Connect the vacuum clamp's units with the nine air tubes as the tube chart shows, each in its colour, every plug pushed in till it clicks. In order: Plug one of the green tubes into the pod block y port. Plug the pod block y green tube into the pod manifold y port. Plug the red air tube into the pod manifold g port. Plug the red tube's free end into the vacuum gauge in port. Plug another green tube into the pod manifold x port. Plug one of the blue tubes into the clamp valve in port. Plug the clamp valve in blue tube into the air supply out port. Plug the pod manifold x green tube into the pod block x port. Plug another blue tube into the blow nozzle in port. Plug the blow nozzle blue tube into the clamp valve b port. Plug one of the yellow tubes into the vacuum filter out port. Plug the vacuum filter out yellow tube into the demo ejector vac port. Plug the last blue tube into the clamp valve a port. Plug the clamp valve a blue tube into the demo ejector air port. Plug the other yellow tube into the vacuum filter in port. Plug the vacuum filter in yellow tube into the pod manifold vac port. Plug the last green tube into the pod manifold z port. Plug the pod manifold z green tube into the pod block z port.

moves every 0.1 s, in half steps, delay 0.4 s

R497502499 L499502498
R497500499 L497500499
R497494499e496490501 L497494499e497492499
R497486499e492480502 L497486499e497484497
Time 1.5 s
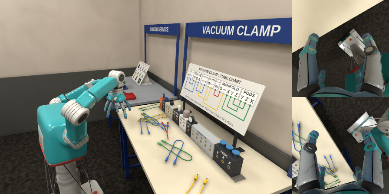C521 R458616487499600500439500579126t500427623i572500623m500572623r428500623e417590433 L431651578500600501561501421126t500573623i573500623m500427623r427500623e377617622

R497480499e490472503 L497480499e497478497
R497476499e490468503 L499474498e496472495
R499470498e490462501 L500468500e496466495
R499462498e490456503 L498462501e494460496
R497456499e493454504 L497456499e494456494
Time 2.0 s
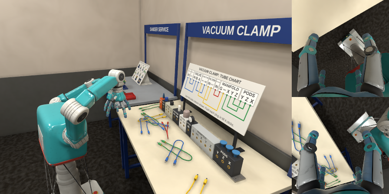C521 R458614487499600500439500579126t500427623i572500623m500572623r428500623e416586434 L431648578500600501561501421126t500573623i573500623m500427623r427500623e377614622

R497452499e493454504 L497452499e495454491
R499456498e497456503 L499456498e496456493
R498460501e498458501 L499460498e496456493
R498462501e497458499 L500462500e496458495
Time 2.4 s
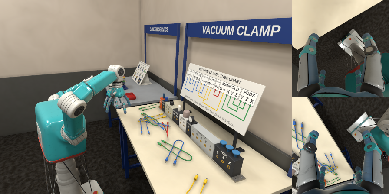C521 R458606487499600500439500579126t500427623i572500623m500572623r428500623e414577435 L431640578500600501561501421126t500573623i573500623m500427623r427500623e376605620

R500460500e498456501 L500460500e496458495
R499460498e498456501 L497460499e496456495
R497460499e497458499 L497460499e496456495
R497460499e498458501 L499460498e496458495
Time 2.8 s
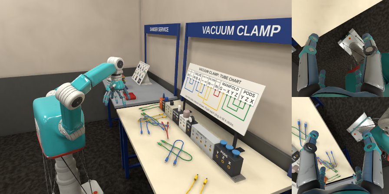C521 R458594487499600500439500579126t500427623i572500623m500572623r428500623e414567435 L431629578499600501561501421126t500573623i573500623m500427623r427500623e375596619

R500462500e498458501 L500462500e497460497
R500460500e498458501 L500462500e497458497
R500462500e497458499 L498462501e497458497
R497460499e497458499 L497460499e497458497
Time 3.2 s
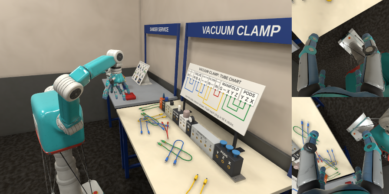C521 R458586487499600500439500579126t500427623i572500623m500572623r428500623e413557436 L431621578500600501561501421126t500573623i573500623m500427623r427500623e374586617

R497460499e499458498 L499460498e497458497
R499460498e500458500 L500458500e497456497
R500462500e498458501 L500460500e497458499
R498462501e498458501 L497462499e497460499
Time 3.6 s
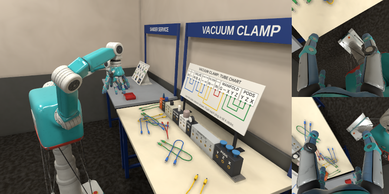C521 R458577487499600500439500579126t500427623i572500623m500572623r428500623e413548436 L431612578499600501561501421126t500573623i573500623m500427623r427500623e373577617

R497464499e499460498 L497464499e497462499
R499460498e500458500 L500460500e497458499
R500460500e500458500 L500462500e497458499
R498460501e498458501 L497460499e497458499
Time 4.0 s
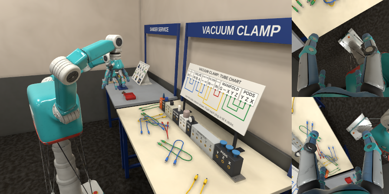C521 R458567487499600500439500579126t500427623i572500623m500572623r428500623e413538436 L431601578499600501561501421126t500573623i573500623m500427623r427500623e373568616

R498462501e498460501 L497462499e499460498
R499462498e500460500 L499462498e499460498
R499462498e500460500 L499462498e499458498
R499460498e500460500 L500460500e497458499
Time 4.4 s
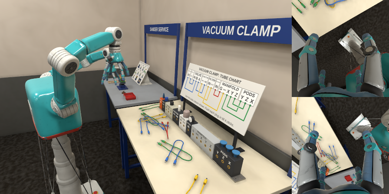C521 R458559487499600500439500579126t500427623i572500623m500572623r428500623e413529436 L431594578499600501561501421126t500573623i573500623m500427623r427500623e373559616

R498462501e500460500 L498462501e500460500
R498464501e500460500 L497464499e500460500
R499464498e500460500 L499462498e500460500
R499460498e498458501 L499458498e499458498
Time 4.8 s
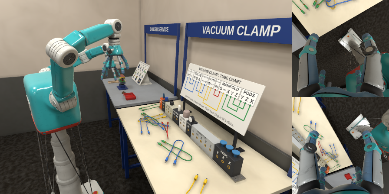C521 R458549487499600500439500579126t500427623i572500623m500572623r428500623e413520436 L431583578499600501561501421126t500573623i573500623m500427623r427500623e372550615

R499458498e499458503 L497458499e499458498
R497462499e500460500 L498464501e498460501
R498464501e500460500 L500464500e500460500
R498462501e500458500 L499460498e500458500
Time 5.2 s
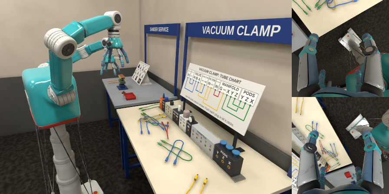C521 R458541487499600500439500579126t500427623i572500623m500572623r428500623e413511436 L431576578499600501561501421126t500573623i573500623m500427623r427500623e372541615

R497460499e500458500 L497460499e500458500
R497460499e500460500 L497462499e500458500
R499464498e500460500 L498464501e500460500
R499470498e501462497 L499470498e501464502
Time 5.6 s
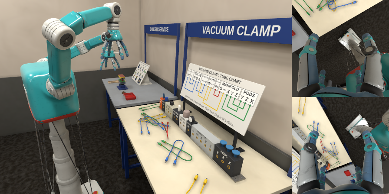C521 R458531487499600500439500579126t500427623i572500623m500572623r428500623e413502436 L431566578499600501561501421126t500573623i573500623m500427623r427500623e372532615

R499476498e501466496 L499476498e501470504
R497484499e501476497 L499482498e501478502
R497490499e500488500 L497490499e500486500
hold
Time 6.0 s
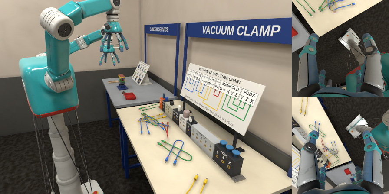C521 R458524487499600500439500579126t500427623i572500623m500572623r428500623e413493436 L431558578499600501561501421126t500573623i573500623m500427623r427500623e372523615

hold
L500498500
hold
hold
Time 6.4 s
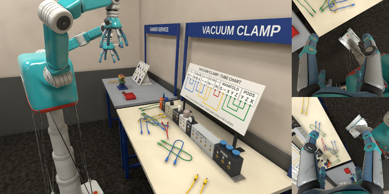C521 R458520487499600500439500579126t500427623i572500623m500572623r428500623e413490435 L431555578499600501561501421126t500573623i573500623m500427623r427500623e372520616

hold
B500500495
B500500485
B500500471
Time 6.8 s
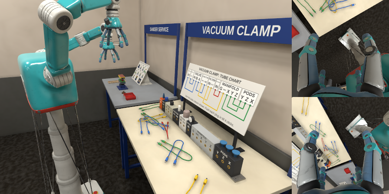C521 R458520487499600500439500579126t500427623i572500623m500572623r428500623e413490435 L431555578499600501561501421126t500573623i573500623m500427623r427500623e372520615

L496500495 B500499459
R496500495 B500498450
L499502498 B500496442
R500502500 B500495433
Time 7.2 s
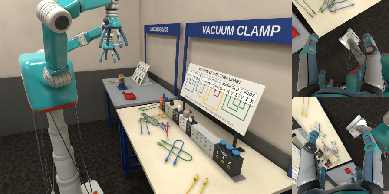C521 R457520483499600499443500582126t500427623i572500623m500572623r428500623e409490433 L433555575499600501557501418126t500573623i573500623m500427623r427500623e376520615

L500502500 B501494427
R497502497 B501492426
L499502498 B500489428
L502502499 B500487428
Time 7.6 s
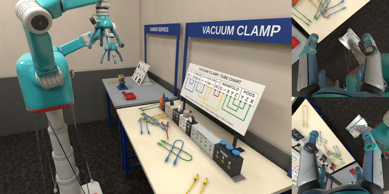C521 R447520465499600500457500590126t500427623i572500623m500572623r428500623e392490424 L440555560500600501543501410126t500573623i573500623m500427623r427500623e390520609

B500485430
B500482436
B499480443
B500478451
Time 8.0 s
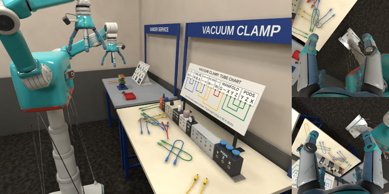C521 R431520444499600500479500598126t500427623i572500623m500572623r428500623e368490417 L446555539500600501521501402126t500573623i573500623m500427623r427500623e409520597

B501476454
B503475464
B503474478
R501500502 B504473492
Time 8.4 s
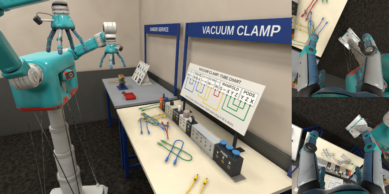C521 R416520432499600500496500600126t500427623i572500623m500572623r428500623e349490416 L446555522500600501504501400126t500573623i573500623m500427623r427500623e420520587

L499502504 B510473498
R498502501 B520472503
R503504497 B531473517
B541474521
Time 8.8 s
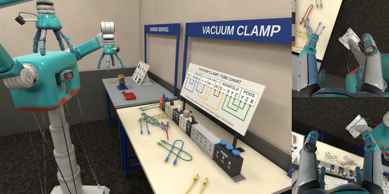C521 R409520427499600500504500600126t500427623i572500623m500572623r428500623e341490417 L446555515500600501496501400126t500573623i573500623m500427623r427500623e424520581

R516504503 B550475522
B557476523
L498500501 B562477523
B566478523
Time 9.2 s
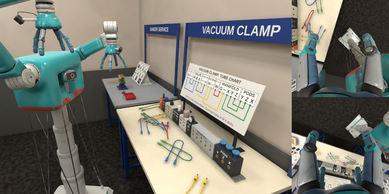C521 R416520424500600500507500600126t500427623i572500623m500572623r428500623e349490416 L456554511500600501493501400126t500573623i573500623m500427623r427500623e438520578

B569479523
L504504501 B568480523
B565481523
B560482523
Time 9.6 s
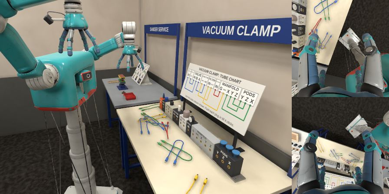C521 R442520423499600500507500600126t500427623i572500623m500572623r428500623e374490414 L482554509500600501493501400126t500573623i573500623m500427623r427500623e463520576

B553483523
B545484524
B534484524
B523484524
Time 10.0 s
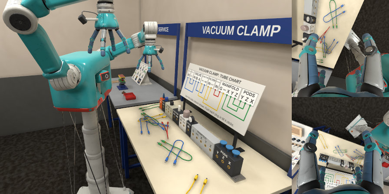C521 R470520421499600500507500600126t500427623i572500623m500572623r428500623e400490412 L510555507500600501493501400126t500573623i573500623m500427623r427500623e490520574

R490500501
B506484528
B504486520
B504487520
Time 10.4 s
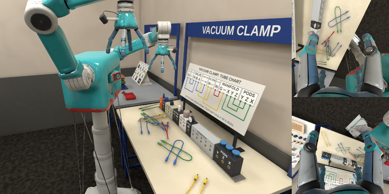C521 R483520420499600500507500600126t500427623i572500623m500572623r428500623e414490411 L523555506500600501493501400126t500573623i573500623m500427623r427500623e503520573

B503487527
B503488534
L499502503 B503489539
B503490546
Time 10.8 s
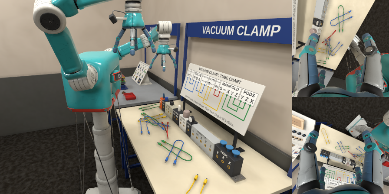C521 R489520424499600500500500600126t500427623i572500623m500572623r428500623e422490410 L523555513500600501500501400126t500573623i573500623m500427623r427500623e500520578

R500502500 B503491551
B504492557
R501502502 L499502503 B504493563
B503494570
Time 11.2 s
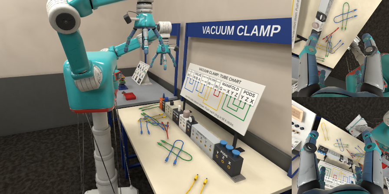C521 R502520433499600500486500599126t500427623i572500623m500572623r428500623e436490410 L523555526500600501514501401126t500573623i573500623m500427623r427500623e492520586

B503496575
B502498578
B502500581
B502503581
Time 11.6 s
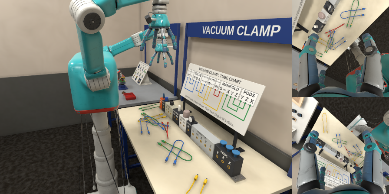C521 R516520447499600500470500595126t500427623i572500623m500572623r428500623e456490414 L521555542500600501530501405126t500573623i573500623m500427623r427500623e479520598

R501502502 B502505584
B502507583
L499502503 B501509583
B501511581
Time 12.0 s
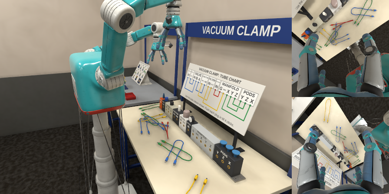C521 R532520470499600500449500586126t500427623i572500623m500572623r428500623e481490424 L514555563500600501551501414126t500573623i573500623m500427623r427500623e461520608

B501514578
R497502499 B501516573
B501519571
B502521570
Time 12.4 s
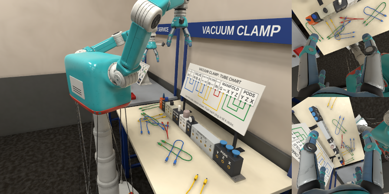C521 R542520498499600499429500570126t500427623i572500623m500572623r428500623e505490441 L502555584499600501571501430126t500573623i573500623m500427623r427500623e439520614

B503523564
B503525556
B503526547
L501500496 B502528540
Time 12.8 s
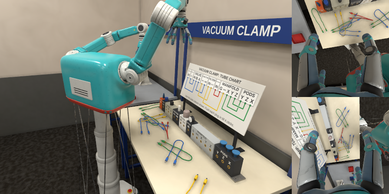C521 R545520523499600499415500553126t500427623i572500623m500572623r428500623e521490460 L487555599499600501585501447126t500573623i573500623m500427623r427500623e419520614

B501530532
B501531530
R498500494 B501532529
B500533519
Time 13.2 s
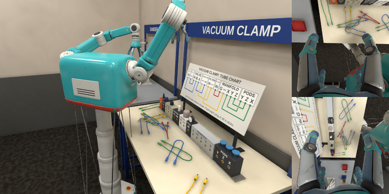C521 R545520545499600499408500538126t500427623i572500623m500572623r428500623e531490477 L475555610499600500592501462126t500573623i573500623m500427623r427500623e405520613

B500534511
hold
L500500494
hold
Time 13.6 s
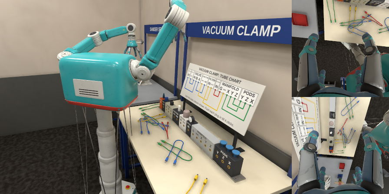C521 R543520554499600499405500531126t500427623i572500623m500572623r428500623e535490485 L469555614499600500595501469126t500573623i573500623m500427623r427500623e399520611

R499502498
hold
hold
hold
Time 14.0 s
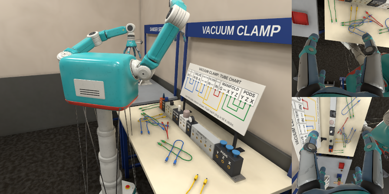C521 R543520555499600499405500530126t500427623i572500623m500572623r428500623e536490487 L468555614499600500595501470126t500573623i573500623m500427623r427500623e398520611

L497502499500498500500 B500500500
L492508507498488501500e492496502
L485518520497472503500e484490503
R497502499 L473530534493450504500e478500511
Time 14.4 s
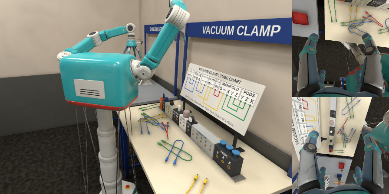C521 R543520555499600499405500530126t500427623i572500623m500572623r428500623e536490487 L468555614499600500595501470126t500573623i573500623m500427623r427500623e399520611

R497502499 L461538548489432506500
R499502503 L454546559488422508500
L453550564488418508500
L455550563487418506500
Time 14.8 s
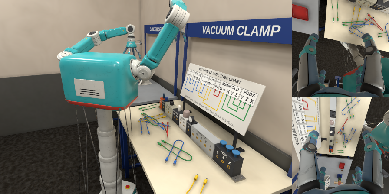C521 R543520555499600499405500531126t500427623i572500623m500572623r428500623e535490487 L464559620497600496600503498126t500573623i573500623m500427623r427500623e396519613

R498500494 L454548559488418502500
R498500492 L454548557487416500500
L456548559487416498500
R501502496 L460548557486422496500
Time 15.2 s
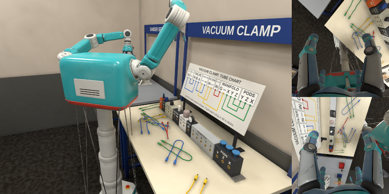C521 R543520556499600499405500530126t500427623i572500623m500572623r428500623e535490487 L455569632497599485586510550126t500573623i573500623m500427623r427500623e387526618

R501502497 L461544553486428496500
L469532540491444499500
L478520524496464499500
L490510509497484499500
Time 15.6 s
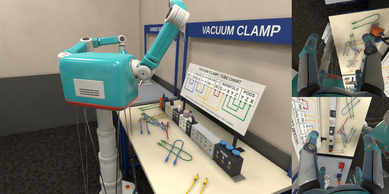C521 R543520555499600499405500530126t500427623i572500623m500572623r428500623e536490487 L444581646512597477534517592126t500573623i573500623m500427623r427500623e376532622

L498504501
L501502497500500500500
L499502498
hold
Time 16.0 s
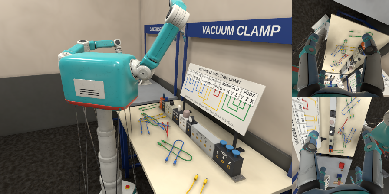C521 R543520555499600499405500530126t500427623i572500623m500572623r428500623e536490487 L440584651518596477512521597126t500573623i573500623m500427623r427500623e370536624

hold
hold
L499502496
hold
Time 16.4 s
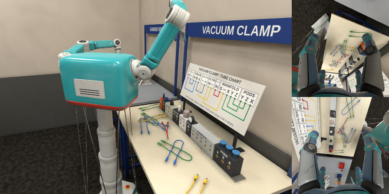C521 R543520555499600499405500530126t500427623i572500623m500572623r428500623e536490487 L441584651518596477512521597126t500573623i573500623m500427623r427500623e370536624

hold
hold
hold
hold
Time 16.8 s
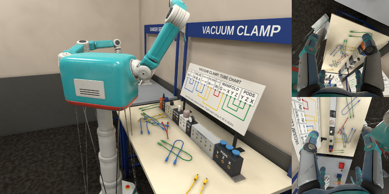C521 R543520555499600499405500530126t500427623i572500623m500572623r428500623e536490487 L440584651518596477512521597126t500573623i573500623m500427623r427500623e370536624

R499502498503498501500
R499502496503496503500
R499500496504494505500
R499500498506492506500
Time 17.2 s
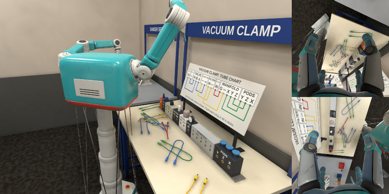C521 R543520555499600499405500530126t500427623i572500623m500572623r428500623e536490487 L440584651518596477512521597126t500573623i573500623m500427623r427500623e370536624

R497500499506492506500
R497500497508490506500e508508491
R495500497511488509500
R495500497512486511500
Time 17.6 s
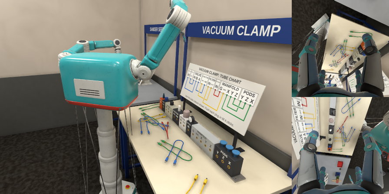C521 R543520555496600502403495526126t500427623i572500623m500572623r428500623e538491486 L440584651518596477512521597126t500573623i573500623m500427623r427500623e370536624

R497500497512484511500e515514489
R496498499512484511500
R493496498514482512500
R491496499517480513500e525524486
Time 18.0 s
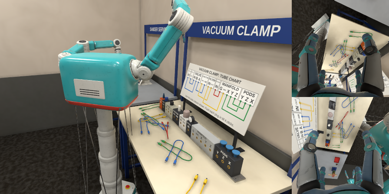C521 R542519555489599509402488516126t500427623i572500623m500572623r428500623e541494483 L440584651518596477512521597126t500573623i573500623m500427623r427500623e370536624

R491498499519478513500e523524488
R491496499521476514500e526526489
R490494501522474516500e529530491
R487492500524472515500e530532494
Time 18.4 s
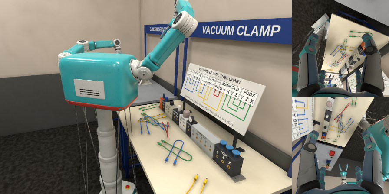C521 R540518556478596518403477501126t500427623i572500623m500572623r428500623e545498481 L440584651518596477512521597126t500573623i573500623m500427623r427500623e370536624

R485490501526470515500e530534496
R484488501526468515500e532536500
R481488500528468516500e533538504
R479486501531468517500e533542504
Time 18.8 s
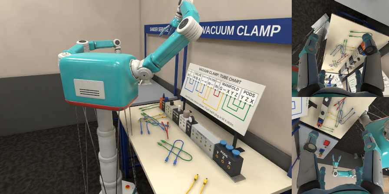C521 R538517557463589528408469477126t500427623i572500623m500572623r428500623e552505478 L440584651518596477512521597126t500573623i573500623m500427623r427500623e370536624

R477484501533464517500e533542510
R475480500535464516500e535544516
R472478499537462517500e534546520
R470476497538462519500e532546527
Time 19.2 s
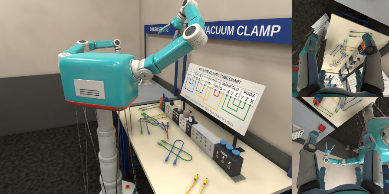C521 R533513558445576535421466448126t500427623i572500623m500572623r428500623e559514479 L440584651518596477512521597126t500573623i573500623m500427623r427500623e370536624

R469474495540460519500e530544534
R467470494542460518500e528542541
R464468493542460520500e526542548
R461466490542458520500e522538556
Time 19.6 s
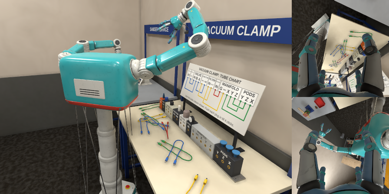C521 R527507558426557535444476420126t500427623i572500623m500572623r428500623e566524484 L440585651518596477512521597126t500573623i573500623m500427623r427500623e370536624

R460464486545456521500e519538559
R458464480544454524500e515536566
R458466476535450529500e510532570
R466474473518446534500e505530568
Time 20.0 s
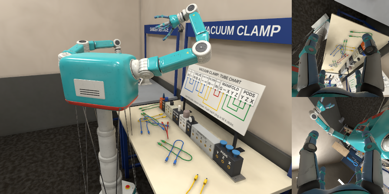C521 R518499557409535524474499403126t500427623i572500623m500572623r428500623e572533494 L440584651518596477512521597126t500573623i573500623m500427623r427500623e370536624

R481486475499446536500e502530558
R501496483484450535500e501530542
R518498490473454534500e501524523
R530498496468456536500e501526516
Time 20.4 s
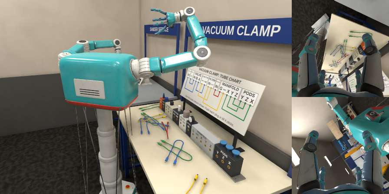C521 R509491551401511493509523403126t500427623i572500623m500572623r428500623e574540509 L440585651518596477512521597126t500573623i573500623m500427623r427500623e370536624

R539496504467458540500e500526519
R547496514468460542500e499526517
R556498524467462547500e500528513
R566502527470462550500e499532517 Le500498500
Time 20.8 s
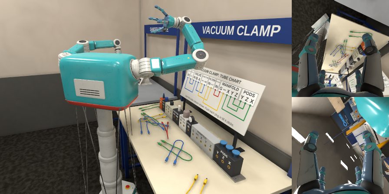C521 R513489549411479460538513409126t500427623i572500623m500572623r428500623e575546516 L440584651518596477512521597126t500573623i573500623m500427623r427500623e370536624

R572504514479458557500e497546522
R566504476502458556500e492562532
R548504434525466544500e488564533
R535510408539478536500e485558532
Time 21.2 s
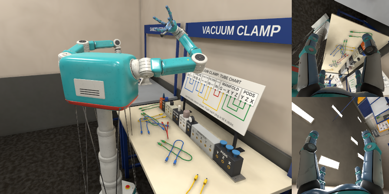C521 R526487553440441447560510421126t500427623i572500623m500572623r428500623e574552519 L440584651518596477512521597126t500573623i573500623m500427623r427500623e370535624

R535522402542486531500e482560529
R543532400543490530500e481560525
R547544400544492532500e478560522
R547558400545494534500e477560518
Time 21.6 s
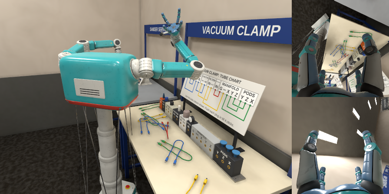C521 R539488542479435427569542442126t500427623i572500623m500572623r428500623e572565526 L440585651518596477512521597126t500573623i573500623m500427623r427500623e370536624

R545570401543498534500e473562515
R544584402543502534500e468564512
R538596403543506536500e465564509
R528606407542510537500e462564506
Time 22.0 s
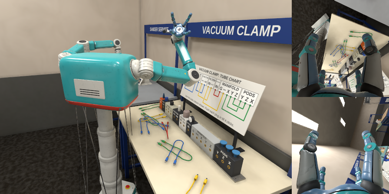C521 R549498519497459409557574465126t500427623i572500623m500572623r428500623e567579530 L440584651518596477512521597126t500573623i573500623m500427623r427500623e370536624

R516614408542512537500e461564502
R502618411542516537500e458558501
R483614417542524539500e460548507
R459602425549532547500e471522522
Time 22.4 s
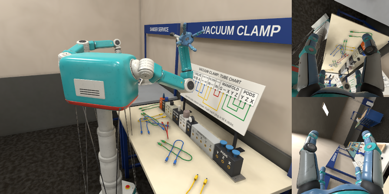C521 R558519498500490401533594490126t500427623i572500623m500572623r428500623e560594532 L440584651518596477512521597126t500573623i573500623m500427623r427500623e370536624

R437574443560536556500e493476549
R427550465572536560500e511436566
R428536486580528564500e518414568
R436530498583518566500e516408562
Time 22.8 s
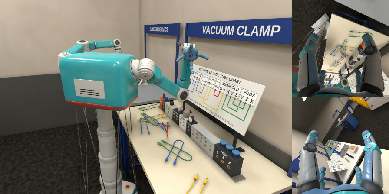C521 R554543480480520404503598520126t500427623i572500623m500572623r428500623e552604533 L440584651518596477512521597126t500573623i573500623m500427623r427500623e370536624

R443526506587510566500e512404555
R447522513593504566500e507400548
R453516517597498565500e504398539
R459510517601492564500e500396534
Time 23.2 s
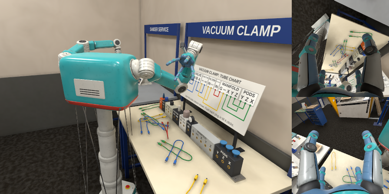C521 R536554476439551440469554578126t500427623i572500623m500572623r428500623e554587547 L440585651518596477512521597126t500573623i573500623m500427623r427500623e370536624

R468504512602486561500e498396526
R476504497591482554500e497394511 Le500498500
R481516466564480536500e504390494
R481544430527482510500e517386467
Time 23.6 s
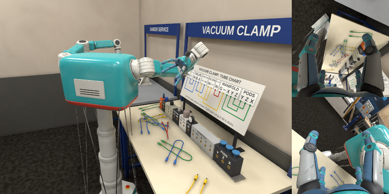C521 R527556481416548473459480589126t500427623i572500623m500572623r428500623e555565557 L440585651518596477512521597126t500573623i573500623m500427623r427500623e370536624

R485570415489488485500e521396449
R490588417469496468500e522414440
R493594433461504458500e521432434
R498600448462510454500e518440433
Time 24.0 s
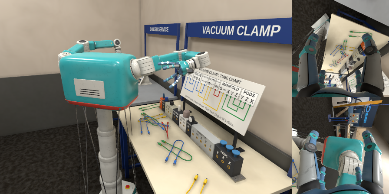C521 R522560474408534481462431561126t500427623i572500623m500572623r428500623e557540555 L440585651518596477512521597126t500573623i573500623m500427623r427500623e370536624

R500604462461516452500e515446430
R503606476463520451500e512454427
R504606488467526450500e511462425
R507604502471530449500e511470423
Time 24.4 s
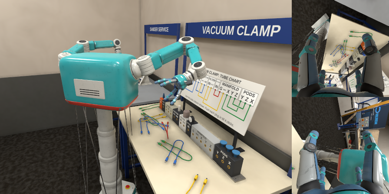C521 R521581459419551471448461576126t500427623i572500623m500572623r428500623e562524540 L440584651518596477512521597126t500573623i573500623m500427623r427500623e370536624

R509598514473534450500e507478426
R511594522474538452500e507486426
R515582520474534454500e505494433
R527566510477520457500e506500448
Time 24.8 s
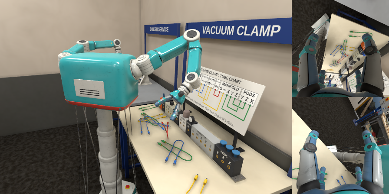C521 R522604456436571469457500590126t500427623i572500623m500572623r428500623e565516523 L440584651518596477512521597126t500573623i573500623m500427623r427500623e370536624

R546542487482494464500
R558514466487470475500
R562496459491456486500e499502521
R560490464494450494500e499506534
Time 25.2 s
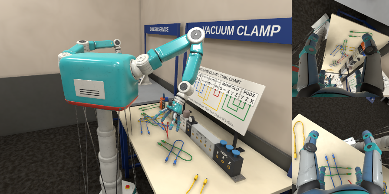C521 R526622459456584467483529594126t500427623i572500623m500572623r428500623e566515509 L440584651518596477512521597126t500573623i573500623m500427623r427500623e370536624

R562490471497448497500e499508536
R557492481500452500500e500508532
R553496489503454501500e500510532
R547498495505454503500e500512532
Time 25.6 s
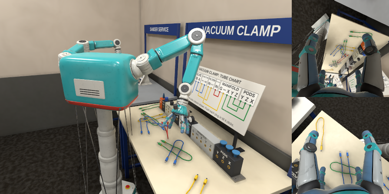C521 R542622451482585450457539582126t500427623i572500623m500572623r428500623e567516512 L440585651518596477512521597126t500573623i573500623m500427623r427500623e370536624

R541500503506456504500e500514532
R535502510507460508500e500514532
R528504514510462511500e499514530
R520506517511462513500e499516528
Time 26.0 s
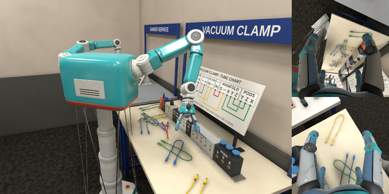C521 R552621449496586449433536565126t500427623i572500623m500572623r428500623e567518519 L440585651518596477512521597126t500573623i573500623m500427623r427500623e370536624

R511508520511466515500e499516530
R504508520512468517500e500518525
R498508520513470519500e499518523
R492508520513474521500e499518523
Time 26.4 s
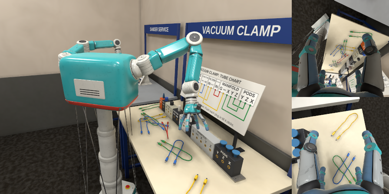C521 R559621452504589455414526544126t500427623i572500623m500572623r428500623e567522525 L440585651518596477512521597126t500573623i573500623m500427623r427500623e370536624

R485506518512476523500e499520523
R478504516511478526500e499520521
R473504515511480528500e499520521
R469502514510482530500e498520520
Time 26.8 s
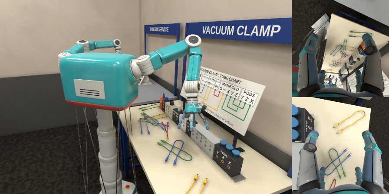C521 R559623458499593464404509525126t500427623i572500623m500572623r428500623e566526531 L440584651518596477512521597126t500573623i573500623m500427623r427500623e370536624

R466500511510484530500e499522521
R459496511511484532500e498530520
R452496514514480535500e497540524
R453500517519480532500e498552526
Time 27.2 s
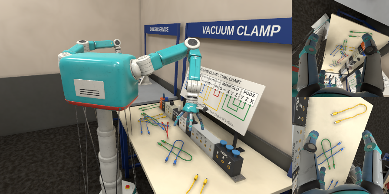C521 R553623462484594470401487510126t500427623i572500623m500572623r428500623e566531536 L440584651518596477512521597126t500573623i573500623m500427623r427500623e370536624

R464508520522482522500e498558526
R479514519522484510500e498552520
R489518516521486499500e498550513
R494520515520486496500e498548507
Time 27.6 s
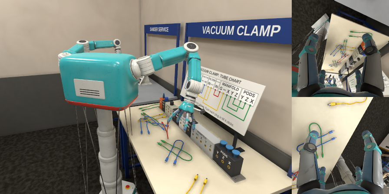C521 R543622465465591476408462493126t500427623i572500623m500572623r428500623e566540541 L440584651518596477512521597126t500573623i573500623m500427623r427500623e370536624

R499518511518484492500e498544507 Le500500500
R502518508516484491500e497540505
R502518508514484491500e496540501
R502516506513484489500e497536503
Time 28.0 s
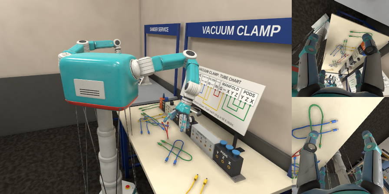C521 R540626470464592486411462476126t500427623i572500623m500572623r428500623e565551544 L440585651518596477512521597126t500573623i573500623m500427623r427500623e370536624

R503514503511484490500e496536501
R504514501510484491500e496532501
R504512501510484491500e496534499
R504510501510486491500e497528499
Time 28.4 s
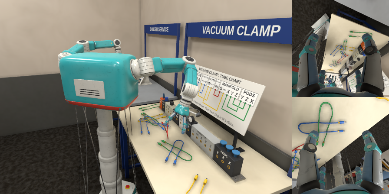C521 R541629472472596493412472461126t500427623i572500623m500572623r428500623e564560545 L440585651518596477512521597126t500573623i573500623m500427623r427500623e370536624

R504510499507486489500e497526497
R504510499505486490500e496524499
R504508499504486492500e495522497
R503506497504488492500e497522497
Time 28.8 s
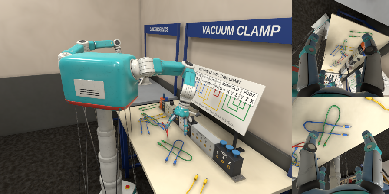C521 R542632473481598497417482447126t500427623i572500623m500572623r428500623e563567545 L440584651518596477512521597126t500573623i573500623m500427623r427500623e370536624

R503506497504488492500
R503506497504490494500e497518497
R501506497503492495500
R501506497503492495500e497514499
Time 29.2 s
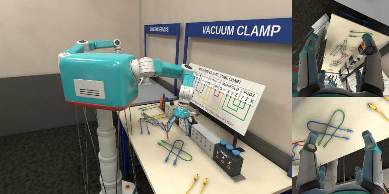C521 R543633473486599498421488440126t500427623i572500623m500572623r428500623e562573544 L440585651518596477512521597126t500573623i573500623m500427623r427500623e370536624

R501504497503494495500
R501502497501494497500
hold
R501504497499498498500e496508501
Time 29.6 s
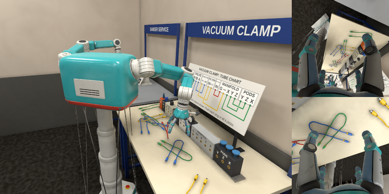C521 R544634473490600500426493434126t500427623i572500623m500572623r428500623e562576544 L440584651518596477512521597126t500573623i573500623m500427623r427500623e370536624

hold
hold
hold
hold
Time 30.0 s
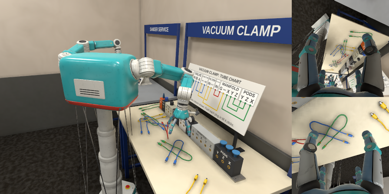C521 R544634472492600500427494431126t500427623i572500623m500572623r428500623e561577544 L440584651518596477512521597126t500573623i573500623m500427623r427500623e370536624

hold
R499502496
hold
R499504498
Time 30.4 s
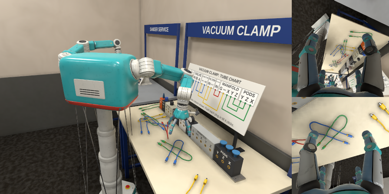C521 R544634472492600500428494431126t500427623i572500623m500572623r428500623e561578544 L440584651518596477512521597126t500573623i573500623m500427623r427500623e370536624

hold
hold
R497526503497504499500t500505500i495500500m500495500r505500500
R494552508492506496500t500512500i488500500m500488500r512500500
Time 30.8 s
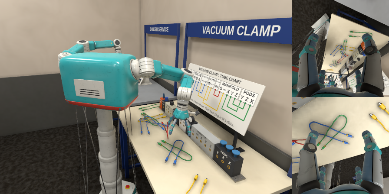C521 R544634472492600500427494431126t500427623i572500623m500572623r428500623e561578543 L440584651518596477512521597126t500573623i573500623m500427623r427500623e370536624

R495562510490506495500t500511500i489500500m500489500r511500500e454550534
R497560509488508496500t500509499i490500499m500490499r510500499e413600541
R494560508488508496500t500506500i490500500m500490500r510500500e387616535
R488560521483516493500t500505500i489500500m500489500r511500500e366590546
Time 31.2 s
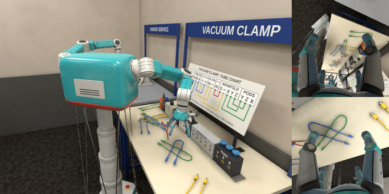C521 R544640473494600497426493433120t500433624i567500624m500567624r433500624e559580545 L440584651518596477512521597126t500573623i573500623m500427623r427500623e370536624

R483556537474528485500t500505500i488500500m500488500r512500500e337552568
R479552551468536481500t500506500i489500500m500489500r511500500e317520572
R473538566480548485500t500508500i488500500m500488500r512500500e350492557
R471524577501558491500t500508500i488500500m500488500r512500500e401478539
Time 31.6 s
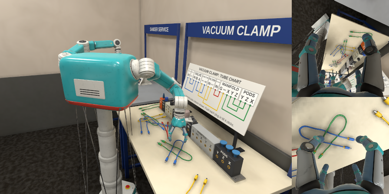C521 R543653476497599487420490440097t500443623i553500623m500553623r447500623e536600555 L441584651518596477512521597126t500573623i573500623m500427623r427500623e370536624

R474516574527558500500t500509500i488500500m500488500r512500500e455496511
R477514564547554508500t500508500i488500500m500488500r512500500e494526481
R483518544544540507500t500512500i488500500m500488500r512500500e501538470
R488528529530524503500t500512500i494500500m500494500r506500500e492530475
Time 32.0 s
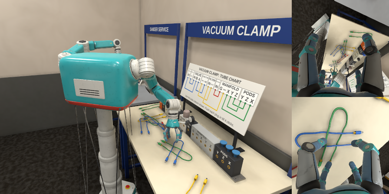C521 R536662493499598478403494478071t500453623i538500623m500538623r462500623e505601567 L440585651518596477512521597126t500573623i573500623m500427623r427500623e370536624

R492538515515512499500t500512500i495500500m500495500r505500500e486520483
R497544503503504497500t500505500i496500499m500496499r504500499e482512489
R497532499t500509497i484500494m500484494r516500494
R499514498499500498500t500505500i499500500m500499500r501500500
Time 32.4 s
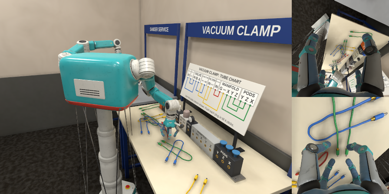C521 R533666502493600505400493501049t500465623i527500624m500527624r473500624e502606563 L440584651518596477512521597126t500573623i573500623m500427623r427500623e370536624

Rt500507498i492500497m500492497r508500497
Rt500499501i507500502m500507502r493500502
Rt500499501
R503490491500496500500t500499501i506500502m500506502r494500502
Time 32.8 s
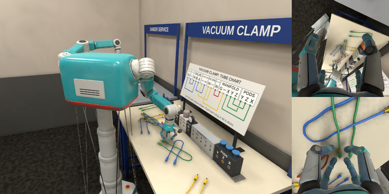C521 R533672503495600506400494503029t500475622i518500621m500518621r482500621e500608562 L440584651518596477512521597126t500573623i573500623m500427623r427500623e370536624

R506476481500490500500
R510464467500472500500
R516456453501450502500
R518456446501428502500
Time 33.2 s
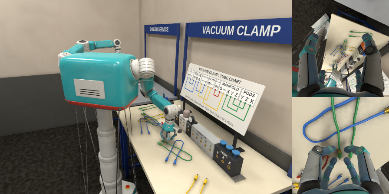C521 R533671502495600506400495502034t500475623i523500623m500523623r477500623e500608561 L440584651518596477512521597126t500573623i573500623m500427623r427500623e370536624

R517462444501412502500
R517466444501406502500
R517466444501402502500e525536441
R517466444502402499500e553514468
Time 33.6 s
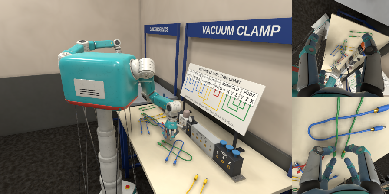C521 R536661493492600503406494466035t500476623i524500623m500524623r476500623e503616553 L440584651518596477512521597126t500573623i573500623m500427623r427500623e370536624

R518468446502402499500e565500479
R516470446500402500500e563498479
R515472444500402500500e561498476
R515470444500402500500e567494472
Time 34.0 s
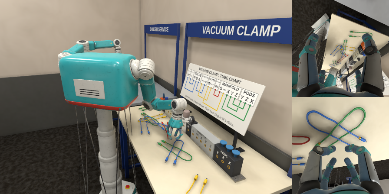C521 R540653481490599497453493412035t500476623i524500623m500524623r476500623e508624541 L440584651518596477512521597126t500573623i573500623m500427623r427500623e370536624

R517466444500402500500e572486470
R516462446500404500500e580478468
R515462449500410500500e582470467
R510470461500430500500e567472472
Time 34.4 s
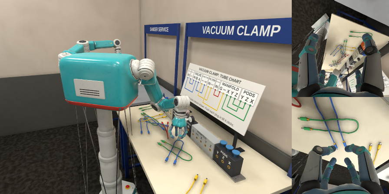C521 R544646469495599491526493404035t500476623i524500623m500524623r476500623e523623535 L440584651518596477512521597126t500573623i573500623m500427623r427500623e370536624

R508482472500452500500e544480479
R504494486500474500500e522490489
R501498496500490500500
hold
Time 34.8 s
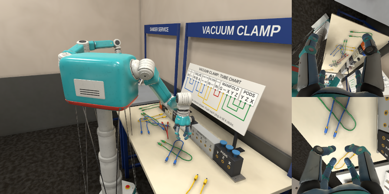C521 R547637458502599490581493442035t500476623i524500623m500524623r476500623e539617528 L440584651518596477512521597126t500573623i573500623m500427623r427500623e370536624

hold
hold
R501502496
R503502491496496499500
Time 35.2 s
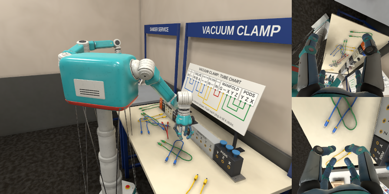C521 R548636457502599490585493448035t500476623i524500623m500524623r476500623e542616526 L440584651518596477512521597126t500573623i573500623m500427623r427500623e370536624

R506498485491490499500e485514492
R508496479487486500500e474524483
R512494471483482499500e467530475
R515492468481476500500e458534469
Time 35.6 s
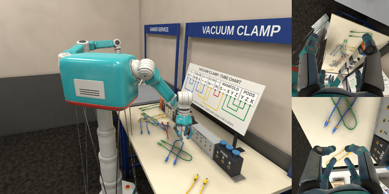C521 R548636456503599489586492449035t500476623i524500623m500524623r476500623e542616526 L440584651518596477512521597126t500573623i573500623m500427623r427500623e370536624

R517492467479470501500e450538462
R517496467478464503500e439540455
R516500472477460507500e428540448
R513506477478456509500e420538442
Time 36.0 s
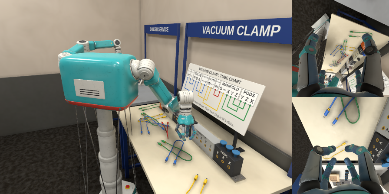C521 R551634450505597477592487463035t500476623i524500623m500524623r476500623e534623521 L440584651518596477512521597126t500573623i573500623m500427623r427500623e370536624

R509516482483452512500e409532435
R502528493487448517500e404524431
R494542502492446521500e397514429
R487556511500442525500e397504429
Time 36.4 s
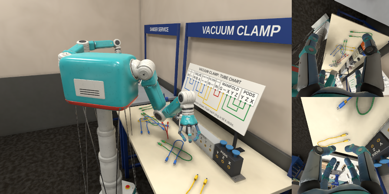C521 R555634443509592462599490500035t500476623i524500623m500524623r476500623e519631509 L440585651518596477512521597126t500573623i573500623m500427623r427500623e370536624

R482562523507436527500e399492428
R499550536514430518500e421484425
R533518548518424503500e458482423
R558490561520420491500e488482424
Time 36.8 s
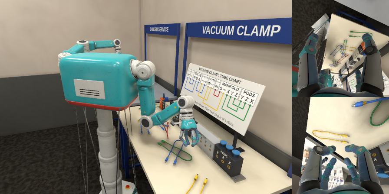C521 R553642444509592462593506536035t500476623i524500623m500524623r476500623e497635494 L440584651518596477512521597126t500573623i573500623m500427623r427500623e370536624

R560480573522418489500e502478423
R543478579520420491500e505474427
R522480581520424496500e504472429
R503484579521428499500e504466429
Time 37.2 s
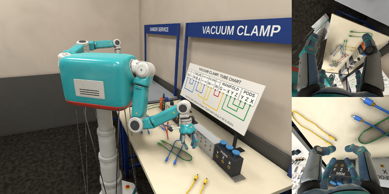C521 R560647458522596484552502585035t500476623i524500623m500524623r476500623e485631477 L440584651518596477512521597126t500573623i573500623m500427623r427500623e370536624

R490486566516432503500e504458423
R484488541504444505500e507450420
R482492516495456504500e511446423
R480498502491466505500e509446430
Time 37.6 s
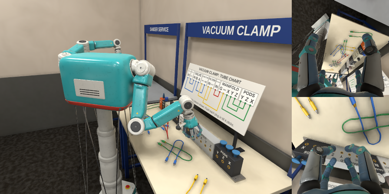C521 R564644474525596510504489599035t500476623i524500623m500524623r476500623e486625462 L440584651518596477512521597126t500573623i573500623m500427623r427500623e370536624

R476504497490472508500e508448441
R473506494490476509500e507450449
R473508494493480511500e505456458
R475508494494484508500e503464470
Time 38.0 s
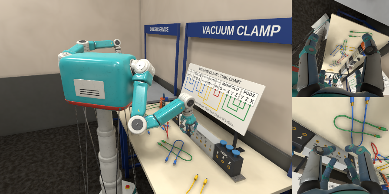C521 R559643479515598515470490595035t500476623i524500623m500524623r476500623e487613445 L440585651518596477512521597126t500573623i573500623m500427623r427500623e370536624

R481506494496490508500e501474479
R486504496497494505500e504482486
R493504498499496503500e501488491
hold
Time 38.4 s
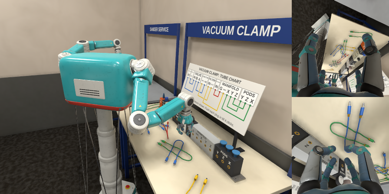C521 R552644478505599511456493589035t500476623i524500623m500524623r476500623e488604436 L440584651518596477512521597126t500573623i573500623m500427623r427500623e370536624

R499502498
hold
hold
R491508511500488500500
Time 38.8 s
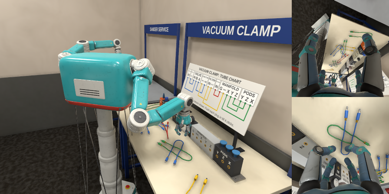C521 R550644477503599510454493588035t500476623i524500623m500524623r476500623e488601434 L440584651518596477512521597126t500573623i573500623m500427623r427500623e370536624

R480520528502470499500
R467544549502450499500
R454566566503432501500e505514509
R447568576504420501500e516518511
R446558579504418501500e530516509
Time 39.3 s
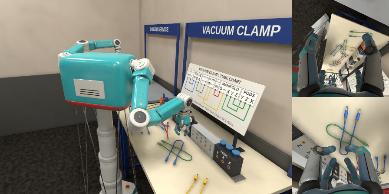C521 R548646480502599511445492583035t500476623i524500623m500524623r476500623e488601434 L440584651518596477512521597126t500573623i573500623m500427623r427500623e370536624

R447546576502422499500e542516512
R454538566500432500500e545518515
R467540547497452497500e533520519
R482544527494472496500e518520517
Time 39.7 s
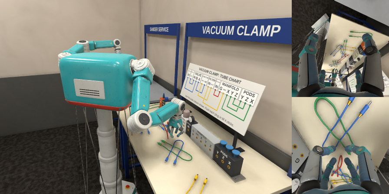C521 R537660496495599513409490539035t500476623i524500623m500524623r476500623e492604436 L440584651518596477512521597126t500573623i573500623m500427623r427500623e370536624

R491544511494488496500
R498540501496498495500
R500526500
hold
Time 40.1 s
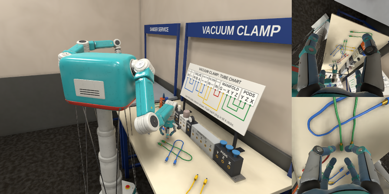C521 R529668507492599508400492502035t500476623i524500623m500524623r476500623e499609440 L440584651518596477512521597126t500573623i573500623m500427623r427500623e370536624

R499502498500500500500
hold
R499504498i499500500m500499500r501500500
R497522499t500504499i494500498m500494498r506500498
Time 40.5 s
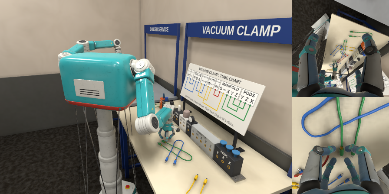C521 R529674507495600506400494501035t500476623i524500623m500524623r476500623e499610441 L440584651518596477512521597126t500573623i573500623m500427623r427500623e370536624

R494540500t500500501i500500501m500500501r500500501
R494546500t500503499i496500499m500496499r504500499e489512512
R496546499t500499501i502500501m500502501r498500501e489512512
R499538498500502500500e495510510
R497530499e498508507
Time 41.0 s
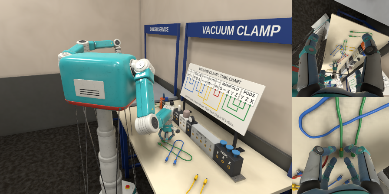C521 R529678507495600506400494501030t500478623i521500622m500521622r479500622e498611442 L440584651518596477512521597126t500573623i573500623m500427623r427500623e370536624

R497530497i504500502e498508507
R497530497t500496503i505500503e498506507
Rt500495503i506500503
hold
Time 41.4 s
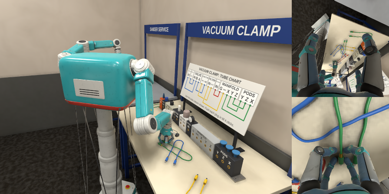C521 R528683507496600506400496501028t500480621i519500621m500522623r478500623e497612443 L440584651519596477512521597126t500573623i573500623m500427623r427500623e370536624

Rt500494503i508500504
R499526496499500504500t500493503m500502501
R501520496497500503500t500493504i509500505m500502502
R504512492496500499500t500492504i510500505
R505504490495500497500i511500505
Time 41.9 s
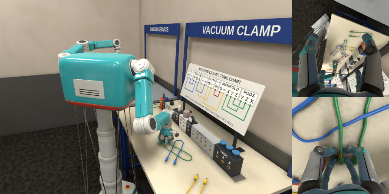C521 R528683507497600505400496501028t500480621i519500621m500522622r478500623e497612443 L440584651519596477512521597126t500573623i573500623m500427623r427500623e370536624

R506500487495500497500t500491504i511500504m500502501
R506500492i510500503
R503500495t500497501m500499499
Rt500499500i505500501
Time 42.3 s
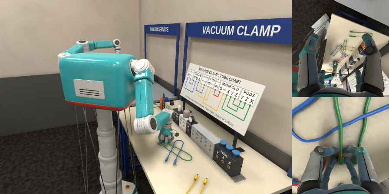C521 R529682507498600503400498501031t500479623i520500623m500523624r477500623e497613443 L440585651518596477512521597126t500573623i573500623m500427623r427500623e370536624

Rt500503498i502500500
Rt500505498i501500500
Rt500505498i499500499
Ri498500499
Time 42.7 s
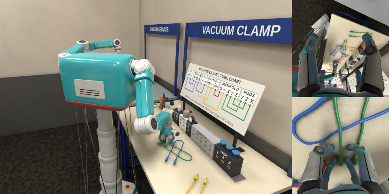C521 R530682506498600501400498501038t500472626i528500626m500523624r477500623e498612443 L440584651518596477512521597126t500573623i573500623m500427623r427500623e370536624

Rt500506499i492500498m500496500r504500500
R500504500t500506500i491500499m500495500r505500500
Rt500505500i492500499m500495500r505500500
Rt500505500i493500499m500495500r505500500
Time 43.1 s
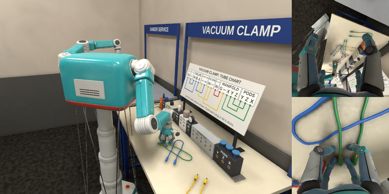C521 R530682506498600501400498501032t500477624i528500625m500522623r477500623e498612443 L440584651518596477512521597126t500573623i573500623m500427623r427500623e370536624

Rt500506500i494500500m500495500r505500500
Rt500505500i494500500m500499500r501500500
Rt500505500i494500500m500500499r500500499
Rt500506500i494500500
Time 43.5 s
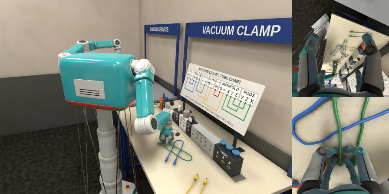C521 R530682506498600501400498501021t500483623i518500623m500518624r482500624e498612443 L440584651518596477512521597126t500573623i573500623m500427623r427500623e370536624

Rt500506499i494500499
Rt500507499i493500499
Rt500503499i492500499
Rt500504498i495500498m500498499r501500499
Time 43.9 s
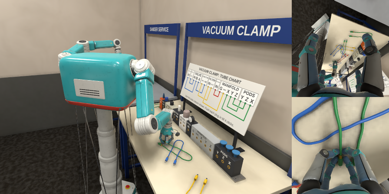C521 R530682506498600501400498501016t500489624i513500624m500518624r482500623e498612443 L440584651518596477512521597126t500573623i573500623m500427623r427500623e370536624

Rt500515491i480500488m500483492r516500492
Rt500524483i468500475m500470481r529500481
Rt500526481i465500471m500468478r531500478
Rt500526481i465500470m500469477r530500478
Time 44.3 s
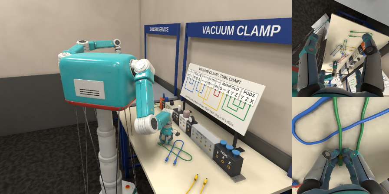C521 R530682506498600501400498501015t500490625i512500625m500518623r482500623e498612443 L440584651518596477512521597126t500573623i573500623m500427623r427500623e370536624

Rt500524483i468500474m500472480r527500481
Rt500521486i471500478m500476484r524500485
hold
hold
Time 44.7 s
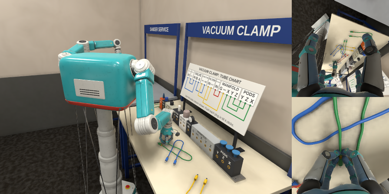C521 R530682506498600501400498501009t500492624i510500624m500514622r486500621e498612443 L440584651518596477512521597126t500573623i573500623m500427623r427500623e370536624

hold
hold
hold
hold
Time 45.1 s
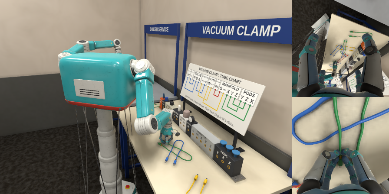C521 R530682506498600501400498501009t500492624i510500624m500514622r486500622e498612443 L440584651518596477512521597126t500573623i573500623m500427623r427500623e370536624

R500500500
R500490500
R499476498
R499450498e499490490
R503430495500504500500e500486487
R514436479501516502500e498482482
R529450461504530505500t500516491i478500486m500483491r517500491e491478478
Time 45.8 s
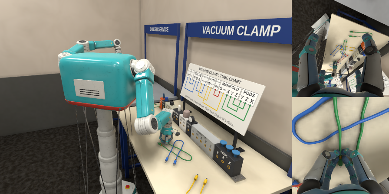C521 R530679506498600502400498501009t500492624i510500624m500514622r486500622e498611442 L440584651518596477512521597126t500573623i573500623m500427623r427500623e370536624

R545448437507548508500t500515491i479500487m500484492r516500492e477470474
R555440419511562509500e469464470
R554436409513566508500t500512493i482500490m500492496r507500496e463460470
R545432407515562506500t500508496i488500494m500498499r501500499e455464477
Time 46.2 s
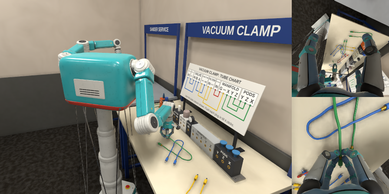C521 R532667503497600502401497510009t500492624i510500624m500514622r486500622e497607439 L440585651518596477512521597126t500573623i573500623m500427623r427500623e370536624

R535426408515558501500e445480493
R528420411516554497500e445496505
R524414414516548491500r503500499e453496505
R526412420512542486500e465496503
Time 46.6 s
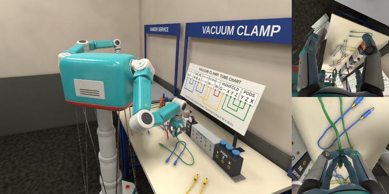C521 R543653485495599513416488552005t500492624i511500624m500511621r490500620e489599433 L440584651518596477512521597126t500573623i573500623m500427623r427500623e370536624

R532410424505538477500e480498504
R540408428501536470500e487494500
R543408431498534467500e501502502
R540408434497532465500e504500499
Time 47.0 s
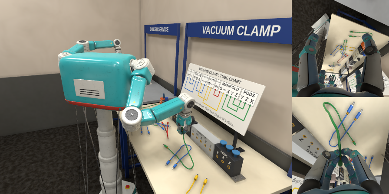C521 R550634467506597525441483579006t500492624i511500625m500511621r489500621e479598433 L440585651518596477512521597126t500573623i573500623m500427623r427500623e370536624

R532406437497530465500e503498497
R519402437496530463500e506502500
R508398441498528463500e497498499
R498396444499528465500e484482490
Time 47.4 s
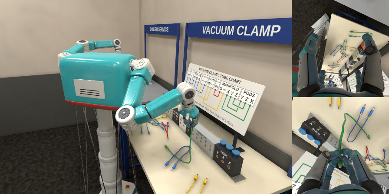C521 R559613451534592520462494592006t500492624i511500625m500511621r489500621e478598434 L440584651518596477512521597126t500573623i573500623m500427623r427500623e370536624

R495406445500526466500e475472489
R493428452501526472500e477478493
R493478466506524487500e486496502
R494532483512520504500e491512511
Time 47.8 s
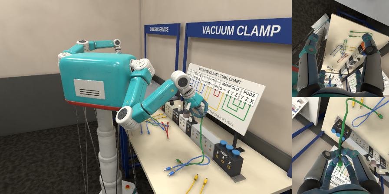C521 R564587436564576506486504599006t500492624i511500625m500511621r489500621e477596432 L440584651518596477512521597126t500573623i573500623m500427623r427500623e370536624

R495582497517516520500e494528521
R493612511519512527500e496536527
R488622521519512532500e495538529
R482620527519512532500e495536531
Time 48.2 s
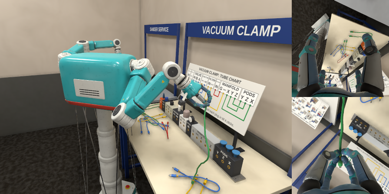C521 R563579428573569498502501600006t500492624i511500625m500511621r489500621e473595433 L440584651518596477512521597126t500573623i573500623m500427623r427500623e370536624

R481618533519510532500e498536532
R487614536517510532500e506534530
R505612534514510531500e521536527
R525610532511512526500e539536523
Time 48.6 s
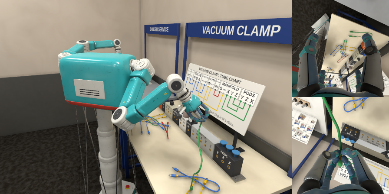C521 R560603431557582502514489598006t500492624i511500625m500511621r489500621e472603440 L440584651518596477512521597126t500573623i573500623m500427623r427500623e370536624

R548606531507514523500e557536519
R561602533505514522500e573536518
R565598538501512521500e578532521
R564592542498510520500e578528525
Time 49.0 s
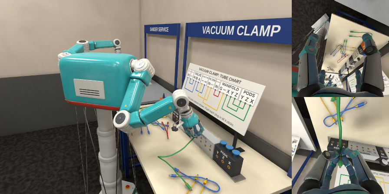C521 R560631440535593509527481594006t500492624i511500625m500511621r489500621e476611446 L440584651518596477512521597126t500573623i573500623m500427623r427500623e370536624

R555582539497508516500e568524526
R543572530497506511500e552518525
R533560519497502505500e537512522
R525550511
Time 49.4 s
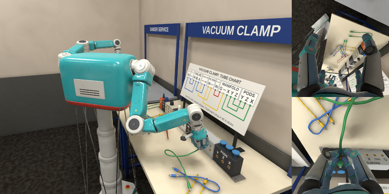C521 R572651447522597508537484591006t500492624i511500625m500511621r489500621e493618451 L440584651518596477512521597126t500573623i573500623m500427623r427500623e370536624

R517536507500500500500
R510524505
R504512501
hold
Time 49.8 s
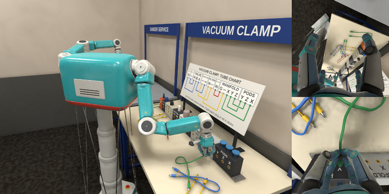C521 R581665453515599506541489590006t500492624i511500625m500511621r489500621e502621455 L440584651518596477512521597126t500573623i573500623m500427623r427500623e370536624

hold
R503504495500496500500
R506508492499494503500
R509508495
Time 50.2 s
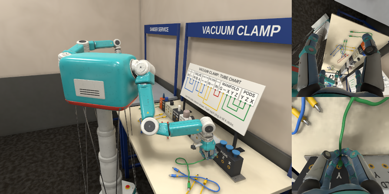C521 R582670454514599506541489590006t500492624i511500625m500511621r489500621e503622456 L440584651518596477512521597126t500573623i573500623m500427623r427500623e370536624

R508506499
R509508503
R512506504
R512504504
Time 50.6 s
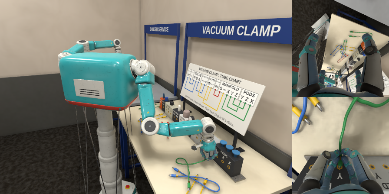C521 R584670453513599505539490592006t500492624i511500625m500511621r489500621e505621456 L440584651518596477512521597126t500573623i573500623m500427623r427500623e370536624

R512502504t500508496i487500493m500496498r504500498
R510500505t500509495i485500492m500495497r505500497
R509500503t500510494i484500491m500493496r507500496
Rt500511494i483500490m500492496r508500496
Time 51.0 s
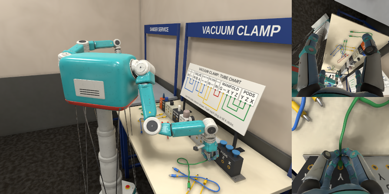C521 R585671453513599505539490592006t500492624i511500625m500511621r489500621e507621456 L440584651518596477512521597126t500573623i573500623m500427623r427500623e370536624

hold
R507500502t500512493i482500489m500491495r509500495
R512500504499500503500t500513493i480500489m500490495r510500495
R519498506497500505500t500514492i479500488m500489494r511500494
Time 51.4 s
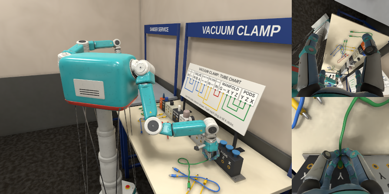C521 R586671454513599505539490592006t500492624i511500625m500511621r489500621e508621456 L440584651518596477512521597126t500573623i573500623m500427623r427500623e370536624

R526498508i478500486m500488493r513500493
R529500512501498496500t500515491i477500485m500486492r514500492
R529500512502498493500t500514492i479500487m500489494r511500494
R526502508503500495500t500509495i486500492m500495498r505500498
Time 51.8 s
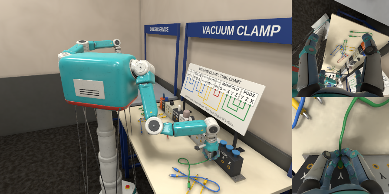C521 R587671454509600504539493592005t500492624i511500625m500511621r489500621e510621456 L440584651519596477512521597126t500573623i573500623m500427623r427500623e370536624

R523502507502500493500t500508496i488500494m500497499r503500499
R523502507501500491500
R516502505
R509502501
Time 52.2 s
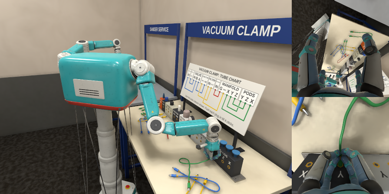C521 R588671454510599505539492592005t500492624i511500625m500511621r489500621e511621456 L440584651519596477512521597126t500573623i573500623m500427623r427500623e370536624

R504502499
R499504498
hold
hold
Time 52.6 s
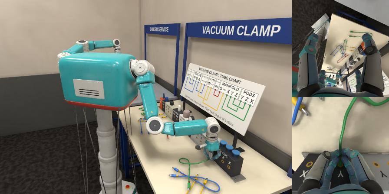C521 R588671454513599505539490592006t500492624i511500625m500511621r489500621e509621456 L440584651518596477512521597126t500573623i573500623m500427623r427500623e370536624

hold
Rt500506497i489500495m500498499r502500499
Rt500497499i499500497m500504501r496500501
R499502498t500487499i509500498m500510502r490500502
Rt500484499i513500498m500513502r487500502
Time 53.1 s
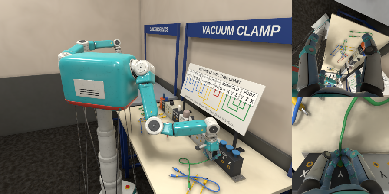C521 R588671454514599505539490592006t500492624i511500625m500511621r489500621e509621456 L440584651518596477512521597126t500573623i573500623m500427623r427500623e370536624

R499504498501500502500t500485499i514500499m500514502r486500502
Rt500493500i509500500m500512502r492500501
Ri503500501m500505501r497500501
Rt500501500m500500501r501500500
Rt500501500m500498500r501500500
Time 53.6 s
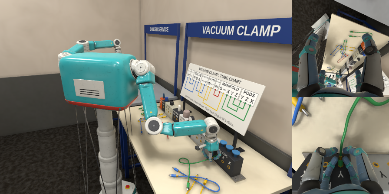C521 R587671454513599505539490592031t500477623i522500623m500522623r478500623e509621456 L440584651518596477512521597126t500573623i573500623m500427623r427500623e370536624

R499500498i499500500
R497492497
R492482496
R482470491503500503500e489496491
R468456481509500508500e487490481
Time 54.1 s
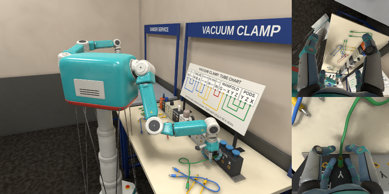C521 R587671454513599505539490592036t500476623i525500623m500525624r475500623e509621456 L440584651518596477512521597126t500573623i573500623m500427623r427500623e370536624

R454456462519502519500e493478466
R440470446532506534500e502454442
R435484435533522537500e496440430
R433494431521546537500e482444439
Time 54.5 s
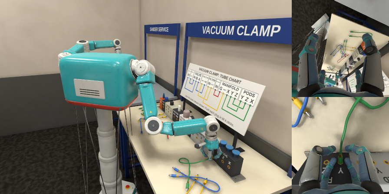C521 R584664452510599508539488591036t500476623i524500623m500525623r475500623e507620453 L440584651518596477512521597126t500573623i573500623m500427623r427500623e370536624

R437498436504566530500e467468464
R445500447487580523500e455494490
R455502460478586516500e448512509
R467502469475590508500e447522519
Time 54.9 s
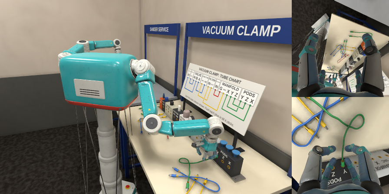C521 R569659439489595529560483578036t500476623i524500623m500525623r476500623e505609441 L440584650518596477512521597126t500573623i573500623m500427623r427500623e370536624

R474502477473592502500
R477502480473592502500
R479502482473592502500
R479502480473592500500
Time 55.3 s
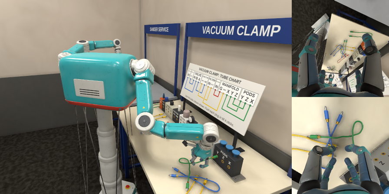C521 R559658430494598521596500528036t500476623i524500623m500525623r476500623e494610441 L440584651518596477512521597126t500573623i573500623m500427623r427500623e370536624

R479506482475588500500e486530540
R480514483479584501500
R485534486486566502500
R491558490494544502500
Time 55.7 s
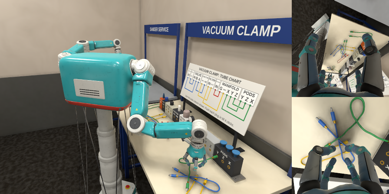C521 R555658425502600504594500467036t500476623i524500623m500525623r476500623e486616448 L440584651518596477512521597126t500573623i573500623m500427623r427500623e370536624

R494566494502526499500
R497558497506510498500
R499538498
R501518502
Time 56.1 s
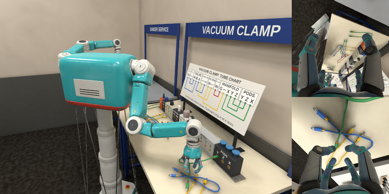C521 R551663422499599489563492422036t500476623i524500623m500525623r476500623e486621456 L440584651518596477512521597126t500573623i573500623m500427623r427500623e370536624

hold
R500502500
hold
R497504497510506497500t500501500i496500499m500496499r503500499
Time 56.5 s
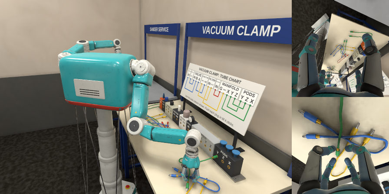C521 R551674421499600492556494418036t500476623i524500623m500525623r476500623e487623458 L440584651518596477512521597126t500573623i573500623m500427623r427500623e370536624

R489512493527514493500t500505498i491500497m500491497r509500497
R487522492534516493500t500501500i497500499m500497499r503500499
R489530493523512494500t500504499i494500498m500494498r506500498
R495532497511506496500t500499501i504500501m500504501r497500501
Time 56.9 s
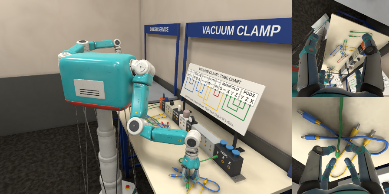C521 R551674422499600493556495418035t500476623i524500623m500525623r476500623e487622458 L440584651518596477512521597126t500573623i573500623m500427623r427500623e370536624

R500526500r496500502
R500516500t500498501
Ri502500501m500502501
hold
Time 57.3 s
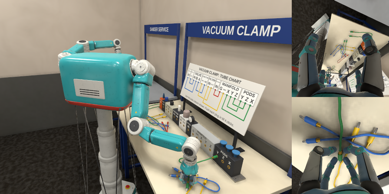C521 R548679421504599512547509412026t500479622i518500621m500518621r482500621e488622457 L440584651518596477512521597126t500573623i573500623m500427623r427500623e370536624

R500504500
hold
hold
Rt500504500i496500500m500497501r505500500
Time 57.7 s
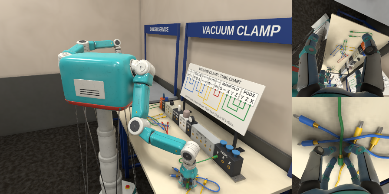C521 R549681421504599512548509412031t500478623i523500623m500522623r477500623e488622457 L440584651518596477512521597126t500573623i573500623m500427623r427500623e370536624

Rt500505500i495500500m500496501
Ri495500500r506500500
Rt500505500i495500500m500494500r506500500
R498506501503500501500t500505500i495500500m500494499r506500499
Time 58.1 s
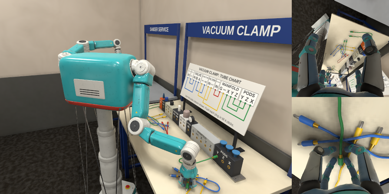C521 R549681421504599512547509412031t500478623i522500623m500522623r477500623e488622457 L440584651518596477512521597126t500573623i573500623m500427623r427500623e370536624

R500504500t500505500i495500500m500499499r501500499
Rt500505500i495500500r500500499
Rt500505500i495500500
Rt500501500i494500500
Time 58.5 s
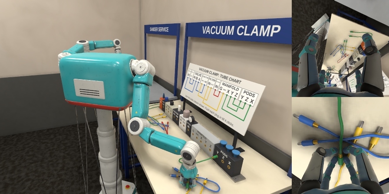C521 R549681421504599512547509412021t500484623i517500623m500518624r483500624e489622457 L440584651518596477512521597126t500573623i573500623m500427623r427500623e370536624

Rt500505497i492500496m500493497r507500497
Rt500516490i477500485m500478488r523500487
R500502500t500521486i471500478m500471482r529500481
R501502504t500519488i473500480r527500483
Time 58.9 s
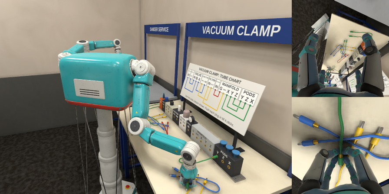C521 R549681421504599513547510412017t500488624i513500624m500519623r483500623e489622457 L440584651518596477512521597126t500573623i573500623m500427623r427500623e370536624

R502500508m500474484
R505498515
R505494522r526500483
R504484520t500518488i473500480m500473483r527500482
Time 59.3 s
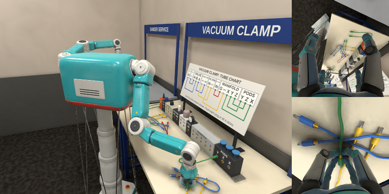C521 R549681421504599513547510412012t500491622i510500623m500516622r486500622e489622457 L440584651518596477512521597126t500573623i573500623m500427623r427500623e370536624

R504474513t500519487i472500479m500473482
R502470506m500472482r528500481
R500474500t500520487i471500478m500472481r528500480
R500486500t500520486i470500477m500471480r529500480
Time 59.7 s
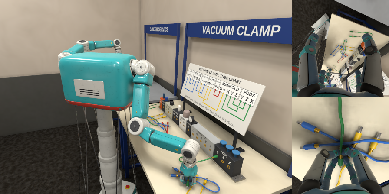C521 R550679425504599513548510413011t500491622i510500623m500515622r486500622e488623459 L440584651518596477512521597126t500573623i573500623m500427623r427500623e370536624

Ri470500476r529500479
Rt500521485m500470479r530500478
Ri469500475
R499498498t500522485i468500474m500469478r531500477
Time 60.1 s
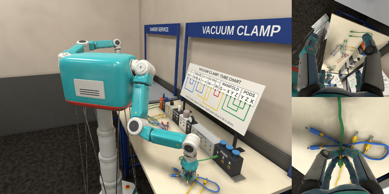C521 R550673426504599513547510412011t500491622i510500623m500515622r486500622e487623458 L440584651518596477512521597126t500573623i573500623m500427623r427500623e370536624

R500484500t500522484i468500473m500468477r532500476
R501468502498498501500t500523483i467500472m500468476r532500475
R504456511496484499500r533500475e499498496
R508452525496468499500i466500471m500467475r533500474e492488482
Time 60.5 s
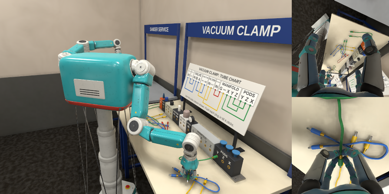C521 R550673426504599513547510412011t500491622i510500622m500515622r486500622e487623458 L440584651518596477512521597126t500573623i573500623m500427623r427500623e370536624

R516464543494446500500t500524482i466500470m500466474r533500473e484470457
R521482556489428499500e488468458
R523494564489418497500
R526498567491414497500
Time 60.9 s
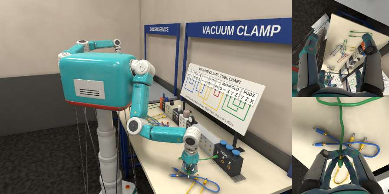C521 R551664429503599511558507419010t500492622i510500622m500515622r487500622e486621456 L440584651518596477512521597126t500573623i573500623m500427623r427500623e370536624

R526500567490412495500
R524500566491412492500
R522498567493414492500
R524498568495414491500
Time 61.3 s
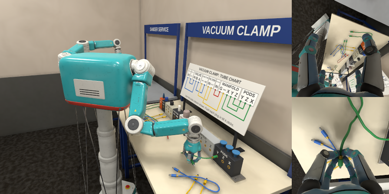C521 R556661443499600503594502466009t500492622i510500622m500515622r487500622e485616449 L440584651518596477512521597126t500573623i573500623m500427623r427500623e370536624

R524500566496412489500
R524500566496414489500e518494492
R522502562499418490500e521502499
R524506560501424489500i469500473m500476480r525500479e526498496
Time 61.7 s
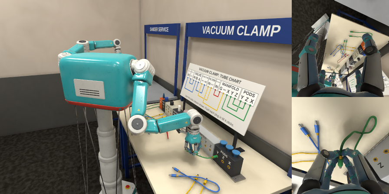C521 R562660459506600499591495540009t500492622i509500622m500515621r487500622e488614445 L440584651518596477512521597126t500573623i573500623m500427623r427500623e370536624

R524516547499442492500t500520486i471500477m500482486r521500484e526496496
R525526530500462494500t500495502i504500502m500507506r494500505e524502503
R523538518501482497500m500505506r496500505
R520542510r498500504
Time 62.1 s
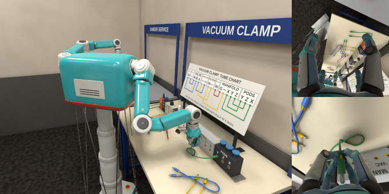C521 R567661472513599503557490582000t500493621i508500621m500504617r495500617e493613444 L440585651518596477512521597126t500573623i573500623m500427623r427500623e370536624

R515534506m500499502r502500502
R509522503m500496501r504500501
R504510501m500495500r505500500
R502504499m500494499r507500501
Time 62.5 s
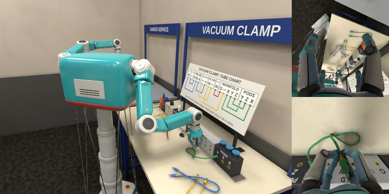C521 R572668477514599506541489591007t500489623i511500622m500510623r490500623e498614445 L440584651518596477512521597126t500573623i573500623m500427623r427500623e370536624

Rm500492501r508500501
Rt500510495i486500492m500483489r518500488
Rt500505500i496500500m500495497r504500496
hold
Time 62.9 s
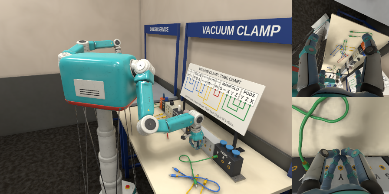C521 R573671477515599506541489590006t500488623i512500623m500508624r493500625e499615447 L440584651518596477512521597126t500573623i573500623m500427623r427500623e370536624

Rt500502501i499500502m500497498
R485494492t500505500i497500501
R463480483498496501500i495500500r504500498
R437480462496484506500t500504499i496500499m500494497r506500497
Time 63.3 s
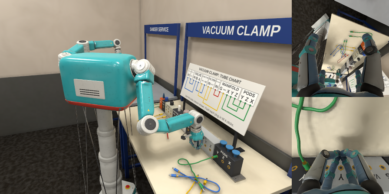C521 R573671477515599506541489590002t500492623i508500622m500507625r493500625e499615447 L440584651518596477512521597126t500573623i573500623m500427623r427500623e370536624

R417490439494468513500t500506497i493500496m500490495r510500495
R418506430490460516500i493500496
R431524438490458516500i493500496m500491495
R457544457494470513500r509500495e482482489
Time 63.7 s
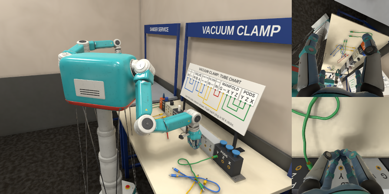C521 R566667473513599505537491593001t500493625i508500625m500507625r492500625e493611442 L440584651518596477512521597126t500573623i573500623m500427623r427500623e370536624

R481560481496486508500t500505497
R494560496499496503500
R499550498
R500536500
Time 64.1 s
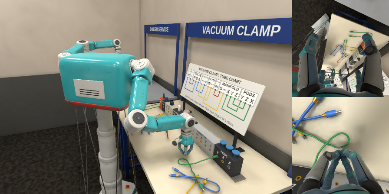C521 R551672460501600501510499599000t500494624i507500624m500507625r493500625e485602435 L440584651518596477512521597126t500573623i573500623m500427623r427500623e370536624

R500524500
R500516500t500511493i485500490m500479491r521500491
Rt500521485i472500478m500465478r535500478
Rt500527478i464500466m500456464r545500464
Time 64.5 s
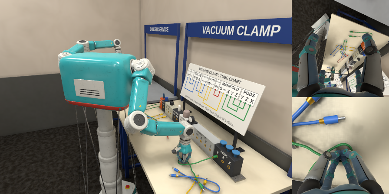C521 R550682459500600500508500600000t500493624i507500624m500507625r494500625e485606438 L440584651518596477512521597126t500573623i573500623m500427623r427500623e370536624

Ri465500467m500456461r545500461
Ri466500468
R498514507t500526479m500456460r545500460
R497506516500500500500t500525480i467500469m500458461r543500461
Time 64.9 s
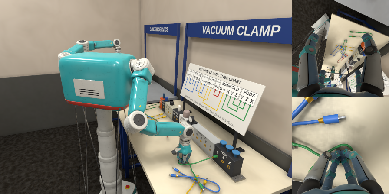C521 R550682459501600500508500600000t500495623i505500622m500505627r496500627e486605438 L440585651519596477512521597126t500573623i573500623m500427623r427500623e370536624

R497502535t500519485i474500478m500470470r530500469
R496502552t500513491i482500487m500478480r522500479
R500502563t500516488i478500483m500469478r532500477e507528523
R503500568t500525480i467500469m500458464r543500464e513532527
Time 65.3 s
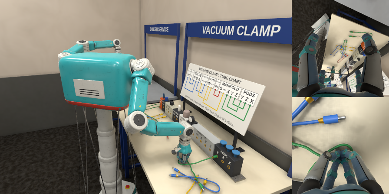C521 R550682460501600500508500600000t500495623i505500622m500505627r495500627e485606438 L440584651518596477512521597126t500573623i573500623m500427623r427500623e370536624

R505500572m500457463r544500463
R505502574t500525480r545500461
R504502577t500525480i466500469m500457461r545500460
R503500575r545500459
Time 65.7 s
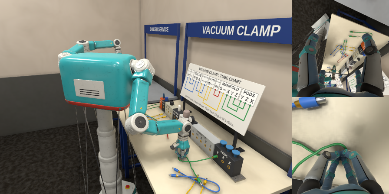C521 R550682474501600500508500600000t500495622i505500622m500505626r495500626e487611443 L440585651518596477512521597126t500573623i573500623m500427623r427500623e370536624

R503502575m500456460r546500459
R503504575i466500468e521532546
R499504580
R493504587r546500458
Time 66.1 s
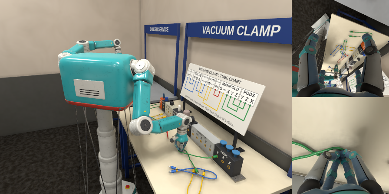C521 R551681490501600499508500600000t500495622i505500622m500505627r495500627e492618449 L440584651518596477512521597126t500573623i573500623m500427623r427500623e370536624

R493504576
R493506561
R493506542t500526480
hold
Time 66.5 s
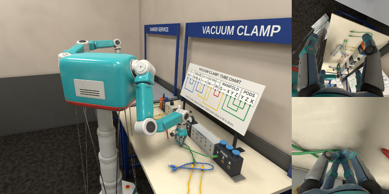C521 R553681505502600498508502600000t500495622i505500622m500503626r495500628e498624459 L441584650518596477512521597126t500573623i573500623m500427623r427500623e370536624

R492506515
hold
hold
R488504496503500501500
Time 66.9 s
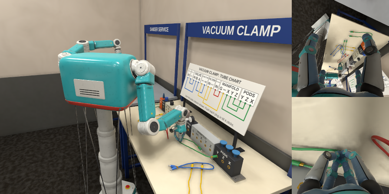C521 R554681512502600498508502600000t500495623i505500622m500503626r495500628e501626463 L440584650518596477512521597126t500573623i573500623m500427623r427500623e370536624

R483502480500500500500
R466502467
R448504458
R438504451
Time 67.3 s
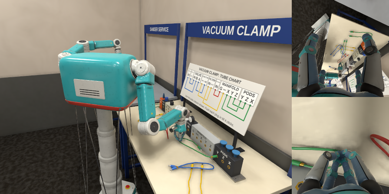C521 R553681511502600498508501600000t500495623i505500622m500503626r495500628e500626462 L441584651518596477512521597126t500573623i573500623m500427623r427500623e370536624

R433504448e423468464
R430504447
R429504445
R429504443
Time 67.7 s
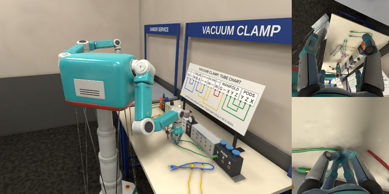C521 R542680501502600498508502600000t500495623i505500622m500504627r495500627e490621455 L440584651518596477512521597126t500573623i573500623m500427623r427500623e370536624

R429506445
R428506446
R430504447e441440473
R448494458e464448474
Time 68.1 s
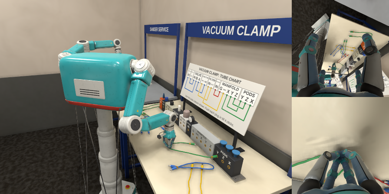C521 R530680491503600498508502600000t500495623i505500622m500504627r495500628e474612447 L441584651518596477512521597126t500573623i573500623m500427623r427500623e370536624

R481478473e489458472
R510458492e507482483
R532446506t500525479i466500468m500459459r544500458e522502489
R533462512t500520484i472500476m500469467r533500466
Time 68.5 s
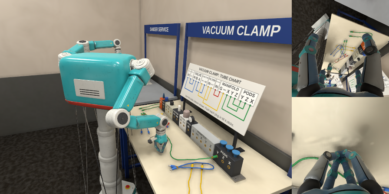C521 R517679480502600499508501600000t500495623i505500622m500504627r495500628e462600442 L440585651518596477512521597126t500573623i573500623m500427623r427500623e370536624

R527484510t500514490i480500485m500477478r525500477
R516496505t500507495i490500493m500486488r515500487
Rt500501499i498500499m500494495r506500494
Rm500494496
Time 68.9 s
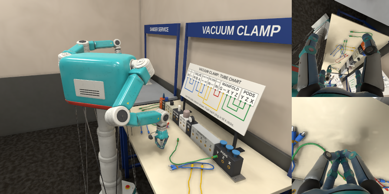C521 R522670481502600499508501600000t500496622i505500622m500504626r495500627e465599439 L440584651518596477512521597126t500573623i573500623m500427623r427500623e370536624

Rr507500495
Rt500502498
Ri496500498m500494496
R500504500500498500500t500500499i498500499m500496497r505500497
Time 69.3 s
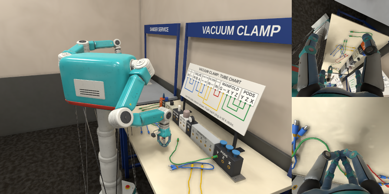C521 R524669481502600499508501600000t500494622i508500623m500506624r492500624e468600439 L440584651518596477512521597126t500573623i573500623m500427623r427500623e370536624

R501504502t500492501i507500500m500506499r495500499
R513500515501490497500t500483501i516500501m500517500r484500499
R532494534505476496500t500482501i519500501m500520500r481500500
R552486555510460497500t500488500i514500501m500515500r485500500
R569474574511446496500t500495500i507500500r493500500e610528496
R576464585511440494500t500499500i502500500m500502500e626528505
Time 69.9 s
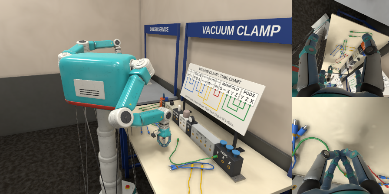C521 R524669482502600499507501600007t500489622i511500623m500509623r490500623e470601438 L440584651518596477512521597126t500573623i573500623m500427623r427500623e370536624

R576460585511442494500i500500499e631522514
R563488570506452498500t500501500i499500500e609520523
R543534547500468500500i499500500r501500500
R523558526496482499500t500501500i499500500m500499500
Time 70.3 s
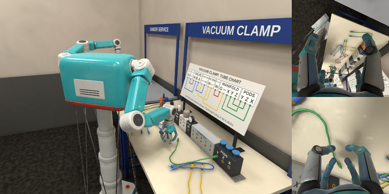C521 R537665496504600507473494596038t500474623i526500624m500526623r474500623e492606438 L440584651518596477512521597126t500573623i573500623m500427623r427500623e370536624

R508556510494494500500
R501538502t500501500i499500500m500499500r501500500
R499518498498500501500
hold
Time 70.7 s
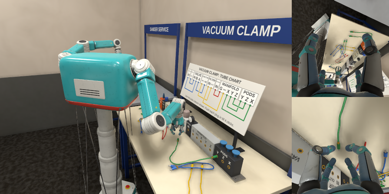C521 R549666509502599510444493583037t500475623i526500624m500525623r475500623e510611444 L441584651518596477512521597126t500573623i573500623m500427623r427500623e370536624

hold
hold
R501518496502504499500t500502500i496500499m500497499r503500499
R503534495502506499500t500505498i491500497m500492497r509500497
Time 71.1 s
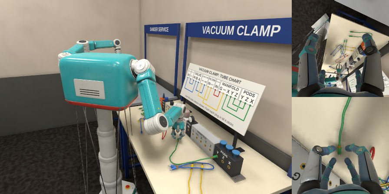C521 R549673510502600507443495582035t500476623i525500624m500524623r476500623e510612445 L440584651518596477512521597126t500573623i573500623m500427623r427500623e370536624

R501540496500506500500t500501500i497500499m500498499r503500499
R499538498i501500501m500501501r499500501
R501530497
R502520499
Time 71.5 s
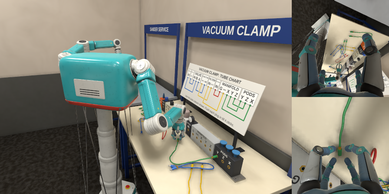C521 R550676509502600508445494583031t500478622i521500623m500522622r479500622e509613446 L440584651518596477512521597126t500573623i573500623m500427623r427500623e370536624

R500512500
Ri501500500r499500500
Ri502500500
hold
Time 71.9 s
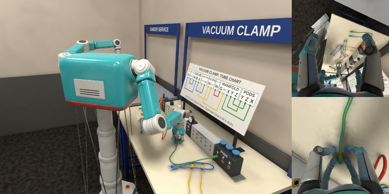C521 R550682509502600508446495584032t500477623i521500623m500522623r478500623e508614447 L440584651518596477512521597126t500573623i573500623m500427623r427500623e370536624

Rt500503501i497500501m500496500r504500500
Rt500504501m500495500r505500500
Rt500504500r505500500
Rt500505500i495500500m500495500r505500500
Rt500505500i495500500m500495500r505500500
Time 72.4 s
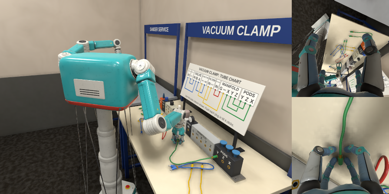C521 R550682509502600508446495584031t500478623i521500623m500522623r478500623e508614447 L440584651518596477512521597126t500573623i573500623m500427623r427500623e370536624

Rt500505500i495500500m500499500r501500500
Rt500505500i495500500m500501499
Rt500505500i495500500r500500499
R497506499t500505500i495500500
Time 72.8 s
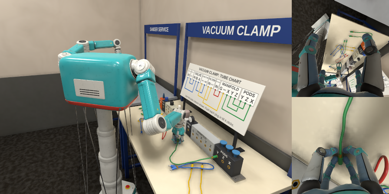C521 R550682509502600508446495584020t500484623i516500623m500517624r483500624e508614447 L440584651518596477512521597126t500573623i573500623m500427623r427500623e370536624

Rt500505500i495500500
Ri494500499
Rt500501499i493500499
Ri492500499
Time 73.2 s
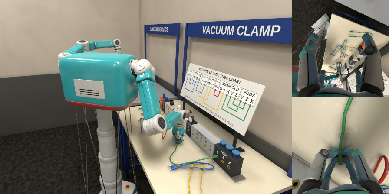C521 R550682509503600508446495584017t500489624i512500624m500519623r482500623e508614447 L440584651518596477512521597126t500573623i573500623m500427623r427500623e370536624

Rt500509496i489500494m500492497r509500496
Rt500519489i476500483m500478488r523500487
Rt500528480i466500469m500468477r533500475
Rt500529478i464500466m500468475r534500473
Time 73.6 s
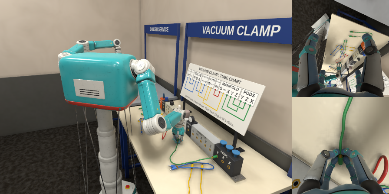C521 R550682509502600508446495584016t500488624i509500625m500518623r482500623e508614447 L440584651518596477512521597126t500573623i573500623m500427623r427500623e370536624

R500508500
hold
hold
Rm500469476
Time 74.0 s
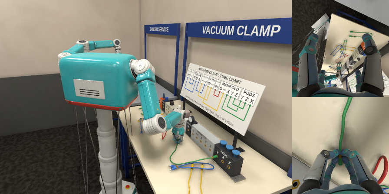C521 R550682509502600508446495584010t500490623i508500623m500514621r485500622e508614447 L440584651518596477512521597126t500573623i573500623m500427623r427500623e370536624

Ri465500467
hold
hold
hold
hold
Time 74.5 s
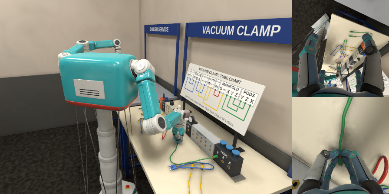C521 R550682509502600508446495584010t500490623i508500623m500514621r485500622e508614447 L440584651518596477512521597126t500573623i573500623m500427623r427500623e370536624

R500504500m500470476
R500494500e496502499
R499476498e496496495
R499446498t500523484i470500475m500476483r527500481e504486486
R502422493500504500500t500521486i473500479m500479486r525500484e508480480
R511418475502520499500
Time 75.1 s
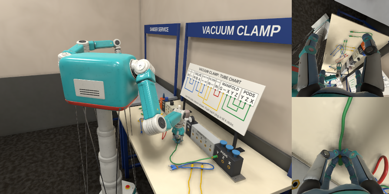C521 R550682509502600508446495584010t500490623i508500623m500513621r485500622e508615447 L440584651518596477512521597126t500573623i573500623m500427623r427500623e370536624

R524430452504540499500t500523485i471500477m500477484r526500482
R539456426506562498500t500525483i468500473m500474481r529500479
R551480405506580498500t500527480i466500468m500471477r532500475
R557494397505588496500t500526481i467500470m500472479r531500477e451504497
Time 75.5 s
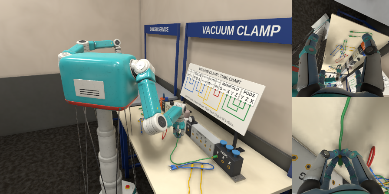C521 R551667507503600508452494587010t500490623i508500624m500514621r485500622e508611443 L440584651518596477512521597126t500573623i573500623m500427623r427500623e370536624

R556502400505586496500t500521487i473500479m500478486r525500484e461512509
R547516426503566497500t500522485i471500476m500477484r526500482
R539530453501544496500t500521486i472500478m500478485r525500483
R532540481501522497500t500521487r525500484
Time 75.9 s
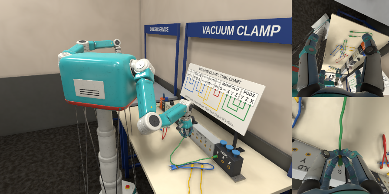C521 R562660488510599508506491599010t500491623i508500624m500514621r485500622e499609440 L440584651518596477512521597126t500573623i573500623m500427623r427500623e370536624

R525544500
R518536505
R509524503
R503512501
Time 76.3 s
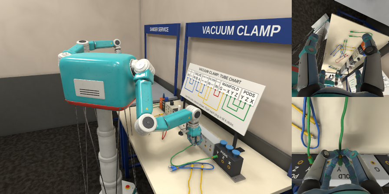C521 R571665476515599506541488590010t500491623i509500624m500514621r485500622e497612443 L440584651518596477512521597126t500573623i573500623m500427623r427500623e370536624

hold
hold
R503502501497500505500
R508502504495502510500
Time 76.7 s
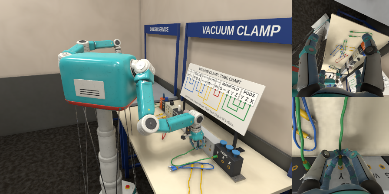C521 R573671477515599506541488590010t500491623i509500624m500514621r485500622e500614445 L440584651518596477512521597126t500573623i573500623m500427623r427500623e370536624

R508500506496502512500
R508500504496500512500
R508502504
R509504503
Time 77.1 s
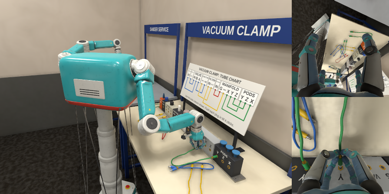C521 R574671478510599503542493590010t500491623i509500624m500514621r485500622e503614446 L440584651518596477512521597126t500573623i573500623m500427623r427500623e370536624

R511504503
R511506503
R512504504
R512502504t500522485i470500476m500476484r526500482
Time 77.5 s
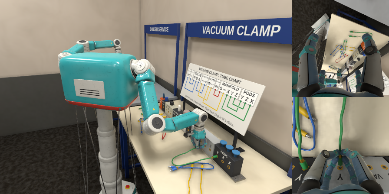C521 R576671479506600502542496591010t500491623i509500624m500514621r485500622e508614447 L440584651518596477512521597126t500573623i573500623m500427623r427500623e370536624

Rt500524483i468500472m500473480r529500479
R507502502t500526480i465500468m500470477r532500475
Rt500527479i464500466m500469475r533500474
hold
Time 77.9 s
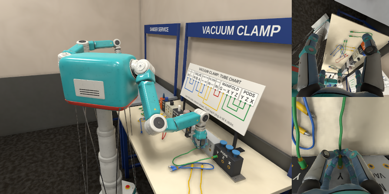C521 R578671479506600502542496590010t500491623i509500624m500514621r486500622e510614448 L440584651518596477512521597126t500573623i573500623m500427623r427500623e370536624

R507502502500500500500
R512498504496500508500
R519496506494498513500
R523498507
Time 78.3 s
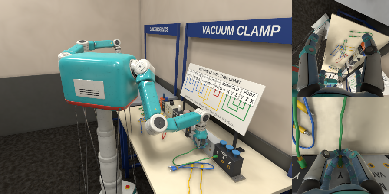C521 R578671479506600502542496590010t500491623i509500624m500514621r486500622e510614448 L440584651518596477512521597126t500573623i573500623m500427623r427500623e370536624

R527500510501500497500
R527502510502500493500
R529502512502500493500
R529500512503500495500
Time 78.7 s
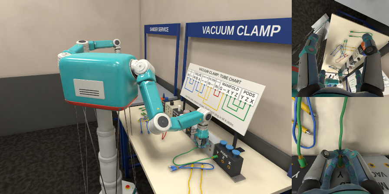C521 R579670479498600498542502591009t500491623i509500624m500514621r486500622e515614449 L440584651519596477512521597126t500573623i573500623m500427623r427500623e370536624

R527500510503502495500
R520500508
R510500505
R505500503500500500500
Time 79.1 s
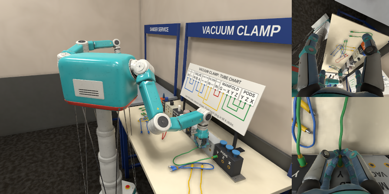C521 R579671479502600500541500591009t500491623i509500624m500514621r486500622e515614449 L439584650519596477512521597126t500573623i573500623m500427623r427500623e370536624

R500500500
hold
hold
Rt500522485i470500475m500475482r527500481
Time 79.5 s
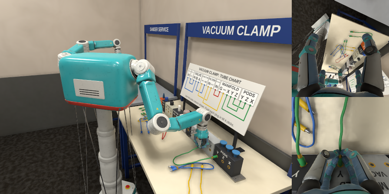C521 R579671479503600500541499591009t500491623i509500624m500514621r486500622e513614448 L440584651518596477512521597126t500573623i573500623m500427623r427500623e370536624

Rt500520487i472500478m500478485r524500484
Rt500518488i475500481m500480487r522500486
Rt500508494i488500490m500489494r513500493
R499506498503500491500t500496499i503500498m500500499r501500500e480508502
R497510497510500478500t500491500i509500499m500504501r496500501
R496510495511500475500t500491501i509500500m500504502
Ri507500500m500504502r496500501
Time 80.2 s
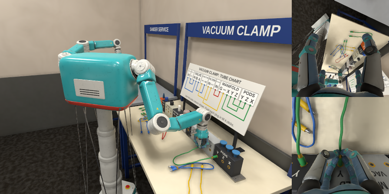C521 R579670479503600500542499591010t500491623i509500624m500514622r486500622e513614448 L440584651518596477512521597126t500573623i573500623m500427623r427500623e370536624

Rt500498500i503500500r497500501
Rt500501500m500502501r499500501
Rt500501500i499500500m500501501
R499502498t500505500i496500500m500499500r505500500
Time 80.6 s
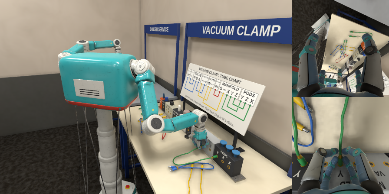C521 R579671479516598506541488591024t500481623i518500623m500518623r482500623e504615447 L440584651518596477512521597126t500573623i573500623m500427623r427500623e370536624

Rt500505500r506500499
Rt500505500i496500500r506500499
Rt500505500i495500500r501500500
Rt500505500
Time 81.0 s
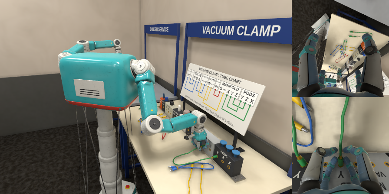C521 R579672479516599506541488591025t500482623i519500623m500520624r481500624e504615447 L440584651518596477512521597126t500573623i573500623m500427623r427500623e370536624

Rt500505500i495500500
Rt500505500i495500500
Rt500506499i494500499
Rt500502499i493500499
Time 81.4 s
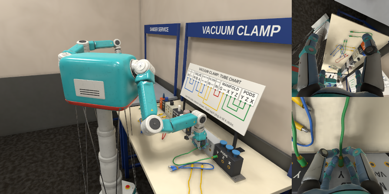C521 R579672479516599506541488591018t500489623i513500623m500520624r484500624e504615447 L440584651518596477512521597126t500573623i573500623m500427623r427500623e370536624

Rt500503498i495500498m500498499r502500499
Rt500514492i482500489m500483491r517500491
Rt500523485i469500477m500470481r530500480
Rt500529478i462500466m500463472r536500470
Rt500527479m500465473r535500471
R500502500r533500472
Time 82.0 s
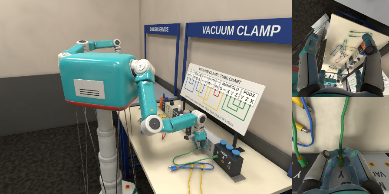C521 R579672479516599506541488591014t500491624i511500624m500518623r485500623e504615447 L440584651518596477512521597126t500573623i573500623m500427623r427500623e370536624

R502504499i464500468m500467475r530500475
hold
hold
Rm500474479
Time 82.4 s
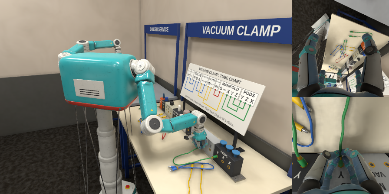C521 R579672479516599505541488591008t500493623i509500623m500514621r490500621e504615447 L440584651518596477512521597126t500573623i573500623m500427623r427500623e370536624

Rm500474478
hold
hold
R506502500
R509502503
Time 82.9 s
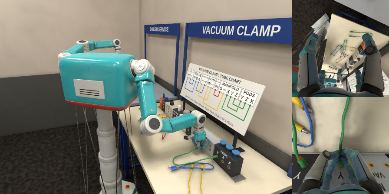C521 R578672479516599506540488591002t500493623i509500623m500509620r490500621e504615447 L440584651518596477512521597126t500573623i573500623m500427623r427500623e370536624

R516502505499500498500
R523502507501500496500
R524502509
R526502508502500493500
R528502508501496497500
R528500508499492503500
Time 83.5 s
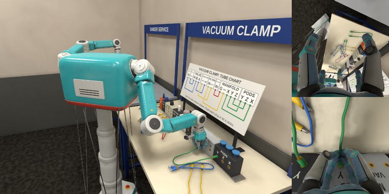C521 R579672479516599505540489591002t500493623i509500623m500508619r490500621e505615448 L440584651519596477512521597126t500573623i573500623m500427623r427500623e370536624

R528498508497498505500
R527498510499508503500
R523498513501512496500
R523502513503510489500
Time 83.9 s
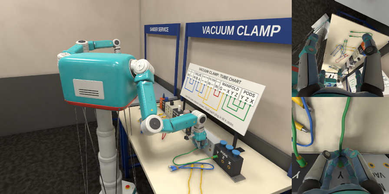C521 R579672479514599505538490592003t500493623i509500623m500509620r490500621e507615447 L440584650519596477512521597126t500573623i573500623m500427623r427500623e370536624

R525506511505504484500
R524506509507496483500
R526506508504494488500
R525504506501496496500
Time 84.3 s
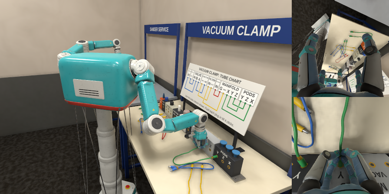C521 R579672479513599503544491589002t500493623i509500623m500509620r489500621e507616448 L440584650519596477512521597126t500573623i573500623m500427623r427500623e370536624

R516502505
R507504502
R502504499
R499504498
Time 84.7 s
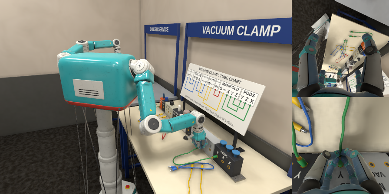C521 R579672479518598506541487590003t500493623i509500623m500509620r489500621e504615448 L439584650519596477512521597126t500573623i573500623m500427623r427500623e370536624

R499504498
hold
R499504498
hold
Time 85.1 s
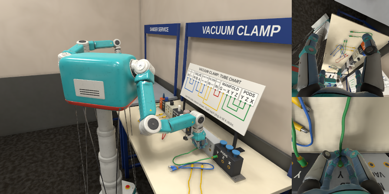C521 R578672479520598506540486590003t500493623i509500623m500510620r490500621e502615447 L440584651518596477512521597126t500573623i573500623m500427623r427500623e370536624

Rt500526480i465500469m500473478
Rt500517487i474500479m500481486r522500484
Rt500498497i496500494m500499498r503500497
Rt500484500i513500499m500513503r488500502
R499504498t500482501i515500500m500515504r486500502
Rt500483502i516500502m500516505r485500503
Rt500493501i508500501m500513503r491500502
R500502500t500499500i502500501m500504501r498500501
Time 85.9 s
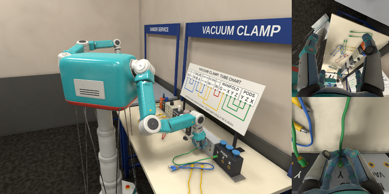C521 R578672479520598506540486590010t500489621i512500621m500512619r487500620e502615447 L440584651518596477512521597126t500573623i573500623m500427623r427500623e370536624

Rt500502500m500499500r501500500
R497500499i499500500
R497498499
R495490497m500498500
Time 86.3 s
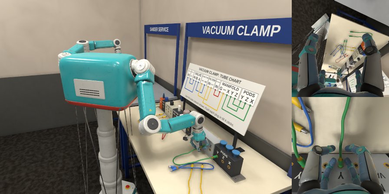C521 R578672479520598506541486590040t500474623i525500623m500527624r474500623e502615447 L440584651518596477512521597126t500573623i573500623m500427623r427500623e370536624

R491478497500498500500
R480462502500496500500
R470452512500494500500
R461460542501486502500
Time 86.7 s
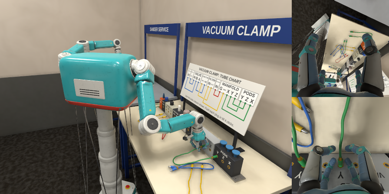C521 R578672479520598506540486590036t500476623i524500623m500525624r475500623e501615446 L440584651518596477512521597126t500573623i573500623m500427623r427500623e370536624

R456472571501476502500e498508507
R455486595501470502500e511518522
R456496609499468503500e525524530
R458498615499466503500e536526539
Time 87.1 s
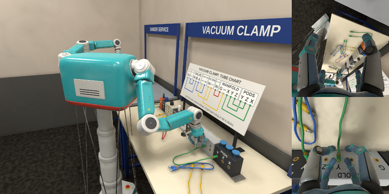C521 R573663481520598507537486592035t500476623i524500623m500524624r475500623e499612443 L440584651518596477512521597126t500573623i573500623m500427623r427500623e370536624

R460498614501466502500e540528544
R458498615501466502500e545530553
R457498613499466503500e548532562
R458498615499466503500
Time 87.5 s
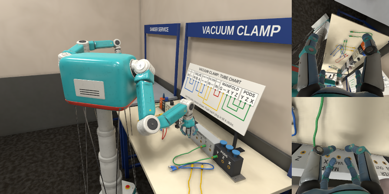C521 R563659503516598510515487598035t500476623i524500623m500524624r475500623e503617450 L440584651518596477512521597126t500573623i573500623m500427623r427500623e370536624

R458498615499466503500
R457500613499468503500
R459500612498468501500
R460506608498468501500
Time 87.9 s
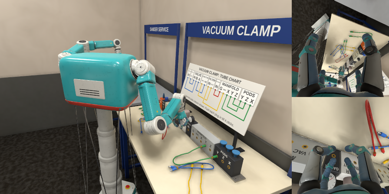C521 R553659529511598514489488599035t500476623i524500623m500524624r475500623e514624463 L440584651518596477512521597126t500573623i573500623m500427623r427500623e370536624

R464518596497472503500e518512587
R474542569495480504500e505510566
R484562541492488502500e499506540
R491560518492494502500
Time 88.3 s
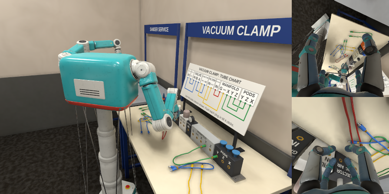C521 R544658554507599514465489593035t500476623i524500623m500524624r475500623e523628483 L440584651518596477512521597126t500573623i573500623m500427623r427500623e370536624

R497548505494498502500
R500526500
R499510498
hold
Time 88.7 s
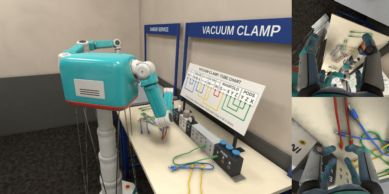C521 R539670568503600509452494588035t500476623i524500623m500524624r475500623e524630494 L440584651518596477512521597126t500573623i573500623m500427623r427500623e370536624

hold
R501504496492500502500t500505500i496500500m500495500r505500500
R499506492485498505500i495500500
R499508490479498507500t500503499i496500499m500495498r504500499
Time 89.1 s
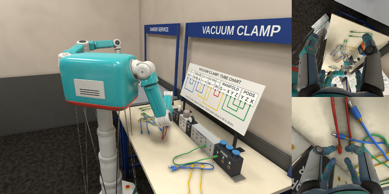C521 R539673568502600507452495588035t500476623i524500623m500524624r475500623e523630494 L440584651518596477512521597126t500573623i573500623m500427623r427500623e370536624

R498512488477498507500t500509496i487500495m500486494r513500495
R499522490481498506500t500501500i499500500m500499500r501500500
R500528494489498504500r499500501
R499528496494498502500
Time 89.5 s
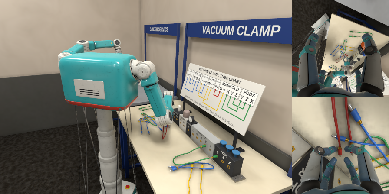C521 R539674567500600500451500587027t500480623i521500623m500520624r479500623e525630497 L440584651518596477512521597126t500573623i573500623m500427623r427500623e370536624

R497524499m500503501
R499514498
R499506498
hold
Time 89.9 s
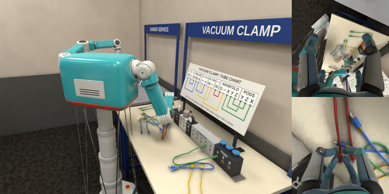C521 R539678565496599488450509586022t500482623i518500622m500517623r482500623e526629501 L440584651518596477512521597126t500573623i573500623m500427623r427500623e370536624

hold
hold
Ri502500501
hold
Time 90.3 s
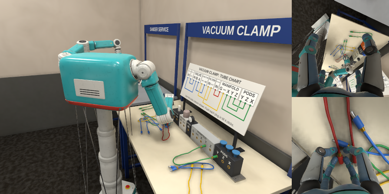C521 R538681565496599487450509586024t500481623i518500623m500519623r481500623e526629501 L440584651518596477512521597126t500573623i573500623m500427623r427500623e370536624

hold
hold
hold
hold
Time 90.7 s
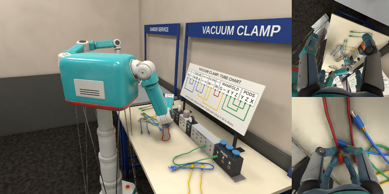C521 R538681565496599487450509586025t500481623i519500623m500519623r481500623e526629501 L440584651518596477512521597126t500573623i573500623m500427623r427500623e370536624

Ri500500501
Ri499500500
hold
Ri500500499
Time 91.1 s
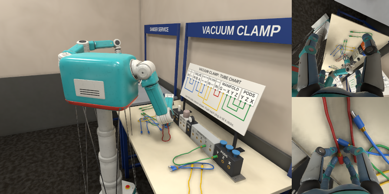C521 R538681565496599487450509586025t500481623i520500623m500519623r481500623e526629501 L440584651518596477512521597126t500573623i573500623m500427623r427500623e370536624

hold
hold
R499502498502496499500
R501504496506490498500
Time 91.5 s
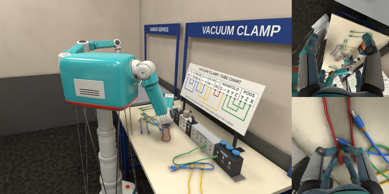C521 R538681565496599487450509586025t500481623i519500623m500519623r481500623e526629501 L440584651518596477512521597126t500573623i573500623m500427623r427500623e370536624

R501504491510482497500
R499504490510478499500
R499504490508482499500
R500504494506488498500i500500501
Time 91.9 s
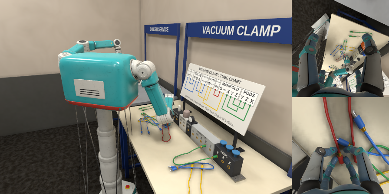C521 R539681564498599490445507583025t500481623i519500623m500519623r481500623e526629499 L440584651518596477512521597126t500573623i573500623m500427623r427500623e370536624

hold
R499500498
hold
Ri501500500
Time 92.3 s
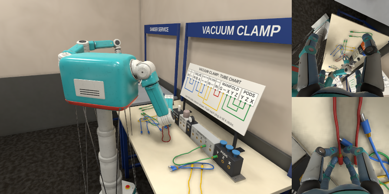C521 R538681563499600495436503576025t500481623i519500623m500519623r481500623e527629494 L440584651518596477512521597126t500573623i573500623m500427623r427500623e370536624

hold
hold
hold
hold
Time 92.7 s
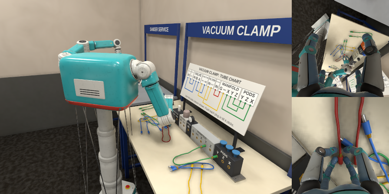C521 R538681563499600495436503576025t500481623i519500623m500519623r481500623e527629494 L440584651518596477512521597126t500573623i573500623m500427623r427500623e370536624

hold
hold
hold
Rt500505500i495500500m500495500r504500500
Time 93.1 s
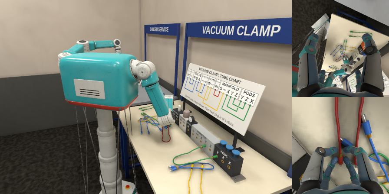C521 R538681563499600495436504576025t500481623i519500623m500519623r481500623e527629494 L440584651518596477512521597126t500573623i573500623m500427623r427500623e370536624

R499504498
Rt500505500i495500500m500495500r505500500
Rt500505500i495500500m500500499r499500500
Rt500505500i495500500r499500500
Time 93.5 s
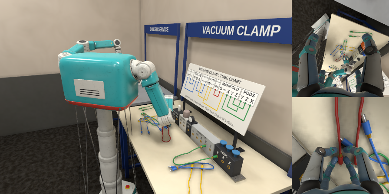C521 R538681563499600495436503576021t500483623i517500623m500517624r482500623e527629494 L440584651518596477512521597126t500573623i573500623m500427623r427500623e370536624

Rt500505500i495500500m500500499
Rt500506500i494500500
Rt500507499i493500499
Rt500505499i492500499
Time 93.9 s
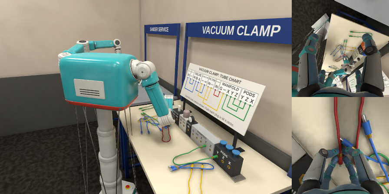C521 R538681563499600495436504576016t500488624i512500624m500517623r482500624e527629494 L440584651518596477512521597126t500573623i573500623m500427623r427500623e370536624

Rt500502498i490500500
Rt500509496i488500496m500494498r507500497
Rt500517491i480500486m500484492r518500491
Rt500522487i473500477m500477486r525500485
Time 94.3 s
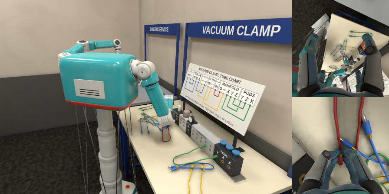C521 R538681563499600495436504576014t500490625i510500625m500517623r482500624e527629494 L440584651518596477512521597126t500573623i573500623m500427623r427500623e370536624

hold
Rt500522486i473500478m500477485r525500485
Rt500522485i472500477m500476484r526500483
Rt500523484i471500476m500475483r527500482
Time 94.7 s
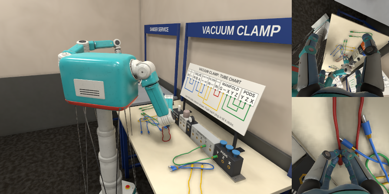C521 R538681563499600495436504576010t500491625i507500625m500514622r485500623e527629494 L440584651518596477512521597126t500573623i573500623m500427623r427500623e370536624

Rt500524484i470500475m500474482r528500481
Rt500524483i469500473m500473481r529500480
Rt500525482i468500472m500472480r530500479
Rt500526482i467500471m500471479r531500478
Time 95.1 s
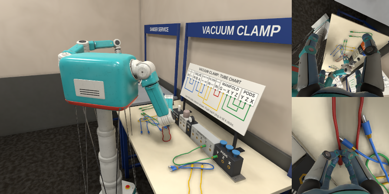C521 R538681563500600495436504576009t500492624i507500625m500514622r485500623e527629494 L440584651518596477512521597126t500573623i573500623m500427623r427500623e370536624

R500500500t500526481i467500470m500470478r532500477
R499492498t500527480i466500468m500469477r532500476
R499478498t500528479i465500467m500468475r533500474
R499470498t500528478i464500465r534500473
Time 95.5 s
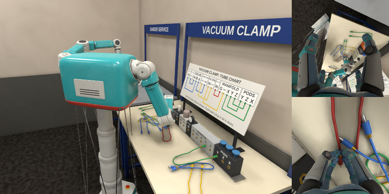C521 R538681563500600495436503576009t500492624i507500625m500514622r485500623e527629494 L440584651518596477512521597126t500573623i573500623m500427623r427500623e370536624

R500468500t500529477i464500464m500467473r535500472
R500478500m500466473r535500471
R499490498
hold
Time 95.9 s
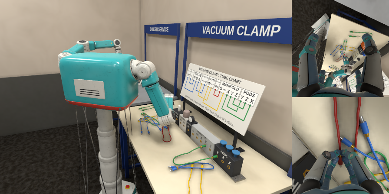C521 R538677563499600495436503576009t500492624i507500625m500514622r485500623e528628494 L440584651518596477512521597126t500573623i573500623m500427623r427500623e370536624

R499502498
hold
R500492500e496502501
R499474498e499502503
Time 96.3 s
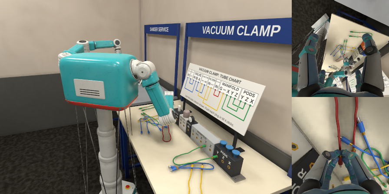C521 R539674563500600495436503576009t500492624i506500624m500514622r485500623e529628494 L440584651518596477512521597126t500573623i573500623m500427623r427500623e370536624

R501458489503502503500
R505446469506508504500e519488468
R512452439509518508500e530474431
R517468410513528513500e531458389
R520478394513532515500e525440364
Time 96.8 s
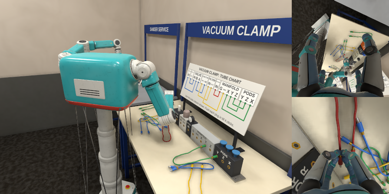C521 R539670563499600495436503577009t500492624i506500624m500514622r485500623e529628494 L440585651518596477512521597126t500573623i573500623m500427623r427500623e370536624

R522478388514534512500e499436361
R523476385513534506500
R523476385506534500500
R526480386498534494500
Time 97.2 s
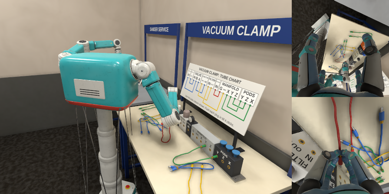C521 R541660548492600504449492586009t500492624i507500624m500514622r485500623e535619472 L441584651518596477512521597126t500573623i573500623m500427623r427500623e370536624

R528490386490536489500
R528498386482536485500e438464438
R530502385480538483500i463500463e431478457
R530504385477538482500e436480464
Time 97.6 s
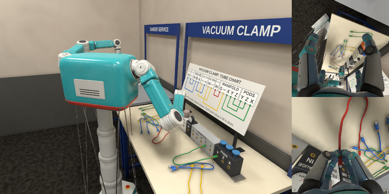C521 R547654523491599513474485595008t500492624i507500625m500514622r485500623e525607446 L440584651518596477512521597126t500573623i573500623m500427623r427500623e370536624

R528506386475538483500
R527506390478536484500
R525506401480534483500
R519506437487530485500
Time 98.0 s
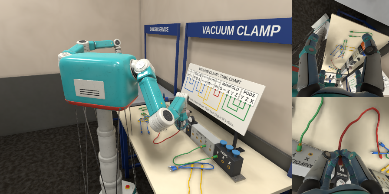C521 R553653497505600501501499600008t500493624i507500625m500514622r485500623e510601435 L440584651518596477512521597126t500573623i573500623m500427623r427500623e370536624

R508510491499522492500
R498512545511514496500
R488516586519508500500
R483518609524506503500
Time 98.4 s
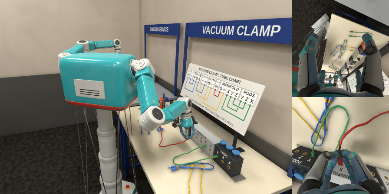C521 R559654474515597483528513595008t500493623i507500625m500514622r485500623e502597431 L440584651518596477512521597126t500573623i573500623m500427623r427500623e370536624

R484518611526504502500
R489522594521502501500
R498530570517502501500
R509538546511502501500
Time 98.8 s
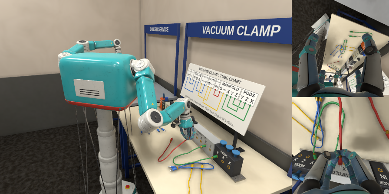C521 R558657487516598491538503592008t500493623i507500625m500514622r485500623e504606438 L440584651518596477512521597126t500573623i573500623m500427623r427500623e370536624

R516542524
R518538509
R514530504
R507518502
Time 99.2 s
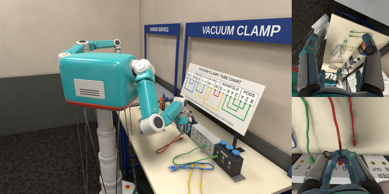C521 R557662506515599505540489591008t500493623i508500625m500514622r485500623e506615447 L440584651518596477512521597126t500573623i573500623m500427623r427500623e370536624

hold
hold
hold
R506500500497500509500
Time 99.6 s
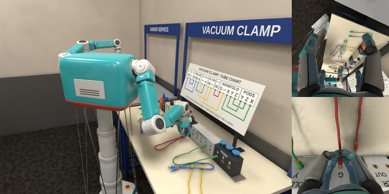C521 R560670508515599506541489591008t500493623i508500625m500514622r485500623e507616449 L440584651518596477512521597126t500573623i573500623m500427623r427500623e370536624

R511498503494502519500
R515498506491502524500m500466472
R513498506492502521500
R510500505496502512500
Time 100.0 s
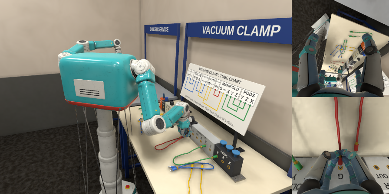C521 R561670508512599505541491591008t500493623i508500625m500514622r485500623e509617450 L440584651518596477512521597126t500573623i573500623m500427623r427500623e370536624

R509502503
R511506503
R511506503
R511504503
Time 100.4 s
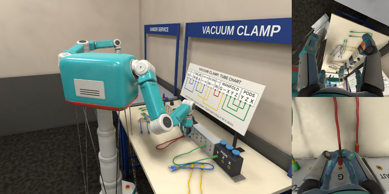C521 R563669510498600499543502590008t500493623i508500625m500514622r485500623e518617455 L441584651518596477512521597126t500573623i573500623m500427623r427500623e370536624

R511502503
R509500503500500500500
hold
hold
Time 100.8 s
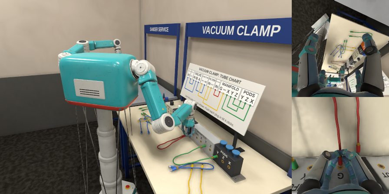C521 R565670510498600499543502590008t500493623i508500625m500514622r485500623e520618456 L440584651518596477512521597126t500573623i573500623m500427623r427500623e370536624

hold
hold
hold
R511500503499500504500
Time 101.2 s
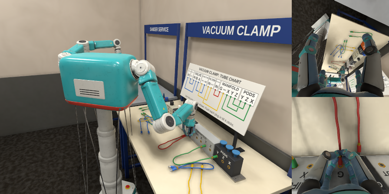C521 R566670511497600499543502590008t500493623i508500625m500514622r485500623e521618457 L440584651518596477512521597126t500573623i573500623m500427623r427500623e370536624

R518498505498500507500
R523500507
R526500508501500497500
R528502510503500495500
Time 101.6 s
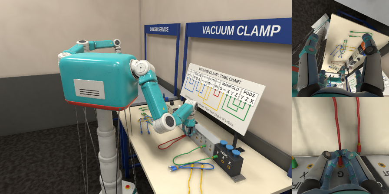C521 R567669511494600498543504590007t500493623i507500625m500514622r485500623e522618457 L440584651518596477512521597126t500573623i573500623m500427623r427500623e370536624

R530502509502500493500
R530502509502502493500
R528502510503502495500
R521500506
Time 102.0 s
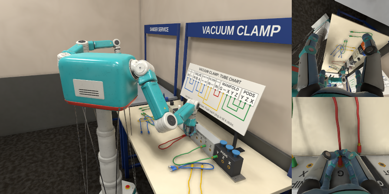C521 R567669511493600498542505591007t500493623i507500625m500514622r485500623e524618458 L439584650519596477512521597126t500573623i573500623m500427623r427500623e370536624

R511500503
R507500502
R504500499
R502502499
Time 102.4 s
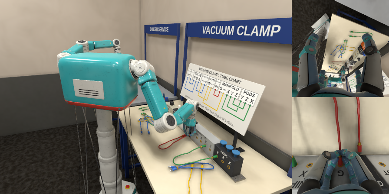C521 R567670511496600499542503591007t500493623i507500625m500514622r485500623e523618458 L440584650519596477512521597126t500573623i573500623m500427623r427500623e370536624

R502502499
hold
hold
Rt500525482i465500468m500469476r533500475
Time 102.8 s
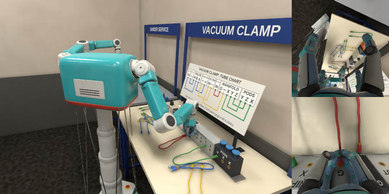C521 R567669511497600499542503591007t500493623i508500625m500514622r485500623e522617457 L440584651518596477512521597126t500573623i573500623m500427623r427500623e370536624

R499502498501500497500t500511491i481500483m500481488r521500487
R496506495508498479500t500495498i502500495m500497498r504500497
R493508492515498461500t500489500i510500498m500504501r497500500
R493506492512500471500t500487501i513500500m500505501
Rt500490502i511500502r496500501
Rt500497501i504500501m500503500r498500501
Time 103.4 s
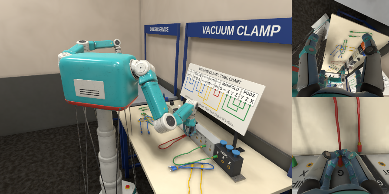C521 R567670511500600500542500591008t500493623i509500624m500514622r485500623e519617455 L440584651518596477512521597126t500573623i573500623m500427623r427500623e370536624

Rt500501500
Rm500501500
Rt500501500m500499500
hold
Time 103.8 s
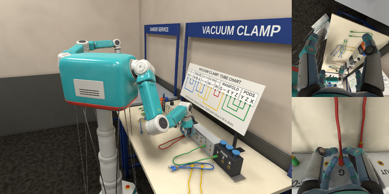C521 R566670510516598507540487591025t500480623i518500622m500519623r482500623e512617451 L440584651518596477512521597126t500573623i573500623m500427623r427500623e370536624

Rt500505500i496500500m500495500r506500500
Rm500495500
Rt500505500i496500500m500500499r506500500
Rt500505500i495500500m500501499r506500499
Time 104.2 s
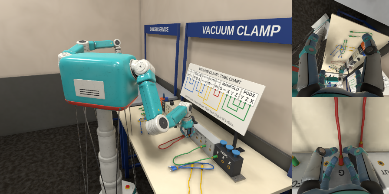C521 R566670510516599506540488591024t500482623i518500623m500519623r481500623e512617451 L440584651518596477512521597126t500573623i573500623m500427623r427500623e370536624

Rt500505500i495500500r506500499
Rt500505500i495500500r506500499
Rt500505500i494500500r503500500
Rt500506499i493500499r500500499
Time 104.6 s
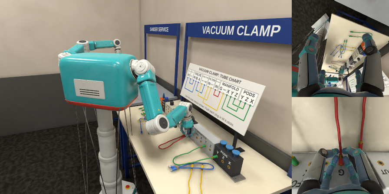C521 R567670510516598506540487591017t500488623i514500623m500518623r487500624e512617451 L440584651518596477512521597126t500573623i573500623m500427623r427500623e370536624

Rt500507499i492500499
Rt500508498i496500498
Rt500510494i486500492m500491496r511500495
Rt500511493i484500491m500489495r513500494
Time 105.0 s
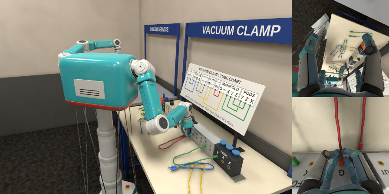C521 R566670510516599506540488591014t500491625i512500625m500519623r490500624e512617451 L440584651518596477512521597126t500573623i573500623m500427623r427500623e370536624

R502504499t500511493i483500491m500489496r514500494
Rt500512493i482500490m500487495r515500493
Rt500513493i481500490m500486494r516500492
Rt500514492i480500488m500485493r517500490
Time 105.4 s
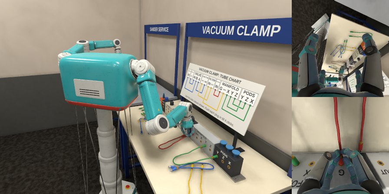C521 R566670510516599506540488591012t500493625i511500625m500518622r491500623e512617451 L440584651518596477512521597126t500573623i573500623m500427623r427500623e370536624

Rt500514491i478500487m500484491r518500488
Rt500515491i477500486m500482491r519500488
Rt500516490i476500485m500481490r521500487
Rt500517489i475500484m500480489r522500486
Rt500518489i474500483m500479488r523500485
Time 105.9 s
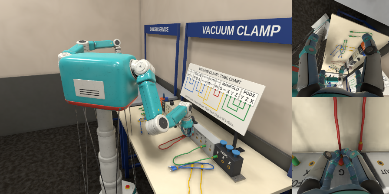C521 R566670510516598506540487591011t500493624i510500625m500517623r491500624e512617451 L440584651518596477512521597126t500573623i573500623m500427623r427500623e370536624

R504502501499500503500t500518488i473500482m500478487r524500483
R509498501497500509500t500519487i472500480m500476486r525500482
R514498504t500520486i471500479m500475485r526500481
R521500508t500521486i470500478m500474484r527500480
R523502507501502497500t500521485i469500477m500473483r528500479
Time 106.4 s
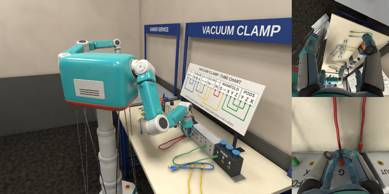C521 R566670510515599506540488591011t500493624i510500625m500517623r491500624e512617451 L440584651518596477512521597126t500573623i573500623m500427623r427500623e370536624

R523502507503502495500t500522484i468500476m500472482r529500478
R525502506502502493500t500523483i467500474m500471481r530500476
Ri467500473m500470480r531500475
R521502506502500493500t500524482i466500472m500469479r532500474
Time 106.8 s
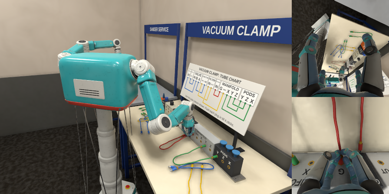C521 R567669510511599505541491591011t500493624i510500624m500517623r492500624e516617453 L440584650519596477512521597126t500573623i573500623m500427623r427500623e370536624

R511502503t500525481i465500471m500468478r532500473
R504502499503502495500t500526480i464500469m500467476r533500471
R499502498i464500468r534500470
R497502497t500527479i463500467m500466474r535500469
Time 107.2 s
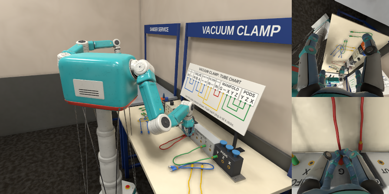C521 R567669510512599505540490591011t500494624i509500624m500517623r492500624e515617453 L440584651519596477512521597126t500573623i573500623m500427623r427500623e370536624

Rt500527478i462500465m500465473r536500467
Rt500528477m500464472r536500466
hold
hold
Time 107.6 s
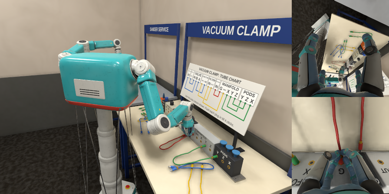C521 R567669510514599506541489591010t500494624i509500624m500517623r492500624e513617452 L440584651518596477512521597126t500573623i573500623m500427623r427500623e370536624

Rt500524481i465500470m500467476r533500471
R497502497t500508492i482500486m500481489r516500487
Rt500488499i506500497m500499498r493500497
Rt500482500i515500499m500507500r484500499
Rt500481501i516500500m500508501r483500501
Rt500489500i512500501r488500502
Rt500497500i505500501m500503501r495500501
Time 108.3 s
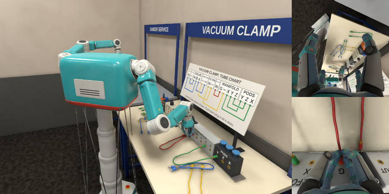C521 R567669510514599506541489591011t500493623i510500624m500517623r491500623e513617451 L440584651518596477512521597126t500573623i573500623m500427623r427500623e370536624

Rt500501500i501500500r499500500
hold
R497500499
R495494497
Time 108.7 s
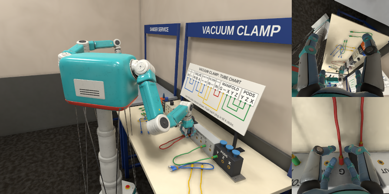C521 R567669510514599506541489590036t500475623i525500623m500524623r475500623e513617451 L440584651518596477512521597126t500573623i573500623m500427623r427500623e370536624

R490482495
R484466501500498500500
R474454511499494498500
R468460531498486501500
R469482559499478503500
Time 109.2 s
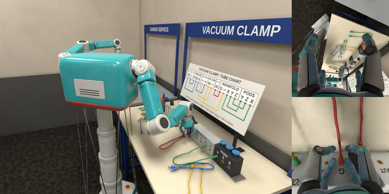C521 R566668510514599506541489590035t500476623i524500623m500524623r475500623e513616450 L440584651518596477512521597126t500573623i573500623m500427623r427500623e370536624

R478514568497478503500
R489550556496482506500
R499564536496488508500
R503558516496496508500
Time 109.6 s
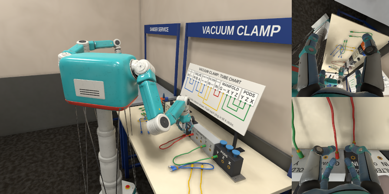C521 R560659515514599506534489593035t500476623i524500623m500524623r475500623e516616452 L440584651518596477512521597126t500573623i573500623m500427623r427500623e370536624

R503538503497500505500
R502518499
hold
hold
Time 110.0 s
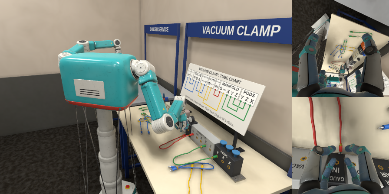C521 R558669526509600505523493597035t500476623i524500623m500524623r475500623e520620460 L440584651518596477512521597126t500573623i573500623m500427623r427500623e370536624

R499518496m500499500
R498534494501498502500t500504499i495500499m500494498r505500499
R499538496t500502500i498500500m500499500r502500500e487508504
R499536498t500504499i495500498m500494498r505500498
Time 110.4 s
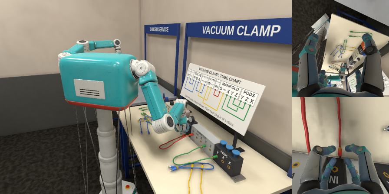C521 R558673526507600504524495597035t500476623i524500623m500524623r475500623e520620460 L440584651518596477512521597126t500573623i573500623m500427623r427500623e370536624

R499530498t500499501i501500501m500502501r499500501
R499522498i501500501m500502501r499500501
R500512500
Rt500499500
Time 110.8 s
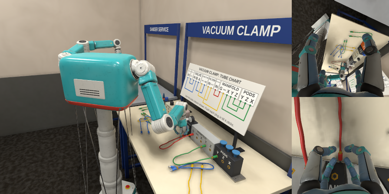C521 R558679525506600504523495597030t500478623i522500622m500521623r478500622e518622461 L440584651518596477512521597126t500573623i573500623m500427623r427500623e370536624

hold
hold
Rt500504500i495500500m500495500r505500500
R499506498
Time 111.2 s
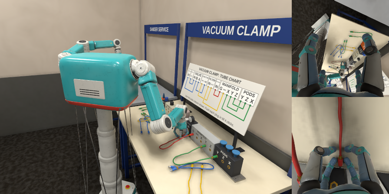C521 R558682525506600504523495597032t500478623i522500623m500523623r477500623e518622462 L440584651518596477512521597126t500573623i573500623m500427623r427500623e370536624

Rt500504500m500494500r505500500
Rt500504500i495500500m500494500r505500500
Rt500504501m500494500r505500500
Rt500504500i496500500m500499499r501500499
Rt500504500i496500500m500500499r500500499
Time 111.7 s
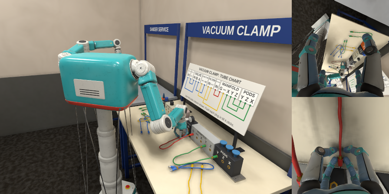C521 R558683525506600504523495597024t500481623i518500623m500518623r481500623e518622462 L440584651518596477512521597126t500573623i573500623m500427623r427500623e370536624

Rt500505500i495500500
hold
Rt500505500i495500500
Rt500501500i494500500
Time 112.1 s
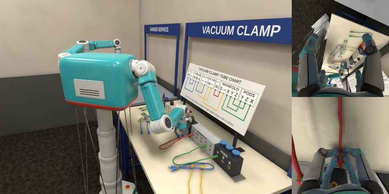C521 R558683525506600504523495597018t500486623i514500623m500517624r482500623e518622462 L440584651518596477512521597126t500573623i573500623m500427623r427500623e370536624

Ri494500499
Rt500503498i496500498m500497499r502500499
Rt500513493i482500489m500483491r516500492
Rt500522485i470500477m500471480r529500481
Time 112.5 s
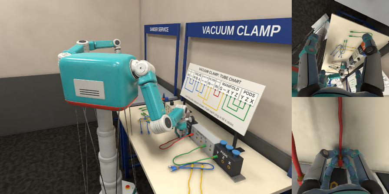C521 R558682525506600504523495597016t500488624i511500624m500518624r482500623e518622462 L440584651518596477512521597126t500573623i573500623m500427623r427500623e370536624

Rt500527479i464500467m500467473r533500474
Rt500524483i468500473m500473480r527500480
R503506501t500522485i470500477m500476483r524500483
Rt500518489i475500483m500481488r519500488
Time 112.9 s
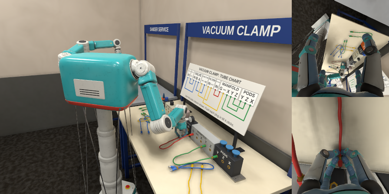C521 R558683525506600504523495597007t500490623i509500623m500511620r488500621e518622462 L440584651518596477512521597126t500573623i573500623m500427623r427500623e370536624

Rt500514492i481500487m500487492r513500492
Rt500510495i486500492m500493496r507500496
Rt500506497i492500496m500498499r502500499
hold
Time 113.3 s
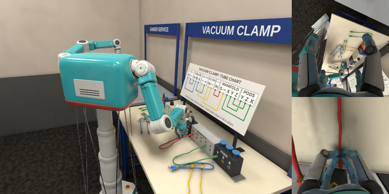C521 R558683525506600504523495597007t500490623i509500623m500510620r489500620e518622462 L440584651518596477512521597126t500573623i573500623m500427623r427500623e370536624

hold
Rt500508497i490500495m500496498r504500498
Rt500509496i488500494m500494497r506500497
R502500499i487500493m500493497r507500497
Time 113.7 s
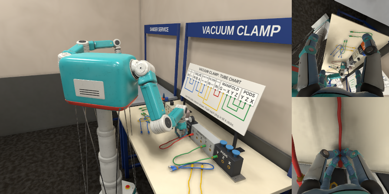C521 R558683525506600504523495597008t500490623i509500623m500511621r488500621e518622462 L440584651518596477512521597126t500573623i573500623m500427623r427500623e370536624

R502492499t500510495i486500492m500492496r508500496
R497468499t500512494i484500491m500490495r510500495
R490438495t500513493i483500490m500489494r511500494
R480422490501506497500i482500488m500488493r512500493
R470418485503514495500t500514492i480500488m500487493r513500493
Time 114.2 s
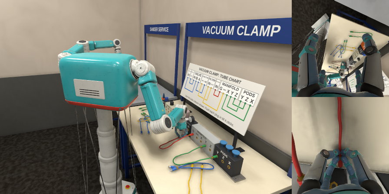C521 R558681525506600504523495597008t500490623i509500623m500511621r488500621e518622461 L440584651518596477512521597126t500573623i573500623m500427623r427500623e370536624

R471440482504522492500t500515491i479500486m500486491r515500491
R482476485505526490500t500516491i478500486m500484491r516500491
R498510492504522492500t500517490i477500485m500483490r517500490
R513534500t500518489i476500483m500482488r518500489
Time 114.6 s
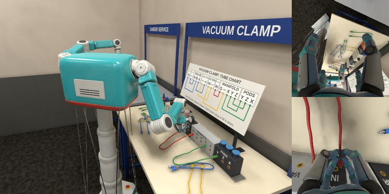C521 R554666523508600505527493596008t500490623i509500623m500511621r488500621e517620457 L440584651518596477512521597126t500573623i573500623m500427623r427500623e370536624

R516538505i475500482m500481487r519500488
R514530504500500500500t500519488i474500481m500480487r520500487
R507518502t500520487i473500480m500479485r521500486
R503508501i472500479m500478485r522500485
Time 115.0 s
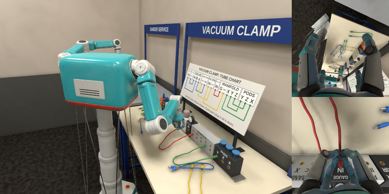C521 R554667522514599505541489591007t500490623i509500623m500510621r488500621e511620456 L440584651518596477512521597126t500573623i573500623m500427623r427500623e370536624

Rt500521486i471500478m500477484r523500484
Rt500522485i470500476m500476482r524500483
Rt500523484i469500475m500475481r525500482
R502502499499502503500t500524483i468500474m500474480r526500481
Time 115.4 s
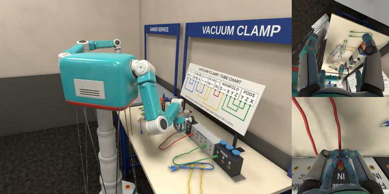C521 R555670522514599506541489591007t500490623i509500623m500510621r488500621e512621457 L440584651518596477512521597126t500573623i573500623m500427623r427500623e370536624

R503502501497502509500i468500473m500474479r527500480
R505502503496502514500t500525482i467500472m500473478r527500479
R505504503494504515500t500524483i469500474m500475480r525500481
R506504504496504512500t500520487i473500480m500480486r520500486
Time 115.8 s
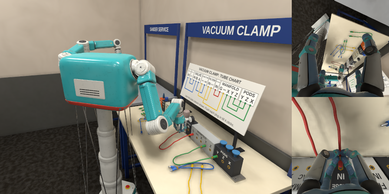C521 R555670523514599505541490591006t500490623i509500623m500510621r489500621e512621458 L440584651518596477512521597126t500573623i573500623m500427623r427500623e370536624

R509502503t500516491i479500486m500485491r515500491
R511504503t500511494i484500491m500491495r509500495
R511506503t500507496i491500495m500497498r503500498
R509506503i490500495
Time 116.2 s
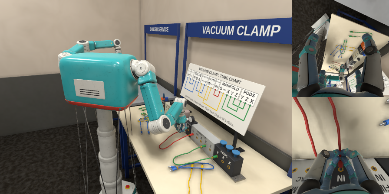C521 R556670523504600501544497590006t500490623i509500623m500510621r489500621e517622462 L440584651518596477512521597126t500573623i573500623m500427623r427500623e370536624

R509502503t500508496m500496498r504500498
R509500503t500509496i488500494m500494498r506500498
Rt500510495i486500493m500493497r507500497
Rt500511494i485500491m500492496r508500496
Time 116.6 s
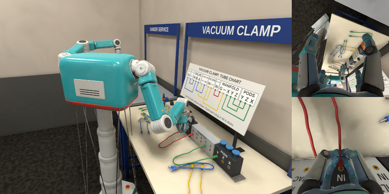C521 R559671524503600501544498590008t500490624i510500624m500511621r488500621e518623463 L440584651518596477512521597126t500573623i573500623m500427623r427500623e370536624

Rt500512494i484500491m500490495r510500495
Rt500513493i482500489m500489494r511500494
R509500501t500514492i481500488m500488493r512500493
R518500505500498500500i480500487m500487492r513500492
R523500507t500515491i479500487m500486492r515500492
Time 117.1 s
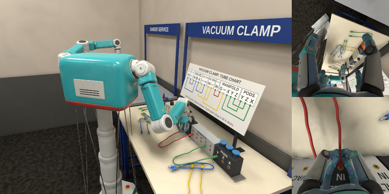C521 R559671525503600501544498590007t500490624i509500624m500510621r488500621e519623463 L440584651518596477512521597126t500573623i573500623m500427623r427500623e370536624

R526500508501500497500t500516490i478500485m500485490r516500491
R526500508503500495500t500517490i477500484m500484490r517500490
R521502508503500495500t500514492i480500488m500487493r513500493
R521502508502500493500t500510495i487500493m500494497r506500497
R521502508504502492500t500508496i490500494m500497498r504500498
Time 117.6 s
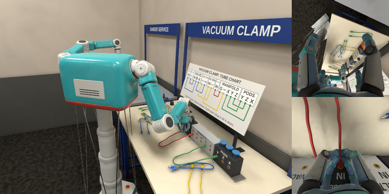C521 R562671525502600501543498590007t500490624i509500624m500510621r489500621e522622465 L440584651519596477512521597126t500573623i573500623m500427623r427500623e370536624

R516502505
R509502501i489500494
R502502499501500496500
R497502499m500496498
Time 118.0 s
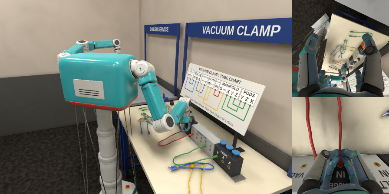C521 R562671525503600501543498590007t500490624i510500624m500510621r489500621e521622465 L440584650519596477512521597126t500573623i573500623m500427623r427500623e370536624

R497504497t500509495i488500493m500494497r505500497
Rt500510495i487500493m500493497r507500497
Rt500511494i485500492m500492496r508500496
hold
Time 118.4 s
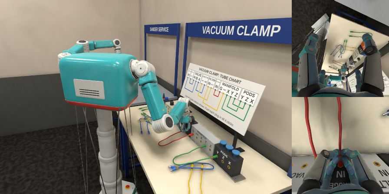C521 R562671525505600502543496590008t500490624i510500624m500511621r488500621e520622464 L440584651518596477512521597126t500573623i573500623m500427623r427500623e370536624

Ri484500491m500491495r509500495
Rt500509495i487500492m500493496r507500496
Rt500500497i498500496m500501499r500500499
R497502499t500490499i510500499m500510501r491500501
Rt500487500i514500500m500513502r488500502
Rt500487501i515500501m500514503r487500503
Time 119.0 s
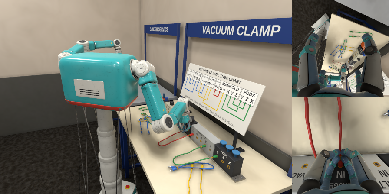C521 R561671525506600502543495590008t500490624i509500624m500511621r488500621e520622463 L440584651518596477512521597126t500573623i573500623m500427623r427500623e370536624

Rt500493501i509500501m500508502r493500502
Rt500498500i503500500m500503501
hold
Rm500499500
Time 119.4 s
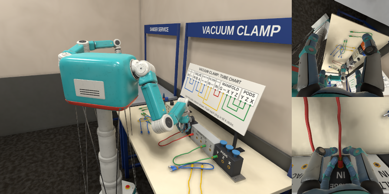C521 R561671525506600502543496590031t500478623i521500623m500522623r478500623e519622463 L440584651518596477512521597126t500573623i573500623m500427623r427500623e370536624

hold
R497494497e494502502
R492484496r501500500
R483470499500498500500
R472456503500492500500
R458456520500482500500
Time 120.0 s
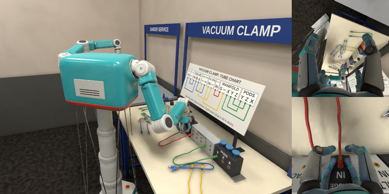C521 R561670525506600502543496590035t500476623i524500623m500524623r475500624e519623463 L440584651518596477512521597126t500573623i573500623m500427623r427500623e370536624

R443468546499468498500
R435480572501454497500
R432492589501444497500
R431498598501440497500
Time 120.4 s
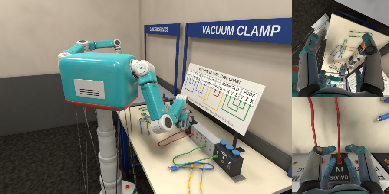C521 R556662526506600503539495592035t500476623i524500623m500524623r476500624e519622463 L440584651518596477512521597126t500573623i573500623m500427623r427500623e370536624

R430500601502440499500
R429500599502440499500e525516589
R431500598504440499500e520512594
R430500601504438499500e518506599
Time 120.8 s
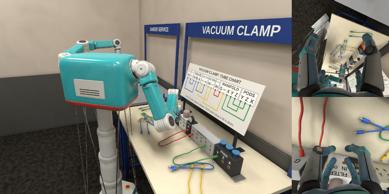C521 R542658543506600505503494600035t500476623i524500623m500524623r476500624e526624474 L440584651518596477512521597126t500573623i573500623m500427623r427500623e370536624

R432500600502440499500
R430498601503440501500
R429498599504440501500
R429498599504438501500
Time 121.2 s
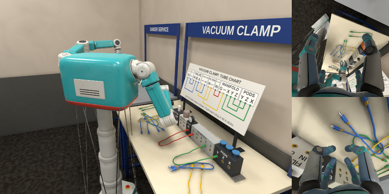C521 R526658565504599510458493590035t500476623i524500623m500524623r476500624e531627494 L440584651518596477512521597126t500573623i573500623m500427623r427500623e370536624

R431498598504440501500
R432504596503442503500
R437512590501446502500e472476593
R450530571499456498500
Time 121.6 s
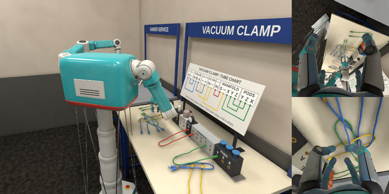C521 R511658588499599512421492561035t500476623i524500623m500524623r476500624e532624518 L440584651518596477512521597126t500573623i573500623m500427623r427500623e370536624

R465554547497472497500
R481562525494484496500
R494554506494494496500
R499538498
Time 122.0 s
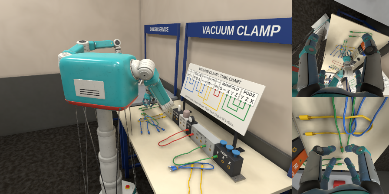C521 R497660609493599511403491523035t500476623i524500623m500524623r476500624e527619538 L440585651518596477512521597126t500573623i573500623m500427623r427500623e370536624

hold
R499504498
hold
hold
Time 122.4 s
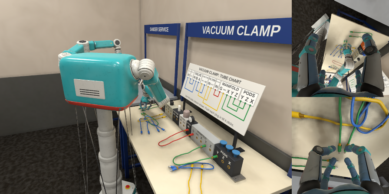C521 R493672613495600506401494513035t500476623i524500623m500524623r476500624e523618543 L440584651518596477512521597126t500573623i573500623m500427623r427500623e370536624

R501506497499502498500t500502499i497500499m500497499r504500499
R504512494497504499500t500508497i489500496m500488495r512500495
R504516494497504499500t500502500i497500499m500497499r504500499
R507520496497504497500t500507498i490500496m500490496r510500496
R505528496497504497500t500499501i503500502m500503502r496500502
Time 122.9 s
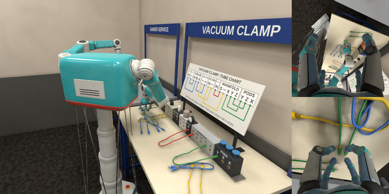C521 R493673613495600506401494513035t500476623i524500623m500524623r476500624e523619543 L440584651518596477512521597126t500573623i573500623m500427623r427500623e370536624

R503532497t500502499i497500499m500497499r503500499
R501530497500502500500t500497502i505500503m500505503r494500503
R499524498m500504502
R499514498
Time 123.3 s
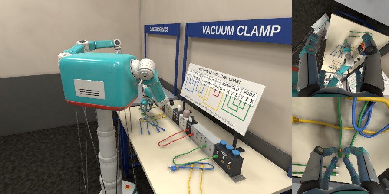C521 R495677612497600504401497516020t500482621i516500620m500515620r485500620e522619543 L440584651518596477512521597126t500573623i573500623m500427623r427500623e370536624

hold
Rr499500500
hold
hold
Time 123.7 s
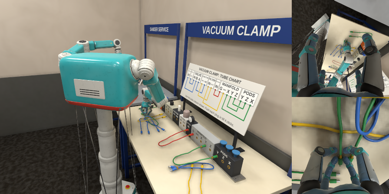C521 R495682612497600503402497518026t500479623i520500623m500519623r481500623e520619543 L440584651518596477512521597126t500573623i573500623m500427623r427500623e370536624

R497502499
R497502499503502501500
R496502501
R498502501504502501500
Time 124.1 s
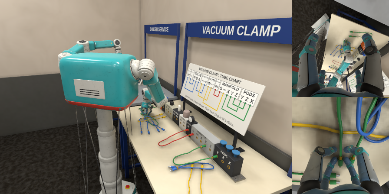C521 R495683612497600503402497517028t500479623i520500623m500520623r480500623e520619543 L440584651518596477512521597126t500573623i573500623m500427623r427500623e370536624

R498504501
R498506501501502502500
R498508501
hold
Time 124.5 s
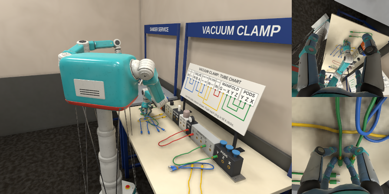C521 R495683613497600505402496518028t500479623i520500623m500520623r479500623e520620542 L440584651518596477512521597126t500573623i573500623m500427623r427500623e370536624

R499508498
hold
Ri501500500
hold
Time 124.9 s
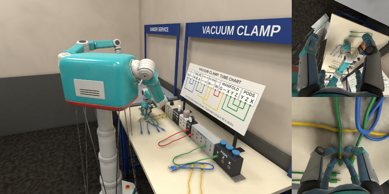C521 R495683613496600506402495519027t500479623i520500623m500520623r479500623e520620542 L440584651518596477512521597126t500573623i573500623m500427623r427500623e370536624

Rt500504500i496500500m500496500r504500500
Rm500495500r505500500
Rt500504500i496500500m500495500r505500500
Rt500504501i496500501m500499500r501500500
Rt500504500i496500500
Rt500504500i496500500
Rt500505500i495500500
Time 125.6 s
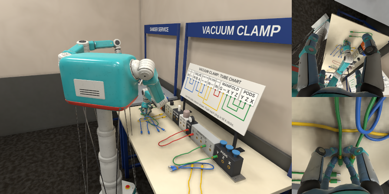C521 R495683613496600506402495519021t500483623i517500623m500517624r482500624e520620542 L440584651518596477512521597126t500573623i573500623m500427623r427500623e370536624

hold
Rt500505500i495500500
Rt500506500i494500500
Rt500501499i494500499
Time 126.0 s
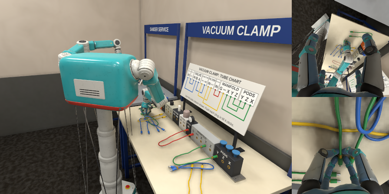C521 R495683613496600506402495519017t500488623i513500623m500518624r482500624e520620542 L440584651518596477512521597126t500573623i573500623m500427623r427500623e370536624

Ri493500499
Rt500508496i490500495m500492497r508500497
Rt500519490i476500485m500478488r523500488
Rt500527482i466500471m500467476r533500476
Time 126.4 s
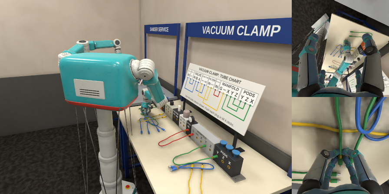C521 R495682613496600506402495519015t500490625i511500625m500518624r482500624e520620542 L440584651518596477512521597126t500573623i573500623m500427623r427500623e370536624

Rt500529478i463500466m500466472r535500471
Rm500467473r534500472
R499510498
hold
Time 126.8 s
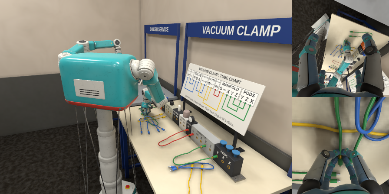C521 R495683613496600506402495519010t500491624i509500624m500514622r485500623e520620542 L440584651518596477512521597126t500573623i573500623m500427623r427500623e370536624

hold
hold
hold
hold
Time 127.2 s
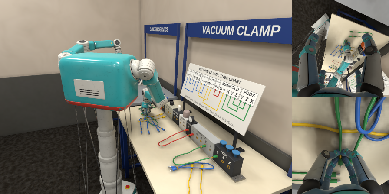C521 R495683613496600506402495519009t500491623i508500623m500514622r486500622e520620542 L440584651518596477512521597126t500573623i573500623m500427623r427500623e370536624

hold
hold
R499506498
R499502498
R499488498
R499474498
R499468498
R497472499
R497484499
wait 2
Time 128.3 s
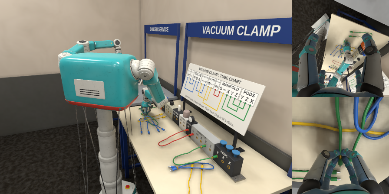C521 R495678613496600506402495520009t500491623i508500623m500514622r486500622e522619542 L440584651518596477512521597126t500573623i573500623m500427623r427500623e370536624

hold
hold
hold
hold
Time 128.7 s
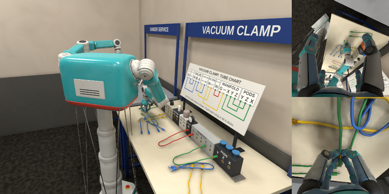C521 R494676613496600506402495519009t500491623i508500623m500514622r486500622e522619542 L440584651518596477512521597126t500573623i573500623m500427623r427500623e370536624

hold
R498484501504508501500
R500464500508518504500
R508452485510532505500
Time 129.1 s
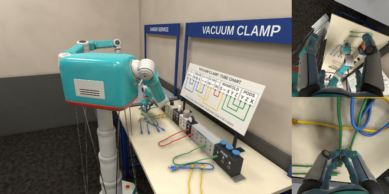C521 R494676613496600506402495519009t500491623i508500623m500514622r486500622e522619542 L440584651518596477512521597126t500573623i573500623m500427623r427500623e370536624

R518448465510546505500
R533458434507552502500
R546474409503554501500e510532408
R554486394501556502500
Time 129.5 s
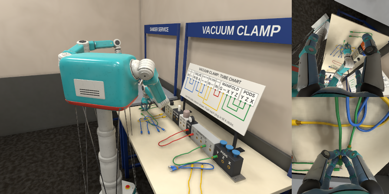C521 R495669612495599511406491532009t500491623i508500623m500514622r486500622e524621539 L440585651518596477512521597126t500573623i573500623m500427623r427500623e370536624

R556490389500556500500
R554492390499556498500
R554492390499556498500
R553494386498556501500
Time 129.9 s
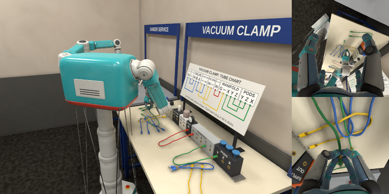C521 R504662595499599516427488567009t500491623i509500624m500514622r486500622e526627519 L440584651518596477512521597126t500573623i573500623m500427623r427500623e370536624

R551498386498556501500
R549500385500556500500
R547502386500554500500e461486387
R547514386500554500500
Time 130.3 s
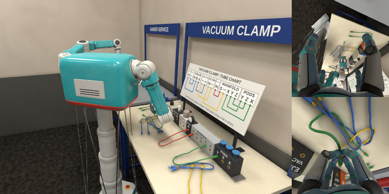C521 R518659567507599514467489594009t500491623i509500624m500514622r486500622e526629495 L440584651518596477512521597126t500573623i573500623m500427623r427500623e370536624

R547528388499554498500
R545534388499550498500t500527479
R545530386500542500500
R544520384500534500500
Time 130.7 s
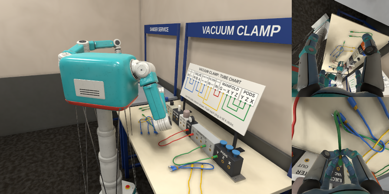C521 R529660542512599510509489599009t500492623i509500624m500514622r486500622e518626469 L440584651518596477512521597126t500573623i573500623m500427623r427500623e370536624

R542508383500526500500
R542494383500522500500r533500474
R542482385499520498500
R542470383499520498500
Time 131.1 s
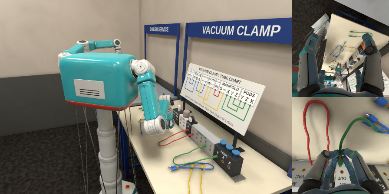C521 R538665520515599506536489593009t500492623i509500624m500514622r486500622e507616448 L440584651518596477512521597126t500573623i573500623m500427623r427500623e370536624

R540464386500520500500e463432451
R541476388500518500500e448462475
R538494397500516500500e440500503
R528502424498514501500e454518513
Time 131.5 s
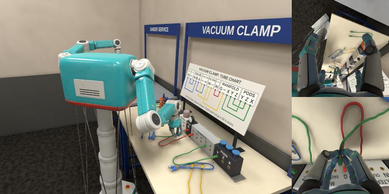C521 R548660491516599503553489584009t500492623i509500624m500514622r486500622e499600433 L440584651518596477512521597126t500573623i573500623m500427623r427500623e370536624

R517502450497510499500e473518515
R509502476e486510509
Re495504504
R499504498500500500500
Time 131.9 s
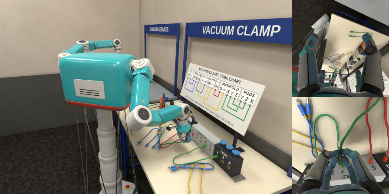C521 R555658472516599502562489578009t500492623i510500624m500514622r486500622e488597431 L440584651518596477512521597126t500573623i573500623m500427623r427500623e370536624

hold
R501502502500498500500
R505502515500492500500e509516510
R512506532501484502500e519532519
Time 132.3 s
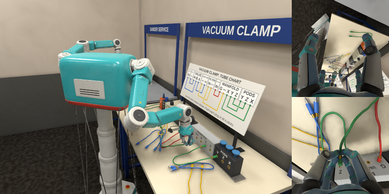C521 R556658469516599501563489577008t500492623i509500624m500514622r486500622e486598432 L440584651518596477512521597126t500573623i573500623m500427623r427500623e370536624

R524510553501474502500e542532520
R534514567500468500500e563526517
R534524560500474500500
R531532543501482502500
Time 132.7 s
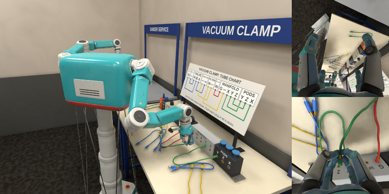C521 R557658473516599502558489580008t500492623i509500624m500514622r486500622e488602434 L440584651518596477512521597126t500573623i573500623m500427623r427500623e370536624

R525538525
R519540513
R515532506
R509520501
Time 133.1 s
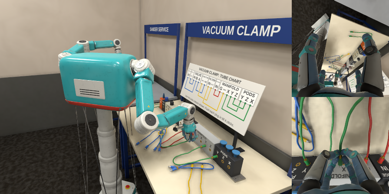C521 R565663485514599505542489590009t500492623i509500624m500514622r486500622e500607438 L440584651518596477512521597126t500573623i573500623m500427623r427500623e370536624

R504510501
hold
R499502498
hold
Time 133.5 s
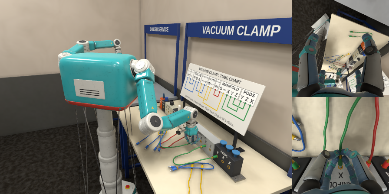C521 R568670487514599506541489591009t500492623i509500624m500514622r486500622e503610441 L440584651518596477512521597126t500573623i573500623m500427623r427500623e370536624

hold
R503502501499498504500
R507502502497498509500
R509502503496498512500
R510502505496498512500
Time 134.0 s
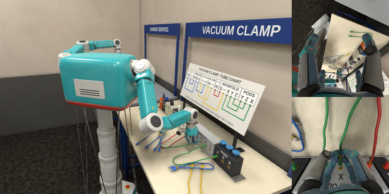C521 R568670487514599506541489591008t500492623i509500624m500514622r486500622e504610441 L440584651518596477512521597126t500573623i573500623m500427623r427500623e370536624

R509502503
R509502503
R511504503
R511506503
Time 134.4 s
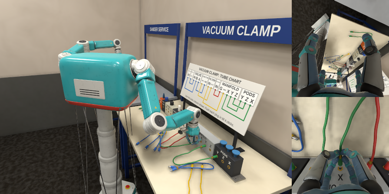C521 R570670488506600503540495591009t500492623i509500624m500514622r486500622e510610443 L440584651518596477512521597126t500573623i573500623m500427623r427500623e370536624

R512506504
R509502503
R507500502
hold
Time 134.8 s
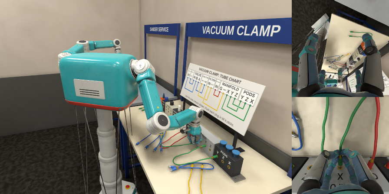C521 R572671489505600503540496591009t500492623i509500624m500514622r486500622e513610444 L440584651518596477512521597126t500573623i573500623m500427623r427500623e370536624

hold
hold
R512502504
R519500506500498500500
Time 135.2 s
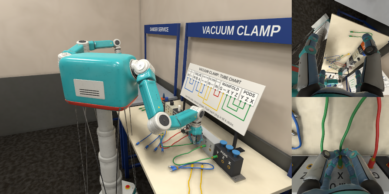C521 R573671489505600502540496591008t500492623i509500624m500514622r486500622e514610444 L440584651518596477512521597126t500573623i573500623m500427623r427500623e370536624

R523500507
R524502509503500495500
R524500509
R520502508503500495500
R519502506502498493500
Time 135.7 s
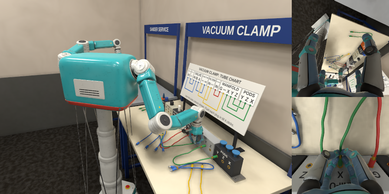C521 R575671489504600502540497592008t500492623i509500624m500514622r486500622e516611445 L440584651518596477512521597126t500573623i573500623m500427623r427500623e370536624

hold
R512502504
R504502501
R497502499
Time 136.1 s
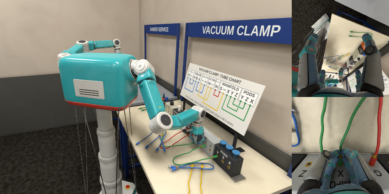C521 R576671490506600503540495591009t500492623i509500624m500514622r486500622e516611446 L440584650519596477512521597126t500573623i573500623m500427623r427500623e370536624

R495502497
R495502497
R495502497
hold
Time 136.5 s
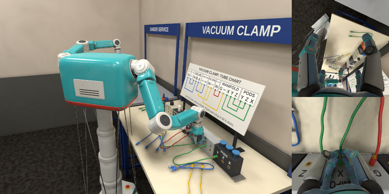C521 R576671490507600503539494592009t500492623i509500624m500514622r486500622e514611445 L440584651518596477512521597126t500573623i573500623m500427623r427500623e370536624

hold
hold
Re504492492
Re522468476
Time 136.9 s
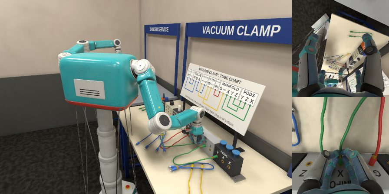C521 R575671490508600504539493592009t500492623i509500624m500514622r486500622e514611445 L441584651518596477512521597126t500573623i573500623m500427623r427500623e370536624

R496502499e537448467
Re544438467
Re546436472
R496502501e550436479
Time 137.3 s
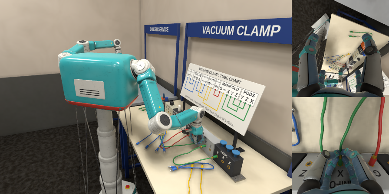C521 R575671490508600503539494592009t500492623i509500624m500514622r486500622e516608442 L440584651518596477512521597126t500573623i573500623m500427623r427500623e370536624

Re549436484
Re552434491
Re552434498
R496502501e552436504
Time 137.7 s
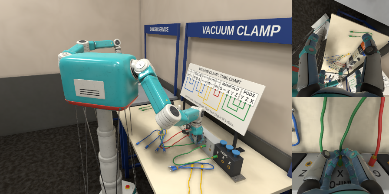C521 R575671490508600503540494592008t500492623i509500624m500514622r486500622e526594437 L440584651518596477512521597126t500573623i573500623m500427623r427500623e370536624

Rt500526480i465500468m500468475r532500475e547442508
Rt500514489i477500481m500479486r522500486
Rt500496497i500500495m500498497r502500497
Rt500485500i514500499m500510501r491500501
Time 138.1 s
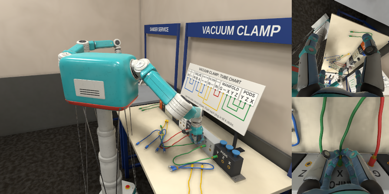C521 R575671489508600503540494592008t500492623i509500624m500514622r486500622e538580436 L440584651518596477512521597126t500573623i573500623m500427623r427500623e370536624

Rt500483501i515500500m500512502r489500501
Rt500486502i515500501m500512503r489500503
R500502500t500495501i507500501m500505502r494500502
Rt500501500i502500500m500501500
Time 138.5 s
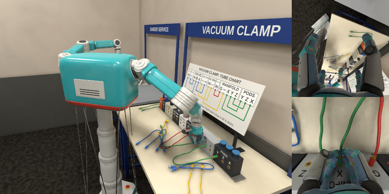C521 R575671489508600503540494592016t500487621i513500622m500516621r484500621e541577437 L440584651518596477512521597126t500573623i573500623m500427623r427500623e370536624

Rt500502500i499500500r499500500
hold
R497498499m500499500
R495488497r500500499
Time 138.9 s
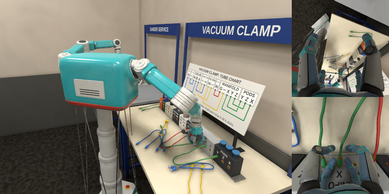C521 R575671489508600503540494592036t500475623i525500623m500525623r475500624e541577437 L440584651518596477512521597126t500573623i573500623m500427623r427500623e370536624

R488476496
R477460493500506500500r501500500
R464454493500520500500e468482473
R448462494500540500500e450506470
R438474497502560499500e441524473
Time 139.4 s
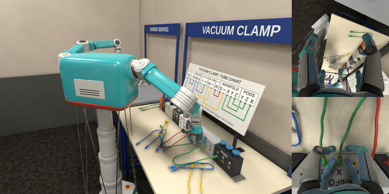C521 R573668489508600503540494592035t500476623i525500623m500524623r475500623e540574435 L440584651518596477512521597126t500573623i573500623m500427623r427500623e370536624

R434488503501578497500
R432498505499588498500
R431502508499592498500
R430510506499592498500
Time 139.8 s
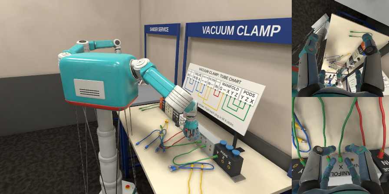C521 R563659488509600501564493576035t500476623i525500623m500524623r476500623e530574429 L440584651518596477512521597126t500573623i573500623m500427623r427500623e370536624

R433528507499592498500
R431544508500592500500
R431544508498592501500
R431538508498592501500
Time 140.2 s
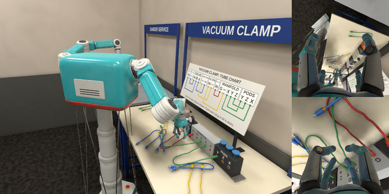C521 R546660490509599493599491510035t500476623i525500623m500524623r476500623e514589429 L440584651518596477512521597126t500573623i573500623m500427623r427500623e370536624

R431532508498592501500
R432528505498590501500e400536549
R438522503498584501500e406522546
R446520503502572499500e413510543
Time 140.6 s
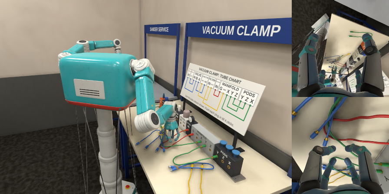C521 R532667492503599488587491451035t500476623i525500623m500524623r476500623e493606437 L440584651518596477512521597126t500573623i573500623m500427623r427500623e370536624

R463516504505550496500e432498529
R477512501507528496500e456490512
R491508499507512496500e482486495
R497506499506504498500e498488488
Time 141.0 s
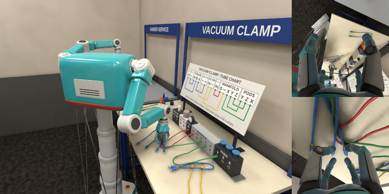C521 R519672493495599488541491409035t500476623i525500623m500524623r476500623e472612448 L440584651518596477512521597126t500573623i573500623m500427623r427500623e370536624

hold
hold
hold
hold
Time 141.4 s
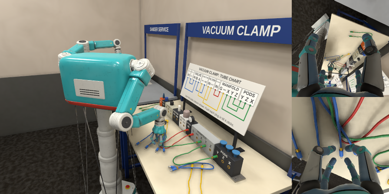C521 R516673494496600493528494404035t500476623i525500623m500524623r476500623e467609448 L440584651518596477512521597126t500573623i573500623m500427623r427500623e370536624

hold
R502502499
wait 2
R497502499502500506500t500498500i501500500m500502500r498500500
R495502497503500516500t500492500i507500500m500508500r493500500
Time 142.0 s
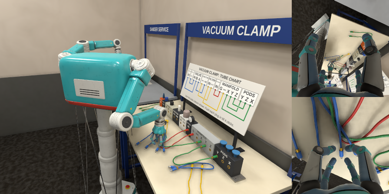C521 R516674494496600493528494404035t500476623i525500623m500524623r476500623e467609448 L440584651518596477512521597126t500573623i573500623m500427623r427500623e370536624

R495500497503500522500r493500500
R495498497504500524500t500495500
R493500498504500524500
R492502496504500524500
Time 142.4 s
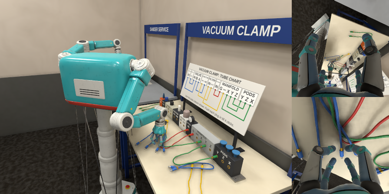C521 R515673493488599494528498404043t500471623i528500623m500528623r472500623e468610448 L440584651518596477512521597126t500573623i573500623m500427623r427500623e370536624

R493508498502502520500
R495516497501502515500
R497524499
R499528498501500502500
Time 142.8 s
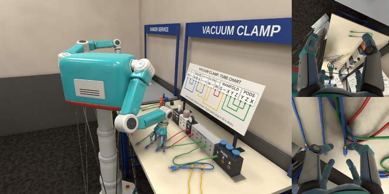C521 R513673493473596497528505404050t500468623i531500623m500532623r469500623e474612448 L440584651518596477512521597126t500573623i573500623m500427623r427500623e370536624

R501522497
R505516496
R515508493
R523504488
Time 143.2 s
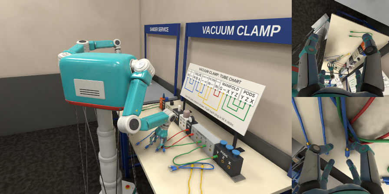C521 R512677493466594497527507404050t500468623i532500623m500532623r469500623e476614449 L440584651518596477512521597126t500573623i573500623m500427623r427500623e370536624

R527498487i502500501
R525492487499500498500
R509480495499498490500i503500501
R491470505497498478500
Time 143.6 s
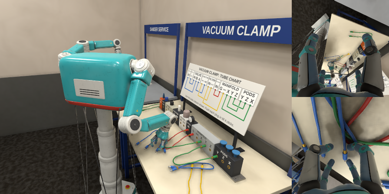C521 R515679492466594498527507404050t500468623i530500622m500532623r469500623e478615449 L440584651518596477512521597126t500573623i573500623m500427623r427500623e370536624

R480478515494500464500i501500500e441474492
R480492517493500454500i499500500e428470498
R489500512496498468500
hold
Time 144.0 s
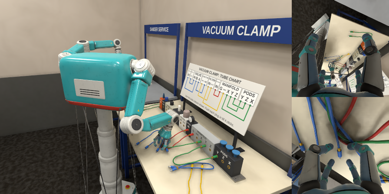C521 R518675491474597496528504404050t500468623i532500624m500532623r469500623e477613447 L441584651518596477512521597126t500573623i573500623m500427623r427500623e370536624

hold
hold
R499504496t500504500i495500500m500495500r505500500
R498506494502498499500t500511500i494500500m500489500r511500500
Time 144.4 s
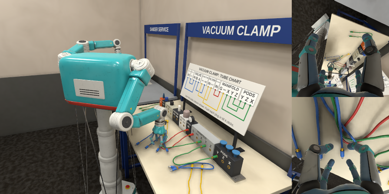C521 R516673493496600493529494404050t500468623i532500623m500532623r469500623e467609448 L440584651518596477512521597126t500573623i573500623m500427623r427500623e370536624

R500508494t500508500i494500500r506500500
R499510492500496500500t500506500i494500500m500494500r506500500
R499512492t500503500i494500500m500497500r504500500
R499512492500498500500t500505499i494500498m500494498r507500498
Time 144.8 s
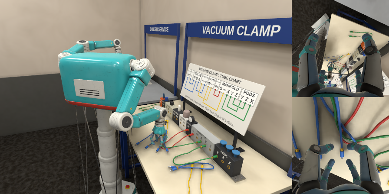C521 R516674493497600493529495404042t500473623i528500624m500528623r473500624e466608447 L440584651518596477512521597126t500573623i573500623m500427623r427500623e370536624

R500516494500498500500t500501500i497500500m500499500r502500500
R500524494500498500500i499500500
R501528497
R500528500r499500500
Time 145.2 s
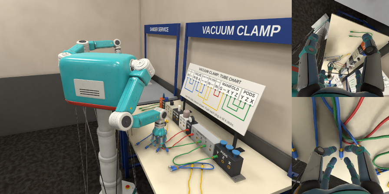C521 R516676491497600493531495405028t500480623i522500623m500521623r479500623e466608446 L440584651518596477512521597126t500573623i573500623m500427623r427500623e370536624

R502518506
R505508509
hold
hold
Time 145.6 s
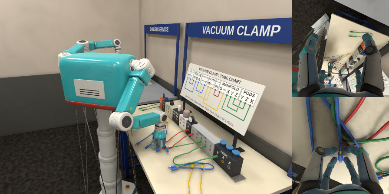C521 R516681491497600493532495405028t500479623i521500623m500521623r480500623e467609447 L440584651518596477512521597126t500573623i573500623m500427623r427500623e370536624

Ri504500501
Ri504500502
Rt500505500i499500502m500495500r504500500
R500504500i498500501r505500500
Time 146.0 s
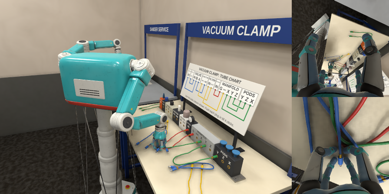C521 R516682492497600493532495405028t500479623i518500622m500521623r479500623e467610448 L440584651518596477512521597126t500573623i573500623m500427623r427500623e370536624

R498508501t500506500i497500501m500494500r505500500
R498510501501498502500t500505500i496500501m500494500r506500500
R496512499t500505500i496500501m500499500r500500499
R496514499t500506500i501500500m500500499r500500499
R494514500499500503500t500506500
Rt500506499
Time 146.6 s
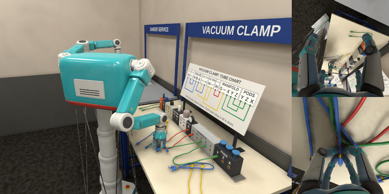C521 R517682492498600494532495405018t500485623i516500623m500517624r482500624e468610448 L440584651518596477512521597126t500573623i573500623m500427623r427500623e370536624

Rt500507499
Rt500506496i495500498m500491496r507500497
Rt500516490i481500490m500476487r522500489
R495510497t500524481i469500478m500464475r532500477
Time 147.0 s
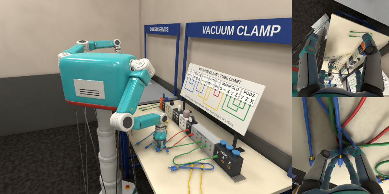C521 R517682492498600494532495406014t500490624i515500622m500518624r482500623e467610448 L440584651518596477512521597126t500573623i573500623m500427623r427500623e370536624

R495504497t500526479i467500475m500462471r533500474
R495488497m500463471
R497474499
R499470498t500524481i470500477m500468475r525500479
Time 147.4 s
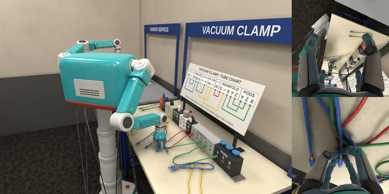C521 R517682492498600494532495406010t500494623i513500621m500517623r487500621e467610448 L440584651518596477512521597126t500573623i573500623m500427623r427500623e370536624

R499474498t500521485i474500482m500473481r520500484
R500484500t500517488i479500487m500478486r516500489
Rt500513492i485500492m500484491r511500493
Rt500509495i490500496m500489495r505500497
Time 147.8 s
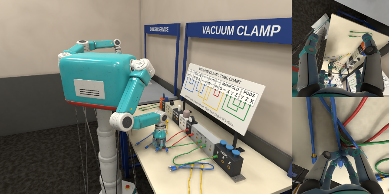C521 R516678492497600493533495406003t500495622i512500620m500511621r493500619e467609447 L440584651518596477512521597126t500573623i573500623m500427623r427500623e370536624

Rt500505498i496500499m500495499r500500499
Rm500495498r501500499
Rt500506497i494500498m500494498
Rt500508496i492500497m500492496r504500498
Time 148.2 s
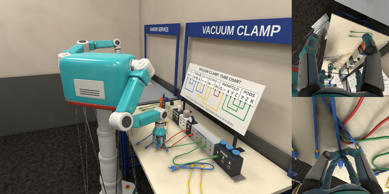C521 R516675492497600493532495406004t500494623i512500621m500512621r492500620e467608447 L440584651518596477512521597126t500573623i573500623m500427623r427500623e370536624

Rt500509495i491500496m500491495r506500497
Ri490500495m500490494r507500496
Rt500510494i488500494m500488494r509500496
R507494502498494501500t500511493i487500493m500487493r510500495
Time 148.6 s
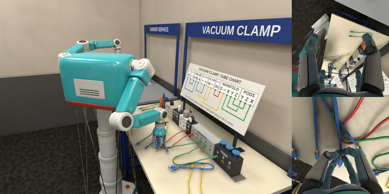C521 R516675492497600493532495406005t500494624i513500622m500512622r490500621e467608447 L440584651518596477512521597126t500573623i573500623m500427623r427500623e370536624

R516484505496486501500t500512492i486500492m500486492r511500494
R532478519492472502500t500509495i490500496m500490495r507500497e566520491
R547474535490454503500t500506496i494500497m500493497r503500498
R557472557490438503500
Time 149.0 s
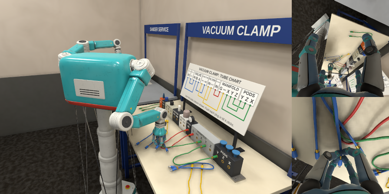C521 R516675492497600493533495406005t500494624i513500622m500512622r490500621e468609447 L440584651518596477512521597126t500573623i573500623m500427623r427500623e370536624

R557468576494426500500
R555460589497420499500t500507496i493500497r504500498
R552450595500418500500t500508496i492500497m500492496r506500498e647518551
R542444602500416500500t500509495i490500496m500490495r507500497e670494558
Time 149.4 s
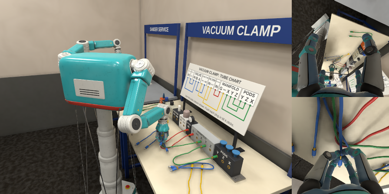C521 R525669498498599487558490419005t500494624i513500622m500512622r490500621e488615447 L440584651518596477512521597126t500573623i573500623m500427623r427500623e370536624

R527440607500418500500t500510494i489500495m500489494r508500496e684468572
R509430611500422500500t500507496i494500498m500493497r504500498e682446598
R493420614500424500500e667428624
R484426617501426502500e639416642
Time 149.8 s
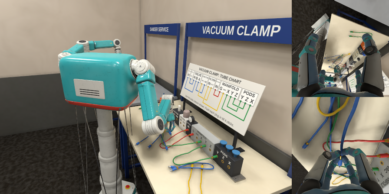C521 R537659518507599486594489468005t500494624i513500622m500512622r489500621e521618458 L440584651518596477512521597126t500573623i573500623m500427623r427500623e370536624

R479446616501428502500e602418643
R470476613501434502500t500508495i493500497m500492496r505500497e564432637
R458500610501442502500t500509495i491500496m500491495r506500496e535446632
R453516608501448502500i490500496m500489495r508500496e504476623
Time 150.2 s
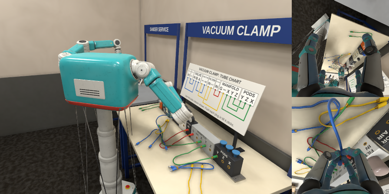C521 R538643543515599492595488527005t500494624i513500622m500512622r489500621e557604484 L440584651518596477512521597126t500573623i573500623m500427623r427500623e370536624

R448526610501450502500t500511494i489500495m500488494r509500495e476508613
R443530609501454502500t500511493i488500494m500487493r510500495
R443530607503456501500t500512492i487500493m500486492r512500493
R441530603503460501500t500513492i486500492m500484491r513500493
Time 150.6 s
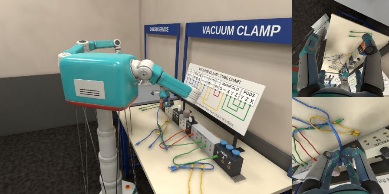C521 R530640571516599500568489572005t500494624i512500621m500512622r489500621e566593514 L440584651518596477512521597126t500573623i573500623m500427623r427500623e370536624

R439530604502466499500t500514491i485500492m500483490r514500492
R437530605502474499500t500515491i484500491m500482490r515500491
R437530605503478501500t500516490i483500490m500481488r516500490
R438530600501482502500t500516489i482500489m500480487r517500489
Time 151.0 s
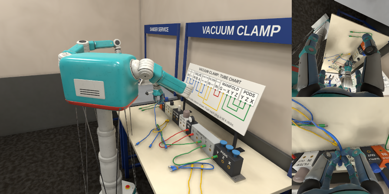C521 R518647595514599505540490591005t500494623i511500621m500512622r489500621e555597536 L440584651518596477512521597126t500573623i573500623m500427623r427500623e370536624

R442528593500484500500t500517488i481500488m500479486r519500488
R453522574502486499500t500518487i480500487m500478485r520500487
R466516551502492499500t500519487i479500486m500477484r521500486
R482510527503496501500t500519486i478500485m500476483r522500485
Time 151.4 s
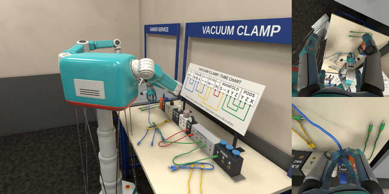C521 R506653616513599507525490596005t500494624i511500621m500512622r489500621e539598555 L440585651518596477512521597126t500573623i573500623m500427623r427500623e370536624

R494504508t500520485i477500484m500475482r523500484
Rt500521485i476500483m500474481r524500483
Rt500522484i475500482m500473480r525500482
R499500498t500522483i474500481m500472479r525500481
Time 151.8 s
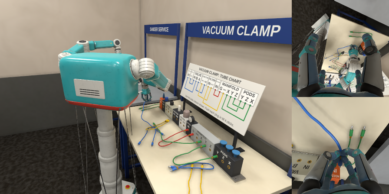C521 R497657631513599508517489598004t500494623i511500621m500512622r489500621e526596564 L440585651518596477512521597126t500573623i573500623m500427623r427500623e370536624

Ri474500482
Rt500518488i479500487m500478486r519500487
R497496503t500514491i485500491m500483490r514500491
R490490509t500510495i491500496m500489495r508500496
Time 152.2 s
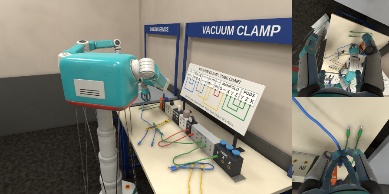C521 R497657631512599509516489598004t500494623i511500621m500511622r490500621e526596564 L440584651518596477512521597126t500573623i573500623m500427623r427500623e370536624

R481478519t500507496i495500498m500494497r503500498
R472468530t500507496
R468460538r504500498
R466454538
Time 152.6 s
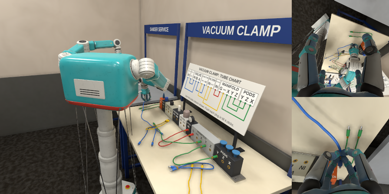C521 R496657632512599509516489598004t500494623i511500621m500511622r490500621e525595565 L441584651518596477512521597126t500573623i573500623m500427623r427500623e370536624

R473448532
R483442525
R490434516
R499430509
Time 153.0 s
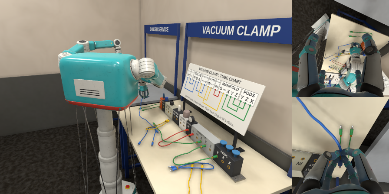C521 R490649639512599509516489598005t500494624i512500621m500512622r489500621e517589572 L440584651518596477512521597126t500573623i573500623m500427623r427500623e370536624

R504428505
R503428503
R501430504
R501434504
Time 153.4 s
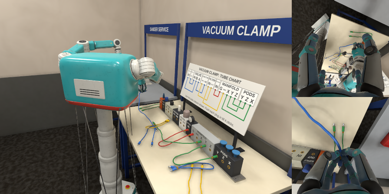C521 R487633645513599509516489598005t500494624i512500621m500512622r489500621e515581576 L440584651518596477512521597126t500573623i573500623m500427623r427500623e370536624

R503446503
R503464501
R500478500
hold
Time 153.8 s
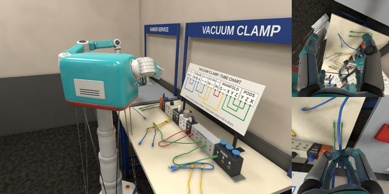C521 R488620646512599509516489598005t500494624i512500621m500512622r489500621e516574578 L440584651518596477512521597126t500573623i573500623m500427623r427500623e370536624

hold
hold
hold
hold
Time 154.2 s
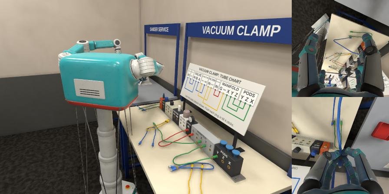C521 R488612647513599509517489598005t500494624i512500621m500512622r489500621e516571579 L440584651518596477512521597126t500573623i573500623m500427623r427500623e370536624

hold
R499500496
hold
hold
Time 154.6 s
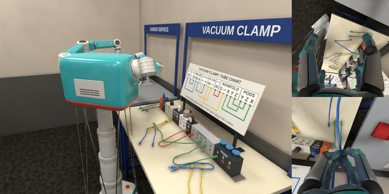C521 R488612647513599509517489598005t500494624i512500621m500512622r489500621e516571579 L440584651518596477512521597126t500573623i573500623m500427623r427500623e370536624

hold
hold
hold
hold
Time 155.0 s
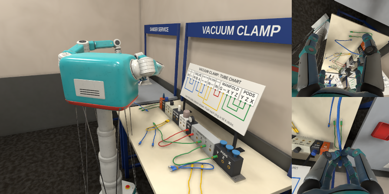C521 R488612647513599509517489598005t500494624i512500621m500512622r489500621e516571579 L440584651518596477512521597126t500573623i573500623m500427623r427500623e370536624

hold
hold
R506512487
R517528475499504498500
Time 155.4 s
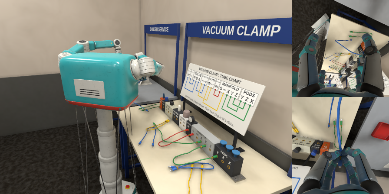C521 R488612647513599509517489598005t500494624i512500621m500512622r489500621e516571579 L440584651518596477512521597126t500573623i573500623m500427623r427500623e370536624

R532548458497508499500
R543562444498510501500
R548572436500512500500
R550576433500512500500
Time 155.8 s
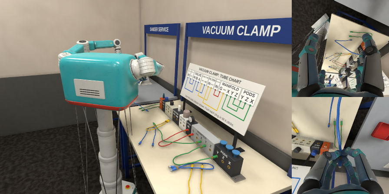C521 R489614645513599509517489598005t500494624i512500621m500512622r489500621e519574578 L440584651518596477512521597126t500573623i573500623m500427623r427500623e370536624

R551578431500512500500
R551580431500512500500e557546435
R551578431500512500500
R552578433500512500500
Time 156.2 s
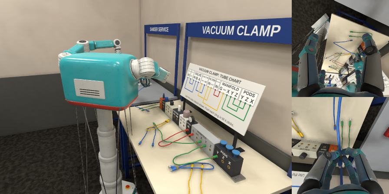C521 R499628633514599507525489596005t500494624i512500621m500512622r489500621e532587567 L441584651518596477512521597126t500573623i573500623m500427623r427500623e370536624

R549576438498512501500
R545574443498510501500
R539566460500508500500
R534560476
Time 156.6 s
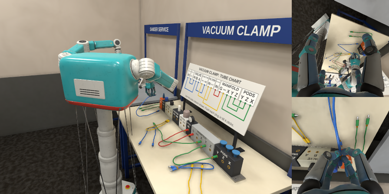C521 R510645618514599506533489594005t500494624i512500621m500512622r489500621e543597552 L440584651518596477512521597126t500573623i573500623m500427623r427500623e370536624

R527552493
R521544501
R514532504
R507522502
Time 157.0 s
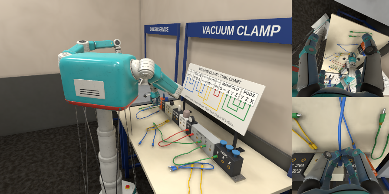C521 R520660607514599505540490591005t500494624i512500621m500512622r489500621e547603541 L440584651518596477512521597126t500573623i573500623m500427623r427500623e370536624

hold
R500504500
hold
R499500498
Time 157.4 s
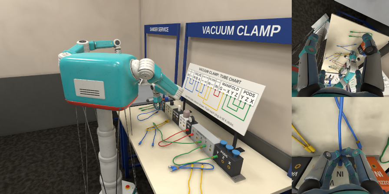C521 R524669608514599505540490591005t500494624i512500621m500512622r489500621e546604540 L440585651518596477512521597126t500573623i573500623m500427623r427500623e370536624

R501500497
R506502498499496503500
R510502497498492507500
R510502499499490509500
R510502499499490509500
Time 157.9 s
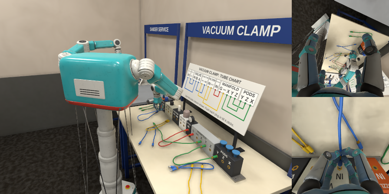C521 R524670608514599505540490591005t500494624i512500621m500512622r489500621e546605540 L440584651518596477512521597126t500573623i573500623m500427623r427500623e370536624

R511502501
R511504501499498503500
R511506503
R511506503
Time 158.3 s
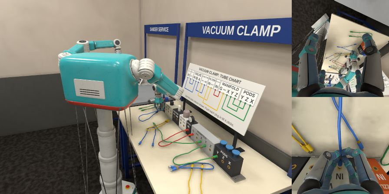C521 R526670608509600504535493594005t500494624i512500621m500512622r489500621e548604539 L440584651518596477512521597126t500573623i573500623m500427623r427500623e370536624

R509502503
R509500503
hold
R507500502
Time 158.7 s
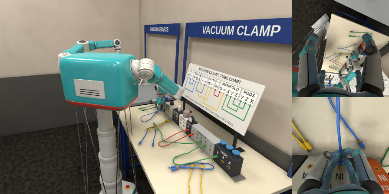C521 R529671608507600503533495594005t500494624i512500621m500512622r489500621e548603540 L440584651518596477512521597126t500573623i573500623m500427623r427500623e370536624

hold
hold
R513500502
R523500505502496499500
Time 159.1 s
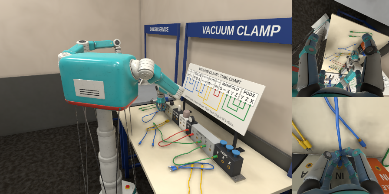C521 R529671609507600503533495594005t500494624i512500621m500512622r490500621e548603540 L440584651518596477512521597126t500573623i573500623m500427623r427500623e370536624

R523500507
R528500508501500496500
R528500508502500493500
R521502508
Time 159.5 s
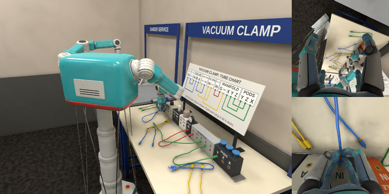C521 R530671609506600503533495594005t500494624i512500621m500512622r490500621e549603540 L440584651518596477512521597126t500573623i573500623m500427623r427500623e370536624

R523502507503502495500
R521502506504502492500
R513502502
R506502500501500497500
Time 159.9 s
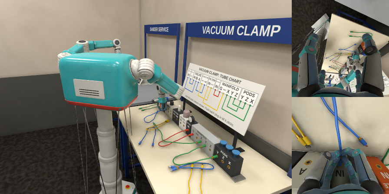C521 R532671609507600504531494595005t500494624i512500621m500512622r490500621e549602540 L440584651518596477512521597126t500573623i573500623m500427623r427500623e370536624

R501502497
R499502496
R497502497m500493497
hold
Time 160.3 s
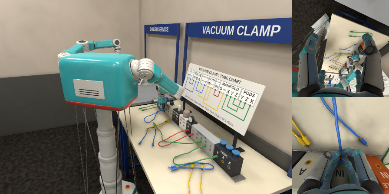C521 R532671609509599505531493595005t500494624i512500621m500512622r490500621e549603540 L440584651518596477512521597126t500573623i573500623m500427623r427500623e370536624

hold
R497500497500500500500t500505497i496500499m500495498r502500499
Rt500496498i502500500m500501499r496500500
R497502497t500486499i510500501m500509501r489500501
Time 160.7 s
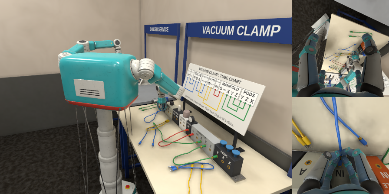C521 R531671609509599505531492595005t500494624i512500621m500512622r490500621e549603539 L440584651518596477512521597126t500573623i573500623m500427623r427500623e370536624

Rt500483500i512500502m500512502r487500502
Rt500484500i513500502m500512501r486500502
Rt500493500i507500501m500506500r493500501
Rt500499500i502500500m500502500
hold
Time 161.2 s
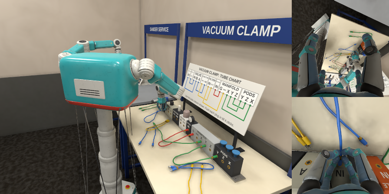C521 R531671609509599505531492595018t500485623i516500621m500516622r485500621e549603539 L440584651518596477512521597126t500573623i573500623m500427623r427500623e370536624

R499500498
hold
R497494497
R492482496
R486468496500496500500
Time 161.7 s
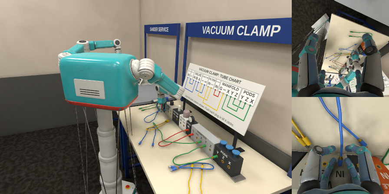C521 R531671609509599505531492595035t500476623i524500623m500524623r476500623e549603539 L440584651518596477512521597126t500573623i573500623m500427623r427500623e370536624

R478454497499490498500
R468452506501474497500e509476516
R461462521503452497500
R460480532503434497500
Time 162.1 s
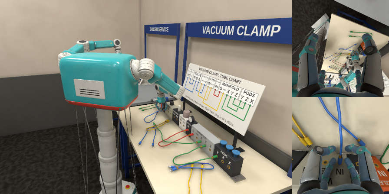C521 R529667609509599505530492595035t500476623i524500623m500524623r475500623e550602539 L440584651518596477512521597126t500573623i573500623m500427623r427500623e370536624

R462502540501428497500
R472526537499436498500
R483552525496456501500
R490564514493476504500
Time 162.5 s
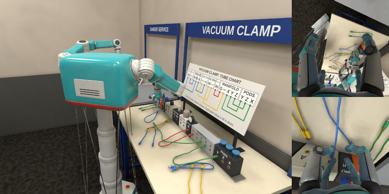C521 R522659613509599510497490599035t500476623i524500623m500524623r475500623e550597544 L440584651518596477512521597126t500573623i573500623m500427623r427500623e370536624

R495554504495490504500
R499536498496498501500
R501516497
hold
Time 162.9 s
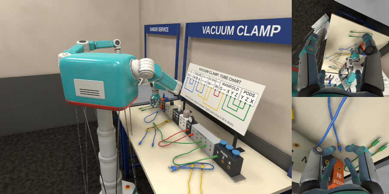C521 R517668619504600509463493593035t500476623i524500623m500524623r475500623e544598550 L440585651518596477512521597126t500573623i573500623m500427623r427500623e370536624

hold
hold
hold
R508516499500486500500t500502499i497500499m500497499r503500499
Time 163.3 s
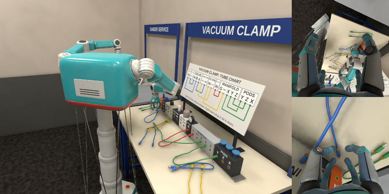C521 R517673619503600507462495592035t500476623i524500623m500524623r475500623e541600551 L440584651518596477512521597126t500573623i573500623m500427623r427500623e370536624

R516532499500474500500t500506498i492500497m500492497r508500497
R515540499501478502500t500502500i498500500m500498500r502500500
R508540499501488502500t500504499i495500498m500494498r505500498
R501532497500494500500t500497501i503500502m500503502r497500502
R501524497t500497501
R501516497
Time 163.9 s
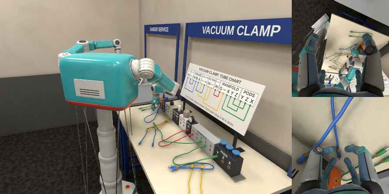C521 R520677619502600508451495587027t500479622i520500621m500520622r480500621e541601551 L440584651518596477512521597126t500573623i573500623m500427623r427500623e370536624

Rt500498501
Rm500501500
hold
Rt500501500
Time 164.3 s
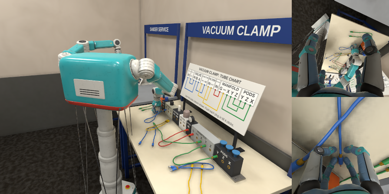C521 R520683620502600507448495585031t500477623i522500623m500521623r478500623e538602552 L440584651518596477512521597126t500573623i573500623m500427623r427500623e370536624

hold
R499504498503498501500
R497504499t500502500
R497504499501498502500
R499506498501498502500
hold
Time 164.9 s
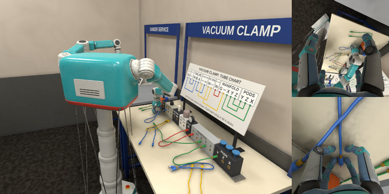C521 R520682620502600507447495585033t500476624i522500623m500523623r477500623e538602552 L440584651518596477512521597126t500573623i573500623m500427623r427500623e370536624

R499508498502498499500t500502499
hold
hold
hold
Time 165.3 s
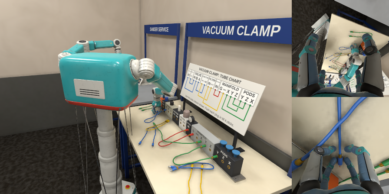C521 R520683620502600507446495584032t500477624i522500623m500523623r477500623e538602552 L440584651518596477512521597126t500573623i573500623m500427623r427500623e370536624

Rt500505500i495500500m500495500r505500500
hold
R499508498t500505500i495500500m500495500r506500500
Rt500505500i495500500m500494500r506500500
Rt500505500i495500500m500495500r506500500
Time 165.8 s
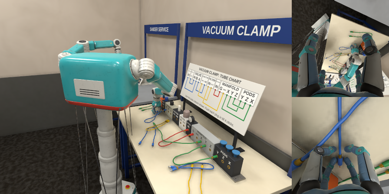C521 R520683620502600507445495583030t500478623i522500623m500522623r478500623e538602552 L440584651518596477512521597126t500573623i573500623m500427623r427500623e370536624

Rt500505500i495500500m500499500r501500500
Rt500506500i494500500m500500499r500500499
Rt500505500i495500500
Rt500505500i495500500
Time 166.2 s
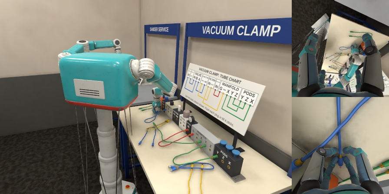C521 R520683620502600507445495583020t500484623i516500623m500517624r483500624e538602552 L440584651518596477512521597126t500573623i573500623m500427623r427500623e370536624

Rt500506499i494500499
Rt500504499i493500499
R499508498t500502499i492500499
Rt500513493i483500490m500485493r516500492
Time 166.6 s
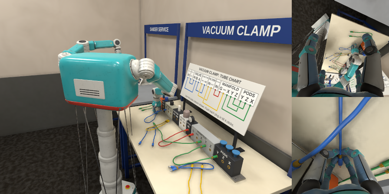C521 R520683620502600508445495583016t500488624i512500624m500518624r482500624e538602552 L440584651518596477512521597126t500573623i573500623m500427623r427500623e370536624

Rt500522485i471500477m500472482r529500481
Rt500529478i463500465m500465472r536500471
Rr535500472
Rm500467473
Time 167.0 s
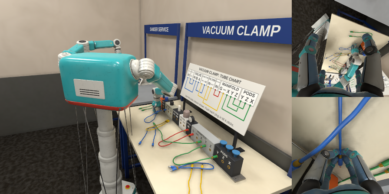C521 R520683620502600508445494583013t500489624i509500625m500515623r484500623e538602552 L440584651518596477512521597126t500573623i573500623m500427623r427500623e370536624

hold
R499508498
hold
hold
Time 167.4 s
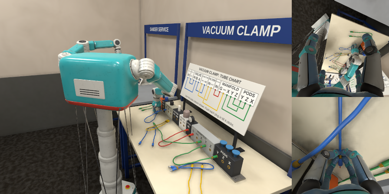C521 R520683620502600508445494583010t500490624i508500624m500514622r486500622e538602552 L440584651518596477512521597126t500573623i573500623m500427623r427500623e370536624

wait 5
R499500498
R499490498
R497464497
R494432496
R492418496500510500500
R491420497502526499500e529470499
R487436498504546499500
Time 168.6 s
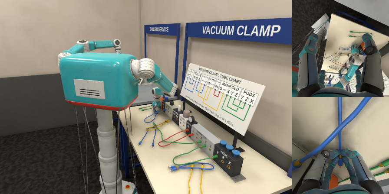C521 R520681620502600508445495583010t500490624i508500624m500514622r486500622e540601551 L441585651518596477512521597126t500573623i573500623m500427623r427500623e370536624

R487464498504568499500
R487484500504584499500
R487494500505590496500
R490506501505580496500
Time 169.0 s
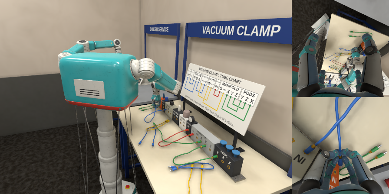C521 R518664620503600509457493590010t500490624i509500624m500514622r486500622e546596550 L440584651518596477512521597126t500573623i573500623m500427623r427500623e370536624

R499518503503560497500
R510530505501538497500
R516540505500516500500
R516538505500504500500
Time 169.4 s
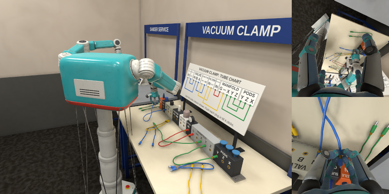C521 R516660620511599508517490598010t500491623i509500624m500514622r486500622e541600552 L440584651518596477512521597126t500573623i573500623m500427623r427500623e370536624

R514528504
R509518501
hold
hold
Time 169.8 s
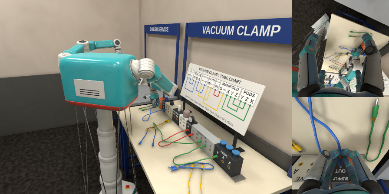C521 R518667621514599505540489591009t500491623i509500624m500514622r486500622e537602552 L440584651518596477512521597126t500573623i573500623m500427623r427500623e370536624

hold
R503500501498502507500
R507500502494504515500
R509500503493502517500
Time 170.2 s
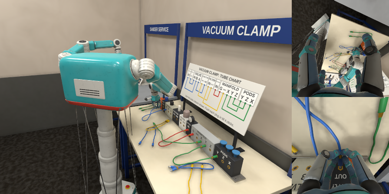C521 R520670622515599506540489591009t500491623i509500624m500514622r486500622e537603552 L440584651518596477512521597126t500573623i573500623m500427623r427500623e370536624

R509502503495502516500
R509502503497502509500
R509502503
R509504503
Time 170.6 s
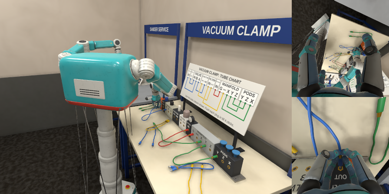C521 R521670622508600502542494591009t500491623i509500624m500514622r486500622e537602553 L440584651518596477512521597126t500573623i573500623m500427623r427500623e370536624

R511506503
R512502504
R509500503
R506500500
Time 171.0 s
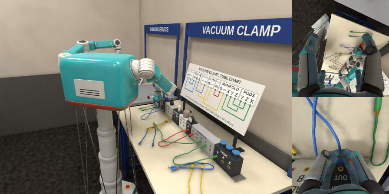C521 R523671623502600500543499590009t500491623i509500624m500514622r486500622e536601554 L440584651518596477512521597126t500573623i573500623m500427623r427500623e370536624

R504500501
hold
hold
R513500502502498499500
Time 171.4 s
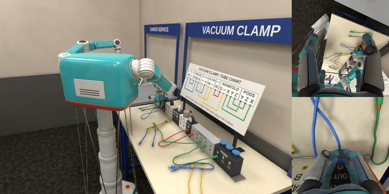C521 R525671624502600500543499590009t500491623i509500624m500514622r486500622e536601555 L440584651518596477512521597126t500573623i573500623m500427623r427500623e370536624

R521500506501496497500
R526500508501498496500
R526500508503500495500
R528500508
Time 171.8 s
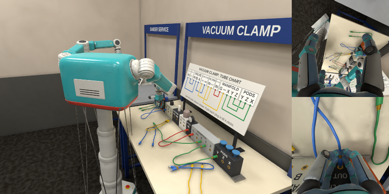C521 R525671624501600500543499590009t500491623i509500624m500514622r486500622e536601555 L440584651518596477512521597126t500573623i573500623m500427623r427500623e370536624

R525500506503500495500
R523502507502500493500
R521502506
R514500504
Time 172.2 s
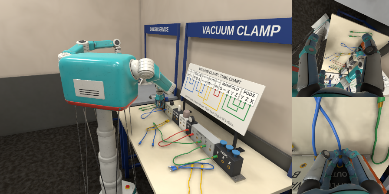C521 R527671625503600501541498591009t500491623i509500624m500514622r486500622e536600555 L440584651519596477512521597126t500573623i573500623m500427623r427500623e370536624

R506500500
R501502497
R497502497
hold
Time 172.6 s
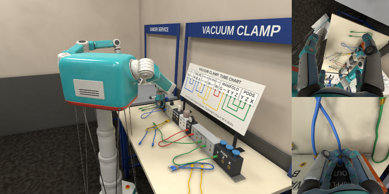C521 R527671625504600501541497591009t500491623i509500624m500514622r486500622e536600555 L440584651518596477512521597126t500573623i573500623m500427623r427500623e370536624

R497502497
hold
hold
Rt500524482i467500471m500470477r531500476
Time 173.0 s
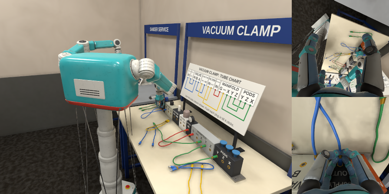C521 R527671625506600501541496591009t500491623i509500624m500514622r486500622e536600555 L440584651518596477512521597126t500573623i573500623m500427623r427500623e370536624

Rt500510492i482500486m500483489r518500489
R495502497t500494499i504500497m500501499r500500499
Rt500488500i512500499m500508501r492500501
Rt500486501i513500500m500509502r491500501
Rm500508502r492500501
Rt500497501i504500501m500503501r496500501
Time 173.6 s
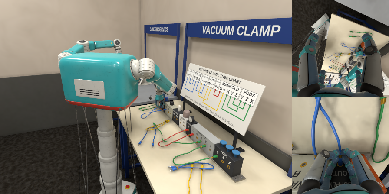C521 R527671625506600501541496591011t500490622i511500623m500515622r486500622e536600555 L440584651518596477512521597126t500573623i573500623m500427623r427500623e370536624

Rr499500500
Rm500499500r501500500
R499500498t500501500
R497494497
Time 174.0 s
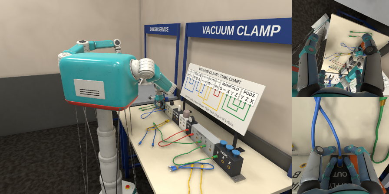C521 R526671625505600501541496591032t500477623i522500623m500523624r477500623e536601555 L440584651518596477512521597126t500573623i573500623m500427623r427500623e370536624

R494484496r501500500
R491470490502498499500e521490493
R481456481502494499500
R478454459500482500500
R482462432500466500500
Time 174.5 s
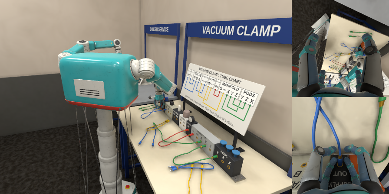C521 R526669624506600501541496591031t500478623i522500623m500522623r478500623e537600554 L440584651518596477512521597126t500573623i573500623m500427623r427500623e370536624

R488476407500450500500
R496490390500436500500
R499498380499430498500
R500500378499428498500
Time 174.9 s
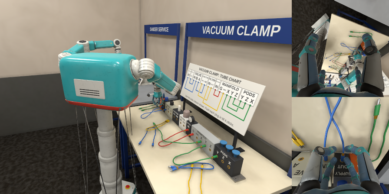C521 R522660616506600503528495596030t500478623i522500623m500522623r478500623e546599547 L440585651518596477512521597126t500573623i573500623m500427623r427500623e370536624

R499500380500428500500e556464414
R500500378500428500500
R500500378500430500500
R501500380500430500500
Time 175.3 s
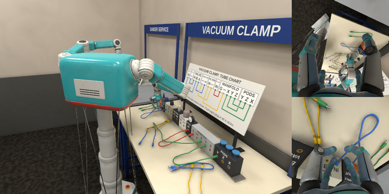C521 R521658587503600506470495595030t500478623i522500623m500522623r478500623e560597528 L440584651518596477512521597126t500573623i573500623m500427623r427500623e370536624

R501504386499432498500
R499514393499436498500
R500534416500450500500
R501558445500468500500
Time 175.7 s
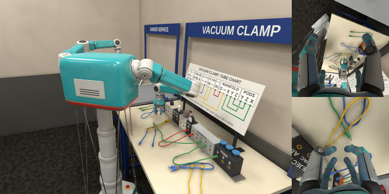C521 R521658564500600508430494571030t500478623i522500623m500522623r478500623e569586509 L440584651518596477512521597126t500573623i573500623m500427623r427500623e370536624

R501564470500482500500
R501556489
R499538498
hold
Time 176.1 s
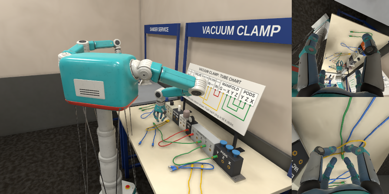C521 R521664545497600507409495540030t500478623i522500623m500522623r478500623e571581497 L440584651518596477512521597126t500573623i573500623m500427623r427500623e370536624

R499504498
hold
hold
hold
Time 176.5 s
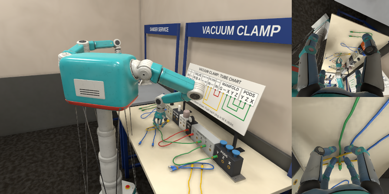C521 R521673544497600507407494537030t500478623i522500623m500522623r478500623e570586497 L440584651518596477512521597126t500573623i573500623m500427623r427500623e370536624

R500502500
R501502502
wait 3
R504518492t500503499i496500499m500496499r504500499
R506534485t500507497i491500496m500491496r509500496
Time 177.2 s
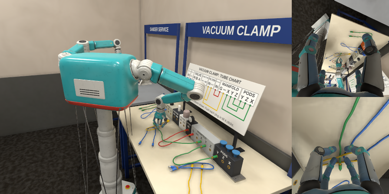C521 R521673544497600507407495537030t500478623i522500623m500522623r478500623e570586497 L440584651518596477512521597126t500573623i573500623m500427623r427500623e370536624

R504538486t500501500i499500500m500499500r501500500
R502536493
R501532496
R501524497
R499512498
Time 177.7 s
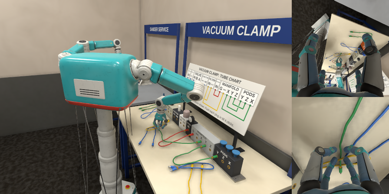C521 R522677543497600507407495537021t500482622i517500621m500517621r483500621e569588496 L440584651518596477512521597126t500573623i573500623m500427623r427500623e370536624

R499506498
hold
hold
hold
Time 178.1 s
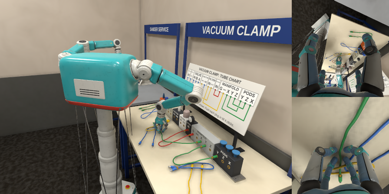C521 R522682542497600507407495537026t500480623i520500623m500520623r480500623e568590496 L440584651518596477512521597126t500573623i573500623m500427623r427500623e370536624

Rt500504500i496500500m500495500r504500500
hold
R500506500t500504500i496500500m500495500r505500500
Rt500504501i496500501m500494500r505500500
R500506500t500504501i496500501m500495500r505500500
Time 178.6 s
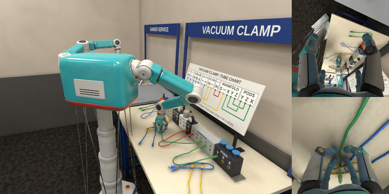C521 R522682542497600507407495537026t500480623i520500623m500520623r480500623e567591496 L440584651518596477512521597126t500573623i573500623m500427623r427500623e370536624

Rt500504501i496500501m500494500r505500500
Rt500505500i495500500m500494500r505500500
Rt500505500i494500500m500494500r505500500
Rt500506500m500492499r506500500
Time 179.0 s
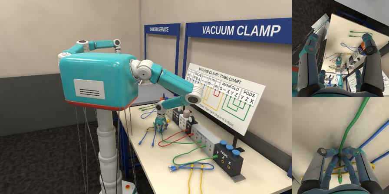C521 R522683542497600507407495537014t500486623i514500623m500514624r486500623e567591496 L440584651518596477512521597126t500573623i573500623m500427623r427500623e370536624

Rt500507499i497500499m500490500r506500499
Rt500503499i498500499m500489500r508500500
Rm500492498r510500500
Rt500503497m500496496r510500499
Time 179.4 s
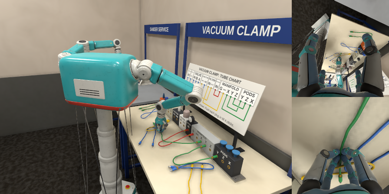C521 R522682542497600507407495537008t500489624i512500624m500510625r490500624e568590496 L440584651518596477512521597126t500573623i573500623m500427623r427500623e370536624

Rt500511495i489500495m500485492r514500492
Rt500519488i476500484m500469480r526500478
Rt500527481i467500471m500458465r536500463
Rt500527478i467500469m500456459r538500460
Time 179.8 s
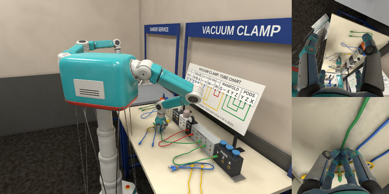C521 R522682542497600507407494537003t500490625i511500624m500506627r493500627e568590495 L440584651518596477512521597126t500573623i573500623m500427623r427500623e370536624

Rt500526479i468500470m500457460r538500461
hold
Rt500525480
hold
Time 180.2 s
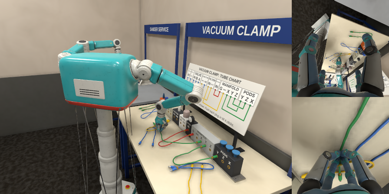C521 R522682542497600508407494537000t500496622i506500621m500505626r495500625e568590496 L440584651518596477512521597126t500573623i573500623m500427623r427500623e370536624

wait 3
R503512491
R507508483
R512502471
R515496461
R515486457
R513480456
R515478455
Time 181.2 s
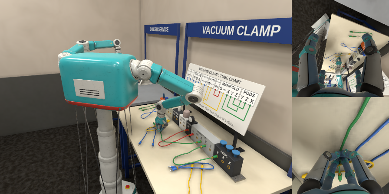C521 R523681541497600508407494537000t500496622i506500621m500505626r495500625e568588494 L440585651518596477512521597126t500573623i573500623m500427623r427500623e370536624

R516478453
R515482451
R515488449
R515492449
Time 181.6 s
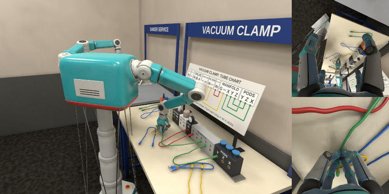C521 R526678532497600507407495537000t500496622i506500621m500505627r495500625e570580487 L440584651518596477512521597126t500573623i573500623m500427623r427500623e370536624

R514496447
R514498451
R511498463
R505498477
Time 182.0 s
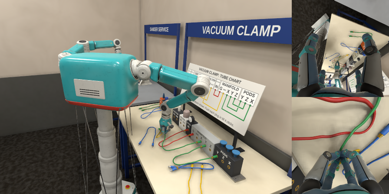C521 R530674519497600507407494537000t500496622i506500621m500505627r495500625e571571481 L440584651518596477512521597126t500573623i573500623m500427623r427500623e370536624

hold
hold
hold
hold
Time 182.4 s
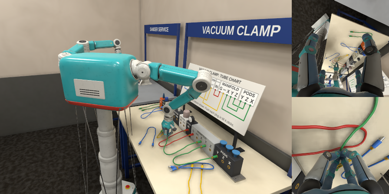C521 R532673511497600507407495537000t500496622i506500621m500505627r495500625e571565477 L440584651518596477512521597126t500573623i573500623m500427623r427500623e370536624

hold
R501498504491500497500
R504492511480500492500
R504484520470500487500
R506478525458500482500
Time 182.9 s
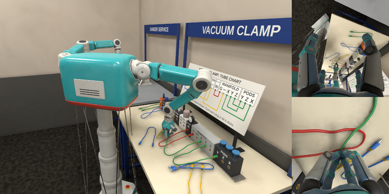C521 R532673511497600507407494537000t500496622i506500621m500505627r495500625e571565477 L440584651518596477512521597126t500573623i573500623m500427623r427500623e370536624

R507472527451500480500
R509468529449500479500
R511462526451500478500
R511456522453500480500
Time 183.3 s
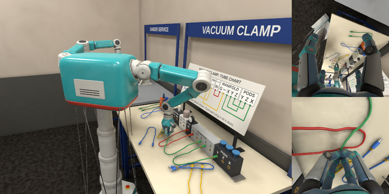C521 R533670514505599489408508537000t500496622i506500621m500505627r495500625e573571486 L440584651518596477512521597126t500573623i573500623m500427623r427500623e370536624

R512450517456500481500r538500462
R515448514461500483500e497500568
R517448507470500487500e504474558
R519448500480500492500e509456539
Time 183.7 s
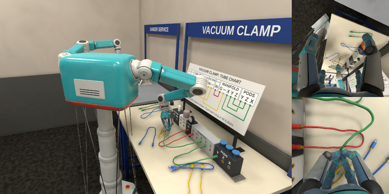C521 R536661520519587454411535529000t500496622i506500621m500505626r495500625e572581502 L440584651518596477512521597126t500573623i573500623m500427623r427500623e370536624

R522450491488500496500e512446517
R520456485t500523482i471500474m500465463r535500466e513442502
R515468487t500517488i478500483m500472474r527500477e511454494
R510480491t500510493i487500491m500481484r519500486e506470494
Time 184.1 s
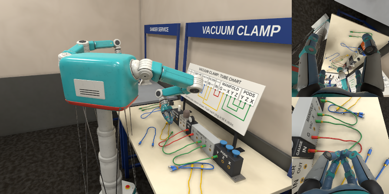C521 R540649522528569434416551517000t500495622i506500621m500504626r495500625e572577514 L440584651518596477512521597126t500573623i573500623m500427623r427500623e370536624

R504490494t500503497i497500498m500491493r509500494e503486495
Rt500502498i500500499m500494495r506500495e501492502
Rt500502498
Ri499500499r506500496
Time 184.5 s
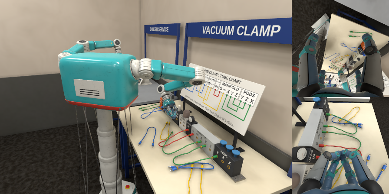C521 R544640520529567431416552515000t500495623i506500621m500505625r494500624e574567514 L440585651518596477512521597126t500573623i573500623m500427623r427500623e370536624

Rm500493496
R497506503503500501500
R488512514508496504500t500499500i502500502m500499499r501500499e498514501
R476520529513492508500t500500501i501500502e495528504
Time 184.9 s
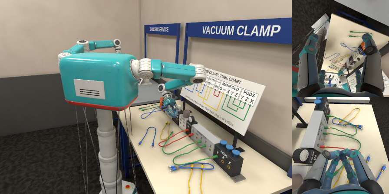C521 R544639519529566431416552515000t500493622i508500621m500507624r493500624e574566514 L440584651518596477512521597126t500573623i573500623m500427623r427500623e370536624

R464528543521490512500t500501500i500500501e491542505
R452532558528488516500i497500500r502500499e487554504
R440532568533488519500t500502500i496500500e482562504
R432530575537490522500i496500500e477570499
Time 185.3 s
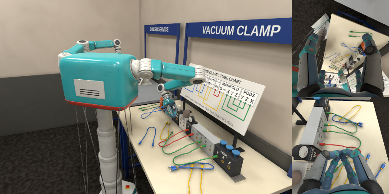C521 R541642525528573437413547516002t500492623i510500623m500508624r492500624e574569515 L440584651518596477512521597126t500573623i573500623m500427623r427500623e370536624

R429524580542494524500t500503499i495500499m500500499r499500499e472576490
R432514581544498524500t500501498i495500497m500496497r504500497e468576485
R441506576543504522500t500502497i494500496m500494496r505500496e466572480
R452498571540510519500i494500496m500494497r506500497e464570474
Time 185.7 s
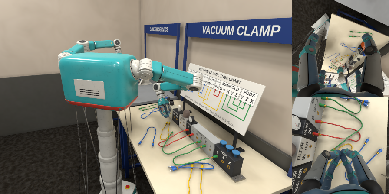C521 R529648539522588457407532518002t500493623i509500624m500508624r492500624e570583516 L440584651518596477512521597126t500573623i573500623m500427623r427500623e370536624

R467492559535512516500e463562472
R480490549532514513500e465550471
R491492537524514509500e471538476
R498494526516512505500e477528482
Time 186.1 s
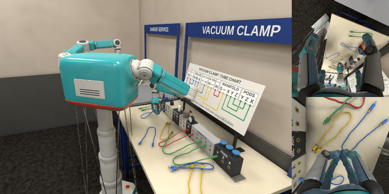C521 R515650557505599487404509527001t500493622i507500623m500507623r492500622e562599512 L440585651518596477512521597126t500573623i573500623m500427623r427500623e370536624

R501496515511508503500e486518488
R499500504
hold
hold
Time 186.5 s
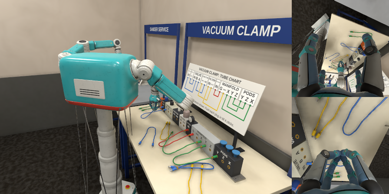C521 R512648566498600505407496537001t500493622i507500623m500507623r492500623e555608507 L440584651518596477512521597126t500573623i573500623m500427623r427500623e370536624

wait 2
R511506484500508500500i495500497
R527510466503520501500t500499500i499500499m500500499r501500499
R546516441504536501500t500490501i509500500m500510500r491500500
R562522421504548501500t500484501i516500500m500518500r483500500
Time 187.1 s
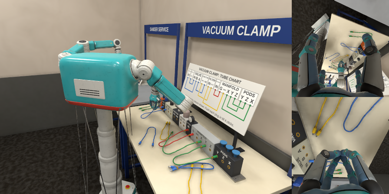C521 R512648567497600507408495538001t500493622i507500623m500507623r492500623e555609506 L440584651518596477512521597126t500573623i573500623m500427623r427500623e370536624

R571528407507556502500t500485501i516500501m500517501r483500501
R574532404506558500500i511500501r489500501e482454354
R570534412504554499500i505500500m500505500
R564540420502550499500t500499500
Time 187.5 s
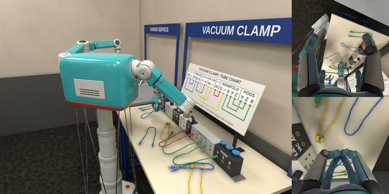C521 R520650558498600509417493556011t500487622i511500623m500511623r489500622e557605487 L440584651518596477512521597126t500573623i573500623m500427623r427500623e370536624

R548558442498538501500
R531572465494524502500
R513568483492510502500m500499500
R503550495494502502500t500501500r501500500
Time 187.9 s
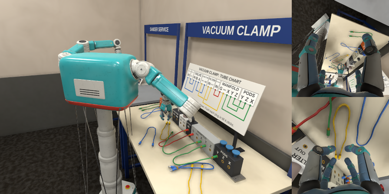C521 R536657538503599513448490585037t500475623i524500623m500525623r475500623e551596460 L440584651518596477512521597126t500573623i573500623m500427623r427500623e370536624

R498528501
hold
R499502498
hold
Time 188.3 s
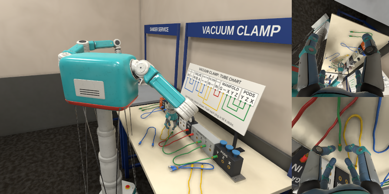C521 R542670531503600508462493592037t500475623i524500623m500525623r475500623e548599458 L440584651518596477512521597126t500573623i573500623m500427623r427500623e370536624

R499504498496500501500i499500500r501500500
R499512498481500506500t500503499i494500498m500495498r506500498
R499520496468500512500t500501500i498500500m500498500r501500500
R501528497472500511500t500503499i496500498m500496498r505500498
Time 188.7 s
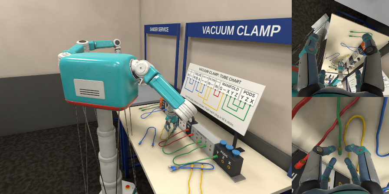C521 R541673531503600508462494592035t500476623i524500623m500524623r476500623e547600458 L440584651518596477512521597126t500573623i573500623m500427623r427500623e370536624

R499532498483498506500t500499501i501500501m500502501r499500501
R499528496t500500501m500501501
R499520496498500501500i502500501
R499512498
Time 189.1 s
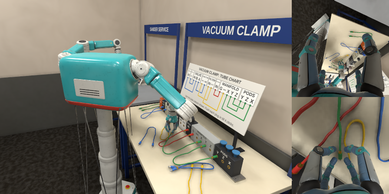C521 R541676531496599490462507592031t500478623i521500622m500522622r479500622e550603467 L440584651518596477512521597126t500573623i573500623m500427623r427500623e370536624

Rr499500500
hold
hold
Rt500505500i496500500m500496500r505500500
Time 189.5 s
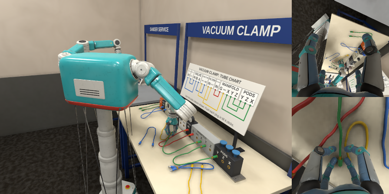C521 R541681530495599487461510591032t500478623i522500623m500523623r478500623e550605469 L440584651518596477512521597126t500573623i573500623m500427623r427500623e370536624

Rt500506500i495500500m500495500
R500502500t500506500i495500500m500495500r505500500
Rt500506500i495500500m500495500r506500500
Rt500506500i495500500m500495500r506500500
Rt500506500i495500500m500500499r501500500
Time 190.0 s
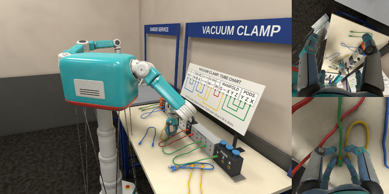C521 R541681530495599487461510591026t500481624i520500623m500520623r481500623e550605469 L440584651518596477512521597126t500573623i573500623m500427623r427500623e370536624

Rt500506499i495500500m500500499r500500499
Rt500506499i495500500
Rt500507499i494500500
Rt500507499i493500499
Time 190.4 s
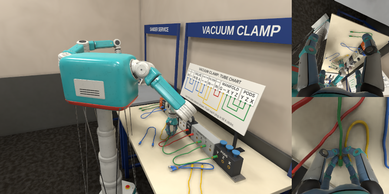C521 R541681530495599487461510591016t500488624i515500623m500518624r483500624e550605469 L440584651518596477512521597126t500573623i573500623m500427623r427500623e370536624

Rt500502499i492500499
Rt500502498
Rt500513493i484500491m500488495r512500494
Rt500519490i477500485m500480490r520500490
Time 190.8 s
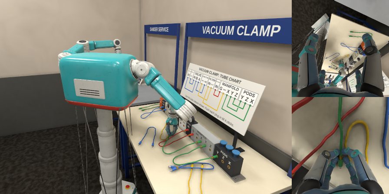C521 R541681530495599487461510591015t500491625i512500625m500519623r483500623e550605469 L440584651518596477512521597126t500573623i573500623m500427623r427500623e370536624

Rt500518490m500483491
R500502500i479500486m500487493r513500493
Ri478500485m500486492r514500492
Rt500519489i477500484m500485491r515500491
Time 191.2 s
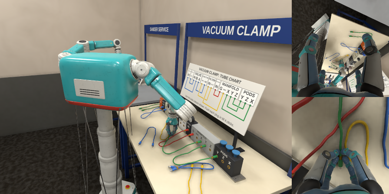C521 R541681530495599487461510591008t500491625i510500625m500513621r489500621e550605469 L440584651518596477512521597126t500573623i573500623m500427623r427500623e370536624

R500502500m500484491
Rt500520488i476500483m500483490r516500490
Ri475500482r517500489
Rt500521487m500482489r518500488
Ri474500481
Rt500522486i473500480m500481488r519500487
Rm500480488r520500487
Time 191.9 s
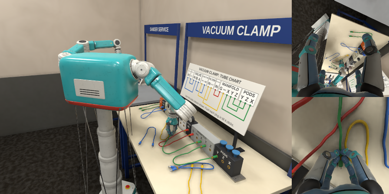C521 R541681530495599487461510591008t500491625i510500625m500513621r489500621e550605469 L440584651518596477512521597126t500573623i573500623m500427623r427500623e370536624

R500498500t500523485i472500478m500479486r520500486
R500494500i471500478r521500486
R499482498t500524484i471500477m500478485r522500485
R499472498i470500477m500477485r522500484
R499470498i470500476m500477484r523500484
R499474498t500525483i469500475m500476483r524500483e504492492
R499484498i469500474r524500482
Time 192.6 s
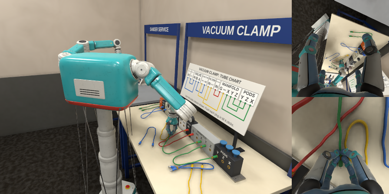C521 R541679531495599487461510591008t500492625i509500625m500513621r489500621e550604469 L440584651518596477512521597126t500573623i573500623m500427623r427500623e370536624

Rt500526482i468500473m500475482r525500481
hold
Rt500527481i467500472m500474481r526500480
R499500498t500527480i466500471m500473480r527500479
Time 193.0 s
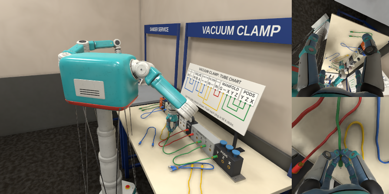C521 R541673531495599487461510592008t500492625i509500624m500513621r489500621e552603468 L440584651518596477512521597126t500573623i573500623m500427623r427500623e370536624

R501484497t500528480i466500470m500472479
R504466492502500499500t500528479i465500469m500472478r528500478
R510454473504500499500i465500468r528500477
R519452450504500499500t500529478m500471477r529500476
R531466420506500498500i464500467
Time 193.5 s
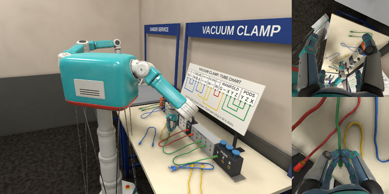C521 R541671530495599487461510592008t500492624i509500624m500513621r489500621e552602468 L440584651518596477512521597126t500573623i573500623m500427623r427500623e370536624

R540486398510500497500t500530477i464500466m500470476r530500475e472414402
R545496386510502497500i463500465m500471476e455414401
R547500381510504497500e448414412
R550500383507506496500e438428421
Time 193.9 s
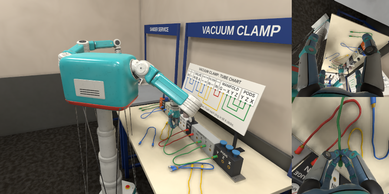C521 R547661517496600491461507592006t500492624i509500624m500511621r492500620e553589456 L440584651518596477512521597126t500573623i573500623m500427623r427500623e370536624

R551500380507512496500e412464426
R549500381509516495500e388506434
R549500379508520493500e374540449
R548500377506526494500e383552469
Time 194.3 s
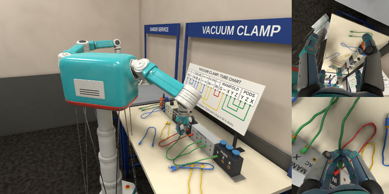C521 R556660495498600498464502593006t500492624i509500624m500511621r492500620e542571436 L440584651518596477512521597126t500573623i573500623m500427623r427500623e370536624

R547502379506532494500e402560490
R548502383506542494500e423570508
R547502381506552492500e440580524
R546502384504556492500e464582537
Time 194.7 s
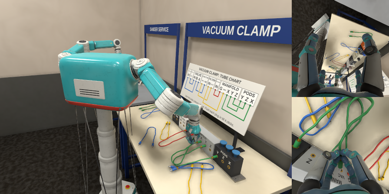C521 R568660469503600504480496598006t500492624i509500624m500512621r492500620e516577424 L440584651518596477512521597126t500573623i573500623m500427623r427500623e370536624

R544506391504554494500e493574542
R540516417504544494500e514546531
R537528446503532495500e527524518
R534534474499518496500
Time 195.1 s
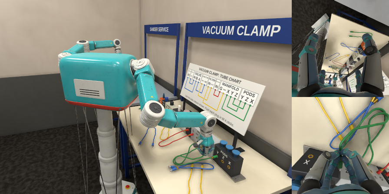C521 R578659443510599507516492598005t500493624i509500625m500512621r492500620e503593429 L440584651518596477512521597126t500573623i573500623m500427623r427500623e370536624

R527540498
R519534506
R514524504
R507512502
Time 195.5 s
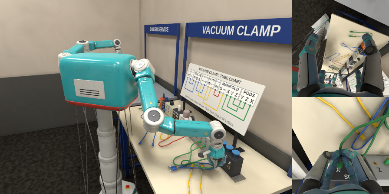C521 R586665430515599506540488591005t500493624i510500625m500512621r492500620e508601434 L440584651518596477512521597126t500573623i573500623m500427623r427500623e370536624

hold
R499502498
hold
hold
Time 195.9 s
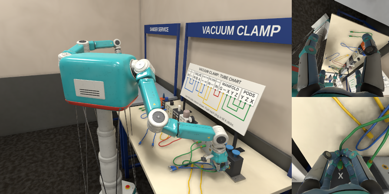C521 R589670431515599506540489591005t500494623i510500625m500512621r492500620e511603437 L440584651518596477512521597126t500573623i573500623m500427623r427500623e370536624

R503504501499498509500
R507504502495494516500
R511506503492492520500
R509506503493492523500
R508504504492492521500
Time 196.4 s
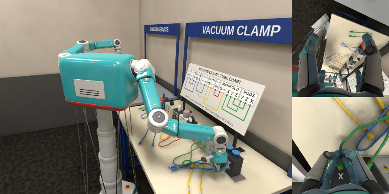C521 R589670431512599505540490591005t500494623i510500625m500512621r492500620e513602437 L440584651518596477512521597126t500573623i573500623m500427623r427500623e370536624

R508504504494492519500
R509506503
R511506503
R512506504
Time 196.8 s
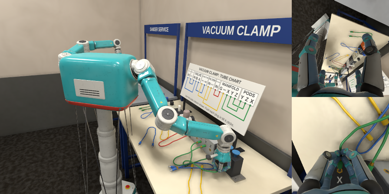C521 R591671431496600500535502594005t500494624i510500625m500512621r492500620e523600439 L440584651518596477512521597126t500573623i573500623m500427623r427500623e370536624

R517506507
R522504510
R525500511
R525498513
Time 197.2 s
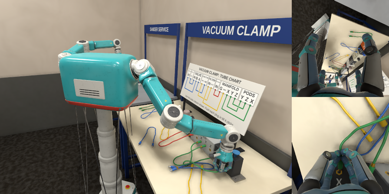C521 R591672431491600498534505594005t500494624i510500625m500512621r492500620e528599441 L440584651518596477512521597126t500573623i573500623m500427623r427500623e370536624

hold
hold
R515496508
R506494504
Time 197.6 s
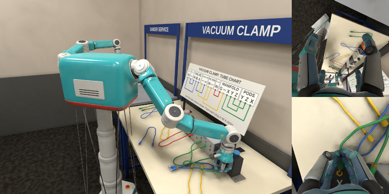C521 R592672431489599498534506594005t500494624i510500625m500512621r492500620e529599442 L440584650519596477512521597126t500573623i573500623m500427623r427500623e370536624

R496494501
R489494497
R487498494500500500500
hold
hold
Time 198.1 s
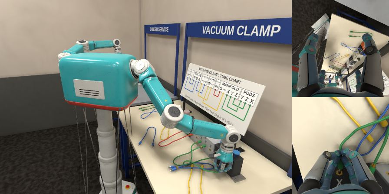C521 R591671431491600498533505594005t500494624i510500625m500512621r492500620e527599440 L440584651518596477512521597126t500573623i573500623m500427623r427500623e370536624

R500502500
hold
hold
hold
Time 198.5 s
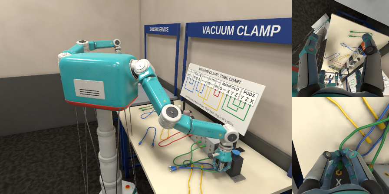C521 R590671431491600498533505594005t500494624i510500625m500512621r492500620e525599439 L440584651518596477512521597126t500573623i573500623m500427623r427500623e370536624

hold
R499498498499502503500
R499496496498504507500
R503498497
R509502501
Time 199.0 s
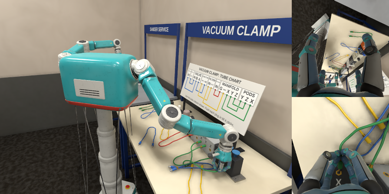C521 R590670431491600498533505594005t500494624i510500625m500512621r492500620e525599439 L440584651518596477512521597126t500573623i573500623m500427623r427500623e370536624

R511506503
R512508504
R512504504
R512500504
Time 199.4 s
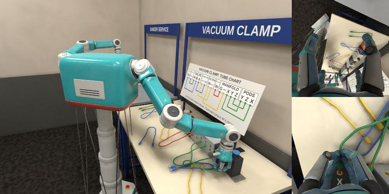C521 R590670430488599497535507593005t500494624i510500625m500512621r492500620e528598440 L440584651518596477512521597126t500573623i573500623m500427623r427500623e370536624

hold
hold
hold
hold
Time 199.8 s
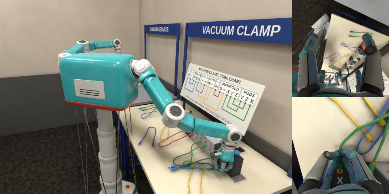C521 R592670431488599497535507593005t500494624i510500625m500512621r492500620e530598441 L440584651518596477512521597126t500573623i573500623m500427623r427500623e370536624

R514502504501498497500
R523502505501494496500
R525502506
R527502510503498495500
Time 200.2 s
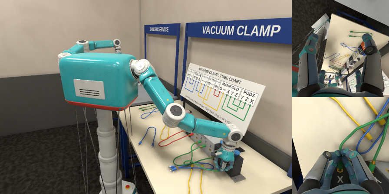C521 R593670431488599497535507593005t500494624i510500625m500512621r492500620e530598442 L440584651518596477512521597126t500573623i573500623m500427623r427500623e370536624

R530500513504498492500
R532500513503498491500
hold
R530500513503500491500
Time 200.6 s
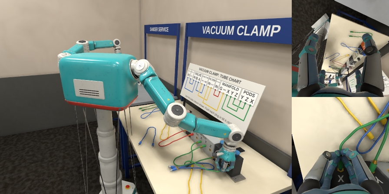C521 R594671431488599497533507594005t500494624i510500625m500512621r492500620e533598443 L440584651519596477512521597126t500573623i573500623m500427623r427500623e370536624

R523500512
R515500508
R510500505
R506500504
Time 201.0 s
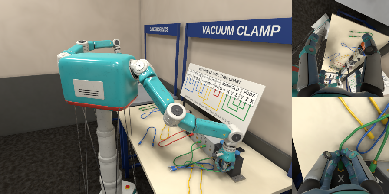C521 R594671431490599498533505594005t500494624i510500625m500512621r492500620e532598442 L440584651519596477512521597126t500573623i573500623m500427623r427500623e370536624

hold
hold
R503502501500500500500t500528478i463500465
R500502500503502495500t500520485i471500475m500477484r520500484
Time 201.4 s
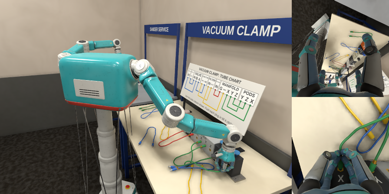C521 R594671431492600499533504594005t500494624i510500625m500512621r492500620e529599441 L440584651518596477512521597126t500573623i573500623m500427623r427500623e370536624

R503500501510510473500t500503495i491500491m500493496r504500496
R506496504514518453500t500490499i506500498m500505502r492500502
R508494504511514463500t500488500i508500499m500507503r490500503
Rt500487501i508500499m500508503r490500503
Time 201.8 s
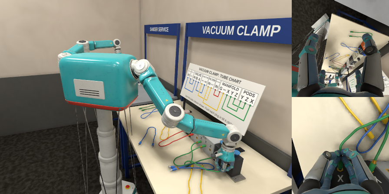C521 R594671431493600500533503594005t500493623i510500625m500512621r492500620e528599441 L440584651518596477512521597126t500573623i573500623m500427623r427500623e370536624

Rt500494501i505500500m500508503r494500502
Rt500499501i501500500m500509503r498500501
Rm500510503
Rt500502500m500511504r501500500
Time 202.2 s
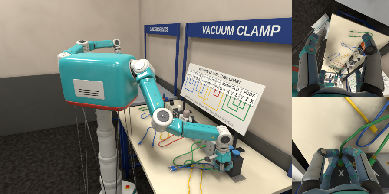C521 R594670432516599506540488591019t500481623i518500623m500513621r482500623e516603438 L440584651518596477512521597126t500573623i573500623m500427623r427500623e370536624

Rm500511504
R507502502r502500500
Rt500505500i495500500m500499499r506500500
Rm500495498
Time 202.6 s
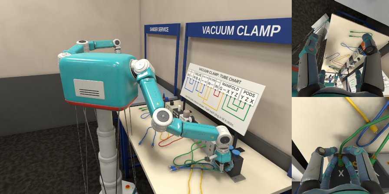C521 R595670432516598506540487591025t500481623i518500623m500520624r481500623e516603438 L440584651518596477512521597126t500573623i573500623m500427623r427500623e370536624

Rt500505500i495500500r506500499
Rt500505500i494500500m500498499r506500500
Rt500505500i494500500r506500500
Rt500505500i493500499r500500499
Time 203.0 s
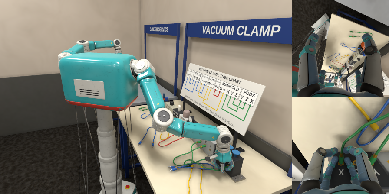C521 R595670432516598506540487591023t500485623i517500624m500522624r485500624e517603438 L440584651518596477512521597126t500573623i573500623m500427623r427500623e370536624

Rt500505500i491500498r499500499
Rt500505500i490500498
Rt500506500i496500498
Rt500507495i486500492m500491496r511500495
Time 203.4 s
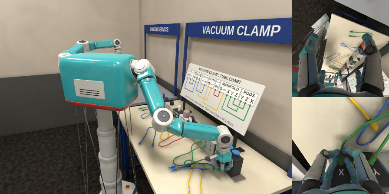C521 R595670432516598506541487591015t500492623i514500625m500520623r488500624e517603438 L440584651518596477512521597126t500573623i573500623m500427623r427500623e370536624

Rt500508495i485500492m500490496r512500495
Rt500508495i485500493m500491497
Rt500508495i484500492m500490496r512500494
Rt500509495i483500491m500489495r513500493
Rt500509495i481500490m500487495r515500493
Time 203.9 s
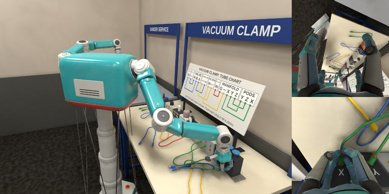C521 R595670432516598506541488591011t500494624i512500625m500518622r489500623e516603438 L440584651518596477512521597126t500573623i573500623m500427623r427500623e370536624

Rt500509495i480500489m500486494r516500492
Rt500510494i479500488m500485493r517500491
Rt500510494i478500487m500484492r518500489
Rt500511493i477500486m500482491r520500488
R507504502499500504500t500512493i476500485m500481490r521500487
R515500506497500509500t500513492i475500484m500480489r522500486
R521498508497500509500t500513491i474500482m500479488r523500485
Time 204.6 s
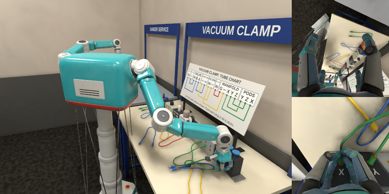C521 R595670432516598506541488591008t500497622i511500625m500518623r489500624e516602438 L440584651518596477512521597126t500573623i573500623m500427623r427500623e370536624

R529500512499500503500t500514490i473500481m500478487r524500484
R530502513501500496500t500515490i472500480m500477487r525500483
R525504511502500493500t500515489i471500479m500476486r526500482
R517506507503500495500t500512491i475500482m500487492r522500484
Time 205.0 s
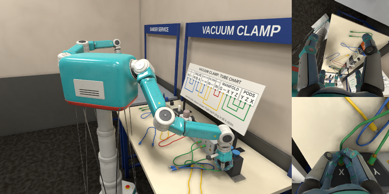C521 R595669432510599504542492591007t500497622i511500625m500517623r489500624e520601439 L440584651519596477512521597126t500573623i573500623m500427623r427500623e370536624

Rt500513491i474500481m500486491r523500483
R509506503501502497500t500514490i473500480m500485490r524500482
R500506500t500515489i472500479m500484489r525500481
R492506496i471500478m500483488r526500480
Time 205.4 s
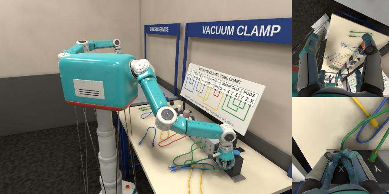C521 R597669433513599505540490591000t500500620i507500623m500507619r492500622e521602439 L440584651519596477512521597126t500573623i573500623m500427623r427500623e370536624

R488506496t500516488i470500476m500482487r527500479
R488506496t500510493i479500485m500490493r519500487
R493506498501500502500t500497502i497500500m500505504r501500501
Rt500499502i501500500m500504504r502500501
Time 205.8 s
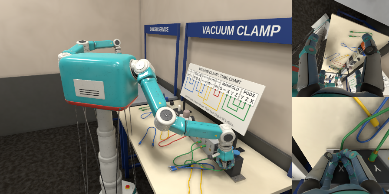C521 R597669433515599505541489591000t500500620i507500623m500508619r493500622e519602439 L440584651518596477512521597126t500573623i573500623m500427623r427500623e370536624

Rt500500502m500503504r503500501
Ri500500499m500499502
R500504500t500486500i506500498m500507502r494500498
R502502499t500484501i507500499m500511502r492500498
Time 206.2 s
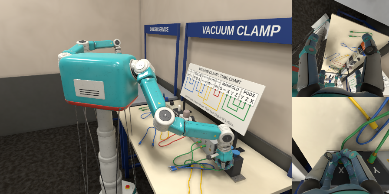C521 R596669433514599505541489591000t500498622i509500624m500510621r491500624e518602438 L440584651518596477512521597126t500573623i573500623m500427623r427500623e370536624

R502506499501500497500t500486500m500513502
R503510501501500496500m500514503
R503510501501500496500i502500500m500514504
R503510503m500514505
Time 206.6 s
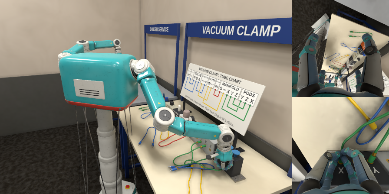C521 R595669432514599506541489591009t500488623i514500623m500511621r487500623e518602438 L440584651518596477512521597126t500573623i573500623m500427623r427500623e370536624

Rm500514505
Rm500515505
Rt500501500i499500500r502500500
Rt500505500i495500500m500502503r506500500
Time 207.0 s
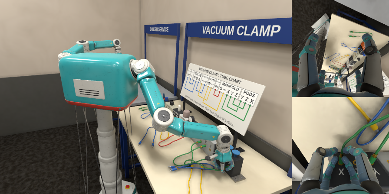C521 R595670432516599506541488590019t500482623i518500623m500514620r482500623e517602438 L440584651518596477512521597126t500573623i573500623m500427623r427500623e370536624

Rm500494500
Rt500505500i494500499m500491498r506500499
Rt500505500i493500499m500492499r501500499
Rt500505500i493500499m500498499r501500499
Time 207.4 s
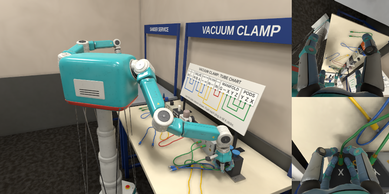C521 R596670433516599506541488591028t500484623i517500624m500525625r484500624e517603438 L440584651518596477512521597126t500573623i573500623m500427623r427500623e370536624

Rt500505500i492500499
Rt500505500i492500499
Rt500506499i496500498
Rt500507499
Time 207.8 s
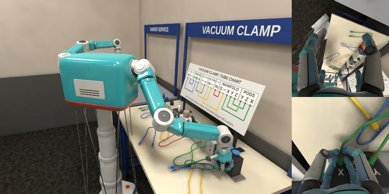C521 R596670433516599506541488591015t500490624i514500625m500518624r485500624e517603438 L440584651518596477512521597126t500573623i573500623m500427623r427500623e370536624

R502504499t500504498i492500497m500497499r504500499
Rt500509495i484500493m500490496r511500495
Rm500489496
Rm500490496
Rt500510495i483500492m500489495r510500495
Rt500510494i482500491m500487494r512500494
Rt500511493i481500490m500486493r513500493
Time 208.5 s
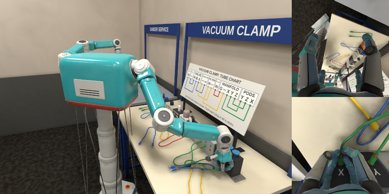C521 R596670433516599506541488591011t500493624i512500625m500517623r487500623e517603438 L440584651518596477512521597126t500573623i573500623m500427623r427500623e370536624

Rt500512493i480500489m500485492r514500492
Rt500513493i479500488m500484492r516500492
Rt500514492i477500487m500482491r517500491
Rt500514491i476500486m500481490r518500490
Rt500515490i475500485m500480489r519500488
R503502501t500516490i474500484m500479488r520500487
R505502503t500517489i473500483m500477487r521500486
R512502504i472500482m500476486r523500486
R521502508501500497500t500518488i471500480m500475485r524500484
R527502510503500495500t500519487i470500479m500474484r525500483
R529502512504500492500t500520486i469500478m500473483r526500482
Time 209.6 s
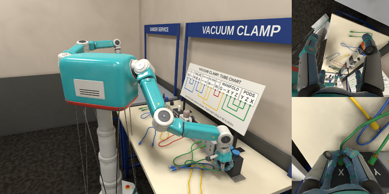C521 R596670433516599506541488590010t500493624i511500625m500517623r488500623e517603438 L440584651518596477512521597126t500573623i573500623m500427623r427500623e370536624

R528500510503496495500i468500477m500472482r527500481
R528500510499492498500t500521485i467500476m500471481r528500480
R528498510496494501500t500522484i466500474m500470479r528500479
R527498512497502503500t500523483i465500473m500469478r529500478
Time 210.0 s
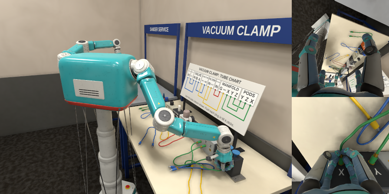C521 R596670433516599507541487590010t500494624i511500625m500517623r488500623e519603439 L440584651519596477512521597126t500573623i573500623m500427623r427500623e370536624

R525498513499508498500i464500472m500468478r530500477e514506512
R523500513501512491500t500524482i464500470m500467476r531500475
R523504513504508486500t500525481i463500469m500466475r532500474
R524506509507498483500t500525480i462500468m500465474r533500473
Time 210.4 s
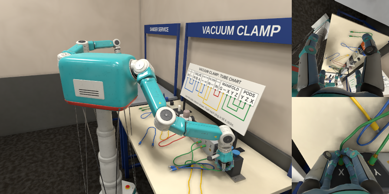C521 R596670432511599505540491591010t500494624i511500625m500517623r488500623e521601439 L440584651519596477512521597126t500573623i573500623m500427623r427500623e370536624

R526506508506494485500t500526480i461500467m500465473r534500472
R528504510t500527478i461500465m500464471r535500470
R521502508501498496500i460500464m500463470
R512502504501498496500
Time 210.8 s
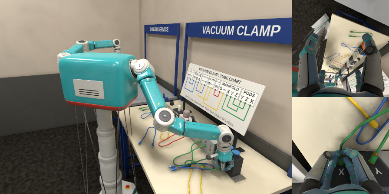C521 R596670433517598506543487589010t500494623i511500625m500517623r488500623e518604440 L439584651519596477512521597126t500573623i573500623m500427623r427500623e370536624

R503502501
R498502501
R497502499
hold
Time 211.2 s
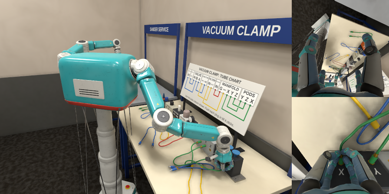C521 R596670433518598507540486590010t500494623i511500625m500517623r488500623e517604439 L440584651518596477512521597126t500573623i573500623m500427623r427500623e370536624

hold
hold
hold
R497504499
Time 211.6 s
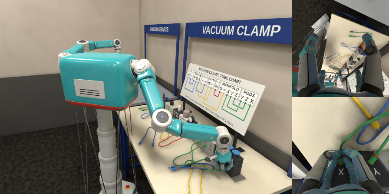C521 R596670433519598507540485590009t500494623i511500625m500517623r488500623e515604439 L440584651518596477512521597126t500573623i573500623m500427623r427500623e370536624

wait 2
R497502497r535500469
Rt500522482i465500470m500467475r531500474
Rt500506493i483500487m500482489r515500489
Rt500487499i506500497m500501498r494500498
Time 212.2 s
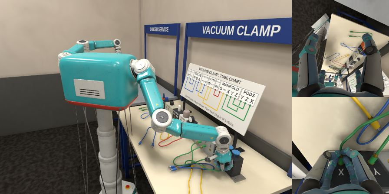C521 R596670433520598508540485590009t500494623i511500625m500517623r488500623e515604439 L441584651518596477512521597126t500573623i573500623m500427623r427500623e370536624

Rt500485500i513500499m500508500r488500500
Rt500481502i514500500m500510501r485500502
Rt500488501i513500500m500510501r488500502
Rt500496501i506500501m500504501r496500501
Ri501500500m500500501
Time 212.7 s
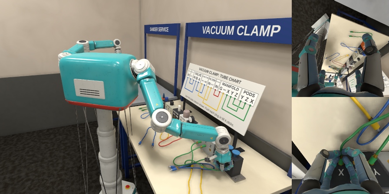C521 R595670433520598508540485590019t500485622i515500622m500518622r485500621e515604439 L440584651518596477512521597126t500573623i573500623m500427623r427500623e370536624

R498502501i498500500m500498500
Rt500501500i498500500
R495494497
R492482496
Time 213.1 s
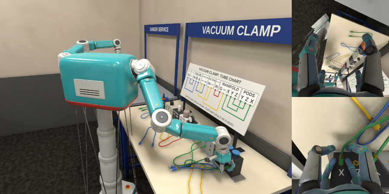C521 R595670432520598507540485590038t500475623i526500623m500526624r475500623e515604439 L440584651518596477512521597126t500573623i573500623m500427623r427500623e370536624

R482468497501500504500
R467456496503500510500
R446456501508500525500
R424466512512502542500
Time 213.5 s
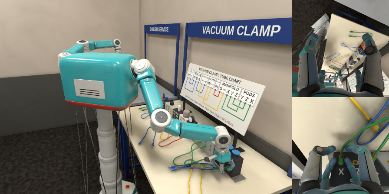C521 R594668432520598507540485590035t500476623i525500623m500524623r475500623e514603438 L440584651518596477512521597126t500573623i573500623m500427623r427500623e370536624

R415480522510516549500
R412494527503534547500
R416500527492554539500
R424500525479572526500e449522506
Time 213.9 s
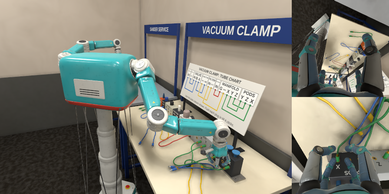C521 R582659433502599513544488589035t500476623i525500623m500524623r475500623e510597433 L440584651518596477512521597126t500573623i573500623m500427623r427500623e370536624

R433500522471582516500
R445500518470586510500
R458502514470588504500
R468502511470588499500
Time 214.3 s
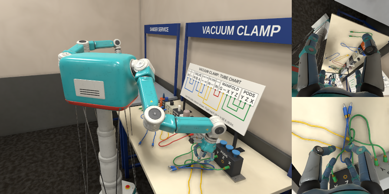C521 R563658439479597511576509564035t500476623i525500623m500524623r475500623e503599432 L440584651518596477512521597126t500573623i573500623m500427623r427500623e370536624

R473502509470586497500
R475502508470588497500e474538536
R477502507472590497500e478524524
R477502507475588495500e480512515
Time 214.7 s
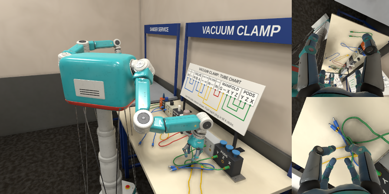C521 R554657442481598501598519501035t500476623i525500623m500524623r475500623e492605436 L440584651518596477512521597126t500573623i573500623m500427623r427500623e370536624

R477502506479588494500e478508511
R477502507483590493500e476506510
R477502506484592490500e473508515
R477502506486590490500e471506514
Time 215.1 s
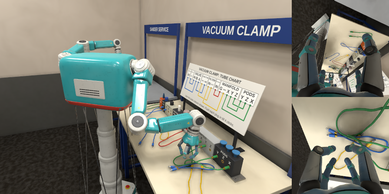C521 R548657444481598492577509437035t500476623i525500623m500524623r475500623e487610442 L440584651518596477512521597126t500573623i573500623m500427623r427500623e370536624

R477508507490586489500e469512521
R480516504492580488500e468522536
R484534503494564487500e470526543
R488558502498542488500
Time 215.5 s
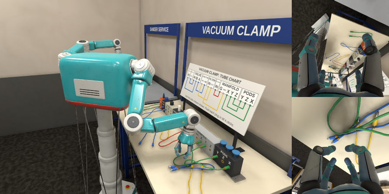C521 R543657446483598492519495402035t500476623i525500623m500524623r475500623e481612445 L440584651518596477512521597126t500573623i573500623m500427623r427500623e370536624

R492566502501522489500
R497556499502508493500
R499536498503500495500
R500516500
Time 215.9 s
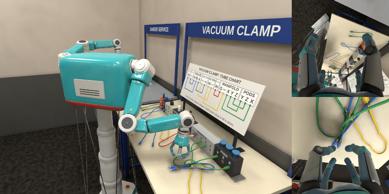C521 R540664447489599495471492405035t500476623i525500623m500524623r475500623e474617453 L440584651518596477512521597126t500573623i573500623m500427623r427500623e370536624

hold
R500502500500500500500
hold
hold
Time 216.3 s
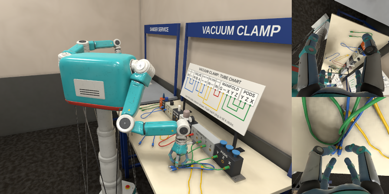C521 R540672447493600497467494406035t500476623i525500623m500524623r475500623e472618457 L440584651518596477512521597126t500573623i573500623m500427623r427500623e370536624

hold
R502502499
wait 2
R497502499m500501500
R485502501508500504500t500493500i507500500m500507500r493500500
R472502503514500510500
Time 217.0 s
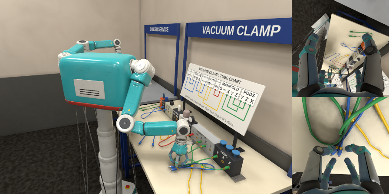C521 R540672447493600497467494406035t500476623i525500623m500524623r475500623e472618457 L440584651518596477512521597126t500573623i573500623m500427623r427500623e370536624

R463504504519500513500m500506500e488484483
R458504505521502514500e485474473
R456504506524502515500e484472471
R456506506523500513500e487472473
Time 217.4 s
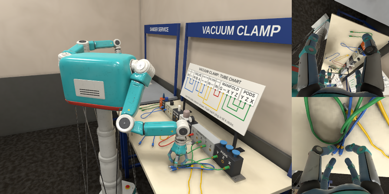C521 R537672448489599502467498406045t500471624i529500623m500529623r471500623e471618456 L440584651518596477512521597126t500573623i573500623m500427623r427500623e370536624

R466512505518500511500e491480480
R477518501511502509500e496488489
R489524499506500504500e503498497
R497528499
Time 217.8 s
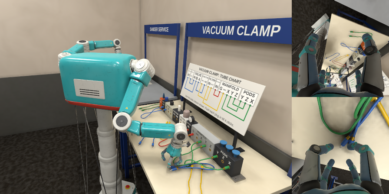C521 R527673449479596518466511407050t500469623i531500623m500532623r469500623e468612450 L440584651518596477512521597126t500573623i573500623m500427623r427500623e370536624

R501524497
R502514493
R505508484
R508506472
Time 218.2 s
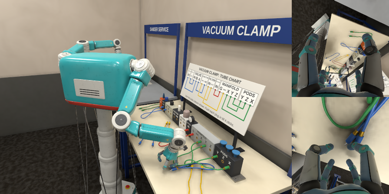C521 R524677450475594524465514407050t500469623i531500623m500532623r469500623e468611449 L440584651518596477512521597126t500573623i573500623m500427623r427500623e370536624

R508504466i503500501
R507502464i503500501
R507496470i503500501
R510486478497500499500i503500501
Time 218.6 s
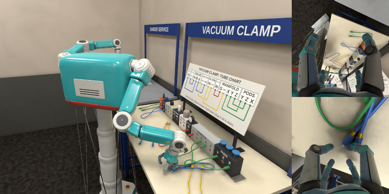C521 R525679446476594524465514407050t500469623i530500623m500532623r469500623e470611448 L440584651518596477512521597126t500573623i573500623m500427623r427500623e370536624

R528476489487500492500i501500500
R548470499476502485500
R566476502465502478500
R572486502463500476500
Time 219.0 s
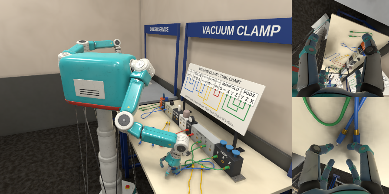C521 R527677440476594523465514407050t500469623i532500623m500532623r469500623e472609445 L440584651518596477512521597126t500573623i573500623m500427623r427500623e370536624

R547494502476500485500
R515500499
hold
hold
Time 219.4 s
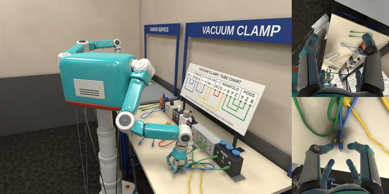C521 R540672440491600500466497406050t500469623i532500623m500532623r469500623e474611446 L440584651518596477512521597126t500573623i573500623m500427623r427500623e370536624

hold
hold
hold
R497504499
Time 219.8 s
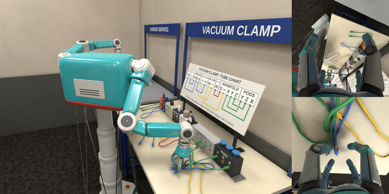C521 R542672439493600497466494406050t500469623i532500623m500532623r469500623e475611446 L440584651518596477512521597126t500573623i573500623m500427623r427500623e370536624

hold
hold
hold
R500502500e500494494
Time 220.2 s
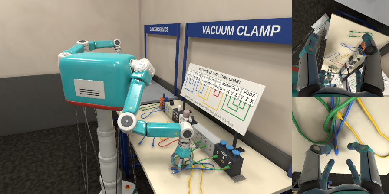C521 R542672439493600497466494406050t500469623i532500623m500532623r469500623e475611446 L440584651518596477512521597126t500573623i573500623m500427623r427500623e370536624

Re500484481
Re502476474
R497504499t500506500i493500500m500493500r507500500e499478479
R491508499i489500500m500489500r511500500e492494496
R485510499t500506500i492500500m500494500r505500500e484504509
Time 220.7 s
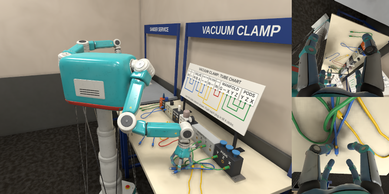C521 R542672440493600497466494406050t500469623i532500623m500532623r469500623e475609444 L440584651518596477512521597126t500573623i573500623m500427623r427500623e370536624

R479512499t500506500i494500500m500494500r506500500
R476514497t500505499i494500498m500493498r507500498
R476516497t500502500i498500500m500498500r502500500
R476516497t500501500i499500500m500499500r501500500
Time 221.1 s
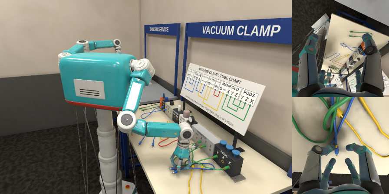C521 R540673439493600497466494406036t500474623i524500623m500524624r476500623e473607443 L440584651518596477512521597126t500573623i573500623m500427623r427500623e370536624

R476516497500502500500
R480520496t500501500
R489528497
R496530499
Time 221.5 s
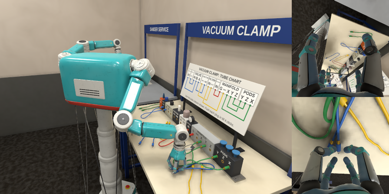C521 R535676439493600497466495406029t500478623i521500623m500520623r480500623e469607445 L440584651518596477512521597126t500573623i573500623m500427623r427500623e370536624

R505520503
R512510504
R520504508
R525502511
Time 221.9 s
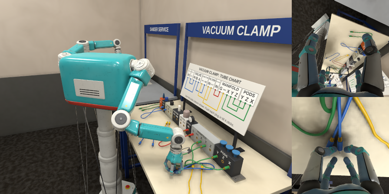C521 R532681439493600497465494407028t500479623i521500623m500521623r479500623e467608447 L440584651518596477512521597126t500573623i573500623m500427623r427500623e370536624

R527502512
R525502513
R523502512
R520504508
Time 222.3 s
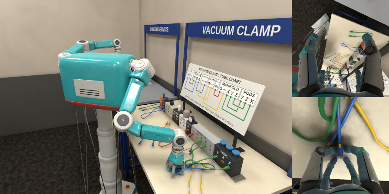C521 R536682440493600497465494407028t500480623i521500623m500521623r479500623e471610447 L440584651518596477512521597126t500573623i573500623m500427623r427500623e370536624

R512506504
R504506501
R500506500
Rt500498501
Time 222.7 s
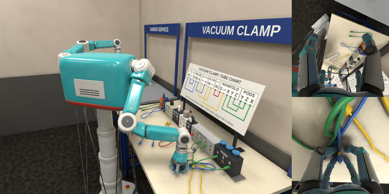C521 R541682443493600497465494407027t500480623i520500623m500521623r479500623e475612447 L440584651518596477512521597126t500573623i573500623m500427623r427500623e370536624

hold
Ri501500501
Rt500497501
hold
R501506502500498500500i502500501
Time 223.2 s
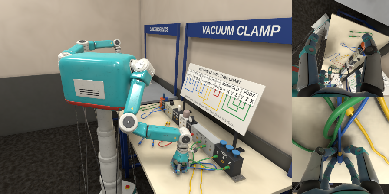C521 R542682443493600497465494407027t500481623i520500623m500521623r479500623e476612447 L440584651518596477512521597126t500573623i573500623m500427623r427500623e370536624

R501504504t500497501
R504504507500498500500
R506504506t500497501
R508504506t500497501
Rt500497501i502500501
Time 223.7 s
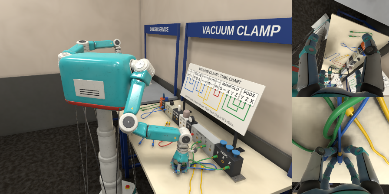C521 R542682443493600497465494406027t500480623i520500623m500521623r479500623e476612447 L440584651518596477512521597126t500573623i573500623m500427623r427500623e370536624

R504506501
R503506501i503500500
hold
hold
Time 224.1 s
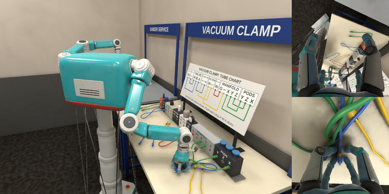C521 R543682444493600496466494406028t500479623i520500623m500521623r479500623e477612447 L440584651518596477512521597126t500573623i573500623m500427623r427500623e370536624

hold
R503506501i501500501
R505506503500502500500
R508506506500504500500
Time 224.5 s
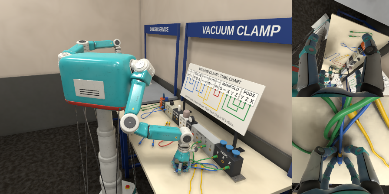C521 R543682444493600496466494406028t500479623i522500623m500521623r479500623e477613447 L440584651518596477512521597126t500573623i573500623m500427623r427500623e370536624

R509506508500504500500i501500501
R506506504500504500500i501500501
R505506503
hold
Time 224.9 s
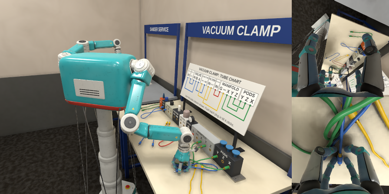C521 R544682445493600497465494407028t500479623i521500623m500521623r479500623e478613447 L440584651518596477512521597126t500573623i573500623m500427623r427500623e370536624

hold
hold
R500506500500502500500t500504500i495500500m500495500r505500500
R503506501500504500500
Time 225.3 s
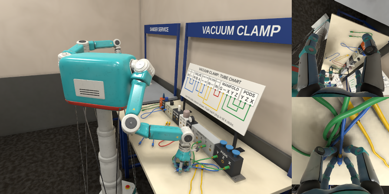C521 R545682446493600497463494407028t500479623i520500623m500521623r479500623e479614447 L440584651518596477512521597126t500573623i573500623m500427623r427500623e370536624

R503508501501506502500t500505500i495500500m500495500r505500500
R502506499501506502500t500504500i495500500m500499500r501500500
R500506500t500504500i496500500
Rt500504500i495500500r500500499
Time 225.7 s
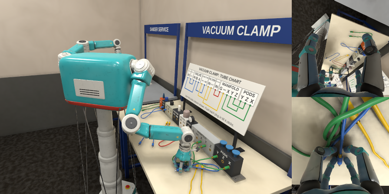C521 R545682446494600497462495408024t500481623i518500623m500519623r481500623e479614448 L440584651518596477512521597126t500573623i573500623m500427623r427500623e370536624

Rt500504500i495500500
Rt500504500i495500500
Rt500505500i494500500
Rt500506500
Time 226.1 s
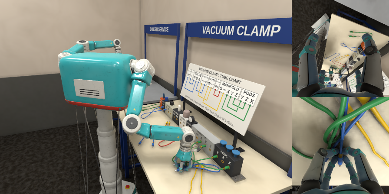C521 R546682446493600497460495409018t500487623i513500623m500518624r482500624e479614448 L440584651518596477512521597126t500573623i573500623m500427623r427500623e370536624

R497506499t500502499i497500499m500497499
R496502499t500513492i482500489m500482491r517500492
R496490499t500523484i469500476m500469480r531500481
R498476501t500528478i462500465m500463470r537500471
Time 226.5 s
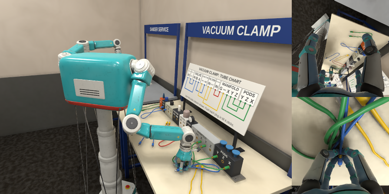C521 R546682446493600497460495409015t500489624i511500624m500518624r481500623e479614448 L440584651518596477512521597126t500573623i573500623m500427623r427500623e370536624

R500472500t500523484i469500475m500470479r529500480
R499474498t500520487i472500479m500473483r526500484
R499486498
Rm500473482
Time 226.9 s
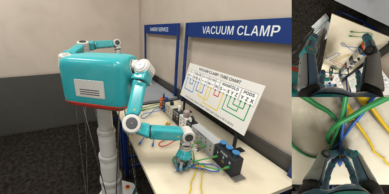C521 R546679446493600497459495409009t500491623i509500623m500514622r485500622e479613447 L440584651518596477512521597126t500573623i573500623m500427623r427500623e370536624

R500502500r526500483
hold
hold
hold
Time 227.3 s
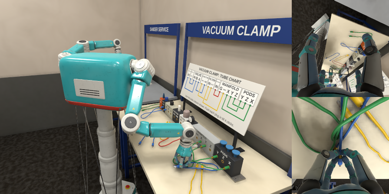C521 R546675446493600497459494409010t500491623i509500623m500514623r485500622e478612446 L440584651518596477512521597126t500573623i573500623m500427623r427500623e370536624

Re498512513
R501502497e497534541
Re500546563
R498502501t500522485i470500477m500472480r528500481e504548570
Rt500520487i472500479m500473482r526500483e508544571
R497502499e514540569
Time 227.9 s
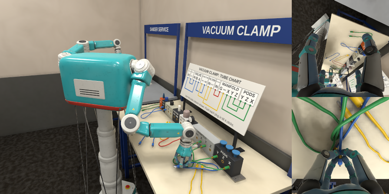C521 R546675446493600497460495409010t500491623i509500623m500514623r485500622e478616450 L440584651518596477512521597126t500573623i573500623m500427623r427500623e370536624

Re519536570
R499504498498502501500e525534570
Re528528567
R498504501e533524567
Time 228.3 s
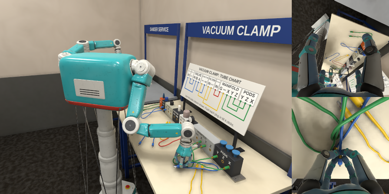C521 R546675446493600498460495409010t500491623i509500623m500514623r485500622e480626466 L440584651518596477512521597126t500573623i573500623m500427623r427500623e370536624

Re536520566
Rt500521485i470500477m500472480r528500481e542516564
Rt500520487i471500479m500473482r526500483e546512563
Re550508562
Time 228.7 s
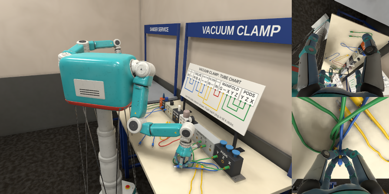C521 R546675446493600497459495409010t500491623i509500623m500514623r485500622e486632481 L440584651518596477512521597126t500573623i573500623m500427623r427500623e370536624

R498502501e553504560
R493502498e546500550
R484498495497500503500e516500524
R468490487494500506500
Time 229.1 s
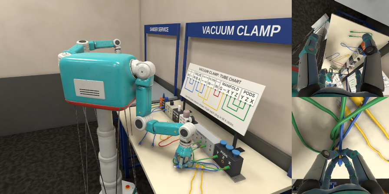C521 R546675446493600497459495409010t500491623i509500623m500514623r485500622e496635495 L440584651518596477512521597126t500573623i573500623m500427623r427500623e370536624

R451484478489500510500
R436480472485500511500
R430476472485500511500
R429472471485500513500
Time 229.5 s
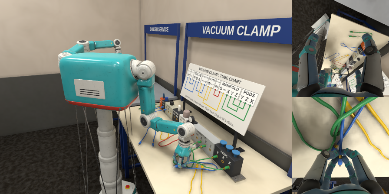C521 R542674445491599495459492409009t500491623i509500623m500514623r485500622e500635501 L440585651518596477512521597126t500573623i573500623m500427623r427500623e370536624

R434466467483502512500
R443458462482502510500
R451450459484500509500
R457446457484500509500
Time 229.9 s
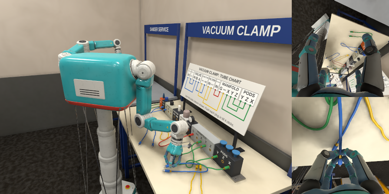C521 R527668439482597484461478411009t500491623i509500623m500514623r485500622e491635500 L440584651518596477512521597126t500573623i573500623m500427623r427500623e370536624

R461442458484500509500
R466438461484500508500
R478436465484500508500e525502487
R490432470484500508500e571508504
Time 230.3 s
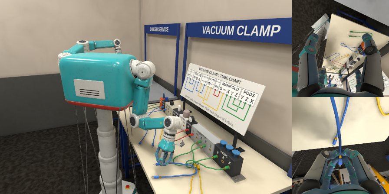C521 R515655428474592470463462416009t500491623i509500623m500514623r485500622e484634496 L440584651518596477512521597126t500573623i573500623m500427623r427500623e370536624

R505428477484500508500t500522485i468500475m500470479r529500480e597508506
R510424480484500509500t500525482i466500471m500467475r532500476e600500497
R513422481486500509500t500527480i463500467m500465471r535500473e590492485
R512422479485500507500t500526481i464500469m500466473r533500475e577488477
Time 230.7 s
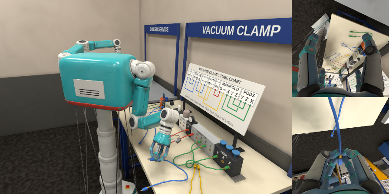C521 R511642422470587460465451420009t500491623i509500623m500514623r485500622e490634492 L440584651518596477512521597126t500573623i573500623m500427623r427500623e370536624

R513426481485500507500t500520487i471500478m500473482r526500483e567486472
R511436484487500506500i471500479e557484475
R508454487491500505500e548484486
R504474492495500504500e534488495
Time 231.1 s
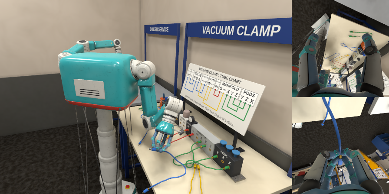C521 R513624417466580450468440427009t500491623i509500623m500514623r486500622e510633490 L440584651518596477512521597126t500573623i573500623m500427623r427500623e370536624

R501492496e517496501
R501500497498502501500e504500501
hold
hold
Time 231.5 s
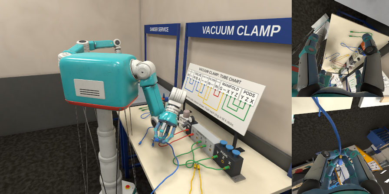C521 R515612414463574445471434431009t500491623i509500624m500514623r485500622e520630486 L440584651518596477512521597126t500573623i573500623m500427623r427500623e370536624

hold
hold
hold
hold
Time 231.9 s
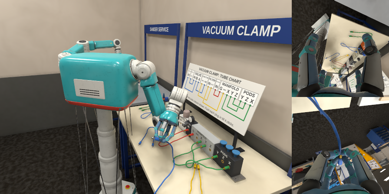C521 R515612414462574444470433432009t500491623i509500624m500514623r485500622e521630486 L440584651518596477512521597126t500573623i573500623m500427623r427500623e370536624

hold
hold
R503492484497492497500e514496498
R510482465491482497500e525490494
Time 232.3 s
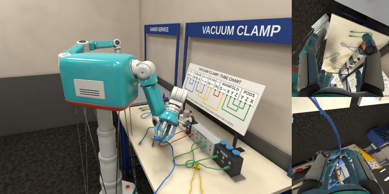C521 R515612414462574444470433432009t500491623i509500624m500514623r485500622e521630486 L440584651518596477512521597126t500573623i573500623m500427623r427500623e370536624

R519466441484470497500
R526450424479458494500
R530434417477448495500
R533422420476442497500t500521485i470500476m500471480r527500481e471480417
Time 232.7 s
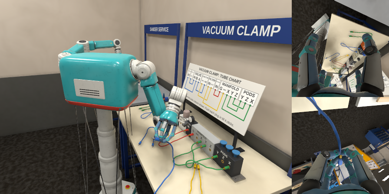C521 R516610411467572440474431432009t500491623i509500624m500514623r485500622e523629486 L440584651518596477512521597126t500573623i573500623m500427623r427500623e370536624

R535410434477436499500t500524483i467500472m500469476r530500478e468472407
R531412452482436502500t500526481i464500469m500466473r533500475
R519442475490458501500t500527480i463500467m500465471r534500473
Rt500525482i466500471m500467475r532500477
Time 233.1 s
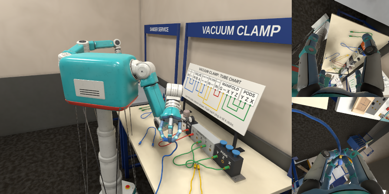C521 R525593391499560420500420440009t500491623i509500624m500514623r485500622e520626471 L440584651518596477512521597126t500573623i573500623m500427623r427500623e370536624

Rt500520487i471500479m500473482r525500484
hold
hold
R499502498r526500483
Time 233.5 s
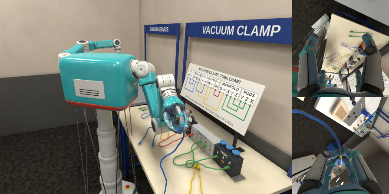C521 R529582387519555419515417447009t500491623i509500624m500514623r485500622e518620459 L440584651518596477512521597126t500573623i573500623m500427623r427500623e370536624

hold
R502496499500496500500
R508468504499474503500e481480462
R516436505497452503500e443458422
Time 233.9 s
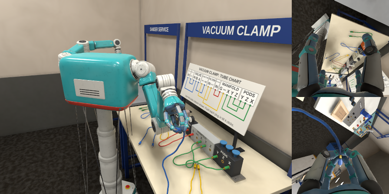C521 R529583387519555419515417447010t500491623i509500624m500514623r485500622e518620459 L440584651518596477512521597126t500573623i573500623m500427623r427500623e370536624

R521432512500444500500t500522484i468500474m500470478r529500480e391448405
R524452528509446495500t500525482i466500471m500467475r532500477e378450422
R528470541514450491500t500527479i463500466m500465471r534500473e413458453
R540478556522450484500e455468471
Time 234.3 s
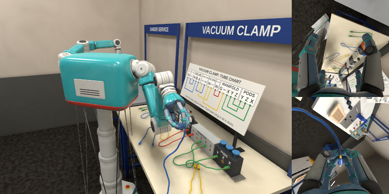C521 R531575388533554423526416452010t500491623i509500624m500514623r485500622e512616450 L441584651518596477512521597126t500573623i573500623m500427623r427500623e370536624

R552484576535444472500e470482485
R552480588544440460500e467492496
R539466593550442454500e462496500
R527454594553446455500e461498502
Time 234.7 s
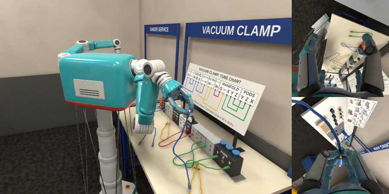C521 R538567397562558447538419456009t500491623i509500624m500514623r486500622e493607438 L440584651518596477512521597126t500573623i573500623m500427623r427500623e370536624

R520448594550450459500e459498505
R520452594542452467500e458494505
R528468598529450478500e470490499
R537486601511450490500
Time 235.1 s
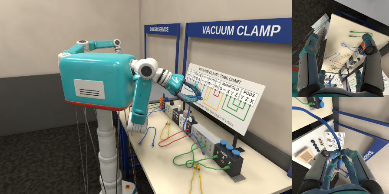C521 R548559418590543499535425444009t500491623i509500624m500514623r486500622e485605437 L440584651518596477512521597126t500573623i573500623m500427623r427500623e370536624

R546500607499450496500
R545504612491450499500
R534500615486450496500t500525482i465500470m500467474r532500476e574494488
R523496615484450495500t500521486i470500477m500472481r527500482e579492491
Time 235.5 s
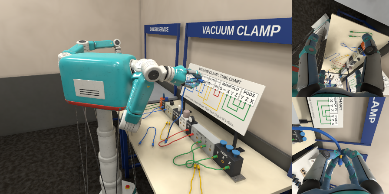C521 R554551441588524540545432443009t500491623i509500624m500514623r486500622e481604437 L440584651518596477512521597126t500573623i573500623m500427623r427500623e370536624

R517500616487448494500t500520487i471500478m500473482r525500483e579490497
R515506617494448496500e580498507
R515512617502450499500e584506519
R511512618505450503500t500521485i469500476m500471480r527500481e585510529
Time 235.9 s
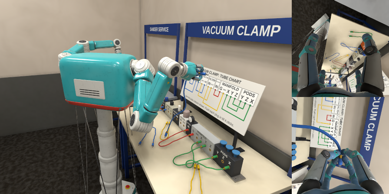C521 R562551467568528568561426470009t500491623i509500624m500514623r485500622e496603435 L440584651518596477512521597126t500573623i573500623m500427623r427500623e370536624

R503508617506448500500
R492502616506448498500t500524483i467500472m500469476r530500478
R481496616503450497500t500526481i464500469m500466473r533500475
R472496614501450497500t500527479i463500466m500465471r534500473
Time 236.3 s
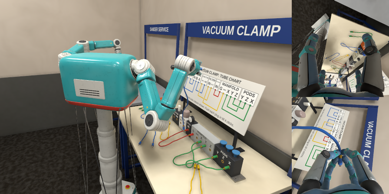C521 R564553494537528589566425496009t500491623i509500624m500514623r485500622e515604438 L440584651518596477512521597126t500573623i573500623m500427623r427500623e370536624

R467502612503450503500
R462508609505452509500
R453514606504452511500
R441512603502452512500
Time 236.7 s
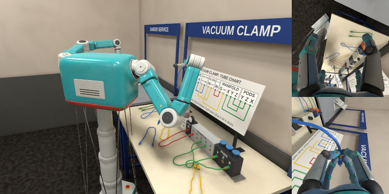C521 R559552521499525597562424520009t500491623i509500624m500514623r486500622e533603447 L440584651518596477512521597126t500573623i573500623m500427623r427500623e370536624

R432506596501452510500
R424504590501454508500
R418504584498456507500
R415508581493460504500e550480582
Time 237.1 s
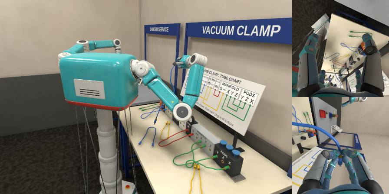C521 R546554548457521588555429543009t500491623i509500624m500514623r486500622e547602461 L440584651518596477512521597126t500573623i573500623m500427623r427500623e370536624

R412518579489466504500
R409526574486470502500
R406532567486472502500e524490593
R406538560485476499500e516494594
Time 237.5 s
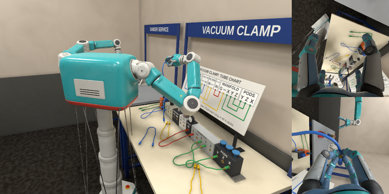C521 R529555564433520571543432560009t500491623i509500624m500514623r486500622e559598478 L440584651518596477512521597126t500573623i573500623m500427623r427500623e370536624

R412544554482480495500e512486587
R430560550475486494500
R455580550470496491500
R476596548464502487500
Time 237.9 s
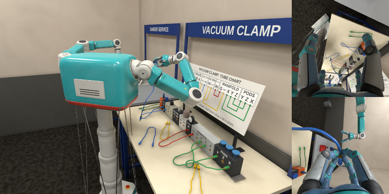C521 R508562580419526552528440575009t500491623i509500624m500514623r486500622e565595498 L440585651518596477512521597126t500573623i573500623m500427623r427500623e370536624

R485606545461506483500
R492612539460506480500
R494616527461506477500
R495616518463506476500
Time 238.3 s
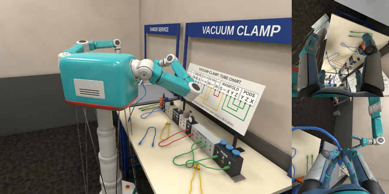C521 R497580591419543539520457588009t500491623i509500623m500514623r486500622e566592512 L440584651518596477512521597126t500573623i573500623m500427623r427500623e370536624

R496616514465506476500
R499614523469508475500
R501604542472512473500
R503594562476516472500
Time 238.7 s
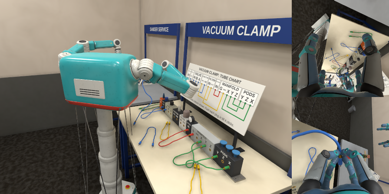C521 R496606597429565526518482597009t500491623i509500623m500514623r486500622e565592521 L440584651518596477512521597126t500573623i573500623m500427623r427500623e370536624

R507588578482520470500
R511584585486520463500
R515584584486518456500
R522582579488516449500
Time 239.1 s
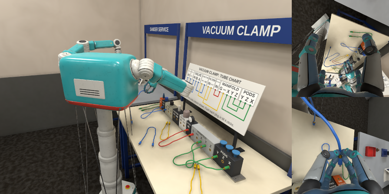C521 R497629606445583514525499597009t500491623i509500623m500514623r486500622e558594534 L440584651518596477512521597126t500573623i573500623m500427623r427500623e370536624

R533580574491514440500
R541574562493510441500
R540564546495506453500
R535556529498504469500
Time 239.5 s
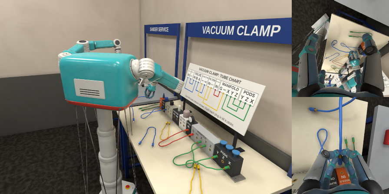C521 R501649624477597509537500593009t500491623i509500623m500514623r486500622e545593554 L440584651518596477512521597126t500573623i573500623m500427623r427500623e370536624

R528550516499502485500
R521544506
R513532502
R506518500t500523484i468500475m500470478r529500480
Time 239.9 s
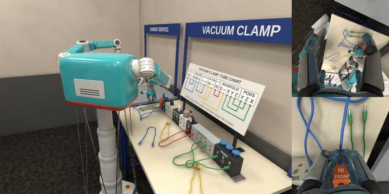C521 R512664635513599505540490591009t500491623i509500623m500514623r486500622e528591566 L440584651518596477512521597126t500573623i573500623m500427623r427500623e370536624

R502508499t500520487i472500479m500473482r525500484
hold
Rr526500483
hold
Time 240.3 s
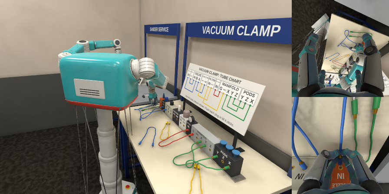C521 R514670636514599505540490591009t500491623i509500623m500514623r485500622e524593567 L440584651518596477512521597126t500573623i573500623m500427623r427500623e370536624

hold
hold
R499500498
hold
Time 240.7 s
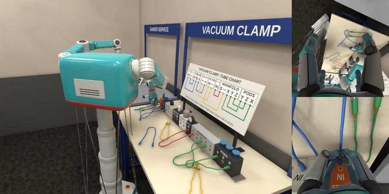C521 R514670636514599505540489591010t500491623i509500624m500514623r485500622e524593567 L440584651518596477512521597126t500573623i573500623m500427623r427500623e370536624

hold
R504500501501498502500
R509500503
R511500503499498503500
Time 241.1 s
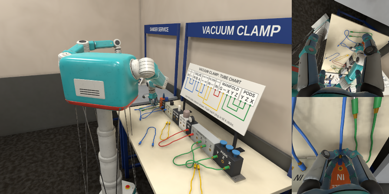C521 R514670636514599505540489591010t500491623i509500624m500514623r485500622e524593567 L440584651518596477512521597126t500573623i573500623m500427623r427500623e370536624

R511500503499498504500
R511502503499498503500
R511504503
R509504503
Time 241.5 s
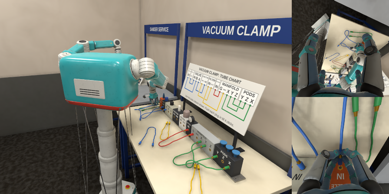C521 R516670637513599505539490591010t500491623i509500624m500514623r485500622e524593567 L440584651518596477512521597126t500573623i573500623m500427623r427500623e370536624

R511504503
R512502504
R509500503
R507500502
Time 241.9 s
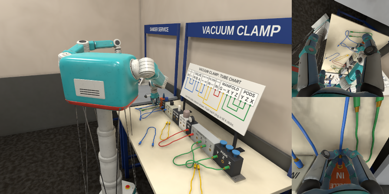C521 R519671638511599504539492592010t500491623i509500624m500514623r485500622e523592568 L440584651518596477512521597126t500573623i573500623m500427623r427500623e370536624

Rt500523484i468500475m500470478r529500480
Rt500525481i466500470m500467474r532500476
Rt500527479i463500467m500465471r534500473
hold
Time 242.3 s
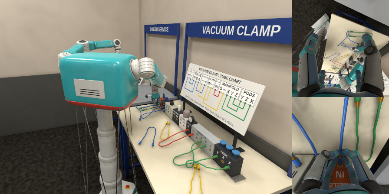C521 R520671638511599504539492592010t500491623i509500624m500514623r485500622e522592569 L440584651518596477512521597126t500573623i573500623m500427623r427500623e370536624

R511500503503498495500
R521500506502498493500
R525500506502498493500
R527500506
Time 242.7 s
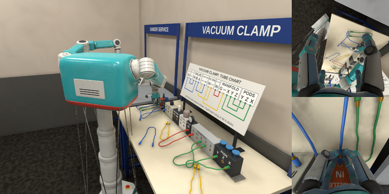C521 R520671638511599504539492592009t500491623i509500624m500514623r485500622e521592569 L440584651518596477512521597126t500573623i573500623m500427623r427500623e370536624

R528500508504500494500
R525500506
R523500505504500492500
R521500506
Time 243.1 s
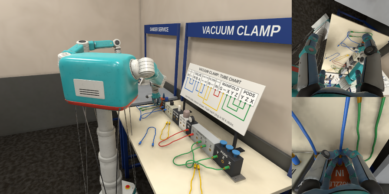C521 R522671639514599505537490592009t500491623i509500624m500514623r486500622e520591570 L440584651519596477512521597126t500573623i573500623m500427623r427500623e370536624

R513500502
R506500500
R501500497
R497500497
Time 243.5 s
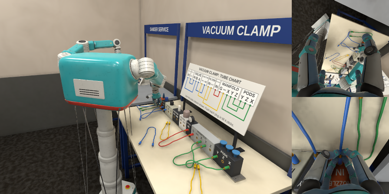C521 R523671639516599506537488592009t500491623i509500624m500513623r485500622e521592569 L440584651519596477512521597126t500573623i573500623m500427623r427500623e370536624

R497500497
Rt500525482i466500471m500468475r532500476
Rt500520487i471500479m500473482r526500483
Rt500522485i468500475m500470479r529500480
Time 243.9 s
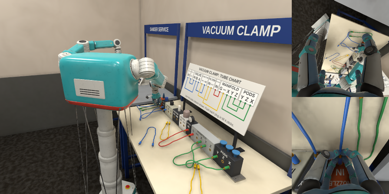C521 R522671639517598507537487592009t500491623i509500623m500513623r485500622e522592569 L440585651518596477512521597126t500573623i573500623m500427623r427500623e370536624

Rt500523483i467500473m500469477r530500478
Rt500515489i477500482m500477485r522500486
Rt500498497i497500495m500495496r505500496
Rt500487500i513500499m500509500r492500500
Rt500484501i515500500m500511500r490500501
Rt500485502i516500501m500511501r490500502
Rt500494501i508500501m500506501r494500501
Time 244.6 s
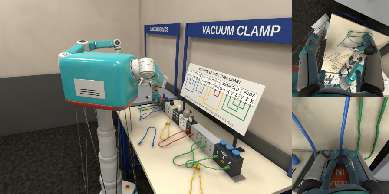C521 R522671639517598507537487592010t500491623i510500623m500514623r485500622e522592568 L441585651518596477512521597126t500573623i573500623m500427623r427500623e370536624

Rt500499500i502500500m500501500r499500500
Rt500502500i499500500
R499500498m500499500
R497498497
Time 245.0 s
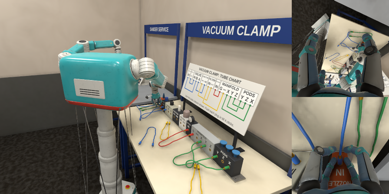C521 R522671639517598507537487592038t500474624i525500623m500525623r475500623e522592568 L440584651518596477512521597126t500573623i573500623m500427623r427500623e370536624

R495490497
R492478494
R481462487500506500500
R470454478500514500500
R455458464501534502500e529494491
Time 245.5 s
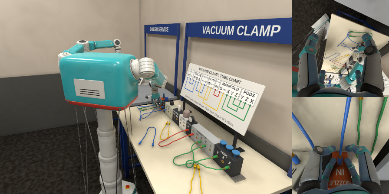C521 R522670639517598507537487592035t500476623i525500623m500524623r475500623e523592568 L440584651518596477512521597126t500573623i573500623m500427623r427500623e370536624

R443468447499556503500
R440484433499574503500
R438494426499586503500
R438498426499590503500
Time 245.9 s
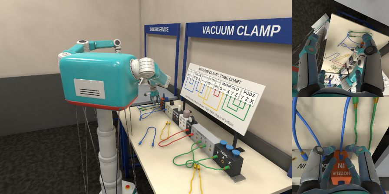C521 R517662636518598506545487589035t500476623i524500623m500524623r475500623e530591566 L440584651518596477512521597126t500573623i573500623m500427623r427500623e370536624

R436498426499592503500
R438500426501592502500e490546470
R440502425501590502500e488548464
R443508428501584502500
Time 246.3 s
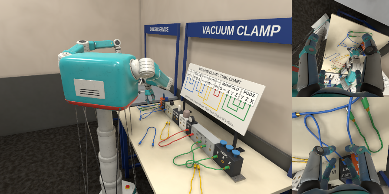C521 R503658621517599495586488550035t500476623i524500623m500524623r475500623e531598561 L440584651518596477512521597126t500573623i573500623m500427623r427500623e370536624

R450520436503576501500
R464544455507554502500
R479562473509532503500
R489562487508516504500
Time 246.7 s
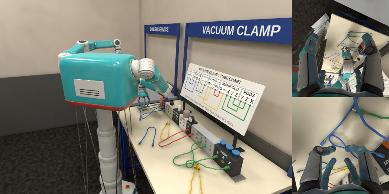C521 R489658604509599487598489484035t500476623i524500623m500524623r475500623e528609552 L440584651518596477512521597126t500573623i573500623m500427623r427500623e370536624

R497548497507504502500
R499526498504500501500
R499510498
hold
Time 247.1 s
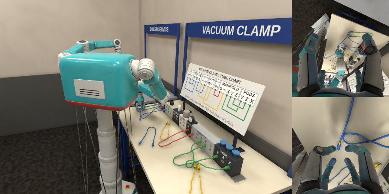C521 R482668596503599490586493450035t500476623i524500623m500524623r475500623e524617543 L440584651518596477512521597126t500573623i573500623m500427623r427500623e370536624

hold
R501500496498500507500t500496500i504500500m500504500r496500500
R501502491495500516500t500492500i507500500m500507500r493500500e514500491
R502504487492500521500m500507500e517500488
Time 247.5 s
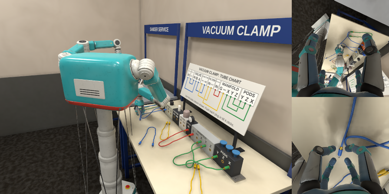C521 R482673596502600492586494449035t500476623i524500623m500524623r475500623e524618542 L440584651518596477512521597126t500573623i573500623m500427623r427500623e370536624

R501504485491502524500
R499504485491502524500
R500504487491500524500
R501510489492500520500
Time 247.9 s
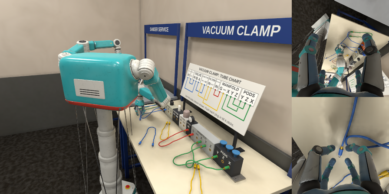C521 R482673595494599490586500449045t500471624i529500623m500528623r471500623e526618540 L440585651518596477512521597126t500573623i573500623m500427623r427500623e370536624

R501518491494500515500
R498524494
R499528496
R502522499
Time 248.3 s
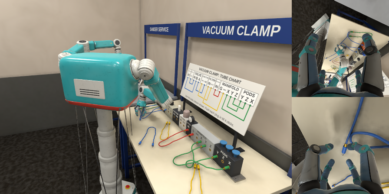C521 R482673592476596483585512448050t500468623i531500623m500532623r469500623e528620537 L440584651518596477512521597126t500573623i573500623m500427623r427500623e370536624

R506514500
R515508499
R525502500
R529496499
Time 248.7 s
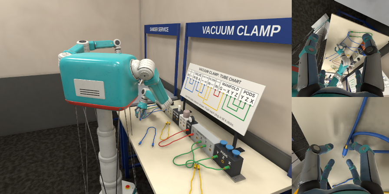C521 R482679591472594481584515448050t500468623i531500623m500532623r469500623e527621536 L440584651518596477512521597126t500573623i573500623m500427623r427500623e370536624

R525490500
R506478504505500490500
R484468509509500476500
R469474514515500461500
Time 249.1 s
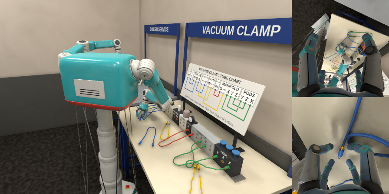C521 R486679591472594481584515448050t500468623i531500623m500532623r469500623e529620535 L440584651518596477512521597126t500573623i573500623m500427623r427500623e370536624

R466484518517498455500
R478492511512498471500
R493498504505500490500
hold
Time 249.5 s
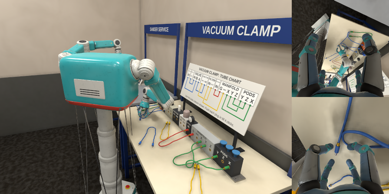C521 R486674593484598486585506448050t500468623i531500623m500532623r469500623e528619538 L440584651518596477512521597126t500573623i573500623m500427623r427500623e370536624

R499502498
hold
hold
hold
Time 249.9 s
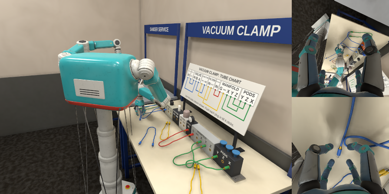C521 R483672596502600493586495449051t500468623i531500623m500532623r469500623e525618542 L441584651518596477512521597126t500573623i573500623m500427623r427500623e370536624

R499504496
hold
R497502499
hold
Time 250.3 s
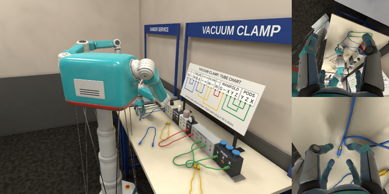C521 R483672596501600493586495449051t500468623i531500623m500532623r469500623e525618541 L440584651518596477512521597126t500573623i573500623m500427623r427500623e370536624

hold
R501504496500502500500t500509500i492500500m500491500r509500500
R501510491499506498500t500504499i496500499m500495499r504500499
R501514489499508498500t500513496i483500495m500482494r518500494
R500514487500508500500t500506500i496500500m500495500r505500500
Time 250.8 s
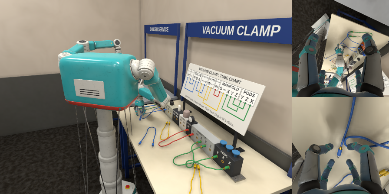C521 R482673596501600493586495449051t500468623i531500623m500532623r469500623e525618541 L440584651518596477512521597126t500573623i573500623m500427623r427500623e370536624

R500514487500508500500t500503501
R501516489500508500500t500499501i501500501m500501501r499500501
R499524492500508500500t500511495i484500493m500484493r516500493e501502496
R500530494t500501500i499500501m500499501r500500501e499504496
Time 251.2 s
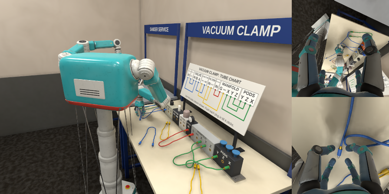C521 R482675594502600492584494445029t500478621i521500621m500521621r480500621e524620539 L440584651518596477512521597126t500573623i573500623m500427623r427500623e370536624

R501530496500502500500t500503499i496500499m500496499r504500499e491508492
R499526496t500495503i507500504m500507504r493500504e487510492
R499514498m500505502r495500502e492506494
Rm500506502r495500502
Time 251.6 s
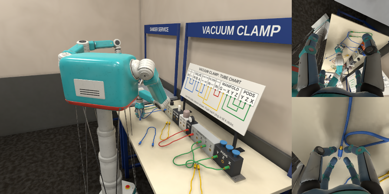C521 R483679592501600492580494441017t500484621i515500619m500514620r486500620e524621538 L440584651518596477512521597126t500573623i573500623m500427623r427500623e370536624

Ri503500501r497500501
R502504499t500498500i503500501m500501500r499500500
Rt500503501i497500501m500495500r504500500
R500504500500502500500t500504501i496500501r505500500
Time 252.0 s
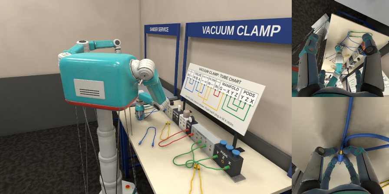C521 R482683592501600492580494440025t500481623i519500623m500519623r481500623e522622537 L440584651518596477512521597126t500573623i573500623m500427623r427500623e370536624

R499504498500504500500i496500500m500495500r505500500e489508493
R501506496499506498500t500506500i494500500m500494500r501500500e484512489
R501508496499506498500t500506500i494500500m500499500e484510490
R501508496498504501500t500501499i498500499m500497499r503500499
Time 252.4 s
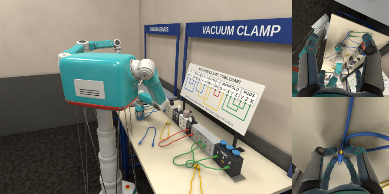C521 R483682592501600492580495440022t500483623i518500623m500518623r481500624e522622537 L440584651518596477512521597126t500573623i573500623m500427623r427500623e370536624

R501508496498504501500t500510494i485500491m500483491r518500491
Rt500519487i472500480m500470480r531500480
Rt500525481i465500471m500463470r537500471
hold
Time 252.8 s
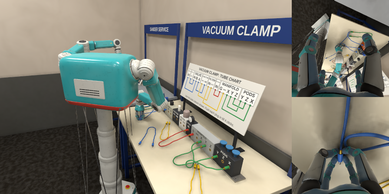C521 R482682592501600493577494437017t500487624i515500624m500517624r481500624e520624535 L440584651518596477512521597126t500573623i573500623m500427623r427500623e370536624

Ri467500473
R499502496t500524483
R499496496
R499482496
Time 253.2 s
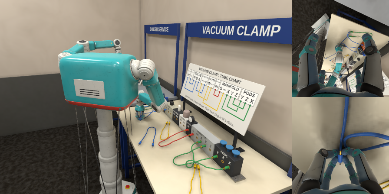C521 R483683592501600492577494436012t500489622i512500622m500514623r485500622e520624535 L440584651518596477512521597126t500573623i573500623m500427623r427500623e370536624

R499470498
R500468500
R500474500
R499486498
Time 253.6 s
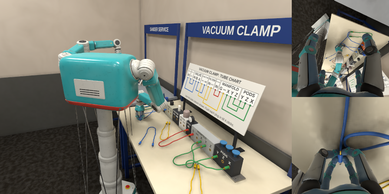C521 R482682592501600492577494436012t500489622i512500622m500514623r486500622e520624535 L440585651518596477512521597126t500573623i573500623m500427623r427500623e370536624

R499496498
hold
hold
hold
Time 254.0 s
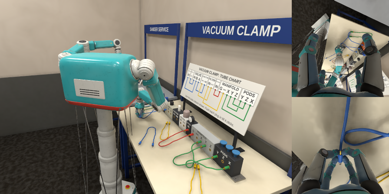C521 R482676592501600492577494436012t500489622i512500622m500514623r486500622e521624535 L440584651518596477512521597126t500573623i573500623m500427623r427500623e370536624

R499506492
R498510482
R496516470
R494522464
R495526466
R496526476
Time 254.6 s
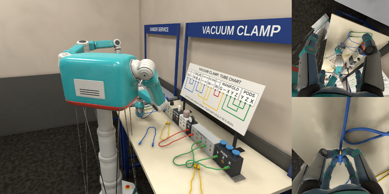C521 R482676591501600492577494436012t500489622i512500622m500514623r486500622e521624534 L440584651518596477512521597126t500573623i573500623m500427623r427500623e370536624

R498522486e489510480
R498516494e484510484
Re489506491
hold
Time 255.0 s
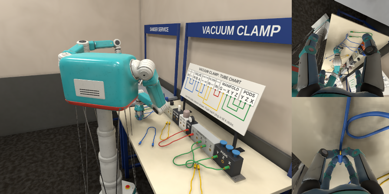C521 R482680584501600492577494436012t500489622i512500622m500514623r486500622e521627528 L440584651518596477512521597126t500573623i573500623m500427623r427500623e370536624

hold
Rt500523483i468500473m500465472
Rt500516489i476500482m500473481r527500481
Rt500502497i493500495m500491494r510500494
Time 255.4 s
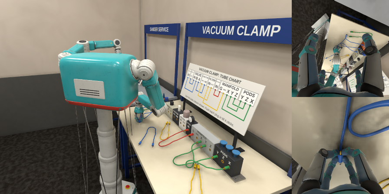C521 R481683583501600492577494436012t500489622i512500622m500514623r486500622e519628526 L440584651518596477512521597126t500573623i573500623m500427623r427500623e370536624

Rt500492501i507500501m500505500r496500500
Rt500491502i509500502m500507501r494500501
Rt500491502i509500502r494500501
Rt500492502i508500502m500505501r495500501
Rt500493502i507500501m500501500r498500500
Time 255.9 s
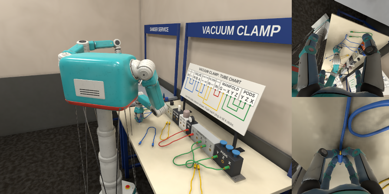C521 R481683583501600492577494436016t500486621i514500622m500516622r484500622e519628526 L440584651518596477512521597126t500573623i573500623m500427623r427500623e370536624

Ri506500501r501500500
hold
Rt500498500i502500500m500498499r502500499
R501506497500500500500t500503499i494500498m500493497r506500497
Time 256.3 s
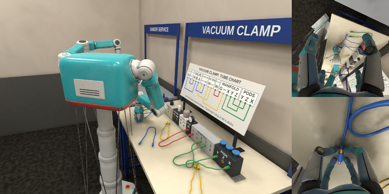C521 R481682583501600492577494436029t500479623i520500623m500522624r478500623e519628526 L440584651518596477512521597126t500573623i573500623m500427623r427500623e370536624

Rt500506498i490500497m500490496r509500496
Rt500508497i487500495m500488495r511500495
Ri491500496m500491496
Rt500495502i504500502m500505502r496500502
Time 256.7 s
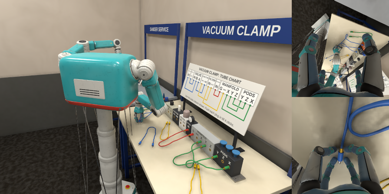C521 R481683583501600492577495436027t500479622i522500622m500519622r481500622e519628526 L440584651518596477512521597126t500573623i573500623m500427623r427500623e370536624

Rt500493503i505500503m500507502r495500502
Rt500493503i506500503m500507502r495500502
Rt500494503m500503501
R500504500i505500502m500500501r500500501
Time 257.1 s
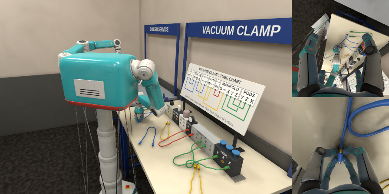C521 R481683583501600492577494436019t500484621i517500621m500517622r482500622e519628525 L440584651518596477512521597126t500573623i573500623m500427623r427500623e370536624

Rt500495503m500499500r501500500
Ri505500502
R499504504500502500500t500494502
R499504509500506500500
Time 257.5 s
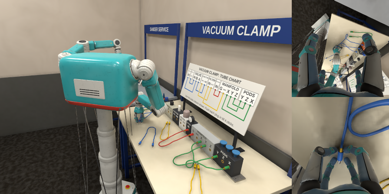C521 R481682583501600492577495436028t500480623i520500623m500522624r478500624e519628525 L440584651518596477512521597126t500573623i573500623m500427623r427500623e370536624

R499504515500512500500
R500504519500514500500e478504509
R500504519500512500500t500497501e475504506
R500506513499508498500i502500501e478504503
R501508504499504498500t500499501e483504499
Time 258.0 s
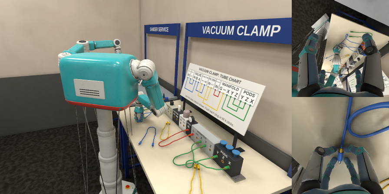C521 R481682584500600492575495434030t500478624i522500624m500521623r479500623e518628527 L440584651518596477512521597126t500573623i573500623m500427623r427500623e370536624

Re486506496
R502508499t500499501i501500501
Rt500499500i501500500
Rt500499500
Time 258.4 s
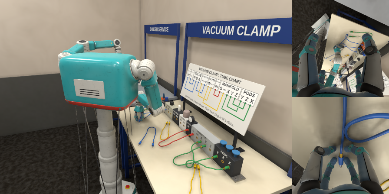C521 R481682588500600493569495428031t500477624i522500624m500521623r479500623e513629527 L440584651518596477512521597126t500573623i573500623m500427623r427500623e370536624

Rt500500499i501500500
Ri501500500
Ri501500500
R502504499i500500501
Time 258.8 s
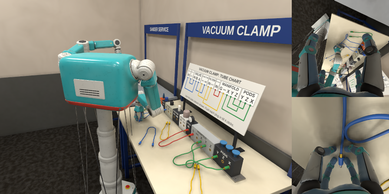C521 R481682588500600493569495428030t500478623i522500623m500521623r479500623e512629527 L440584651518596477512521597126t500573623i573500623m500427623r427500623e370536624

R500502500500502500500t500501501i500500501
hold
R500502500500502500500
R500504500e487502498
R500506500e482504495
Ri501500500e484504495
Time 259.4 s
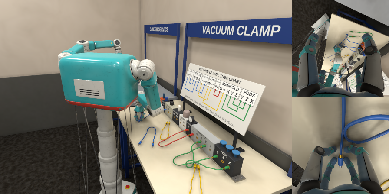C521 R481682588500600493569495427029t500479624i521500624m500521623r479500623e512629527 L440584651518596477512521597126t500573623i573500623m500427623r427500623e370536624

R501506497t500499500
hold
hold
Rt500499500i501500500
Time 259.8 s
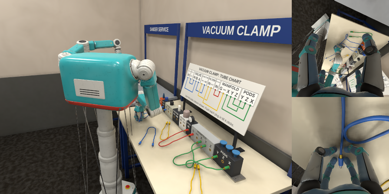C521 R481682588500600493568495427028t500480624i521500623m500521623r479500623e509630526 L440584651518596477512521597126t500573623i573500623m500427623r427500623e370536624

Rt500504500i496500500m500495500r505500500
Rt500505500i495500500r506500500
R501506497m500494500r506500500
Rt500505500i495500500
Rt500505500i495500500m500500499r501500499
Ri495500500m500500499
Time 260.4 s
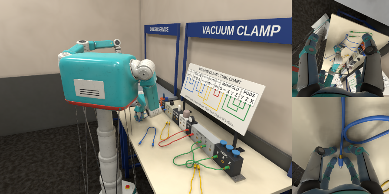C521 R481682588500600493568495427025t500481623i519500623m500519623r481500624e509630526 L440584651518596477512521597126t500573623i573500623m500427623r427500623e370536624

Rt500504500i495500500
Rt500505500i495500500
Rt500505500i495500500
Rt500506500i494500500
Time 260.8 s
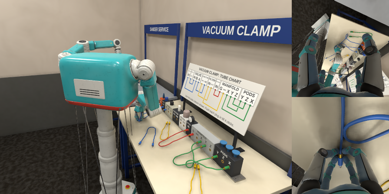C521 R481682588500600493568495427017t500488623i514500623m500518624r483500624e509630526 L440584651518596477512521597126t500573623i573500623m500427623r427500623e370536624

Rt500502499i493500499
Ri492500499
Rt500510495i488500494m500490496r509500496
Rt500521488i474500482m500476487r524500487
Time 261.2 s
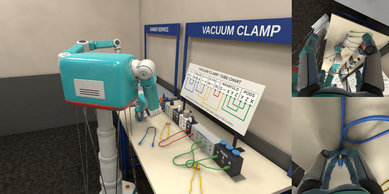C521 R481682589500600493568495427015t500490624i511500624m500518623r483500623e509630526 L440584651518596477512521597126t500573623i573500623m500427623r427500623e370536624

Rt500529480i464500468m500467476r534500475
Rt500530477i463500464m500467473r534500472
R499508496i463500465
R499508496
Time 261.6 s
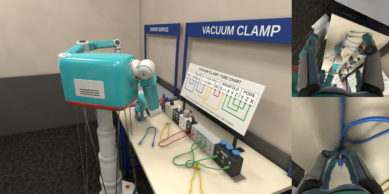C521 R481682589500600493568495427012t500490625i509500625m500515622r484500623e509630526 L440584651518596477512521597126t500573623i573500623m500427623r427500623e370536624

Rr533500473
hold
hold
hold
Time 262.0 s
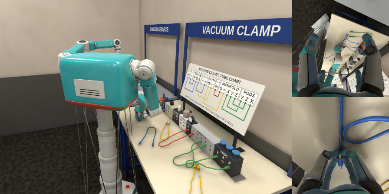C521 R481682589500600493568495427010t500491624i508500624m500514622r486500622e509630526 L440584651518596477512521597126t500573623i573500623m500427623r427500623e370536624

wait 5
R499506496
R499500496
R499482496
R499458498
R502430499502496499500
R506414498506490498500
R519424500516474497500
R532448502525456494500e561490488
R547472502535440491500i464500466e587484469
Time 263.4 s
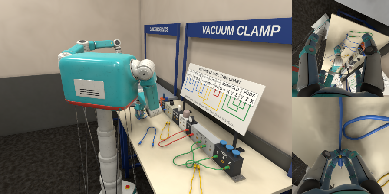C521 R481673588500600493569495428010t500491624i508500624m500514622r486500622e510630526 L440584651518596477512521597126t500573623i573500623m500427623r427500623e370536624

R558490504541426489500e602476452
R563498505534418482500e603464456
R563500507524416475500e598452472
R564498510512416471500e590442494
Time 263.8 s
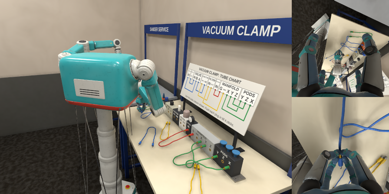C521 R489660590504599513588503452010t500491624i508500624m500514622r486500622e522628523 L440584651518596477512521597126t500573623i573500623m500427623r427500623e370536624

R564498510500416466500e581434509
R564498510488416468500i465500467e568430528
R563498511475418470500
R558500510466422473500
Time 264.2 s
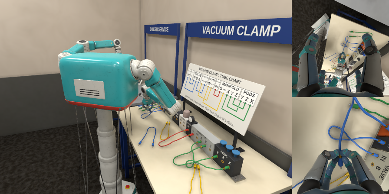C521 R503660592504594533599491514010t500491624i507500623m500514622r486500622e544617517 L440584651518596477512521597126t500573623i573500623m500427623r427500623e370536624

R554504510460428475500
R547514510466444480500i466500468
R539524508477464487500m500468474
R530536507489480493500
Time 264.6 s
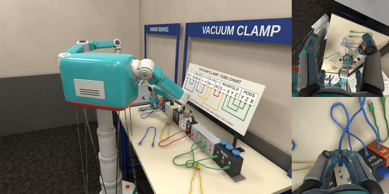C521 R517660594508598521567480571010t500490625i506500623m500514622r486500622e556603525 L440584651518596477512521597126t500573623i573500623m500427623r427500623e370536624

R523542505
R516536503
R509524503500500500500r534500473
R504512501
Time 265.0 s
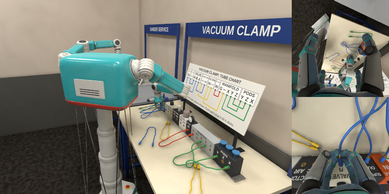C521 R526665596514599506540489591010t500490625i506500622m500513622r486500622e556598533 L440584651518596477512521597126t500573623i573500623m500427623r427500623e370536624

hold
hold
hold
R499502498
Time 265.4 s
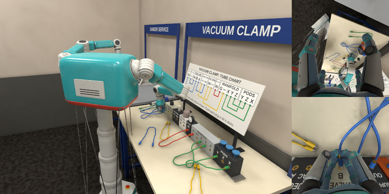C521 R529670597514599506540489591010t500490625i506500622m500513622r486500622e555599533 L440584651518596477512521597126t500573623i573500623m500427623r427500623e370536624

R502502499499502504500
R504502501496504512500
R507502502491508518500
R510500505488510523500
R510500505489510525500
R508502504492508521500
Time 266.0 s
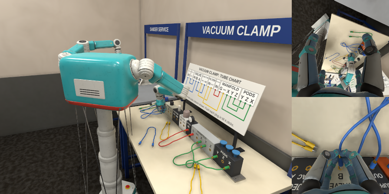C521 R529670597512599505541491591010t500490625i506500622m500513622r486500622e556599532 L440584651518596477512521597126t500573623i573500623m500427623r427500623e370536624

R507502502495506516500
R507502502
R509504503
R509506503
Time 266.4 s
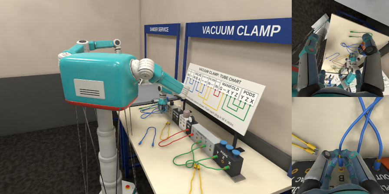C521 R531670598495600496548506588010t500490625i506500622m500513622r486500622e555599533 L440585651518596477512521597126t500573623i573500623m500427623r427500623e370536624

R511506503
R511502503
R509500501
R506500500
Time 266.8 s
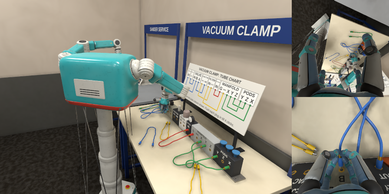C521 R533671599490599495549510586010t500490625i506500622m500513622r486500622e555599534 L440584651518596477512521597126t500573623i573500623m500427623r427500623e370536624

hold
hold
R514500504499498503500
R523498507498498507500
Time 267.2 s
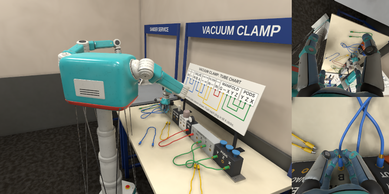C521 R534671599489599495549510587010t500490625i506500622m500513622r486500622e555599534 L440584651518596477512521597126t500573623i573500623m500427623r427500623e370536624

R530498509
R536500513500502500500
R540500514499504498500
R540500514499506498500
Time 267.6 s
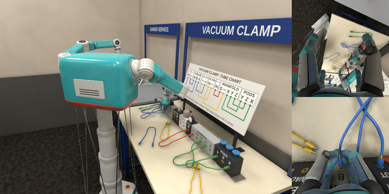C521 R534671599487599494547512587010t500490625i506500622m500513622r486500622e555599535 L440584650519596477512521597126t500573623i573500623m500427623r427500623e370536624

R540500514500506500500
R536498513
R528498510499506503500
R521498508
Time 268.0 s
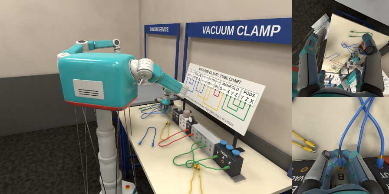C521 R535671599490599495546509588009t500490625i506500622m500512622r486500622e555598535 L439584650519596477512521597126t500573623i573500623m500427623r427500623e370536624

R515498506497506505500
R511498503
hold
hold
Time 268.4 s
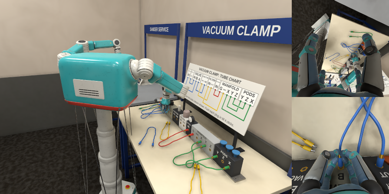C521 R535671599491600496547508588009t500490625i506500622m500512622r486500622e555599534 L440584651519596477512521597126t500573623i573500623m500427623r427500623e370536624

hold
R504500501499502503500t500528479i470500473m500471477r532500476
R499500498503500495500t500515489i484500487m500483488r520500488
R496500495512492471500t500498496i504500498m500499498r503500498
R492500490520488451500t500492498i512500501m500505501r496500501
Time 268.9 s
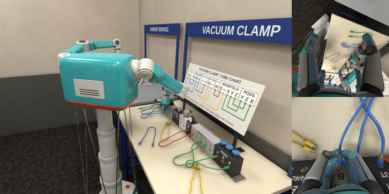C521 R535671599491599495547509588009t500490625i506500622m500513622r486500622e555599534 L440584651518596477512521597126t500573623i573500623m500427623r427500623e370536624

R493498492516492465500t500492499i513500502m500505501r496500501
Rt500493500i512500502m500504501r496500501
Rt500498501i504500501m500502501r498500501
hold
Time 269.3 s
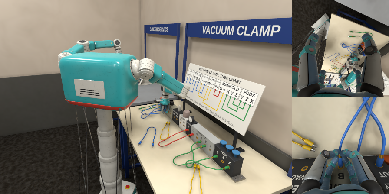C521 R534671599507600501544496590014t500488623i508500621m500515622r485500622e556599533 L441585651518596477512521597126t500573623i573500623m500427623r427500623e370536624

hold
Rt500501500i499500500m500499500
hold
Rt500502500i498500500m500497500r503500500
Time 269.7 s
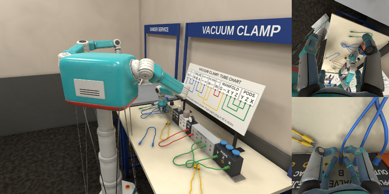C521 R534671599516598506541488590025t500481623i519500623m500519623r481500624e556599533 L441585651518596477512521597126t500573623i573500623m500427623r427500623e370536624

Rt500505500i495500500m500494500r506500500
Rt500505500i495500500r507500500
Rt500505500i495500500m500500499r507500499
Rt500505500i494500500r507500499
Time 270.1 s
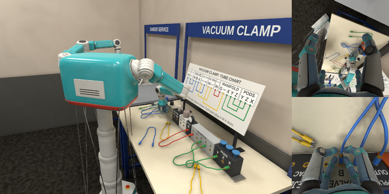C521 R534671599516599506541488590023t500482623i519500623m500519623r481500624e556599533 L440584651518596477512521597126t500573623i573500623m500427623r427500623e370536624

Rt500505500i494500500r502500499
Rt500505499i494500499
Rt500506500i492500499
Rt500505500i492500499
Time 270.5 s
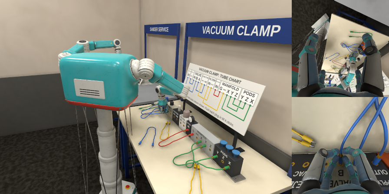C521 R534671599516599506541488590016t500488623i514500623m500517624r487500624e556599533 L440584651518596477512521597126t500573623i573500623m500427623r427500623e370536624

Rt500505500i491500499
Rt500506499i489500499
Rt500505499i488500498m500499500r503500499
Rt500510494i481500488m500487494r514500493
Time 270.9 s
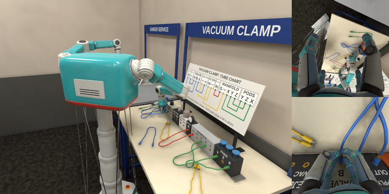C521 R534671599516599506541488590009t500495624i510500625m500517623r487500624e556599533 L440584651518596477512521597126t500573623i573500623m500427623r427500623e370536624

Rt500517488i468500479m500476487r525500485
Rt500519486i465500476m500477486r525500483
hold
Ri465500475r524500483
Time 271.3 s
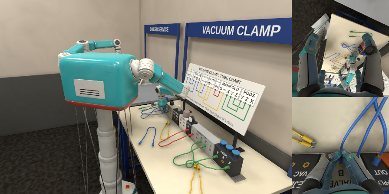C521 R534671599516599506541488590006t500497624i508500628m500516623r489500623e556599533 L440584651518596477512521597126t500573623i573500623m500427623r427500623e370536624

Rt500515490i470500481m500489494r519500488
Rt500511493i477500486m500494497r513500492
Rt500506497i484500492m500500501r507500497
Ri484500492
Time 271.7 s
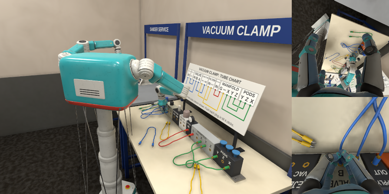C521 R534671599516599506541488590000t500498623i506500627m500507619r492500622e556599533 L440584651518596477512521597126t500573623i573500623m500427623r427500623e370536624

hold
Rt500507496i483500492
hold
hold
R499504498
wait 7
Rt500508495i481500491m500497498r510500495
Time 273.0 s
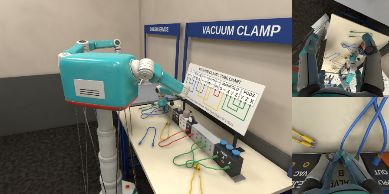C521 R534671599516599506541488590000t500498624i507500628m500508620r491500623e556599532 L440584651518596477512521597126t500573623i573500623m500427623r427500623e370536624

Rt500509495i479500490m500496498r511500494
Rt500510494i478500489m500495497r513500493
Rt500511493i476500487m500494496r514500492
Rt500512493i475500486m500493496r515500491
Rt500513492i474500485m500492495r516500490
Ri472500484m500491495r517500490
Rt500514491i471500483m500490494r518500489
Rt500515490i470500481m500489493r519500488
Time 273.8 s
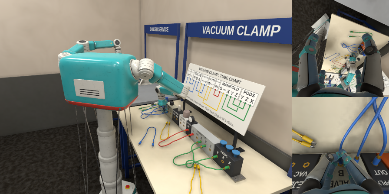C521 R534671599516599506541488590000t500498624i507500628m500507619r492500622e556599532 L440584651518596477512521597126t500573623i573500623m500427623r427500623e370536624

Rt500516489i468500480m500488492r520500487
Rt500517489i467500479m500487492r521500486
Rt500517488i467500478r522500485
Rt500514491i472500483m500491495r517500489
Rt500509494i479500489m500497498r511500494
Rt500507496i483500492m500500501r508500496
Rt500508495i481500490m500498499r509500495
Rt500509494i479500489m500496498r511500494
Rt500510494i478500488m500495497r512500493
Rt500511493i476500487m500494496r514500492
Rt500512493i475500486m500493496r515500491
Rt500513492i473500485m500492495r516500490
Ri472500484m500491495r517500490
Rt500514491i471500483m500490495r518500489
Rt500515490i469500481m500489494r519500488
Rt500516490i468500480m500488493r520500487
Rt500517489i467500479m500487492r521500486
Rt500517488i466500477m500486491r522500485
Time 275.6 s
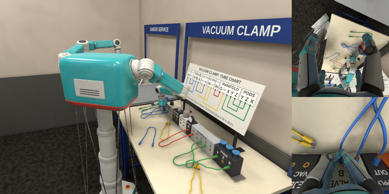C521 R534671599516599506541488590000t500498623i507500628m500507619r492500622e556599532 L440584651518596477512521597126t500573623i573500623m500427623r427500623e370536624

Rt500518487i464500476m500485490r523500484
Rt500519487i463500475m500484489r524500483
Rt500517488i466500478m500486491r522500485
Rt500513492i472500484m500492495r516500490
Rt500509495i480500490m500498499r510500495
Ri479500489m500497498r511500494
Rt500510493i477500488m500495497r512500493
Rt500511493i475500487m500494497r514500492
Rt500509494i478500488m500495497r512500493
Rt500499497i491500494m500501500r504500497
R502502499t500486501i508500498m500509503r492500500
Rt500485500i509500494m500513504r488500501
Rt500485501i515500494
Rm500509503r490500502
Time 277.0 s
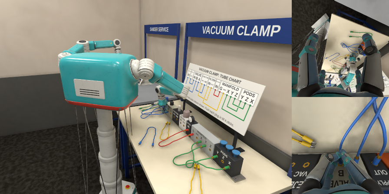C521 R534671599516599506541488590000t500498623i507500628m500507619r492500622e556599533 L440584651518596477512521597126t500573623i573500623m500427623r427500623e370536624

Ri507500500m500506502r496500501
Rm500502500r499500500
hold
hold
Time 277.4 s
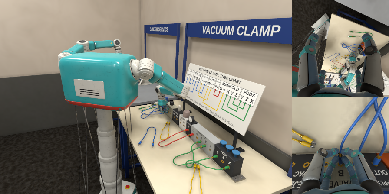C521 R534671599516599506541488590022t500482623i516500622m500518622r482500623e556599533 L440584651518596477512521597126t500573623i573500623m500427623r427500623e370536624

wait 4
R499502498
hold
hold
R499506498
R500510500
R500510500
R499508498
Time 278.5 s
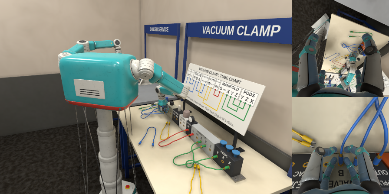C521 R534671599516599506541488590028t500480623i521500623m500521623r480500623e556599533 L440584651518596477512521597126t500573623i573500623m500427623r427500623e370536624

R499504498
hold
hold
hold
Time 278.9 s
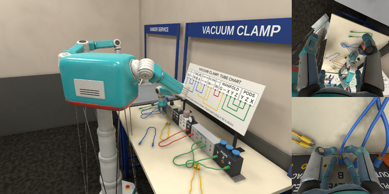C521 R534672599516599506541488590028t500480623i521500623m500521623r480500623e555600533 L440584651518596477512521597126t500573623i573500623m500427623r427500623e370536624

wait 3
Rt500505500i496500500m500496500r505500500
hold
Rt500505500i496500500m500495500r505500500
Rt500505500i496500500m500501500r506500500
Rt500505500i496500501r501500500
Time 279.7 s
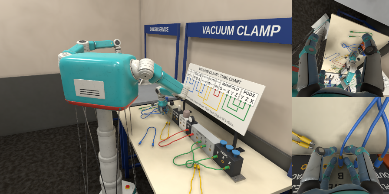C521 R534672599516599506541488590024t500482623i519500623m500520623r482500623e555600533 L440584651518596477512521597126t500573623i573500623m500427623r427500623e370536624

Rt500505500i495500500
Rt500505500i494500500r500500499
Rt500505500i493500499
Rt500506499i492500499
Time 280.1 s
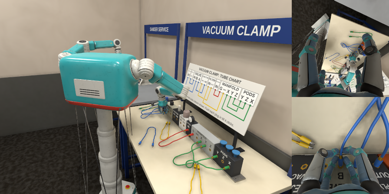C521 R534672599516599506541488590018t500488623i516500624m500520624r484500624e555600533 L440584651518596477512521597126t500573623i573500623m500427623r427500623e370536624

R502502499t500507499i493500498
Rt500508499i496500498e504494505
Rt500509495i486500493m500490496r510500495
Rt500519487i471500482m500475487r525500486
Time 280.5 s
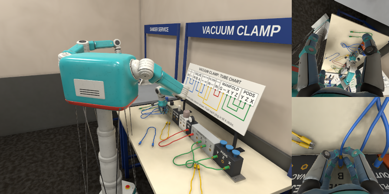C521 R534672599516599506541488590016t500491625i514500625m500520623r483500624e555600533 L440584651518596477512521597126t500573623i573500623m500427623r427500623e370536624

Rt500527478i461500468m500465476r535500474
Rt500529477i459500465m500465474r531500475
Rt500528478
Rt500524481i464500472m500475481r525500480
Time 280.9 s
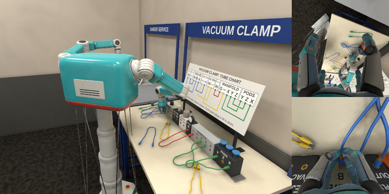C521 R534672599516599506541488590010t500494624i512500624m500517622r491500620e556599533 L440584651518596477512521597126t500573623i573500623m500427623r427500623e370536624

Rt500521486i469500479m500480487r520500486
R506500498499502498500t500517489i474500484m500485491r515500490
Rt500512493i480500490m500491495r510500495
Rt500508496i486500494m500497499r503500499
R506502500i486500494
hold
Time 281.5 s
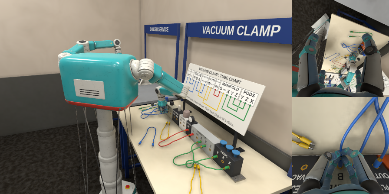C521 R533672599516599506541488591004t500494624i512500624m500512621r492500620e556599533 L440584651518596477512521597126t500573623i573500623m500427623r427500623e370536624

Rm500497498r505500498
hold
hold
R508496498497498509500
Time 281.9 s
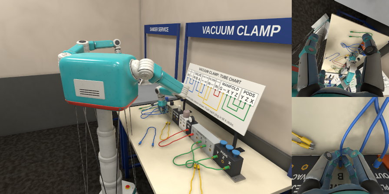C521 R533672599516599506541488590005t500494625i512500625m500512621r490500621e555599534 L440584651518596477512521597126t500573623i573500623m500427623r427500623e370536624

R508492499494494519500
R513494502494496515500
R518496505
R523498505501500497500
R527500506503500495500
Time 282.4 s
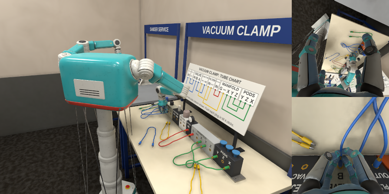C521 R534671599507600503539495592005t500494625i513500625m500512621r490500621e556598533 L440584651518596477512521597126t500573623i573500623m500427623r427500623e370536624

R530502507502502493500
R528502508502502493500
hold
R521502506503502495500
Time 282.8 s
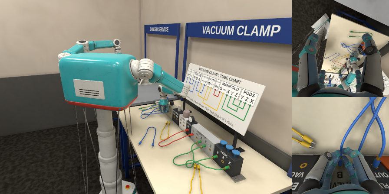C521 R535671599506600503538495592005t500494625i513500625m500512621r490500621e557597533 L440584651519596477512521597126t500573623i573500623m500427623r427500623e370536624

R514502504503502495500
R506502500
R501502497
R499502496
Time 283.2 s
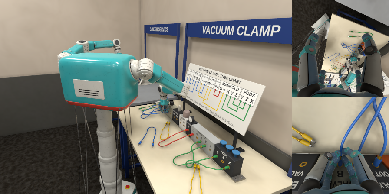C521 R535671599508600503539494592005t500494625i513500625m500512621r490500621e557597533 L440584651519596477512521597126t500573623i573500623m500427623r427500623e370536624

R497502497
hold
hold
hold
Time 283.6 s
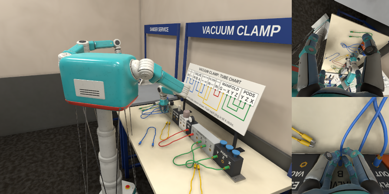C521 R535671599510599504539493592006t500494625i513500625m500513621r490500621e557598533 L440585651518596477512521597126t500573623i573500623m500427623r427500623e370536624

hold
Rt500502497i492500495m500499499r501500499
Rt500490499i503500498m500506501r492500501
Rt500484500i511500499m500511502r487500502
Rt500483499i512500499m500512502r486500502
Ri512500499r488500501
Rt500496499i506500499m500504500r495500500
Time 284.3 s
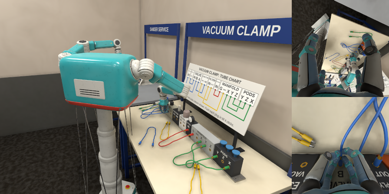C521 R535671599510599504539493592009t500491624i513500624m500514621r489500621e557598533 L440584651518596477512521597126t500573623i573500623m500427623r427500623e370536624

Ri501500500m500501500
Rr501500500
R499500498
R497498499
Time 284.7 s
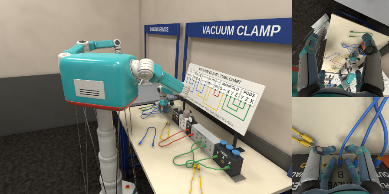C521 R535671599510599504539493592036t500475623i525500622m500525623r475500623e557598533 L440584651518596477512521597126t500573623i573500623m500427623r427500623e370536624

R495490497
R492478494
R487464487500494500500
R484454476500486500500
R492456456501466497500
R505468437501446497500
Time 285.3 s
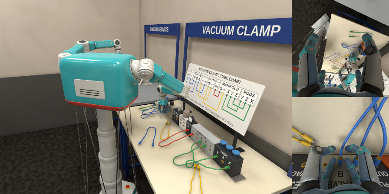C521 R534669599510599504539493592036t500476623i524500623m500525623r476500623e557597533 L440584651518596477512521597126t500573623i573500623m500427623r427500623e370536624

R521482422503428497500
R531494414503418495500
R534506417501418497500e538436424
R531520427499426498500
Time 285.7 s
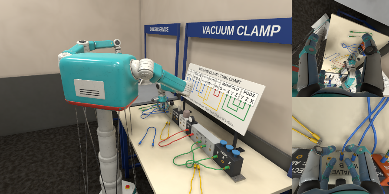C521 R532660592510599507521492598036t500476623i524500623m500525623r476500623e564591525 L440585651518596477512521597126t500573623i573500623m500427623r427500623e370536624

R523542448496446501500
R515564470492468502500
R509562489492486501500
R506548498494496500500
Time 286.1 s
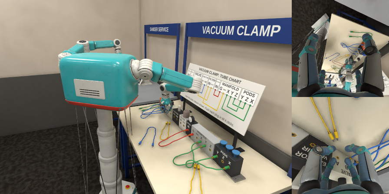C521 R539659574505599513462490592036t500476623i524500623m500525623r476500623e572579509 L440584651518596477512521597126t500573623i573500623m500427623r427500623e370536624

R502526499496500501500
hold
hold
hold
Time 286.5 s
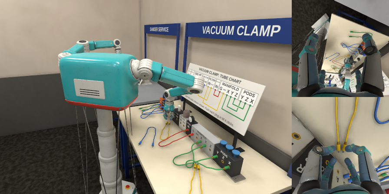C521 R542672569502600508443494582036t500476623i524500623m500525623r476500623e571583509 L440585651518596477512521597126t500573623i573500623m500427623r427500623e370536624

R500506494t500504500i497500500m500497500r503500500
R502510487500498500500t500503499i495500498m500495498r505500498
R504514480t500510496i484500494m500484494r516500494
R506516479502498499500t500501500i498500500m500498500r502500500
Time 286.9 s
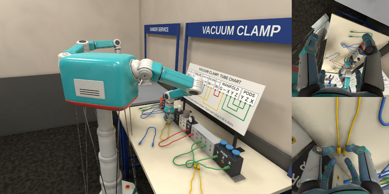C521 R542673568501600508443494582036t500476623i524500623m500525623r476500623e571583509 L440584651518596477512521597126t500573623i573500623m500427623r427500623e370536624

R505522482t500507498i491500497m500491497r509500497
R502526487499498498500t500497502i506500503m500506503r494500503
R499530492t500497502
R499530496m500506503
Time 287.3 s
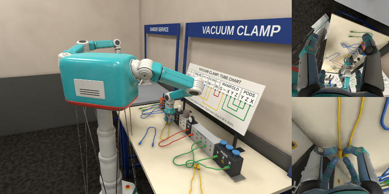C521 R542675565501600508442494581019t500483621i515500620m500515620r486500620e571583507 L440584651518596477512521597126t500573623i573500623m500427623r427500623e370536624

R496520501
R496508508
R498502513500502500500
R499500515
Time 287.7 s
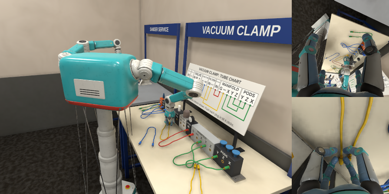C521 R543682563502600508442495581027t500480623i520500623m500520623r481500623e569587507 L440584651518596477512521597126t500573623i573500623m500427623r427500623e370536624

hold
R501502502
R500502500
hold
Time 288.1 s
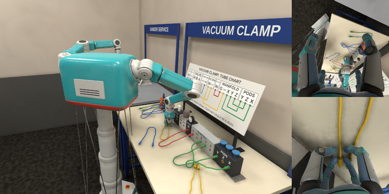C521 R542682566502600507442495581028t500480623i520500623m500520623r480500623e569588509 L440584651518596477512521597126t500573623i573500623m500427623r427500623e370536624

hold
hold
hold
hold
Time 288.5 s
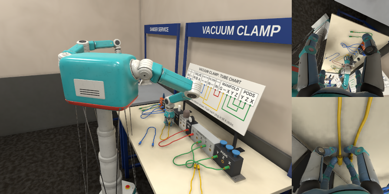C521 R542682566502600507442495581028t500480623i520500623m500520623r480500623e568588509 L440584651518596477512521597126t500573623i573500623m500427623r427500623e370536624

R499504498t500505500i496500500m500495500r504500500
R499506498
R501506497t500505500i496500500m500495500r505500500
R501506497t500505500i496500500r500500501
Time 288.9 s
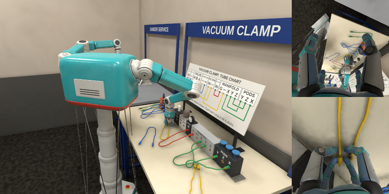C521 R542682566502600508442495581028t500480623i520500623m500520623r480500623e568588509 L440584651518596477512521597126t500573623i573500623m500427623r427500623e370536624

R499508498t500505500i496500500m500500499r499500500
R499508498t500505500i496500500m500500499
Rt500505500i496500500
Rt500505500i496500500
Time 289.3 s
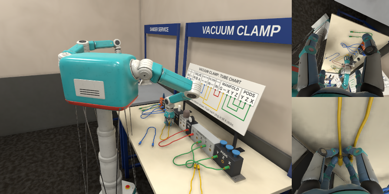C521 R542683566502600508442495581018t500486623i516500623m500517624r483500624e568589509 L440584651518596477512521597126t500573623i573500623m500427623r427500623e370536624

Rt500505500i495500500
Rt500500499i494500500
R498506501i493500499
R500502500t500507496i491500495m500494497r507500497
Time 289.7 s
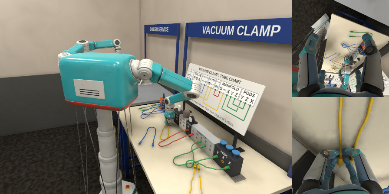C521 R543683566502600507442495581015t500490624i513500624m500518623r482500623e568589509 L440584651518596477512521597126t500573623i573500623m500427623r427500623e370536624

R500488500t500518490i478500485m500479488r521500488
R500474500t500527482i467500472m500469478r532500477
R499468498t500523485i471500477m500477484r523500484
R499472498t500517491i479500486m500485492r515500492
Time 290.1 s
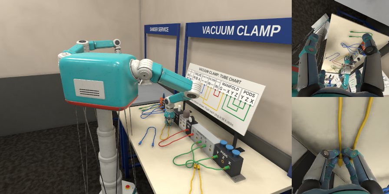C521 R542682566502600507442495581014t500489624i511500624m500517623r483500623e568588509 L440584651518596477512521597126t500573623i573500623m500427623r427500623e370536624

R499484498t500515492i482500488m500487493r513500493
hold
hold
hold
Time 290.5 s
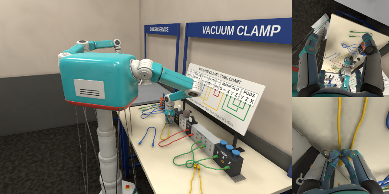C521 R542676566502600508442495581009t500491624i510500624m500512621r488500621e570585508 L440584651518596477512521597126t500573623i573500623m500427623r427500623e370536624

R495484497
R489466493500502500500
R486448483502508499500
R484438471503518501500
R495450451503540501500
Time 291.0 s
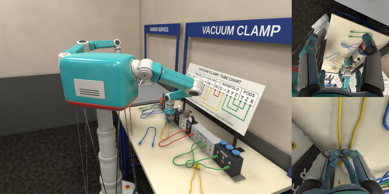C521 R542674566502600508442495581009t500491624i510500624m500512621r488500621e571583508 L440584651518596477512521597126t500573623i573500623m500427623r427500623e370536624

R504470436504560499500
R511486425506572498500
R516494419506580498500t500517491i479500486m500485492r515500492
R518500420503580497500t500515492i481500488m500487493r513500493e499468452
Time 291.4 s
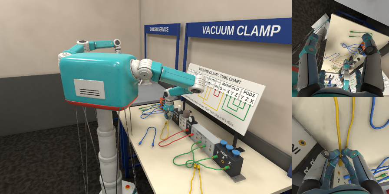C521 R540662560503600509457493590009t500491624i510500624m500512621r488500621e573576501 L440584651518596477512521597126t500573623i573500623m500427623r427500623e370536624

R517506431503572497500
R518516452503554497500i481500487
R520528470501534497500
R522538489500516500500
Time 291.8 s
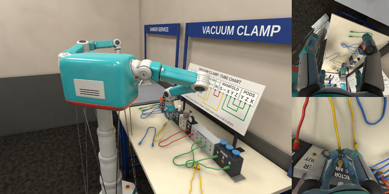C521 R543660545510599509506491599008t500491624i510500624m500512621r488500621e573569489 L440584651518596477512521597126t500573623i573500623m500427623r427500623e370536624

R520540502
R514532504
R509520503
R504510501
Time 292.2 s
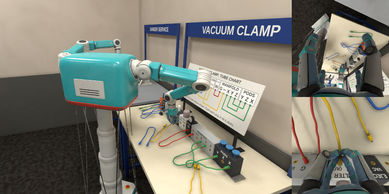C521 R547664536515599506539489591008t500491624i510500624m500512621r488500621e573569485 L440584651518596477512521597126t500573623i573500623m500427623r427500623e370536624

hold
hold
R506502498499498503500
R514504498497496505500
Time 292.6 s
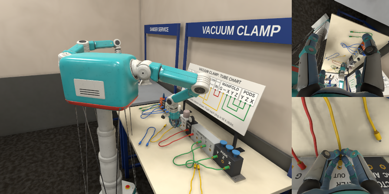C521 R550670537514599506540489591008t500491624i510500624m500512621r488500621e572572485 L440584651518596477512521597126t500573623i573500623m500427623r427500623e370536624

R515504501
R511504503
R509504503
R511506503
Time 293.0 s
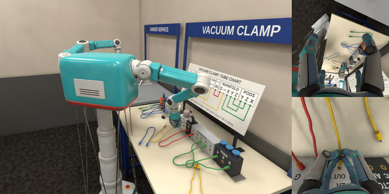C521 R551670537512599505539491592008t500491624i510500624m500512621r488500621e572571485 L440584651518596477512521597126t500573623i573500623m500427623r427500623e370536624

R512504504
R511500503
R509500503t500516490i479500485m500485491r515500491
Rt500519488i475500482m500481488r518500488
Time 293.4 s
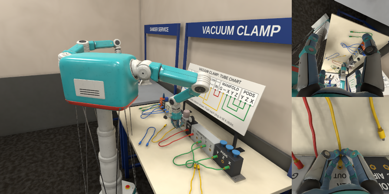C521 R554670537512599505539491592008t500491624i510500624m500512621r488500621e572571486 L440584651518596477512521597126t500573623i573500623m500427623r427500623e370536624

Rt500521486i472500478m500478485r522500485
Rt500524484i469500475m500475482r525500482
Rt500526481i467500471m500472479r527500479
Rt500528479i464500467m500469475r530500475
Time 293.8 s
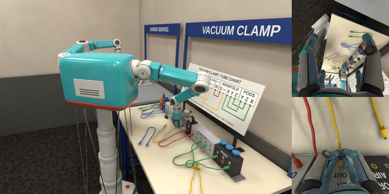C521 R555671538511599504539491592008t500491623i510500624m500512621r488500621e573571486 L440584651518596477512521597126t500573623i573500623m500427623r427500623e370536624

hold
R509500501499498504500
R514498504498498507500
R519500506
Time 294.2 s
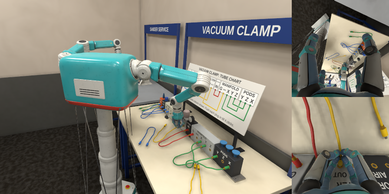C521 R555671538512599505539491592007t500492623i510500624m500512621r488500621e573571486 L440584651518596477512521597126t500573623i573500623m500427623r427500623e370536624

R523502507
R524502509503500495500
R524502509502500493500
R517502507502500493500
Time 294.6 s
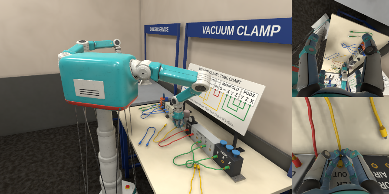C521 R556670538507600503538494592007t500492623i510500624m500512621r488500621e573569486 L440584651518596477512521597126t500573623i573500623m500427623r427500623e370536624

hold
R509502503
R502502499
R497502499
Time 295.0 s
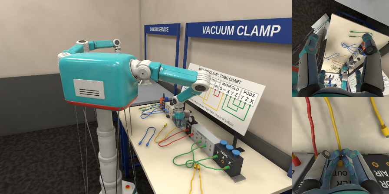C521 R557670538509599504538493592007t500492623i510500624m500512621r488500621e573570487 L440584651519596477512521597126t500573623i573500623m500427623r427500623e370536624

R492502496
hold
Ri465500468m500471476r528500477
Rt500524483i469500474m500476482r524500482
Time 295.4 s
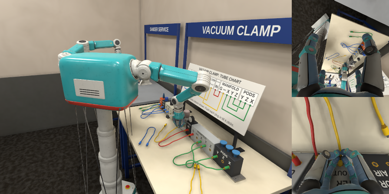C521 R557670538511599504538492592007t500492623i510500624m500512621r488500621e573570486 L440584651518596477512521597126t500573623i573500623m500427623r427500623e370536624

Rt500520487i474500480m500481487r519500487
Rt500518489i477500483m500484489r516500490
Rt500510493i485500489m500490494r509500494
Rt500496498i501500496m500503499r497500500
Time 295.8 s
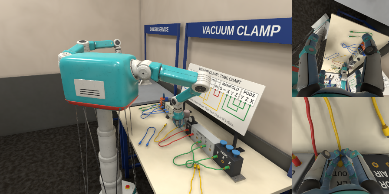C521 R557671538511599505538491592006t500492623i510500624m500511621r490500620e573570486 L441584651518596477512521597126t500573623i573500623m500427623r427500623e370536624

Rt500486500i513500499m500512502r488500502
Rt500484501i514500500m500513503r486500503
R492502496t500484502i514500501m500512503r486500503
Rt500494500i507500501m500505501r494500501
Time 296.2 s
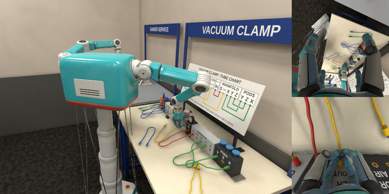C521 R557671538511599505538491592008t500491622i511500623m500512621r489500621e573570486 L441584651518596477512521597126t500573623i573500623m500427623r427500623e370536624

Rt500499500i502500500
Rt500502500i499500500r501500500
hold
R497498499
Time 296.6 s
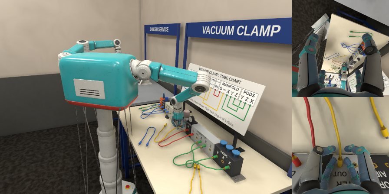C521 R556671538511599505538491592037t500474623i525500623m500524623r475500623e573570486 L440584651518596477512521597126t500573623i573500623m500427623r427500623e370536624

R494486496
R488474496500498500500
R473460502500490500500
R460450513500478500500
R443460538501456497500
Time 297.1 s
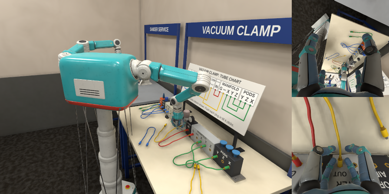C521 R555669538511599505538491592035t500476623i524500623m500524623r476500623e573569486 L440584651518596477512521597126t500573623i573500623m500427623r427500623e370536624

R431474565501436497500
R429494578501426497500
R435512578499426498500
R452540560496442501500
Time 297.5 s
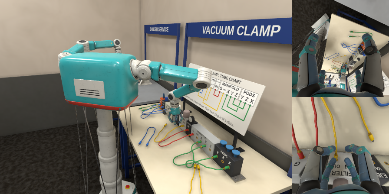C521 R547660542511599507520491598035t500476623i524500623m500524623r476500623e574567488 L440584651518596477512521597126t500573623i573500623m500427623r427500623e370536624

R470560537493464504500e485550551
R485562518493482504500
R496550506495494504500
R499528498
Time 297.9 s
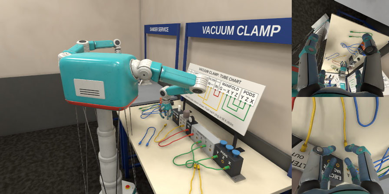C521 R533662558506599511469492595035t500476623i524500623m500524623r476500623e572580501 L440585651518596477512521597126t500573623i573500623m500427623r427500623e370536624

hold
hold
hold
R503518495500506500500t500503499i497500499m500496499r504500499
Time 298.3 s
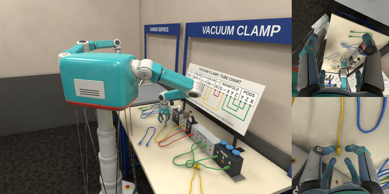C521 R531673560503600507461495592035t500476623i524500623m500524623r476500623e569587506 L440584651518596477512521597126t500573623i573500623m500427623r427500623e370536624

R506534492499510498500t500507498i491500497m500491497r509500497
R504540492499508498500t500502499i497500499m500497499r503500499
R501538497502504499500t500499501i501500501m500502501r498500501
R499532498i504500502
R499522498
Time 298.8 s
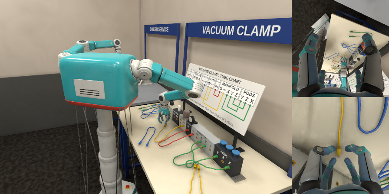C521 R532675560503600507464495593032t500477623i523500623m500523623r477500623e569589505 L440584651518596477512521597126t500573623i573500623m500427623r427500623e370536624

R501512497
R500506500
Rt500499500
hold
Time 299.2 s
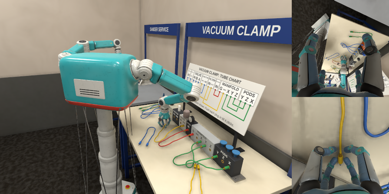C521 R532683559504600507466495594031t500478623i522500623m500522623r478500623e567592505 L440584651518596477512521597126t500573623i573500623m500427623r427500623e370536624

Rt500504500i496500500m500496500r505500500
Rm500495500
R500506500i496500500m500495500r506500500
Rt500504501i496500501m500495500r506500500
Rt500504501i496500501m500495500r506500500
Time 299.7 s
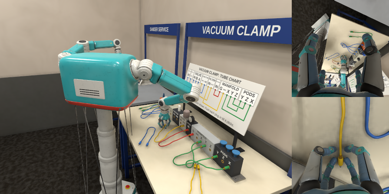C521 R532683559504600507466495594031t500478623i522500623m500523623r477500623e567593505 L440584651518596477512521597126t500573623i573500623m500427623r427500623e370536624

Rt500504500i496500500m500499499r501500499
Rt500505500i495500500m500500499r500500499
Rt500505500i495500500
Rt500504500i495500500
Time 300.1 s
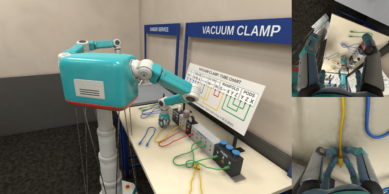C521 R532683559504600507466495594021t500484623i517500623m500518624r483500624e567593505 L440584651518596477512521597126t500573623i573500623m500427623r427500623e370536624

Rt500505500i495500500
Rt500506500i494500500
Rt500502499i493500499
Ri492500499
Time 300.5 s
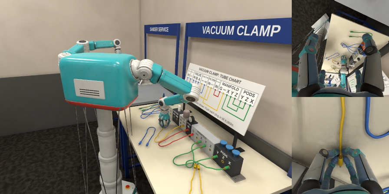C521 R532683559504600507466495594017t500489623i513500623m500518623r483500624e567593505 L440584651518596477512521597126t500573623i573500623m500427623r427500623e370536624

Rt500510495i488500494m500491496r510500496
Rt500520488i475500482m500477487r524500486
Rt500528480i465500469m500467476r533500475
Rt500530477i463500465m500470476r531500474
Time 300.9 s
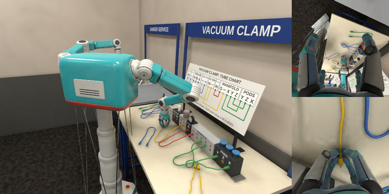C521 R532682559504600507466495594016t500489624i511500625m500518623r483500623e567592505 L440584651518596477512521597126t500573623i573500623m500427623r427500623e370536624

R502508499t500529478
Ri464500466
R503508501
hold
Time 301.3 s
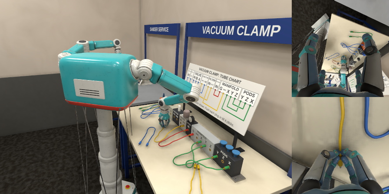C521 R532683559504600507466495594008t500490624i509500624m500512621r488500621e567593505 L440584651518596477512521597126t500573623i573500623m500427623r427500623e370536624

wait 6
R503502501
R503494501
R500470500t500527480i466500470m500473479r529500477
R497444499t500522486i473500479m500480487r522500485
R498424501500506500500t500516491i480500487m500488493r514500492
R499416504502516499500
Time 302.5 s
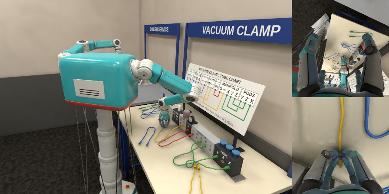C521 R532682559504600507466495594008t500490624i509500624m500512621r488500621e567592505 L440584651518596477512521597126t500573623i573500623m500427623r427500623e370536624

R501432516504538499500t500518490i478500485m500486492r516500490
R500458525503558497500t500517491i479500487m500487493r514500492
R500478534505572496500e491520524
R504494537504576494500t500516491
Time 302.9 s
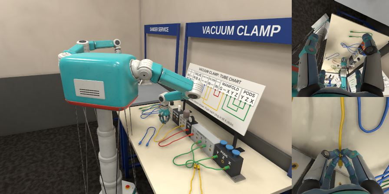C521 R532669560504600507470494595009t500490624i509500624m500512621r488500621e571584504 L440584651518596477512521597126t500573623i573500623m500427623r427500623e370536624

R508512531504562494500i479500486
R512526523503542497500
R517536513502522499500
R520540508
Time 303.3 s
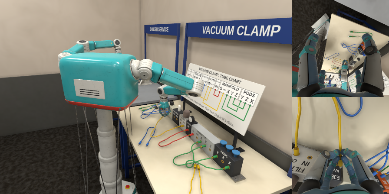C521 R533660566511599507515491599008t500490624i510500625m500512621r488500621e569587509 L440584651518596477512521597126t500573623i573500623m500427623r427500623e370536624

R516534505
R509522503
hold
R499504498
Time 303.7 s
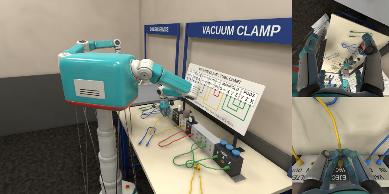C521 R537667571515599505541489591008t500491624i510500625m500512621r488500621e566593511 L440584651518596477512521597126t500573623i573500623m500427623r427500623e370536624

R499502498
hold
hold
R504502499497500505500
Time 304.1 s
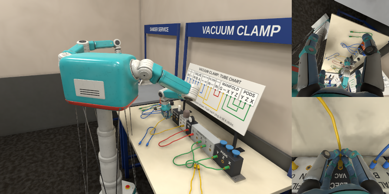C521 R538670572515599505540489591008t500491624i510500625m500512621r488500621e566594511 L440584651518596477512521597126t500573623i573500623m500427623r427500623e370536624

R506502500495500510500
R507502502496500512500
R505502503496500512500
R507502502
R509504503501500502500
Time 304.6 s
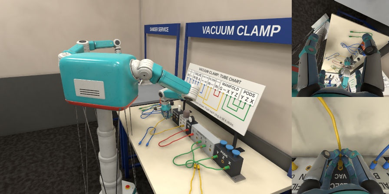C521 R538670572512599504541492591008t500491624i510500625m500512621r488500621e566593511 L440584651518596477512521597126t500573623i573500623m500427623r427500623e370536624

R509506503
R511506503
R511502503
R511500503
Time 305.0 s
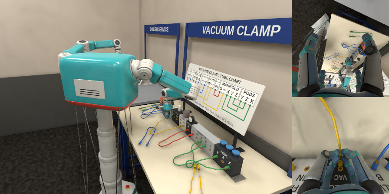C521 R540670573505600502541496591008t500491624i510500625m500512621r488500621e566592511 L440584651518596477512521597126t500573623i573500623m500427623r427500623e370536624

Rt500519489i475500483m500484490r518500489
Rt500521487i472500479m500480487r521500486
Rt500523484i469500475m500477484r524500483
Rt500526481i466500471m500474480r527500479
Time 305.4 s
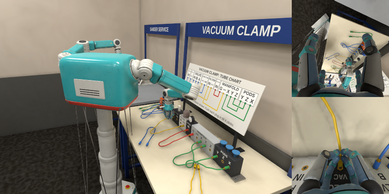C521 R542671573505600502541496591008t500491624i510500625m500512621r488500621e567592511 L440584651518596477512521597126t500573623i573500623m500427623r427500623e370536624

Rt500528479i464500467m500471477r530500476
R507500502500500500500t500529478i463500465m500470475r531500474
R514500504499500503500
R521498506499500504500
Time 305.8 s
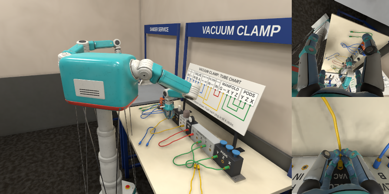C521 R542671573505600502541496591008t500491624i509500624m500512621r489500621e567592511 L440584651518596477512521597126t500573623i573500623m500427623r427500623e370536624

R523498507t500527480i465500469m500474479r527500478
R526500508501500496500t500523485i470500476m500479485r522500484
R527500510502500493500t500519489i475500482m500484490r517500489
R521500508502500493500t500515492i480500487m500489494r511500493
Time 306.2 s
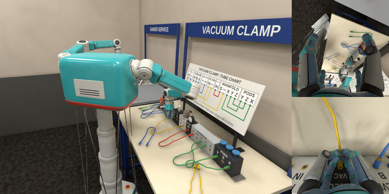C521 R543671574502600501541499591006t500491624i509500624m500511621r490500621e567591511 L440584651518596477512521597126t500573623i573500623m500427623r427500623e370536624

R521500508t500511495i487500492m500496498r505500497
R521500506504502492500t500509496i489500494m500498499r503500499
R514500504
R506500500r503500498
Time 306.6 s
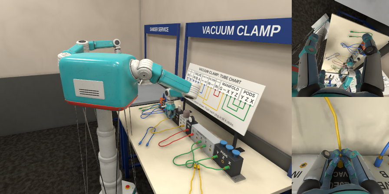C521 R544671574502600500540499592007t500491624i510500624m500511621r490500621e567591511 L440584651518596477512521597126t500573623i573500623m500427623r427500623e370536624

R500502500501500497500r504500498
R497502499
R497502497
Rt500510495i487500493m500496497r505500497
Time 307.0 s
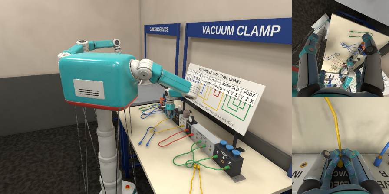C521 R544671574505600502541496591008t500491624i510500625m500512621r489500622e567591511 L440584651518596477512521597126t500573623i573500623m500427623r427500623e370536624

Rt500511495i486500492m500494497r507500496
Rt500512494i485500491m500493496r508500496
hold
Rt500506496i491500494m500497498r503500498
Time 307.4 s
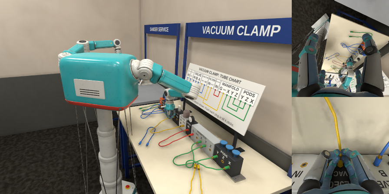C521 R544671574506600502541496591008t500491624i510500625m500512621r489500622e567591511 L440584651518596477512521597126t500573623i573500623m500427623r427500623e370536624

Rt500494498i504500497m500505500r494500500
Rt500486499i513500499m500511502r488500502
R497502499t500485500i515500499m500513502r487500502
Rt500488501i513500500m500512503r488500502
Rt500496500i506500500m500505501r495500500
Ri501500500m500501500r499500500
Rt500501500
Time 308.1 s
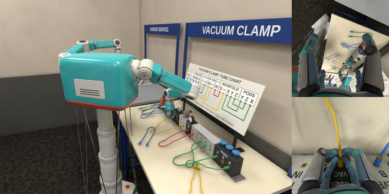C521 R544671574506600502541496591027t500479623i519500623m500520622r480500623e567592511 L440584651518596477512521597126t500573623i573500623m500427623r427500623e370536624

R497500499
R497498497
R494490496
R492478494
R481462487502506499500
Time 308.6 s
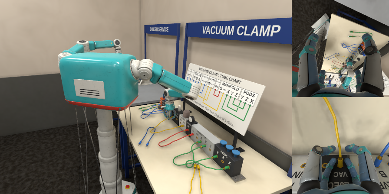C521 R544671574506600502541496591036t500476623i524500623m500524623r476500623e567592511 L440584651518596477512521597126t500573623i573500623m500427623r427500623e370536624

R471454476508514498500
R460460454518532496500
R454472437527550493500
R452488423537564492500
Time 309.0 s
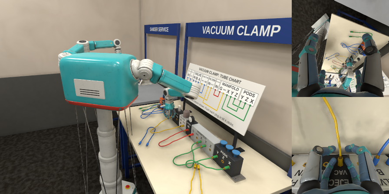C521 R541665573506600503542495591035t500476623i524500623m500524623r476500623e568589509 L440584651518596477512521597126t500573623i573500623m500427623r427500623e370536624

R449502416542576493500e470542409
R449526414537582498500e449564407
R448548412533584506500e427574400
R447554410526584515500e415564395
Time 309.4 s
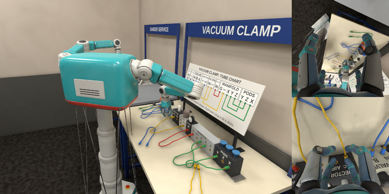C521 R533659563513598516565480573035t500476623i524500623m500524623r476500623e568590495 L440584651518596477512521597126t500573623i573500623m500427623r427500623e370536624

R447548408518586522500e414544398
R449542409509586527500
R450534411499584528500e392524401
R454524416487580530500e361526403
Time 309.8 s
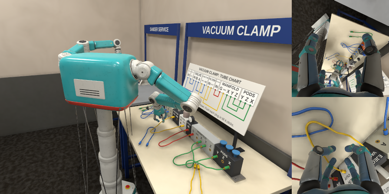C521 R520666542527592528595470507035t500476623i524500623m500524623r476500623e553604473 L440585651518596477512521597126t500573623i573500623m500427623r427500623e370536624

R454516418477578533500e340520416
R458508423475572531500e359508443
R463504432476564529500
R476504453487544519500
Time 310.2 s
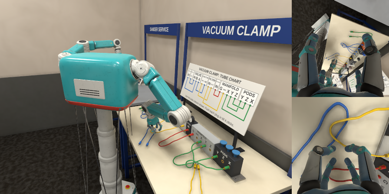C521 R510673524522596514587487453035t500476623i524500623m500524623r476500623e528610452 L441584651518596477512521597126t500573623i573500623m500427623r427500623e370536624

R486504471497528509500
R491502486503512503500
R496500495506502500500
hold
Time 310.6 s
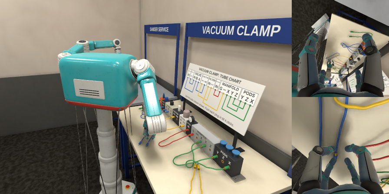C521 R501674507499599490552492415035t500476623i524500623m500524623r476500623e506610442 L440584651518596477512521597126t500573623i573500623m500427623r427500623e370536624

hold
hold
hold
R495516504
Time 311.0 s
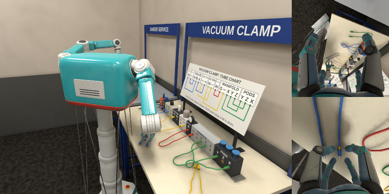C521 R500674505498600493548495412035t500476623i524500623m500524623r476500623e503607439 L440584651518596477512521597126t500573623i573500623m500427623r427500623e370536624

R494530508t500504498i495500498m500495498r505500498
R496534508t500501500i499500500m500498500r502500500
R499534503t500503499i496500499m500495499r505500499
R499528498t500506498i492500497m500491497r509500497
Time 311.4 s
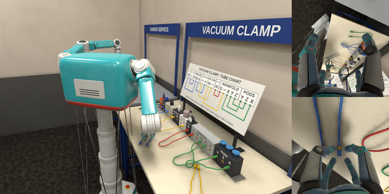C521 R499675506498600493548495412035t500476623i524500623m500524623r476500623e503608439 L440584651518596477512521597126t500573623i573500623m500427623r427500623e370536624

R499520498t500499501i502500501m500501501r499500501e506502504
Ri503500502
Rm500506502r494500502
Rt500495502i504500502m500503501r497500501
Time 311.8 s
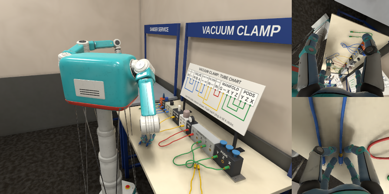C521 R499682507498600493548495412026t500480622i519500621m500519621r481500622e502610441 L440584651518596477512521597126t500573623i573500623m500427623r427500623e370536624

Rt500494502i505500502
Rt500500502i500500502m500496500r504500500
Rt500501502i498500502m500495500r505500500
Rt500502501i497500501m500495500r506500500
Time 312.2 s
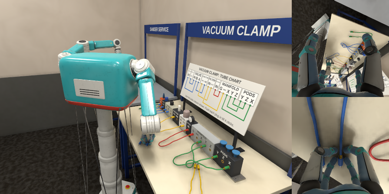C521 R499682507498600493548495412028t500481622i519500622m500523623r477500623e503610441 L440584651518596477512521597126t500573623i573500623m500427623r427500623e370536624

R499508498498502501500t500504501i496500501m500495500r506500500e488504502
Rt500504500i495500500m500495500r506500500e477504501
R499508496497502499500t500504500i496500500m500499499r501500499
Rt500505500i495500500m500500499r500500499e479502501
R500508494i495500500
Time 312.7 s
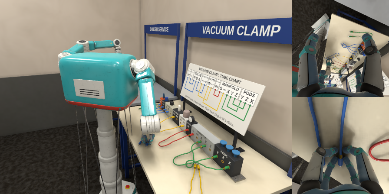C521 R499682507498600493548495412023t500483623i517500623m500519623r482500624e502610441 L440584651518596477512521597126t500573623i573500623m500427623r427500623e370536624

R500508494t500504501
Rt500505500i495500500
Rt500506500i494500500
Rt500501499i493500499
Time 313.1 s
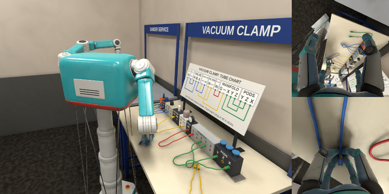C521 R498682508498600493547495412017t500488623i513500623m500518623r482500624e498610442 L440584651518596477512521597126t500573623i573500623m500427623r427500623e370536624

Rt500504498i495500498m500498499r503500499
R500508494t500514492i481500489m500483492r517500492
R499502492t500524484i469500476m500470481r530500480
R500488494t500529478i462500466m500465473r536500472
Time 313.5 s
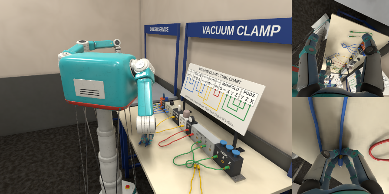C521 R498682508498600494547495412015t500490625i511500625m500518623r483500623e498610441 L440584651518596477512521597126t500573623i573500623m500427623r427500623e370536624

R499474498
R500470500r533500473
R500474500
R499486498
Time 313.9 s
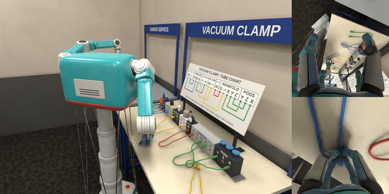C521 R498681507498600493547494412011t500491624i510500624m500515622r486500622e498610441 L440584651518596477512521597126t500573623i573500623m500427623r427500623e370536624

hold
hold
hold
hold
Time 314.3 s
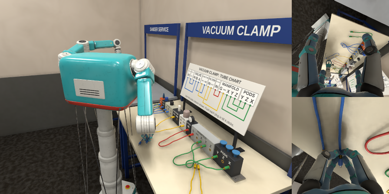C521 R498675507498600493547494412010t500491624i509500623m500515622r486500622e497609440 L440584651518596477512521597126t500573623i573500623m500427623r427500623e370536624

hold
R500502500
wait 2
R506502485498498501500
R513500470496492501500
R521498447494486502500e533460466
R529496429494480502500
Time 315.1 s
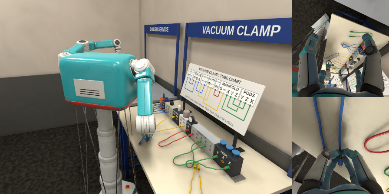C521 R499675507498600492547494412010t500491624i509500623m500515622r486500622e497609440 L440584651518596477512521597126t500573623i573500623m500427623r427500623e370536624

R537496421492472502500
R542498423494464500500
R544498429496458499500
R545496437498456501500e561422480
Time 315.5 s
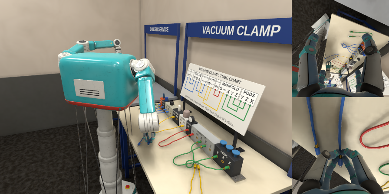C521 R503674496498599488556491417010t500491624i509500623m500515622r486500622e503600433 L440585651518596477512521597126t500573623i573500623m500427623r427500623e370536624

R535494453498464501500e553436489
R522494470500476500500e534456495
R512498486500488500500
hold
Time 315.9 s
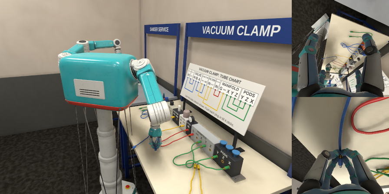C521 R513673480501599485578489438010t500491624i509500623m500514622r486500622e515584427 L440584651518596477512521597126t500573623i573500623m500427623r427500623e370536624

hold
hold
hold
hold
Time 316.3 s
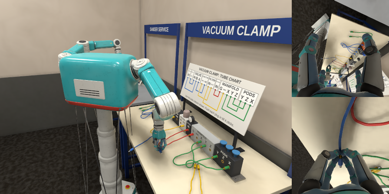C521 R516672476503599485584489447010t500491624i509500623m500514622r486500622e520578426 L440584651518596477512521597126t500573623i573500623m500427623r427500623e370536624

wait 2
R515494495494498502500
R535484493485498507500
R561466493477496514500
R579448497470494518500
R579426510468490523500
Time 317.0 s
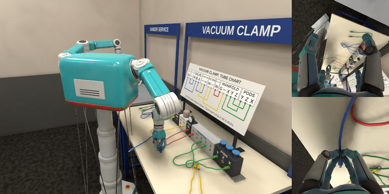C521 R517671476502598483585489448010t500491624i509500623m500514622r486500622e522577426 L440584651518596477512521597126t500573623i573500623m500427623r427500623e370536624

R571412523471488528500e598444562
R555404534478488528500
R542402545483484526500
R532406559495478523500
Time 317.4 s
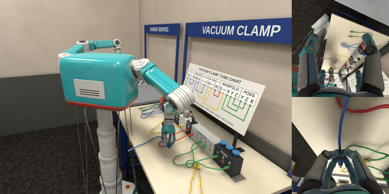C521 R535657476489591460589491456010t500491624i508500623m500514622r486500622e541570435 L440584651518596477512521597126t500573623i573500623m500427623r427500623e370536624

R528412573508474516500i465500468
R524420580516472511500
R524424587521468508500
R525428589525468506500
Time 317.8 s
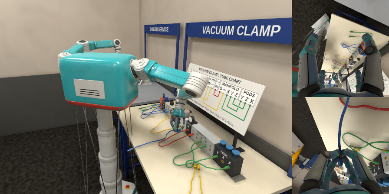C521 R543638486480585451594503467010t500491624i508500623m500514622r487500622e556559448 L440584651518596477512521597126t500573623i573500623m500427623r427500623e370536624

R522432592527466506500
R513442597534466508500
R504452602541468510500
R489462607548468512500
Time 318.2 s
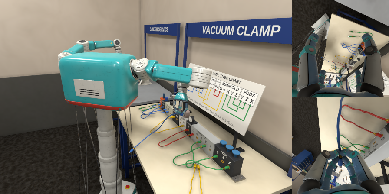C521 R550618508485591462599514495010t500491624i508500623m500514622r487500622e562555456 L440584651518596477512521597126t500573623i573500623m500427623r427500623e370536624

R477472609551466515500
R469480605551466515500
R469484597545468510500e514494531
R481492557527480506500e508488518
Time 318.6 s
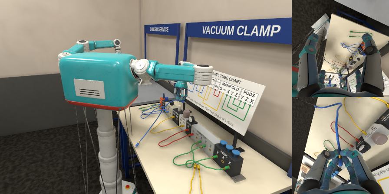C521 R550609529485598486596518521010t500491624i508500623m500514622r486500622e567554465 L440584651518596477512521597126t500573623i573500623m500427623r427500623e370536624

R493500517e503498501
R497504499503500501500e499508498
Re499506498
hold
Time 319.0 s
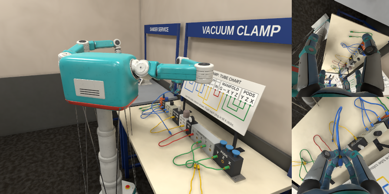C521 R545605549478597511587514547010t500491624i508500623m500514622r486500622e569553471 L440585651518596477512521597126t500573623i573500623m500427623r427500623e370536624

hold
hold
hold
hold
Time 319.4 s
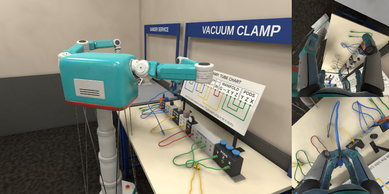C521 R545605549477597512587514547010t500491624i508500622m500514622r486500622e569554471 L440584651518596477512521597126t500573623i573500623m500427623r427500623e370536624

hold
hold
hold
R499488503499498498500
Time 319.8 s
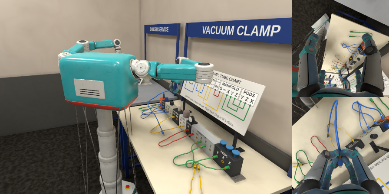C521 R545605549477597512587514547010t500491624i508500622m500514622r486500622e569554471 L440584651518596477512521597126t500573623i573500623m500427623r427500623e370536624

R496472508499494496500
R492452513498488494500
R486440521499482490500
R479444538501478489500
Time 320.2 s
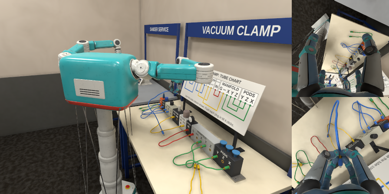C521 R545604549478597512587514547010t500491624i508500622m500514622r486500622e570553472 L440584651518596477512521597126t500573623i573500623m500427623r427500623e370536624

R471458552502474493500
R462474565504470494500e457350581
R457490573504468494500e448372597
R452502577505468496500e450412605
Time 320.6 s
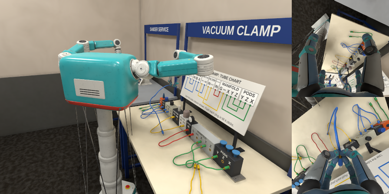C521 R542593555483598509581509558010t500491624i508500622m500514622r486500622e570539480 L441584651518596477512521597126t500573623i573500623m500427623r427500623e370536624

R452508577505468496500e454442603
R455512569503470495500e463474594
R457516562503474495500e471492585
R466514549501480497500i466500469e483504563
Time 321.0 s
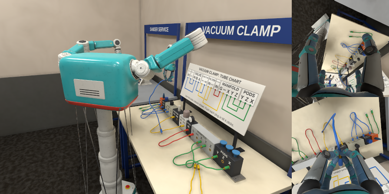C521 R532589573486599508563503577010t500491624i507500622m500514622r487500622e560511501 L440584651518596477512521597126t500573623i573500623m500427623r427500623e370536624

R478510530501486497500t500527480i468500473m500469477r531500476e494510540
R489506512t500524483i471500477m500472481r528500480e501508516
Rt500522485i474500480m500475484r525500483
Ri474500481
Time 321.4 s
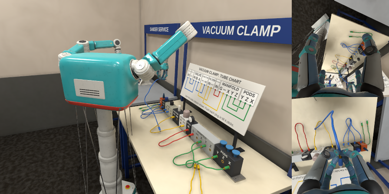C521 R524592585488599506550501587011t500491624i507500622m500514622r487500622e553507520 L440584651518596477512521597126t500573623i573500623m500427623r427500623e370536624

hold
hold
hold
R501500497
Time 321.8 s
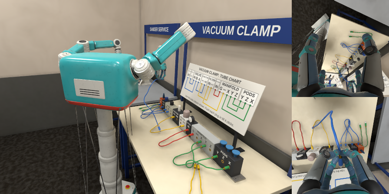C521 R523592587489599506547500588011t500490624i507500622m500515622r487500622e553508522 L440584651518596477512521597126t500573623i573500623m500427623r427500623e370536624

R501498496
hold
hold
R499502498
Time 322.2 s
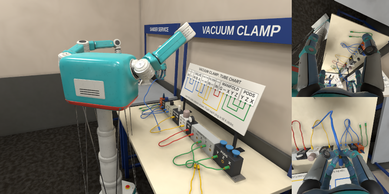C521 R523592587489599506547500588011t500490624i507500622m500515622r487500622e553509522 L440584651518596477512521597126t500573623i573500623m500427623r427500623e370536624

hold
R503498495508502504500
R507492489520504508500
R515484480537508515500
R521476474552512523500
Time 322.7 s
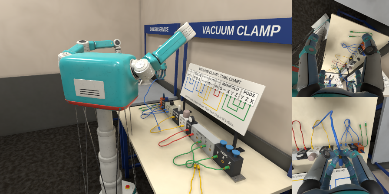C521 R523592587488599506547500588011t500490624i507500622m500515622r487500622e553508522 L440584651518596477512521597126t500573623i573500623m500427623r427500623e370536624

R522472470561514526500t500523484i472500479m500473482r526500482
R520472470563516526500t500526482i469500475m500470479r529500479
R517474474561516526500t500524484i471500478m500472481r527500481e528644360
R518476477561514526500t500526481i468500473m500469477r530500477
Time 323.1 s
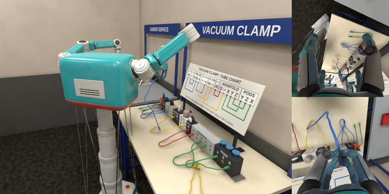C521 R526589585481594527552486584011t500490624i507500622m500515622r487500622e562515503 L440585651518596477512521597126t500573623i573500623m500427623r427500623e370536624

R520474477566514529500t500527480i467500472
R516474478569514530500t500523485i472500480m500480486r520500486
R496480499558506529500t500519488i477500485m500485490r515500490
R475490525542494524500t500514492i483500490m500491495r510500495
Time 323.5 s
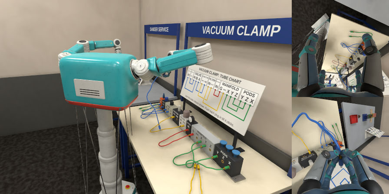C521 R529582580470565569566462564006t500491624i508500623m500510620r491500620e569545472 L440584651518596477512521597126t500573623i573500623m500427623r427500623e370536624

R458500552522482516500t500510495i488500494m500497498r504500498
R447506564505476509500t500509495i489500494m500498498r503500498
R449508557499476504500i489500495m500498499
R459508543499482503500t500509495r504500498
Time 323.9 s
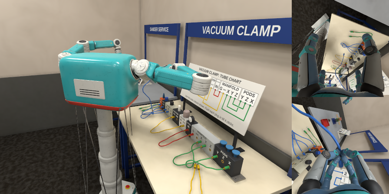C521 R530576579466521592579454540006t500491624i509500623m500510620r490500620e564569461 L440584650518596477512521597126t500573623i573500623m500427623r427500623e370536624

R474504523498488501500
hold
R499502498
hold
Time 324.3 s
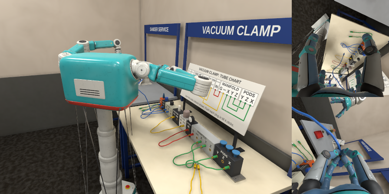C521 R519577592450512586575456550007t500490624i510500624m500511621r489500621e570575479 L440585651518596477512521597126t500573623i573500623m500427623r427500623e370536624

R499502498
hold
hold
hold
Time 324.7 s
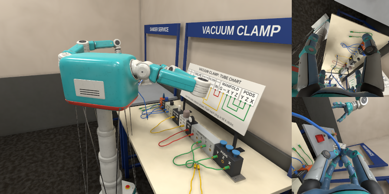C521 R517577594447513584573457553007t500490624i510500624m500511621r489500621e570576481 L440584651518596477512521597126t500573623i573500623m500427623r427500623e370536624

hold
hold
hold
hold
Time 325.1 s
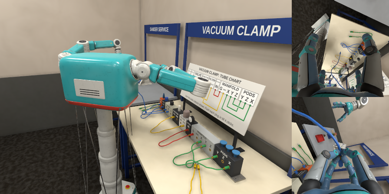C521 R517577594447513584573457553008t500490624i510500624m500511621r489500621e570576481 L440584651518596477512521597126t500573623i573500623m500427623r427500623e370536624

hold
hold
hold
hold
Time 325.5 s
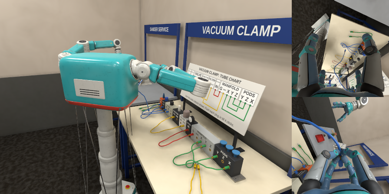C521 R517577594447513584573457553008t500490624i510500624m500511621r489500621e570576481 L440584651518596477512521597126t500573623i573500623m500427623r427500623e370536624

hold
hold
hold
hold
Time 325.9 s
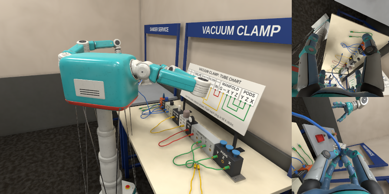C521 R517577594447513584573457553008t500490624i510500624m500511621r489500621e570576481 L440584651518596477512521597126t500573623i573500623m500427623r427500623e370536624

hold
hold
hold
hold
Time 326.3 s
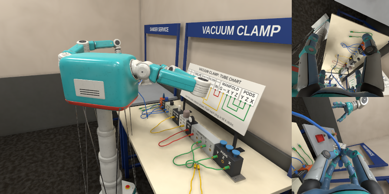C521 R517577594447513584573457553008t500490624i510500624m500511621r489500621e570576481 L440584651518596477512521597126t500573623i573500623m500427623r427500623e370536624

hold
hold
hold
hold
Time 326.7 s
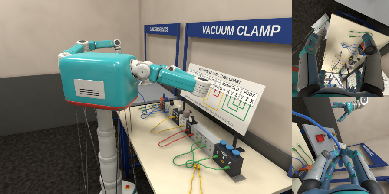C521 R517577594447513584573457553008t500490624i510500624m500511621r489500621e570576481 L440584651518596477512521597126t500573623i573500623m500427623r427500623e370536624

hold
hold
hold
hold
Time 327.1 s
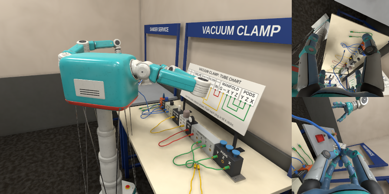C521 R517577594447513584573457553008t500490624i510500624m500511621r489500621e570576481 L440584651518596477512521597126t500573623i573500623m500427623r427500623e370536624

hold
hold
hold
hold
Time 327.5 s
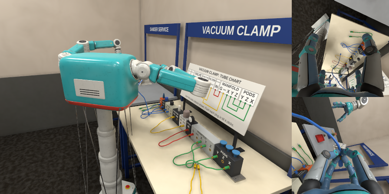C521 R517577594447513584573457553008t500490624i510500624m500511621r489500621e570576481 L440584651518596477512521597126t500573623i573500623m500427623r427500623e370536624

hold
hold
hold
hold
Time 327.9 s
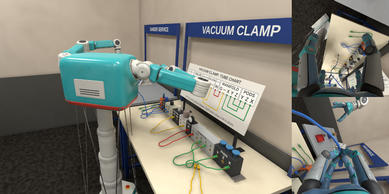C521 R517577594447513584573457553008t500490624i510500624m500511621r489500621e570576481 L440584651518596477512521597126t500573623i573500623m500427623r427500623e370536624

hold
hold
hold
hold
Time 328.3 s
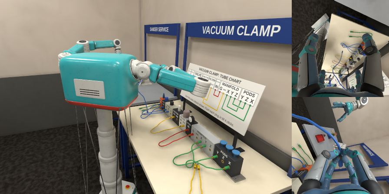C521 R517577594447513584573457553008t500490624i510500624m500511621r489500621e570576481 L440584651518596477512521597126t500573623i573500623m500427623r427500623e370536624

hold
hold
hold
hold
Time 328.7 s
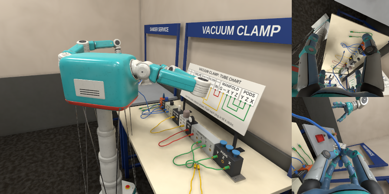C521 R517577594447513584573457553008t500490624i510500624m500511621r489500621e570576481 L440584651518596477512521597126t500573623i573500623m500427623r427500623e370536624

hold
hold
hold
hold
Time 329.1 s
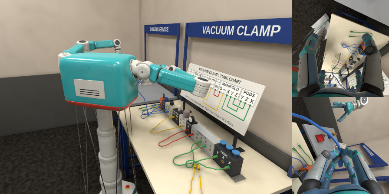C521 R517577594447513584573457553008t500490624i510500624m500511621r489500621e570576481 L440584651518596477512521597126t500573623i573500623m500427623r427500623e370536624

hold
hold
hold
hold
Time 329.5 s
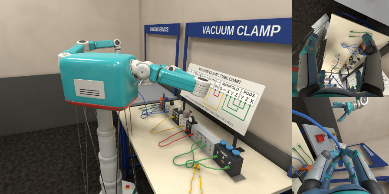C521 R517577594447513584573457553008t500490624i510500624m500511621r489500621e570576481 L440584651518596477512521597126t500573623i573500623m500427623r427500623e370536624

hold
hold
hold
hold
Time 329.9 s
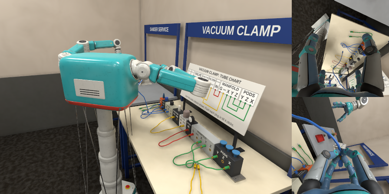C521 R517577594447513584573457553008t500490624i510500624m500511621r489500621e570576481 L440584651518596477512521597126t500573623i573500623m500427623r427500623e370536624

hold
hold
hold
hold
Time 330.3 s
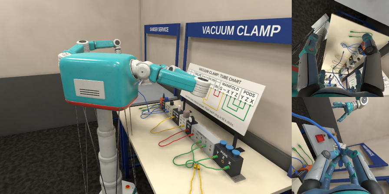C521 R517577594447513584573457553008t500490624i510500624m500511621r489500621e570576481 L440584651518596477512521597126t500573623i573500623m500427623r427500623e370536624

hold
hold
hold
hold
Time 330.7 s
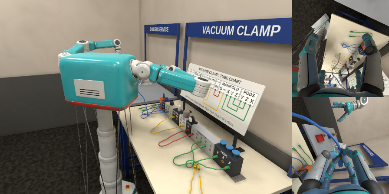C521 R517577594447513584573457553008t500490624i510500624m500511621r489500621e570576481 L440584651518596477512521597126t500573623i573500623m500427623r427500623e370536624

hold
hold
hold
hold
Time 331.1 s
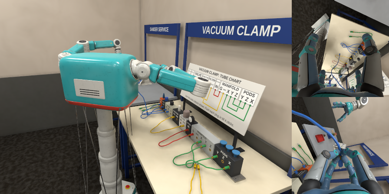C521 R517577594447513584573457553008t500490624i510500624m500511621r489500621e570576481 L440584651518596477512521597126t500573623i573500623m500427623r427500623e370536624

hold
hold
hold
hold
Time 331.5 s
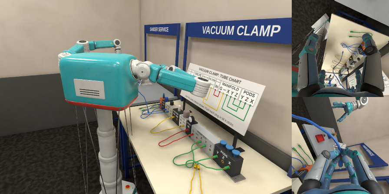C521 R517577594447513584573457553008t500490624i510500624m500511621r489500621e570576481 L440584651518596477512521597126t500573623i573500623m500427623r427500623e370536624

hold
hold
hold
hold
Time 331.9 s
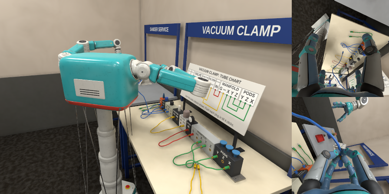C521 R517577594447513584573457553008t500490624i510500624m500511621r489500621e570576481 L440584651518596477512521597126t500573623i573500623m500427623r427500623e370536624

hold
hold
hold
hold
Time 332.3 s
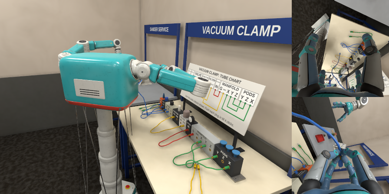C521 R517577594447513584573457553008t500490624i510500624m500511621r489500621e570576481 L440584651518596477512521597126t500573623i573500623m500427623r427500623e370536624

hold
hold
hold
hold
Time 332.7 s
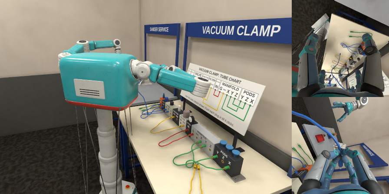C521 R517577594447513584573457553008t500490624i510500624m500511621r489500621e570576481 L440584651518596477512521597126t500573623i573500623m500427623r427500623e370536624

hold
hold
hold
hold
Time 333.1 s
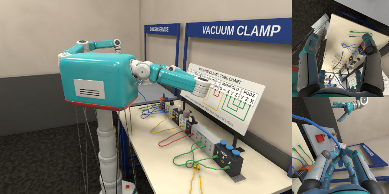C521 R517577594447513584573457553008t500490624i510500624m500511621r489500621e570576481 L440584651518596477512521597126t500573623i573500623m500427623r427500623e370536624

hold
hold
hold
hold
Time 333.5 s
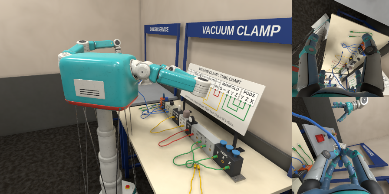C521 R517577594447513584573457553008t500490624i510500624m500511621r489500621e570576481 L440584651518596477512521597126t500573623i573500623m500427623r427500623e370536624

hold
hold
hold
hold
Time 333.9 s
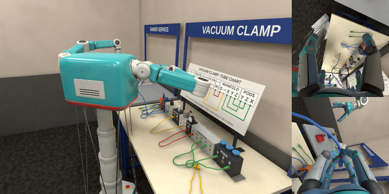C521 R517577594447513584573457553008t500490624i510500624m500511621r489500621e570576481 L440584651518596477512521597126t500573623i573500623m500427623r427500623e370536624

hold
hold
hold
hold
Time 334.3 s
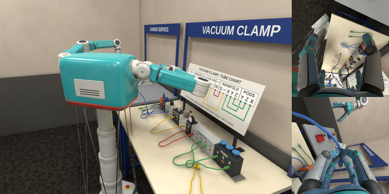C521 R517577594447513584573457553008t500490624i510500624m500511621r489500621e570576481 L440584651518596477512521597126t500573623i573500623m500427623r427500623e370536624

hold
hold
hold
hold
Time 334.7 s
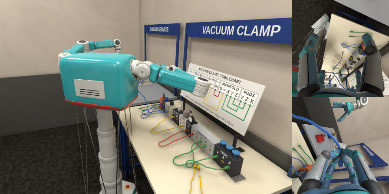C521 R517577594447513584573457553008t500490624i510500624m500511621r489500621e570576481 L440584651518596477512521597126t500573623i573500623m500427623r427500623e370536624

hold
hold
hold
hold
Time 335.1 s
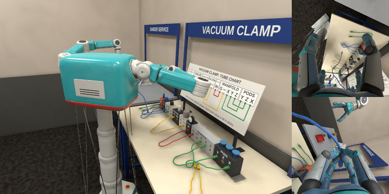C521 R517577594447513584573457553008t500490624i510500624m500511621r489500621e570576481 L440584651518596477512521597126t500573623i573500623m500427623r427500623e370536624

hold
hold
hold
hold
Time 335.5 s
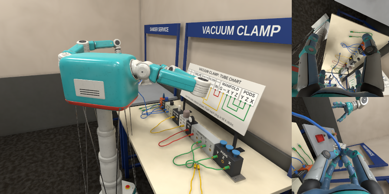C521 R517577594447513584573457553008t500491624i510500624m500511621r489500621e570576481 L440584651518596477512521597126t500573623i573500623m500427623r427500623e370536624

hold
hold
hold
hold
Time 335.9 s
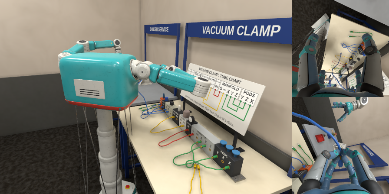C521 R517577594447513584573457553008t500491624i510500624m500511621r489500621e570576481 L440584651518596477512521597126t500573623i573500623m500427623r427500623e370536624

hold
hold
hold
hold
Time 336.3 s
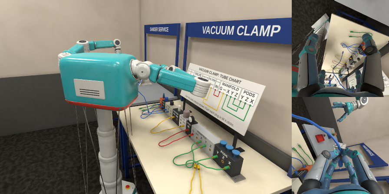C521 R517577594447513584573457553008t500491624i510500624m500511621r489500621e570576481 L440584651518596477512521597126t500573623i573500623m500427623r427500623e370536624

hold
hold
hold
hold
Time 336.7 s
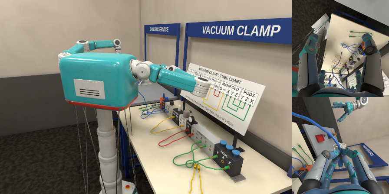C521 R517577594447513584573457553008t500491624i510500624m500511621r489500621e570576481 L440584651518596477512521597126t500573623i573500623m500427623r427500623e370536624

hold
hold
hold
hold
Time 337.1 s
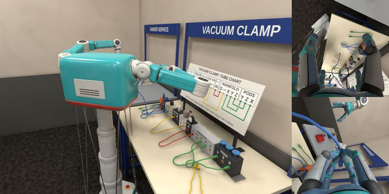C521 R517577594447513584573457553008t500491624i510500624m500511621r489500621e570576481 L440584651518596477512521597126t500573623i573500623m500427623r427500623e370536624

hold
hold
hold
hold
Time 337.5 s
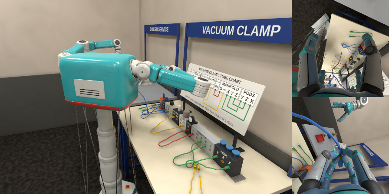C521 R517577594447513584573457553008t500491624i510500624m500511621r489500621e570576481 L440584651518596477512521597126t500573623i573500623m500427623r427500623e370536624

hold
hold
hold
hold
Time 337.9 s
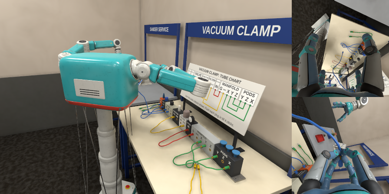C521 R517577594447513584573457553008t500491624i510500624m500511621r489500621e570576481 L440584651518596477512521597126t500573623i573500623m500427623r427500623e370536624

hold
hold
hold
hold
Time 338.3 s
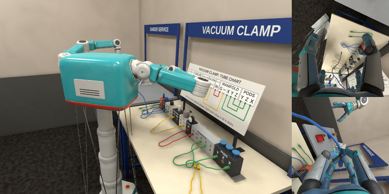C521 R517577594447513584573457553008t500491624i510500624m500511621r489500621e570576481 L440584651518596477512521597126t500573623i573500623m500427623r427500623e370536624

hold
hold
hold
hold
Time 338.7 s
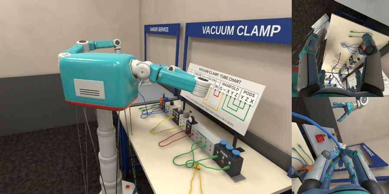C521 R517577594447513584573457553008t500491624i510500624m500511621r489500621e570576481 L440584651518596477512521597126t500573623i573500623m500427623r427500623e370536624

hold
hold
hold
hold
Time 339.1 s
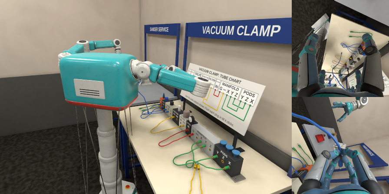C521 R517577594447513584573457553007t500491624i510500624m500511621r489500621e570576481 L440584651518596477512521597126t500573623i573500623m500427623r427500623e370536624

hold
hold
hold
hold
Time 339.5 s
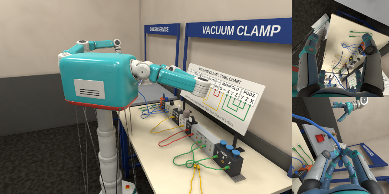C521 R517577594447513584573457553007t500491624i510500624m500512621r489500621e570576481 L440584651518596477512521597126t500573623i573500623m500427623r427500623e370536624

hold
hold
hold
hold
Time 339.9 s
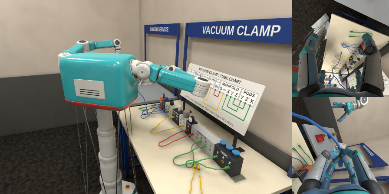C521 R517577594447513584573457553007t500491624i510500624m500512621r489500621e570576481 L440584651518596477512521597126t500573623i573500623m500427623r427500623e370536624

hold
hold
hold
hold
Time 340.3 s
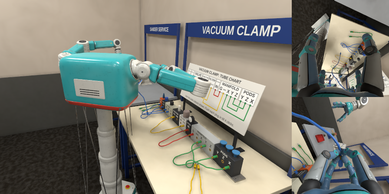C521 R517577594447513584573457553007t500491624i510500624m500512621r489500621e570576481 L440584651518596477512521597126t500573623i573500623m500427623r427500623e370536624

hold
hold
hold
hold
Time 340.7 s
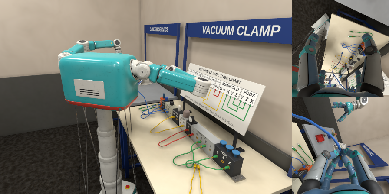C521 R517577594447513584573457553007t500491624i510500624m500512621r489500621e570576481 L440584651518596477512521597126t500573623i573500623m500427623r427500623e370536624

hold
hold
hold
hold
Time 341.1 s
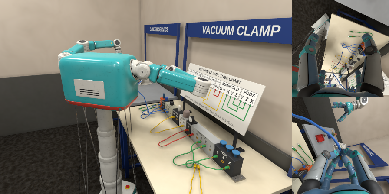C521 R517577594447513584573457553007t500491624i510500624m500512621r489500621e570576481 L440584651518596477512521597126t500573623i573500623m500427623r427500623e370536624

hold
hold
hold
hold
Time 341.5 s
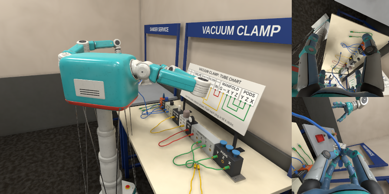C521 R517577594447513584573457553007t500491624i510500624m500512621r489500621e570576481 L440584651518596477512521597126t500573623i573500623m500427623r427500623e370536624

R501506491496498499500
R504512480489496497500
R506520468481494494500
R508530461476492491500
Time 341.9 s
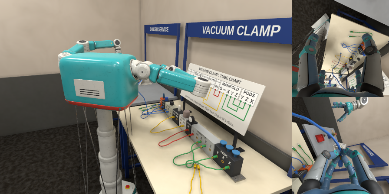C521 R517577594447513584573457553007t500491624i510500624m500512621r489500621e570576481 L440584651518596477512521597126t500573623i573500623m500427623r427500623e370536624

R509544463478494490500
R509554470480496490500
R508566479482496489500
R506574487484498489500
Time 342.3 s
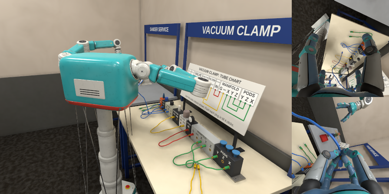C521 R518580589445524580570460560007t500491624i510500624m500512621r489500621e570573477 L440584651518596477512521597126t500573623i573500623m500427623r427500623e370536624

R506582494482498485500
R508586498476498478500
R507592502472500473500
R508598506469500468500
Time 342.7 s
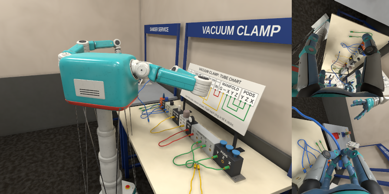C521 R520596583445541573564465568007t500491624i510500624m500512621r489500621e569572474 L440584651518596477512521597126t500573623i573500623m500427623r427500623e370536624

R510602505462500460500t500509496m500496498
R510606505457502453500t500510495i487500493m500495497r506500497
R511612507453502448500t500511494i486500492m500493496r508500496
R511614509453502446500t500512493i484500491m500492495r509500495
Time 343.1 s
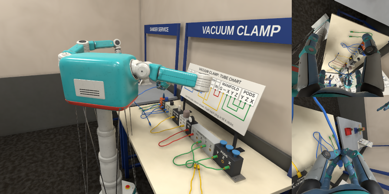C521 R521614582453562563558467575007t500491624i510500624m500512621r489500621e572569484 L440584651518596477512521597126t500573623i573500623m500427623r427500623e370536624

R512612511451502447500t500513493i483500491m500491495r510500495
R514604510452502450500t500514492i482500490m500489494r511500494
R517588507465500463500i481500489m500488493r513500493
R518574505478498478500t500515491i480500488m500487493r514500492
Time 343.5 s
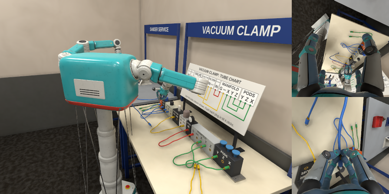C521 R524639583481591537547475585007t500491624i509500624m500512621r489500621e570585504 L440584651518596477512521597126t500573623i573500623m500427623r427500623e370536624

R518560505488500489500t500516490i479500487m500486492r515500491
R518548505t500517490i478500486m500485491r516500490
R514534504t500518489i477500485m500483490r517500489
R509522501t500516490i480500487m500486491r515500491
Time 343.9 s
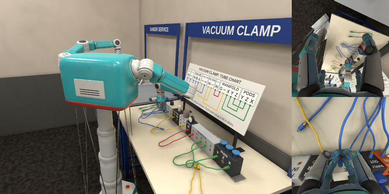C521 R529662585513599507541488591007t500491624i509500623m500512621r489500621e562596522 L440585651518596477512521597126t500573623i573500623m500427623r427500623e370536624

R504512499t500516491m500486492
hold
hold
R499500498
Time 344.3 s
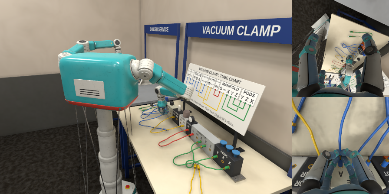C521 R532670586515599505541490591007t500491624i508500623m500512622r489500622e560599523 L440584651518596477512521597126t500573623i573500623m500427623r427500623e370536624

hold
hold
R503500501497500509500
R505500503494500519500
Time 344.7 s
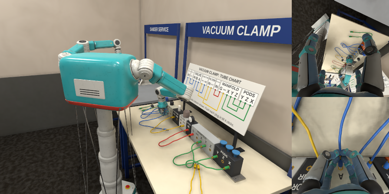C521 R533670586515599505541490591007t500491624i508500623m500512622r489500622e560599523 L440584651518596477512521597126t500573623i573500623m500427623r427500623e370536624

R509500503493500523500
R509500503492500521500
R509500501496500514500
R507502502
R511506503500500500500
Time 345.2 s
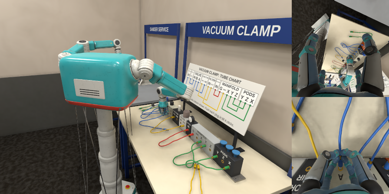C521 R533670587505600502542496591007t500491624i508500623m500512622r489500622e561598523 L440584651518596477512521597126t500573623i573500623m500427623r427500623e370536624

R511506503
R509504503
R509500503
Rt500517489i478500486m500484490r516500490
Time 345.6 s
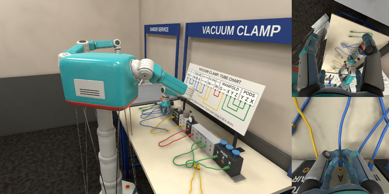C521 R535670587497600499542502591007t500491624i508500623m500512622r489500622e561597523 L440584651518596477512521597126t500573623i573500623m500427623r427500623e370536624

Rt500520487i474500482m500481487r520500487
Rt500522485i471500479m500478484r523500484
Rt500525483i468500475m500475481r526500481
R507500502t500528479i465500469m500470476r530500475
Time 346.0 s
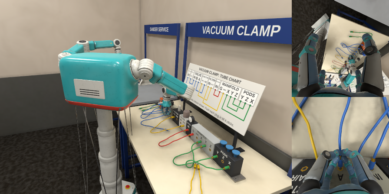C521 R537670588496600499542503591007t500491624i508500623m500512622r489500622e561597523 L440584651518596477512521597126t500573623i573500623m500427623r427500623e370536624

R513500502500498500500t500529477i464500467m500469474r531500473
R521498506501496502500
R523498507t500527479i465500470m500472477r529500476
R526498508501500497500t500524483i470500476m500476482r524500482
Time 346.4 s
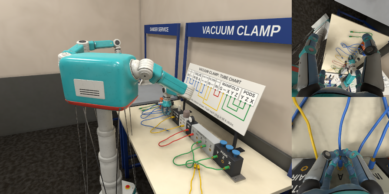C521 R537671588496600499542503591007t500492624i508500623m500511621r489500622e561597523 L440584651518596477512521597126t500573623i573500623m500427623r427500623e370536624

R526498508502502493500t500520487i474500482m500481487r519500487
R523500507504502492500t500516491i480500488m500487492r514500492
R521498506504500492500t500512494i486500493m500493496r508500496
R519498506t500509495i489500495m500497498r504500498
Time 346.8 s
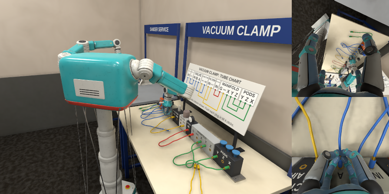C521 R539670588494600498540504592006t500492624i508500623m500510621r490500621e561596523 L440584651519596477512521597126t500573623i573500623m500427623r427500623e370536624

R512500504
R504500501t500510495i488500494m500496497r505500497
R499500498t500511494i487500493m500494497r507500496
R495500497t500512494i486500492m500492496r508500496
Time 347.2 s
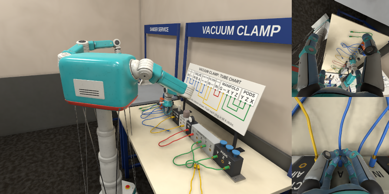C521 R539671589496600499540503592007t500491625i509500624m500511622r490500622e561596523 L440584651519596477512521597126t500573623i573500623m500427623r427500623e370536624

Rt500513493i484500491m500491495r510500494
Rt500514492i483500490m500490494
Rt500515492i482500490m500489494r512500493
Rt500515491i481500488m500487493r513500492
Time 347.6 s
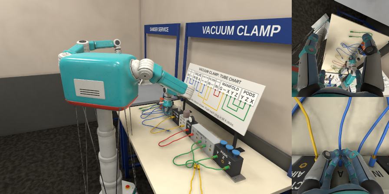C521 R539670589498600499540501592007t500491625i509500624m500512622r489500622e562596523 L441585651518596477512521597126t500573623i573500623m500427623r427500623e370536624

Rr514500492
R495502497t500508494i488500492m500493495r508500495
Rt500495497i504500497m500504499r496500499
Rt500486499i514500499m500512501r488500501
Rt500484500i516500500m500513502r486500502
Ri514500501m500511502r486500502
Rt500496500i507500501m500505501r494500501
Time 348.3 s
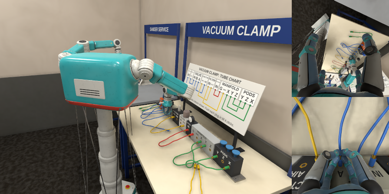C521 R539670589498600500540501592008t500491624i509500623m500512621r489500622e561596523 L441584651518596477512521597126t500573623i573500623m500427623r427500623e370536624

Ri502500501
hold
R501500497
R499498496
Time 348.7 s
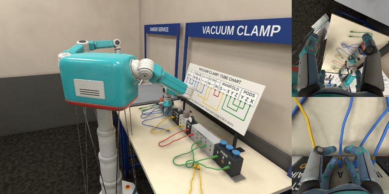C521 R538670588498600500540501592036t500475623i524500623m500524623r476500623e561597523 L440584651518596477512521597126t500573623i573500623m500427623r427500623e370536624

R497490497
R492478494
R485464486500506500500r501500500
R478454471501512497500
R478458444500528494500
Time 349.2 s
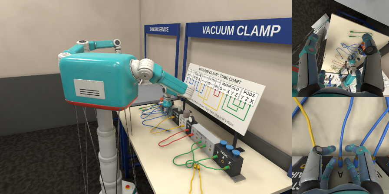C521 R538669588498600500540501592036t500476623i525500623m500525623r475500623e562596523 L440584651518596477512521597126t500573623i573500623m500427623r427500623e370536624

R480468418501548491500
R486484399500562487500
R492496387499572485500
R496508390498572488500
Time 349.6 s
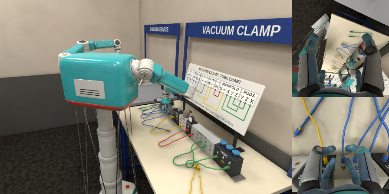C521 R534660582501600500551500586036t500476623i525500623m500525623r476500623e565593518 L440585651518596477512521597126t500573623i573500623m500427623r427500623e370536624

R497522402499564492500e498500431
R498546429501546497500
R498564456501528504500
R500562481502514506500
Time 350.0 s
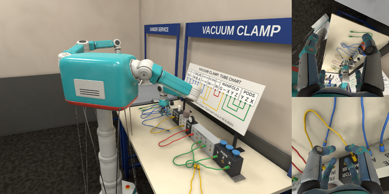C521 R532658558510599497586493551036t500476623i525500623m500525623r476500623e566593501 L440584651518596477512521597126t500573623i573500623m500427623r427500623e370536624

R501548496502504506500
R500526500
R499510498
hold
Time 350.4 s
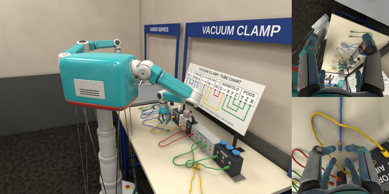C521 R532669548508600496596493528036t500476623i525500623m500525623r476500623e564596491 L440584651518596477512521597126t500573623i573500623m500427623r427500623e370536624

hold
hold
hold
R500500500
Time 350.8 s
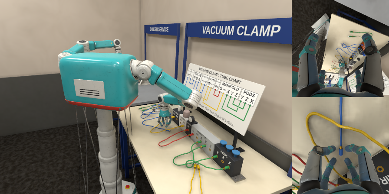C521 R532673548507600496596495528036t500476623i525500623m500525623r476500623e563597491 L440584651518596477512521597126t500573623i573500623m500427623r427500623e370536624

hold
hold
R498502501
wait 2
R500518500502500499500t500502499i496500499m500497499r503500499
R500536500t500506498i491500497m500492497r509500497
R498540501t500501499i497500499m500498499r503500499
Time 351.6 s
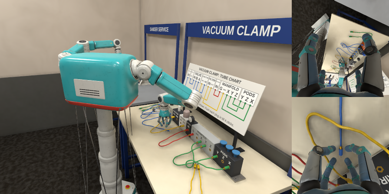C521 R532673548507600496596495529036t500476623i525500623m500525623r476500623e563597491 L440584651518596477512521597126t500573623i573500623m500427623r427500623e370536624

R500538500t500504499i494500498m500494498r506500498
R500530500t500498502i504500502m500503502r496500502
R499522498
R499512498t500498501
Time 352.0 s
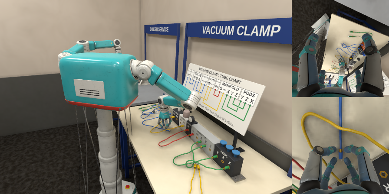C521 R532679548507600497596494528028t500479622i519500622m500520621r481500622e561600491 L440584651518596477512521597126t500573623i573500623m500427623r427500623e370536624

Ri502500500
Rt500498501r499500500
hold
Rt500502501i497500501m500496500r505500500
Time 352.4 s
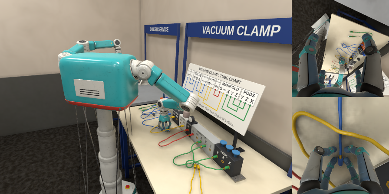C521 R532683548507600497596494529030t500479623i521500623m500522623r478500623e560602491 L440584651518596477512521597126t500573623i573500623m500427623r427500623e370536624

Rt500503501m500495500
Rt500504501i496500500m500495500r505500500
Rt500505500i494500500m500495500r506500500
Rt500505500m500495500r506500500
Rt500505500i495500500m500499500r501500500
Rt500504500i495500500r500500499
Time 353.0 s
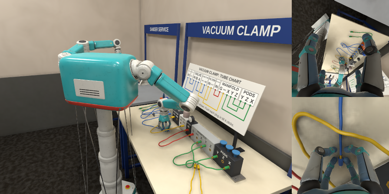C521 R531682548507600497596494529025t500481623i520500623m500519623r481500623e560602491 L440584651518596477512521597126t500573623i573500623m500427623r427500623e370536624

Rt500505500i495500500m500500499
Rt500505500i495500500
Rt500505500i494500500
Rt500503499i493500499
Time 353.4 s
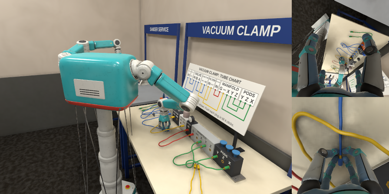C521 R531683548507600497596494529017t500488623i514500623m500518624r483500624e560602491 L440584651518596477512521597126t500573623i573500623m500427623r427500623e370536624

Rt500501499i492500499
Rt500508496i488500494m500490496r510500496
Rt500519489i475500483m500476487r524500487
Rt500527480i465500469m500466475r534500475
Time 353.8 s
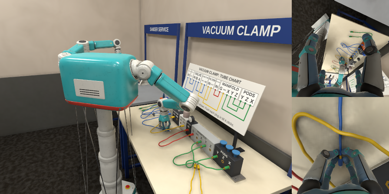C521 R531682549507600497596494529015t500490624i512500625m500518623r483500623e560602491 L440584651518596477512521597126t500573623i573500623m500427623r427500623e370536624

Rt500528479i464500467m500470476r530500475
Ri465500468m500472477r528500476
Rt500523484i469500475m500477483r524500482
R501508496t500520488i474500481m500482488r519500487
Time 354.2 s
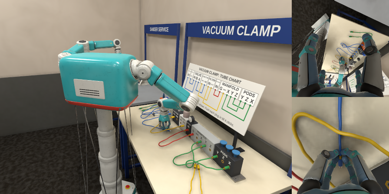C521 R531682549507600497596494529008t500491624i510500624m500512621r489500621e560602491 L440584651518596477512521597126t500573623i573500623m500427623r427500623e370536624

Rt500515491i480500487m500487492r513500492
Rt500511494i486500492m500493496r507500496
R501508496t500508497i490500495m500498499r503500499
Rt500508496
hold
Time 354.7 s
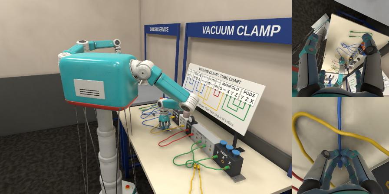C521 R532683549507600497596494529007t500491624i510500624m500511621r490500621e560602491 L440584651518596477512521597126t500573623i573500623m500427623r427500623e370536624

R501508496t500510495i488500493m500495497r506500497
Rt500511495i486500492m500493497r507500496
R501506496t500512494i485500491m500492496r509500495
R501496496i484500490m500491495r510500494
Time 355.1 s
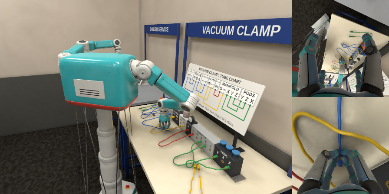C521 R532682548507600497596494529008t500490624i510500624m500512621r489500622e560602491 L440584651518596477512521597126t500573623i573500623m500427623r427500623e370536624

R501482497t500513493i482500489m500490494r511500494
R501460502499492498500t500514492i481500488m500488493r512500493
R502446508499480498500t500515491i480500487m500487492r514500492e525464513
R506452519499458496500t500516491i479500486m500486492r515500491
R511466528498436494500t500517490i478500485m500485491r516500490
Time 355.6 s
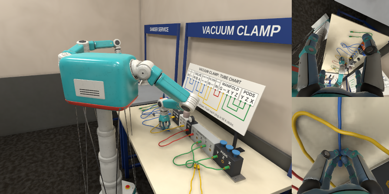C521 R532681548507600497596494529008t500490624i510500624m500512621r489500621e561601491 L440584651518596477512521597126t500573623i573500623m500427623r427500623e370536624

R515480533498422492500i477500484m500484490r517500489
R518490536499418492500t500518489i476500483m500483489r518500488
R524500534500432494500t500519488i475500482m500482488r519500487
R528504527501452496500t500520487i474500481m500481487r520500486
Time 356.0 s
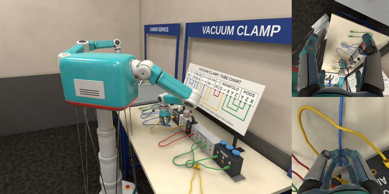C521 R533671551510599498586492550008t500491624i510500624m500512621r489500621e566594496 L440584651518596477512521597126t500573623i573500623m500427623r427500623e370536624

R526504517501476497500t500521486i473500480m500479486r521500485
R520504508i472500479m500478485r522500484
R509504503500498500500t500523485i471500478m500477484r523500483
Rt500523484i471500477m500477483r524500482
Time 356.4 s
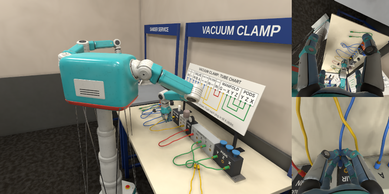C521 R538669559514599504547489588008t500490624i509500623m500512621r489500621e568590501 L440584651518596477512521597126t500573623i573500623m500427623r427500623e370536624

Rt500524483i470500476m500476482r525500481
Rt500522486i472500479m500479486r522500485
Rt500518489i477500485m500484490r517500490
Rt500514492i483500490m500490494r511500494
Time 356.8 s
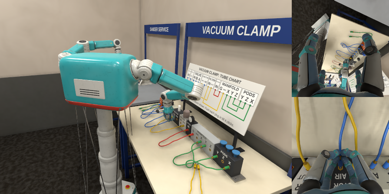C521 R542670561514599506540489591007t500490624i509500623m500511621r489500621e569589502 L440584651518596477512521597126t500573623i573500623m500427623r427500623e370536624

Rt500509496i490500495m500497498r504500498
R499502496i490500495
Rr504500498
Rt500510495i488500494m500495498r506500497
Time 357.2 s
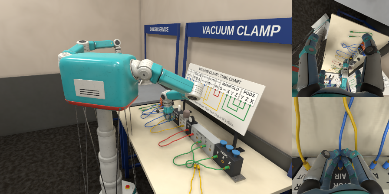C521 R542670561514599506540489591008t500490624i509500624m500511621r489500621e569589502 L440584651518596477512521597126t500573623i573500623m500427623r427500623e370536624

Rt500511494i487500493m500494497r507500496
Rt500512494i486500492m500492496r508500496
Rt500513493i484500491m500491495r510500495
R500502500499500503500t500514492i483500490m500490494r511500494
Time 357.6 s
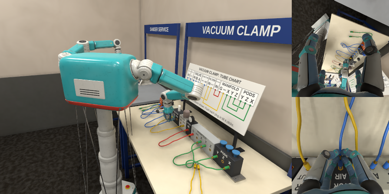C521 R542670561514599506540489591008t500490624i510500624m500512621r489500622e569589501 L440584651518596477512521597126t500573623i573500623m500427623r427500623e370536624

R503502501497502509500t500515492i482500489m500489494r512500493
R508502504494502515500t500516491i481500488m500488493r513500492
R509502503493502517500i480500487m500486492r515500491
R508502504496502514500t500517490i478500486m500485491r516500491
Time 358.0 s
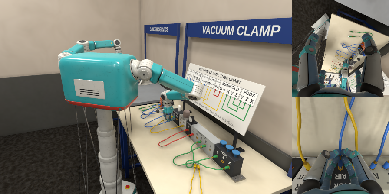C521 R541670561512599505541490591008t500490624i509500624m500512621r489500622e569589501 L440584651518596477512521597126t500573623i573500623m500427623r427500623e370536624

R508502504t500518489i477500485m500484490r517500490
R509504503t500519489i476500484m500483490r518500489
R511506503t500520488i475500483m500482489r519500488
R512506504t500521487i474500481m500481487r520500486
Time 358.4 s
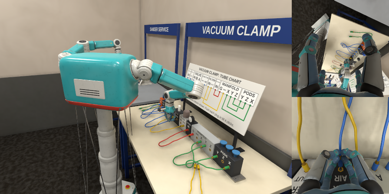C521 R543670562503600501543498590008t500490624i509500624m500512621r489500622e569587502 L440584651518596477512521597126t500573623i573500623m500427623r427500623e370536624

R512502504t500521486i473500480m500480486r521500485
Rt500522485i472500479m500479485r522500484
R507500502t500523485i471500478m500478484r523500484
Rt500524484i470500477m500477483r524500482
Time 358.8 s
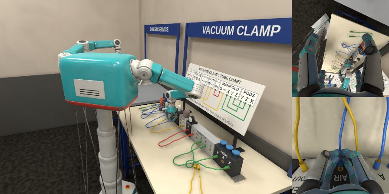C521 R545671563502600501543498590008t500490624i509500624m500511621r489500622e570587502 L440584651518596477512521597126t500573623i573500623m500427623r427500623e370536624

Rr523500483
Rt500519488i476500483m500483489r518500488
R509498501499500503500t500515492i481500489m500488494r512500493
R516496505496496508500t500511494i488500493m500495497r506500496
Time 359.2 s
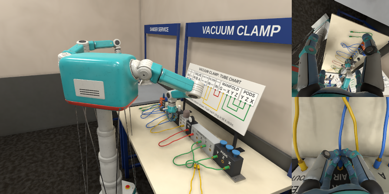C521 R546671563502600501543498590007t500490624i509500624m500511621r490500621e570586502 L440584651518596477512521597126t500573623i573500623m500427623r427500623e370536624

R523496507498496507500t500509496i490500495m500497498r504500498
R524498509
R526500508
R526502508503500495500t500510495
R520502508502500493500i488500494m500495498r506500497
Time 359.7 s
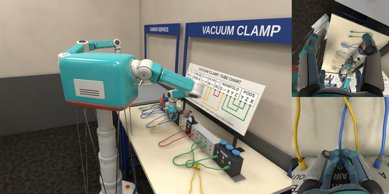C521 R547671564497600499541502591008t500490624i509500624m500511621r489500621e570585503 L440584651518596477512521597126t500573623i573500623m500427623r427500623e370536624

R520500508504500492500t500511494i487500493m500494497r507500497
R515500506t500512493i485500491m500493496r508500495
R507502502t500513493i484500491m500491495r510500495
R500502500t500514493i483500490m500490495r511500494
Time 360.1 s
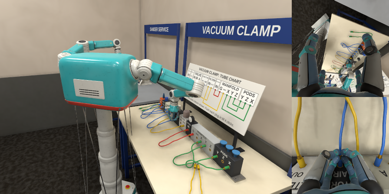C521 R548671564497600499541502591008t500490625i510500624m500511621r489500622e570585503 L440584651518596477512521597126t500573623i573500623m500427623r427500623e370536624

R496502499t500515492i482500489m500489494r512500493
R495502497t500516491i480500488m500488493r513500492
R495502497t500517490i479500487m500486492r515500491
Rt500518490i478500486m500485491r516500490
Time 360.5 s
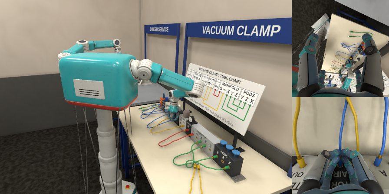C521 R548671564499600500541500591008t500490624i509500624m500511621r489500622e570585502 L440584651518596477512521597126t500573623i573500623m500427623r427500623e370536624

Rt500518489i477500485m500484490r517500489
Rt500519488i476500483m500483489r518500488
Rt500516490i479500486m500485491r516500490
Rt500505495i493500493m500496496r505500496
R493502498t500491498i509500498m500508500r492500500
Rt500486499i514500500m500512502r487500502
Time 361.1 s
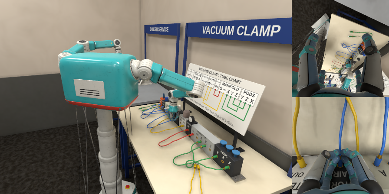C521 R548671564500600501541499591008t500490624i509500624m500511621r489500622e570585502 L441584651518596477512521597126t500573623i573500623m500427623r427500623e370536624

Rt500485500i515500501m500514503r486500503
R499502498t500491500m500509502r488500502
Rt500498501i504500501m500503501r495500501
Rr499500500
Rt500501500i499500500r501500500
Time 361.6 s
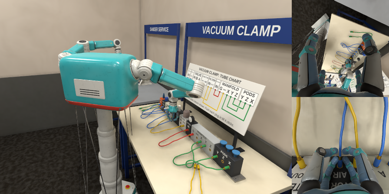C521 R547670564499600501541500591030t500478623i520500623m500521622r479500623e570586502 L440584651518596477512521597126t500573623i573500623m500427623r427500623e370536624

R499500496
R497494497r502500500e505488503
R492482496r501500500
R487466487
R481454475500498500500
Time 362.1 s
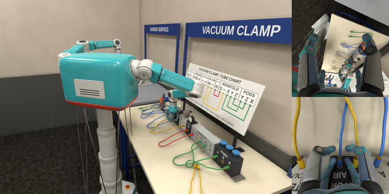C521 R547670564499600501541500591035t500476623i524500623m500524623r475500623e570585502 L440584651518596477512521597126t500573623i573500623m500427623r427500623e370536624

R482454451499492498500
R489466422499488498500
R498482398499484498500
R505492380499480498500
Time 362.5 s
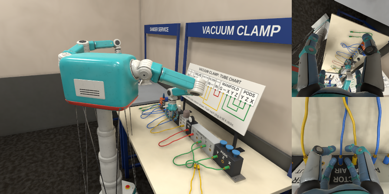C521 R545663561499600501541500591035t500476623i524500623m500524623r476500623e572580500 L440584651518596477512521597126t500573623i573500623m500427623r427500623e370536624

R510496375499478498500
R510498375500478500500
R510498375502478499500
R512498376501480497500
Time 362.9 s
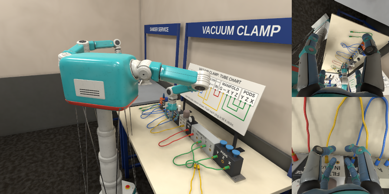C521 R544658540501600500530499596035t500476623i524500623m500524623r476500623e574565487 L440584651518596477512521597126t500573623i573500623m500427623r427500623e370536624

R513500378499480498500
R514500375499478498500
R513498380501480497500
R511498391502482499500
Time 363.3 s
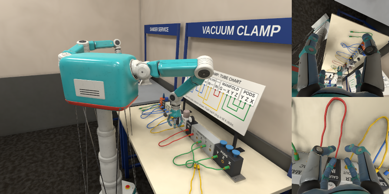C521 R546657512502600502514498599035t500476623i524500623m500524623r476500623e571544479 L440584651518596477512521597126t500573623i573500623m500427623r427500623e370536624

R509498398502482499500
R509500400501482497500
R510500402501482497500
R510500396502482499500
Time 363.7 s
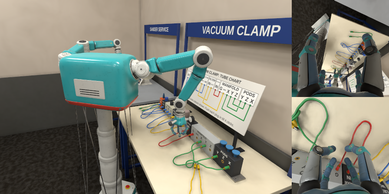C521 R549655484503600503497498600035t500476623i524500623m500524623r476500623e568533479 L440584651518596477512521597126t500573623i573500623m500427623r427500623e370536624

R511498385502480499500
R511498379502480499500
R512498376502478499500
R511504385502480499500
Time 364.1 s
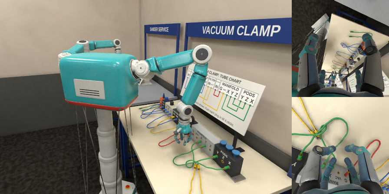C521 R551655464503600504485497599035t500476623i524500623m500524623r476500623e568533477 L440584651518596477512521597126t500573623i573500623m500427623r427500623e370536624

R508514403502484499500
R505530427501488497500
R505548456499492498500
R503560482
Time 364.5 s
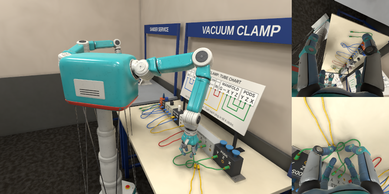C521 R554654437503600505470496595035t500476623i524500623m500524623r476500623e567540470 L440584651518596477512521597126t500573623i573500623m500427623r427500623e370536624

R503564497
R500556500
R500542500
R500526500
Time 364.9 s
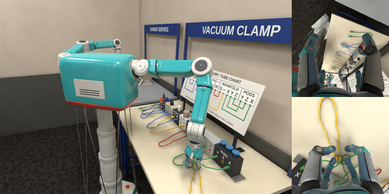C521 R554663426503600506464495593035t500476623i524500623m500524623r476500623e565550462 L440584651518596477512521597126t500573623i573500623m500427623r427500623e370536624

hold
R500502500
hold
hold
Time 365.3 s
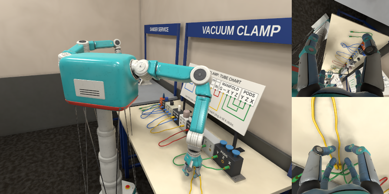C521 R554672426503600506464495593035t500476623i524500623m500524623r476500623e564557459 L440584651518596477512521597126t500573623i573500623m500427623r427500623e370536624

hold
R499514498t500504500i496500500m500496500r504500500
R501528497t500503499i494500498m500494498r506500498
R502540499t500510496i483500493m500483493r517500493
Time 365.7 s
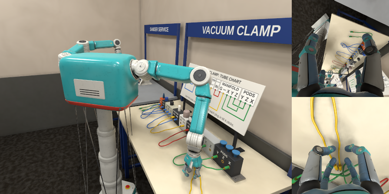C521 R555672426503600506464496593035t500476623i524500623m500524623r476500623e564557459 L440584651518596477512521597126t500573623i573500623m500427623r427500623e370536624

R502546499t500501500i497500499m500497499r503500499
R500538500t500507498i491500496m500491496r509500496
R500524500t500497502i507500503m500507503r493500503
Rt500501500i499500500m500499500r501500500
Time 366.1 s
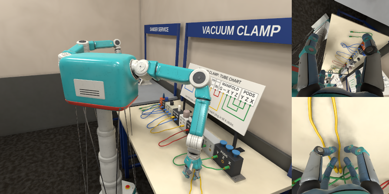C521 R555677426503600506464496593023t500481622i517500621m500517621r483500621e563561457 L440584651518596477512521597126t500573623i573500623m500427623r427500623e370536624

R499508503500500500500t500494503i507500503m500507503r493500503
R500508500t500494504i506500503r495500502
Rt500493504i507500503
Rt500497503i502500503m500498501r502500501
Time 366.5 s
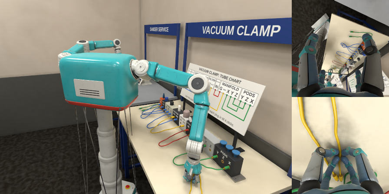C521 R555682426503600505464496593017t500485620i514500621m500515621r485500621e562565456 L440584651518596477512521597126t500573623i573500623m500427623r427500623e370536624

Rt500501502i499500502
Rm500496500r504500500
Rt500502501i497500501m500495500r505500500
Rt500503501i497500501m500495500r505500500
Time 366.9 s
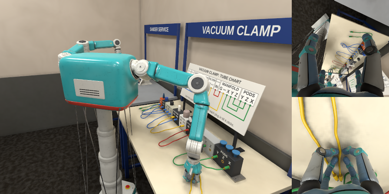C521 R555682426503600505464496593020t500485622i515500622m500518623r482500623e562565456 L440585651518596477512521597126t500573623i573500623m500427623r427500623e370536624

Rt500503501i497500501m500495500r505500500
Rt500503501i497500501m500495500r505500500
Rt500504501i496500501m500495500r506500500
Rt500505500i495500500m500495500r506500500
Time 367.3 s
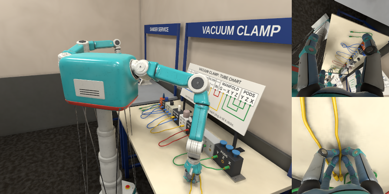C521 R555682425503600505464497593012t500488622i512500622m500513623r486500623e562565456 L440584651518596477512521597126t500573623i573500623m500427623r427500623e370536624

Rt500506500i494500500m500494500r507500499
Rt500501499m500493499r510500500
Ri498500499m500491501r507500500
Ri498500498m500490499r504500497
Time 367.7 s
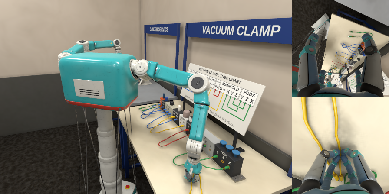C521 R555681425503600504464497593007t500490624i510500624m500510624r489500625e562565456 L440584651518596477512521597126t500573623i573500623m500427623r427500623e370536624

Rt500509496i487500493m500485493r515500492
Rt500518490i474500483m500474478r530500479
Rt500525482i464500470m500465463r540500465
Rt500525480i464500466m500462460r542500460
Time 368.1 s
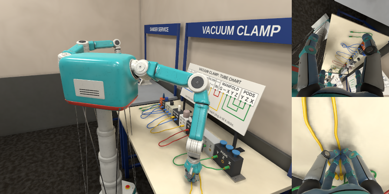C521 R555680426503600505464497593002t500491624i509500624m500506627r491500627e562564456 L440585651519596477512521597126t500573623i573500623m500427623r427500623e370536624

Rm500463461
R499520503t500521482m500463462
hold
Rt500521483r541500462
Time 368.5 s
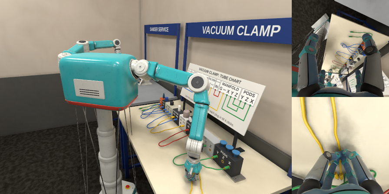C521 R555681426503600505464496593000t500498621i506500623m500505625r493500625e562564456 L440585651518596477512521597126t500573623i573500623m500427623r427500623e370536624

hold
hold
R498520501
R495520497
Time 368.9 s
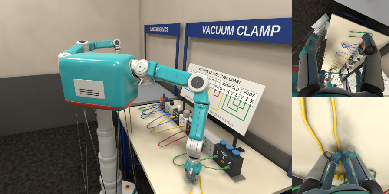C521 R555681426503600505464496593000t500498621i506500623m500505625r493500625e562565456 L440585651518596477512521597126t500573623i573500623m500427623r427500623e370536624

R490518489
R483516474499498503500
R474514454499496503500
R466512442499494503500
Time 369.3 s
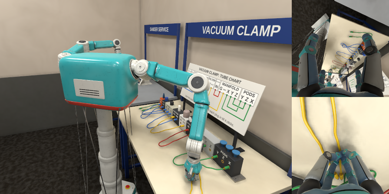C521 R555681426504600506464496593000t500498621i506500623m500505625r493500625e562565456 L440585651518596477512521597126t500573623i573500623m500427623r427500623e370536624

R462510441498494501500
R460510448498492501500
R454508456496490501500
R446508465499486503500
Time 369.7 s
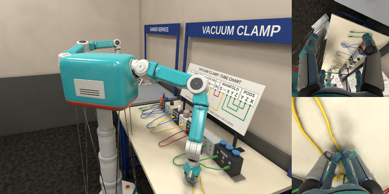C521 R552681419503600506461495592000t500498621i506500623m500505625r493500625e559567453 L440585651518596477512521597126t500573623i573500623m500427623r427500623e370536624

R443510473499484503500
R445510480498484501500
R453510486498488501500
R467512490501492502500
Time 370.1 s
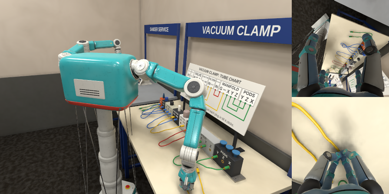C521 R541680409503600506452496588000t500498621i506500623m500505625r494500625e555570448 L440584651518596477512521597126t500573623i573500623m500427623r427500623e370536624

Re496514499
R489510497
hold
hold
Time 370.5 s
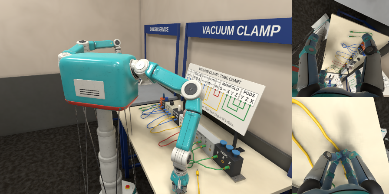C521 R534680407502600506445496583000t500498621i506500623m500505625r494500625e552571445 L440584651518596477512521597126t500573623i573500623m500427623r427500623e370536624

Ri465500467m500464465r539500462
R494512500t500512490i474500479m500474477r529500475
Rt500494499i497500494m500497493r505500492
Rt500484502i514500500m500515498r486500498
Rt500482503i516500501m500518499r483500499
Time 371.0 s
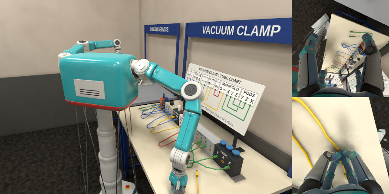C521 R534680407502600506445496583000t500498621i506500623m500505625r494500625e552572445 L440584651518596477512521597126t500573623i573500623m500427623r427500623e370536624

Rt500481505m500518501r482500500
Rt500481505m500509501r491500501
Rt500482505r498500500
Rt500482505m500499500r501500501
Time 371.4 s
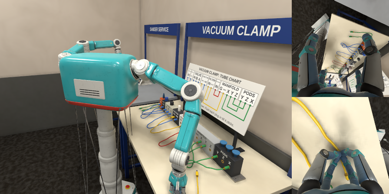C521 R533681407502600506445496583015t500489619i518500623m500518622r482500622e552572445 L440584651518596477512521597126t500573623i573500623m500427623r427500623e370536624

Rt500483506
Rt500483506m500499500
R503510497t500484506
R504510499t500484506
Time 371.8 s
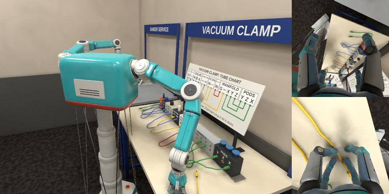C521 R533681407502600506445496583029t500481620i523500623m500523623r477500623e552572445 L440584651518596477512521597126t500573623i573500623m500427623r427500623e370536624

R503504503t500483506
R504494507
R506482517502498499500
R504470530502494499500
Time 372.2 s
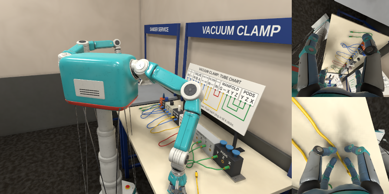C521 R533680407502600505445496583030t500479621i523500623m500523623r477500623e552572445 L440585651518596477512521597126t500573623i573500623m500427623r427500623e370536624

R502468544500488500500t500508498
R501478554500482500500t500513497
R501490561503478501500t500512497
R500496559503478501500
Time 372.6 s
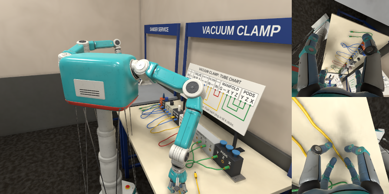C521 R534676411502600506443496582046t500463627i523500623m500522623r477500623e555567448 L441584650518596477512521597126t500573623i573500623m500427623r427500623e370536624

R500498546502482499500t500503499
R502500531502488499500
R501502515500494500500
R501502504500498500500
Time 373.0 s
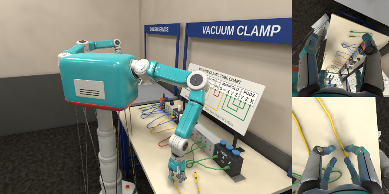C521 R534672424500600507432495573033t500476624i523500623m500522623r477500623e560561453 L440584651518596477512521597126t500573623i573500623m500427623r427500623e370536624

hold
R499502498
R499502496500498500500
R498502492500492500500
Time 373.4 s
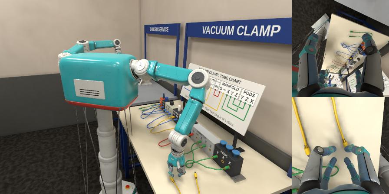C521 R534672428500600507427495569032t500477623i523500623m500522623r477500623e561559455 L440584651518596477512521597126t500573623i573500623m500427623r427500623e370536624

R494502487500482500500
R491504478500470500500
R488504470500462500500
R489502474500466500500
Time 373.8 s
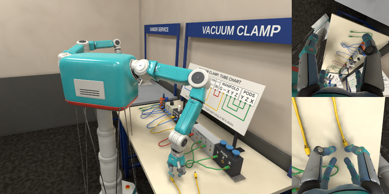C521 R534672427500600507425495567032t500477623i523500623m500522623r477500623e561559454 L440584651518596477512521597126t500573623i573500623m500427623r427500623e370536624

R492502484500476500500
R497502490500486500500
hold
hold
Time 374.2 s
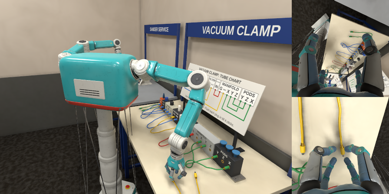C521 R531672422498600507411495544032t500477623i523500623m500522623r477500623e560561452 L440584651518596477512521597126t500573623i573500623m500427623r427500623e370536624

hold
hold
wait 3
R501518504
R502536506
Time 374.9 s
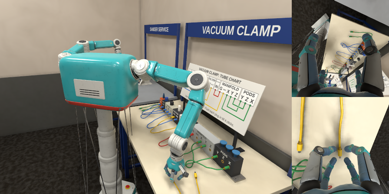C521 R531672421497600507409495541032t500477623i523500623m500522623r477500623e559561452 L440584651518596477512521597126t500573623i573500623m500427623r427500623e370536624

R499542504
R501538502
R501530502
R500522500
R500514500
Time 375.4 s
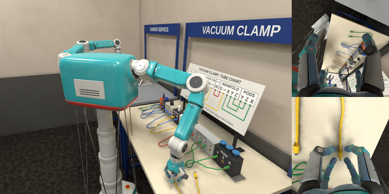C521 R531678422497600507409494541032t500477623i523500623m500522623r477500623e558565451 L440584651518596477512521597126t500573623i573500623m500427623r427500623e370536624

hold
R500512500503500501500
Rt500498501i502500501
hold
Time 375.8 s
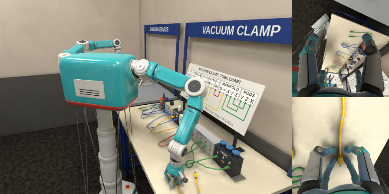C521 R531681422498600506409495541031t500478623i521500622m500522623r477500623e557568450 L440585651518596477512521597126t500573623i573500623m500427623r427500623e370536624

Rt500502501i498500501m500497500r505500500
R499512503t500503501i497500501m500496500r506500500
Rt500503501m500496500r506500500
R497514503t500504500i496500500m500496500r506500499
R497516505t500504500m500496500r506500499
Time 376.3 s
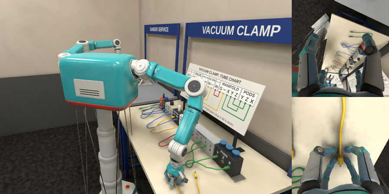C521 R532681422497600507409495541030t500479622i521500622m500522623r478500624e557568450 L440585651518596477512521597126t500573623i573500623m500427623r427500623e370536624

Rt500504501i497500501m500501500r501500500
Ri497500501m500501500
Rt500503501
Rt500503501i497500501
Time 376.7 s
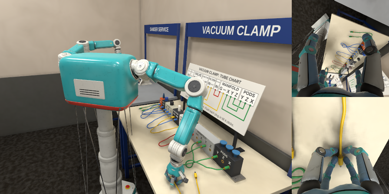C521 R532681422498600506409495541022t500483622i517500622m500519623r484500623e557568450 L440584651518596477512521597126t500573623i573500623m500427623r427500623e370536624

Rt500504501i496500501
hold
R496516508t500505500i495500500
Rt500501500i494500500
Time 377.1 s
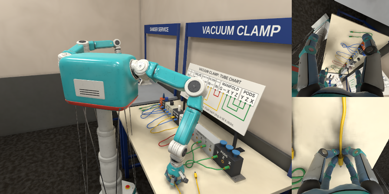C521 R532681422498600506409495541018t500488623i513500622m500519623r483500624e557568450 L440584651518596477512521597126t500573623i573500623m500427623r427500623e370536624

R497516505t500501499i493500499
R500516500t500507496i491500495m500492497r509500496
R503514491t500517490i478500485m500478488r523500487
R507508483503498501500t500525482i467500473m500467477r534500475
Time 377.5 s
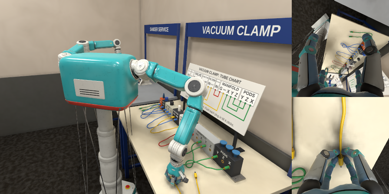C521 R532681421498600506409495541017t500490624i512500624m500520623r483500624e557568450 L440585651518596477512521597126t500573623i573500623m500427623r427500623e370536624

R508494479t500527479i465500468m500466474r535500471
R506480481
R503470489i465500469m500468475
R499472498t500527480r533500473
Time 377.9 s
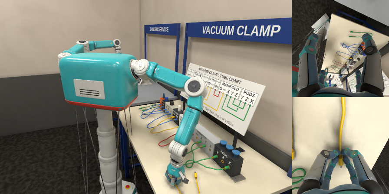C521 R532681420497600507409494541012t500491623i510500623m500516622r486500623e556569450 L440585651518596477512521597126t500573623i573500623m500427623r427500623e370536624

R500486500
hold
hold
hold
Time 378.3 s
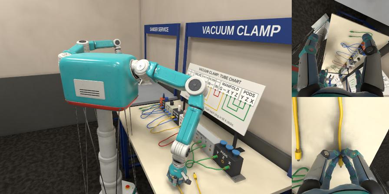C521 R533676417497600507409494540011t500491623i509500623m500515622r487500622e558565450 L440584651518596477512521597126t500573623i573500623m500427623r427500623e370536624

R494482502502508499500
R488458502502518499500
R482428502502530499500
R476404504503538501500
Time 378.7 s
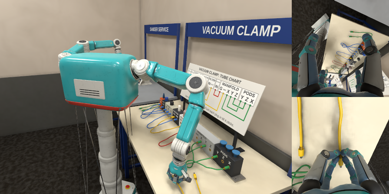C521 R533675417497600508409494540011t500491623i509500623m500515622r487500622e558564451 L440584651518596477512521597126t500573623i573500623m500427623r427500623e370536624

R473388500503536501500
R475382495503526501500e517442532
R482380489503512501500e516452537
R487378485e511456532
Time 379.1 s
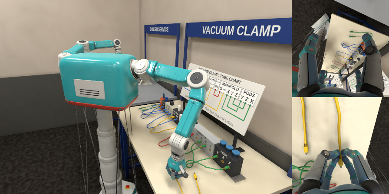C521 R530663418499600509417494555011t500491623i509500623m500515622r487500622e560554453 L440584651518596477512521597126t500573623i573500623m500427623r427500623e370536624

R486380483e507460529
R485384486500498500500e504464524
R483416499500496500500
R481456519500494500500
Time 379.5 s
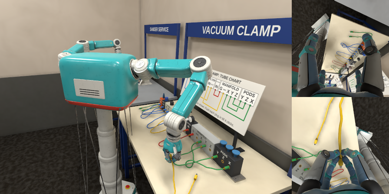C521 R526636417500599510427493567010t500491623i509500623m500515622r487500622e563542460 L440585651518596477512521597126t500573623i573500623m500427623r427500623e370536624

R478512543500494500500
R476558567502494499500
R476582580502494499500
R474590580500494500500
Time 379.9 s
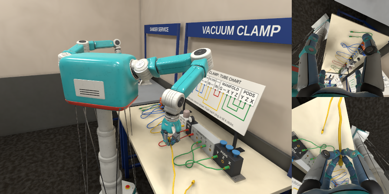C521 R523614416500600510425493566010t500492623i509500623m500515622r487500622e564535465 L440584651518596477512521597126t500573623i573500623m500427623r427500623e370536624

R472596583500494500500
R472598581500494500500
R471596579
R472596576500498500500e501580483
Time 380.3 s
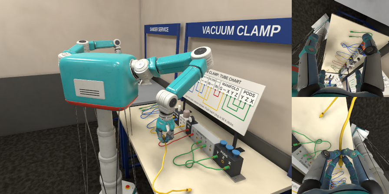C521 R517626431500599511422493563010t500492623i509500623m500515622r487500622e565538466 L440584651518596477512521597126t500573623i573500623m500427623r427500623e370536624

R473594572500496500500e499588490
R475584565e494588496
R481564550498498501500
R488542533
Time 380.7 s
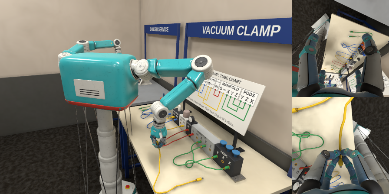C521 R511648449499599511420493560010t500492623i509500623m500515621r487500622e565553461 L440584651518596477512521597126t500573623i573500623m500427623r427500623e370536624

R494522515
R499508503
hold
hold
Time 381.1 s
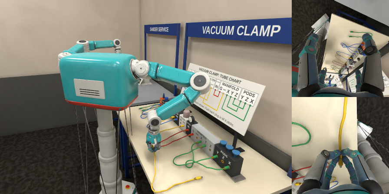C521 R506664462499599510419493558010t500492623i509500623m500515622r487500622e564568461 L440584651518596477512521597126t500573623i573500623m500427623r427500623e370536624

R496506512500508500500
R490510527500516500500
R481516546500526500500
R476522562501536502500
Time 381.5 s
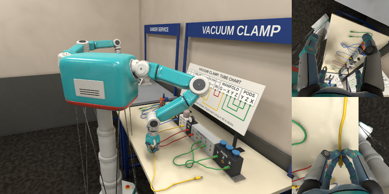C521 R506666463499599510419493558010t500492623i509500623m500515622r487500622e564569461 L440584651518596477512521597126t500573623i573500623m500427623r427500623e370536624

R472528576503542501500
R472530581502544499500
R472522581500542500500
R474512582500538500500
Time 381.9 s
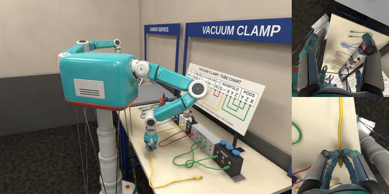C521 R502670475501599511435492575010t500492623i509500623m500515622r487500622e562576462 L440584651518596477512521597126t500573623i573500623m500427623r427500623e370536624

R477504585500536500500e481564532
R481502588501536502500i465500468e481562538
R482502588501534502500e477560539
R486500585500532500500
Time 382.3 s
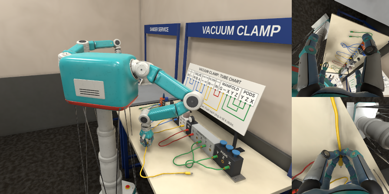C521 R496673491504599510458493590010t500492623i510500623m500515622r488500622e557592465 L440584651518596477512521597126t500573623i573500623m500427623r427500623e370536624

R493500582501528497500
R501500582503526497500
R509492579503522497500
R513482578504518499500
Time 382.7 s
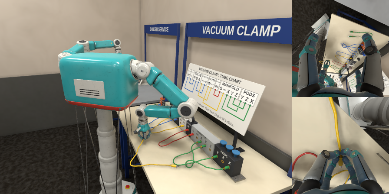C521 R493673511506599509483493598010t500492622i510500623m500515622r488500622e552605474 L440584651518596477512521597126t500573623i573500623m500427623r427500623e370536624

R514474573504516499500e498516551
R513472565503516497500e497514549
R510480549503512497500t500521485i470500476m500474482r527500480
R506490532501508497500t500519488i473500480m500476485r525500484
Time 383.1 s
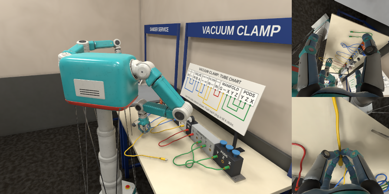C521 R494671529509599509500491600010t500492622i510500623m500515622r488500622e549613483 L440584651518596477512521597126t500573623i573500623m500427623r427500623e370536624

R502496514
Ri472500479r525500483
R500502500
hold
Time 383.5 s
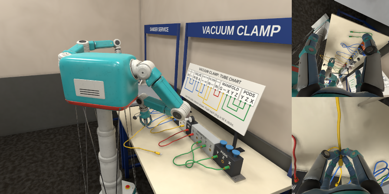C521 R497666541512599510509489599010t500492623i510500624m500516622r487500622e548615491 L440584651518596477512521597126t500573623i573500623m500427623r427500623e370536624

R502502499
R518498503500506500500
R539494508501510502500
R566488514501516502500
R590482519500524500500
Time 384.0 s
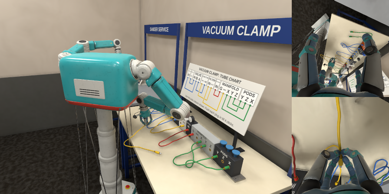C521 R497666541513599510509489599010t500492623i510500624m500516622r487500622e548615492 L440584651518596477512521597126t500573623i573500623m500427623r427500623e370536624

R605480518502526499500
R611482512502524499500
R613484503500520500500e548418472
R604492495500516500500e540422474
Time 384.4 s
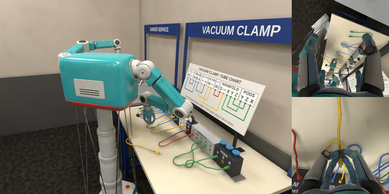C521 R508664544513599509519489598010t500492623i510500624m500516622r487500622e555608489 L440584651518596477512521597126t500573623i573500623m500427623r427500623e370536624

R583508498502512499500
R561524501500508500500
R541536503
R525540505
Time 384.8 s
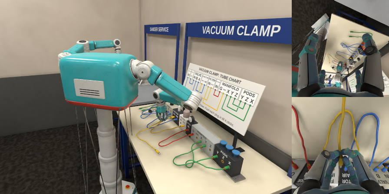C521 R533660546514599506536489593010t500492623i510500624m500516622r487500622e565591483 L440584651518596477512521597126t500573623i573500623m500427623r427500623e370536624

R514534504
R509522503
R504512501
hold
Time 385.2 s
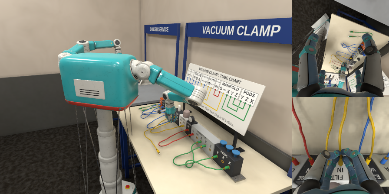C521 R545666546514599506540489591010t500492623i510500624m500516622r487500622e566589482 L440584651518596477512521597126t500573623i573500623m500427623r427500623e370536624

hold
hold
hold
hold
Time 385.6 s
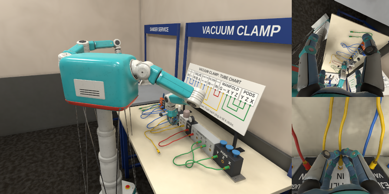C521 R547670547514599506540489591010t500492623i510500624m500516622r487500622e565591482 L440584651518596477512521597126t500573623i573500623m500427623r427500623e370536624

hold
hold
R504500499498500507500
R509500501496502514500
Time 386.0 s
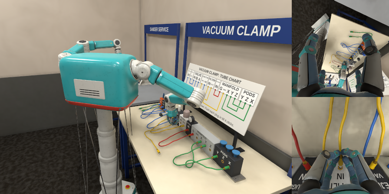C521 R547670547515599506540489591010t500492623i510500624m500516622r487500622e565591482 L440584651518596477512521597126t500573623i573500623m500427623r427500623e370536624

R511500503495502516500
R511502503493500517500
R511502503
R511504503499500504500
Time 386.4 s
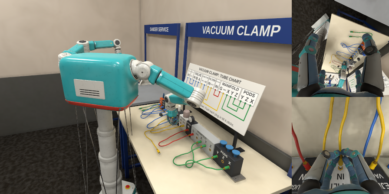C521 R547670547511599504541491591010t500492623i510500624m500516622r487500622e566589482 L440584651518596477512521597126t500573623i573500623m500427623r427500623e370536624

R509506503
R509506503
R511504503
R511502503
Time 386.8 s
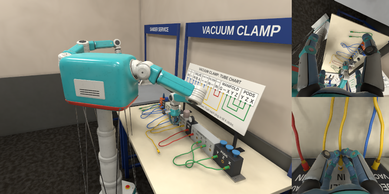C521 R550670548502600501542499591010t500492623i510500624m500516622r487500622e567588484 L440584651518596477512521597126t500573623i573500623m500427623r427500623e370536624

R509500501t500520486i470500477m500474483r526500481
Rt500522484i468500473m500471480r529500478
Rt500524481i465500469m500468476r532500474
Rt500525480i464500467m500467474r533500472
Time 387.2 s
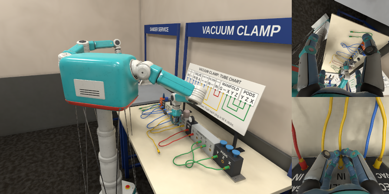C521 R552671549501600501542499591010t500492623i510500624m500516622r487500622e567588484 L440584651518596477512521597126t500573623i573500623m500427623r427500623e370536624

hold
R511500503500500500500r533500473
R521500506501500502500
R526500508
R526500508501502496500
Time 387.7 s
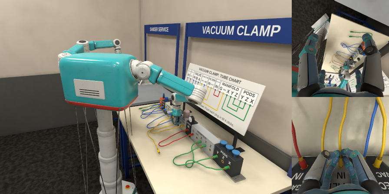C521 R552671549501600501542499591009t500493622i510500623m500515622r488500622e567588484 L440584651518596477512521597126t500573623i573500623m500427623r427500623e370536624

R526502508502502493500
R528502508
R528500508502502493500
R525500506502502493500
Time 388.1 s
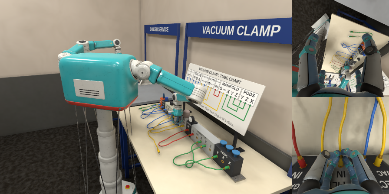C521 R553670549499600500541500591009t500493622i510500623m500515622r488500622e567587485 L440584651519596477512521597126t500573623i573500623m500427623r427500623e370536624

R518500505
R509500501
R504500499
R499500498
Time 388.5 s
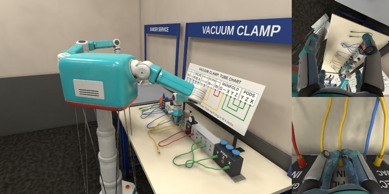C521 R554671549502600501541498591009t500493622i510500623m500515622r488500622e567588485 L440584651519596477512521597126t500573623i573500623m500427623r427500623e370536624

hold
hold
R497500497t500520486i471500477m500474482r526500481
Ri469500476m500473481r527500480
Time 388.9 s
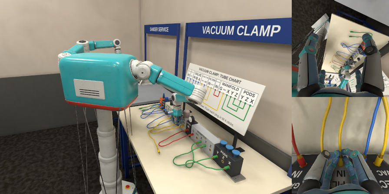C521 R554671549503600502541497591009t500493622i510500623m500515622r488500622e567588484 L440584651518596477512521597126t500573623i573500623m500427623r427500623e370536624

R495502497t500523483i467500471m500470477r530500476
R494502496t500522484i468500473m500471479r529500478
Rt500520487i471500478m500474483r526500482
Rt500522484i468500473m500471479r529500478
Rt500524482i465500470m500468476r531500475
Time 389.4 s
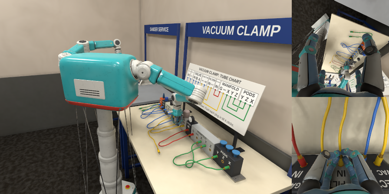C521 R554671549503600502542497591010t500493622i510500624m500516622r488500622e567588484 L441584651518596477512521597126t500573623i573500623m500427623r427500623e370536624

Rt500525480i464500467m500467474r533500472
Rt500525481i465500468r532500473
R497500499t500517487i473500478m500474482r525500481
R499500498501500497500t500502497i491500493m500489495r509500495
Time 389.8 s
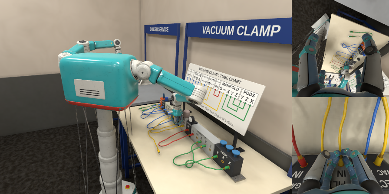C521 R554671549503600502542497591010t500493622i510500623m500516622r488500622e567588484 L441584651518596477512521597126t500573623i573500623m500427623r427500623e370536624

R497502497506500485500t500490500i506500499m500501500r496500500
R492504496508500474500t500489501i508500500m500502501r494500501
R492504496506500481500t500489502i507500500m500502501r494500501
R497502497
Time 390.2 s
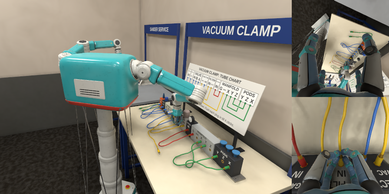C521 R554671549504600502542496591011t500492622i511500623m500516622r488500622e567588484 L440584651518596477512521597126t500573623i573500623m500427623r427500623e370536624

Rt500499500i502500500r499500500
Rt500501500
Rt500504500i496500500r504500500
Rt500505500i495500500m500499500r505500500
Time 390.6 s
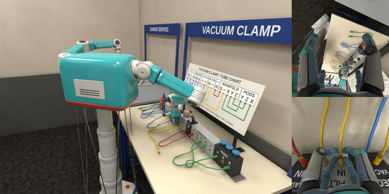C521 R553671549516598507541487590025t500480623i519500623m500519624r481500623e566590482 L440584651518596477512521597126t500573623i573500623m500427623r427500623e370536624

Rt500505500i495500500
Rt500505500i495500500r505500500
Rt500505500i495500500r501500500
Rt500505500i494500500
Rt500505500i493500499
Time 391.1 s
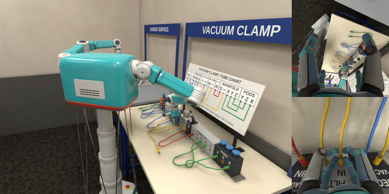C521 R553671549516598507541487590021t500485623i515500623m500519624r484500623e566590482 L440584651518596477512521597126t500573623i573500623m500427623r427500623e370536624

Rt500506499i492500498
Rt500507499i496500499
Rt500508496i489500494m500491496r508500496
Rt500518489i474500483m500476487r523500487
Rt500526480i463500469m500465475r533500475
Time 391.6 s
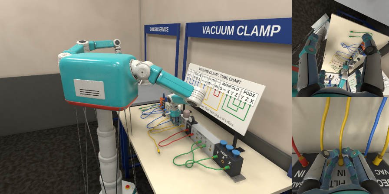C521 R553671549516598507541487591016t500490625i512500625m500519624r485500624e566590482 L440584651518596477512521597126t500573623i573500623m500427623r427500623e370536624

Rt500527479i463500468m500466475r532500475
Rt500527479i463500468m500465474r532500474
Rt500528478i462500466m500464472r533500472
hold
Rm500464471
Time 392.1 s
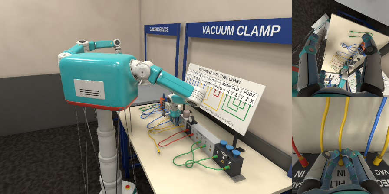C521 R553671549516598507540487591011t500492624i510500624m500516623r490500622e566590482 L440584651518596477512521597126t500573623i573500623m500427623r427500623e370536624

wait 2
R511502501
R518500505
R521500506501502497500
R520500504503502495500
R521502506
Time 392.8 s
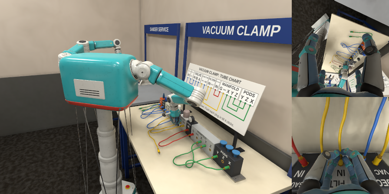C521 R553671549516598507540487591011t500492624i510500624m500516623r490500622e566590483 L440584651518596477512521597126t500573623i573500623m500427623r427500623e370536624

R518502505502502493500
R511500503
R504500499
R499502496501500497500
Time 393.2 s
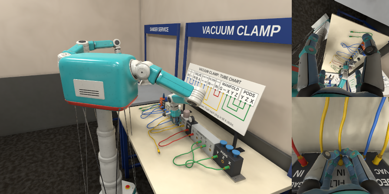C521 R553671549516599507540487591011t500492624i510500624m500516623r490500622e566589483 L440584651519596477512521597126t500573623i573500623m500427623r427500623e370536624

R494502496
R492500494
Rt500527479i463500468m500471476r529500474
Rt500523483i467500474m500475481r525500480
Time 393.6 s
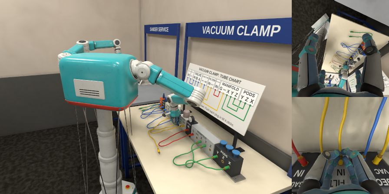C521 R553671549518598508540486590011t500492624i510500624m500516623r490500622e565590482 L440584651518596477512521597126t500573623i573500623m500427623r427500623e370536624

Rt500519487i472500481m500480487r520500486
Rt500517489i475500484m500483489r517500489
Rt500510493i483500489m500490493r510500493
Rt500495498i500500497m500502499r496500499
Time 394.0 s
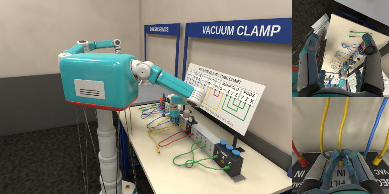C521 R553671549518598508540485590006t500492624i510500624m500511621r492500621e565590482 L441585651518596477512521597126t500573623i573500623m500427623r427500623e370536624

Rt500486499i512500499m500511501r486500501
Rt500484500i514500500m500513502r485500502
Rt500485501i515500500m500512502r487500502
Rt500494500i507500500m500506501r494500501
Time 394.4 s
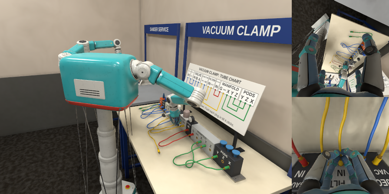C521 R552671549518598508540485590007t500491624i510500624m500512621r491500622e565590482 L441584651518596477512521597126t500573623i573500623m500427623r427500623e370536624

Rt500499500i502500500m500502500
Rt500502500
Rm500499500
R497500499
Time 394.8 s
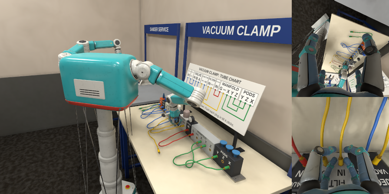C521 R552670549518598508540485590036t500475623i524500623m500524623r476500623e565590482 L440584651518596477512521597126t500573623i573500623m500427623r427500623e370536624

R495490497
R490478495500502500500
R480464485500506500500
R470454472500514500500
R456458449498534501500
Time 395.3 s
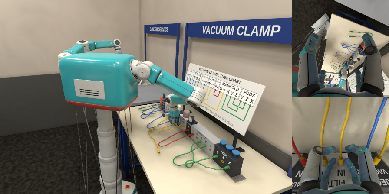C521 R552669548518598508540485590035t500476623i525500623m500524623r476500623e566590482 L440584651518596477512521597126t500573623i573500623m500427623r427500623e370536624

R446474425499556503500
R443508409501574502500
R444538400501584502500e450536430
R444552394499588504500e438534421
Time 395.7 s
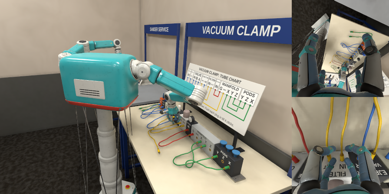C521 R547661544519598506548485586035t500476623i525500623m500524623r476500623e566586478 L440584651518596477512521597126t500573623i573500623m500427623r427500623e370536624

R444552394501590504500e427528412
R444546394501590502500
R444538394501588502500
R449524401503582501500
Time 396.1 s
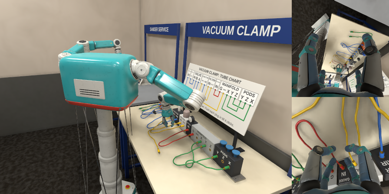C521 R534664524517598495588487546035t500476623i525500623m500524623r476500623e556593463 L440584651518596477512521597126t500573623i573500623m500427623r427500623e370536624

R454512412505572503500
R466506435508552504500e440456438
R479502461509532503500e464460459
R490502482509514501500e482472477
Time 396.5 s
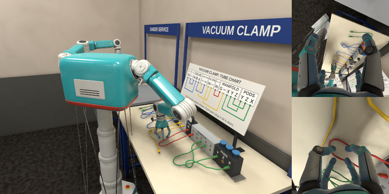C521 R521673500509599486598489481035t500476623i525500623m500524623r476500623e536593442 L440584651518596477512521597126t500573623i573500623m500427623r427500623e370536624

R499502496507502502500
R500502500504500501500
R500502500
hold
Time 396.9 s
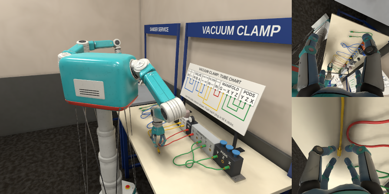C521 R515673488502600491585493447035t500476623i525500623m500524623r476500623e526585432 L440584651518596477512521597126t500573623i573500623m500427623r427500623e370536624

hold
R501518502498506501500t500502499i498500499m500497499r503500499
R501532504498514501500t500505498i492500497m500492497r509500497
R501536504500512500500t500501499i498500499m500498499r503500499
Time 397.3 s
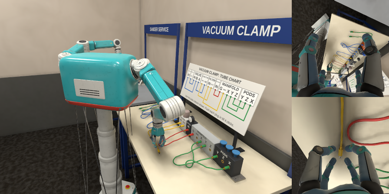C521 R515673488502600493585494447035t500476623i525500623m500524623r476500623e526584431 L440584651518596477512521597126t500573623i573500623m500427623r427500623e370536624

R501534502t500504499i494500498m500494498r507500498
R500528500t500498502i503500502m500503502r497500502
R500520500t500500501i499500500m500499500r502500500
R500512500t500498501i503500502m500504502r495500502
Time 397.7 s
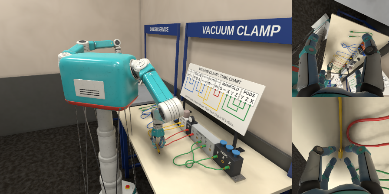C521 R515678489501600492581494442027t500479621i520500621m500519621r481500621e524588432 L440584651518596477512521597126t500573623i573500623m500427623r427500623e370536624

Rt500498501
Rt500497502
Rt500496502i503500501
Rt500500502i499500501m500496500r505500500
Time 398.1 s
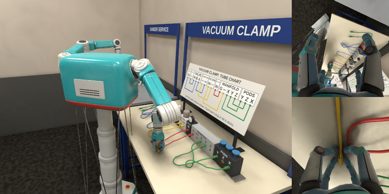C521 R514682489501600492581495441026t500480622i521500622m500520622r481500622e523591433 L440584651518596477512521597126t500573623i573500623m500427623r427500623e370536624

Rt500502501i497500501m500495500
Rt500503501m500495500r506500500
R501508497t500504501i496500501m500495500r506500500
R501508497t500504501i496500501m500494500r506500500
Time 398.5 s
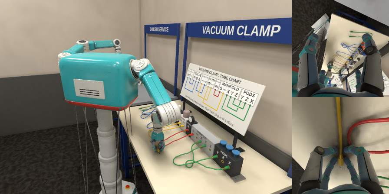C521 R514682489501600492581495442029t500480622i521500622m500522623r477500623e523591433 L440584651518596477512521597126t500573623i573500623m500427623r427500623e370536624

Rt500504500i496500500m500500499r500500499
Rt500505500i495500500m500500499
Rt500505500i495500500
Rt500504500i496500500
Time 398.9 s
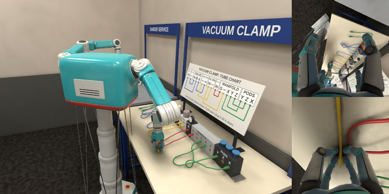C521 R514682489501600493581495442020t500484623i517500623m500518624r483500624e523591433 L440584651518596477512521597126t500573623i573500623m500427623r427500623e370536624

R501508496t500505500i495500500
Rt500505500i494500500
R501508496t500501499
R503506495t500507496i490500495m500491496r508500497
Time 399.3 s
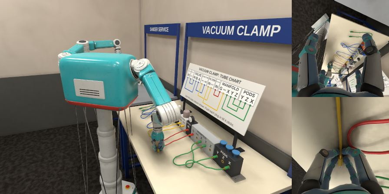C521 R514682490501600493581495442016t500489623i513500623m500518624r482500623e523591433 L440584651518596477512521597126t500573623i573500623m500427623r427500623e370536624

R501498496t500518489i476500484m500476487r523500488
R501484496t500526481i465500471m500466475r533500476
R499464498t500528478i463500467m500465473r534500473e515476493
R501454502499500503500m500466473r533500473
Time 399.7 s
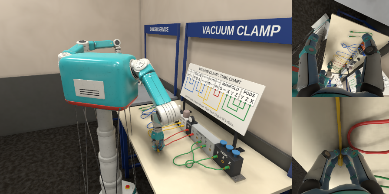C521 R514682490501600493581495442015t500490624i511500625m500518623r482500623e523591433 L440584651518596477512521597126t500573623i573500623m500427623r427500623e370536624

R513462519498500513500t500527479
R527472537495498523500
R541456556494496532500e581496549
R552432569492494540500e564508548
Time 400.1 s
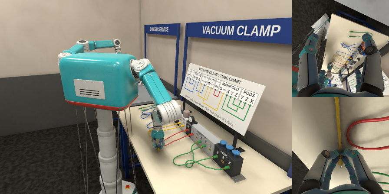C521 R514676489501600492581494441010t500491623i510500623m500514622r486500622e525587432 L440584651518596477512521597126t500573623i573500623m500427623r427500623e370536624

R562438566496480539500e550518551
R576468557503460535500e560512560
R585490540511440522500
R582498513520424504500
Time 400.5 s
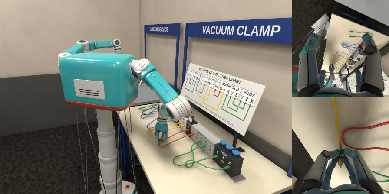C521 R521666498482598488582507443009t500491623i510500623m500514622r486500622e539587441 L440584651518596477512521597126t500573623i573500623m500427623r427500623e370536624

R568498488524414490500
R550498473523410482500i465500469
R541500465522408478500
R538502462522408476500
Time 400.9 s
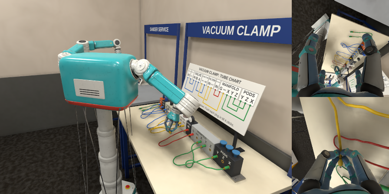C521 R538659509468593482593527475009t500491623i509500623m500514622r486500622e551585451 L441584651518596477512521597126t500573623i573500623m500427623r427500623e370536624

R537502465520412477500
R537502465520416477500
R534510470517426480500
R531524479512446486500
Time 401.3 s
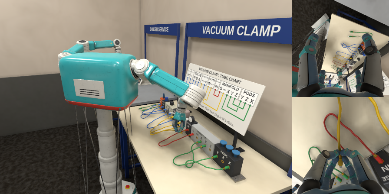C521 R550659503493599486589513545010t500491623i508500622m500514622r486500622e553571446 L440584651518596477512521597126t500573623i573500623m500427623r427500623e370536624

R529536491508468491500t500523484i472500478m500472481r527500481
R525544500t500521486i475500481m500475484r524500484
R521540506502498499500t500524483i472500477m500472480r527500480
R514530504t500522486i474500481m500475484r524500484
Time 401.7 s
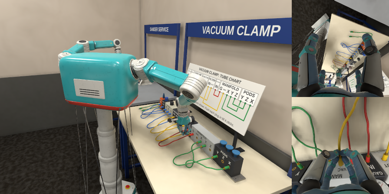C521 R560661497514599503546491589010t500491624i508500622m500514622r486500622e550561441 L440584651518596477512521597126t500573623i573500623m500427623r427500623e370536624

R507516502
R503506501
R499504498m500475483
hold
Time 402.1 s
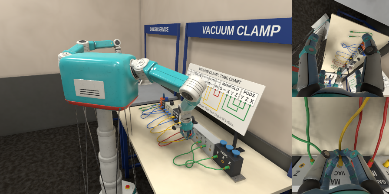C521 R564669497515599506540489591010t500490624i508500622m500514622r486500622e550567443 L440584651518596477512521597126t500573623i573500623m500427623r427500623e370536624

hold
hold
R504500501497502509500
R509500501493504517500
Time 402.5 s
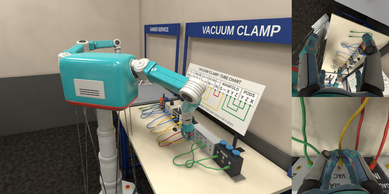C521 R564670498515599506540489591011t500490624i508500622m500514622r486500622e551568443 L440584651518596477512521597126t500573623i573500623m500427623r427500623e370536624

R511500503492506520500
R511500503492506520500
R511502503496504512500
R509504501
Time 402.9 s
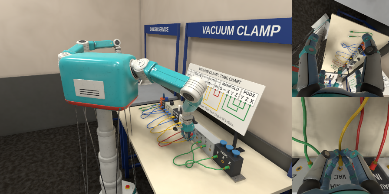C521 R565670498509600503542494590011t500490624i508500622m500514622r486500622e554565446 L440584651518596477512521597126t500573623i573500623m500427623r427500623e370536624

R509504501
R511506503
R512504504
R509502503
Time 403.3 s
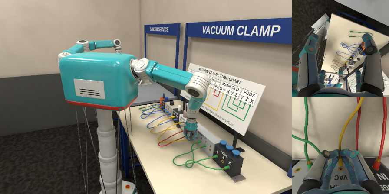C521 R567670498499600499546501589011t500490624i508500622m500514622r486500622e558564451 L440584651518596477512521597126t500573623i573500623m500427623r427500623e370536624

R507500502t500524483i471500477m500472480r528500481
Rt500527480i469500473m500469476r530500477
R505502503t500529478i466500469m500466473r533500473
hold
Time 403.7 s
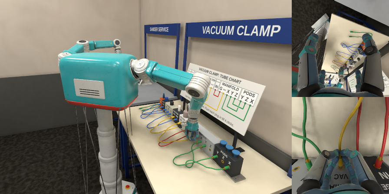C521 R569670499499600499546501589011t500490624i508500622m500514622r486500622e559564452 L440584651518596477512521597126t500573623i573500623m500427623r427500623e370536624

hold
R512500504500498500500
R521500506499498503500
R524500509500500500500
R527500510501500496500
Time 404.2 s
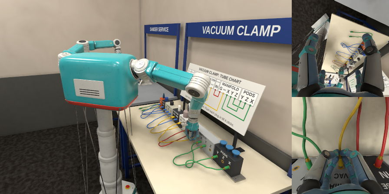C521 R570670499499600499546502589010t500490624i508500622m500514622r486500622e559564452 L440584651518596477512521597126t500573623i573500623m500427623r427500623e370536624

R527500510502498493500m500467473
R527502510504500492500
R527502510
R524500509503502495500
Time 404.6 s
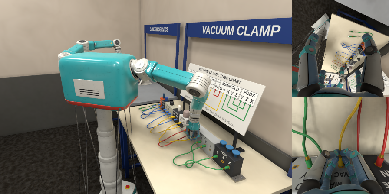C521 R571670499497600498545503589010t500490624i508500622m500513622r486500622e560564453 L440584651519596477512521597126t500573623i573500623m500427623r427500623e370536624

R517500507
R509500503
R503500501
R500500500
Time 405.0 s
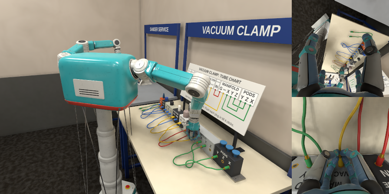C521 R572670499501600498544501590010t500490624i508500622m500513622r486500622e559565453 L440584650519596477512521597126t500573623i573500623m500427623r427500623e370536624

hold
hold
R499500498500500500500t500528478i467500470m500467473r533500474
R499500498501498497500t500521485i475500480m500474482r526500482
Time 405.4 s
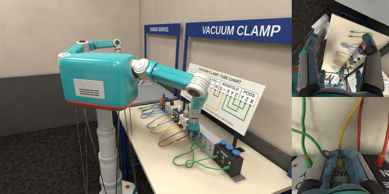C521 R572670499502600499545500589010t500490624i508500622m500513622r486500622e559564452 L440584651518596477512521597126t500573623i573500623m500427623r427500623e370536624

R496502495507494483500t500505494i493500494m500490494r510500494
R491502492512492471500t500493498i508500500m500503500r497500500
R494500494510496480500t500491499i510500501m500504501r496500501
Rt500492501i511500502m500504501r496500502
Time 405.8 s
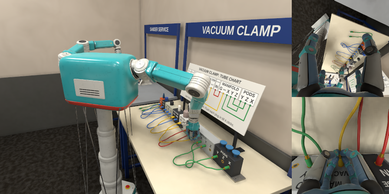C521 R571670499504600500544498590010t500490624i508500622m500514622r486500622e559564452 L440584651518596477512521597126t500573623i573500623m500427623r427500623e370536624

Rt500496501i509500502r497500501
Ri503500500m500502500r499500500
Rt500501500i499500500
Rt500504500i495500500m500496500r505500500
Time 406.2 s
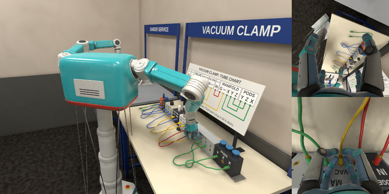C521 R571670499516599506541488591023t500482623i517500623m500518623r483500623e554566446 L440584651518596477512521597126t500573623i573500623m500427623r427500623e370536624

Rt500505500m500495500
Rt500505500i495500500m500497500r505500500
Rt500505500i495500500m500500499r505500500
R499504498499500498500t500505500i495500500r505500500
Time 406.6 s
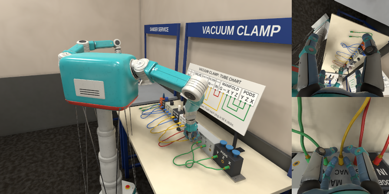C521 R571670499516599506541488591024t500482623i519500623m500519623r482500623e554566446 L440584651518596477512521597126t500573623i573500623m500427623r427500623e370536624

Rt500505500i494500500r506500500
R500502500t500505500i493500499r506500499
Rt500505500i492500499r501500499
Rt500506499i493500498r501500499
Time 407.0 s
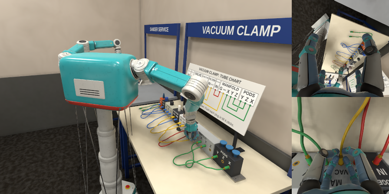C521 R571670499516599506540488591017t500489623i514500624m500518623r488500624e554566446 L440584651518596477512521597126t500573623i573500623m500427623r427500623e370536624

Rt500507499i496500498
Rt500504498i493500497m500499500r503500499
Rt500509495i485500493m500491497r511500495
hold
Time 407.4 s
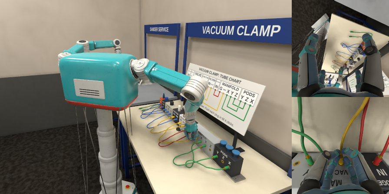C521 R571670499516598505541488591014t500492625i512500626m500518623r490500624e553566446 L440584651518596477512521597126t500573623i573500623m500427623r427500623e370536624

Rt500510494i484500492m500491496r511500494
R502504499i483500491m500490495r512500493
Rt500511494i482500491m500488495r513500493
Rt500512494i481500490m500487494r515500492
Rt500513493i480500489m500486493r516500491
Rt500514492i479500488m500485492r517500490
Rt500514491i477500486m500483491r518500488
Rt500515491i476500486m500482491r519500488
Rt500516490i475500485m500481490r521500487
R504504501503500495500t500517489i474500483m500480488r522500485
R509504503503502491500i473500482m500478487r523500484
R519504506503502491500t500518488i472500481m500477487r524500483
R526504508t500519487i471500480m500476486r525500482
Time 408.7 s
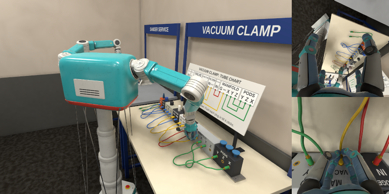C521 R571670499516598506540488591010t500493624i511500625m500517623r491500624e553566446 L440584651518596477512521597126t500573623i573500623m500427623r427500623e370536624

R528504510502500493500t500520486i470500479m500475485r526500481
R528504510i469500478m500474484r527500480
R528504510502500493500t500521485i468500476m500473483r528500479
R528504510504500492500t500522484i467500475m500472482r529500478
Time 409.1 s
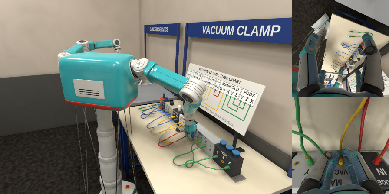C521 R571670499520598507541485590010t500494624i511500625m500517623r491500624e552568444 L440584650519596477512521597126t500573623i573500623m500427623r427500623e370536624

R521504506t500523484i466500474m500471481r530500477
R511502503t500523483i465500473m500470480r531500476
R506502500501502496500t500524482i465500471m500469478r532500474
R502504499t500525481i464500470m500468477r532500472
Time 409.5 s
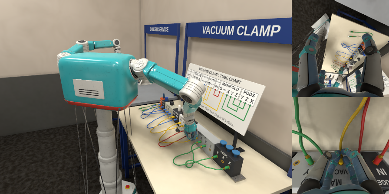C521 R571670499522597508540484590010t500494624i510500625m500517623r491500623e551569444 L440584650519596477512521597126t500573623i573500623m500427623r427500623e370536624

Ri463500469m500467476r533500471
R502504499t500526480i462500468m500466475r534500470
Rt500527479i462500466m500465474r535500469
Rt500527478i461500465m500465473r536500468
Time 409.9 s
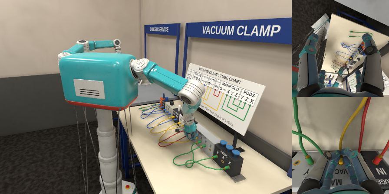C521 R571670499524597508540483590010t500494624i510500625m500517623r491500624e550570443 L440584651518596477512521597126t500573623i573500623m500427623r427500623e370536624

Rm500465472r536500467
R501502497500500500500t500519485i470500476m500471481r527500478
R499500498499500503500t500502495i490500492m500487494r508500493e508490506
R500502500497498509500t500489499i506500498m500499499r492500499e522478516
R502504499496498514500t500487500i508500499m500501500r490500500
R502502499497498509500t500487501i508500499m500503501r490500500
Rt500493501i507500500m500505502r494500501
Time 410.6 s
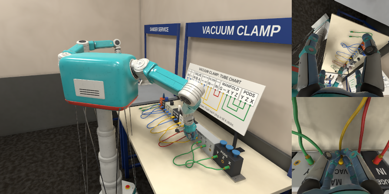C521 R571670499524597508540483590010t500494623i510500624m500517623r491500624e550569443 L440584651518596477512521597126t500573623i573500623m500427623r427500623e370536624

Rt500499500i502500500r498500500
Rt500502500m500504501
Rt500504500i497500500m500497500r503500500
Rt500504501i496500501m500495500r504500501
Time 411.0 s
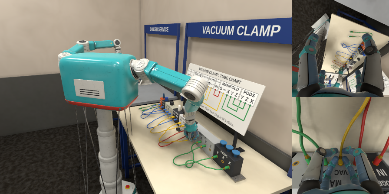C521 R571670499516598506540488591022t500481623i518500623m500516622r482500623e554566446 L440584651518596477512521597126t500573623i573500623m500427623r427500623e370536624

Rt500504500i496500500m500494499r504500500
R499504498t500505500i495500500m500500499r505500500
Rt500505500i494500500r506500500
Rt500505500i495500500
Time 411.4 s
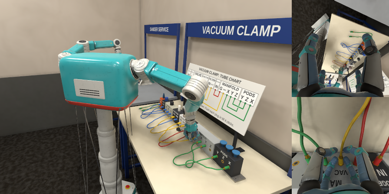C521 R571670499517598506540488591021t500483623i518500623m500518624r483500623e554566446 L440584651518596477512521597126t500573623i573500623m500427623r427500623e370536624

Rt500505500i494500500r506500500
Rt500505500i493500499r501500499
Rt500506499i492500499
Rt500507499i495500498
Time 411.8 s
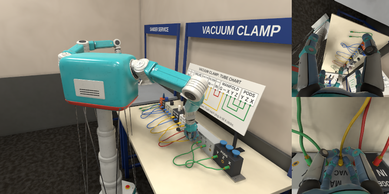C521 R571670499516598506540488591016t500489623i514500624m500518623r488500624e554566446 L440584651518596477512521597126t500573623i573500623m500427623r427500623e370536624

Rt500508495i487500493m500492496r511500495
Rt500509494i486500492m500490496r513500494
Rt500509495i487500493m500492497r511500496
Rt500509495i486500493m500493498r511500495
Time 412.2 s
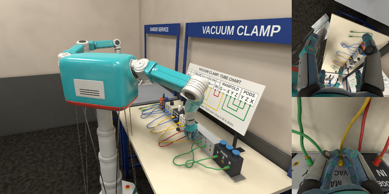C521 R570670499516598506540488591013t500491625i512500625m500518623r488500623e554566446 L440584651518596477512521597126t500573623i573500623m500427623r427500623e370536624

Rt500510495i484500492m500492497r513500494
Rt500511494i483500491m500491496r514500493
Rt500512493i482500490m500489494r515500491
Rt500513493i481500489m500488494r516500491
Rt500514492i480500488m500487493r517500490
Ri478500487m500486492r519500488
Rt500515490i477500486m500484491r520500487
Rt500516490i476500485m500483490r521500486
R502502499t500517490i475500484m500482490r522500486
R504500501t500517489i474500483m500481489r523500485
R514502504499500498500t500518488i473500482m500480488r524500483
R521502508501500496500t500519488i472500481m500479487r525500482
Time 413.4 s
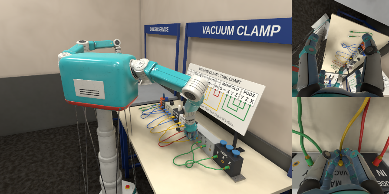C521 R570670499516598506540488591009t500492624i510500624m500514622r491500623e554566446 L440584651518596477512521597126t500573623i573500623m500427623r427500623e370536624

R524502509t500520487i471500480m500478486r526500481
R526502508503498495500t500521486i470500478m500477485r527500480
R525502506501494497500t500521485i469500477m500476484r528500479
R525500506499492503500t500522484i468500476m500475483r529500477
R525498506497498505500t500523484i467500475m500474482r530500476
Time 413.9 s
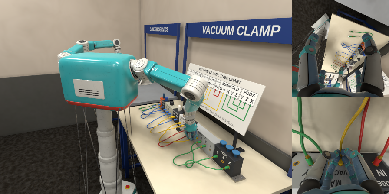C521 R571670499517598505540488591008t500492624i510500624m500514622r491500623e554566447 L440584650519596477512521597126t500573623i573500623m500427623r427500623e370536624

R524498509499506503500t500523483i467500474m500473481r531500475
R522500510501510496500t500524482i466500472m500472479r532500473
R520504510503510491500t500525481i465500471m500471478r533500472
R521506508506504485500i464500470m500470478r534500471
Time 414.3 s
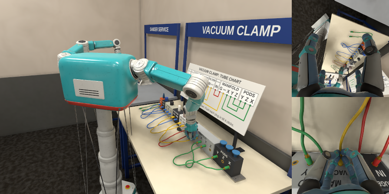C521 R571670499512599505538491592008t500492624i510500624m500514622r492500623e557564449 L440584651519596477512521597126t500573623i573500623m500427623r427500623e370536624

R523506507507498483500t500526480i464500469m500469477r534500470
R525506506503496489500t500526479i463500467m500469475r535500468
R525504506501496496500t500527478i462500466m500468474r536500467
R516504503
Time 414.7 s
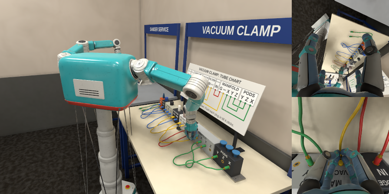C521 R571670499516599505542489590008t500493624i510500624m500514622r491500623e555566447 L440584650519596477512521597126t500573623i573500623m500427623r427500623e370536624

R506504500
R499504498
R497504497
R496504495
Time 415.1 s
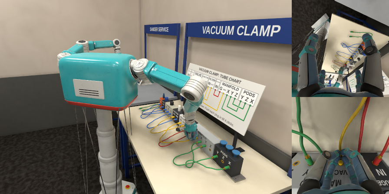C521 R571670499518598506539487591008t500493623i510500624m500514622r492500623e553567446 L440584651519596477512521597126t500573623i573500623m500427623r427500623e370536624

Rt500525481i465500470m500470477r533500471
Rt500527478i462500466m500468474r536500467
hold
Rt500526479i463500467r535500468
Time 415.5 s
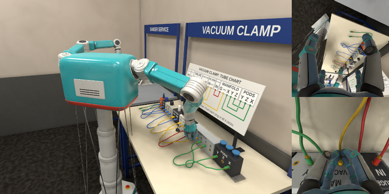C521 R570670499520598507539485591008t500493623i510500624m500514622r492500623e552567445 L440584651518596477512521597126t500573623i573500623m500427623r427500623e370536624

Rt500518486i472500477m500475483r526500478
R494502496t500501495i492500492m500492495r506500493
Rt500488499i509500499m500505501r490500499
R497502497t500486501i511500500m500508502r487500501
Rt500486502i511500501m500509503r486500502
Rt500494501i509500501m500505501r492500501
Rt500499500i503500500r498500500
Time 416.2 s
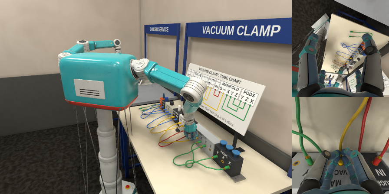C521 R570670499520598507539485591010t500490621i513500622m500514621r490500621e552567444 L440584651518596477512521597126t500573623i573500623m500427623r427500623e370536624

Rt500502500i499500500r501500500
hold
R497498499
R493490498
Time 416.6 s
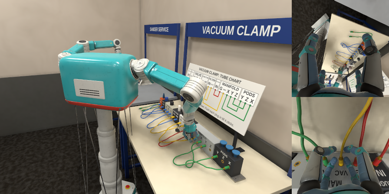C521 R570670498520598507539486591030t500477623i523500623m500521623r478500623e552567444 L440584651518596477512521597126t500573623i573500623m500427623r427500623e370536624

R492478494
R489462485
R486454475e481452475
R494466468e431510438
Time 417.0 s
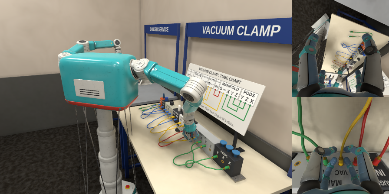C521 R569669498520598507539486591029t500479623i521500623m500521623r479500623e552566444 L440584651518596477512521597126t500573623i573500623m500427623r427500623e370536624

R505482463e402554427
R508490460e409556446
R508490461498500501500e422544462
R510492461499500503500e430538472
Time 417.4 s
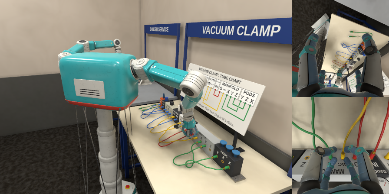C521 R567660494520598507539486591029t500479623i521500623m500521623r479500623e545561437 L440585651518596477512521597126t500573623i573500623m500427623r427500623e370536624

R524492433e418540474
R539494401499500503500e415538477
R545494386e435528488
R548496390498500501500e453532498
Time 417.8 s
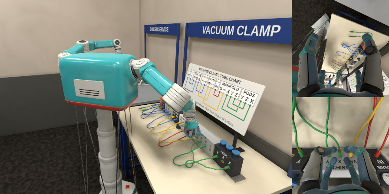C521 R569658485518598507540486591029t500479623i521500623m500521623r479500623e527572427 L440584651518596477512521597126t500573623i573500623m500427623r427500623e370536624

R547512411498500501500e476544510
R544528435e492554520
R534534462498500501500e502556525
R522532484e504550526
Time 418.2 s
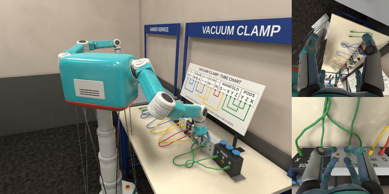C521 R578656462517598506540487591029t500479623i521500623m500521623r479500623e512579424 L440584650518596477512521597126t500573623i573500623m500427623r427500623e370536624

R511522496e503530516
Re502510506
R500502500500500500500
hold
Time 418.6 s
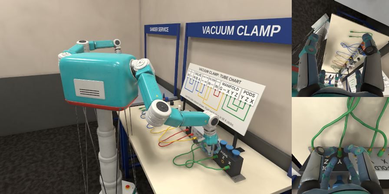C521 R586662453516599506540488591029t500479623i521500623m500521623r479500623e511591429 L440584651518596477512521597126t500573623i573500623m500427623r427500623e370536624

hold
R503520501t500502500i498500500m500498500r502500500
R506536504t500504499i494500498m500495498r505500498
R503540503t500501500i498500500m500498500r502500500
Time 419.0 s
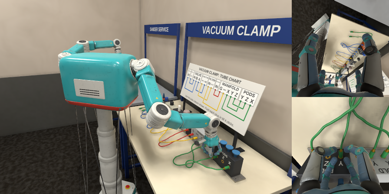C521 R586663453516599506540488591029t500479623i521500623m500521623r479500623e511592430 L440584651518596477512521597126t500573623i573500623m500427623r427500623e370536624

R503532501501500497500t500504499i494500498m500495498r505500498
R500518500t500499501i501500501m500501501r499500501
R500506500500500500500m500501501
hold
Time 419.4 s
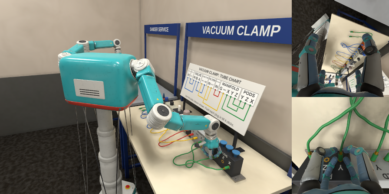C521 R587669454516599506540488591023t500482623i518500622m500518622r482500622e513595432 L440584651518596477512521597126t500573623i573500623m500427623r427500623e370536624

R500502500t500499500
Rt500505499i496500500m500496500r504500500
Rt500506500i495500500m500495500
R499504498t500505500i495500500m500495500r505500500
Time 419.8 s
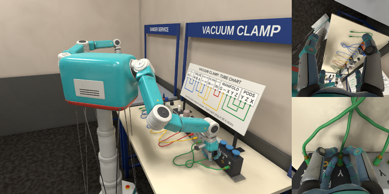C521 R587671454516598506540488591024t500481624i518500623m500519623r482500623e513596432 L440584651518596477512521597126t500573623i573500623m500427623r427500623e370536624

Rt500505500i495500500m500500499r500500499
Rt500505499i494500499m500500499r499500499
Rt500505500i493500499
R500502500t500506500i493500499
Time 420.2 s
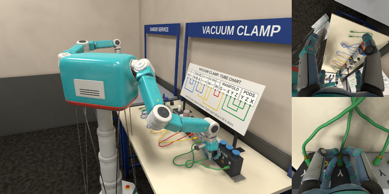C521 R587671454516598506540488591017t500486623i515500624m500517624r483500624e513596432 L440584651518596477512521597126t500573623i573500623m500427623r427500623e370536624

Rt500506499i498500499
Rt500507496i490500495m500493497r507500497
Rt500517489i475500484m500478488r522500489
Rt500526481i464500471m500467477r532500478
Rt500528478i461500466m500468474r531500475
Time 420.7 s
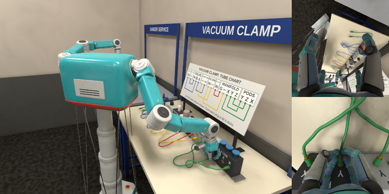C521 R587671454516598506540488591014t500490625i513500625m500517623r482500623e512596432 L440584651518596477512521597126t500573623i573500623m500427623r427500623e370536624

Ri462500467
hold
hold
hold
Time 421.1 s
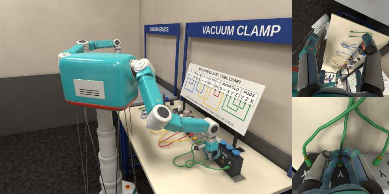C521 R587671454516598506540488591007t500492623i510500623m500512621r488500621e512596432 L440584651518596477512521597126t500573623i573500623m500427623r427500623e370536624

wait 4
R507502502
R512502504
R517502507501500497500
R521500508503500495500t500525481i464500470m500471477r527500479
R522500510502500493500t500522485i469500476m500475482r522500484
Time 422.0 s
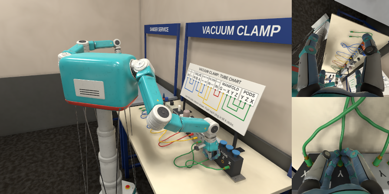C521 R587671454516599506540488591007t500492623i510500623m500512621r488500621e513596432 L440584651518596477512521597126t500573623i573500623m500427623r427500623e370536624

R525500511502500493500t500518488i474500482m500480487r517500489
R525500511502500493500t500514492i479500488m500486492r512500493
R522500510t500510495i485500492m500492496r506500497
R515500506502498493500t500507496i489500495m500496498r502500499
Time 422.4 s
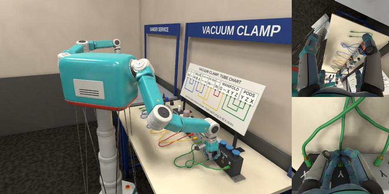C521 R587671454516598506540488591006t500492623i510500623m500511621r490500620e513597433 L440584650519596477512521597126t500573623i573500623m500427623r427500623e370536624

R505500503
R500502500
R496502499
hold
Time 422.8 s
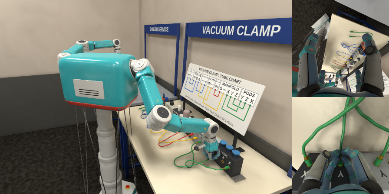C521 R587671454518598507540487591007t500491624i511500624m500511621r489500621e512597433 L440584651519596477512521597126t500573623i573500623m500427623r427500623e370536624

R496504499i488500494r504500498
Rt500509495i486500493m500493497r505500497
Rt500510495i485500493m500492496r507500497
R497504499i484500492m500491496r508500496
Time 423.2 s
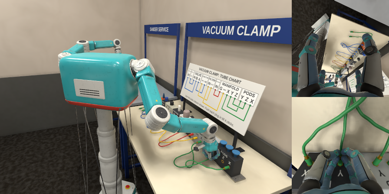C521 R587671454520598507539485591008t500491624i511500624m500512622r488500621e510596432 L440584651518596477512521597126t500573623i573500623m500427623r427500623e370536624

R504502501t500511494i483500491m500490495r509500495
R509502503500500500500t500512493i481500490m500488494r510500494
R517502507t500513493i480500489m500487493r511500494
R521502508t500514492i479500488m500486492r512500493
R524500509501494497500t500515491i478500486m500485491r514500492
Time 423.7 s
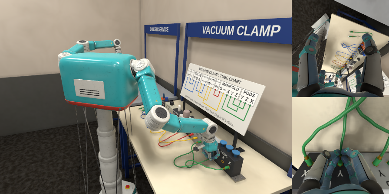C521 R587671454520598507539486591007t500491624i511500624m500512622r488500621e511596432 L440584651518596477512521597126t500573623i573500623m500427623r427500623e370536624

R526498508499490498500t500516490i476500485m500484490r515500491
R527498510498498501500i475500484m500483489r516500490
R525496513498506501500i476500485m500483490
R523498513501510496500t500512493i482500490m500489494r509500495
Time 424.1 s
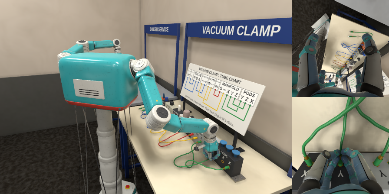C521 R587671454518598507539487591007t500491624i511500624m500511621r489500621e512597433 L440584651519596477512521597126t500573623i573500623m500427623r427500623e370536624

R523502513504510488500t500508496i488500494m500496498r503500498
R523504512507504483500
R525506511507496483500i487500494m500495498r504500498
R524502509504494492500t500508496i488500494m500496498
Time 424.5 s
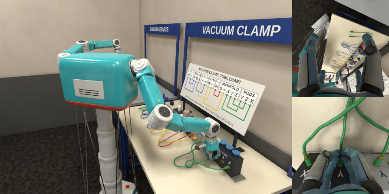C521 R587671454515599505541489590006t500491624i511500624m500511621r489500621e514596433 L440584650519596477512521597126t500573623i573500623m500427623r427500623e370536624

R527500510500494500500
R527500510498496501500
hold
hold
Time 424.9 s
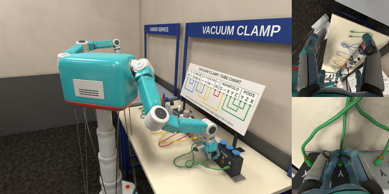C521 R587671454520598507540485590007t500491624i511500624m500511621r488500621e511597433 L440584650519596477512521597126t500573623i573500623m500427623r427500623e370536624

R517500507
R510500505
R503500501
R496500499
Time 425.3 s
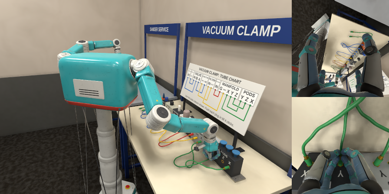C521 R587671454519598506540486591007t500491624i511500624m500511621r488500621e512597433 L440584650519596477512521597126t500573623i573500623m500427623r427500623e370536624

R491502499r504500498
R489502497
R490504495i487500493m500494497r505500497
R492504494t500509495i485500493m500493497r506500497
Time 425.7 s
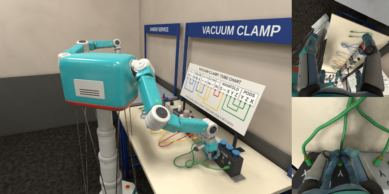C521 R587671454521598507539485591008t500491624i511500624m500512622r488500621e510596432 L440584651518596477512521597126t500573623i573500623m500427623r427500623e370536624

Rt500510494i484500492m500491496r508500496
Rt500511494i483500491m500490495r509500496
Rt500512493i482500490m500489494r510500495
Rt500513493i480500489m500488493r511500494
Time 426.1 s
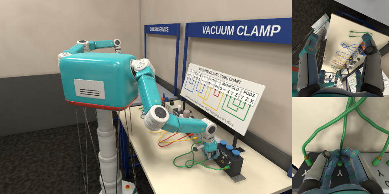C521 R586671454521597507539484591007t500491624i511500624m500512622r488500621e509596432 L441584651518596477512521597126t500573623i573500623m500427623r427500623e370536624

Rm500487493
R490504495t500506495i488500493m500493496r506500496
Rt500494498i502500497m500504499r496500500
Rt500486499i512500499m500512501r489500502
Rt500484500i514500500m500513502r487500502
Rt500487501i515500501r488500502
Rt500495501i507500501r495500501
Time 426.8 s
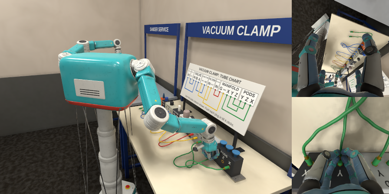C521 R586671454522597508539484591008t500490623i511500623m500512621r488500621e509596432 L441584651518596477512521597126t500573623i573500623m500427623r427500623e370536624

Rt500499500i502500500r499500500
Rt500501500i499500500
R499500498
R497498499t500501500
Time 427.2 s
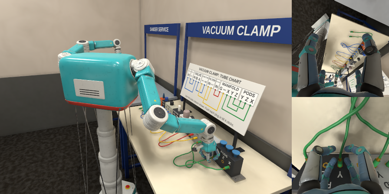C521 R585671453521598507539485591036t500474623i525500623m500524623r475500623e508596431 L440584651518596477512521597126t500573623i573500623m500427623r427500623e370536624

R495488497
R491476497e485492492
R477460501500496500500e468498494
R463446508499490503500e455506498
R447444530497478505500e451516505
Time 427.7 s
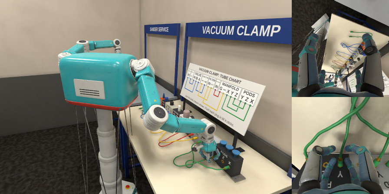C521 R585670453521598507539485591035t500476623i524500623m500524623r475500623e508595431 L440584651518596477512521597126t500573623i573500623m500427623r427500623e370536624

R436450557496468508500e455530517
R436462580496456508500e468546530
R443474595494448508500e491534524
R450484605494442506500e518514511
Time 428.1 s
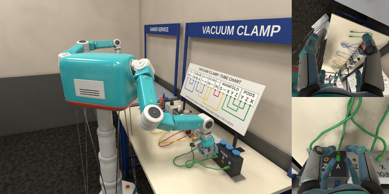C521 R579660455519598508534486593035t500476623i524500623m500524623r475500623e499596430 L440584651518596477512521597126t500573623i573500623m500427623r427500623e370536624

R455492612495438504500e540506506
R456498616495434504500e554510512
R458498617495434504500e575506516
R458500617495434504500e590506523
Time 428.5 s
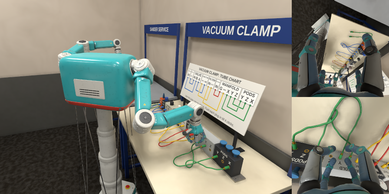C521 R565652474511599509500491600035t500476623i524500623m500524623r475500623e497603435 L440584651518596477512521597126t500573623i573500623m500427623r427500623e370536624

R458500615496434501500e593514541
R458500615496434501500e593524558
R456500617498432501500e598522575
R458502617498432501500e610506586
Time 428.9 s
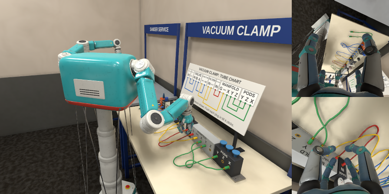C521 R555651499504600509452494588035t500476623i524500623m500524623r475500623e512605439 L440584651518596477512521597126t500573623i573500623m500427623r427500623e370536624

R458502615498430501500e609500601
R456500616497432499500e602496618
R454498616498434501500e582498629
R453498612500436500500e565492634
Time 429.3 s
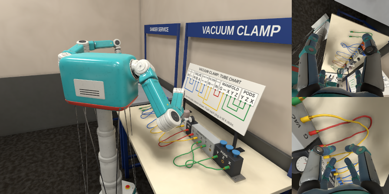C521 R546651525499600507415496552035t500476623i524500623m500524623r475500623e535609455 L440584651518596477512521597126t500573623i573500623m500427623r427500623e370536624

R451498613500436500500
R449496614500438500500e523500640
R446494612501438502500e513490637
R448494612501438502500
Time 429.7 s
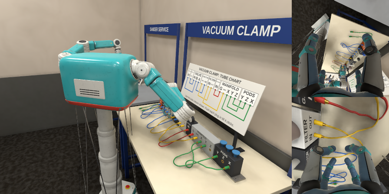C521 R536650551497600503400497503035t500476623i524500623m500524623r475500623e554608483 L440584651518596477512521597126t500573623i573500623m500427623r427500623e370536624

R448496612503440501500
R446496610503442501500
R443498609500444500500
R441500608500450500500
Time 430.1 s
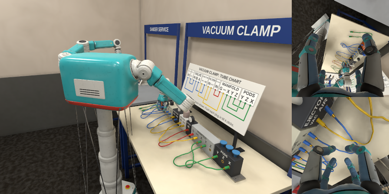C521 R525650576496600501410497456035t500476623i524500623m500524623r475500623e556606514 L440584651518596477512521597126t500573623i573500623m500427623r427500623e370536624

R437502605501454502500
R435504603501454504500
R435504603501456502500
R436504601503460501500
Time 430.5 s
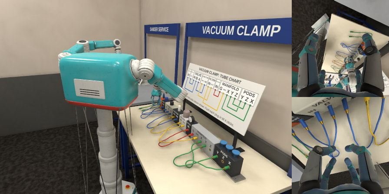C521 R513649601495600498438496422035t500476623i524500623m500524623r475500623e547603541 L440584651518596477512521597126t500573623i573500623m500427623r427500623e370536624

R441506591503464501500
R457506567501472502500
R474504542501482502500
R489502518502490499500
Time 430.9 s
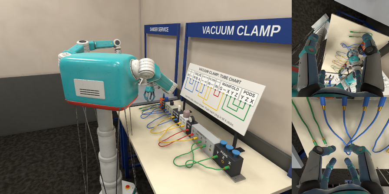C521 R499650624494600496468494405035t500476623i524500623m500524623r475500623e530595563 L440584651518596477512521597126t500573623i573500623m500427623r427500623e370536624

R497500503
R499502498
hold
hold
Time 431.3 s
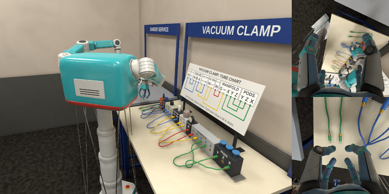C521 R491650638494600495487494401035t500476623i524500623m500524623r475500623e517589572 L440585651518596477512521597126t500573623i573500623m500427623r427500623e370536624

R499510498e499514498 L499510498e500512500
R501526497e497532497 L499526498e501530502
R499540498e497544497 L499540498e499546503
R500550500e496546499 L499550498e499552503
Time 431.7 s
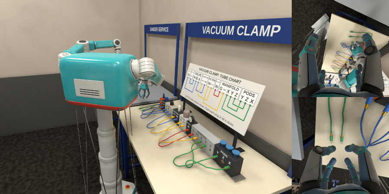C521 R491651638494600495487495401035t500476623i524500623m500524623r475500623e517589572 L440584651518596477512521597126t500573623i573500623m500427623r427500623e370536624

R499554498e496548499 L499554496e499554503
R499548498e497546499 L499548496e499548503
R499542498e500544500 L499542498e500544500
R499542498e500544500 L499542498e501546502
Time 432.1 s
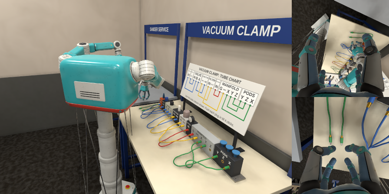C521 R491657638494600495487495401035t500476623i524500623m500524623r475500623e516597572 L440591651518596477512521597126t500573623i573500623m500427623r427500623e369545624

R499540498e500544500 L499540498e501546502
R497532499e502540499 L499532498e500540500
R499516498e504528501 L499518498e500526500
Le500512500
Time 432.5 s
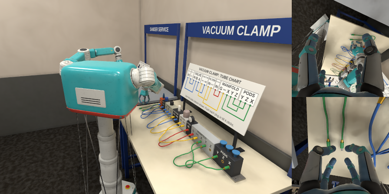C521 R491668638494600495487495401035t500476623i524500623m500524623r475500623e515608572 L440602651518596477512521597126t500573623i573500623m500427623r427500623e369556624

hold
hold
hold
R509518501500502500500t500502500i499500500m500498500r501500500 L499502498
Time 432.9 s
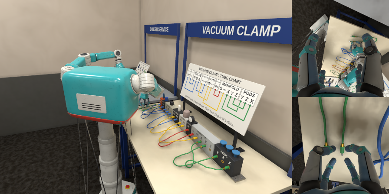C521 R491673638494600495487495401035t500476623i524500623m500524623r475500623e516614572 L440607651518596477512521597126t500573623i573500623m500427623r427500623e369562625

R518534503501504502500t500503499i496500499m500496499r504500499
R515540499t500506498i491500497m500491497r509500497
R508540499500502500500t500500501i499500500m500499500r501500500
R504532499t500498501i502500501m500502501
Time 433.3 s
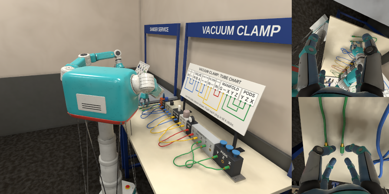C521 R492674638494600496486495401035t500476623i524500623m500524623r475500623e516613572 L440607651518596477512521597126t500573623i573500623m500427623r427500623e369562625

R502522499500500500500
R499514498
hold
hold
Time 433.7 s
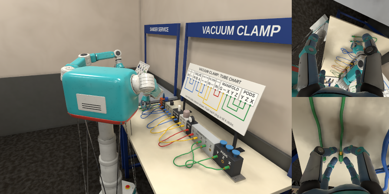C521 R494681638494600495485494401027t500479623i520500622m500520622r480500622e513614572 L440607651518596477512521597126t500573623i573500623m500427623r427500623e369562625

hold
hold
R499504496t500498501i502500501
R497504497
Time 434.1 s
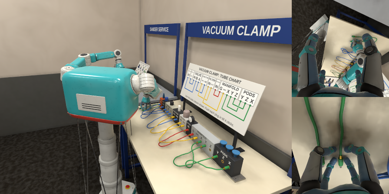C521 R494683639494600496485495401031t500478623i522500623m500522623r478500623e512614572 L440607651518596477512521597126t500573623i573500623m500427623r427500623e369562625

R496504495
Ri502500501
R499506496
R499508496
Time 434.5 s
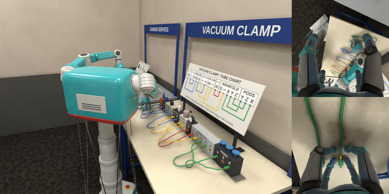C521 R494683639494600496485495401031t500478623i522500623m500522623r478500623e512615572 L440607651518596477512521597126t500573623i573500623m500427623r427500623e369562625

Ri502500501
hold
hold
R499510496t500505500i496500500m500495500r504500500
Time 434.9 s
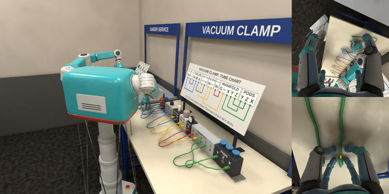C521 R494683638494600496485495401032t500477623i523500623m500522623r478500623e513615572 L440607651518596477512521597126t500573623i573500623m500427623r427500623e369562625

hold
Rt500505500i496500500m500495500r504500500
Rt500505500i496500500m500495500r504500500
Rt500504500i496500500m500495500r504500500
Rt500504500i496500501m500499500r500500501
Rt500504501i496500501r499500500
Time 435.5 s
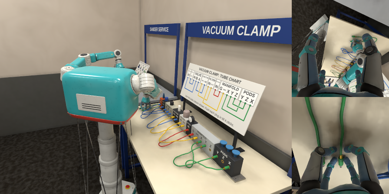C521 R494683639494600496485495401024t500481623i520500623m500519623r481500623e512615572 L440607651518596477512521597126t500573623i573500623m500427623r427500623e369562625

Rt500504500i496500500m500501499
Rt500505500i496500500
Rt500505500i495500500
Rt500505500
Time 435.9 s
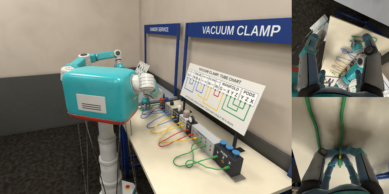C521 R494683639494600496485495401017t500487623i514500623m500517624r482500624e512615572 L440607651518596477512521597126t500573623i573500623m500427623r427500623e369562625

Rt500501500i494500500
Rt500500499i493500499
Rt500504498i496500498r501500499
Rt500514492i483500489m500485492r516500492
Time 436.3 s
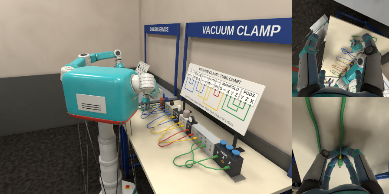C521 R494683639494600496485495401015t500490624i512500624m500518623r481500623e512615572 L440607651518596477512521597126t500573623i573500623m500427623r427500623e369562625

Rt500523485i470500478m500472482r529500482
Rt500528478i463500467m500466473r534500473
Rt500528479i464500468m500471478r528500478
Rt500524483i468500474m500477483r523500483
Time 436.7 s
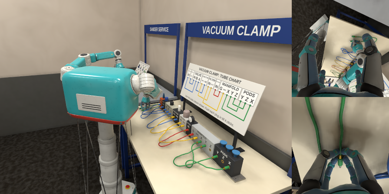C521 R494683639494600496485495401012t500490624i511500624m500516622r484500622e512615572 L440607651518596477512521597126t500573623i573500623m500427623r427500623e369562625

Rt500520487i473500481m500482488r518500488
Rt500516490i479500486m500487492r513500492
Rt500512494i484500491m500493496r507500496
Rt500508497i491500496m500499500r501500500
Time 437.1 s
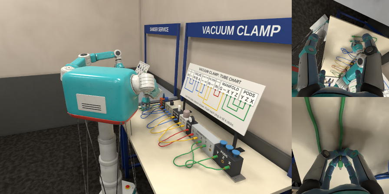C521 R494683639494600496485495401006t500491623i510500623m500510620r489500620e512615572 L440607651518596477512521597126t500573623i573500623m500427623r427500623e369562625

hold
hold
Rt500509495i489500494m500496498r504500498
Rt500510495i487500493m500495497r505500497
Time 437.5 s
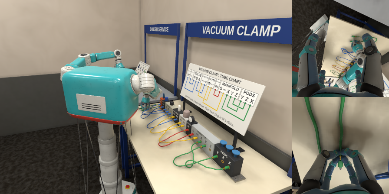C521 R494683639494600496485495401007t500491624i510500623m500511620r489500620e512615572 L440607651518596477512521597126t500573623i573500623m500427623r427500623e369562625

Rt500511494i486500492m500493496r506500496
Rt500512494i485500491m500492496r508500496
R499506496t500513493i483500490m500491495r509500495
R499496496t500514492i482500489m500490494r510500494
R499482496t500515492i481500489m500489494r511500494
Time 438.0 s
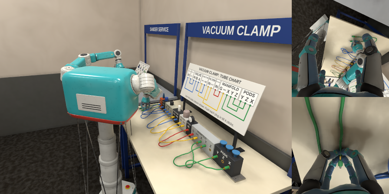C521 R494683639494600496485495401008t500491624i510500624m500512621r488500621e512615572 L440607651518596477512521597126t500573623i573500623m500427623r427500623e369562625

R499468496t500516491i480500487m500487493r512500493
R499468496i479500486m500486492r514500492
R501478497i480500488m500488493r512500493
hold
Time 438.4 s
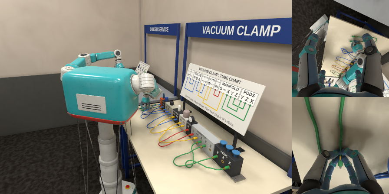C521 R494681638494600495485494401008t500491624i510500624m500512621r488500621e514615571 L440607651518596477512521597126t500573623i573500623m500427623r427500623e369562625

hold
hold
hold
R497496499 L499496498
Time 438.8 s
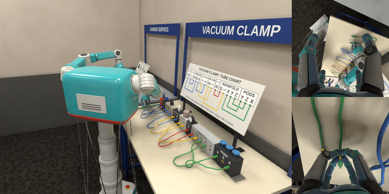C521 R494676638493600495485494401008t500491624i510500624m500512621r488500621e516614571 L440607651518596477512521597126t500573623i573500623m500427623r427500623e369562625

R497484499e498484501 L499486498e500484500
R500468500e497468499 L499470496e500470500
R499456498e500460500 L499456496e500460500
R499452496e502460499 L499450496e502458499
R501456497e500460500 L501454497e502460499
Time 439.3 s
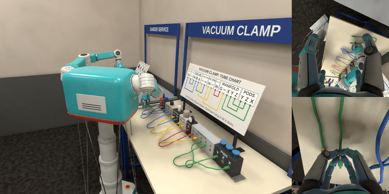C521 R493675638493600495485494401008t500491624i510500624m500512621r488500621e516613571 L440606651518596477512521597126t500573623i573500623m500427623r427500623e369560625

R501460497e498460501 L499460498e502460499
R499462498e498460501 L499464498e500462500
R497462499e498460501 L499462498e500462500
R499464498e497462499 L499464496e500464500
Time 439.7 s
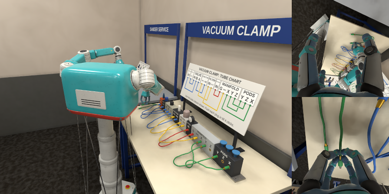C521 R493665638493600495485495401008t500491624i510500624m500512621r488500621e516604571 L440596651519596477512521597126t500573623i573500623m500427623r427500623e370551624

R499472498e494464500 L499472496e498468501
R499486498e494476500 L499486498e500482500
hold
L499504498
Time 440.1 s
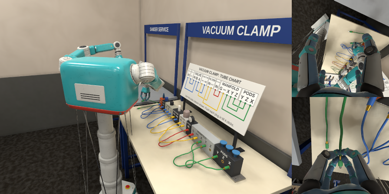C521 R493656638493600495485494401008t500491624i510500624m500512621r488500621e516595571 L440587651518596477512521597126t500573623i573500623m500427623r427500623e370543624

hold
hold
hold
hold
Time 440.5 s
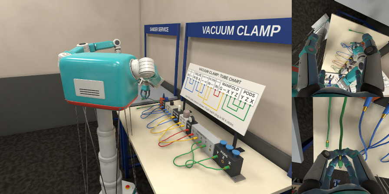C521 R493654638493600495485494401008t500491624i510500624m500512621r488500621e515592571 L440585651518596477512521597126t500573623i573500623m500427623r427500623e369541625

R492488501499514503500
R484470501498530507500
R472446503496552514500
R463426502493574517500
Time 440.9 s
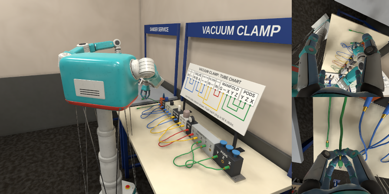C521 R493654638493600495485494401008t500491624i510500624m500512621r488500621e515592571 L440585651518596477512521597126t500573623i573500623m500427623r427500623e369541625

R457410497487584519500
R456402493482588521500t500515491i480500487
R458398486478590522500t500516490i478500485m500486491r514500491
R462396481474586523500t500515491i479500487m500487493r512500493e501494504
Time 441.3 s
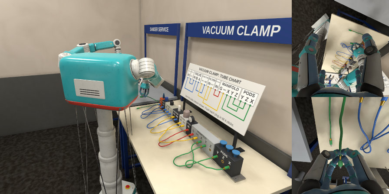C521 R489645639485599496456490411007t500491624i510500624m500512621r488500621e516592571 L440585651518596477512521597126t500573623i573500623m500427623r427500623e369541625

R463392478469582529500t500517489i476500484m500484490r516500490e518482505
R466388480466578538500t500520487i472500480m500481487r519500487e538474500
R474388479466570551500t500522485i469500476m500478484r522500484e544484494
R483388480467564559500t500524483i467500473m500475481r524500482e531506486
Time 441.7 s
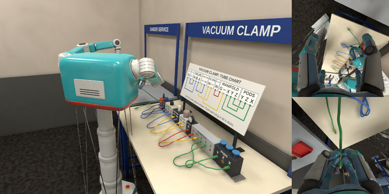C521 R479623638468595499414470459007t500492623i511500624m500512621r488500621e516591571 L440585651518596477512521597126t500573623i573500623m500427623r427500623e369541625

R497386478464558562500t500523484i468500474m500476483r523500483
R512386473464552562500t500518488i473500480m500481488r517500488
R527390468463544561500t500514492i478500486m500487493r512500493
R541398459464538558500t500510495i484500491m500493496r506500497
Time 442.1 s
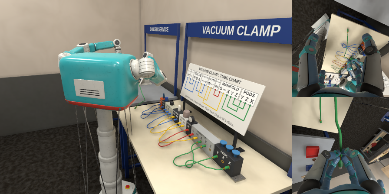C521 R472597634440580503422440519005t500492623i511500624m500511620r490500620e523589570 L440585651518596477512521597126t500573623i573500623m500427623r427500623e370541625

R554414447475530552500t500506497i489500494m500498499r501500499
R562430433485524543500
R569444421495520535500t500507497i488500493m500496498r502500499
R569456410501518529500t500508496i486500492m500494497r504500498
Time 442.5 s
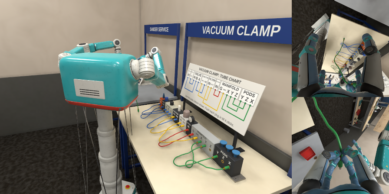C521 R476568627411543516476426563005t500493623i511500624m500512621r489500620e526595565 L440585651518596477512521597126t500573623i573500623m500427623r427500623e370541625

R567468402504518524500i485500492m500493497r505500498e519544443
R567474396502520520500t500509495i483500491m500492496r507500497e518542439
R570484399504520518500t500510494i482500489m500491495r508500496
R576490404505522515500t500511494i481500489m500489495r509500495
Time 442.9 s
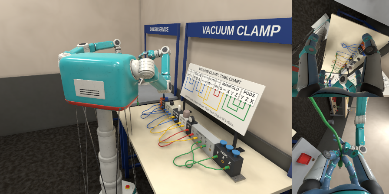C521 R489556614406520528505427569006t500493623i512500625m500512621r489500620e532604555 L440585651518596477512521597126t500573623i573500623m500427623r427500623e370541625

R584496409504526513500t500512493i479500487m500488493r510500494
R589500412504528513500t500513492i478500486m500487492r511500493e523526427
R582502410505528509500t500514492i477500486m500486492r513500493e517522429
R576504404504530505500t500514491i476500484m500485491r514500492e517518423
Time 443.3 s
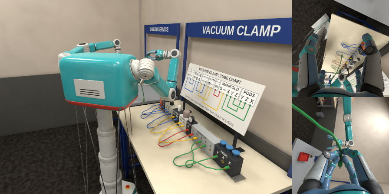C521 R505550592410505544527428564006t500493623i512500625m500512621r489500621e537613540 L440585651518596477512521597126t500573623i573500623m500427623r427500623e370541625

R572506399503534503500t500515490i475500483m500483490r515500491e514516415
R569506395503536503500t500516490i474500482m500482489r516500490e511514412
R567508396499538503500t500517489i473500481m500481488r517500489e509508411
R568510398496542501500i471500479m500480487r518500488e504504410
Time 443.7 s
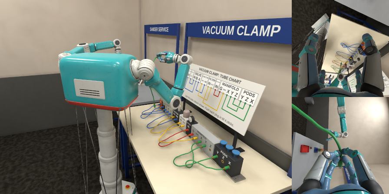C521 R524549573422497563546429553006t500493623i511500625m500512621r489500621e542618522 L440584651518596477512521597126t500573623i573500623m500427623r427500623e370541625

R564508395496546499500t500518488m500479486r519500487e502500409
R557504391495546497500t500519487i469500477m500478485r520500486e500494410
R549500385494546496500t500520486i469500476m500477484r521500485e489490384
R539498382494546496500i468500476e478486375
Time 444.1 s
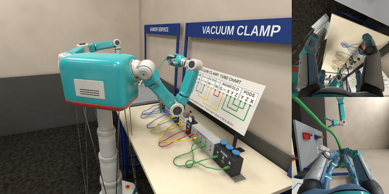C521 R540550550444496582561430538005t500494623i512500625m500512621r490500621e543620502 L440584651518596477512521597126t500573623i573500623m500427623r427500623e370541625

R534502379491546499500t500517490i473500481m500482489r516500490e469484392
R532506380490546501500t500512493i479500487m500487493r510500494e447484391
R529510383490546501500t500508496i485500492m500493497r504500498e436482395
R522508381488544502500t500506497i488500494m500496499r501500499e423476395
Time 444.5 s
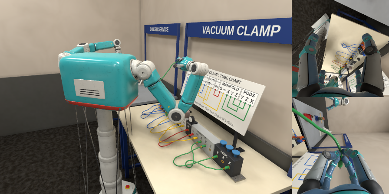C521 R554550523480501598569430515005t500494623i511500625m500512621r491500620e541618478 L440585651518596477512521597126t500573623i573500623m500427623r427500623e370541625

R511500379487544500500e414466398
R502496377487542498500t500507496i486500492m500495497r503500498e409460408
R501500380487538498500t500508496i485500492m500493497r505500498e405458422
R504508383487532500500t500509495i483500491m500492496r506500497e417462441
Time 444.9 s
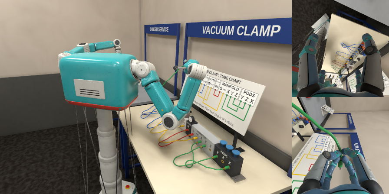C521 R560551500511508599572430498006t500493623i512500625m500512621r490500621e527614455 L440585651518596477512521597126t500573623i573500623m500427623r427500623e370541625

R508522384488524502500t500510494i482500489m500490495r507500496e424464455
R513534384491520505500t500511494i481500488m500489494r508500495e439468467
R506540384491518505500t500512493i479500487m500488493r510500494
R497542387490518503500i478500487m500487493r511500494e456474481
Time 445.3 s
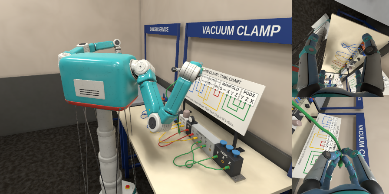C521 R562551473541518590568429484006t500493623i512500625m500513621r489500621e507605438 L440584651518596477512521597126t500573623i573500623m500427623r427500623e370541625

R490538392490518503500t500513492i477500486m500486492r512500493e447468479
R483534398490518503500t500514491i476500484m500484491r513500492
R485526423492514502500t500515490i475500483m500483490r514500491
R490518451494508502500t500516490i474500482m500482489r515500490
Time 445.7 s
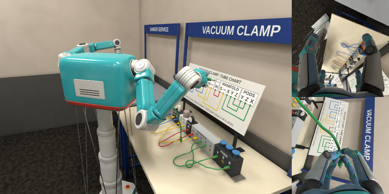C521 R563558447553525581567429479006t500494623i512500625m500513621r489500621e495599432 L440584651518596477512521597126t500573623i573500623m500427623r427500623e370541625

R496510476498504501500i473500481m500481488r516500489
Ri474500482m500482489r515500490
Rt500513492i478500486m500486492r511500493
hold
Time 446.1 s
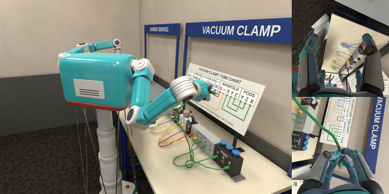C521 R560565427561531573566429475006t500494623i511500625m500513621r490500621e489594429 L440584651518596477512521597126t500573623i573500623m500427623r427500623e370541625

hold
hold
hold
hold
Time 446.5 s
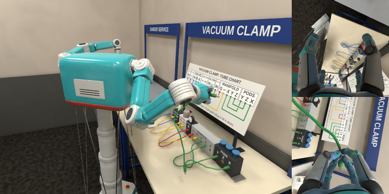C521 R560565425562532572565429475006t500494623i512500625m500512621r490500620e489594429 L440584651518596477512521597126t500573623i573500623m500427623r427500623e370541625

hold
hold
R500502500
hold
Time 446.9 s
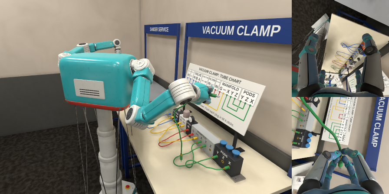C521 R560565425562532572566429475006t500494623i512500625m500512621r490500620e489594429 L440584651518596477512521597126t500573623i573500623m500427623r427500623e369541625

hold
hold
hold
hold
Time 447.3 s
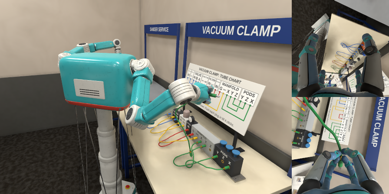C521 R560565426562532572566429475006t500494623i512500625m500512621r490500620e489594429 L440584651518596477512521597126t500573623i573500623m500427623r427500623e370541625

hold
hold
hold
hold
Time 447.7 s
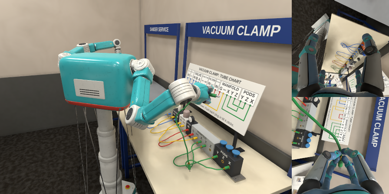C521 R560565426562532572566429475006t500494623i512500625m500512621r490500620e489594429 L440584651518596477512521597126t500573623i573500623m500427623r427500623e370541625

hold
hold
hold
hold
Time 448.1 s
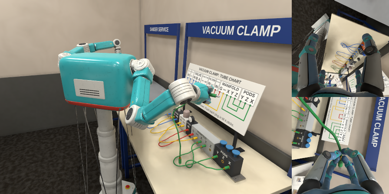C521 R560565426562532572566429475006t500494623i512500625m500512621r490500620e489594429 L440584651518596477512521597126t500573623i573500623m500427623r427500623e370541625

hold
hold
hold
hold
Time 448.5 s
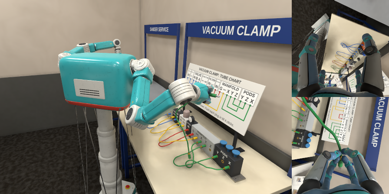C521 R560565426562532572566429475006t500493623i512500625m500512621r490500620e489594429 L440584651518596477512521597126t500573623i573500623m500427623r427500623e370541625

hold
hold
hold
hold
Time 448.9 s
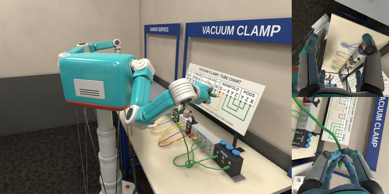C521 R560565426562532572566429475006t500493623i512500625m500512621r490500620e489594429 L440584651518596477512521597126t500573623i573500623m500427623r427500623e370541625

hold
hold
hold
hold
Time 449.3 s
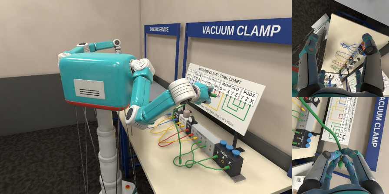C521 R560565426562532572566429475006t500493623i512500625m500512621r490500620e489594429 L440584651518596477512521597126t500573623i573500623m500427623r427500623e370541625

hold
hold
hold
hold
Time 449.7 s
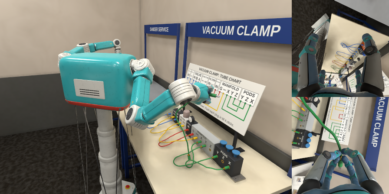C521 R560565426562532572566429475006t500493623i512500625m500512621r490500620e489594429 L440584651518596477512521597126t500573623i573500623m500427623r427500623e370541625

hold
hold
hold
hold
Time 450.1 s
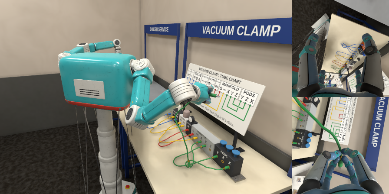C521 R560565426562532572566429475006t500493623i512500625m500512621r490500620e489594429 L440584651518596477512521597126t500573623i573500623m500427623r427500623e370541625

hold
hold
hold
hold
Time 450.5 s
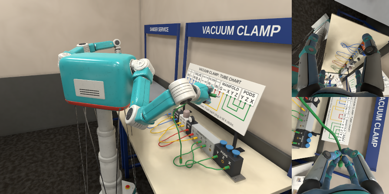C521 R560565426562532572566429475006t500493623i512500625m500512621r490500620e489594429 L440584651518596477512521597126t500573623i573500623m500427623r427500623e370541625

hold
hold
hold
hold
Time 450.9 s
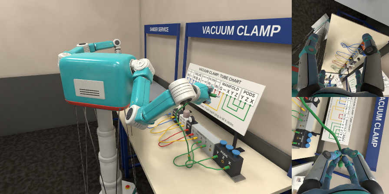C521 R560565426562532572566429475006t500493623i512500625m500512621r490500620e489594429 L440584651518596477512521597126t500573623i573500623m500427623r427500623e370541625

hold
hold
hold
hold
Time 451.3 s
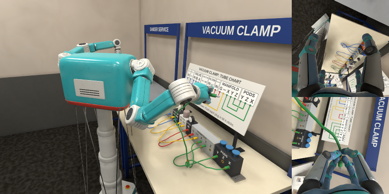C521 R560565426562532572566429475006t500493623i512500625m500512621r490500620e489594429 L440584651518596477512521597126t500573623i573500623m500427623r427500623e370541625

hold
hold
hold
hold
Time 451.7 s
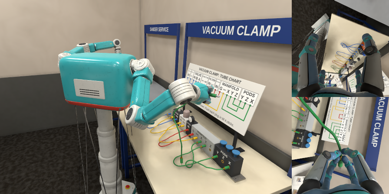C521 R560565426562532572566429475006t500493623i512500625m500512621r490500620e489594429 L440584651518596477512521597126t500573623i573500623m500427623r427500623e370541625

hold
hold
hold
hold
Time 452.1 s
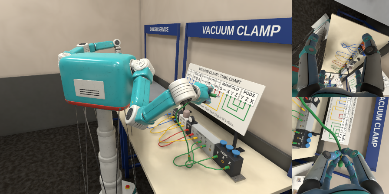C521 R560565426562532572566429475006t500493623i512500625m500512621r490500620e489594429 L440584651518596477512521597126t500573623i573500623m500427623r427500623e370541625

hold
hold
hold
hold
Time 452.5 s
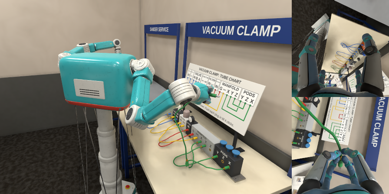C521 R560565426562532572566429475006t500493623i512500625m500512621r490500620e489594429 L440584651518596477512521597126t500573623i573500623m500427623r427500623e370541625

Rt500511493i480500488m500489494r508500495
Rt500507497i487500493m500495498r502500499
hold
Rt500508496i485500492m500494497r504500498
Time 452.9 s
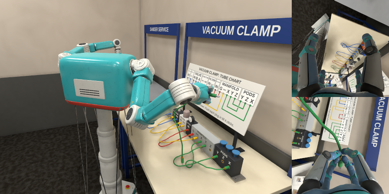C521 R560565426562532572566429475006t500493623i512500625m500512621r490500620e489594429 L440584651518596477512521597126t500573623i573500623m500427623r427500623e370541625

Rt500509495i484500491m500492496r506500497
Rt500510494i482500490m500491495r507500496
Rt500511494i481500489m500490495r508500496
Rt500512493i480500488m500488494r509500495
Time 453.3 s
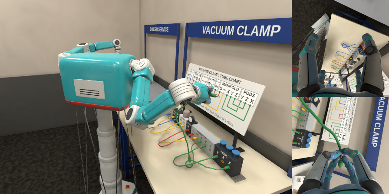C521 R560565426562532572566429475006t500493623i512500625m500513621r489500621e489594429 L440584651518596477512521597126t500573623i573500623m500427623r427500623e370541625

Rt500513493i479500487m500487493r510500494
Rt500514492i477500486m500486492r511500493
Rr512500493
hold
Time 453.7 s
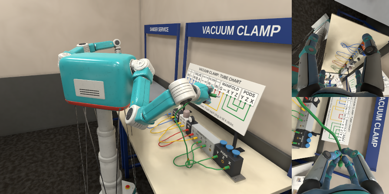C521 R560565426562532572566429475006t500493623i512500625m500513621r489500621e489594429 L440584651518596477512521597126t500573623i573500623m500427623r427500623e370541625

hold
hold
hold
hold
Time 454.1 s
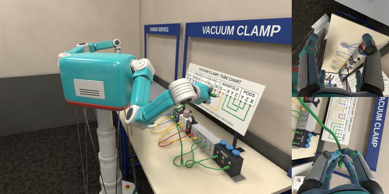C521 R560565426562532572566429475006t500493623i512500625m500513621r490500620e489594429 L440584651518596477512521597126t500573623i573500623m500427623r427500623e370541625

hold
hold
hold
hold
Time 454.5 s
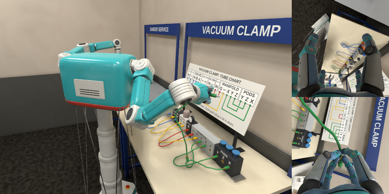C521 R560565426562532572566429475006t500493623i512500625m500513621r490500620e489594429 L440584651518596477512521597126t500573623i573500623m500427623r427500623e370541625

hold
hold
hold
hold
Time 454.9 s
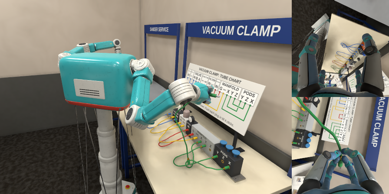C521 R560565426562532572566429475006t500493623i512500625m500513621r490500620e489594429 L440584651518596477512521597126t500573623i573500623m500427623r427500623e370541625

hold
hold
hold
hold
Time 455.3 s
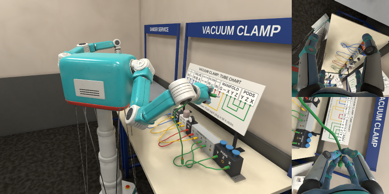C521 R560565426562532572566429475006t500493623i512500625m500513621r490500620e489594429 L440584651518596477512521597126t500573623i573500623m500427623r427500623e370541625

hold
hold
hold
hold
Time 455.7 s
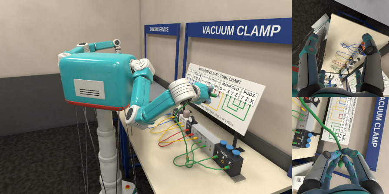C521 R560565426562532572566429475006t500493623i512500625m500513621r490500620e489594429 L440584651518596477512521597126t500573623i573500623m500427623r427500623e370541625

hold
hold
hold
hold
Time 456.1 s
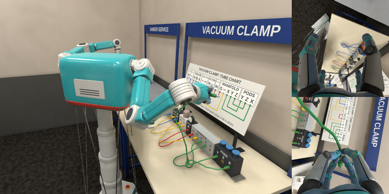C521 R560565426562532572566429475006t500493623i512500625m500513621r490500620e489594429 L440584651518596477512521597126t500573623i573500623m500427623r427500623e370541625

hold
hold
hold
hold
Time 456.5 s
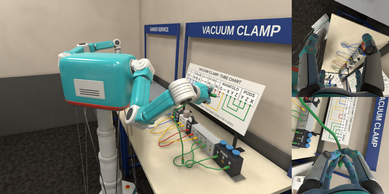C521 R560565426562532572566429475006t500493623i512500625m500513621r490500620e489594429 L440584651518596477512521597126t500573623i573500623m500427623r427500623e370541625

hold
hold
hold
hold
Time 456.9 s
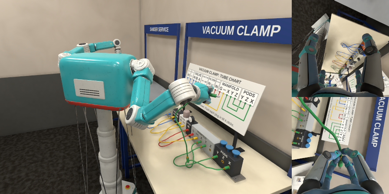C521 R560565426562532572566429475006t500493623i512500625m500513621r490500620e489594429 L440584651518596477512521597126t500573623i573500623m500427623r427500623e370541625

hold
hold
hold
hold
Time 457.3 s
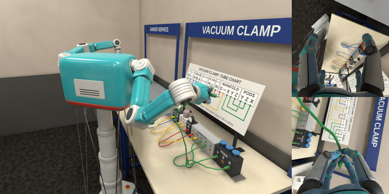C521 R560565426562532572566429475006t500493623i512500625m500513621r490500620e489594429 L440584651518596477512521597126t500573623i573500623m500427623r427500623e370541625

hold
hold
hold
hold
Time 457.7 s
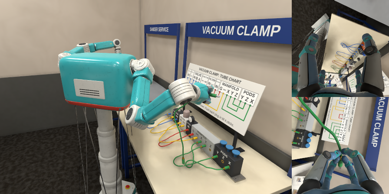C521 R560565426562532572566429475006t500493623i512500625m500513621r490500620e489594429 L440584651518596477512521597126t500573623i573500623m500427623r427500623e370541625

R495518491497504503500
R487536481495506504500
R477556468491510505500
R469576457488512508500e456510514
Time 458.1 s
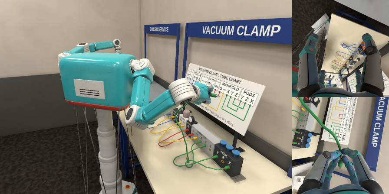C521 R560565426562532572566429475006t500493623i512500625m500513621r490500620e489594429 L440584651518596477512521597126t500573623i573500623m500427623r427500623e370541625

R468590460482510510500e450506514
R474598471477504512500t500515491i475500484m500484491r514500492e461510515
R480606492471494514500t500518488i472500480m500480488r517500489
R487610511465482516500t500521486i469500477m500477485r520500486
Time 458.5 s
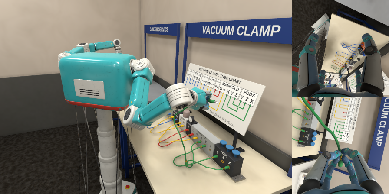C521 R556577419565539565567430475006t500493623i512500625m500513621r490500620e483596431 L440584651518596477512521597126t500573623i573500623m500427623r427500623e370541625

R486608521462474519500t500523484i466500473m500474482r523500483
R484608528462470519500t500525481i463500469m500471478r526500479
R483606533466466518500t500522484i467500474m500475483r522500484
R485606537468462519500t500518488i472500480m500480488r517500489
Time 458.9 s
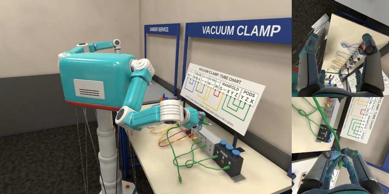C521 R551597416560555558573432489006t500493623i511500625m500513621r490500620e476600435 L440584651518596477512521597126t500573623i573500623m500427623r427500623e370541625

R491606543471458520500t500514491i478500486m500486492r511500493
R495606548473456519500t500510495i484500491m500492496r505500497e514524517
R496604552475454519500t500508496i488500494m500496498r501500499e516526518
R497598554477454518500i487500493m500495498r503500499e518524515
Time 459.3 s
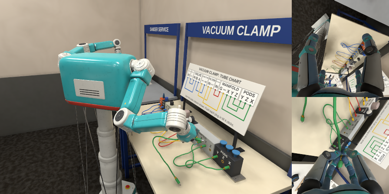C521 R546625423533579551579447530006t500493623i511500625m500512621r491500620e474603439 L440584651518596477512521597126t500573623i573500623m500427623r427500623e370541625

R507582561477456512500t500510495i485500492m500493497r504500498e520522517
R525564570477460506500t500511494i484500491m500492496r506500497e523524520
R546544577474468498500t500512494i482500490m500490496r507500496
R565526584473476490500t500513493i481500489m500489495r509500495e537514505
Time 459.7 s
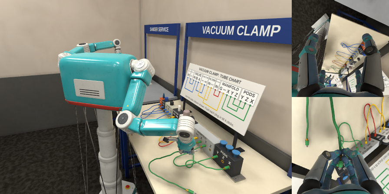C521 R545645433508590543571465561007t500492624i511500625m500513621r489500621e477609443 L440584651518596477512521597126t500573623i573500623m500427623r427500623e370541625

R577516582473484482500t500514492i480500488m500488494r510500494e541512503
R582514572475490476500t500515491i478500486m500487492r511500493e545522517
R578520559479494475500t500516491i477500486m500485492r512500493
R566528541485496480500
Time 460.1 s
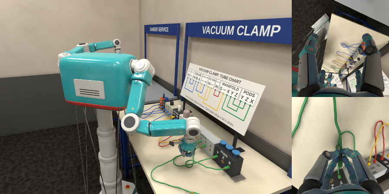C521 R552657449496597525551480584007t500492624i511500625m500512622r490500621e484613446 L440584651518596477512521597126t500573623i573500623m500427623r427500623e369541625

R548536524492498488500t500517489i475500484m500484490r514500491
R530542513498500494500t500516490i477500485m500485491r513500492
R519536506
R511524503499500498500i477500486
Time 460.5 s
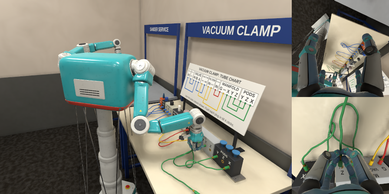C521 R569662463511599508541488590007t500492624i511500625m500512622r490500621e494618450 L440584651518596477512521597126t500573623i573500623m500427623r427500623e369541625

R504512501
hold
hold
hold
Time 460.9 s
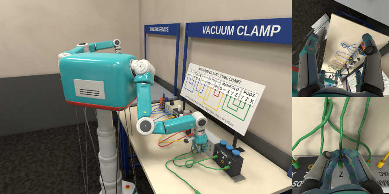C521 R576669466515599506540489591006t500492624i511500625m500512622r490500621e497620453 L440584651518596477512521597126t500573623i573500623m500427623r427500623e370541625

R503500501497498509500
R505500503495496516500
R506500504494496519500
R505502503494496519500
R507502502496496512500
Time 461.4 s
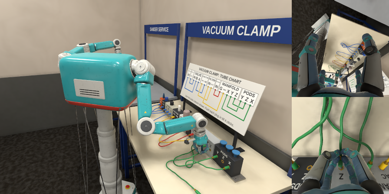C521 R576670466514599505540490591006t500492624i511500625m500512622r490500621e499620453 L440584651518596477512521597126t500573623i573500623m500427623r427500623e370541625

R509504503
R509506503
R511506503
R512504504
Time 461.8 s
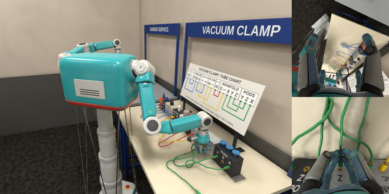C521 R577670467501600500538499592006t500492624i511500625m500512622r490500621e507619453 L440584651518596477512521597126t500573623i573500623m500427623r427500623e370541625

R512500504
Rt500517489i475500484m500484490r514500491
Rt500520487i472500480m500480487r518500488
Rt500522485i469500476m500477484r521500485
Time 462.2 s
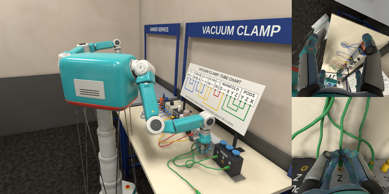C521 R580670467500600500538500593006t500492624i511500625m500512621r490500621e509619454 L440584651518596477512521597126t500573623i573500623m500427623r427500623e370541625

Rt500525483i466500473m500474481r524500482
R505500503500500500500t500528479i462500467m500470476r528500477
R512500504501498502500t500529477i461500465m500468474r529500475
R521498506499496504500
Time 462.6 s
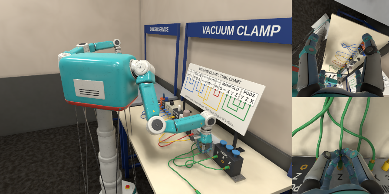C521 R580670468499600500538500593006t500492624i510500625m500512621r490500621e510619454 L440584651518596477512521597126t500573623i573500623m500427623r427500623e370541625

R523500505t500527479i463500467m500470476r527500477
R524500509501498496500i463500468r527500478e514504512
R525500511502500493500t500528478i463500466r528500476
R520500508502500493500t500526480i464500469m500472478r526500479
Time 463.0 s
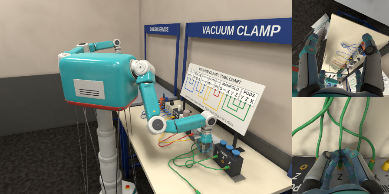C521 R581670468497600500537501593006t500493624i510500624m500512621r490500621e513619454 L440584651518596477512521597126t500573623i573500623m500427623r427500623e370541625

R520500508504500492500t500523484i468500475m500476483r521500484
R517500507504500492500t500519488i473500482m500482489r516500489
R512500504t500515491i479500487m500487493r510500493
R503500501t500510495i485500492m500493497r504500498
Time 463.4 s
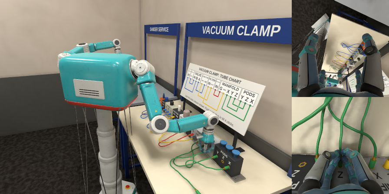C521 R583670468497600499537502593005t500493624i510500624m500511621r491500621e514619455 L440584651519596477512521597126t500573623i573500623m500427623r427500623e370541625

R497500499t500509495i488500493m500496498r502500498
R495502497i487500493r503500498
Rt500510495i486500492m500494497
Rt500511495i485500492m500493497r506500497
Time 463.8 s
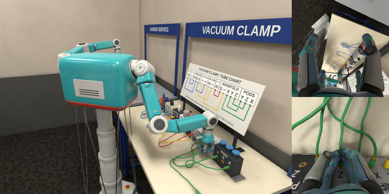C521 R583670468499600500537500593006t500492624i511500625m500512621r490500621e512620455 L440584651519596477512521597126t500573623i573500623m500427623r427500623e370541625

Rt500512494i483500491m500491496r507500496
Rt500513493i482500490m500490495r508500496
Ri481500488m500489494r510500494
Rt500514492i480500488
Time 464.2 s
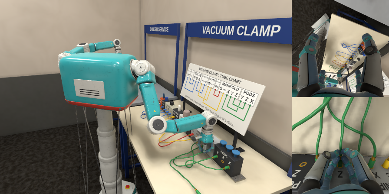C521 R582670468501600501537499593007t500492624i511500625m500512621r489500621e511620455 L440584651518596477512521597126t500573623i573500623m500427623r427500623e370541625

Rt500507495i488500492m500494496r505500497
Rt500494498i502500497m500504500r495500501
R495502497t500485499i512500498m500511502r488500502
Rt500483500i513500499m500513503r486500503
Rt500486500i513500500m500511502r487500502
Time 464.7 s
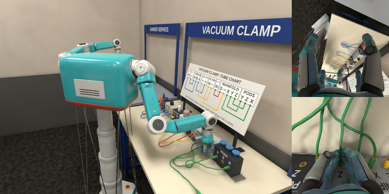C521 R582670468501600501537499593007t500492624i511500625m500512621r489500621e511620455 L440584651518596477512521597126t500573623i573500623m500427623r427500623e370541625

Rt500495500i506500500m500505500r495500500
Rt500499500i502500500m500501500r499500500
Rt500502500
hold
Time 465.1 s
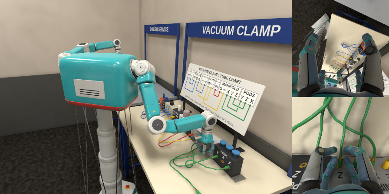C521 R582670468500600501537499593034t500476623i523500623m500523623r477500623e511620454 L440584651518596477512521597126t500573623i573500623m500427623r427500623e370541625

R497498499t500501500
R495488497
R489474493
R477460480500508500500
R467454463499522498500
R460462435501546496500
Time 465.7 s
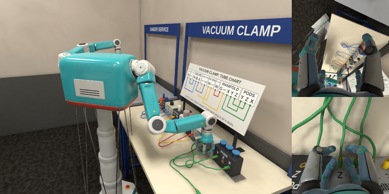C521 R581669468500600501537499593035t500476623i525500623m500524623r476500623e510619454 L440584651518596477512521597126t500573623i573500623m500427623r427500623e370541625

R454476410500568494500
R453488395500582494500e440504503
R454496387499590492500e449508510
R455500382498596492500
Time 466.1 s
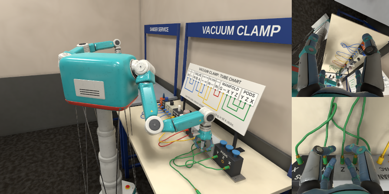C521 R576660462502600500548499588035t500476623i525500623m500524623r476500623e503618450 L440584651518596477512521597126t500573623i573500623m500427623r427500623e370541625

R456502384496594493500
R458508392496588493500
R464520402497580497500
R474544428500560500500
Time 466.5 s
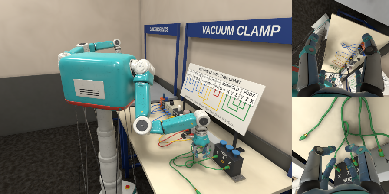C521 R566657438507600497591495541035t500476623i525500623m500524623r476500623e491619451 L440585651518596477512521597126t500573623i573500623m500427623r427500623e370541625

R485564454505538503500
R493562477506518504500
R498548492505504503500
R500528500
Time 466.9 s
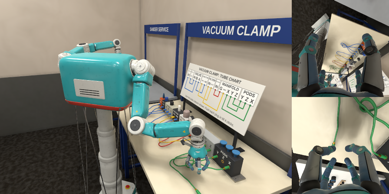C521 R557662414506599490596492475035t500476623i525500623m500524623r476500623e489619451 L440584651518596477512521597126t500573623i573500623m500427623r427500623e370541625

hold
hold
hold
R502518506500502500500t500502499i497500499m500496499r503500499
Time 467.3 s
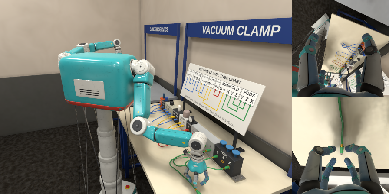C521 R556672411503600493594495467035t500476623i525500623m500524623r476500623e492620452 L440584651518596477512521597126t500573623i573500623m500427623r427500623e370541625

R504534511500504500500t500506498i492500497m500491497r509500497e508512518
R501542510500504500500t500501500i498500500m500497499r503500499
R499540504t500504499i495500499m500494498r506500498
R500532500t500498502i503500502m500504502r496500502
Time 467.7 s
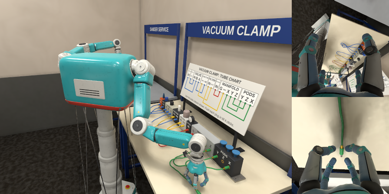C521 R556673412503600493594494466034t500476623i524500623m500524623r476500623e492620453 L440584651518596477512521597126t500573623i573500623m500427623r427500623e370541625

R500522500t500498501
R500512500
Rm500502500
hold
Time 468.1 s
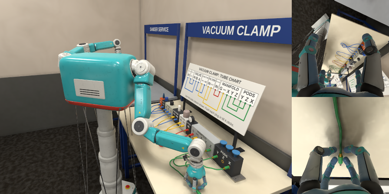C521 R556681413503600493593495465025t500480622i520500622m500518622r482500622e494622456 L440584651518596477512521597126t500573623i573500623m500427623r427500623e370541625

Rt500498501
R500506500t500502501i497500500m500496500r505500500
Rt500504500i496500500
Rt500504500i495500500m500495500r506500499
R502508499t500505500i495500500m500495500r506500500
Ri496500500m500495500r505500500
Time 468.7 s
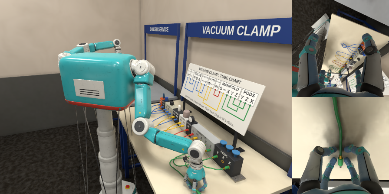C521 R556682413503600493593494465030t500479623i522500623m500522623r477500623e494622456 L440584651518596477512521597126t500573623i573500623m500427623r427500623e369541625

Rt500504501i496500501m500501500r500500499
Rt500504500i496500500m500501499r499500499
Rt500504500i495500500
Rt500505500i495500500
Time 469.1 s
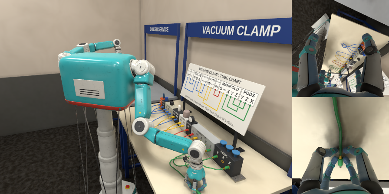C521 R556682413503600493593494465020t500484623i517500623m500518623r483500624e494622456 L440584651518596477512521597126t500573623i573500623m500427623r427500623e370541625

Ri495500500
Rt500505500i494500500
Rt500506499i493500499
Rt500507499i492500499
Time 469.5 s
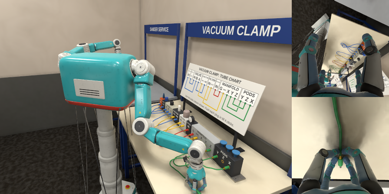C521 R556682413503600493593494465017t500488623i513500623m500519623r482500623e494622456 L440585651518596477512521597126t500573623i573500623m500427623r427500623e370541625

Rt500508496i489500494m500492497r508500497
Rt500519488i474500482m500477488r523500487
Rt500528479i463500468m500467477r534500476
Rt500529477i461500465m500470476r531500475
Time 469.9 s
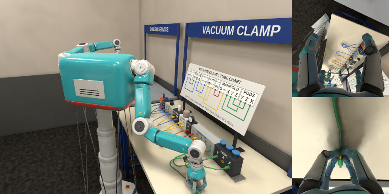C521 R556682414504600493593494465015t500490625i511500625m500519623r482500623e494622456 L440585651518596477512521597126t500573623i573500623m500427623r427500623e370541625

hold
R499510498r529500476
hold
hold
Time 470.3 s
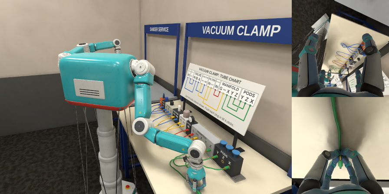C521 R556682413503600493593494465006t500491624i509500624m500511620r490500620e494622456 L440585651518596477512521597126t500573623i573500623m500427623r427500623e370541625

hold
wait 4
R499508498
R499502498
R499492498
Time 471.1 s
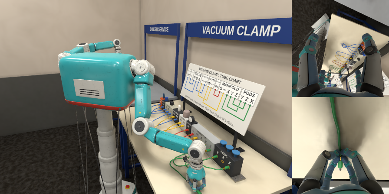C521 R556682413503600493593494465007t500491624i509500624m500511620r490500620e494622456 L440585651518596477512521597126t500573623i573500623m500427623r427500623e370541625

R499466498
R500438500
R503422503498492501500
R512420511498480501500
R523440524499458498500
R533464537499436498500e504490486
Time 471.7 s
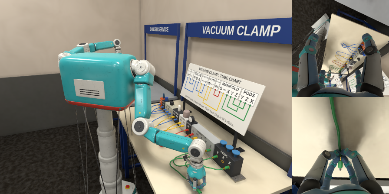C521 R556676413503600493593494465007t500491624i509500624m500511620r490500620e492621454 L440584651518596477512521597126t500573623i573500623m500427623r427500623e370541625

R543482547497420497500e508492487
R549494553496412495500i463500466e511488484
R551498553496408495500e515486482
R548498551499410496500
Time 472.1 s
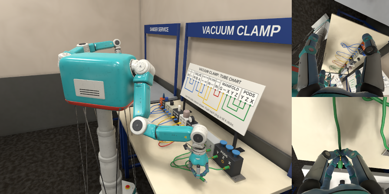C521 R560661417506600493599494488007t500491624i509500624m500511620r490500620e492618450 L440584651518596477512521597126t500573623i573500623m500427623r427500623e370541625

R548500550501414496500i464500467
R547504546500418494500
R540516539501436496500
R534526527499458498500i465500468
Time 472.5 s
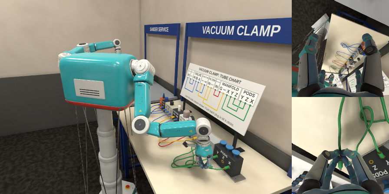C521 R571659429512599497585491552007t500491624i508500623m500511620r490500620e495615446 L440584651518596477512521597126t500573623i573500623m500427623r427500623e370541625

R529536518499478498500
R523542512
R515536506t500527480i468500474m500475481r525500480e516514518
R509524501t500523484i473500480m500480486r521500485
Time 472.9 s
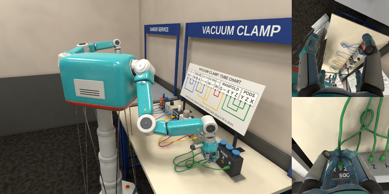C521 R580661439514599505545489588007t500491624i507500622m500511620r490500620e502612444 L440584651518596477512521597126t500573623i573500623m500427623r427500623e370541625

R504512501t500519488i478500485m500485491r515500490
R502504499t500515492i483500491m500491495r510500495
Rt500510495i489500495m500497499r503500498
Ri490500496m500498499r502500499
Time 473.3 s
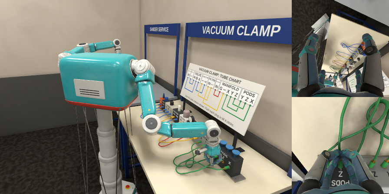C521 R585669441515599505540489591007t500491624i507500622m500511620r490500620e506615447 L440584651518596477512521597126t500573623i573500623m500427623r427500623e370541625

Ri489500495r503500498
Ri488500494m500496497r505500497
Rt500512494i487500493m500494497r507500497
Rt500513493i485500492m500492496r508500496
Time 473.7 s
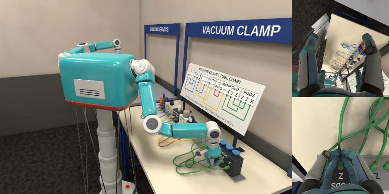C521 R585670441515599505540489591009t500490625i508500623m500512621r489500621e506615447 L440584651518596477512521597126t500573623i573500623m500427623r427500623e370541625

Ri484500491m500491495r509500495
R500504500499502504500t500514492i483500491m500490495r510500494
R503504501497504509500t500515492i482500490m500489494r512500494
R506502504495506510500t500516491i481500489m500487493r513500493
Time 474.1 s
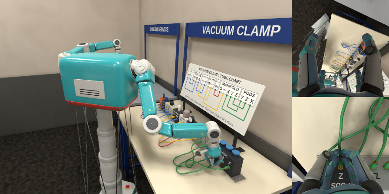C521 R585669441515599505540489591009t500490625i508500623m500513621r489500621e506615447 L440584651518596477512521597126t500573623i573500623m500427623r427500623e370541625

R506502504497506509500t500517490i479500487m500486492r514500492
R507504502
R509506503
R511506503
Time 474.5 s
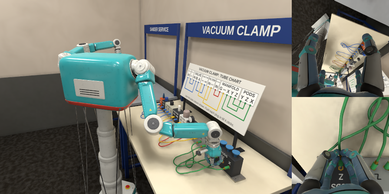C521 R586670441511599503542493590009t500490625i508500623m500513621r489500622e509614447 L440584651518596477512521597126t500573623i573500623m500427623r427500623e370541625

R512506504
R512504504
R512502504
R509500503500500500500t500519489i477500486m500484491r516500490
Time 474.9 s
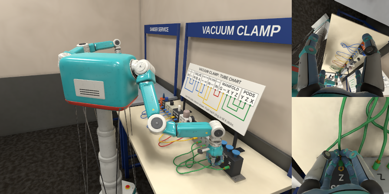C521 R587670442508600502544495590009t500491625i508500623m500513621r489500622e512614448 L440584651518596477512521597126t500573623i573500623m500427623r427500623e370541625

Rt500521486i474500482m500481488r519500487
Rt500524484i471500478m500478485r523500484
Rt500525482i469500475m500475482r525500481
R508500504t500526481i468500474r526500480
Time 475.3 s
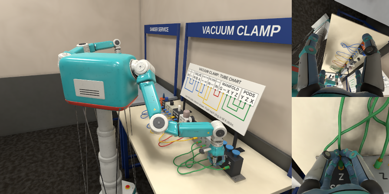C521 R589671443507600502544495589008t500491625i508500623m500512621r489500622e514614448 L440584651518596477512521597126t500573623i573500623m500427623r427500623e370541625

R515500506499502503500i467500473m500474480r527500479
R520500508498502507500t500527480i467500472m500473479
R525498511t500528479i466500471m500472478r528500477
R528500510i465500470m500472478r528500477
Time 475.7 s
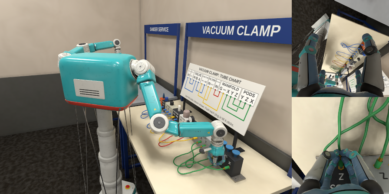C521 R589671443507600502544495589008t500491625i508500623m500512621r489500622e514614448 L440584651518596477512521597126t500573623i573500623m500427623r427500623e370541625

R529500512502500493500t500529478i464500468m500472477r529500476
Rt500530477i464500467m500471476r530500475
R524500509502500493500m500471475r530500474
R521502508502500493500
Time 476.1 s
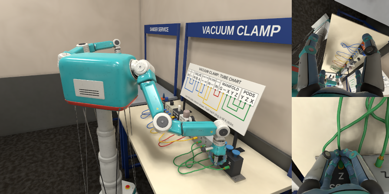C521 R591670444502600500546498589006t500491625i507500623m500511621r490500621e519613449 L440584651519596477512521597126t500573623i573500623m500427623r427500623e370541625

R515502506
R507502502
R503502501
R497502499
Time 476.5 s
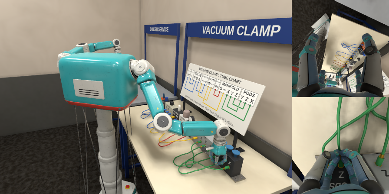C521 R591671444504600501546497589006t500491625i507500623m500511621r490500621e518613449 L440584651519596477512521597126t500573623i573500623m500427623r427500623e370541625

hold
Rt500527480i467500472m500474480r527500479
Rt500521486i474500481m500481487r519500486
Rt500516491i481500489m500489493r512500493
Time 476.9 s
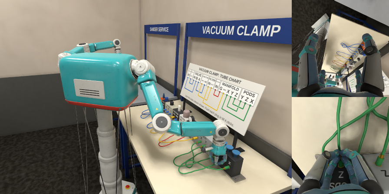C521 R591671444506600501546496589007t500491625i507500623m500511621r490500621e516614449 L440584651518596477512521597126t500573623i573500623m500427623r427500623e370541625

Rt500511494i487500494m500495497r506500497
Rt500510495i489500495m500497498r504500498
hold
R497504499t500511494i487500493m500495497r505500497
Rt500512493i486500492m500493496r507500496
Rt500513493i484500492m500492496r508500496
Rt500514493i483500491m500491495r510500495
Rt500515492i482500490m500489494r511500494
R502504499t500516491i481500488m500488493r512500493
R509502501502498499500t500517490i479500487m500487492r513500492
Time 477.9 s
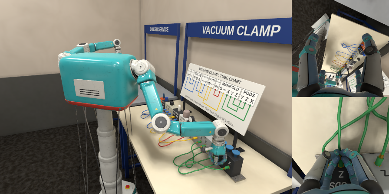C521 R591670444506600501546496589008t500491625i508500624m500512621r489500622e516614449 L440584651518596477512521597126t500573623i573500623m500427623r427500623e370541625

R514502504501498497500t500518489i478500486m500486491r515500491
R521502506i477500486m500485491
R524502509501500496500t500519488i476500484m500484490r517500489
R526502508502500493500t500520487i475500483m500483489r518500488
Rt500521487i474500482m500482489r519500488
Rt500522486i473500481m500481488r520500487
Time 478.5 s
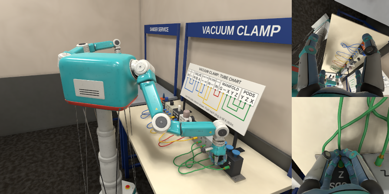C521 R591671444506600502545496589008t500491625i508500624m500512621r489500622e517613449 L440584651519596477512521597126t500573623i573500623m500427623r427500623e370541625

R521500506i472500480m500480487r521500486
R509500503t500523485i471500479m500479486r522500485
R502500499t500524483i470500477m500478484r523500483
R494502496t500525483i469500476m500477484r524500482
R490502495t500526482i468500475m500476482r525500481
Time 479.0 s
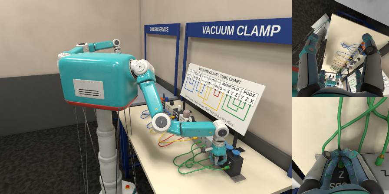C521 R591671444506600502546495589007t500491625i508500624m500511621r489500622e517614449 L440584651519596477512521597126t500573623i573500623m500427623r427500623e370541625

R490502495t500526481i467500473m500475481r526500480
R489502493t500523485i472500479m500479486r521500485
Rt500519489i477500485m500484491r516500490
Rt500514492i483500490m500490495r510500494
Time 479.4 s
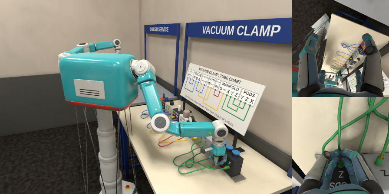C521 R591671444509600503545494589007t500491625i508500623m500512621r489500621e514614448 L441585651518596477512521597126t500573623i573500623m500427623r427500623e370541625

Rt500510495i489500495m500496498r504500498
hold
R497504497t500511494i488500494m500495497r505500497
R504504501500498500500t500512494i486500493m500494497r507500497
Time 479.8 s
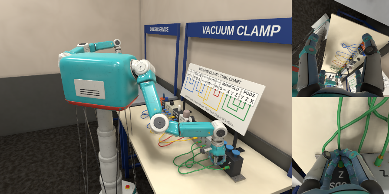C521 R591670443509600503545493589008t500491625i508500624m500512622r489500622e514614448 L441584651518596477512521597126t500573623i573500623m500427623r427500623e370541625

R512504504t500513493i485500492m500492496r508500496
R519504506501498497500t500514493i483500491m500491495r509500495
R521502508t500515492i482500490m500490494r510500494
R524500509t500516491i481500489m500489494r512500493
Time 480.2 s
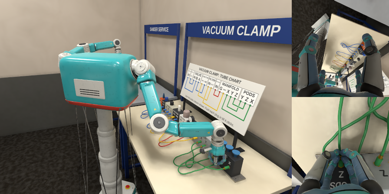C521 R590670443509600503545493589008t500490625i509500624m500512622r489500622e514614448 L440584651518596477512521597126t500573623i573500623m500427623r427500623e370541625

R526500508t500517491i480500488m500488493r513500493
R524500509t500518490i478500487m500487492r514500492
Rt500519489i477500486m500485491r515500491
Rt500519488i476500484m500484490r517500489
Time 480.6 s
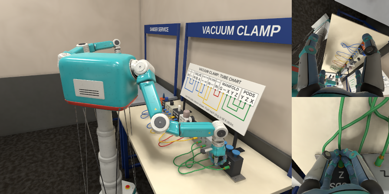C521 R591671443508600503544493589008t500491625i508500624m500512622r489500622e516614449 L440584651519596477512521597126t500573623i573500623m500427623r427500623e370541625

Rt500520487i475500483m500483489r518500488
R524500509501500496500t500521486i474500482m500482488r519500487
Rt500522486i473500481m500481487r520500486
Rt500523485i472500480m500480486r521500485
R516500505501500496500t500520487i475500482m500482488r519500487
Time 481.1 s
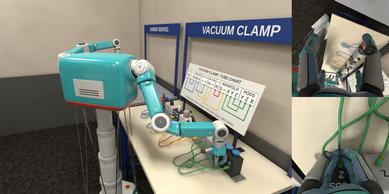C521 R591671443508600503544494589007t500491625i508500624m500511622r489500622e516613449 L440584651519596477512521597126t500573623i573500623m500427623r427500623e370541625

R504502501502500499500t500509493i488500492m500491495r509500495
R499502498500500500500t500496497i504500498m500502500r497500500
R497502499t500491499i510500500m500507502r493500502
R497502497502498493500t500491499i510500500m500508502r491500502e487508504
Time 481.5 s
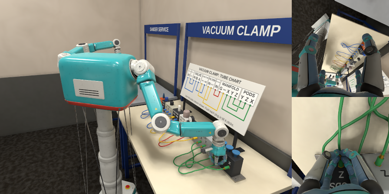C521 R591671444508600503545494589007t500491625i508500624m500511622r489500622e516613449 L440584651519596477512521597126t500573623i573500623m500427623r427500623e370541625

R495502497507494483500t500492500i510500501m500508502r491500502
R497500499506494481500t500498500i504500501m500506502r496500501
Ri501500500m500501500r499500500
Ri499500500m500499500r501500500
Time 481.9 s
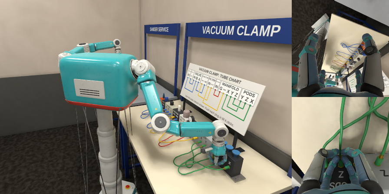C521 R591671443509599504544493590019t500483623i515500623m500515622r484500623e514614449 L440584651518596477512521597126t500573623i573500623m500427623r427500623e370541625

R500502500500498500500t500501500
Ri499500500
hold
Rt500505500i495500500m500494500r506500500
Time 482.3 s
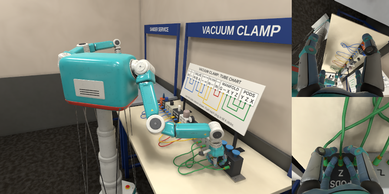C521 R591670443517598507540486590025t500481623i519500623m500519623r481500623e510615449 L440584651518596477512521597126t500573623i573500623m500427623r427500623e370541625

R500504500
Rt500505500i495500500m500494500r506500500
Rt500505500i495500500m500494499r506500499
Rt500505500i495500500m500498499
Rt500505500i494500500m500499499r501500499
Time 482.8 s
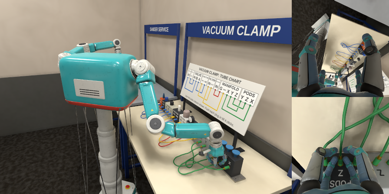C521 R590670443517598507540486591019t500484623i517500623m500516624r483500624e510615448 L440584651518596477512521597126t500573623i573500623m500427623r427500623e370541625

Rt500506499i493500499
Rt500507499i492500499
Rt500504498i496500498m500498499r502500499
Rt500509495i487500493m500490495r511500495
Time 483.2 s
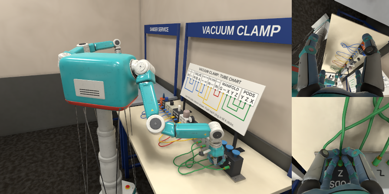C521 R590670443517598507540487591011t500489624i512500625m500513624r487500624e510615449 L440584651518596477512521597126t500573623i573500623m500427623r427500623e370541625

Rm500489496
Rt500509495m500491496
Rt500510495i486500493m500490495r511500495
Rt500511494i484500492m500489494r512500494
Rt500512494i483500491m500487493r513500493
Rt500513493i482500490m500486492r515500492
Rt500514492i481500489m500485491r516500491
Ri479500488m500483491r517500491
Rt500515491i478500487m500482490r518500490
R504504501t500516490i477500485m500481488r519500488
R507504502t500517490i476500485m500480487r520500487
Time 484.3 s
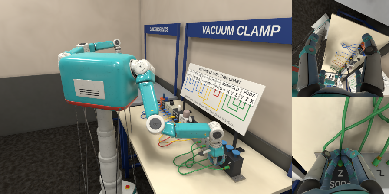C521 R590670443517598507540487591007t500491624i510500624m500511623r489500623e510615448 L440584651518596477512521597126t500573623i573500623m500427623r427500623e370541625

R512502504501500497500t500518489i475500484m500479486r522500486
R519504506t500519488i474500482m500478485r523500485
R521504508503500495500i473500481m500477484r524500484
R522502510502500493500t500516491i478500487m500482489r518500489
R524502509502500493500t500511494i484500492m500489494r512500494
R524502509502498493500t500509496i488500494m500492496r508500496
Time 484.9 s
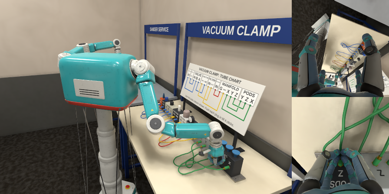C521 R591671443517598507540486591006t500491624i510500624m500510623r490500623e511615449 L440584651519596477512521597126t500573623i573500623m500427623r427500623e370541625

R517502507502498493500
R508502504
R500502500t500509495
R493502498
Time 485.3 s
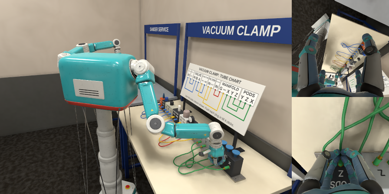C521 R591671443518598508540485590007t500490624i510500624m500510623r490500623e510615449 L440584651519596477512521597126t500573623i573500623m500427623r427500623e370541625

R491504497
Rr509500495
R492504496t500510495i486500493m500490495r511500495
Rt500511494i484500492m500489494r512500494
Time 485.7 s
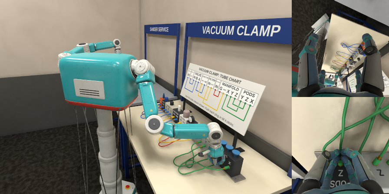C521 R590670443521597509539484591007t500491625i510500624m500511623r489500623e508616448 L440584651518596477512521597126t500573623i573500623m500427623r427500623e370541625

Rt500512494i483500491m500487493r513500493
Rt500513493i482500490m500486492r514500492
Rt500514492i480500489m500485491r516500491
Rt500511493i483500490m500487492r513500492
R497504497t500501496i495500495m500498496r503500496
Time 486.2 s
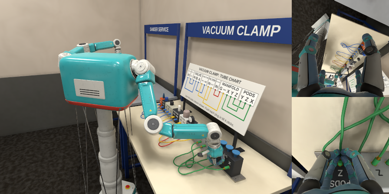C521 R590671443521597509539483591006t500491625i510500624m500510623r490500623e507616448 L440584651518596477512521597126t500573623i573500623m500427623r427500623e370541625

R497502499t500489498i509500498m500509499r491500499
R497500497500500500500t500486499i514500499m500514500r486500500
R494496496t500485500i515500500m500514502r485500501
R492486496t500493500i510500500m500508501r491500501
R492472490i504500501m500503501r497500501
R492456475
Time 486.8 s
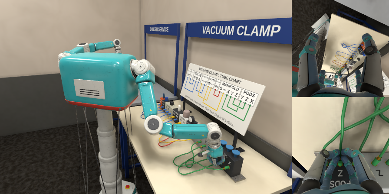C521 R590670443521597509539483591021t500482622i516500622m500517622r484500622e507616448 L440584651518596477512521597126t500573623i573500623m500427623r427500623e370541625

R498452454499500503500i499500500
R507462430499500504500t500501501i499500500
R517476410498500507500e539462472
R527492403496500508500
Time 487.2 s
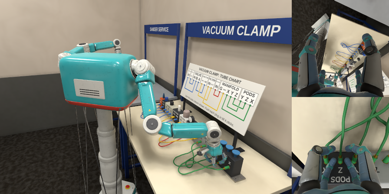C521 R588666442521597509539483591036t500475623i525500623m500524623r475500623e505613445 L440584651518596477512521597126t500573623i573500623m500427623r427500623e370541625

R526500413496500508500
R518502439
R509502463
R503500484498500501500
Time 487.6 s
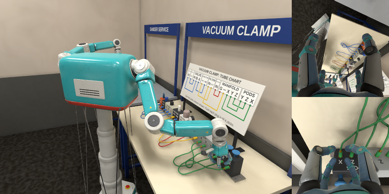C521 R591658425517598507540486591035t500476623i525500623m500524623r476500623e513605439 L440584651518596477512521597126t500573623i573500623m500427623r427500623e370541625

hold
hold
hold
R484496490
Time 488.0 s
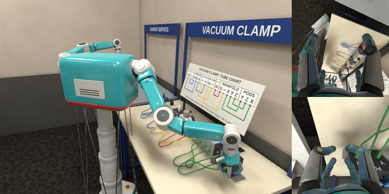C521 R594658413515599506540488591035t500476624i525500623m500524623r476500623e520600438 L440584651518596477512521597126t500573623i573500623m500427623r427500623e370541625

R465486478
R441472460
R422462448
R412458443
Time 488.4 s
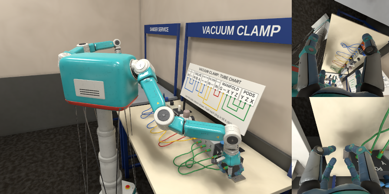C521 R594657413514599506540489591035t500476624i525500623m500524623r476500623e519600437 L440584651518596477512521597126t500573623i573500623m500427623r427500623e370541625

R414458444
R436468458
R458482474
R479492488
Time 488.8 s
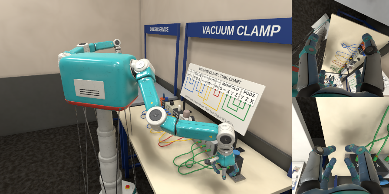C521 R577649402514599506540489591035t500476624i525500623m500524623r476500623e504597431 L440584651518596477512521597126t500573623i573500623m500427623r427500623e370541625

R494498496e499504503
hold
hold
hold
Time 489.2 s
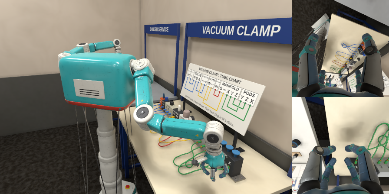C521 R567644396515599506540489591035t500476624i525500623m500524623r476500623e496594429 L440584651518596477512521597126t500573623i573500623m500427623r427500623e370541625

hold
hold
hold
hold
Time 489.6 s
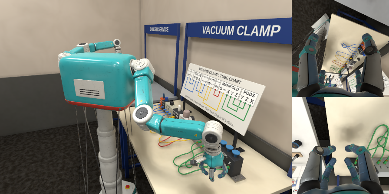C521 R567643396514599506540489591035t500476624i525500623m500524623r476500623e497595429 L440584651518596477512521597126t500573623i573500623m500427623r427500623e370541625

hold
hold
hold
hold
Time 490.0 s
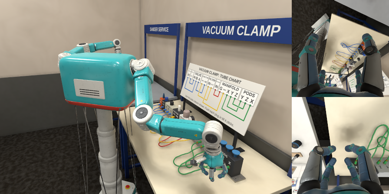C521 R567643396514599506540489591035t500476624i525500623m500524623r476500623e497595429 L440584651518596477512521597126t500573623i573500623m500427623r427500623e370541625

hold
hold
hold
hold
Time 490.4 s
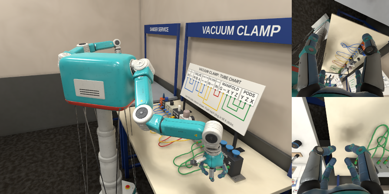C521 R567643396514599506540489591035t500476624i525500623m500524623r476500623e497595429 L440584651518596477512521597126t500573623i573500623m500427623r427500623e370541625

done
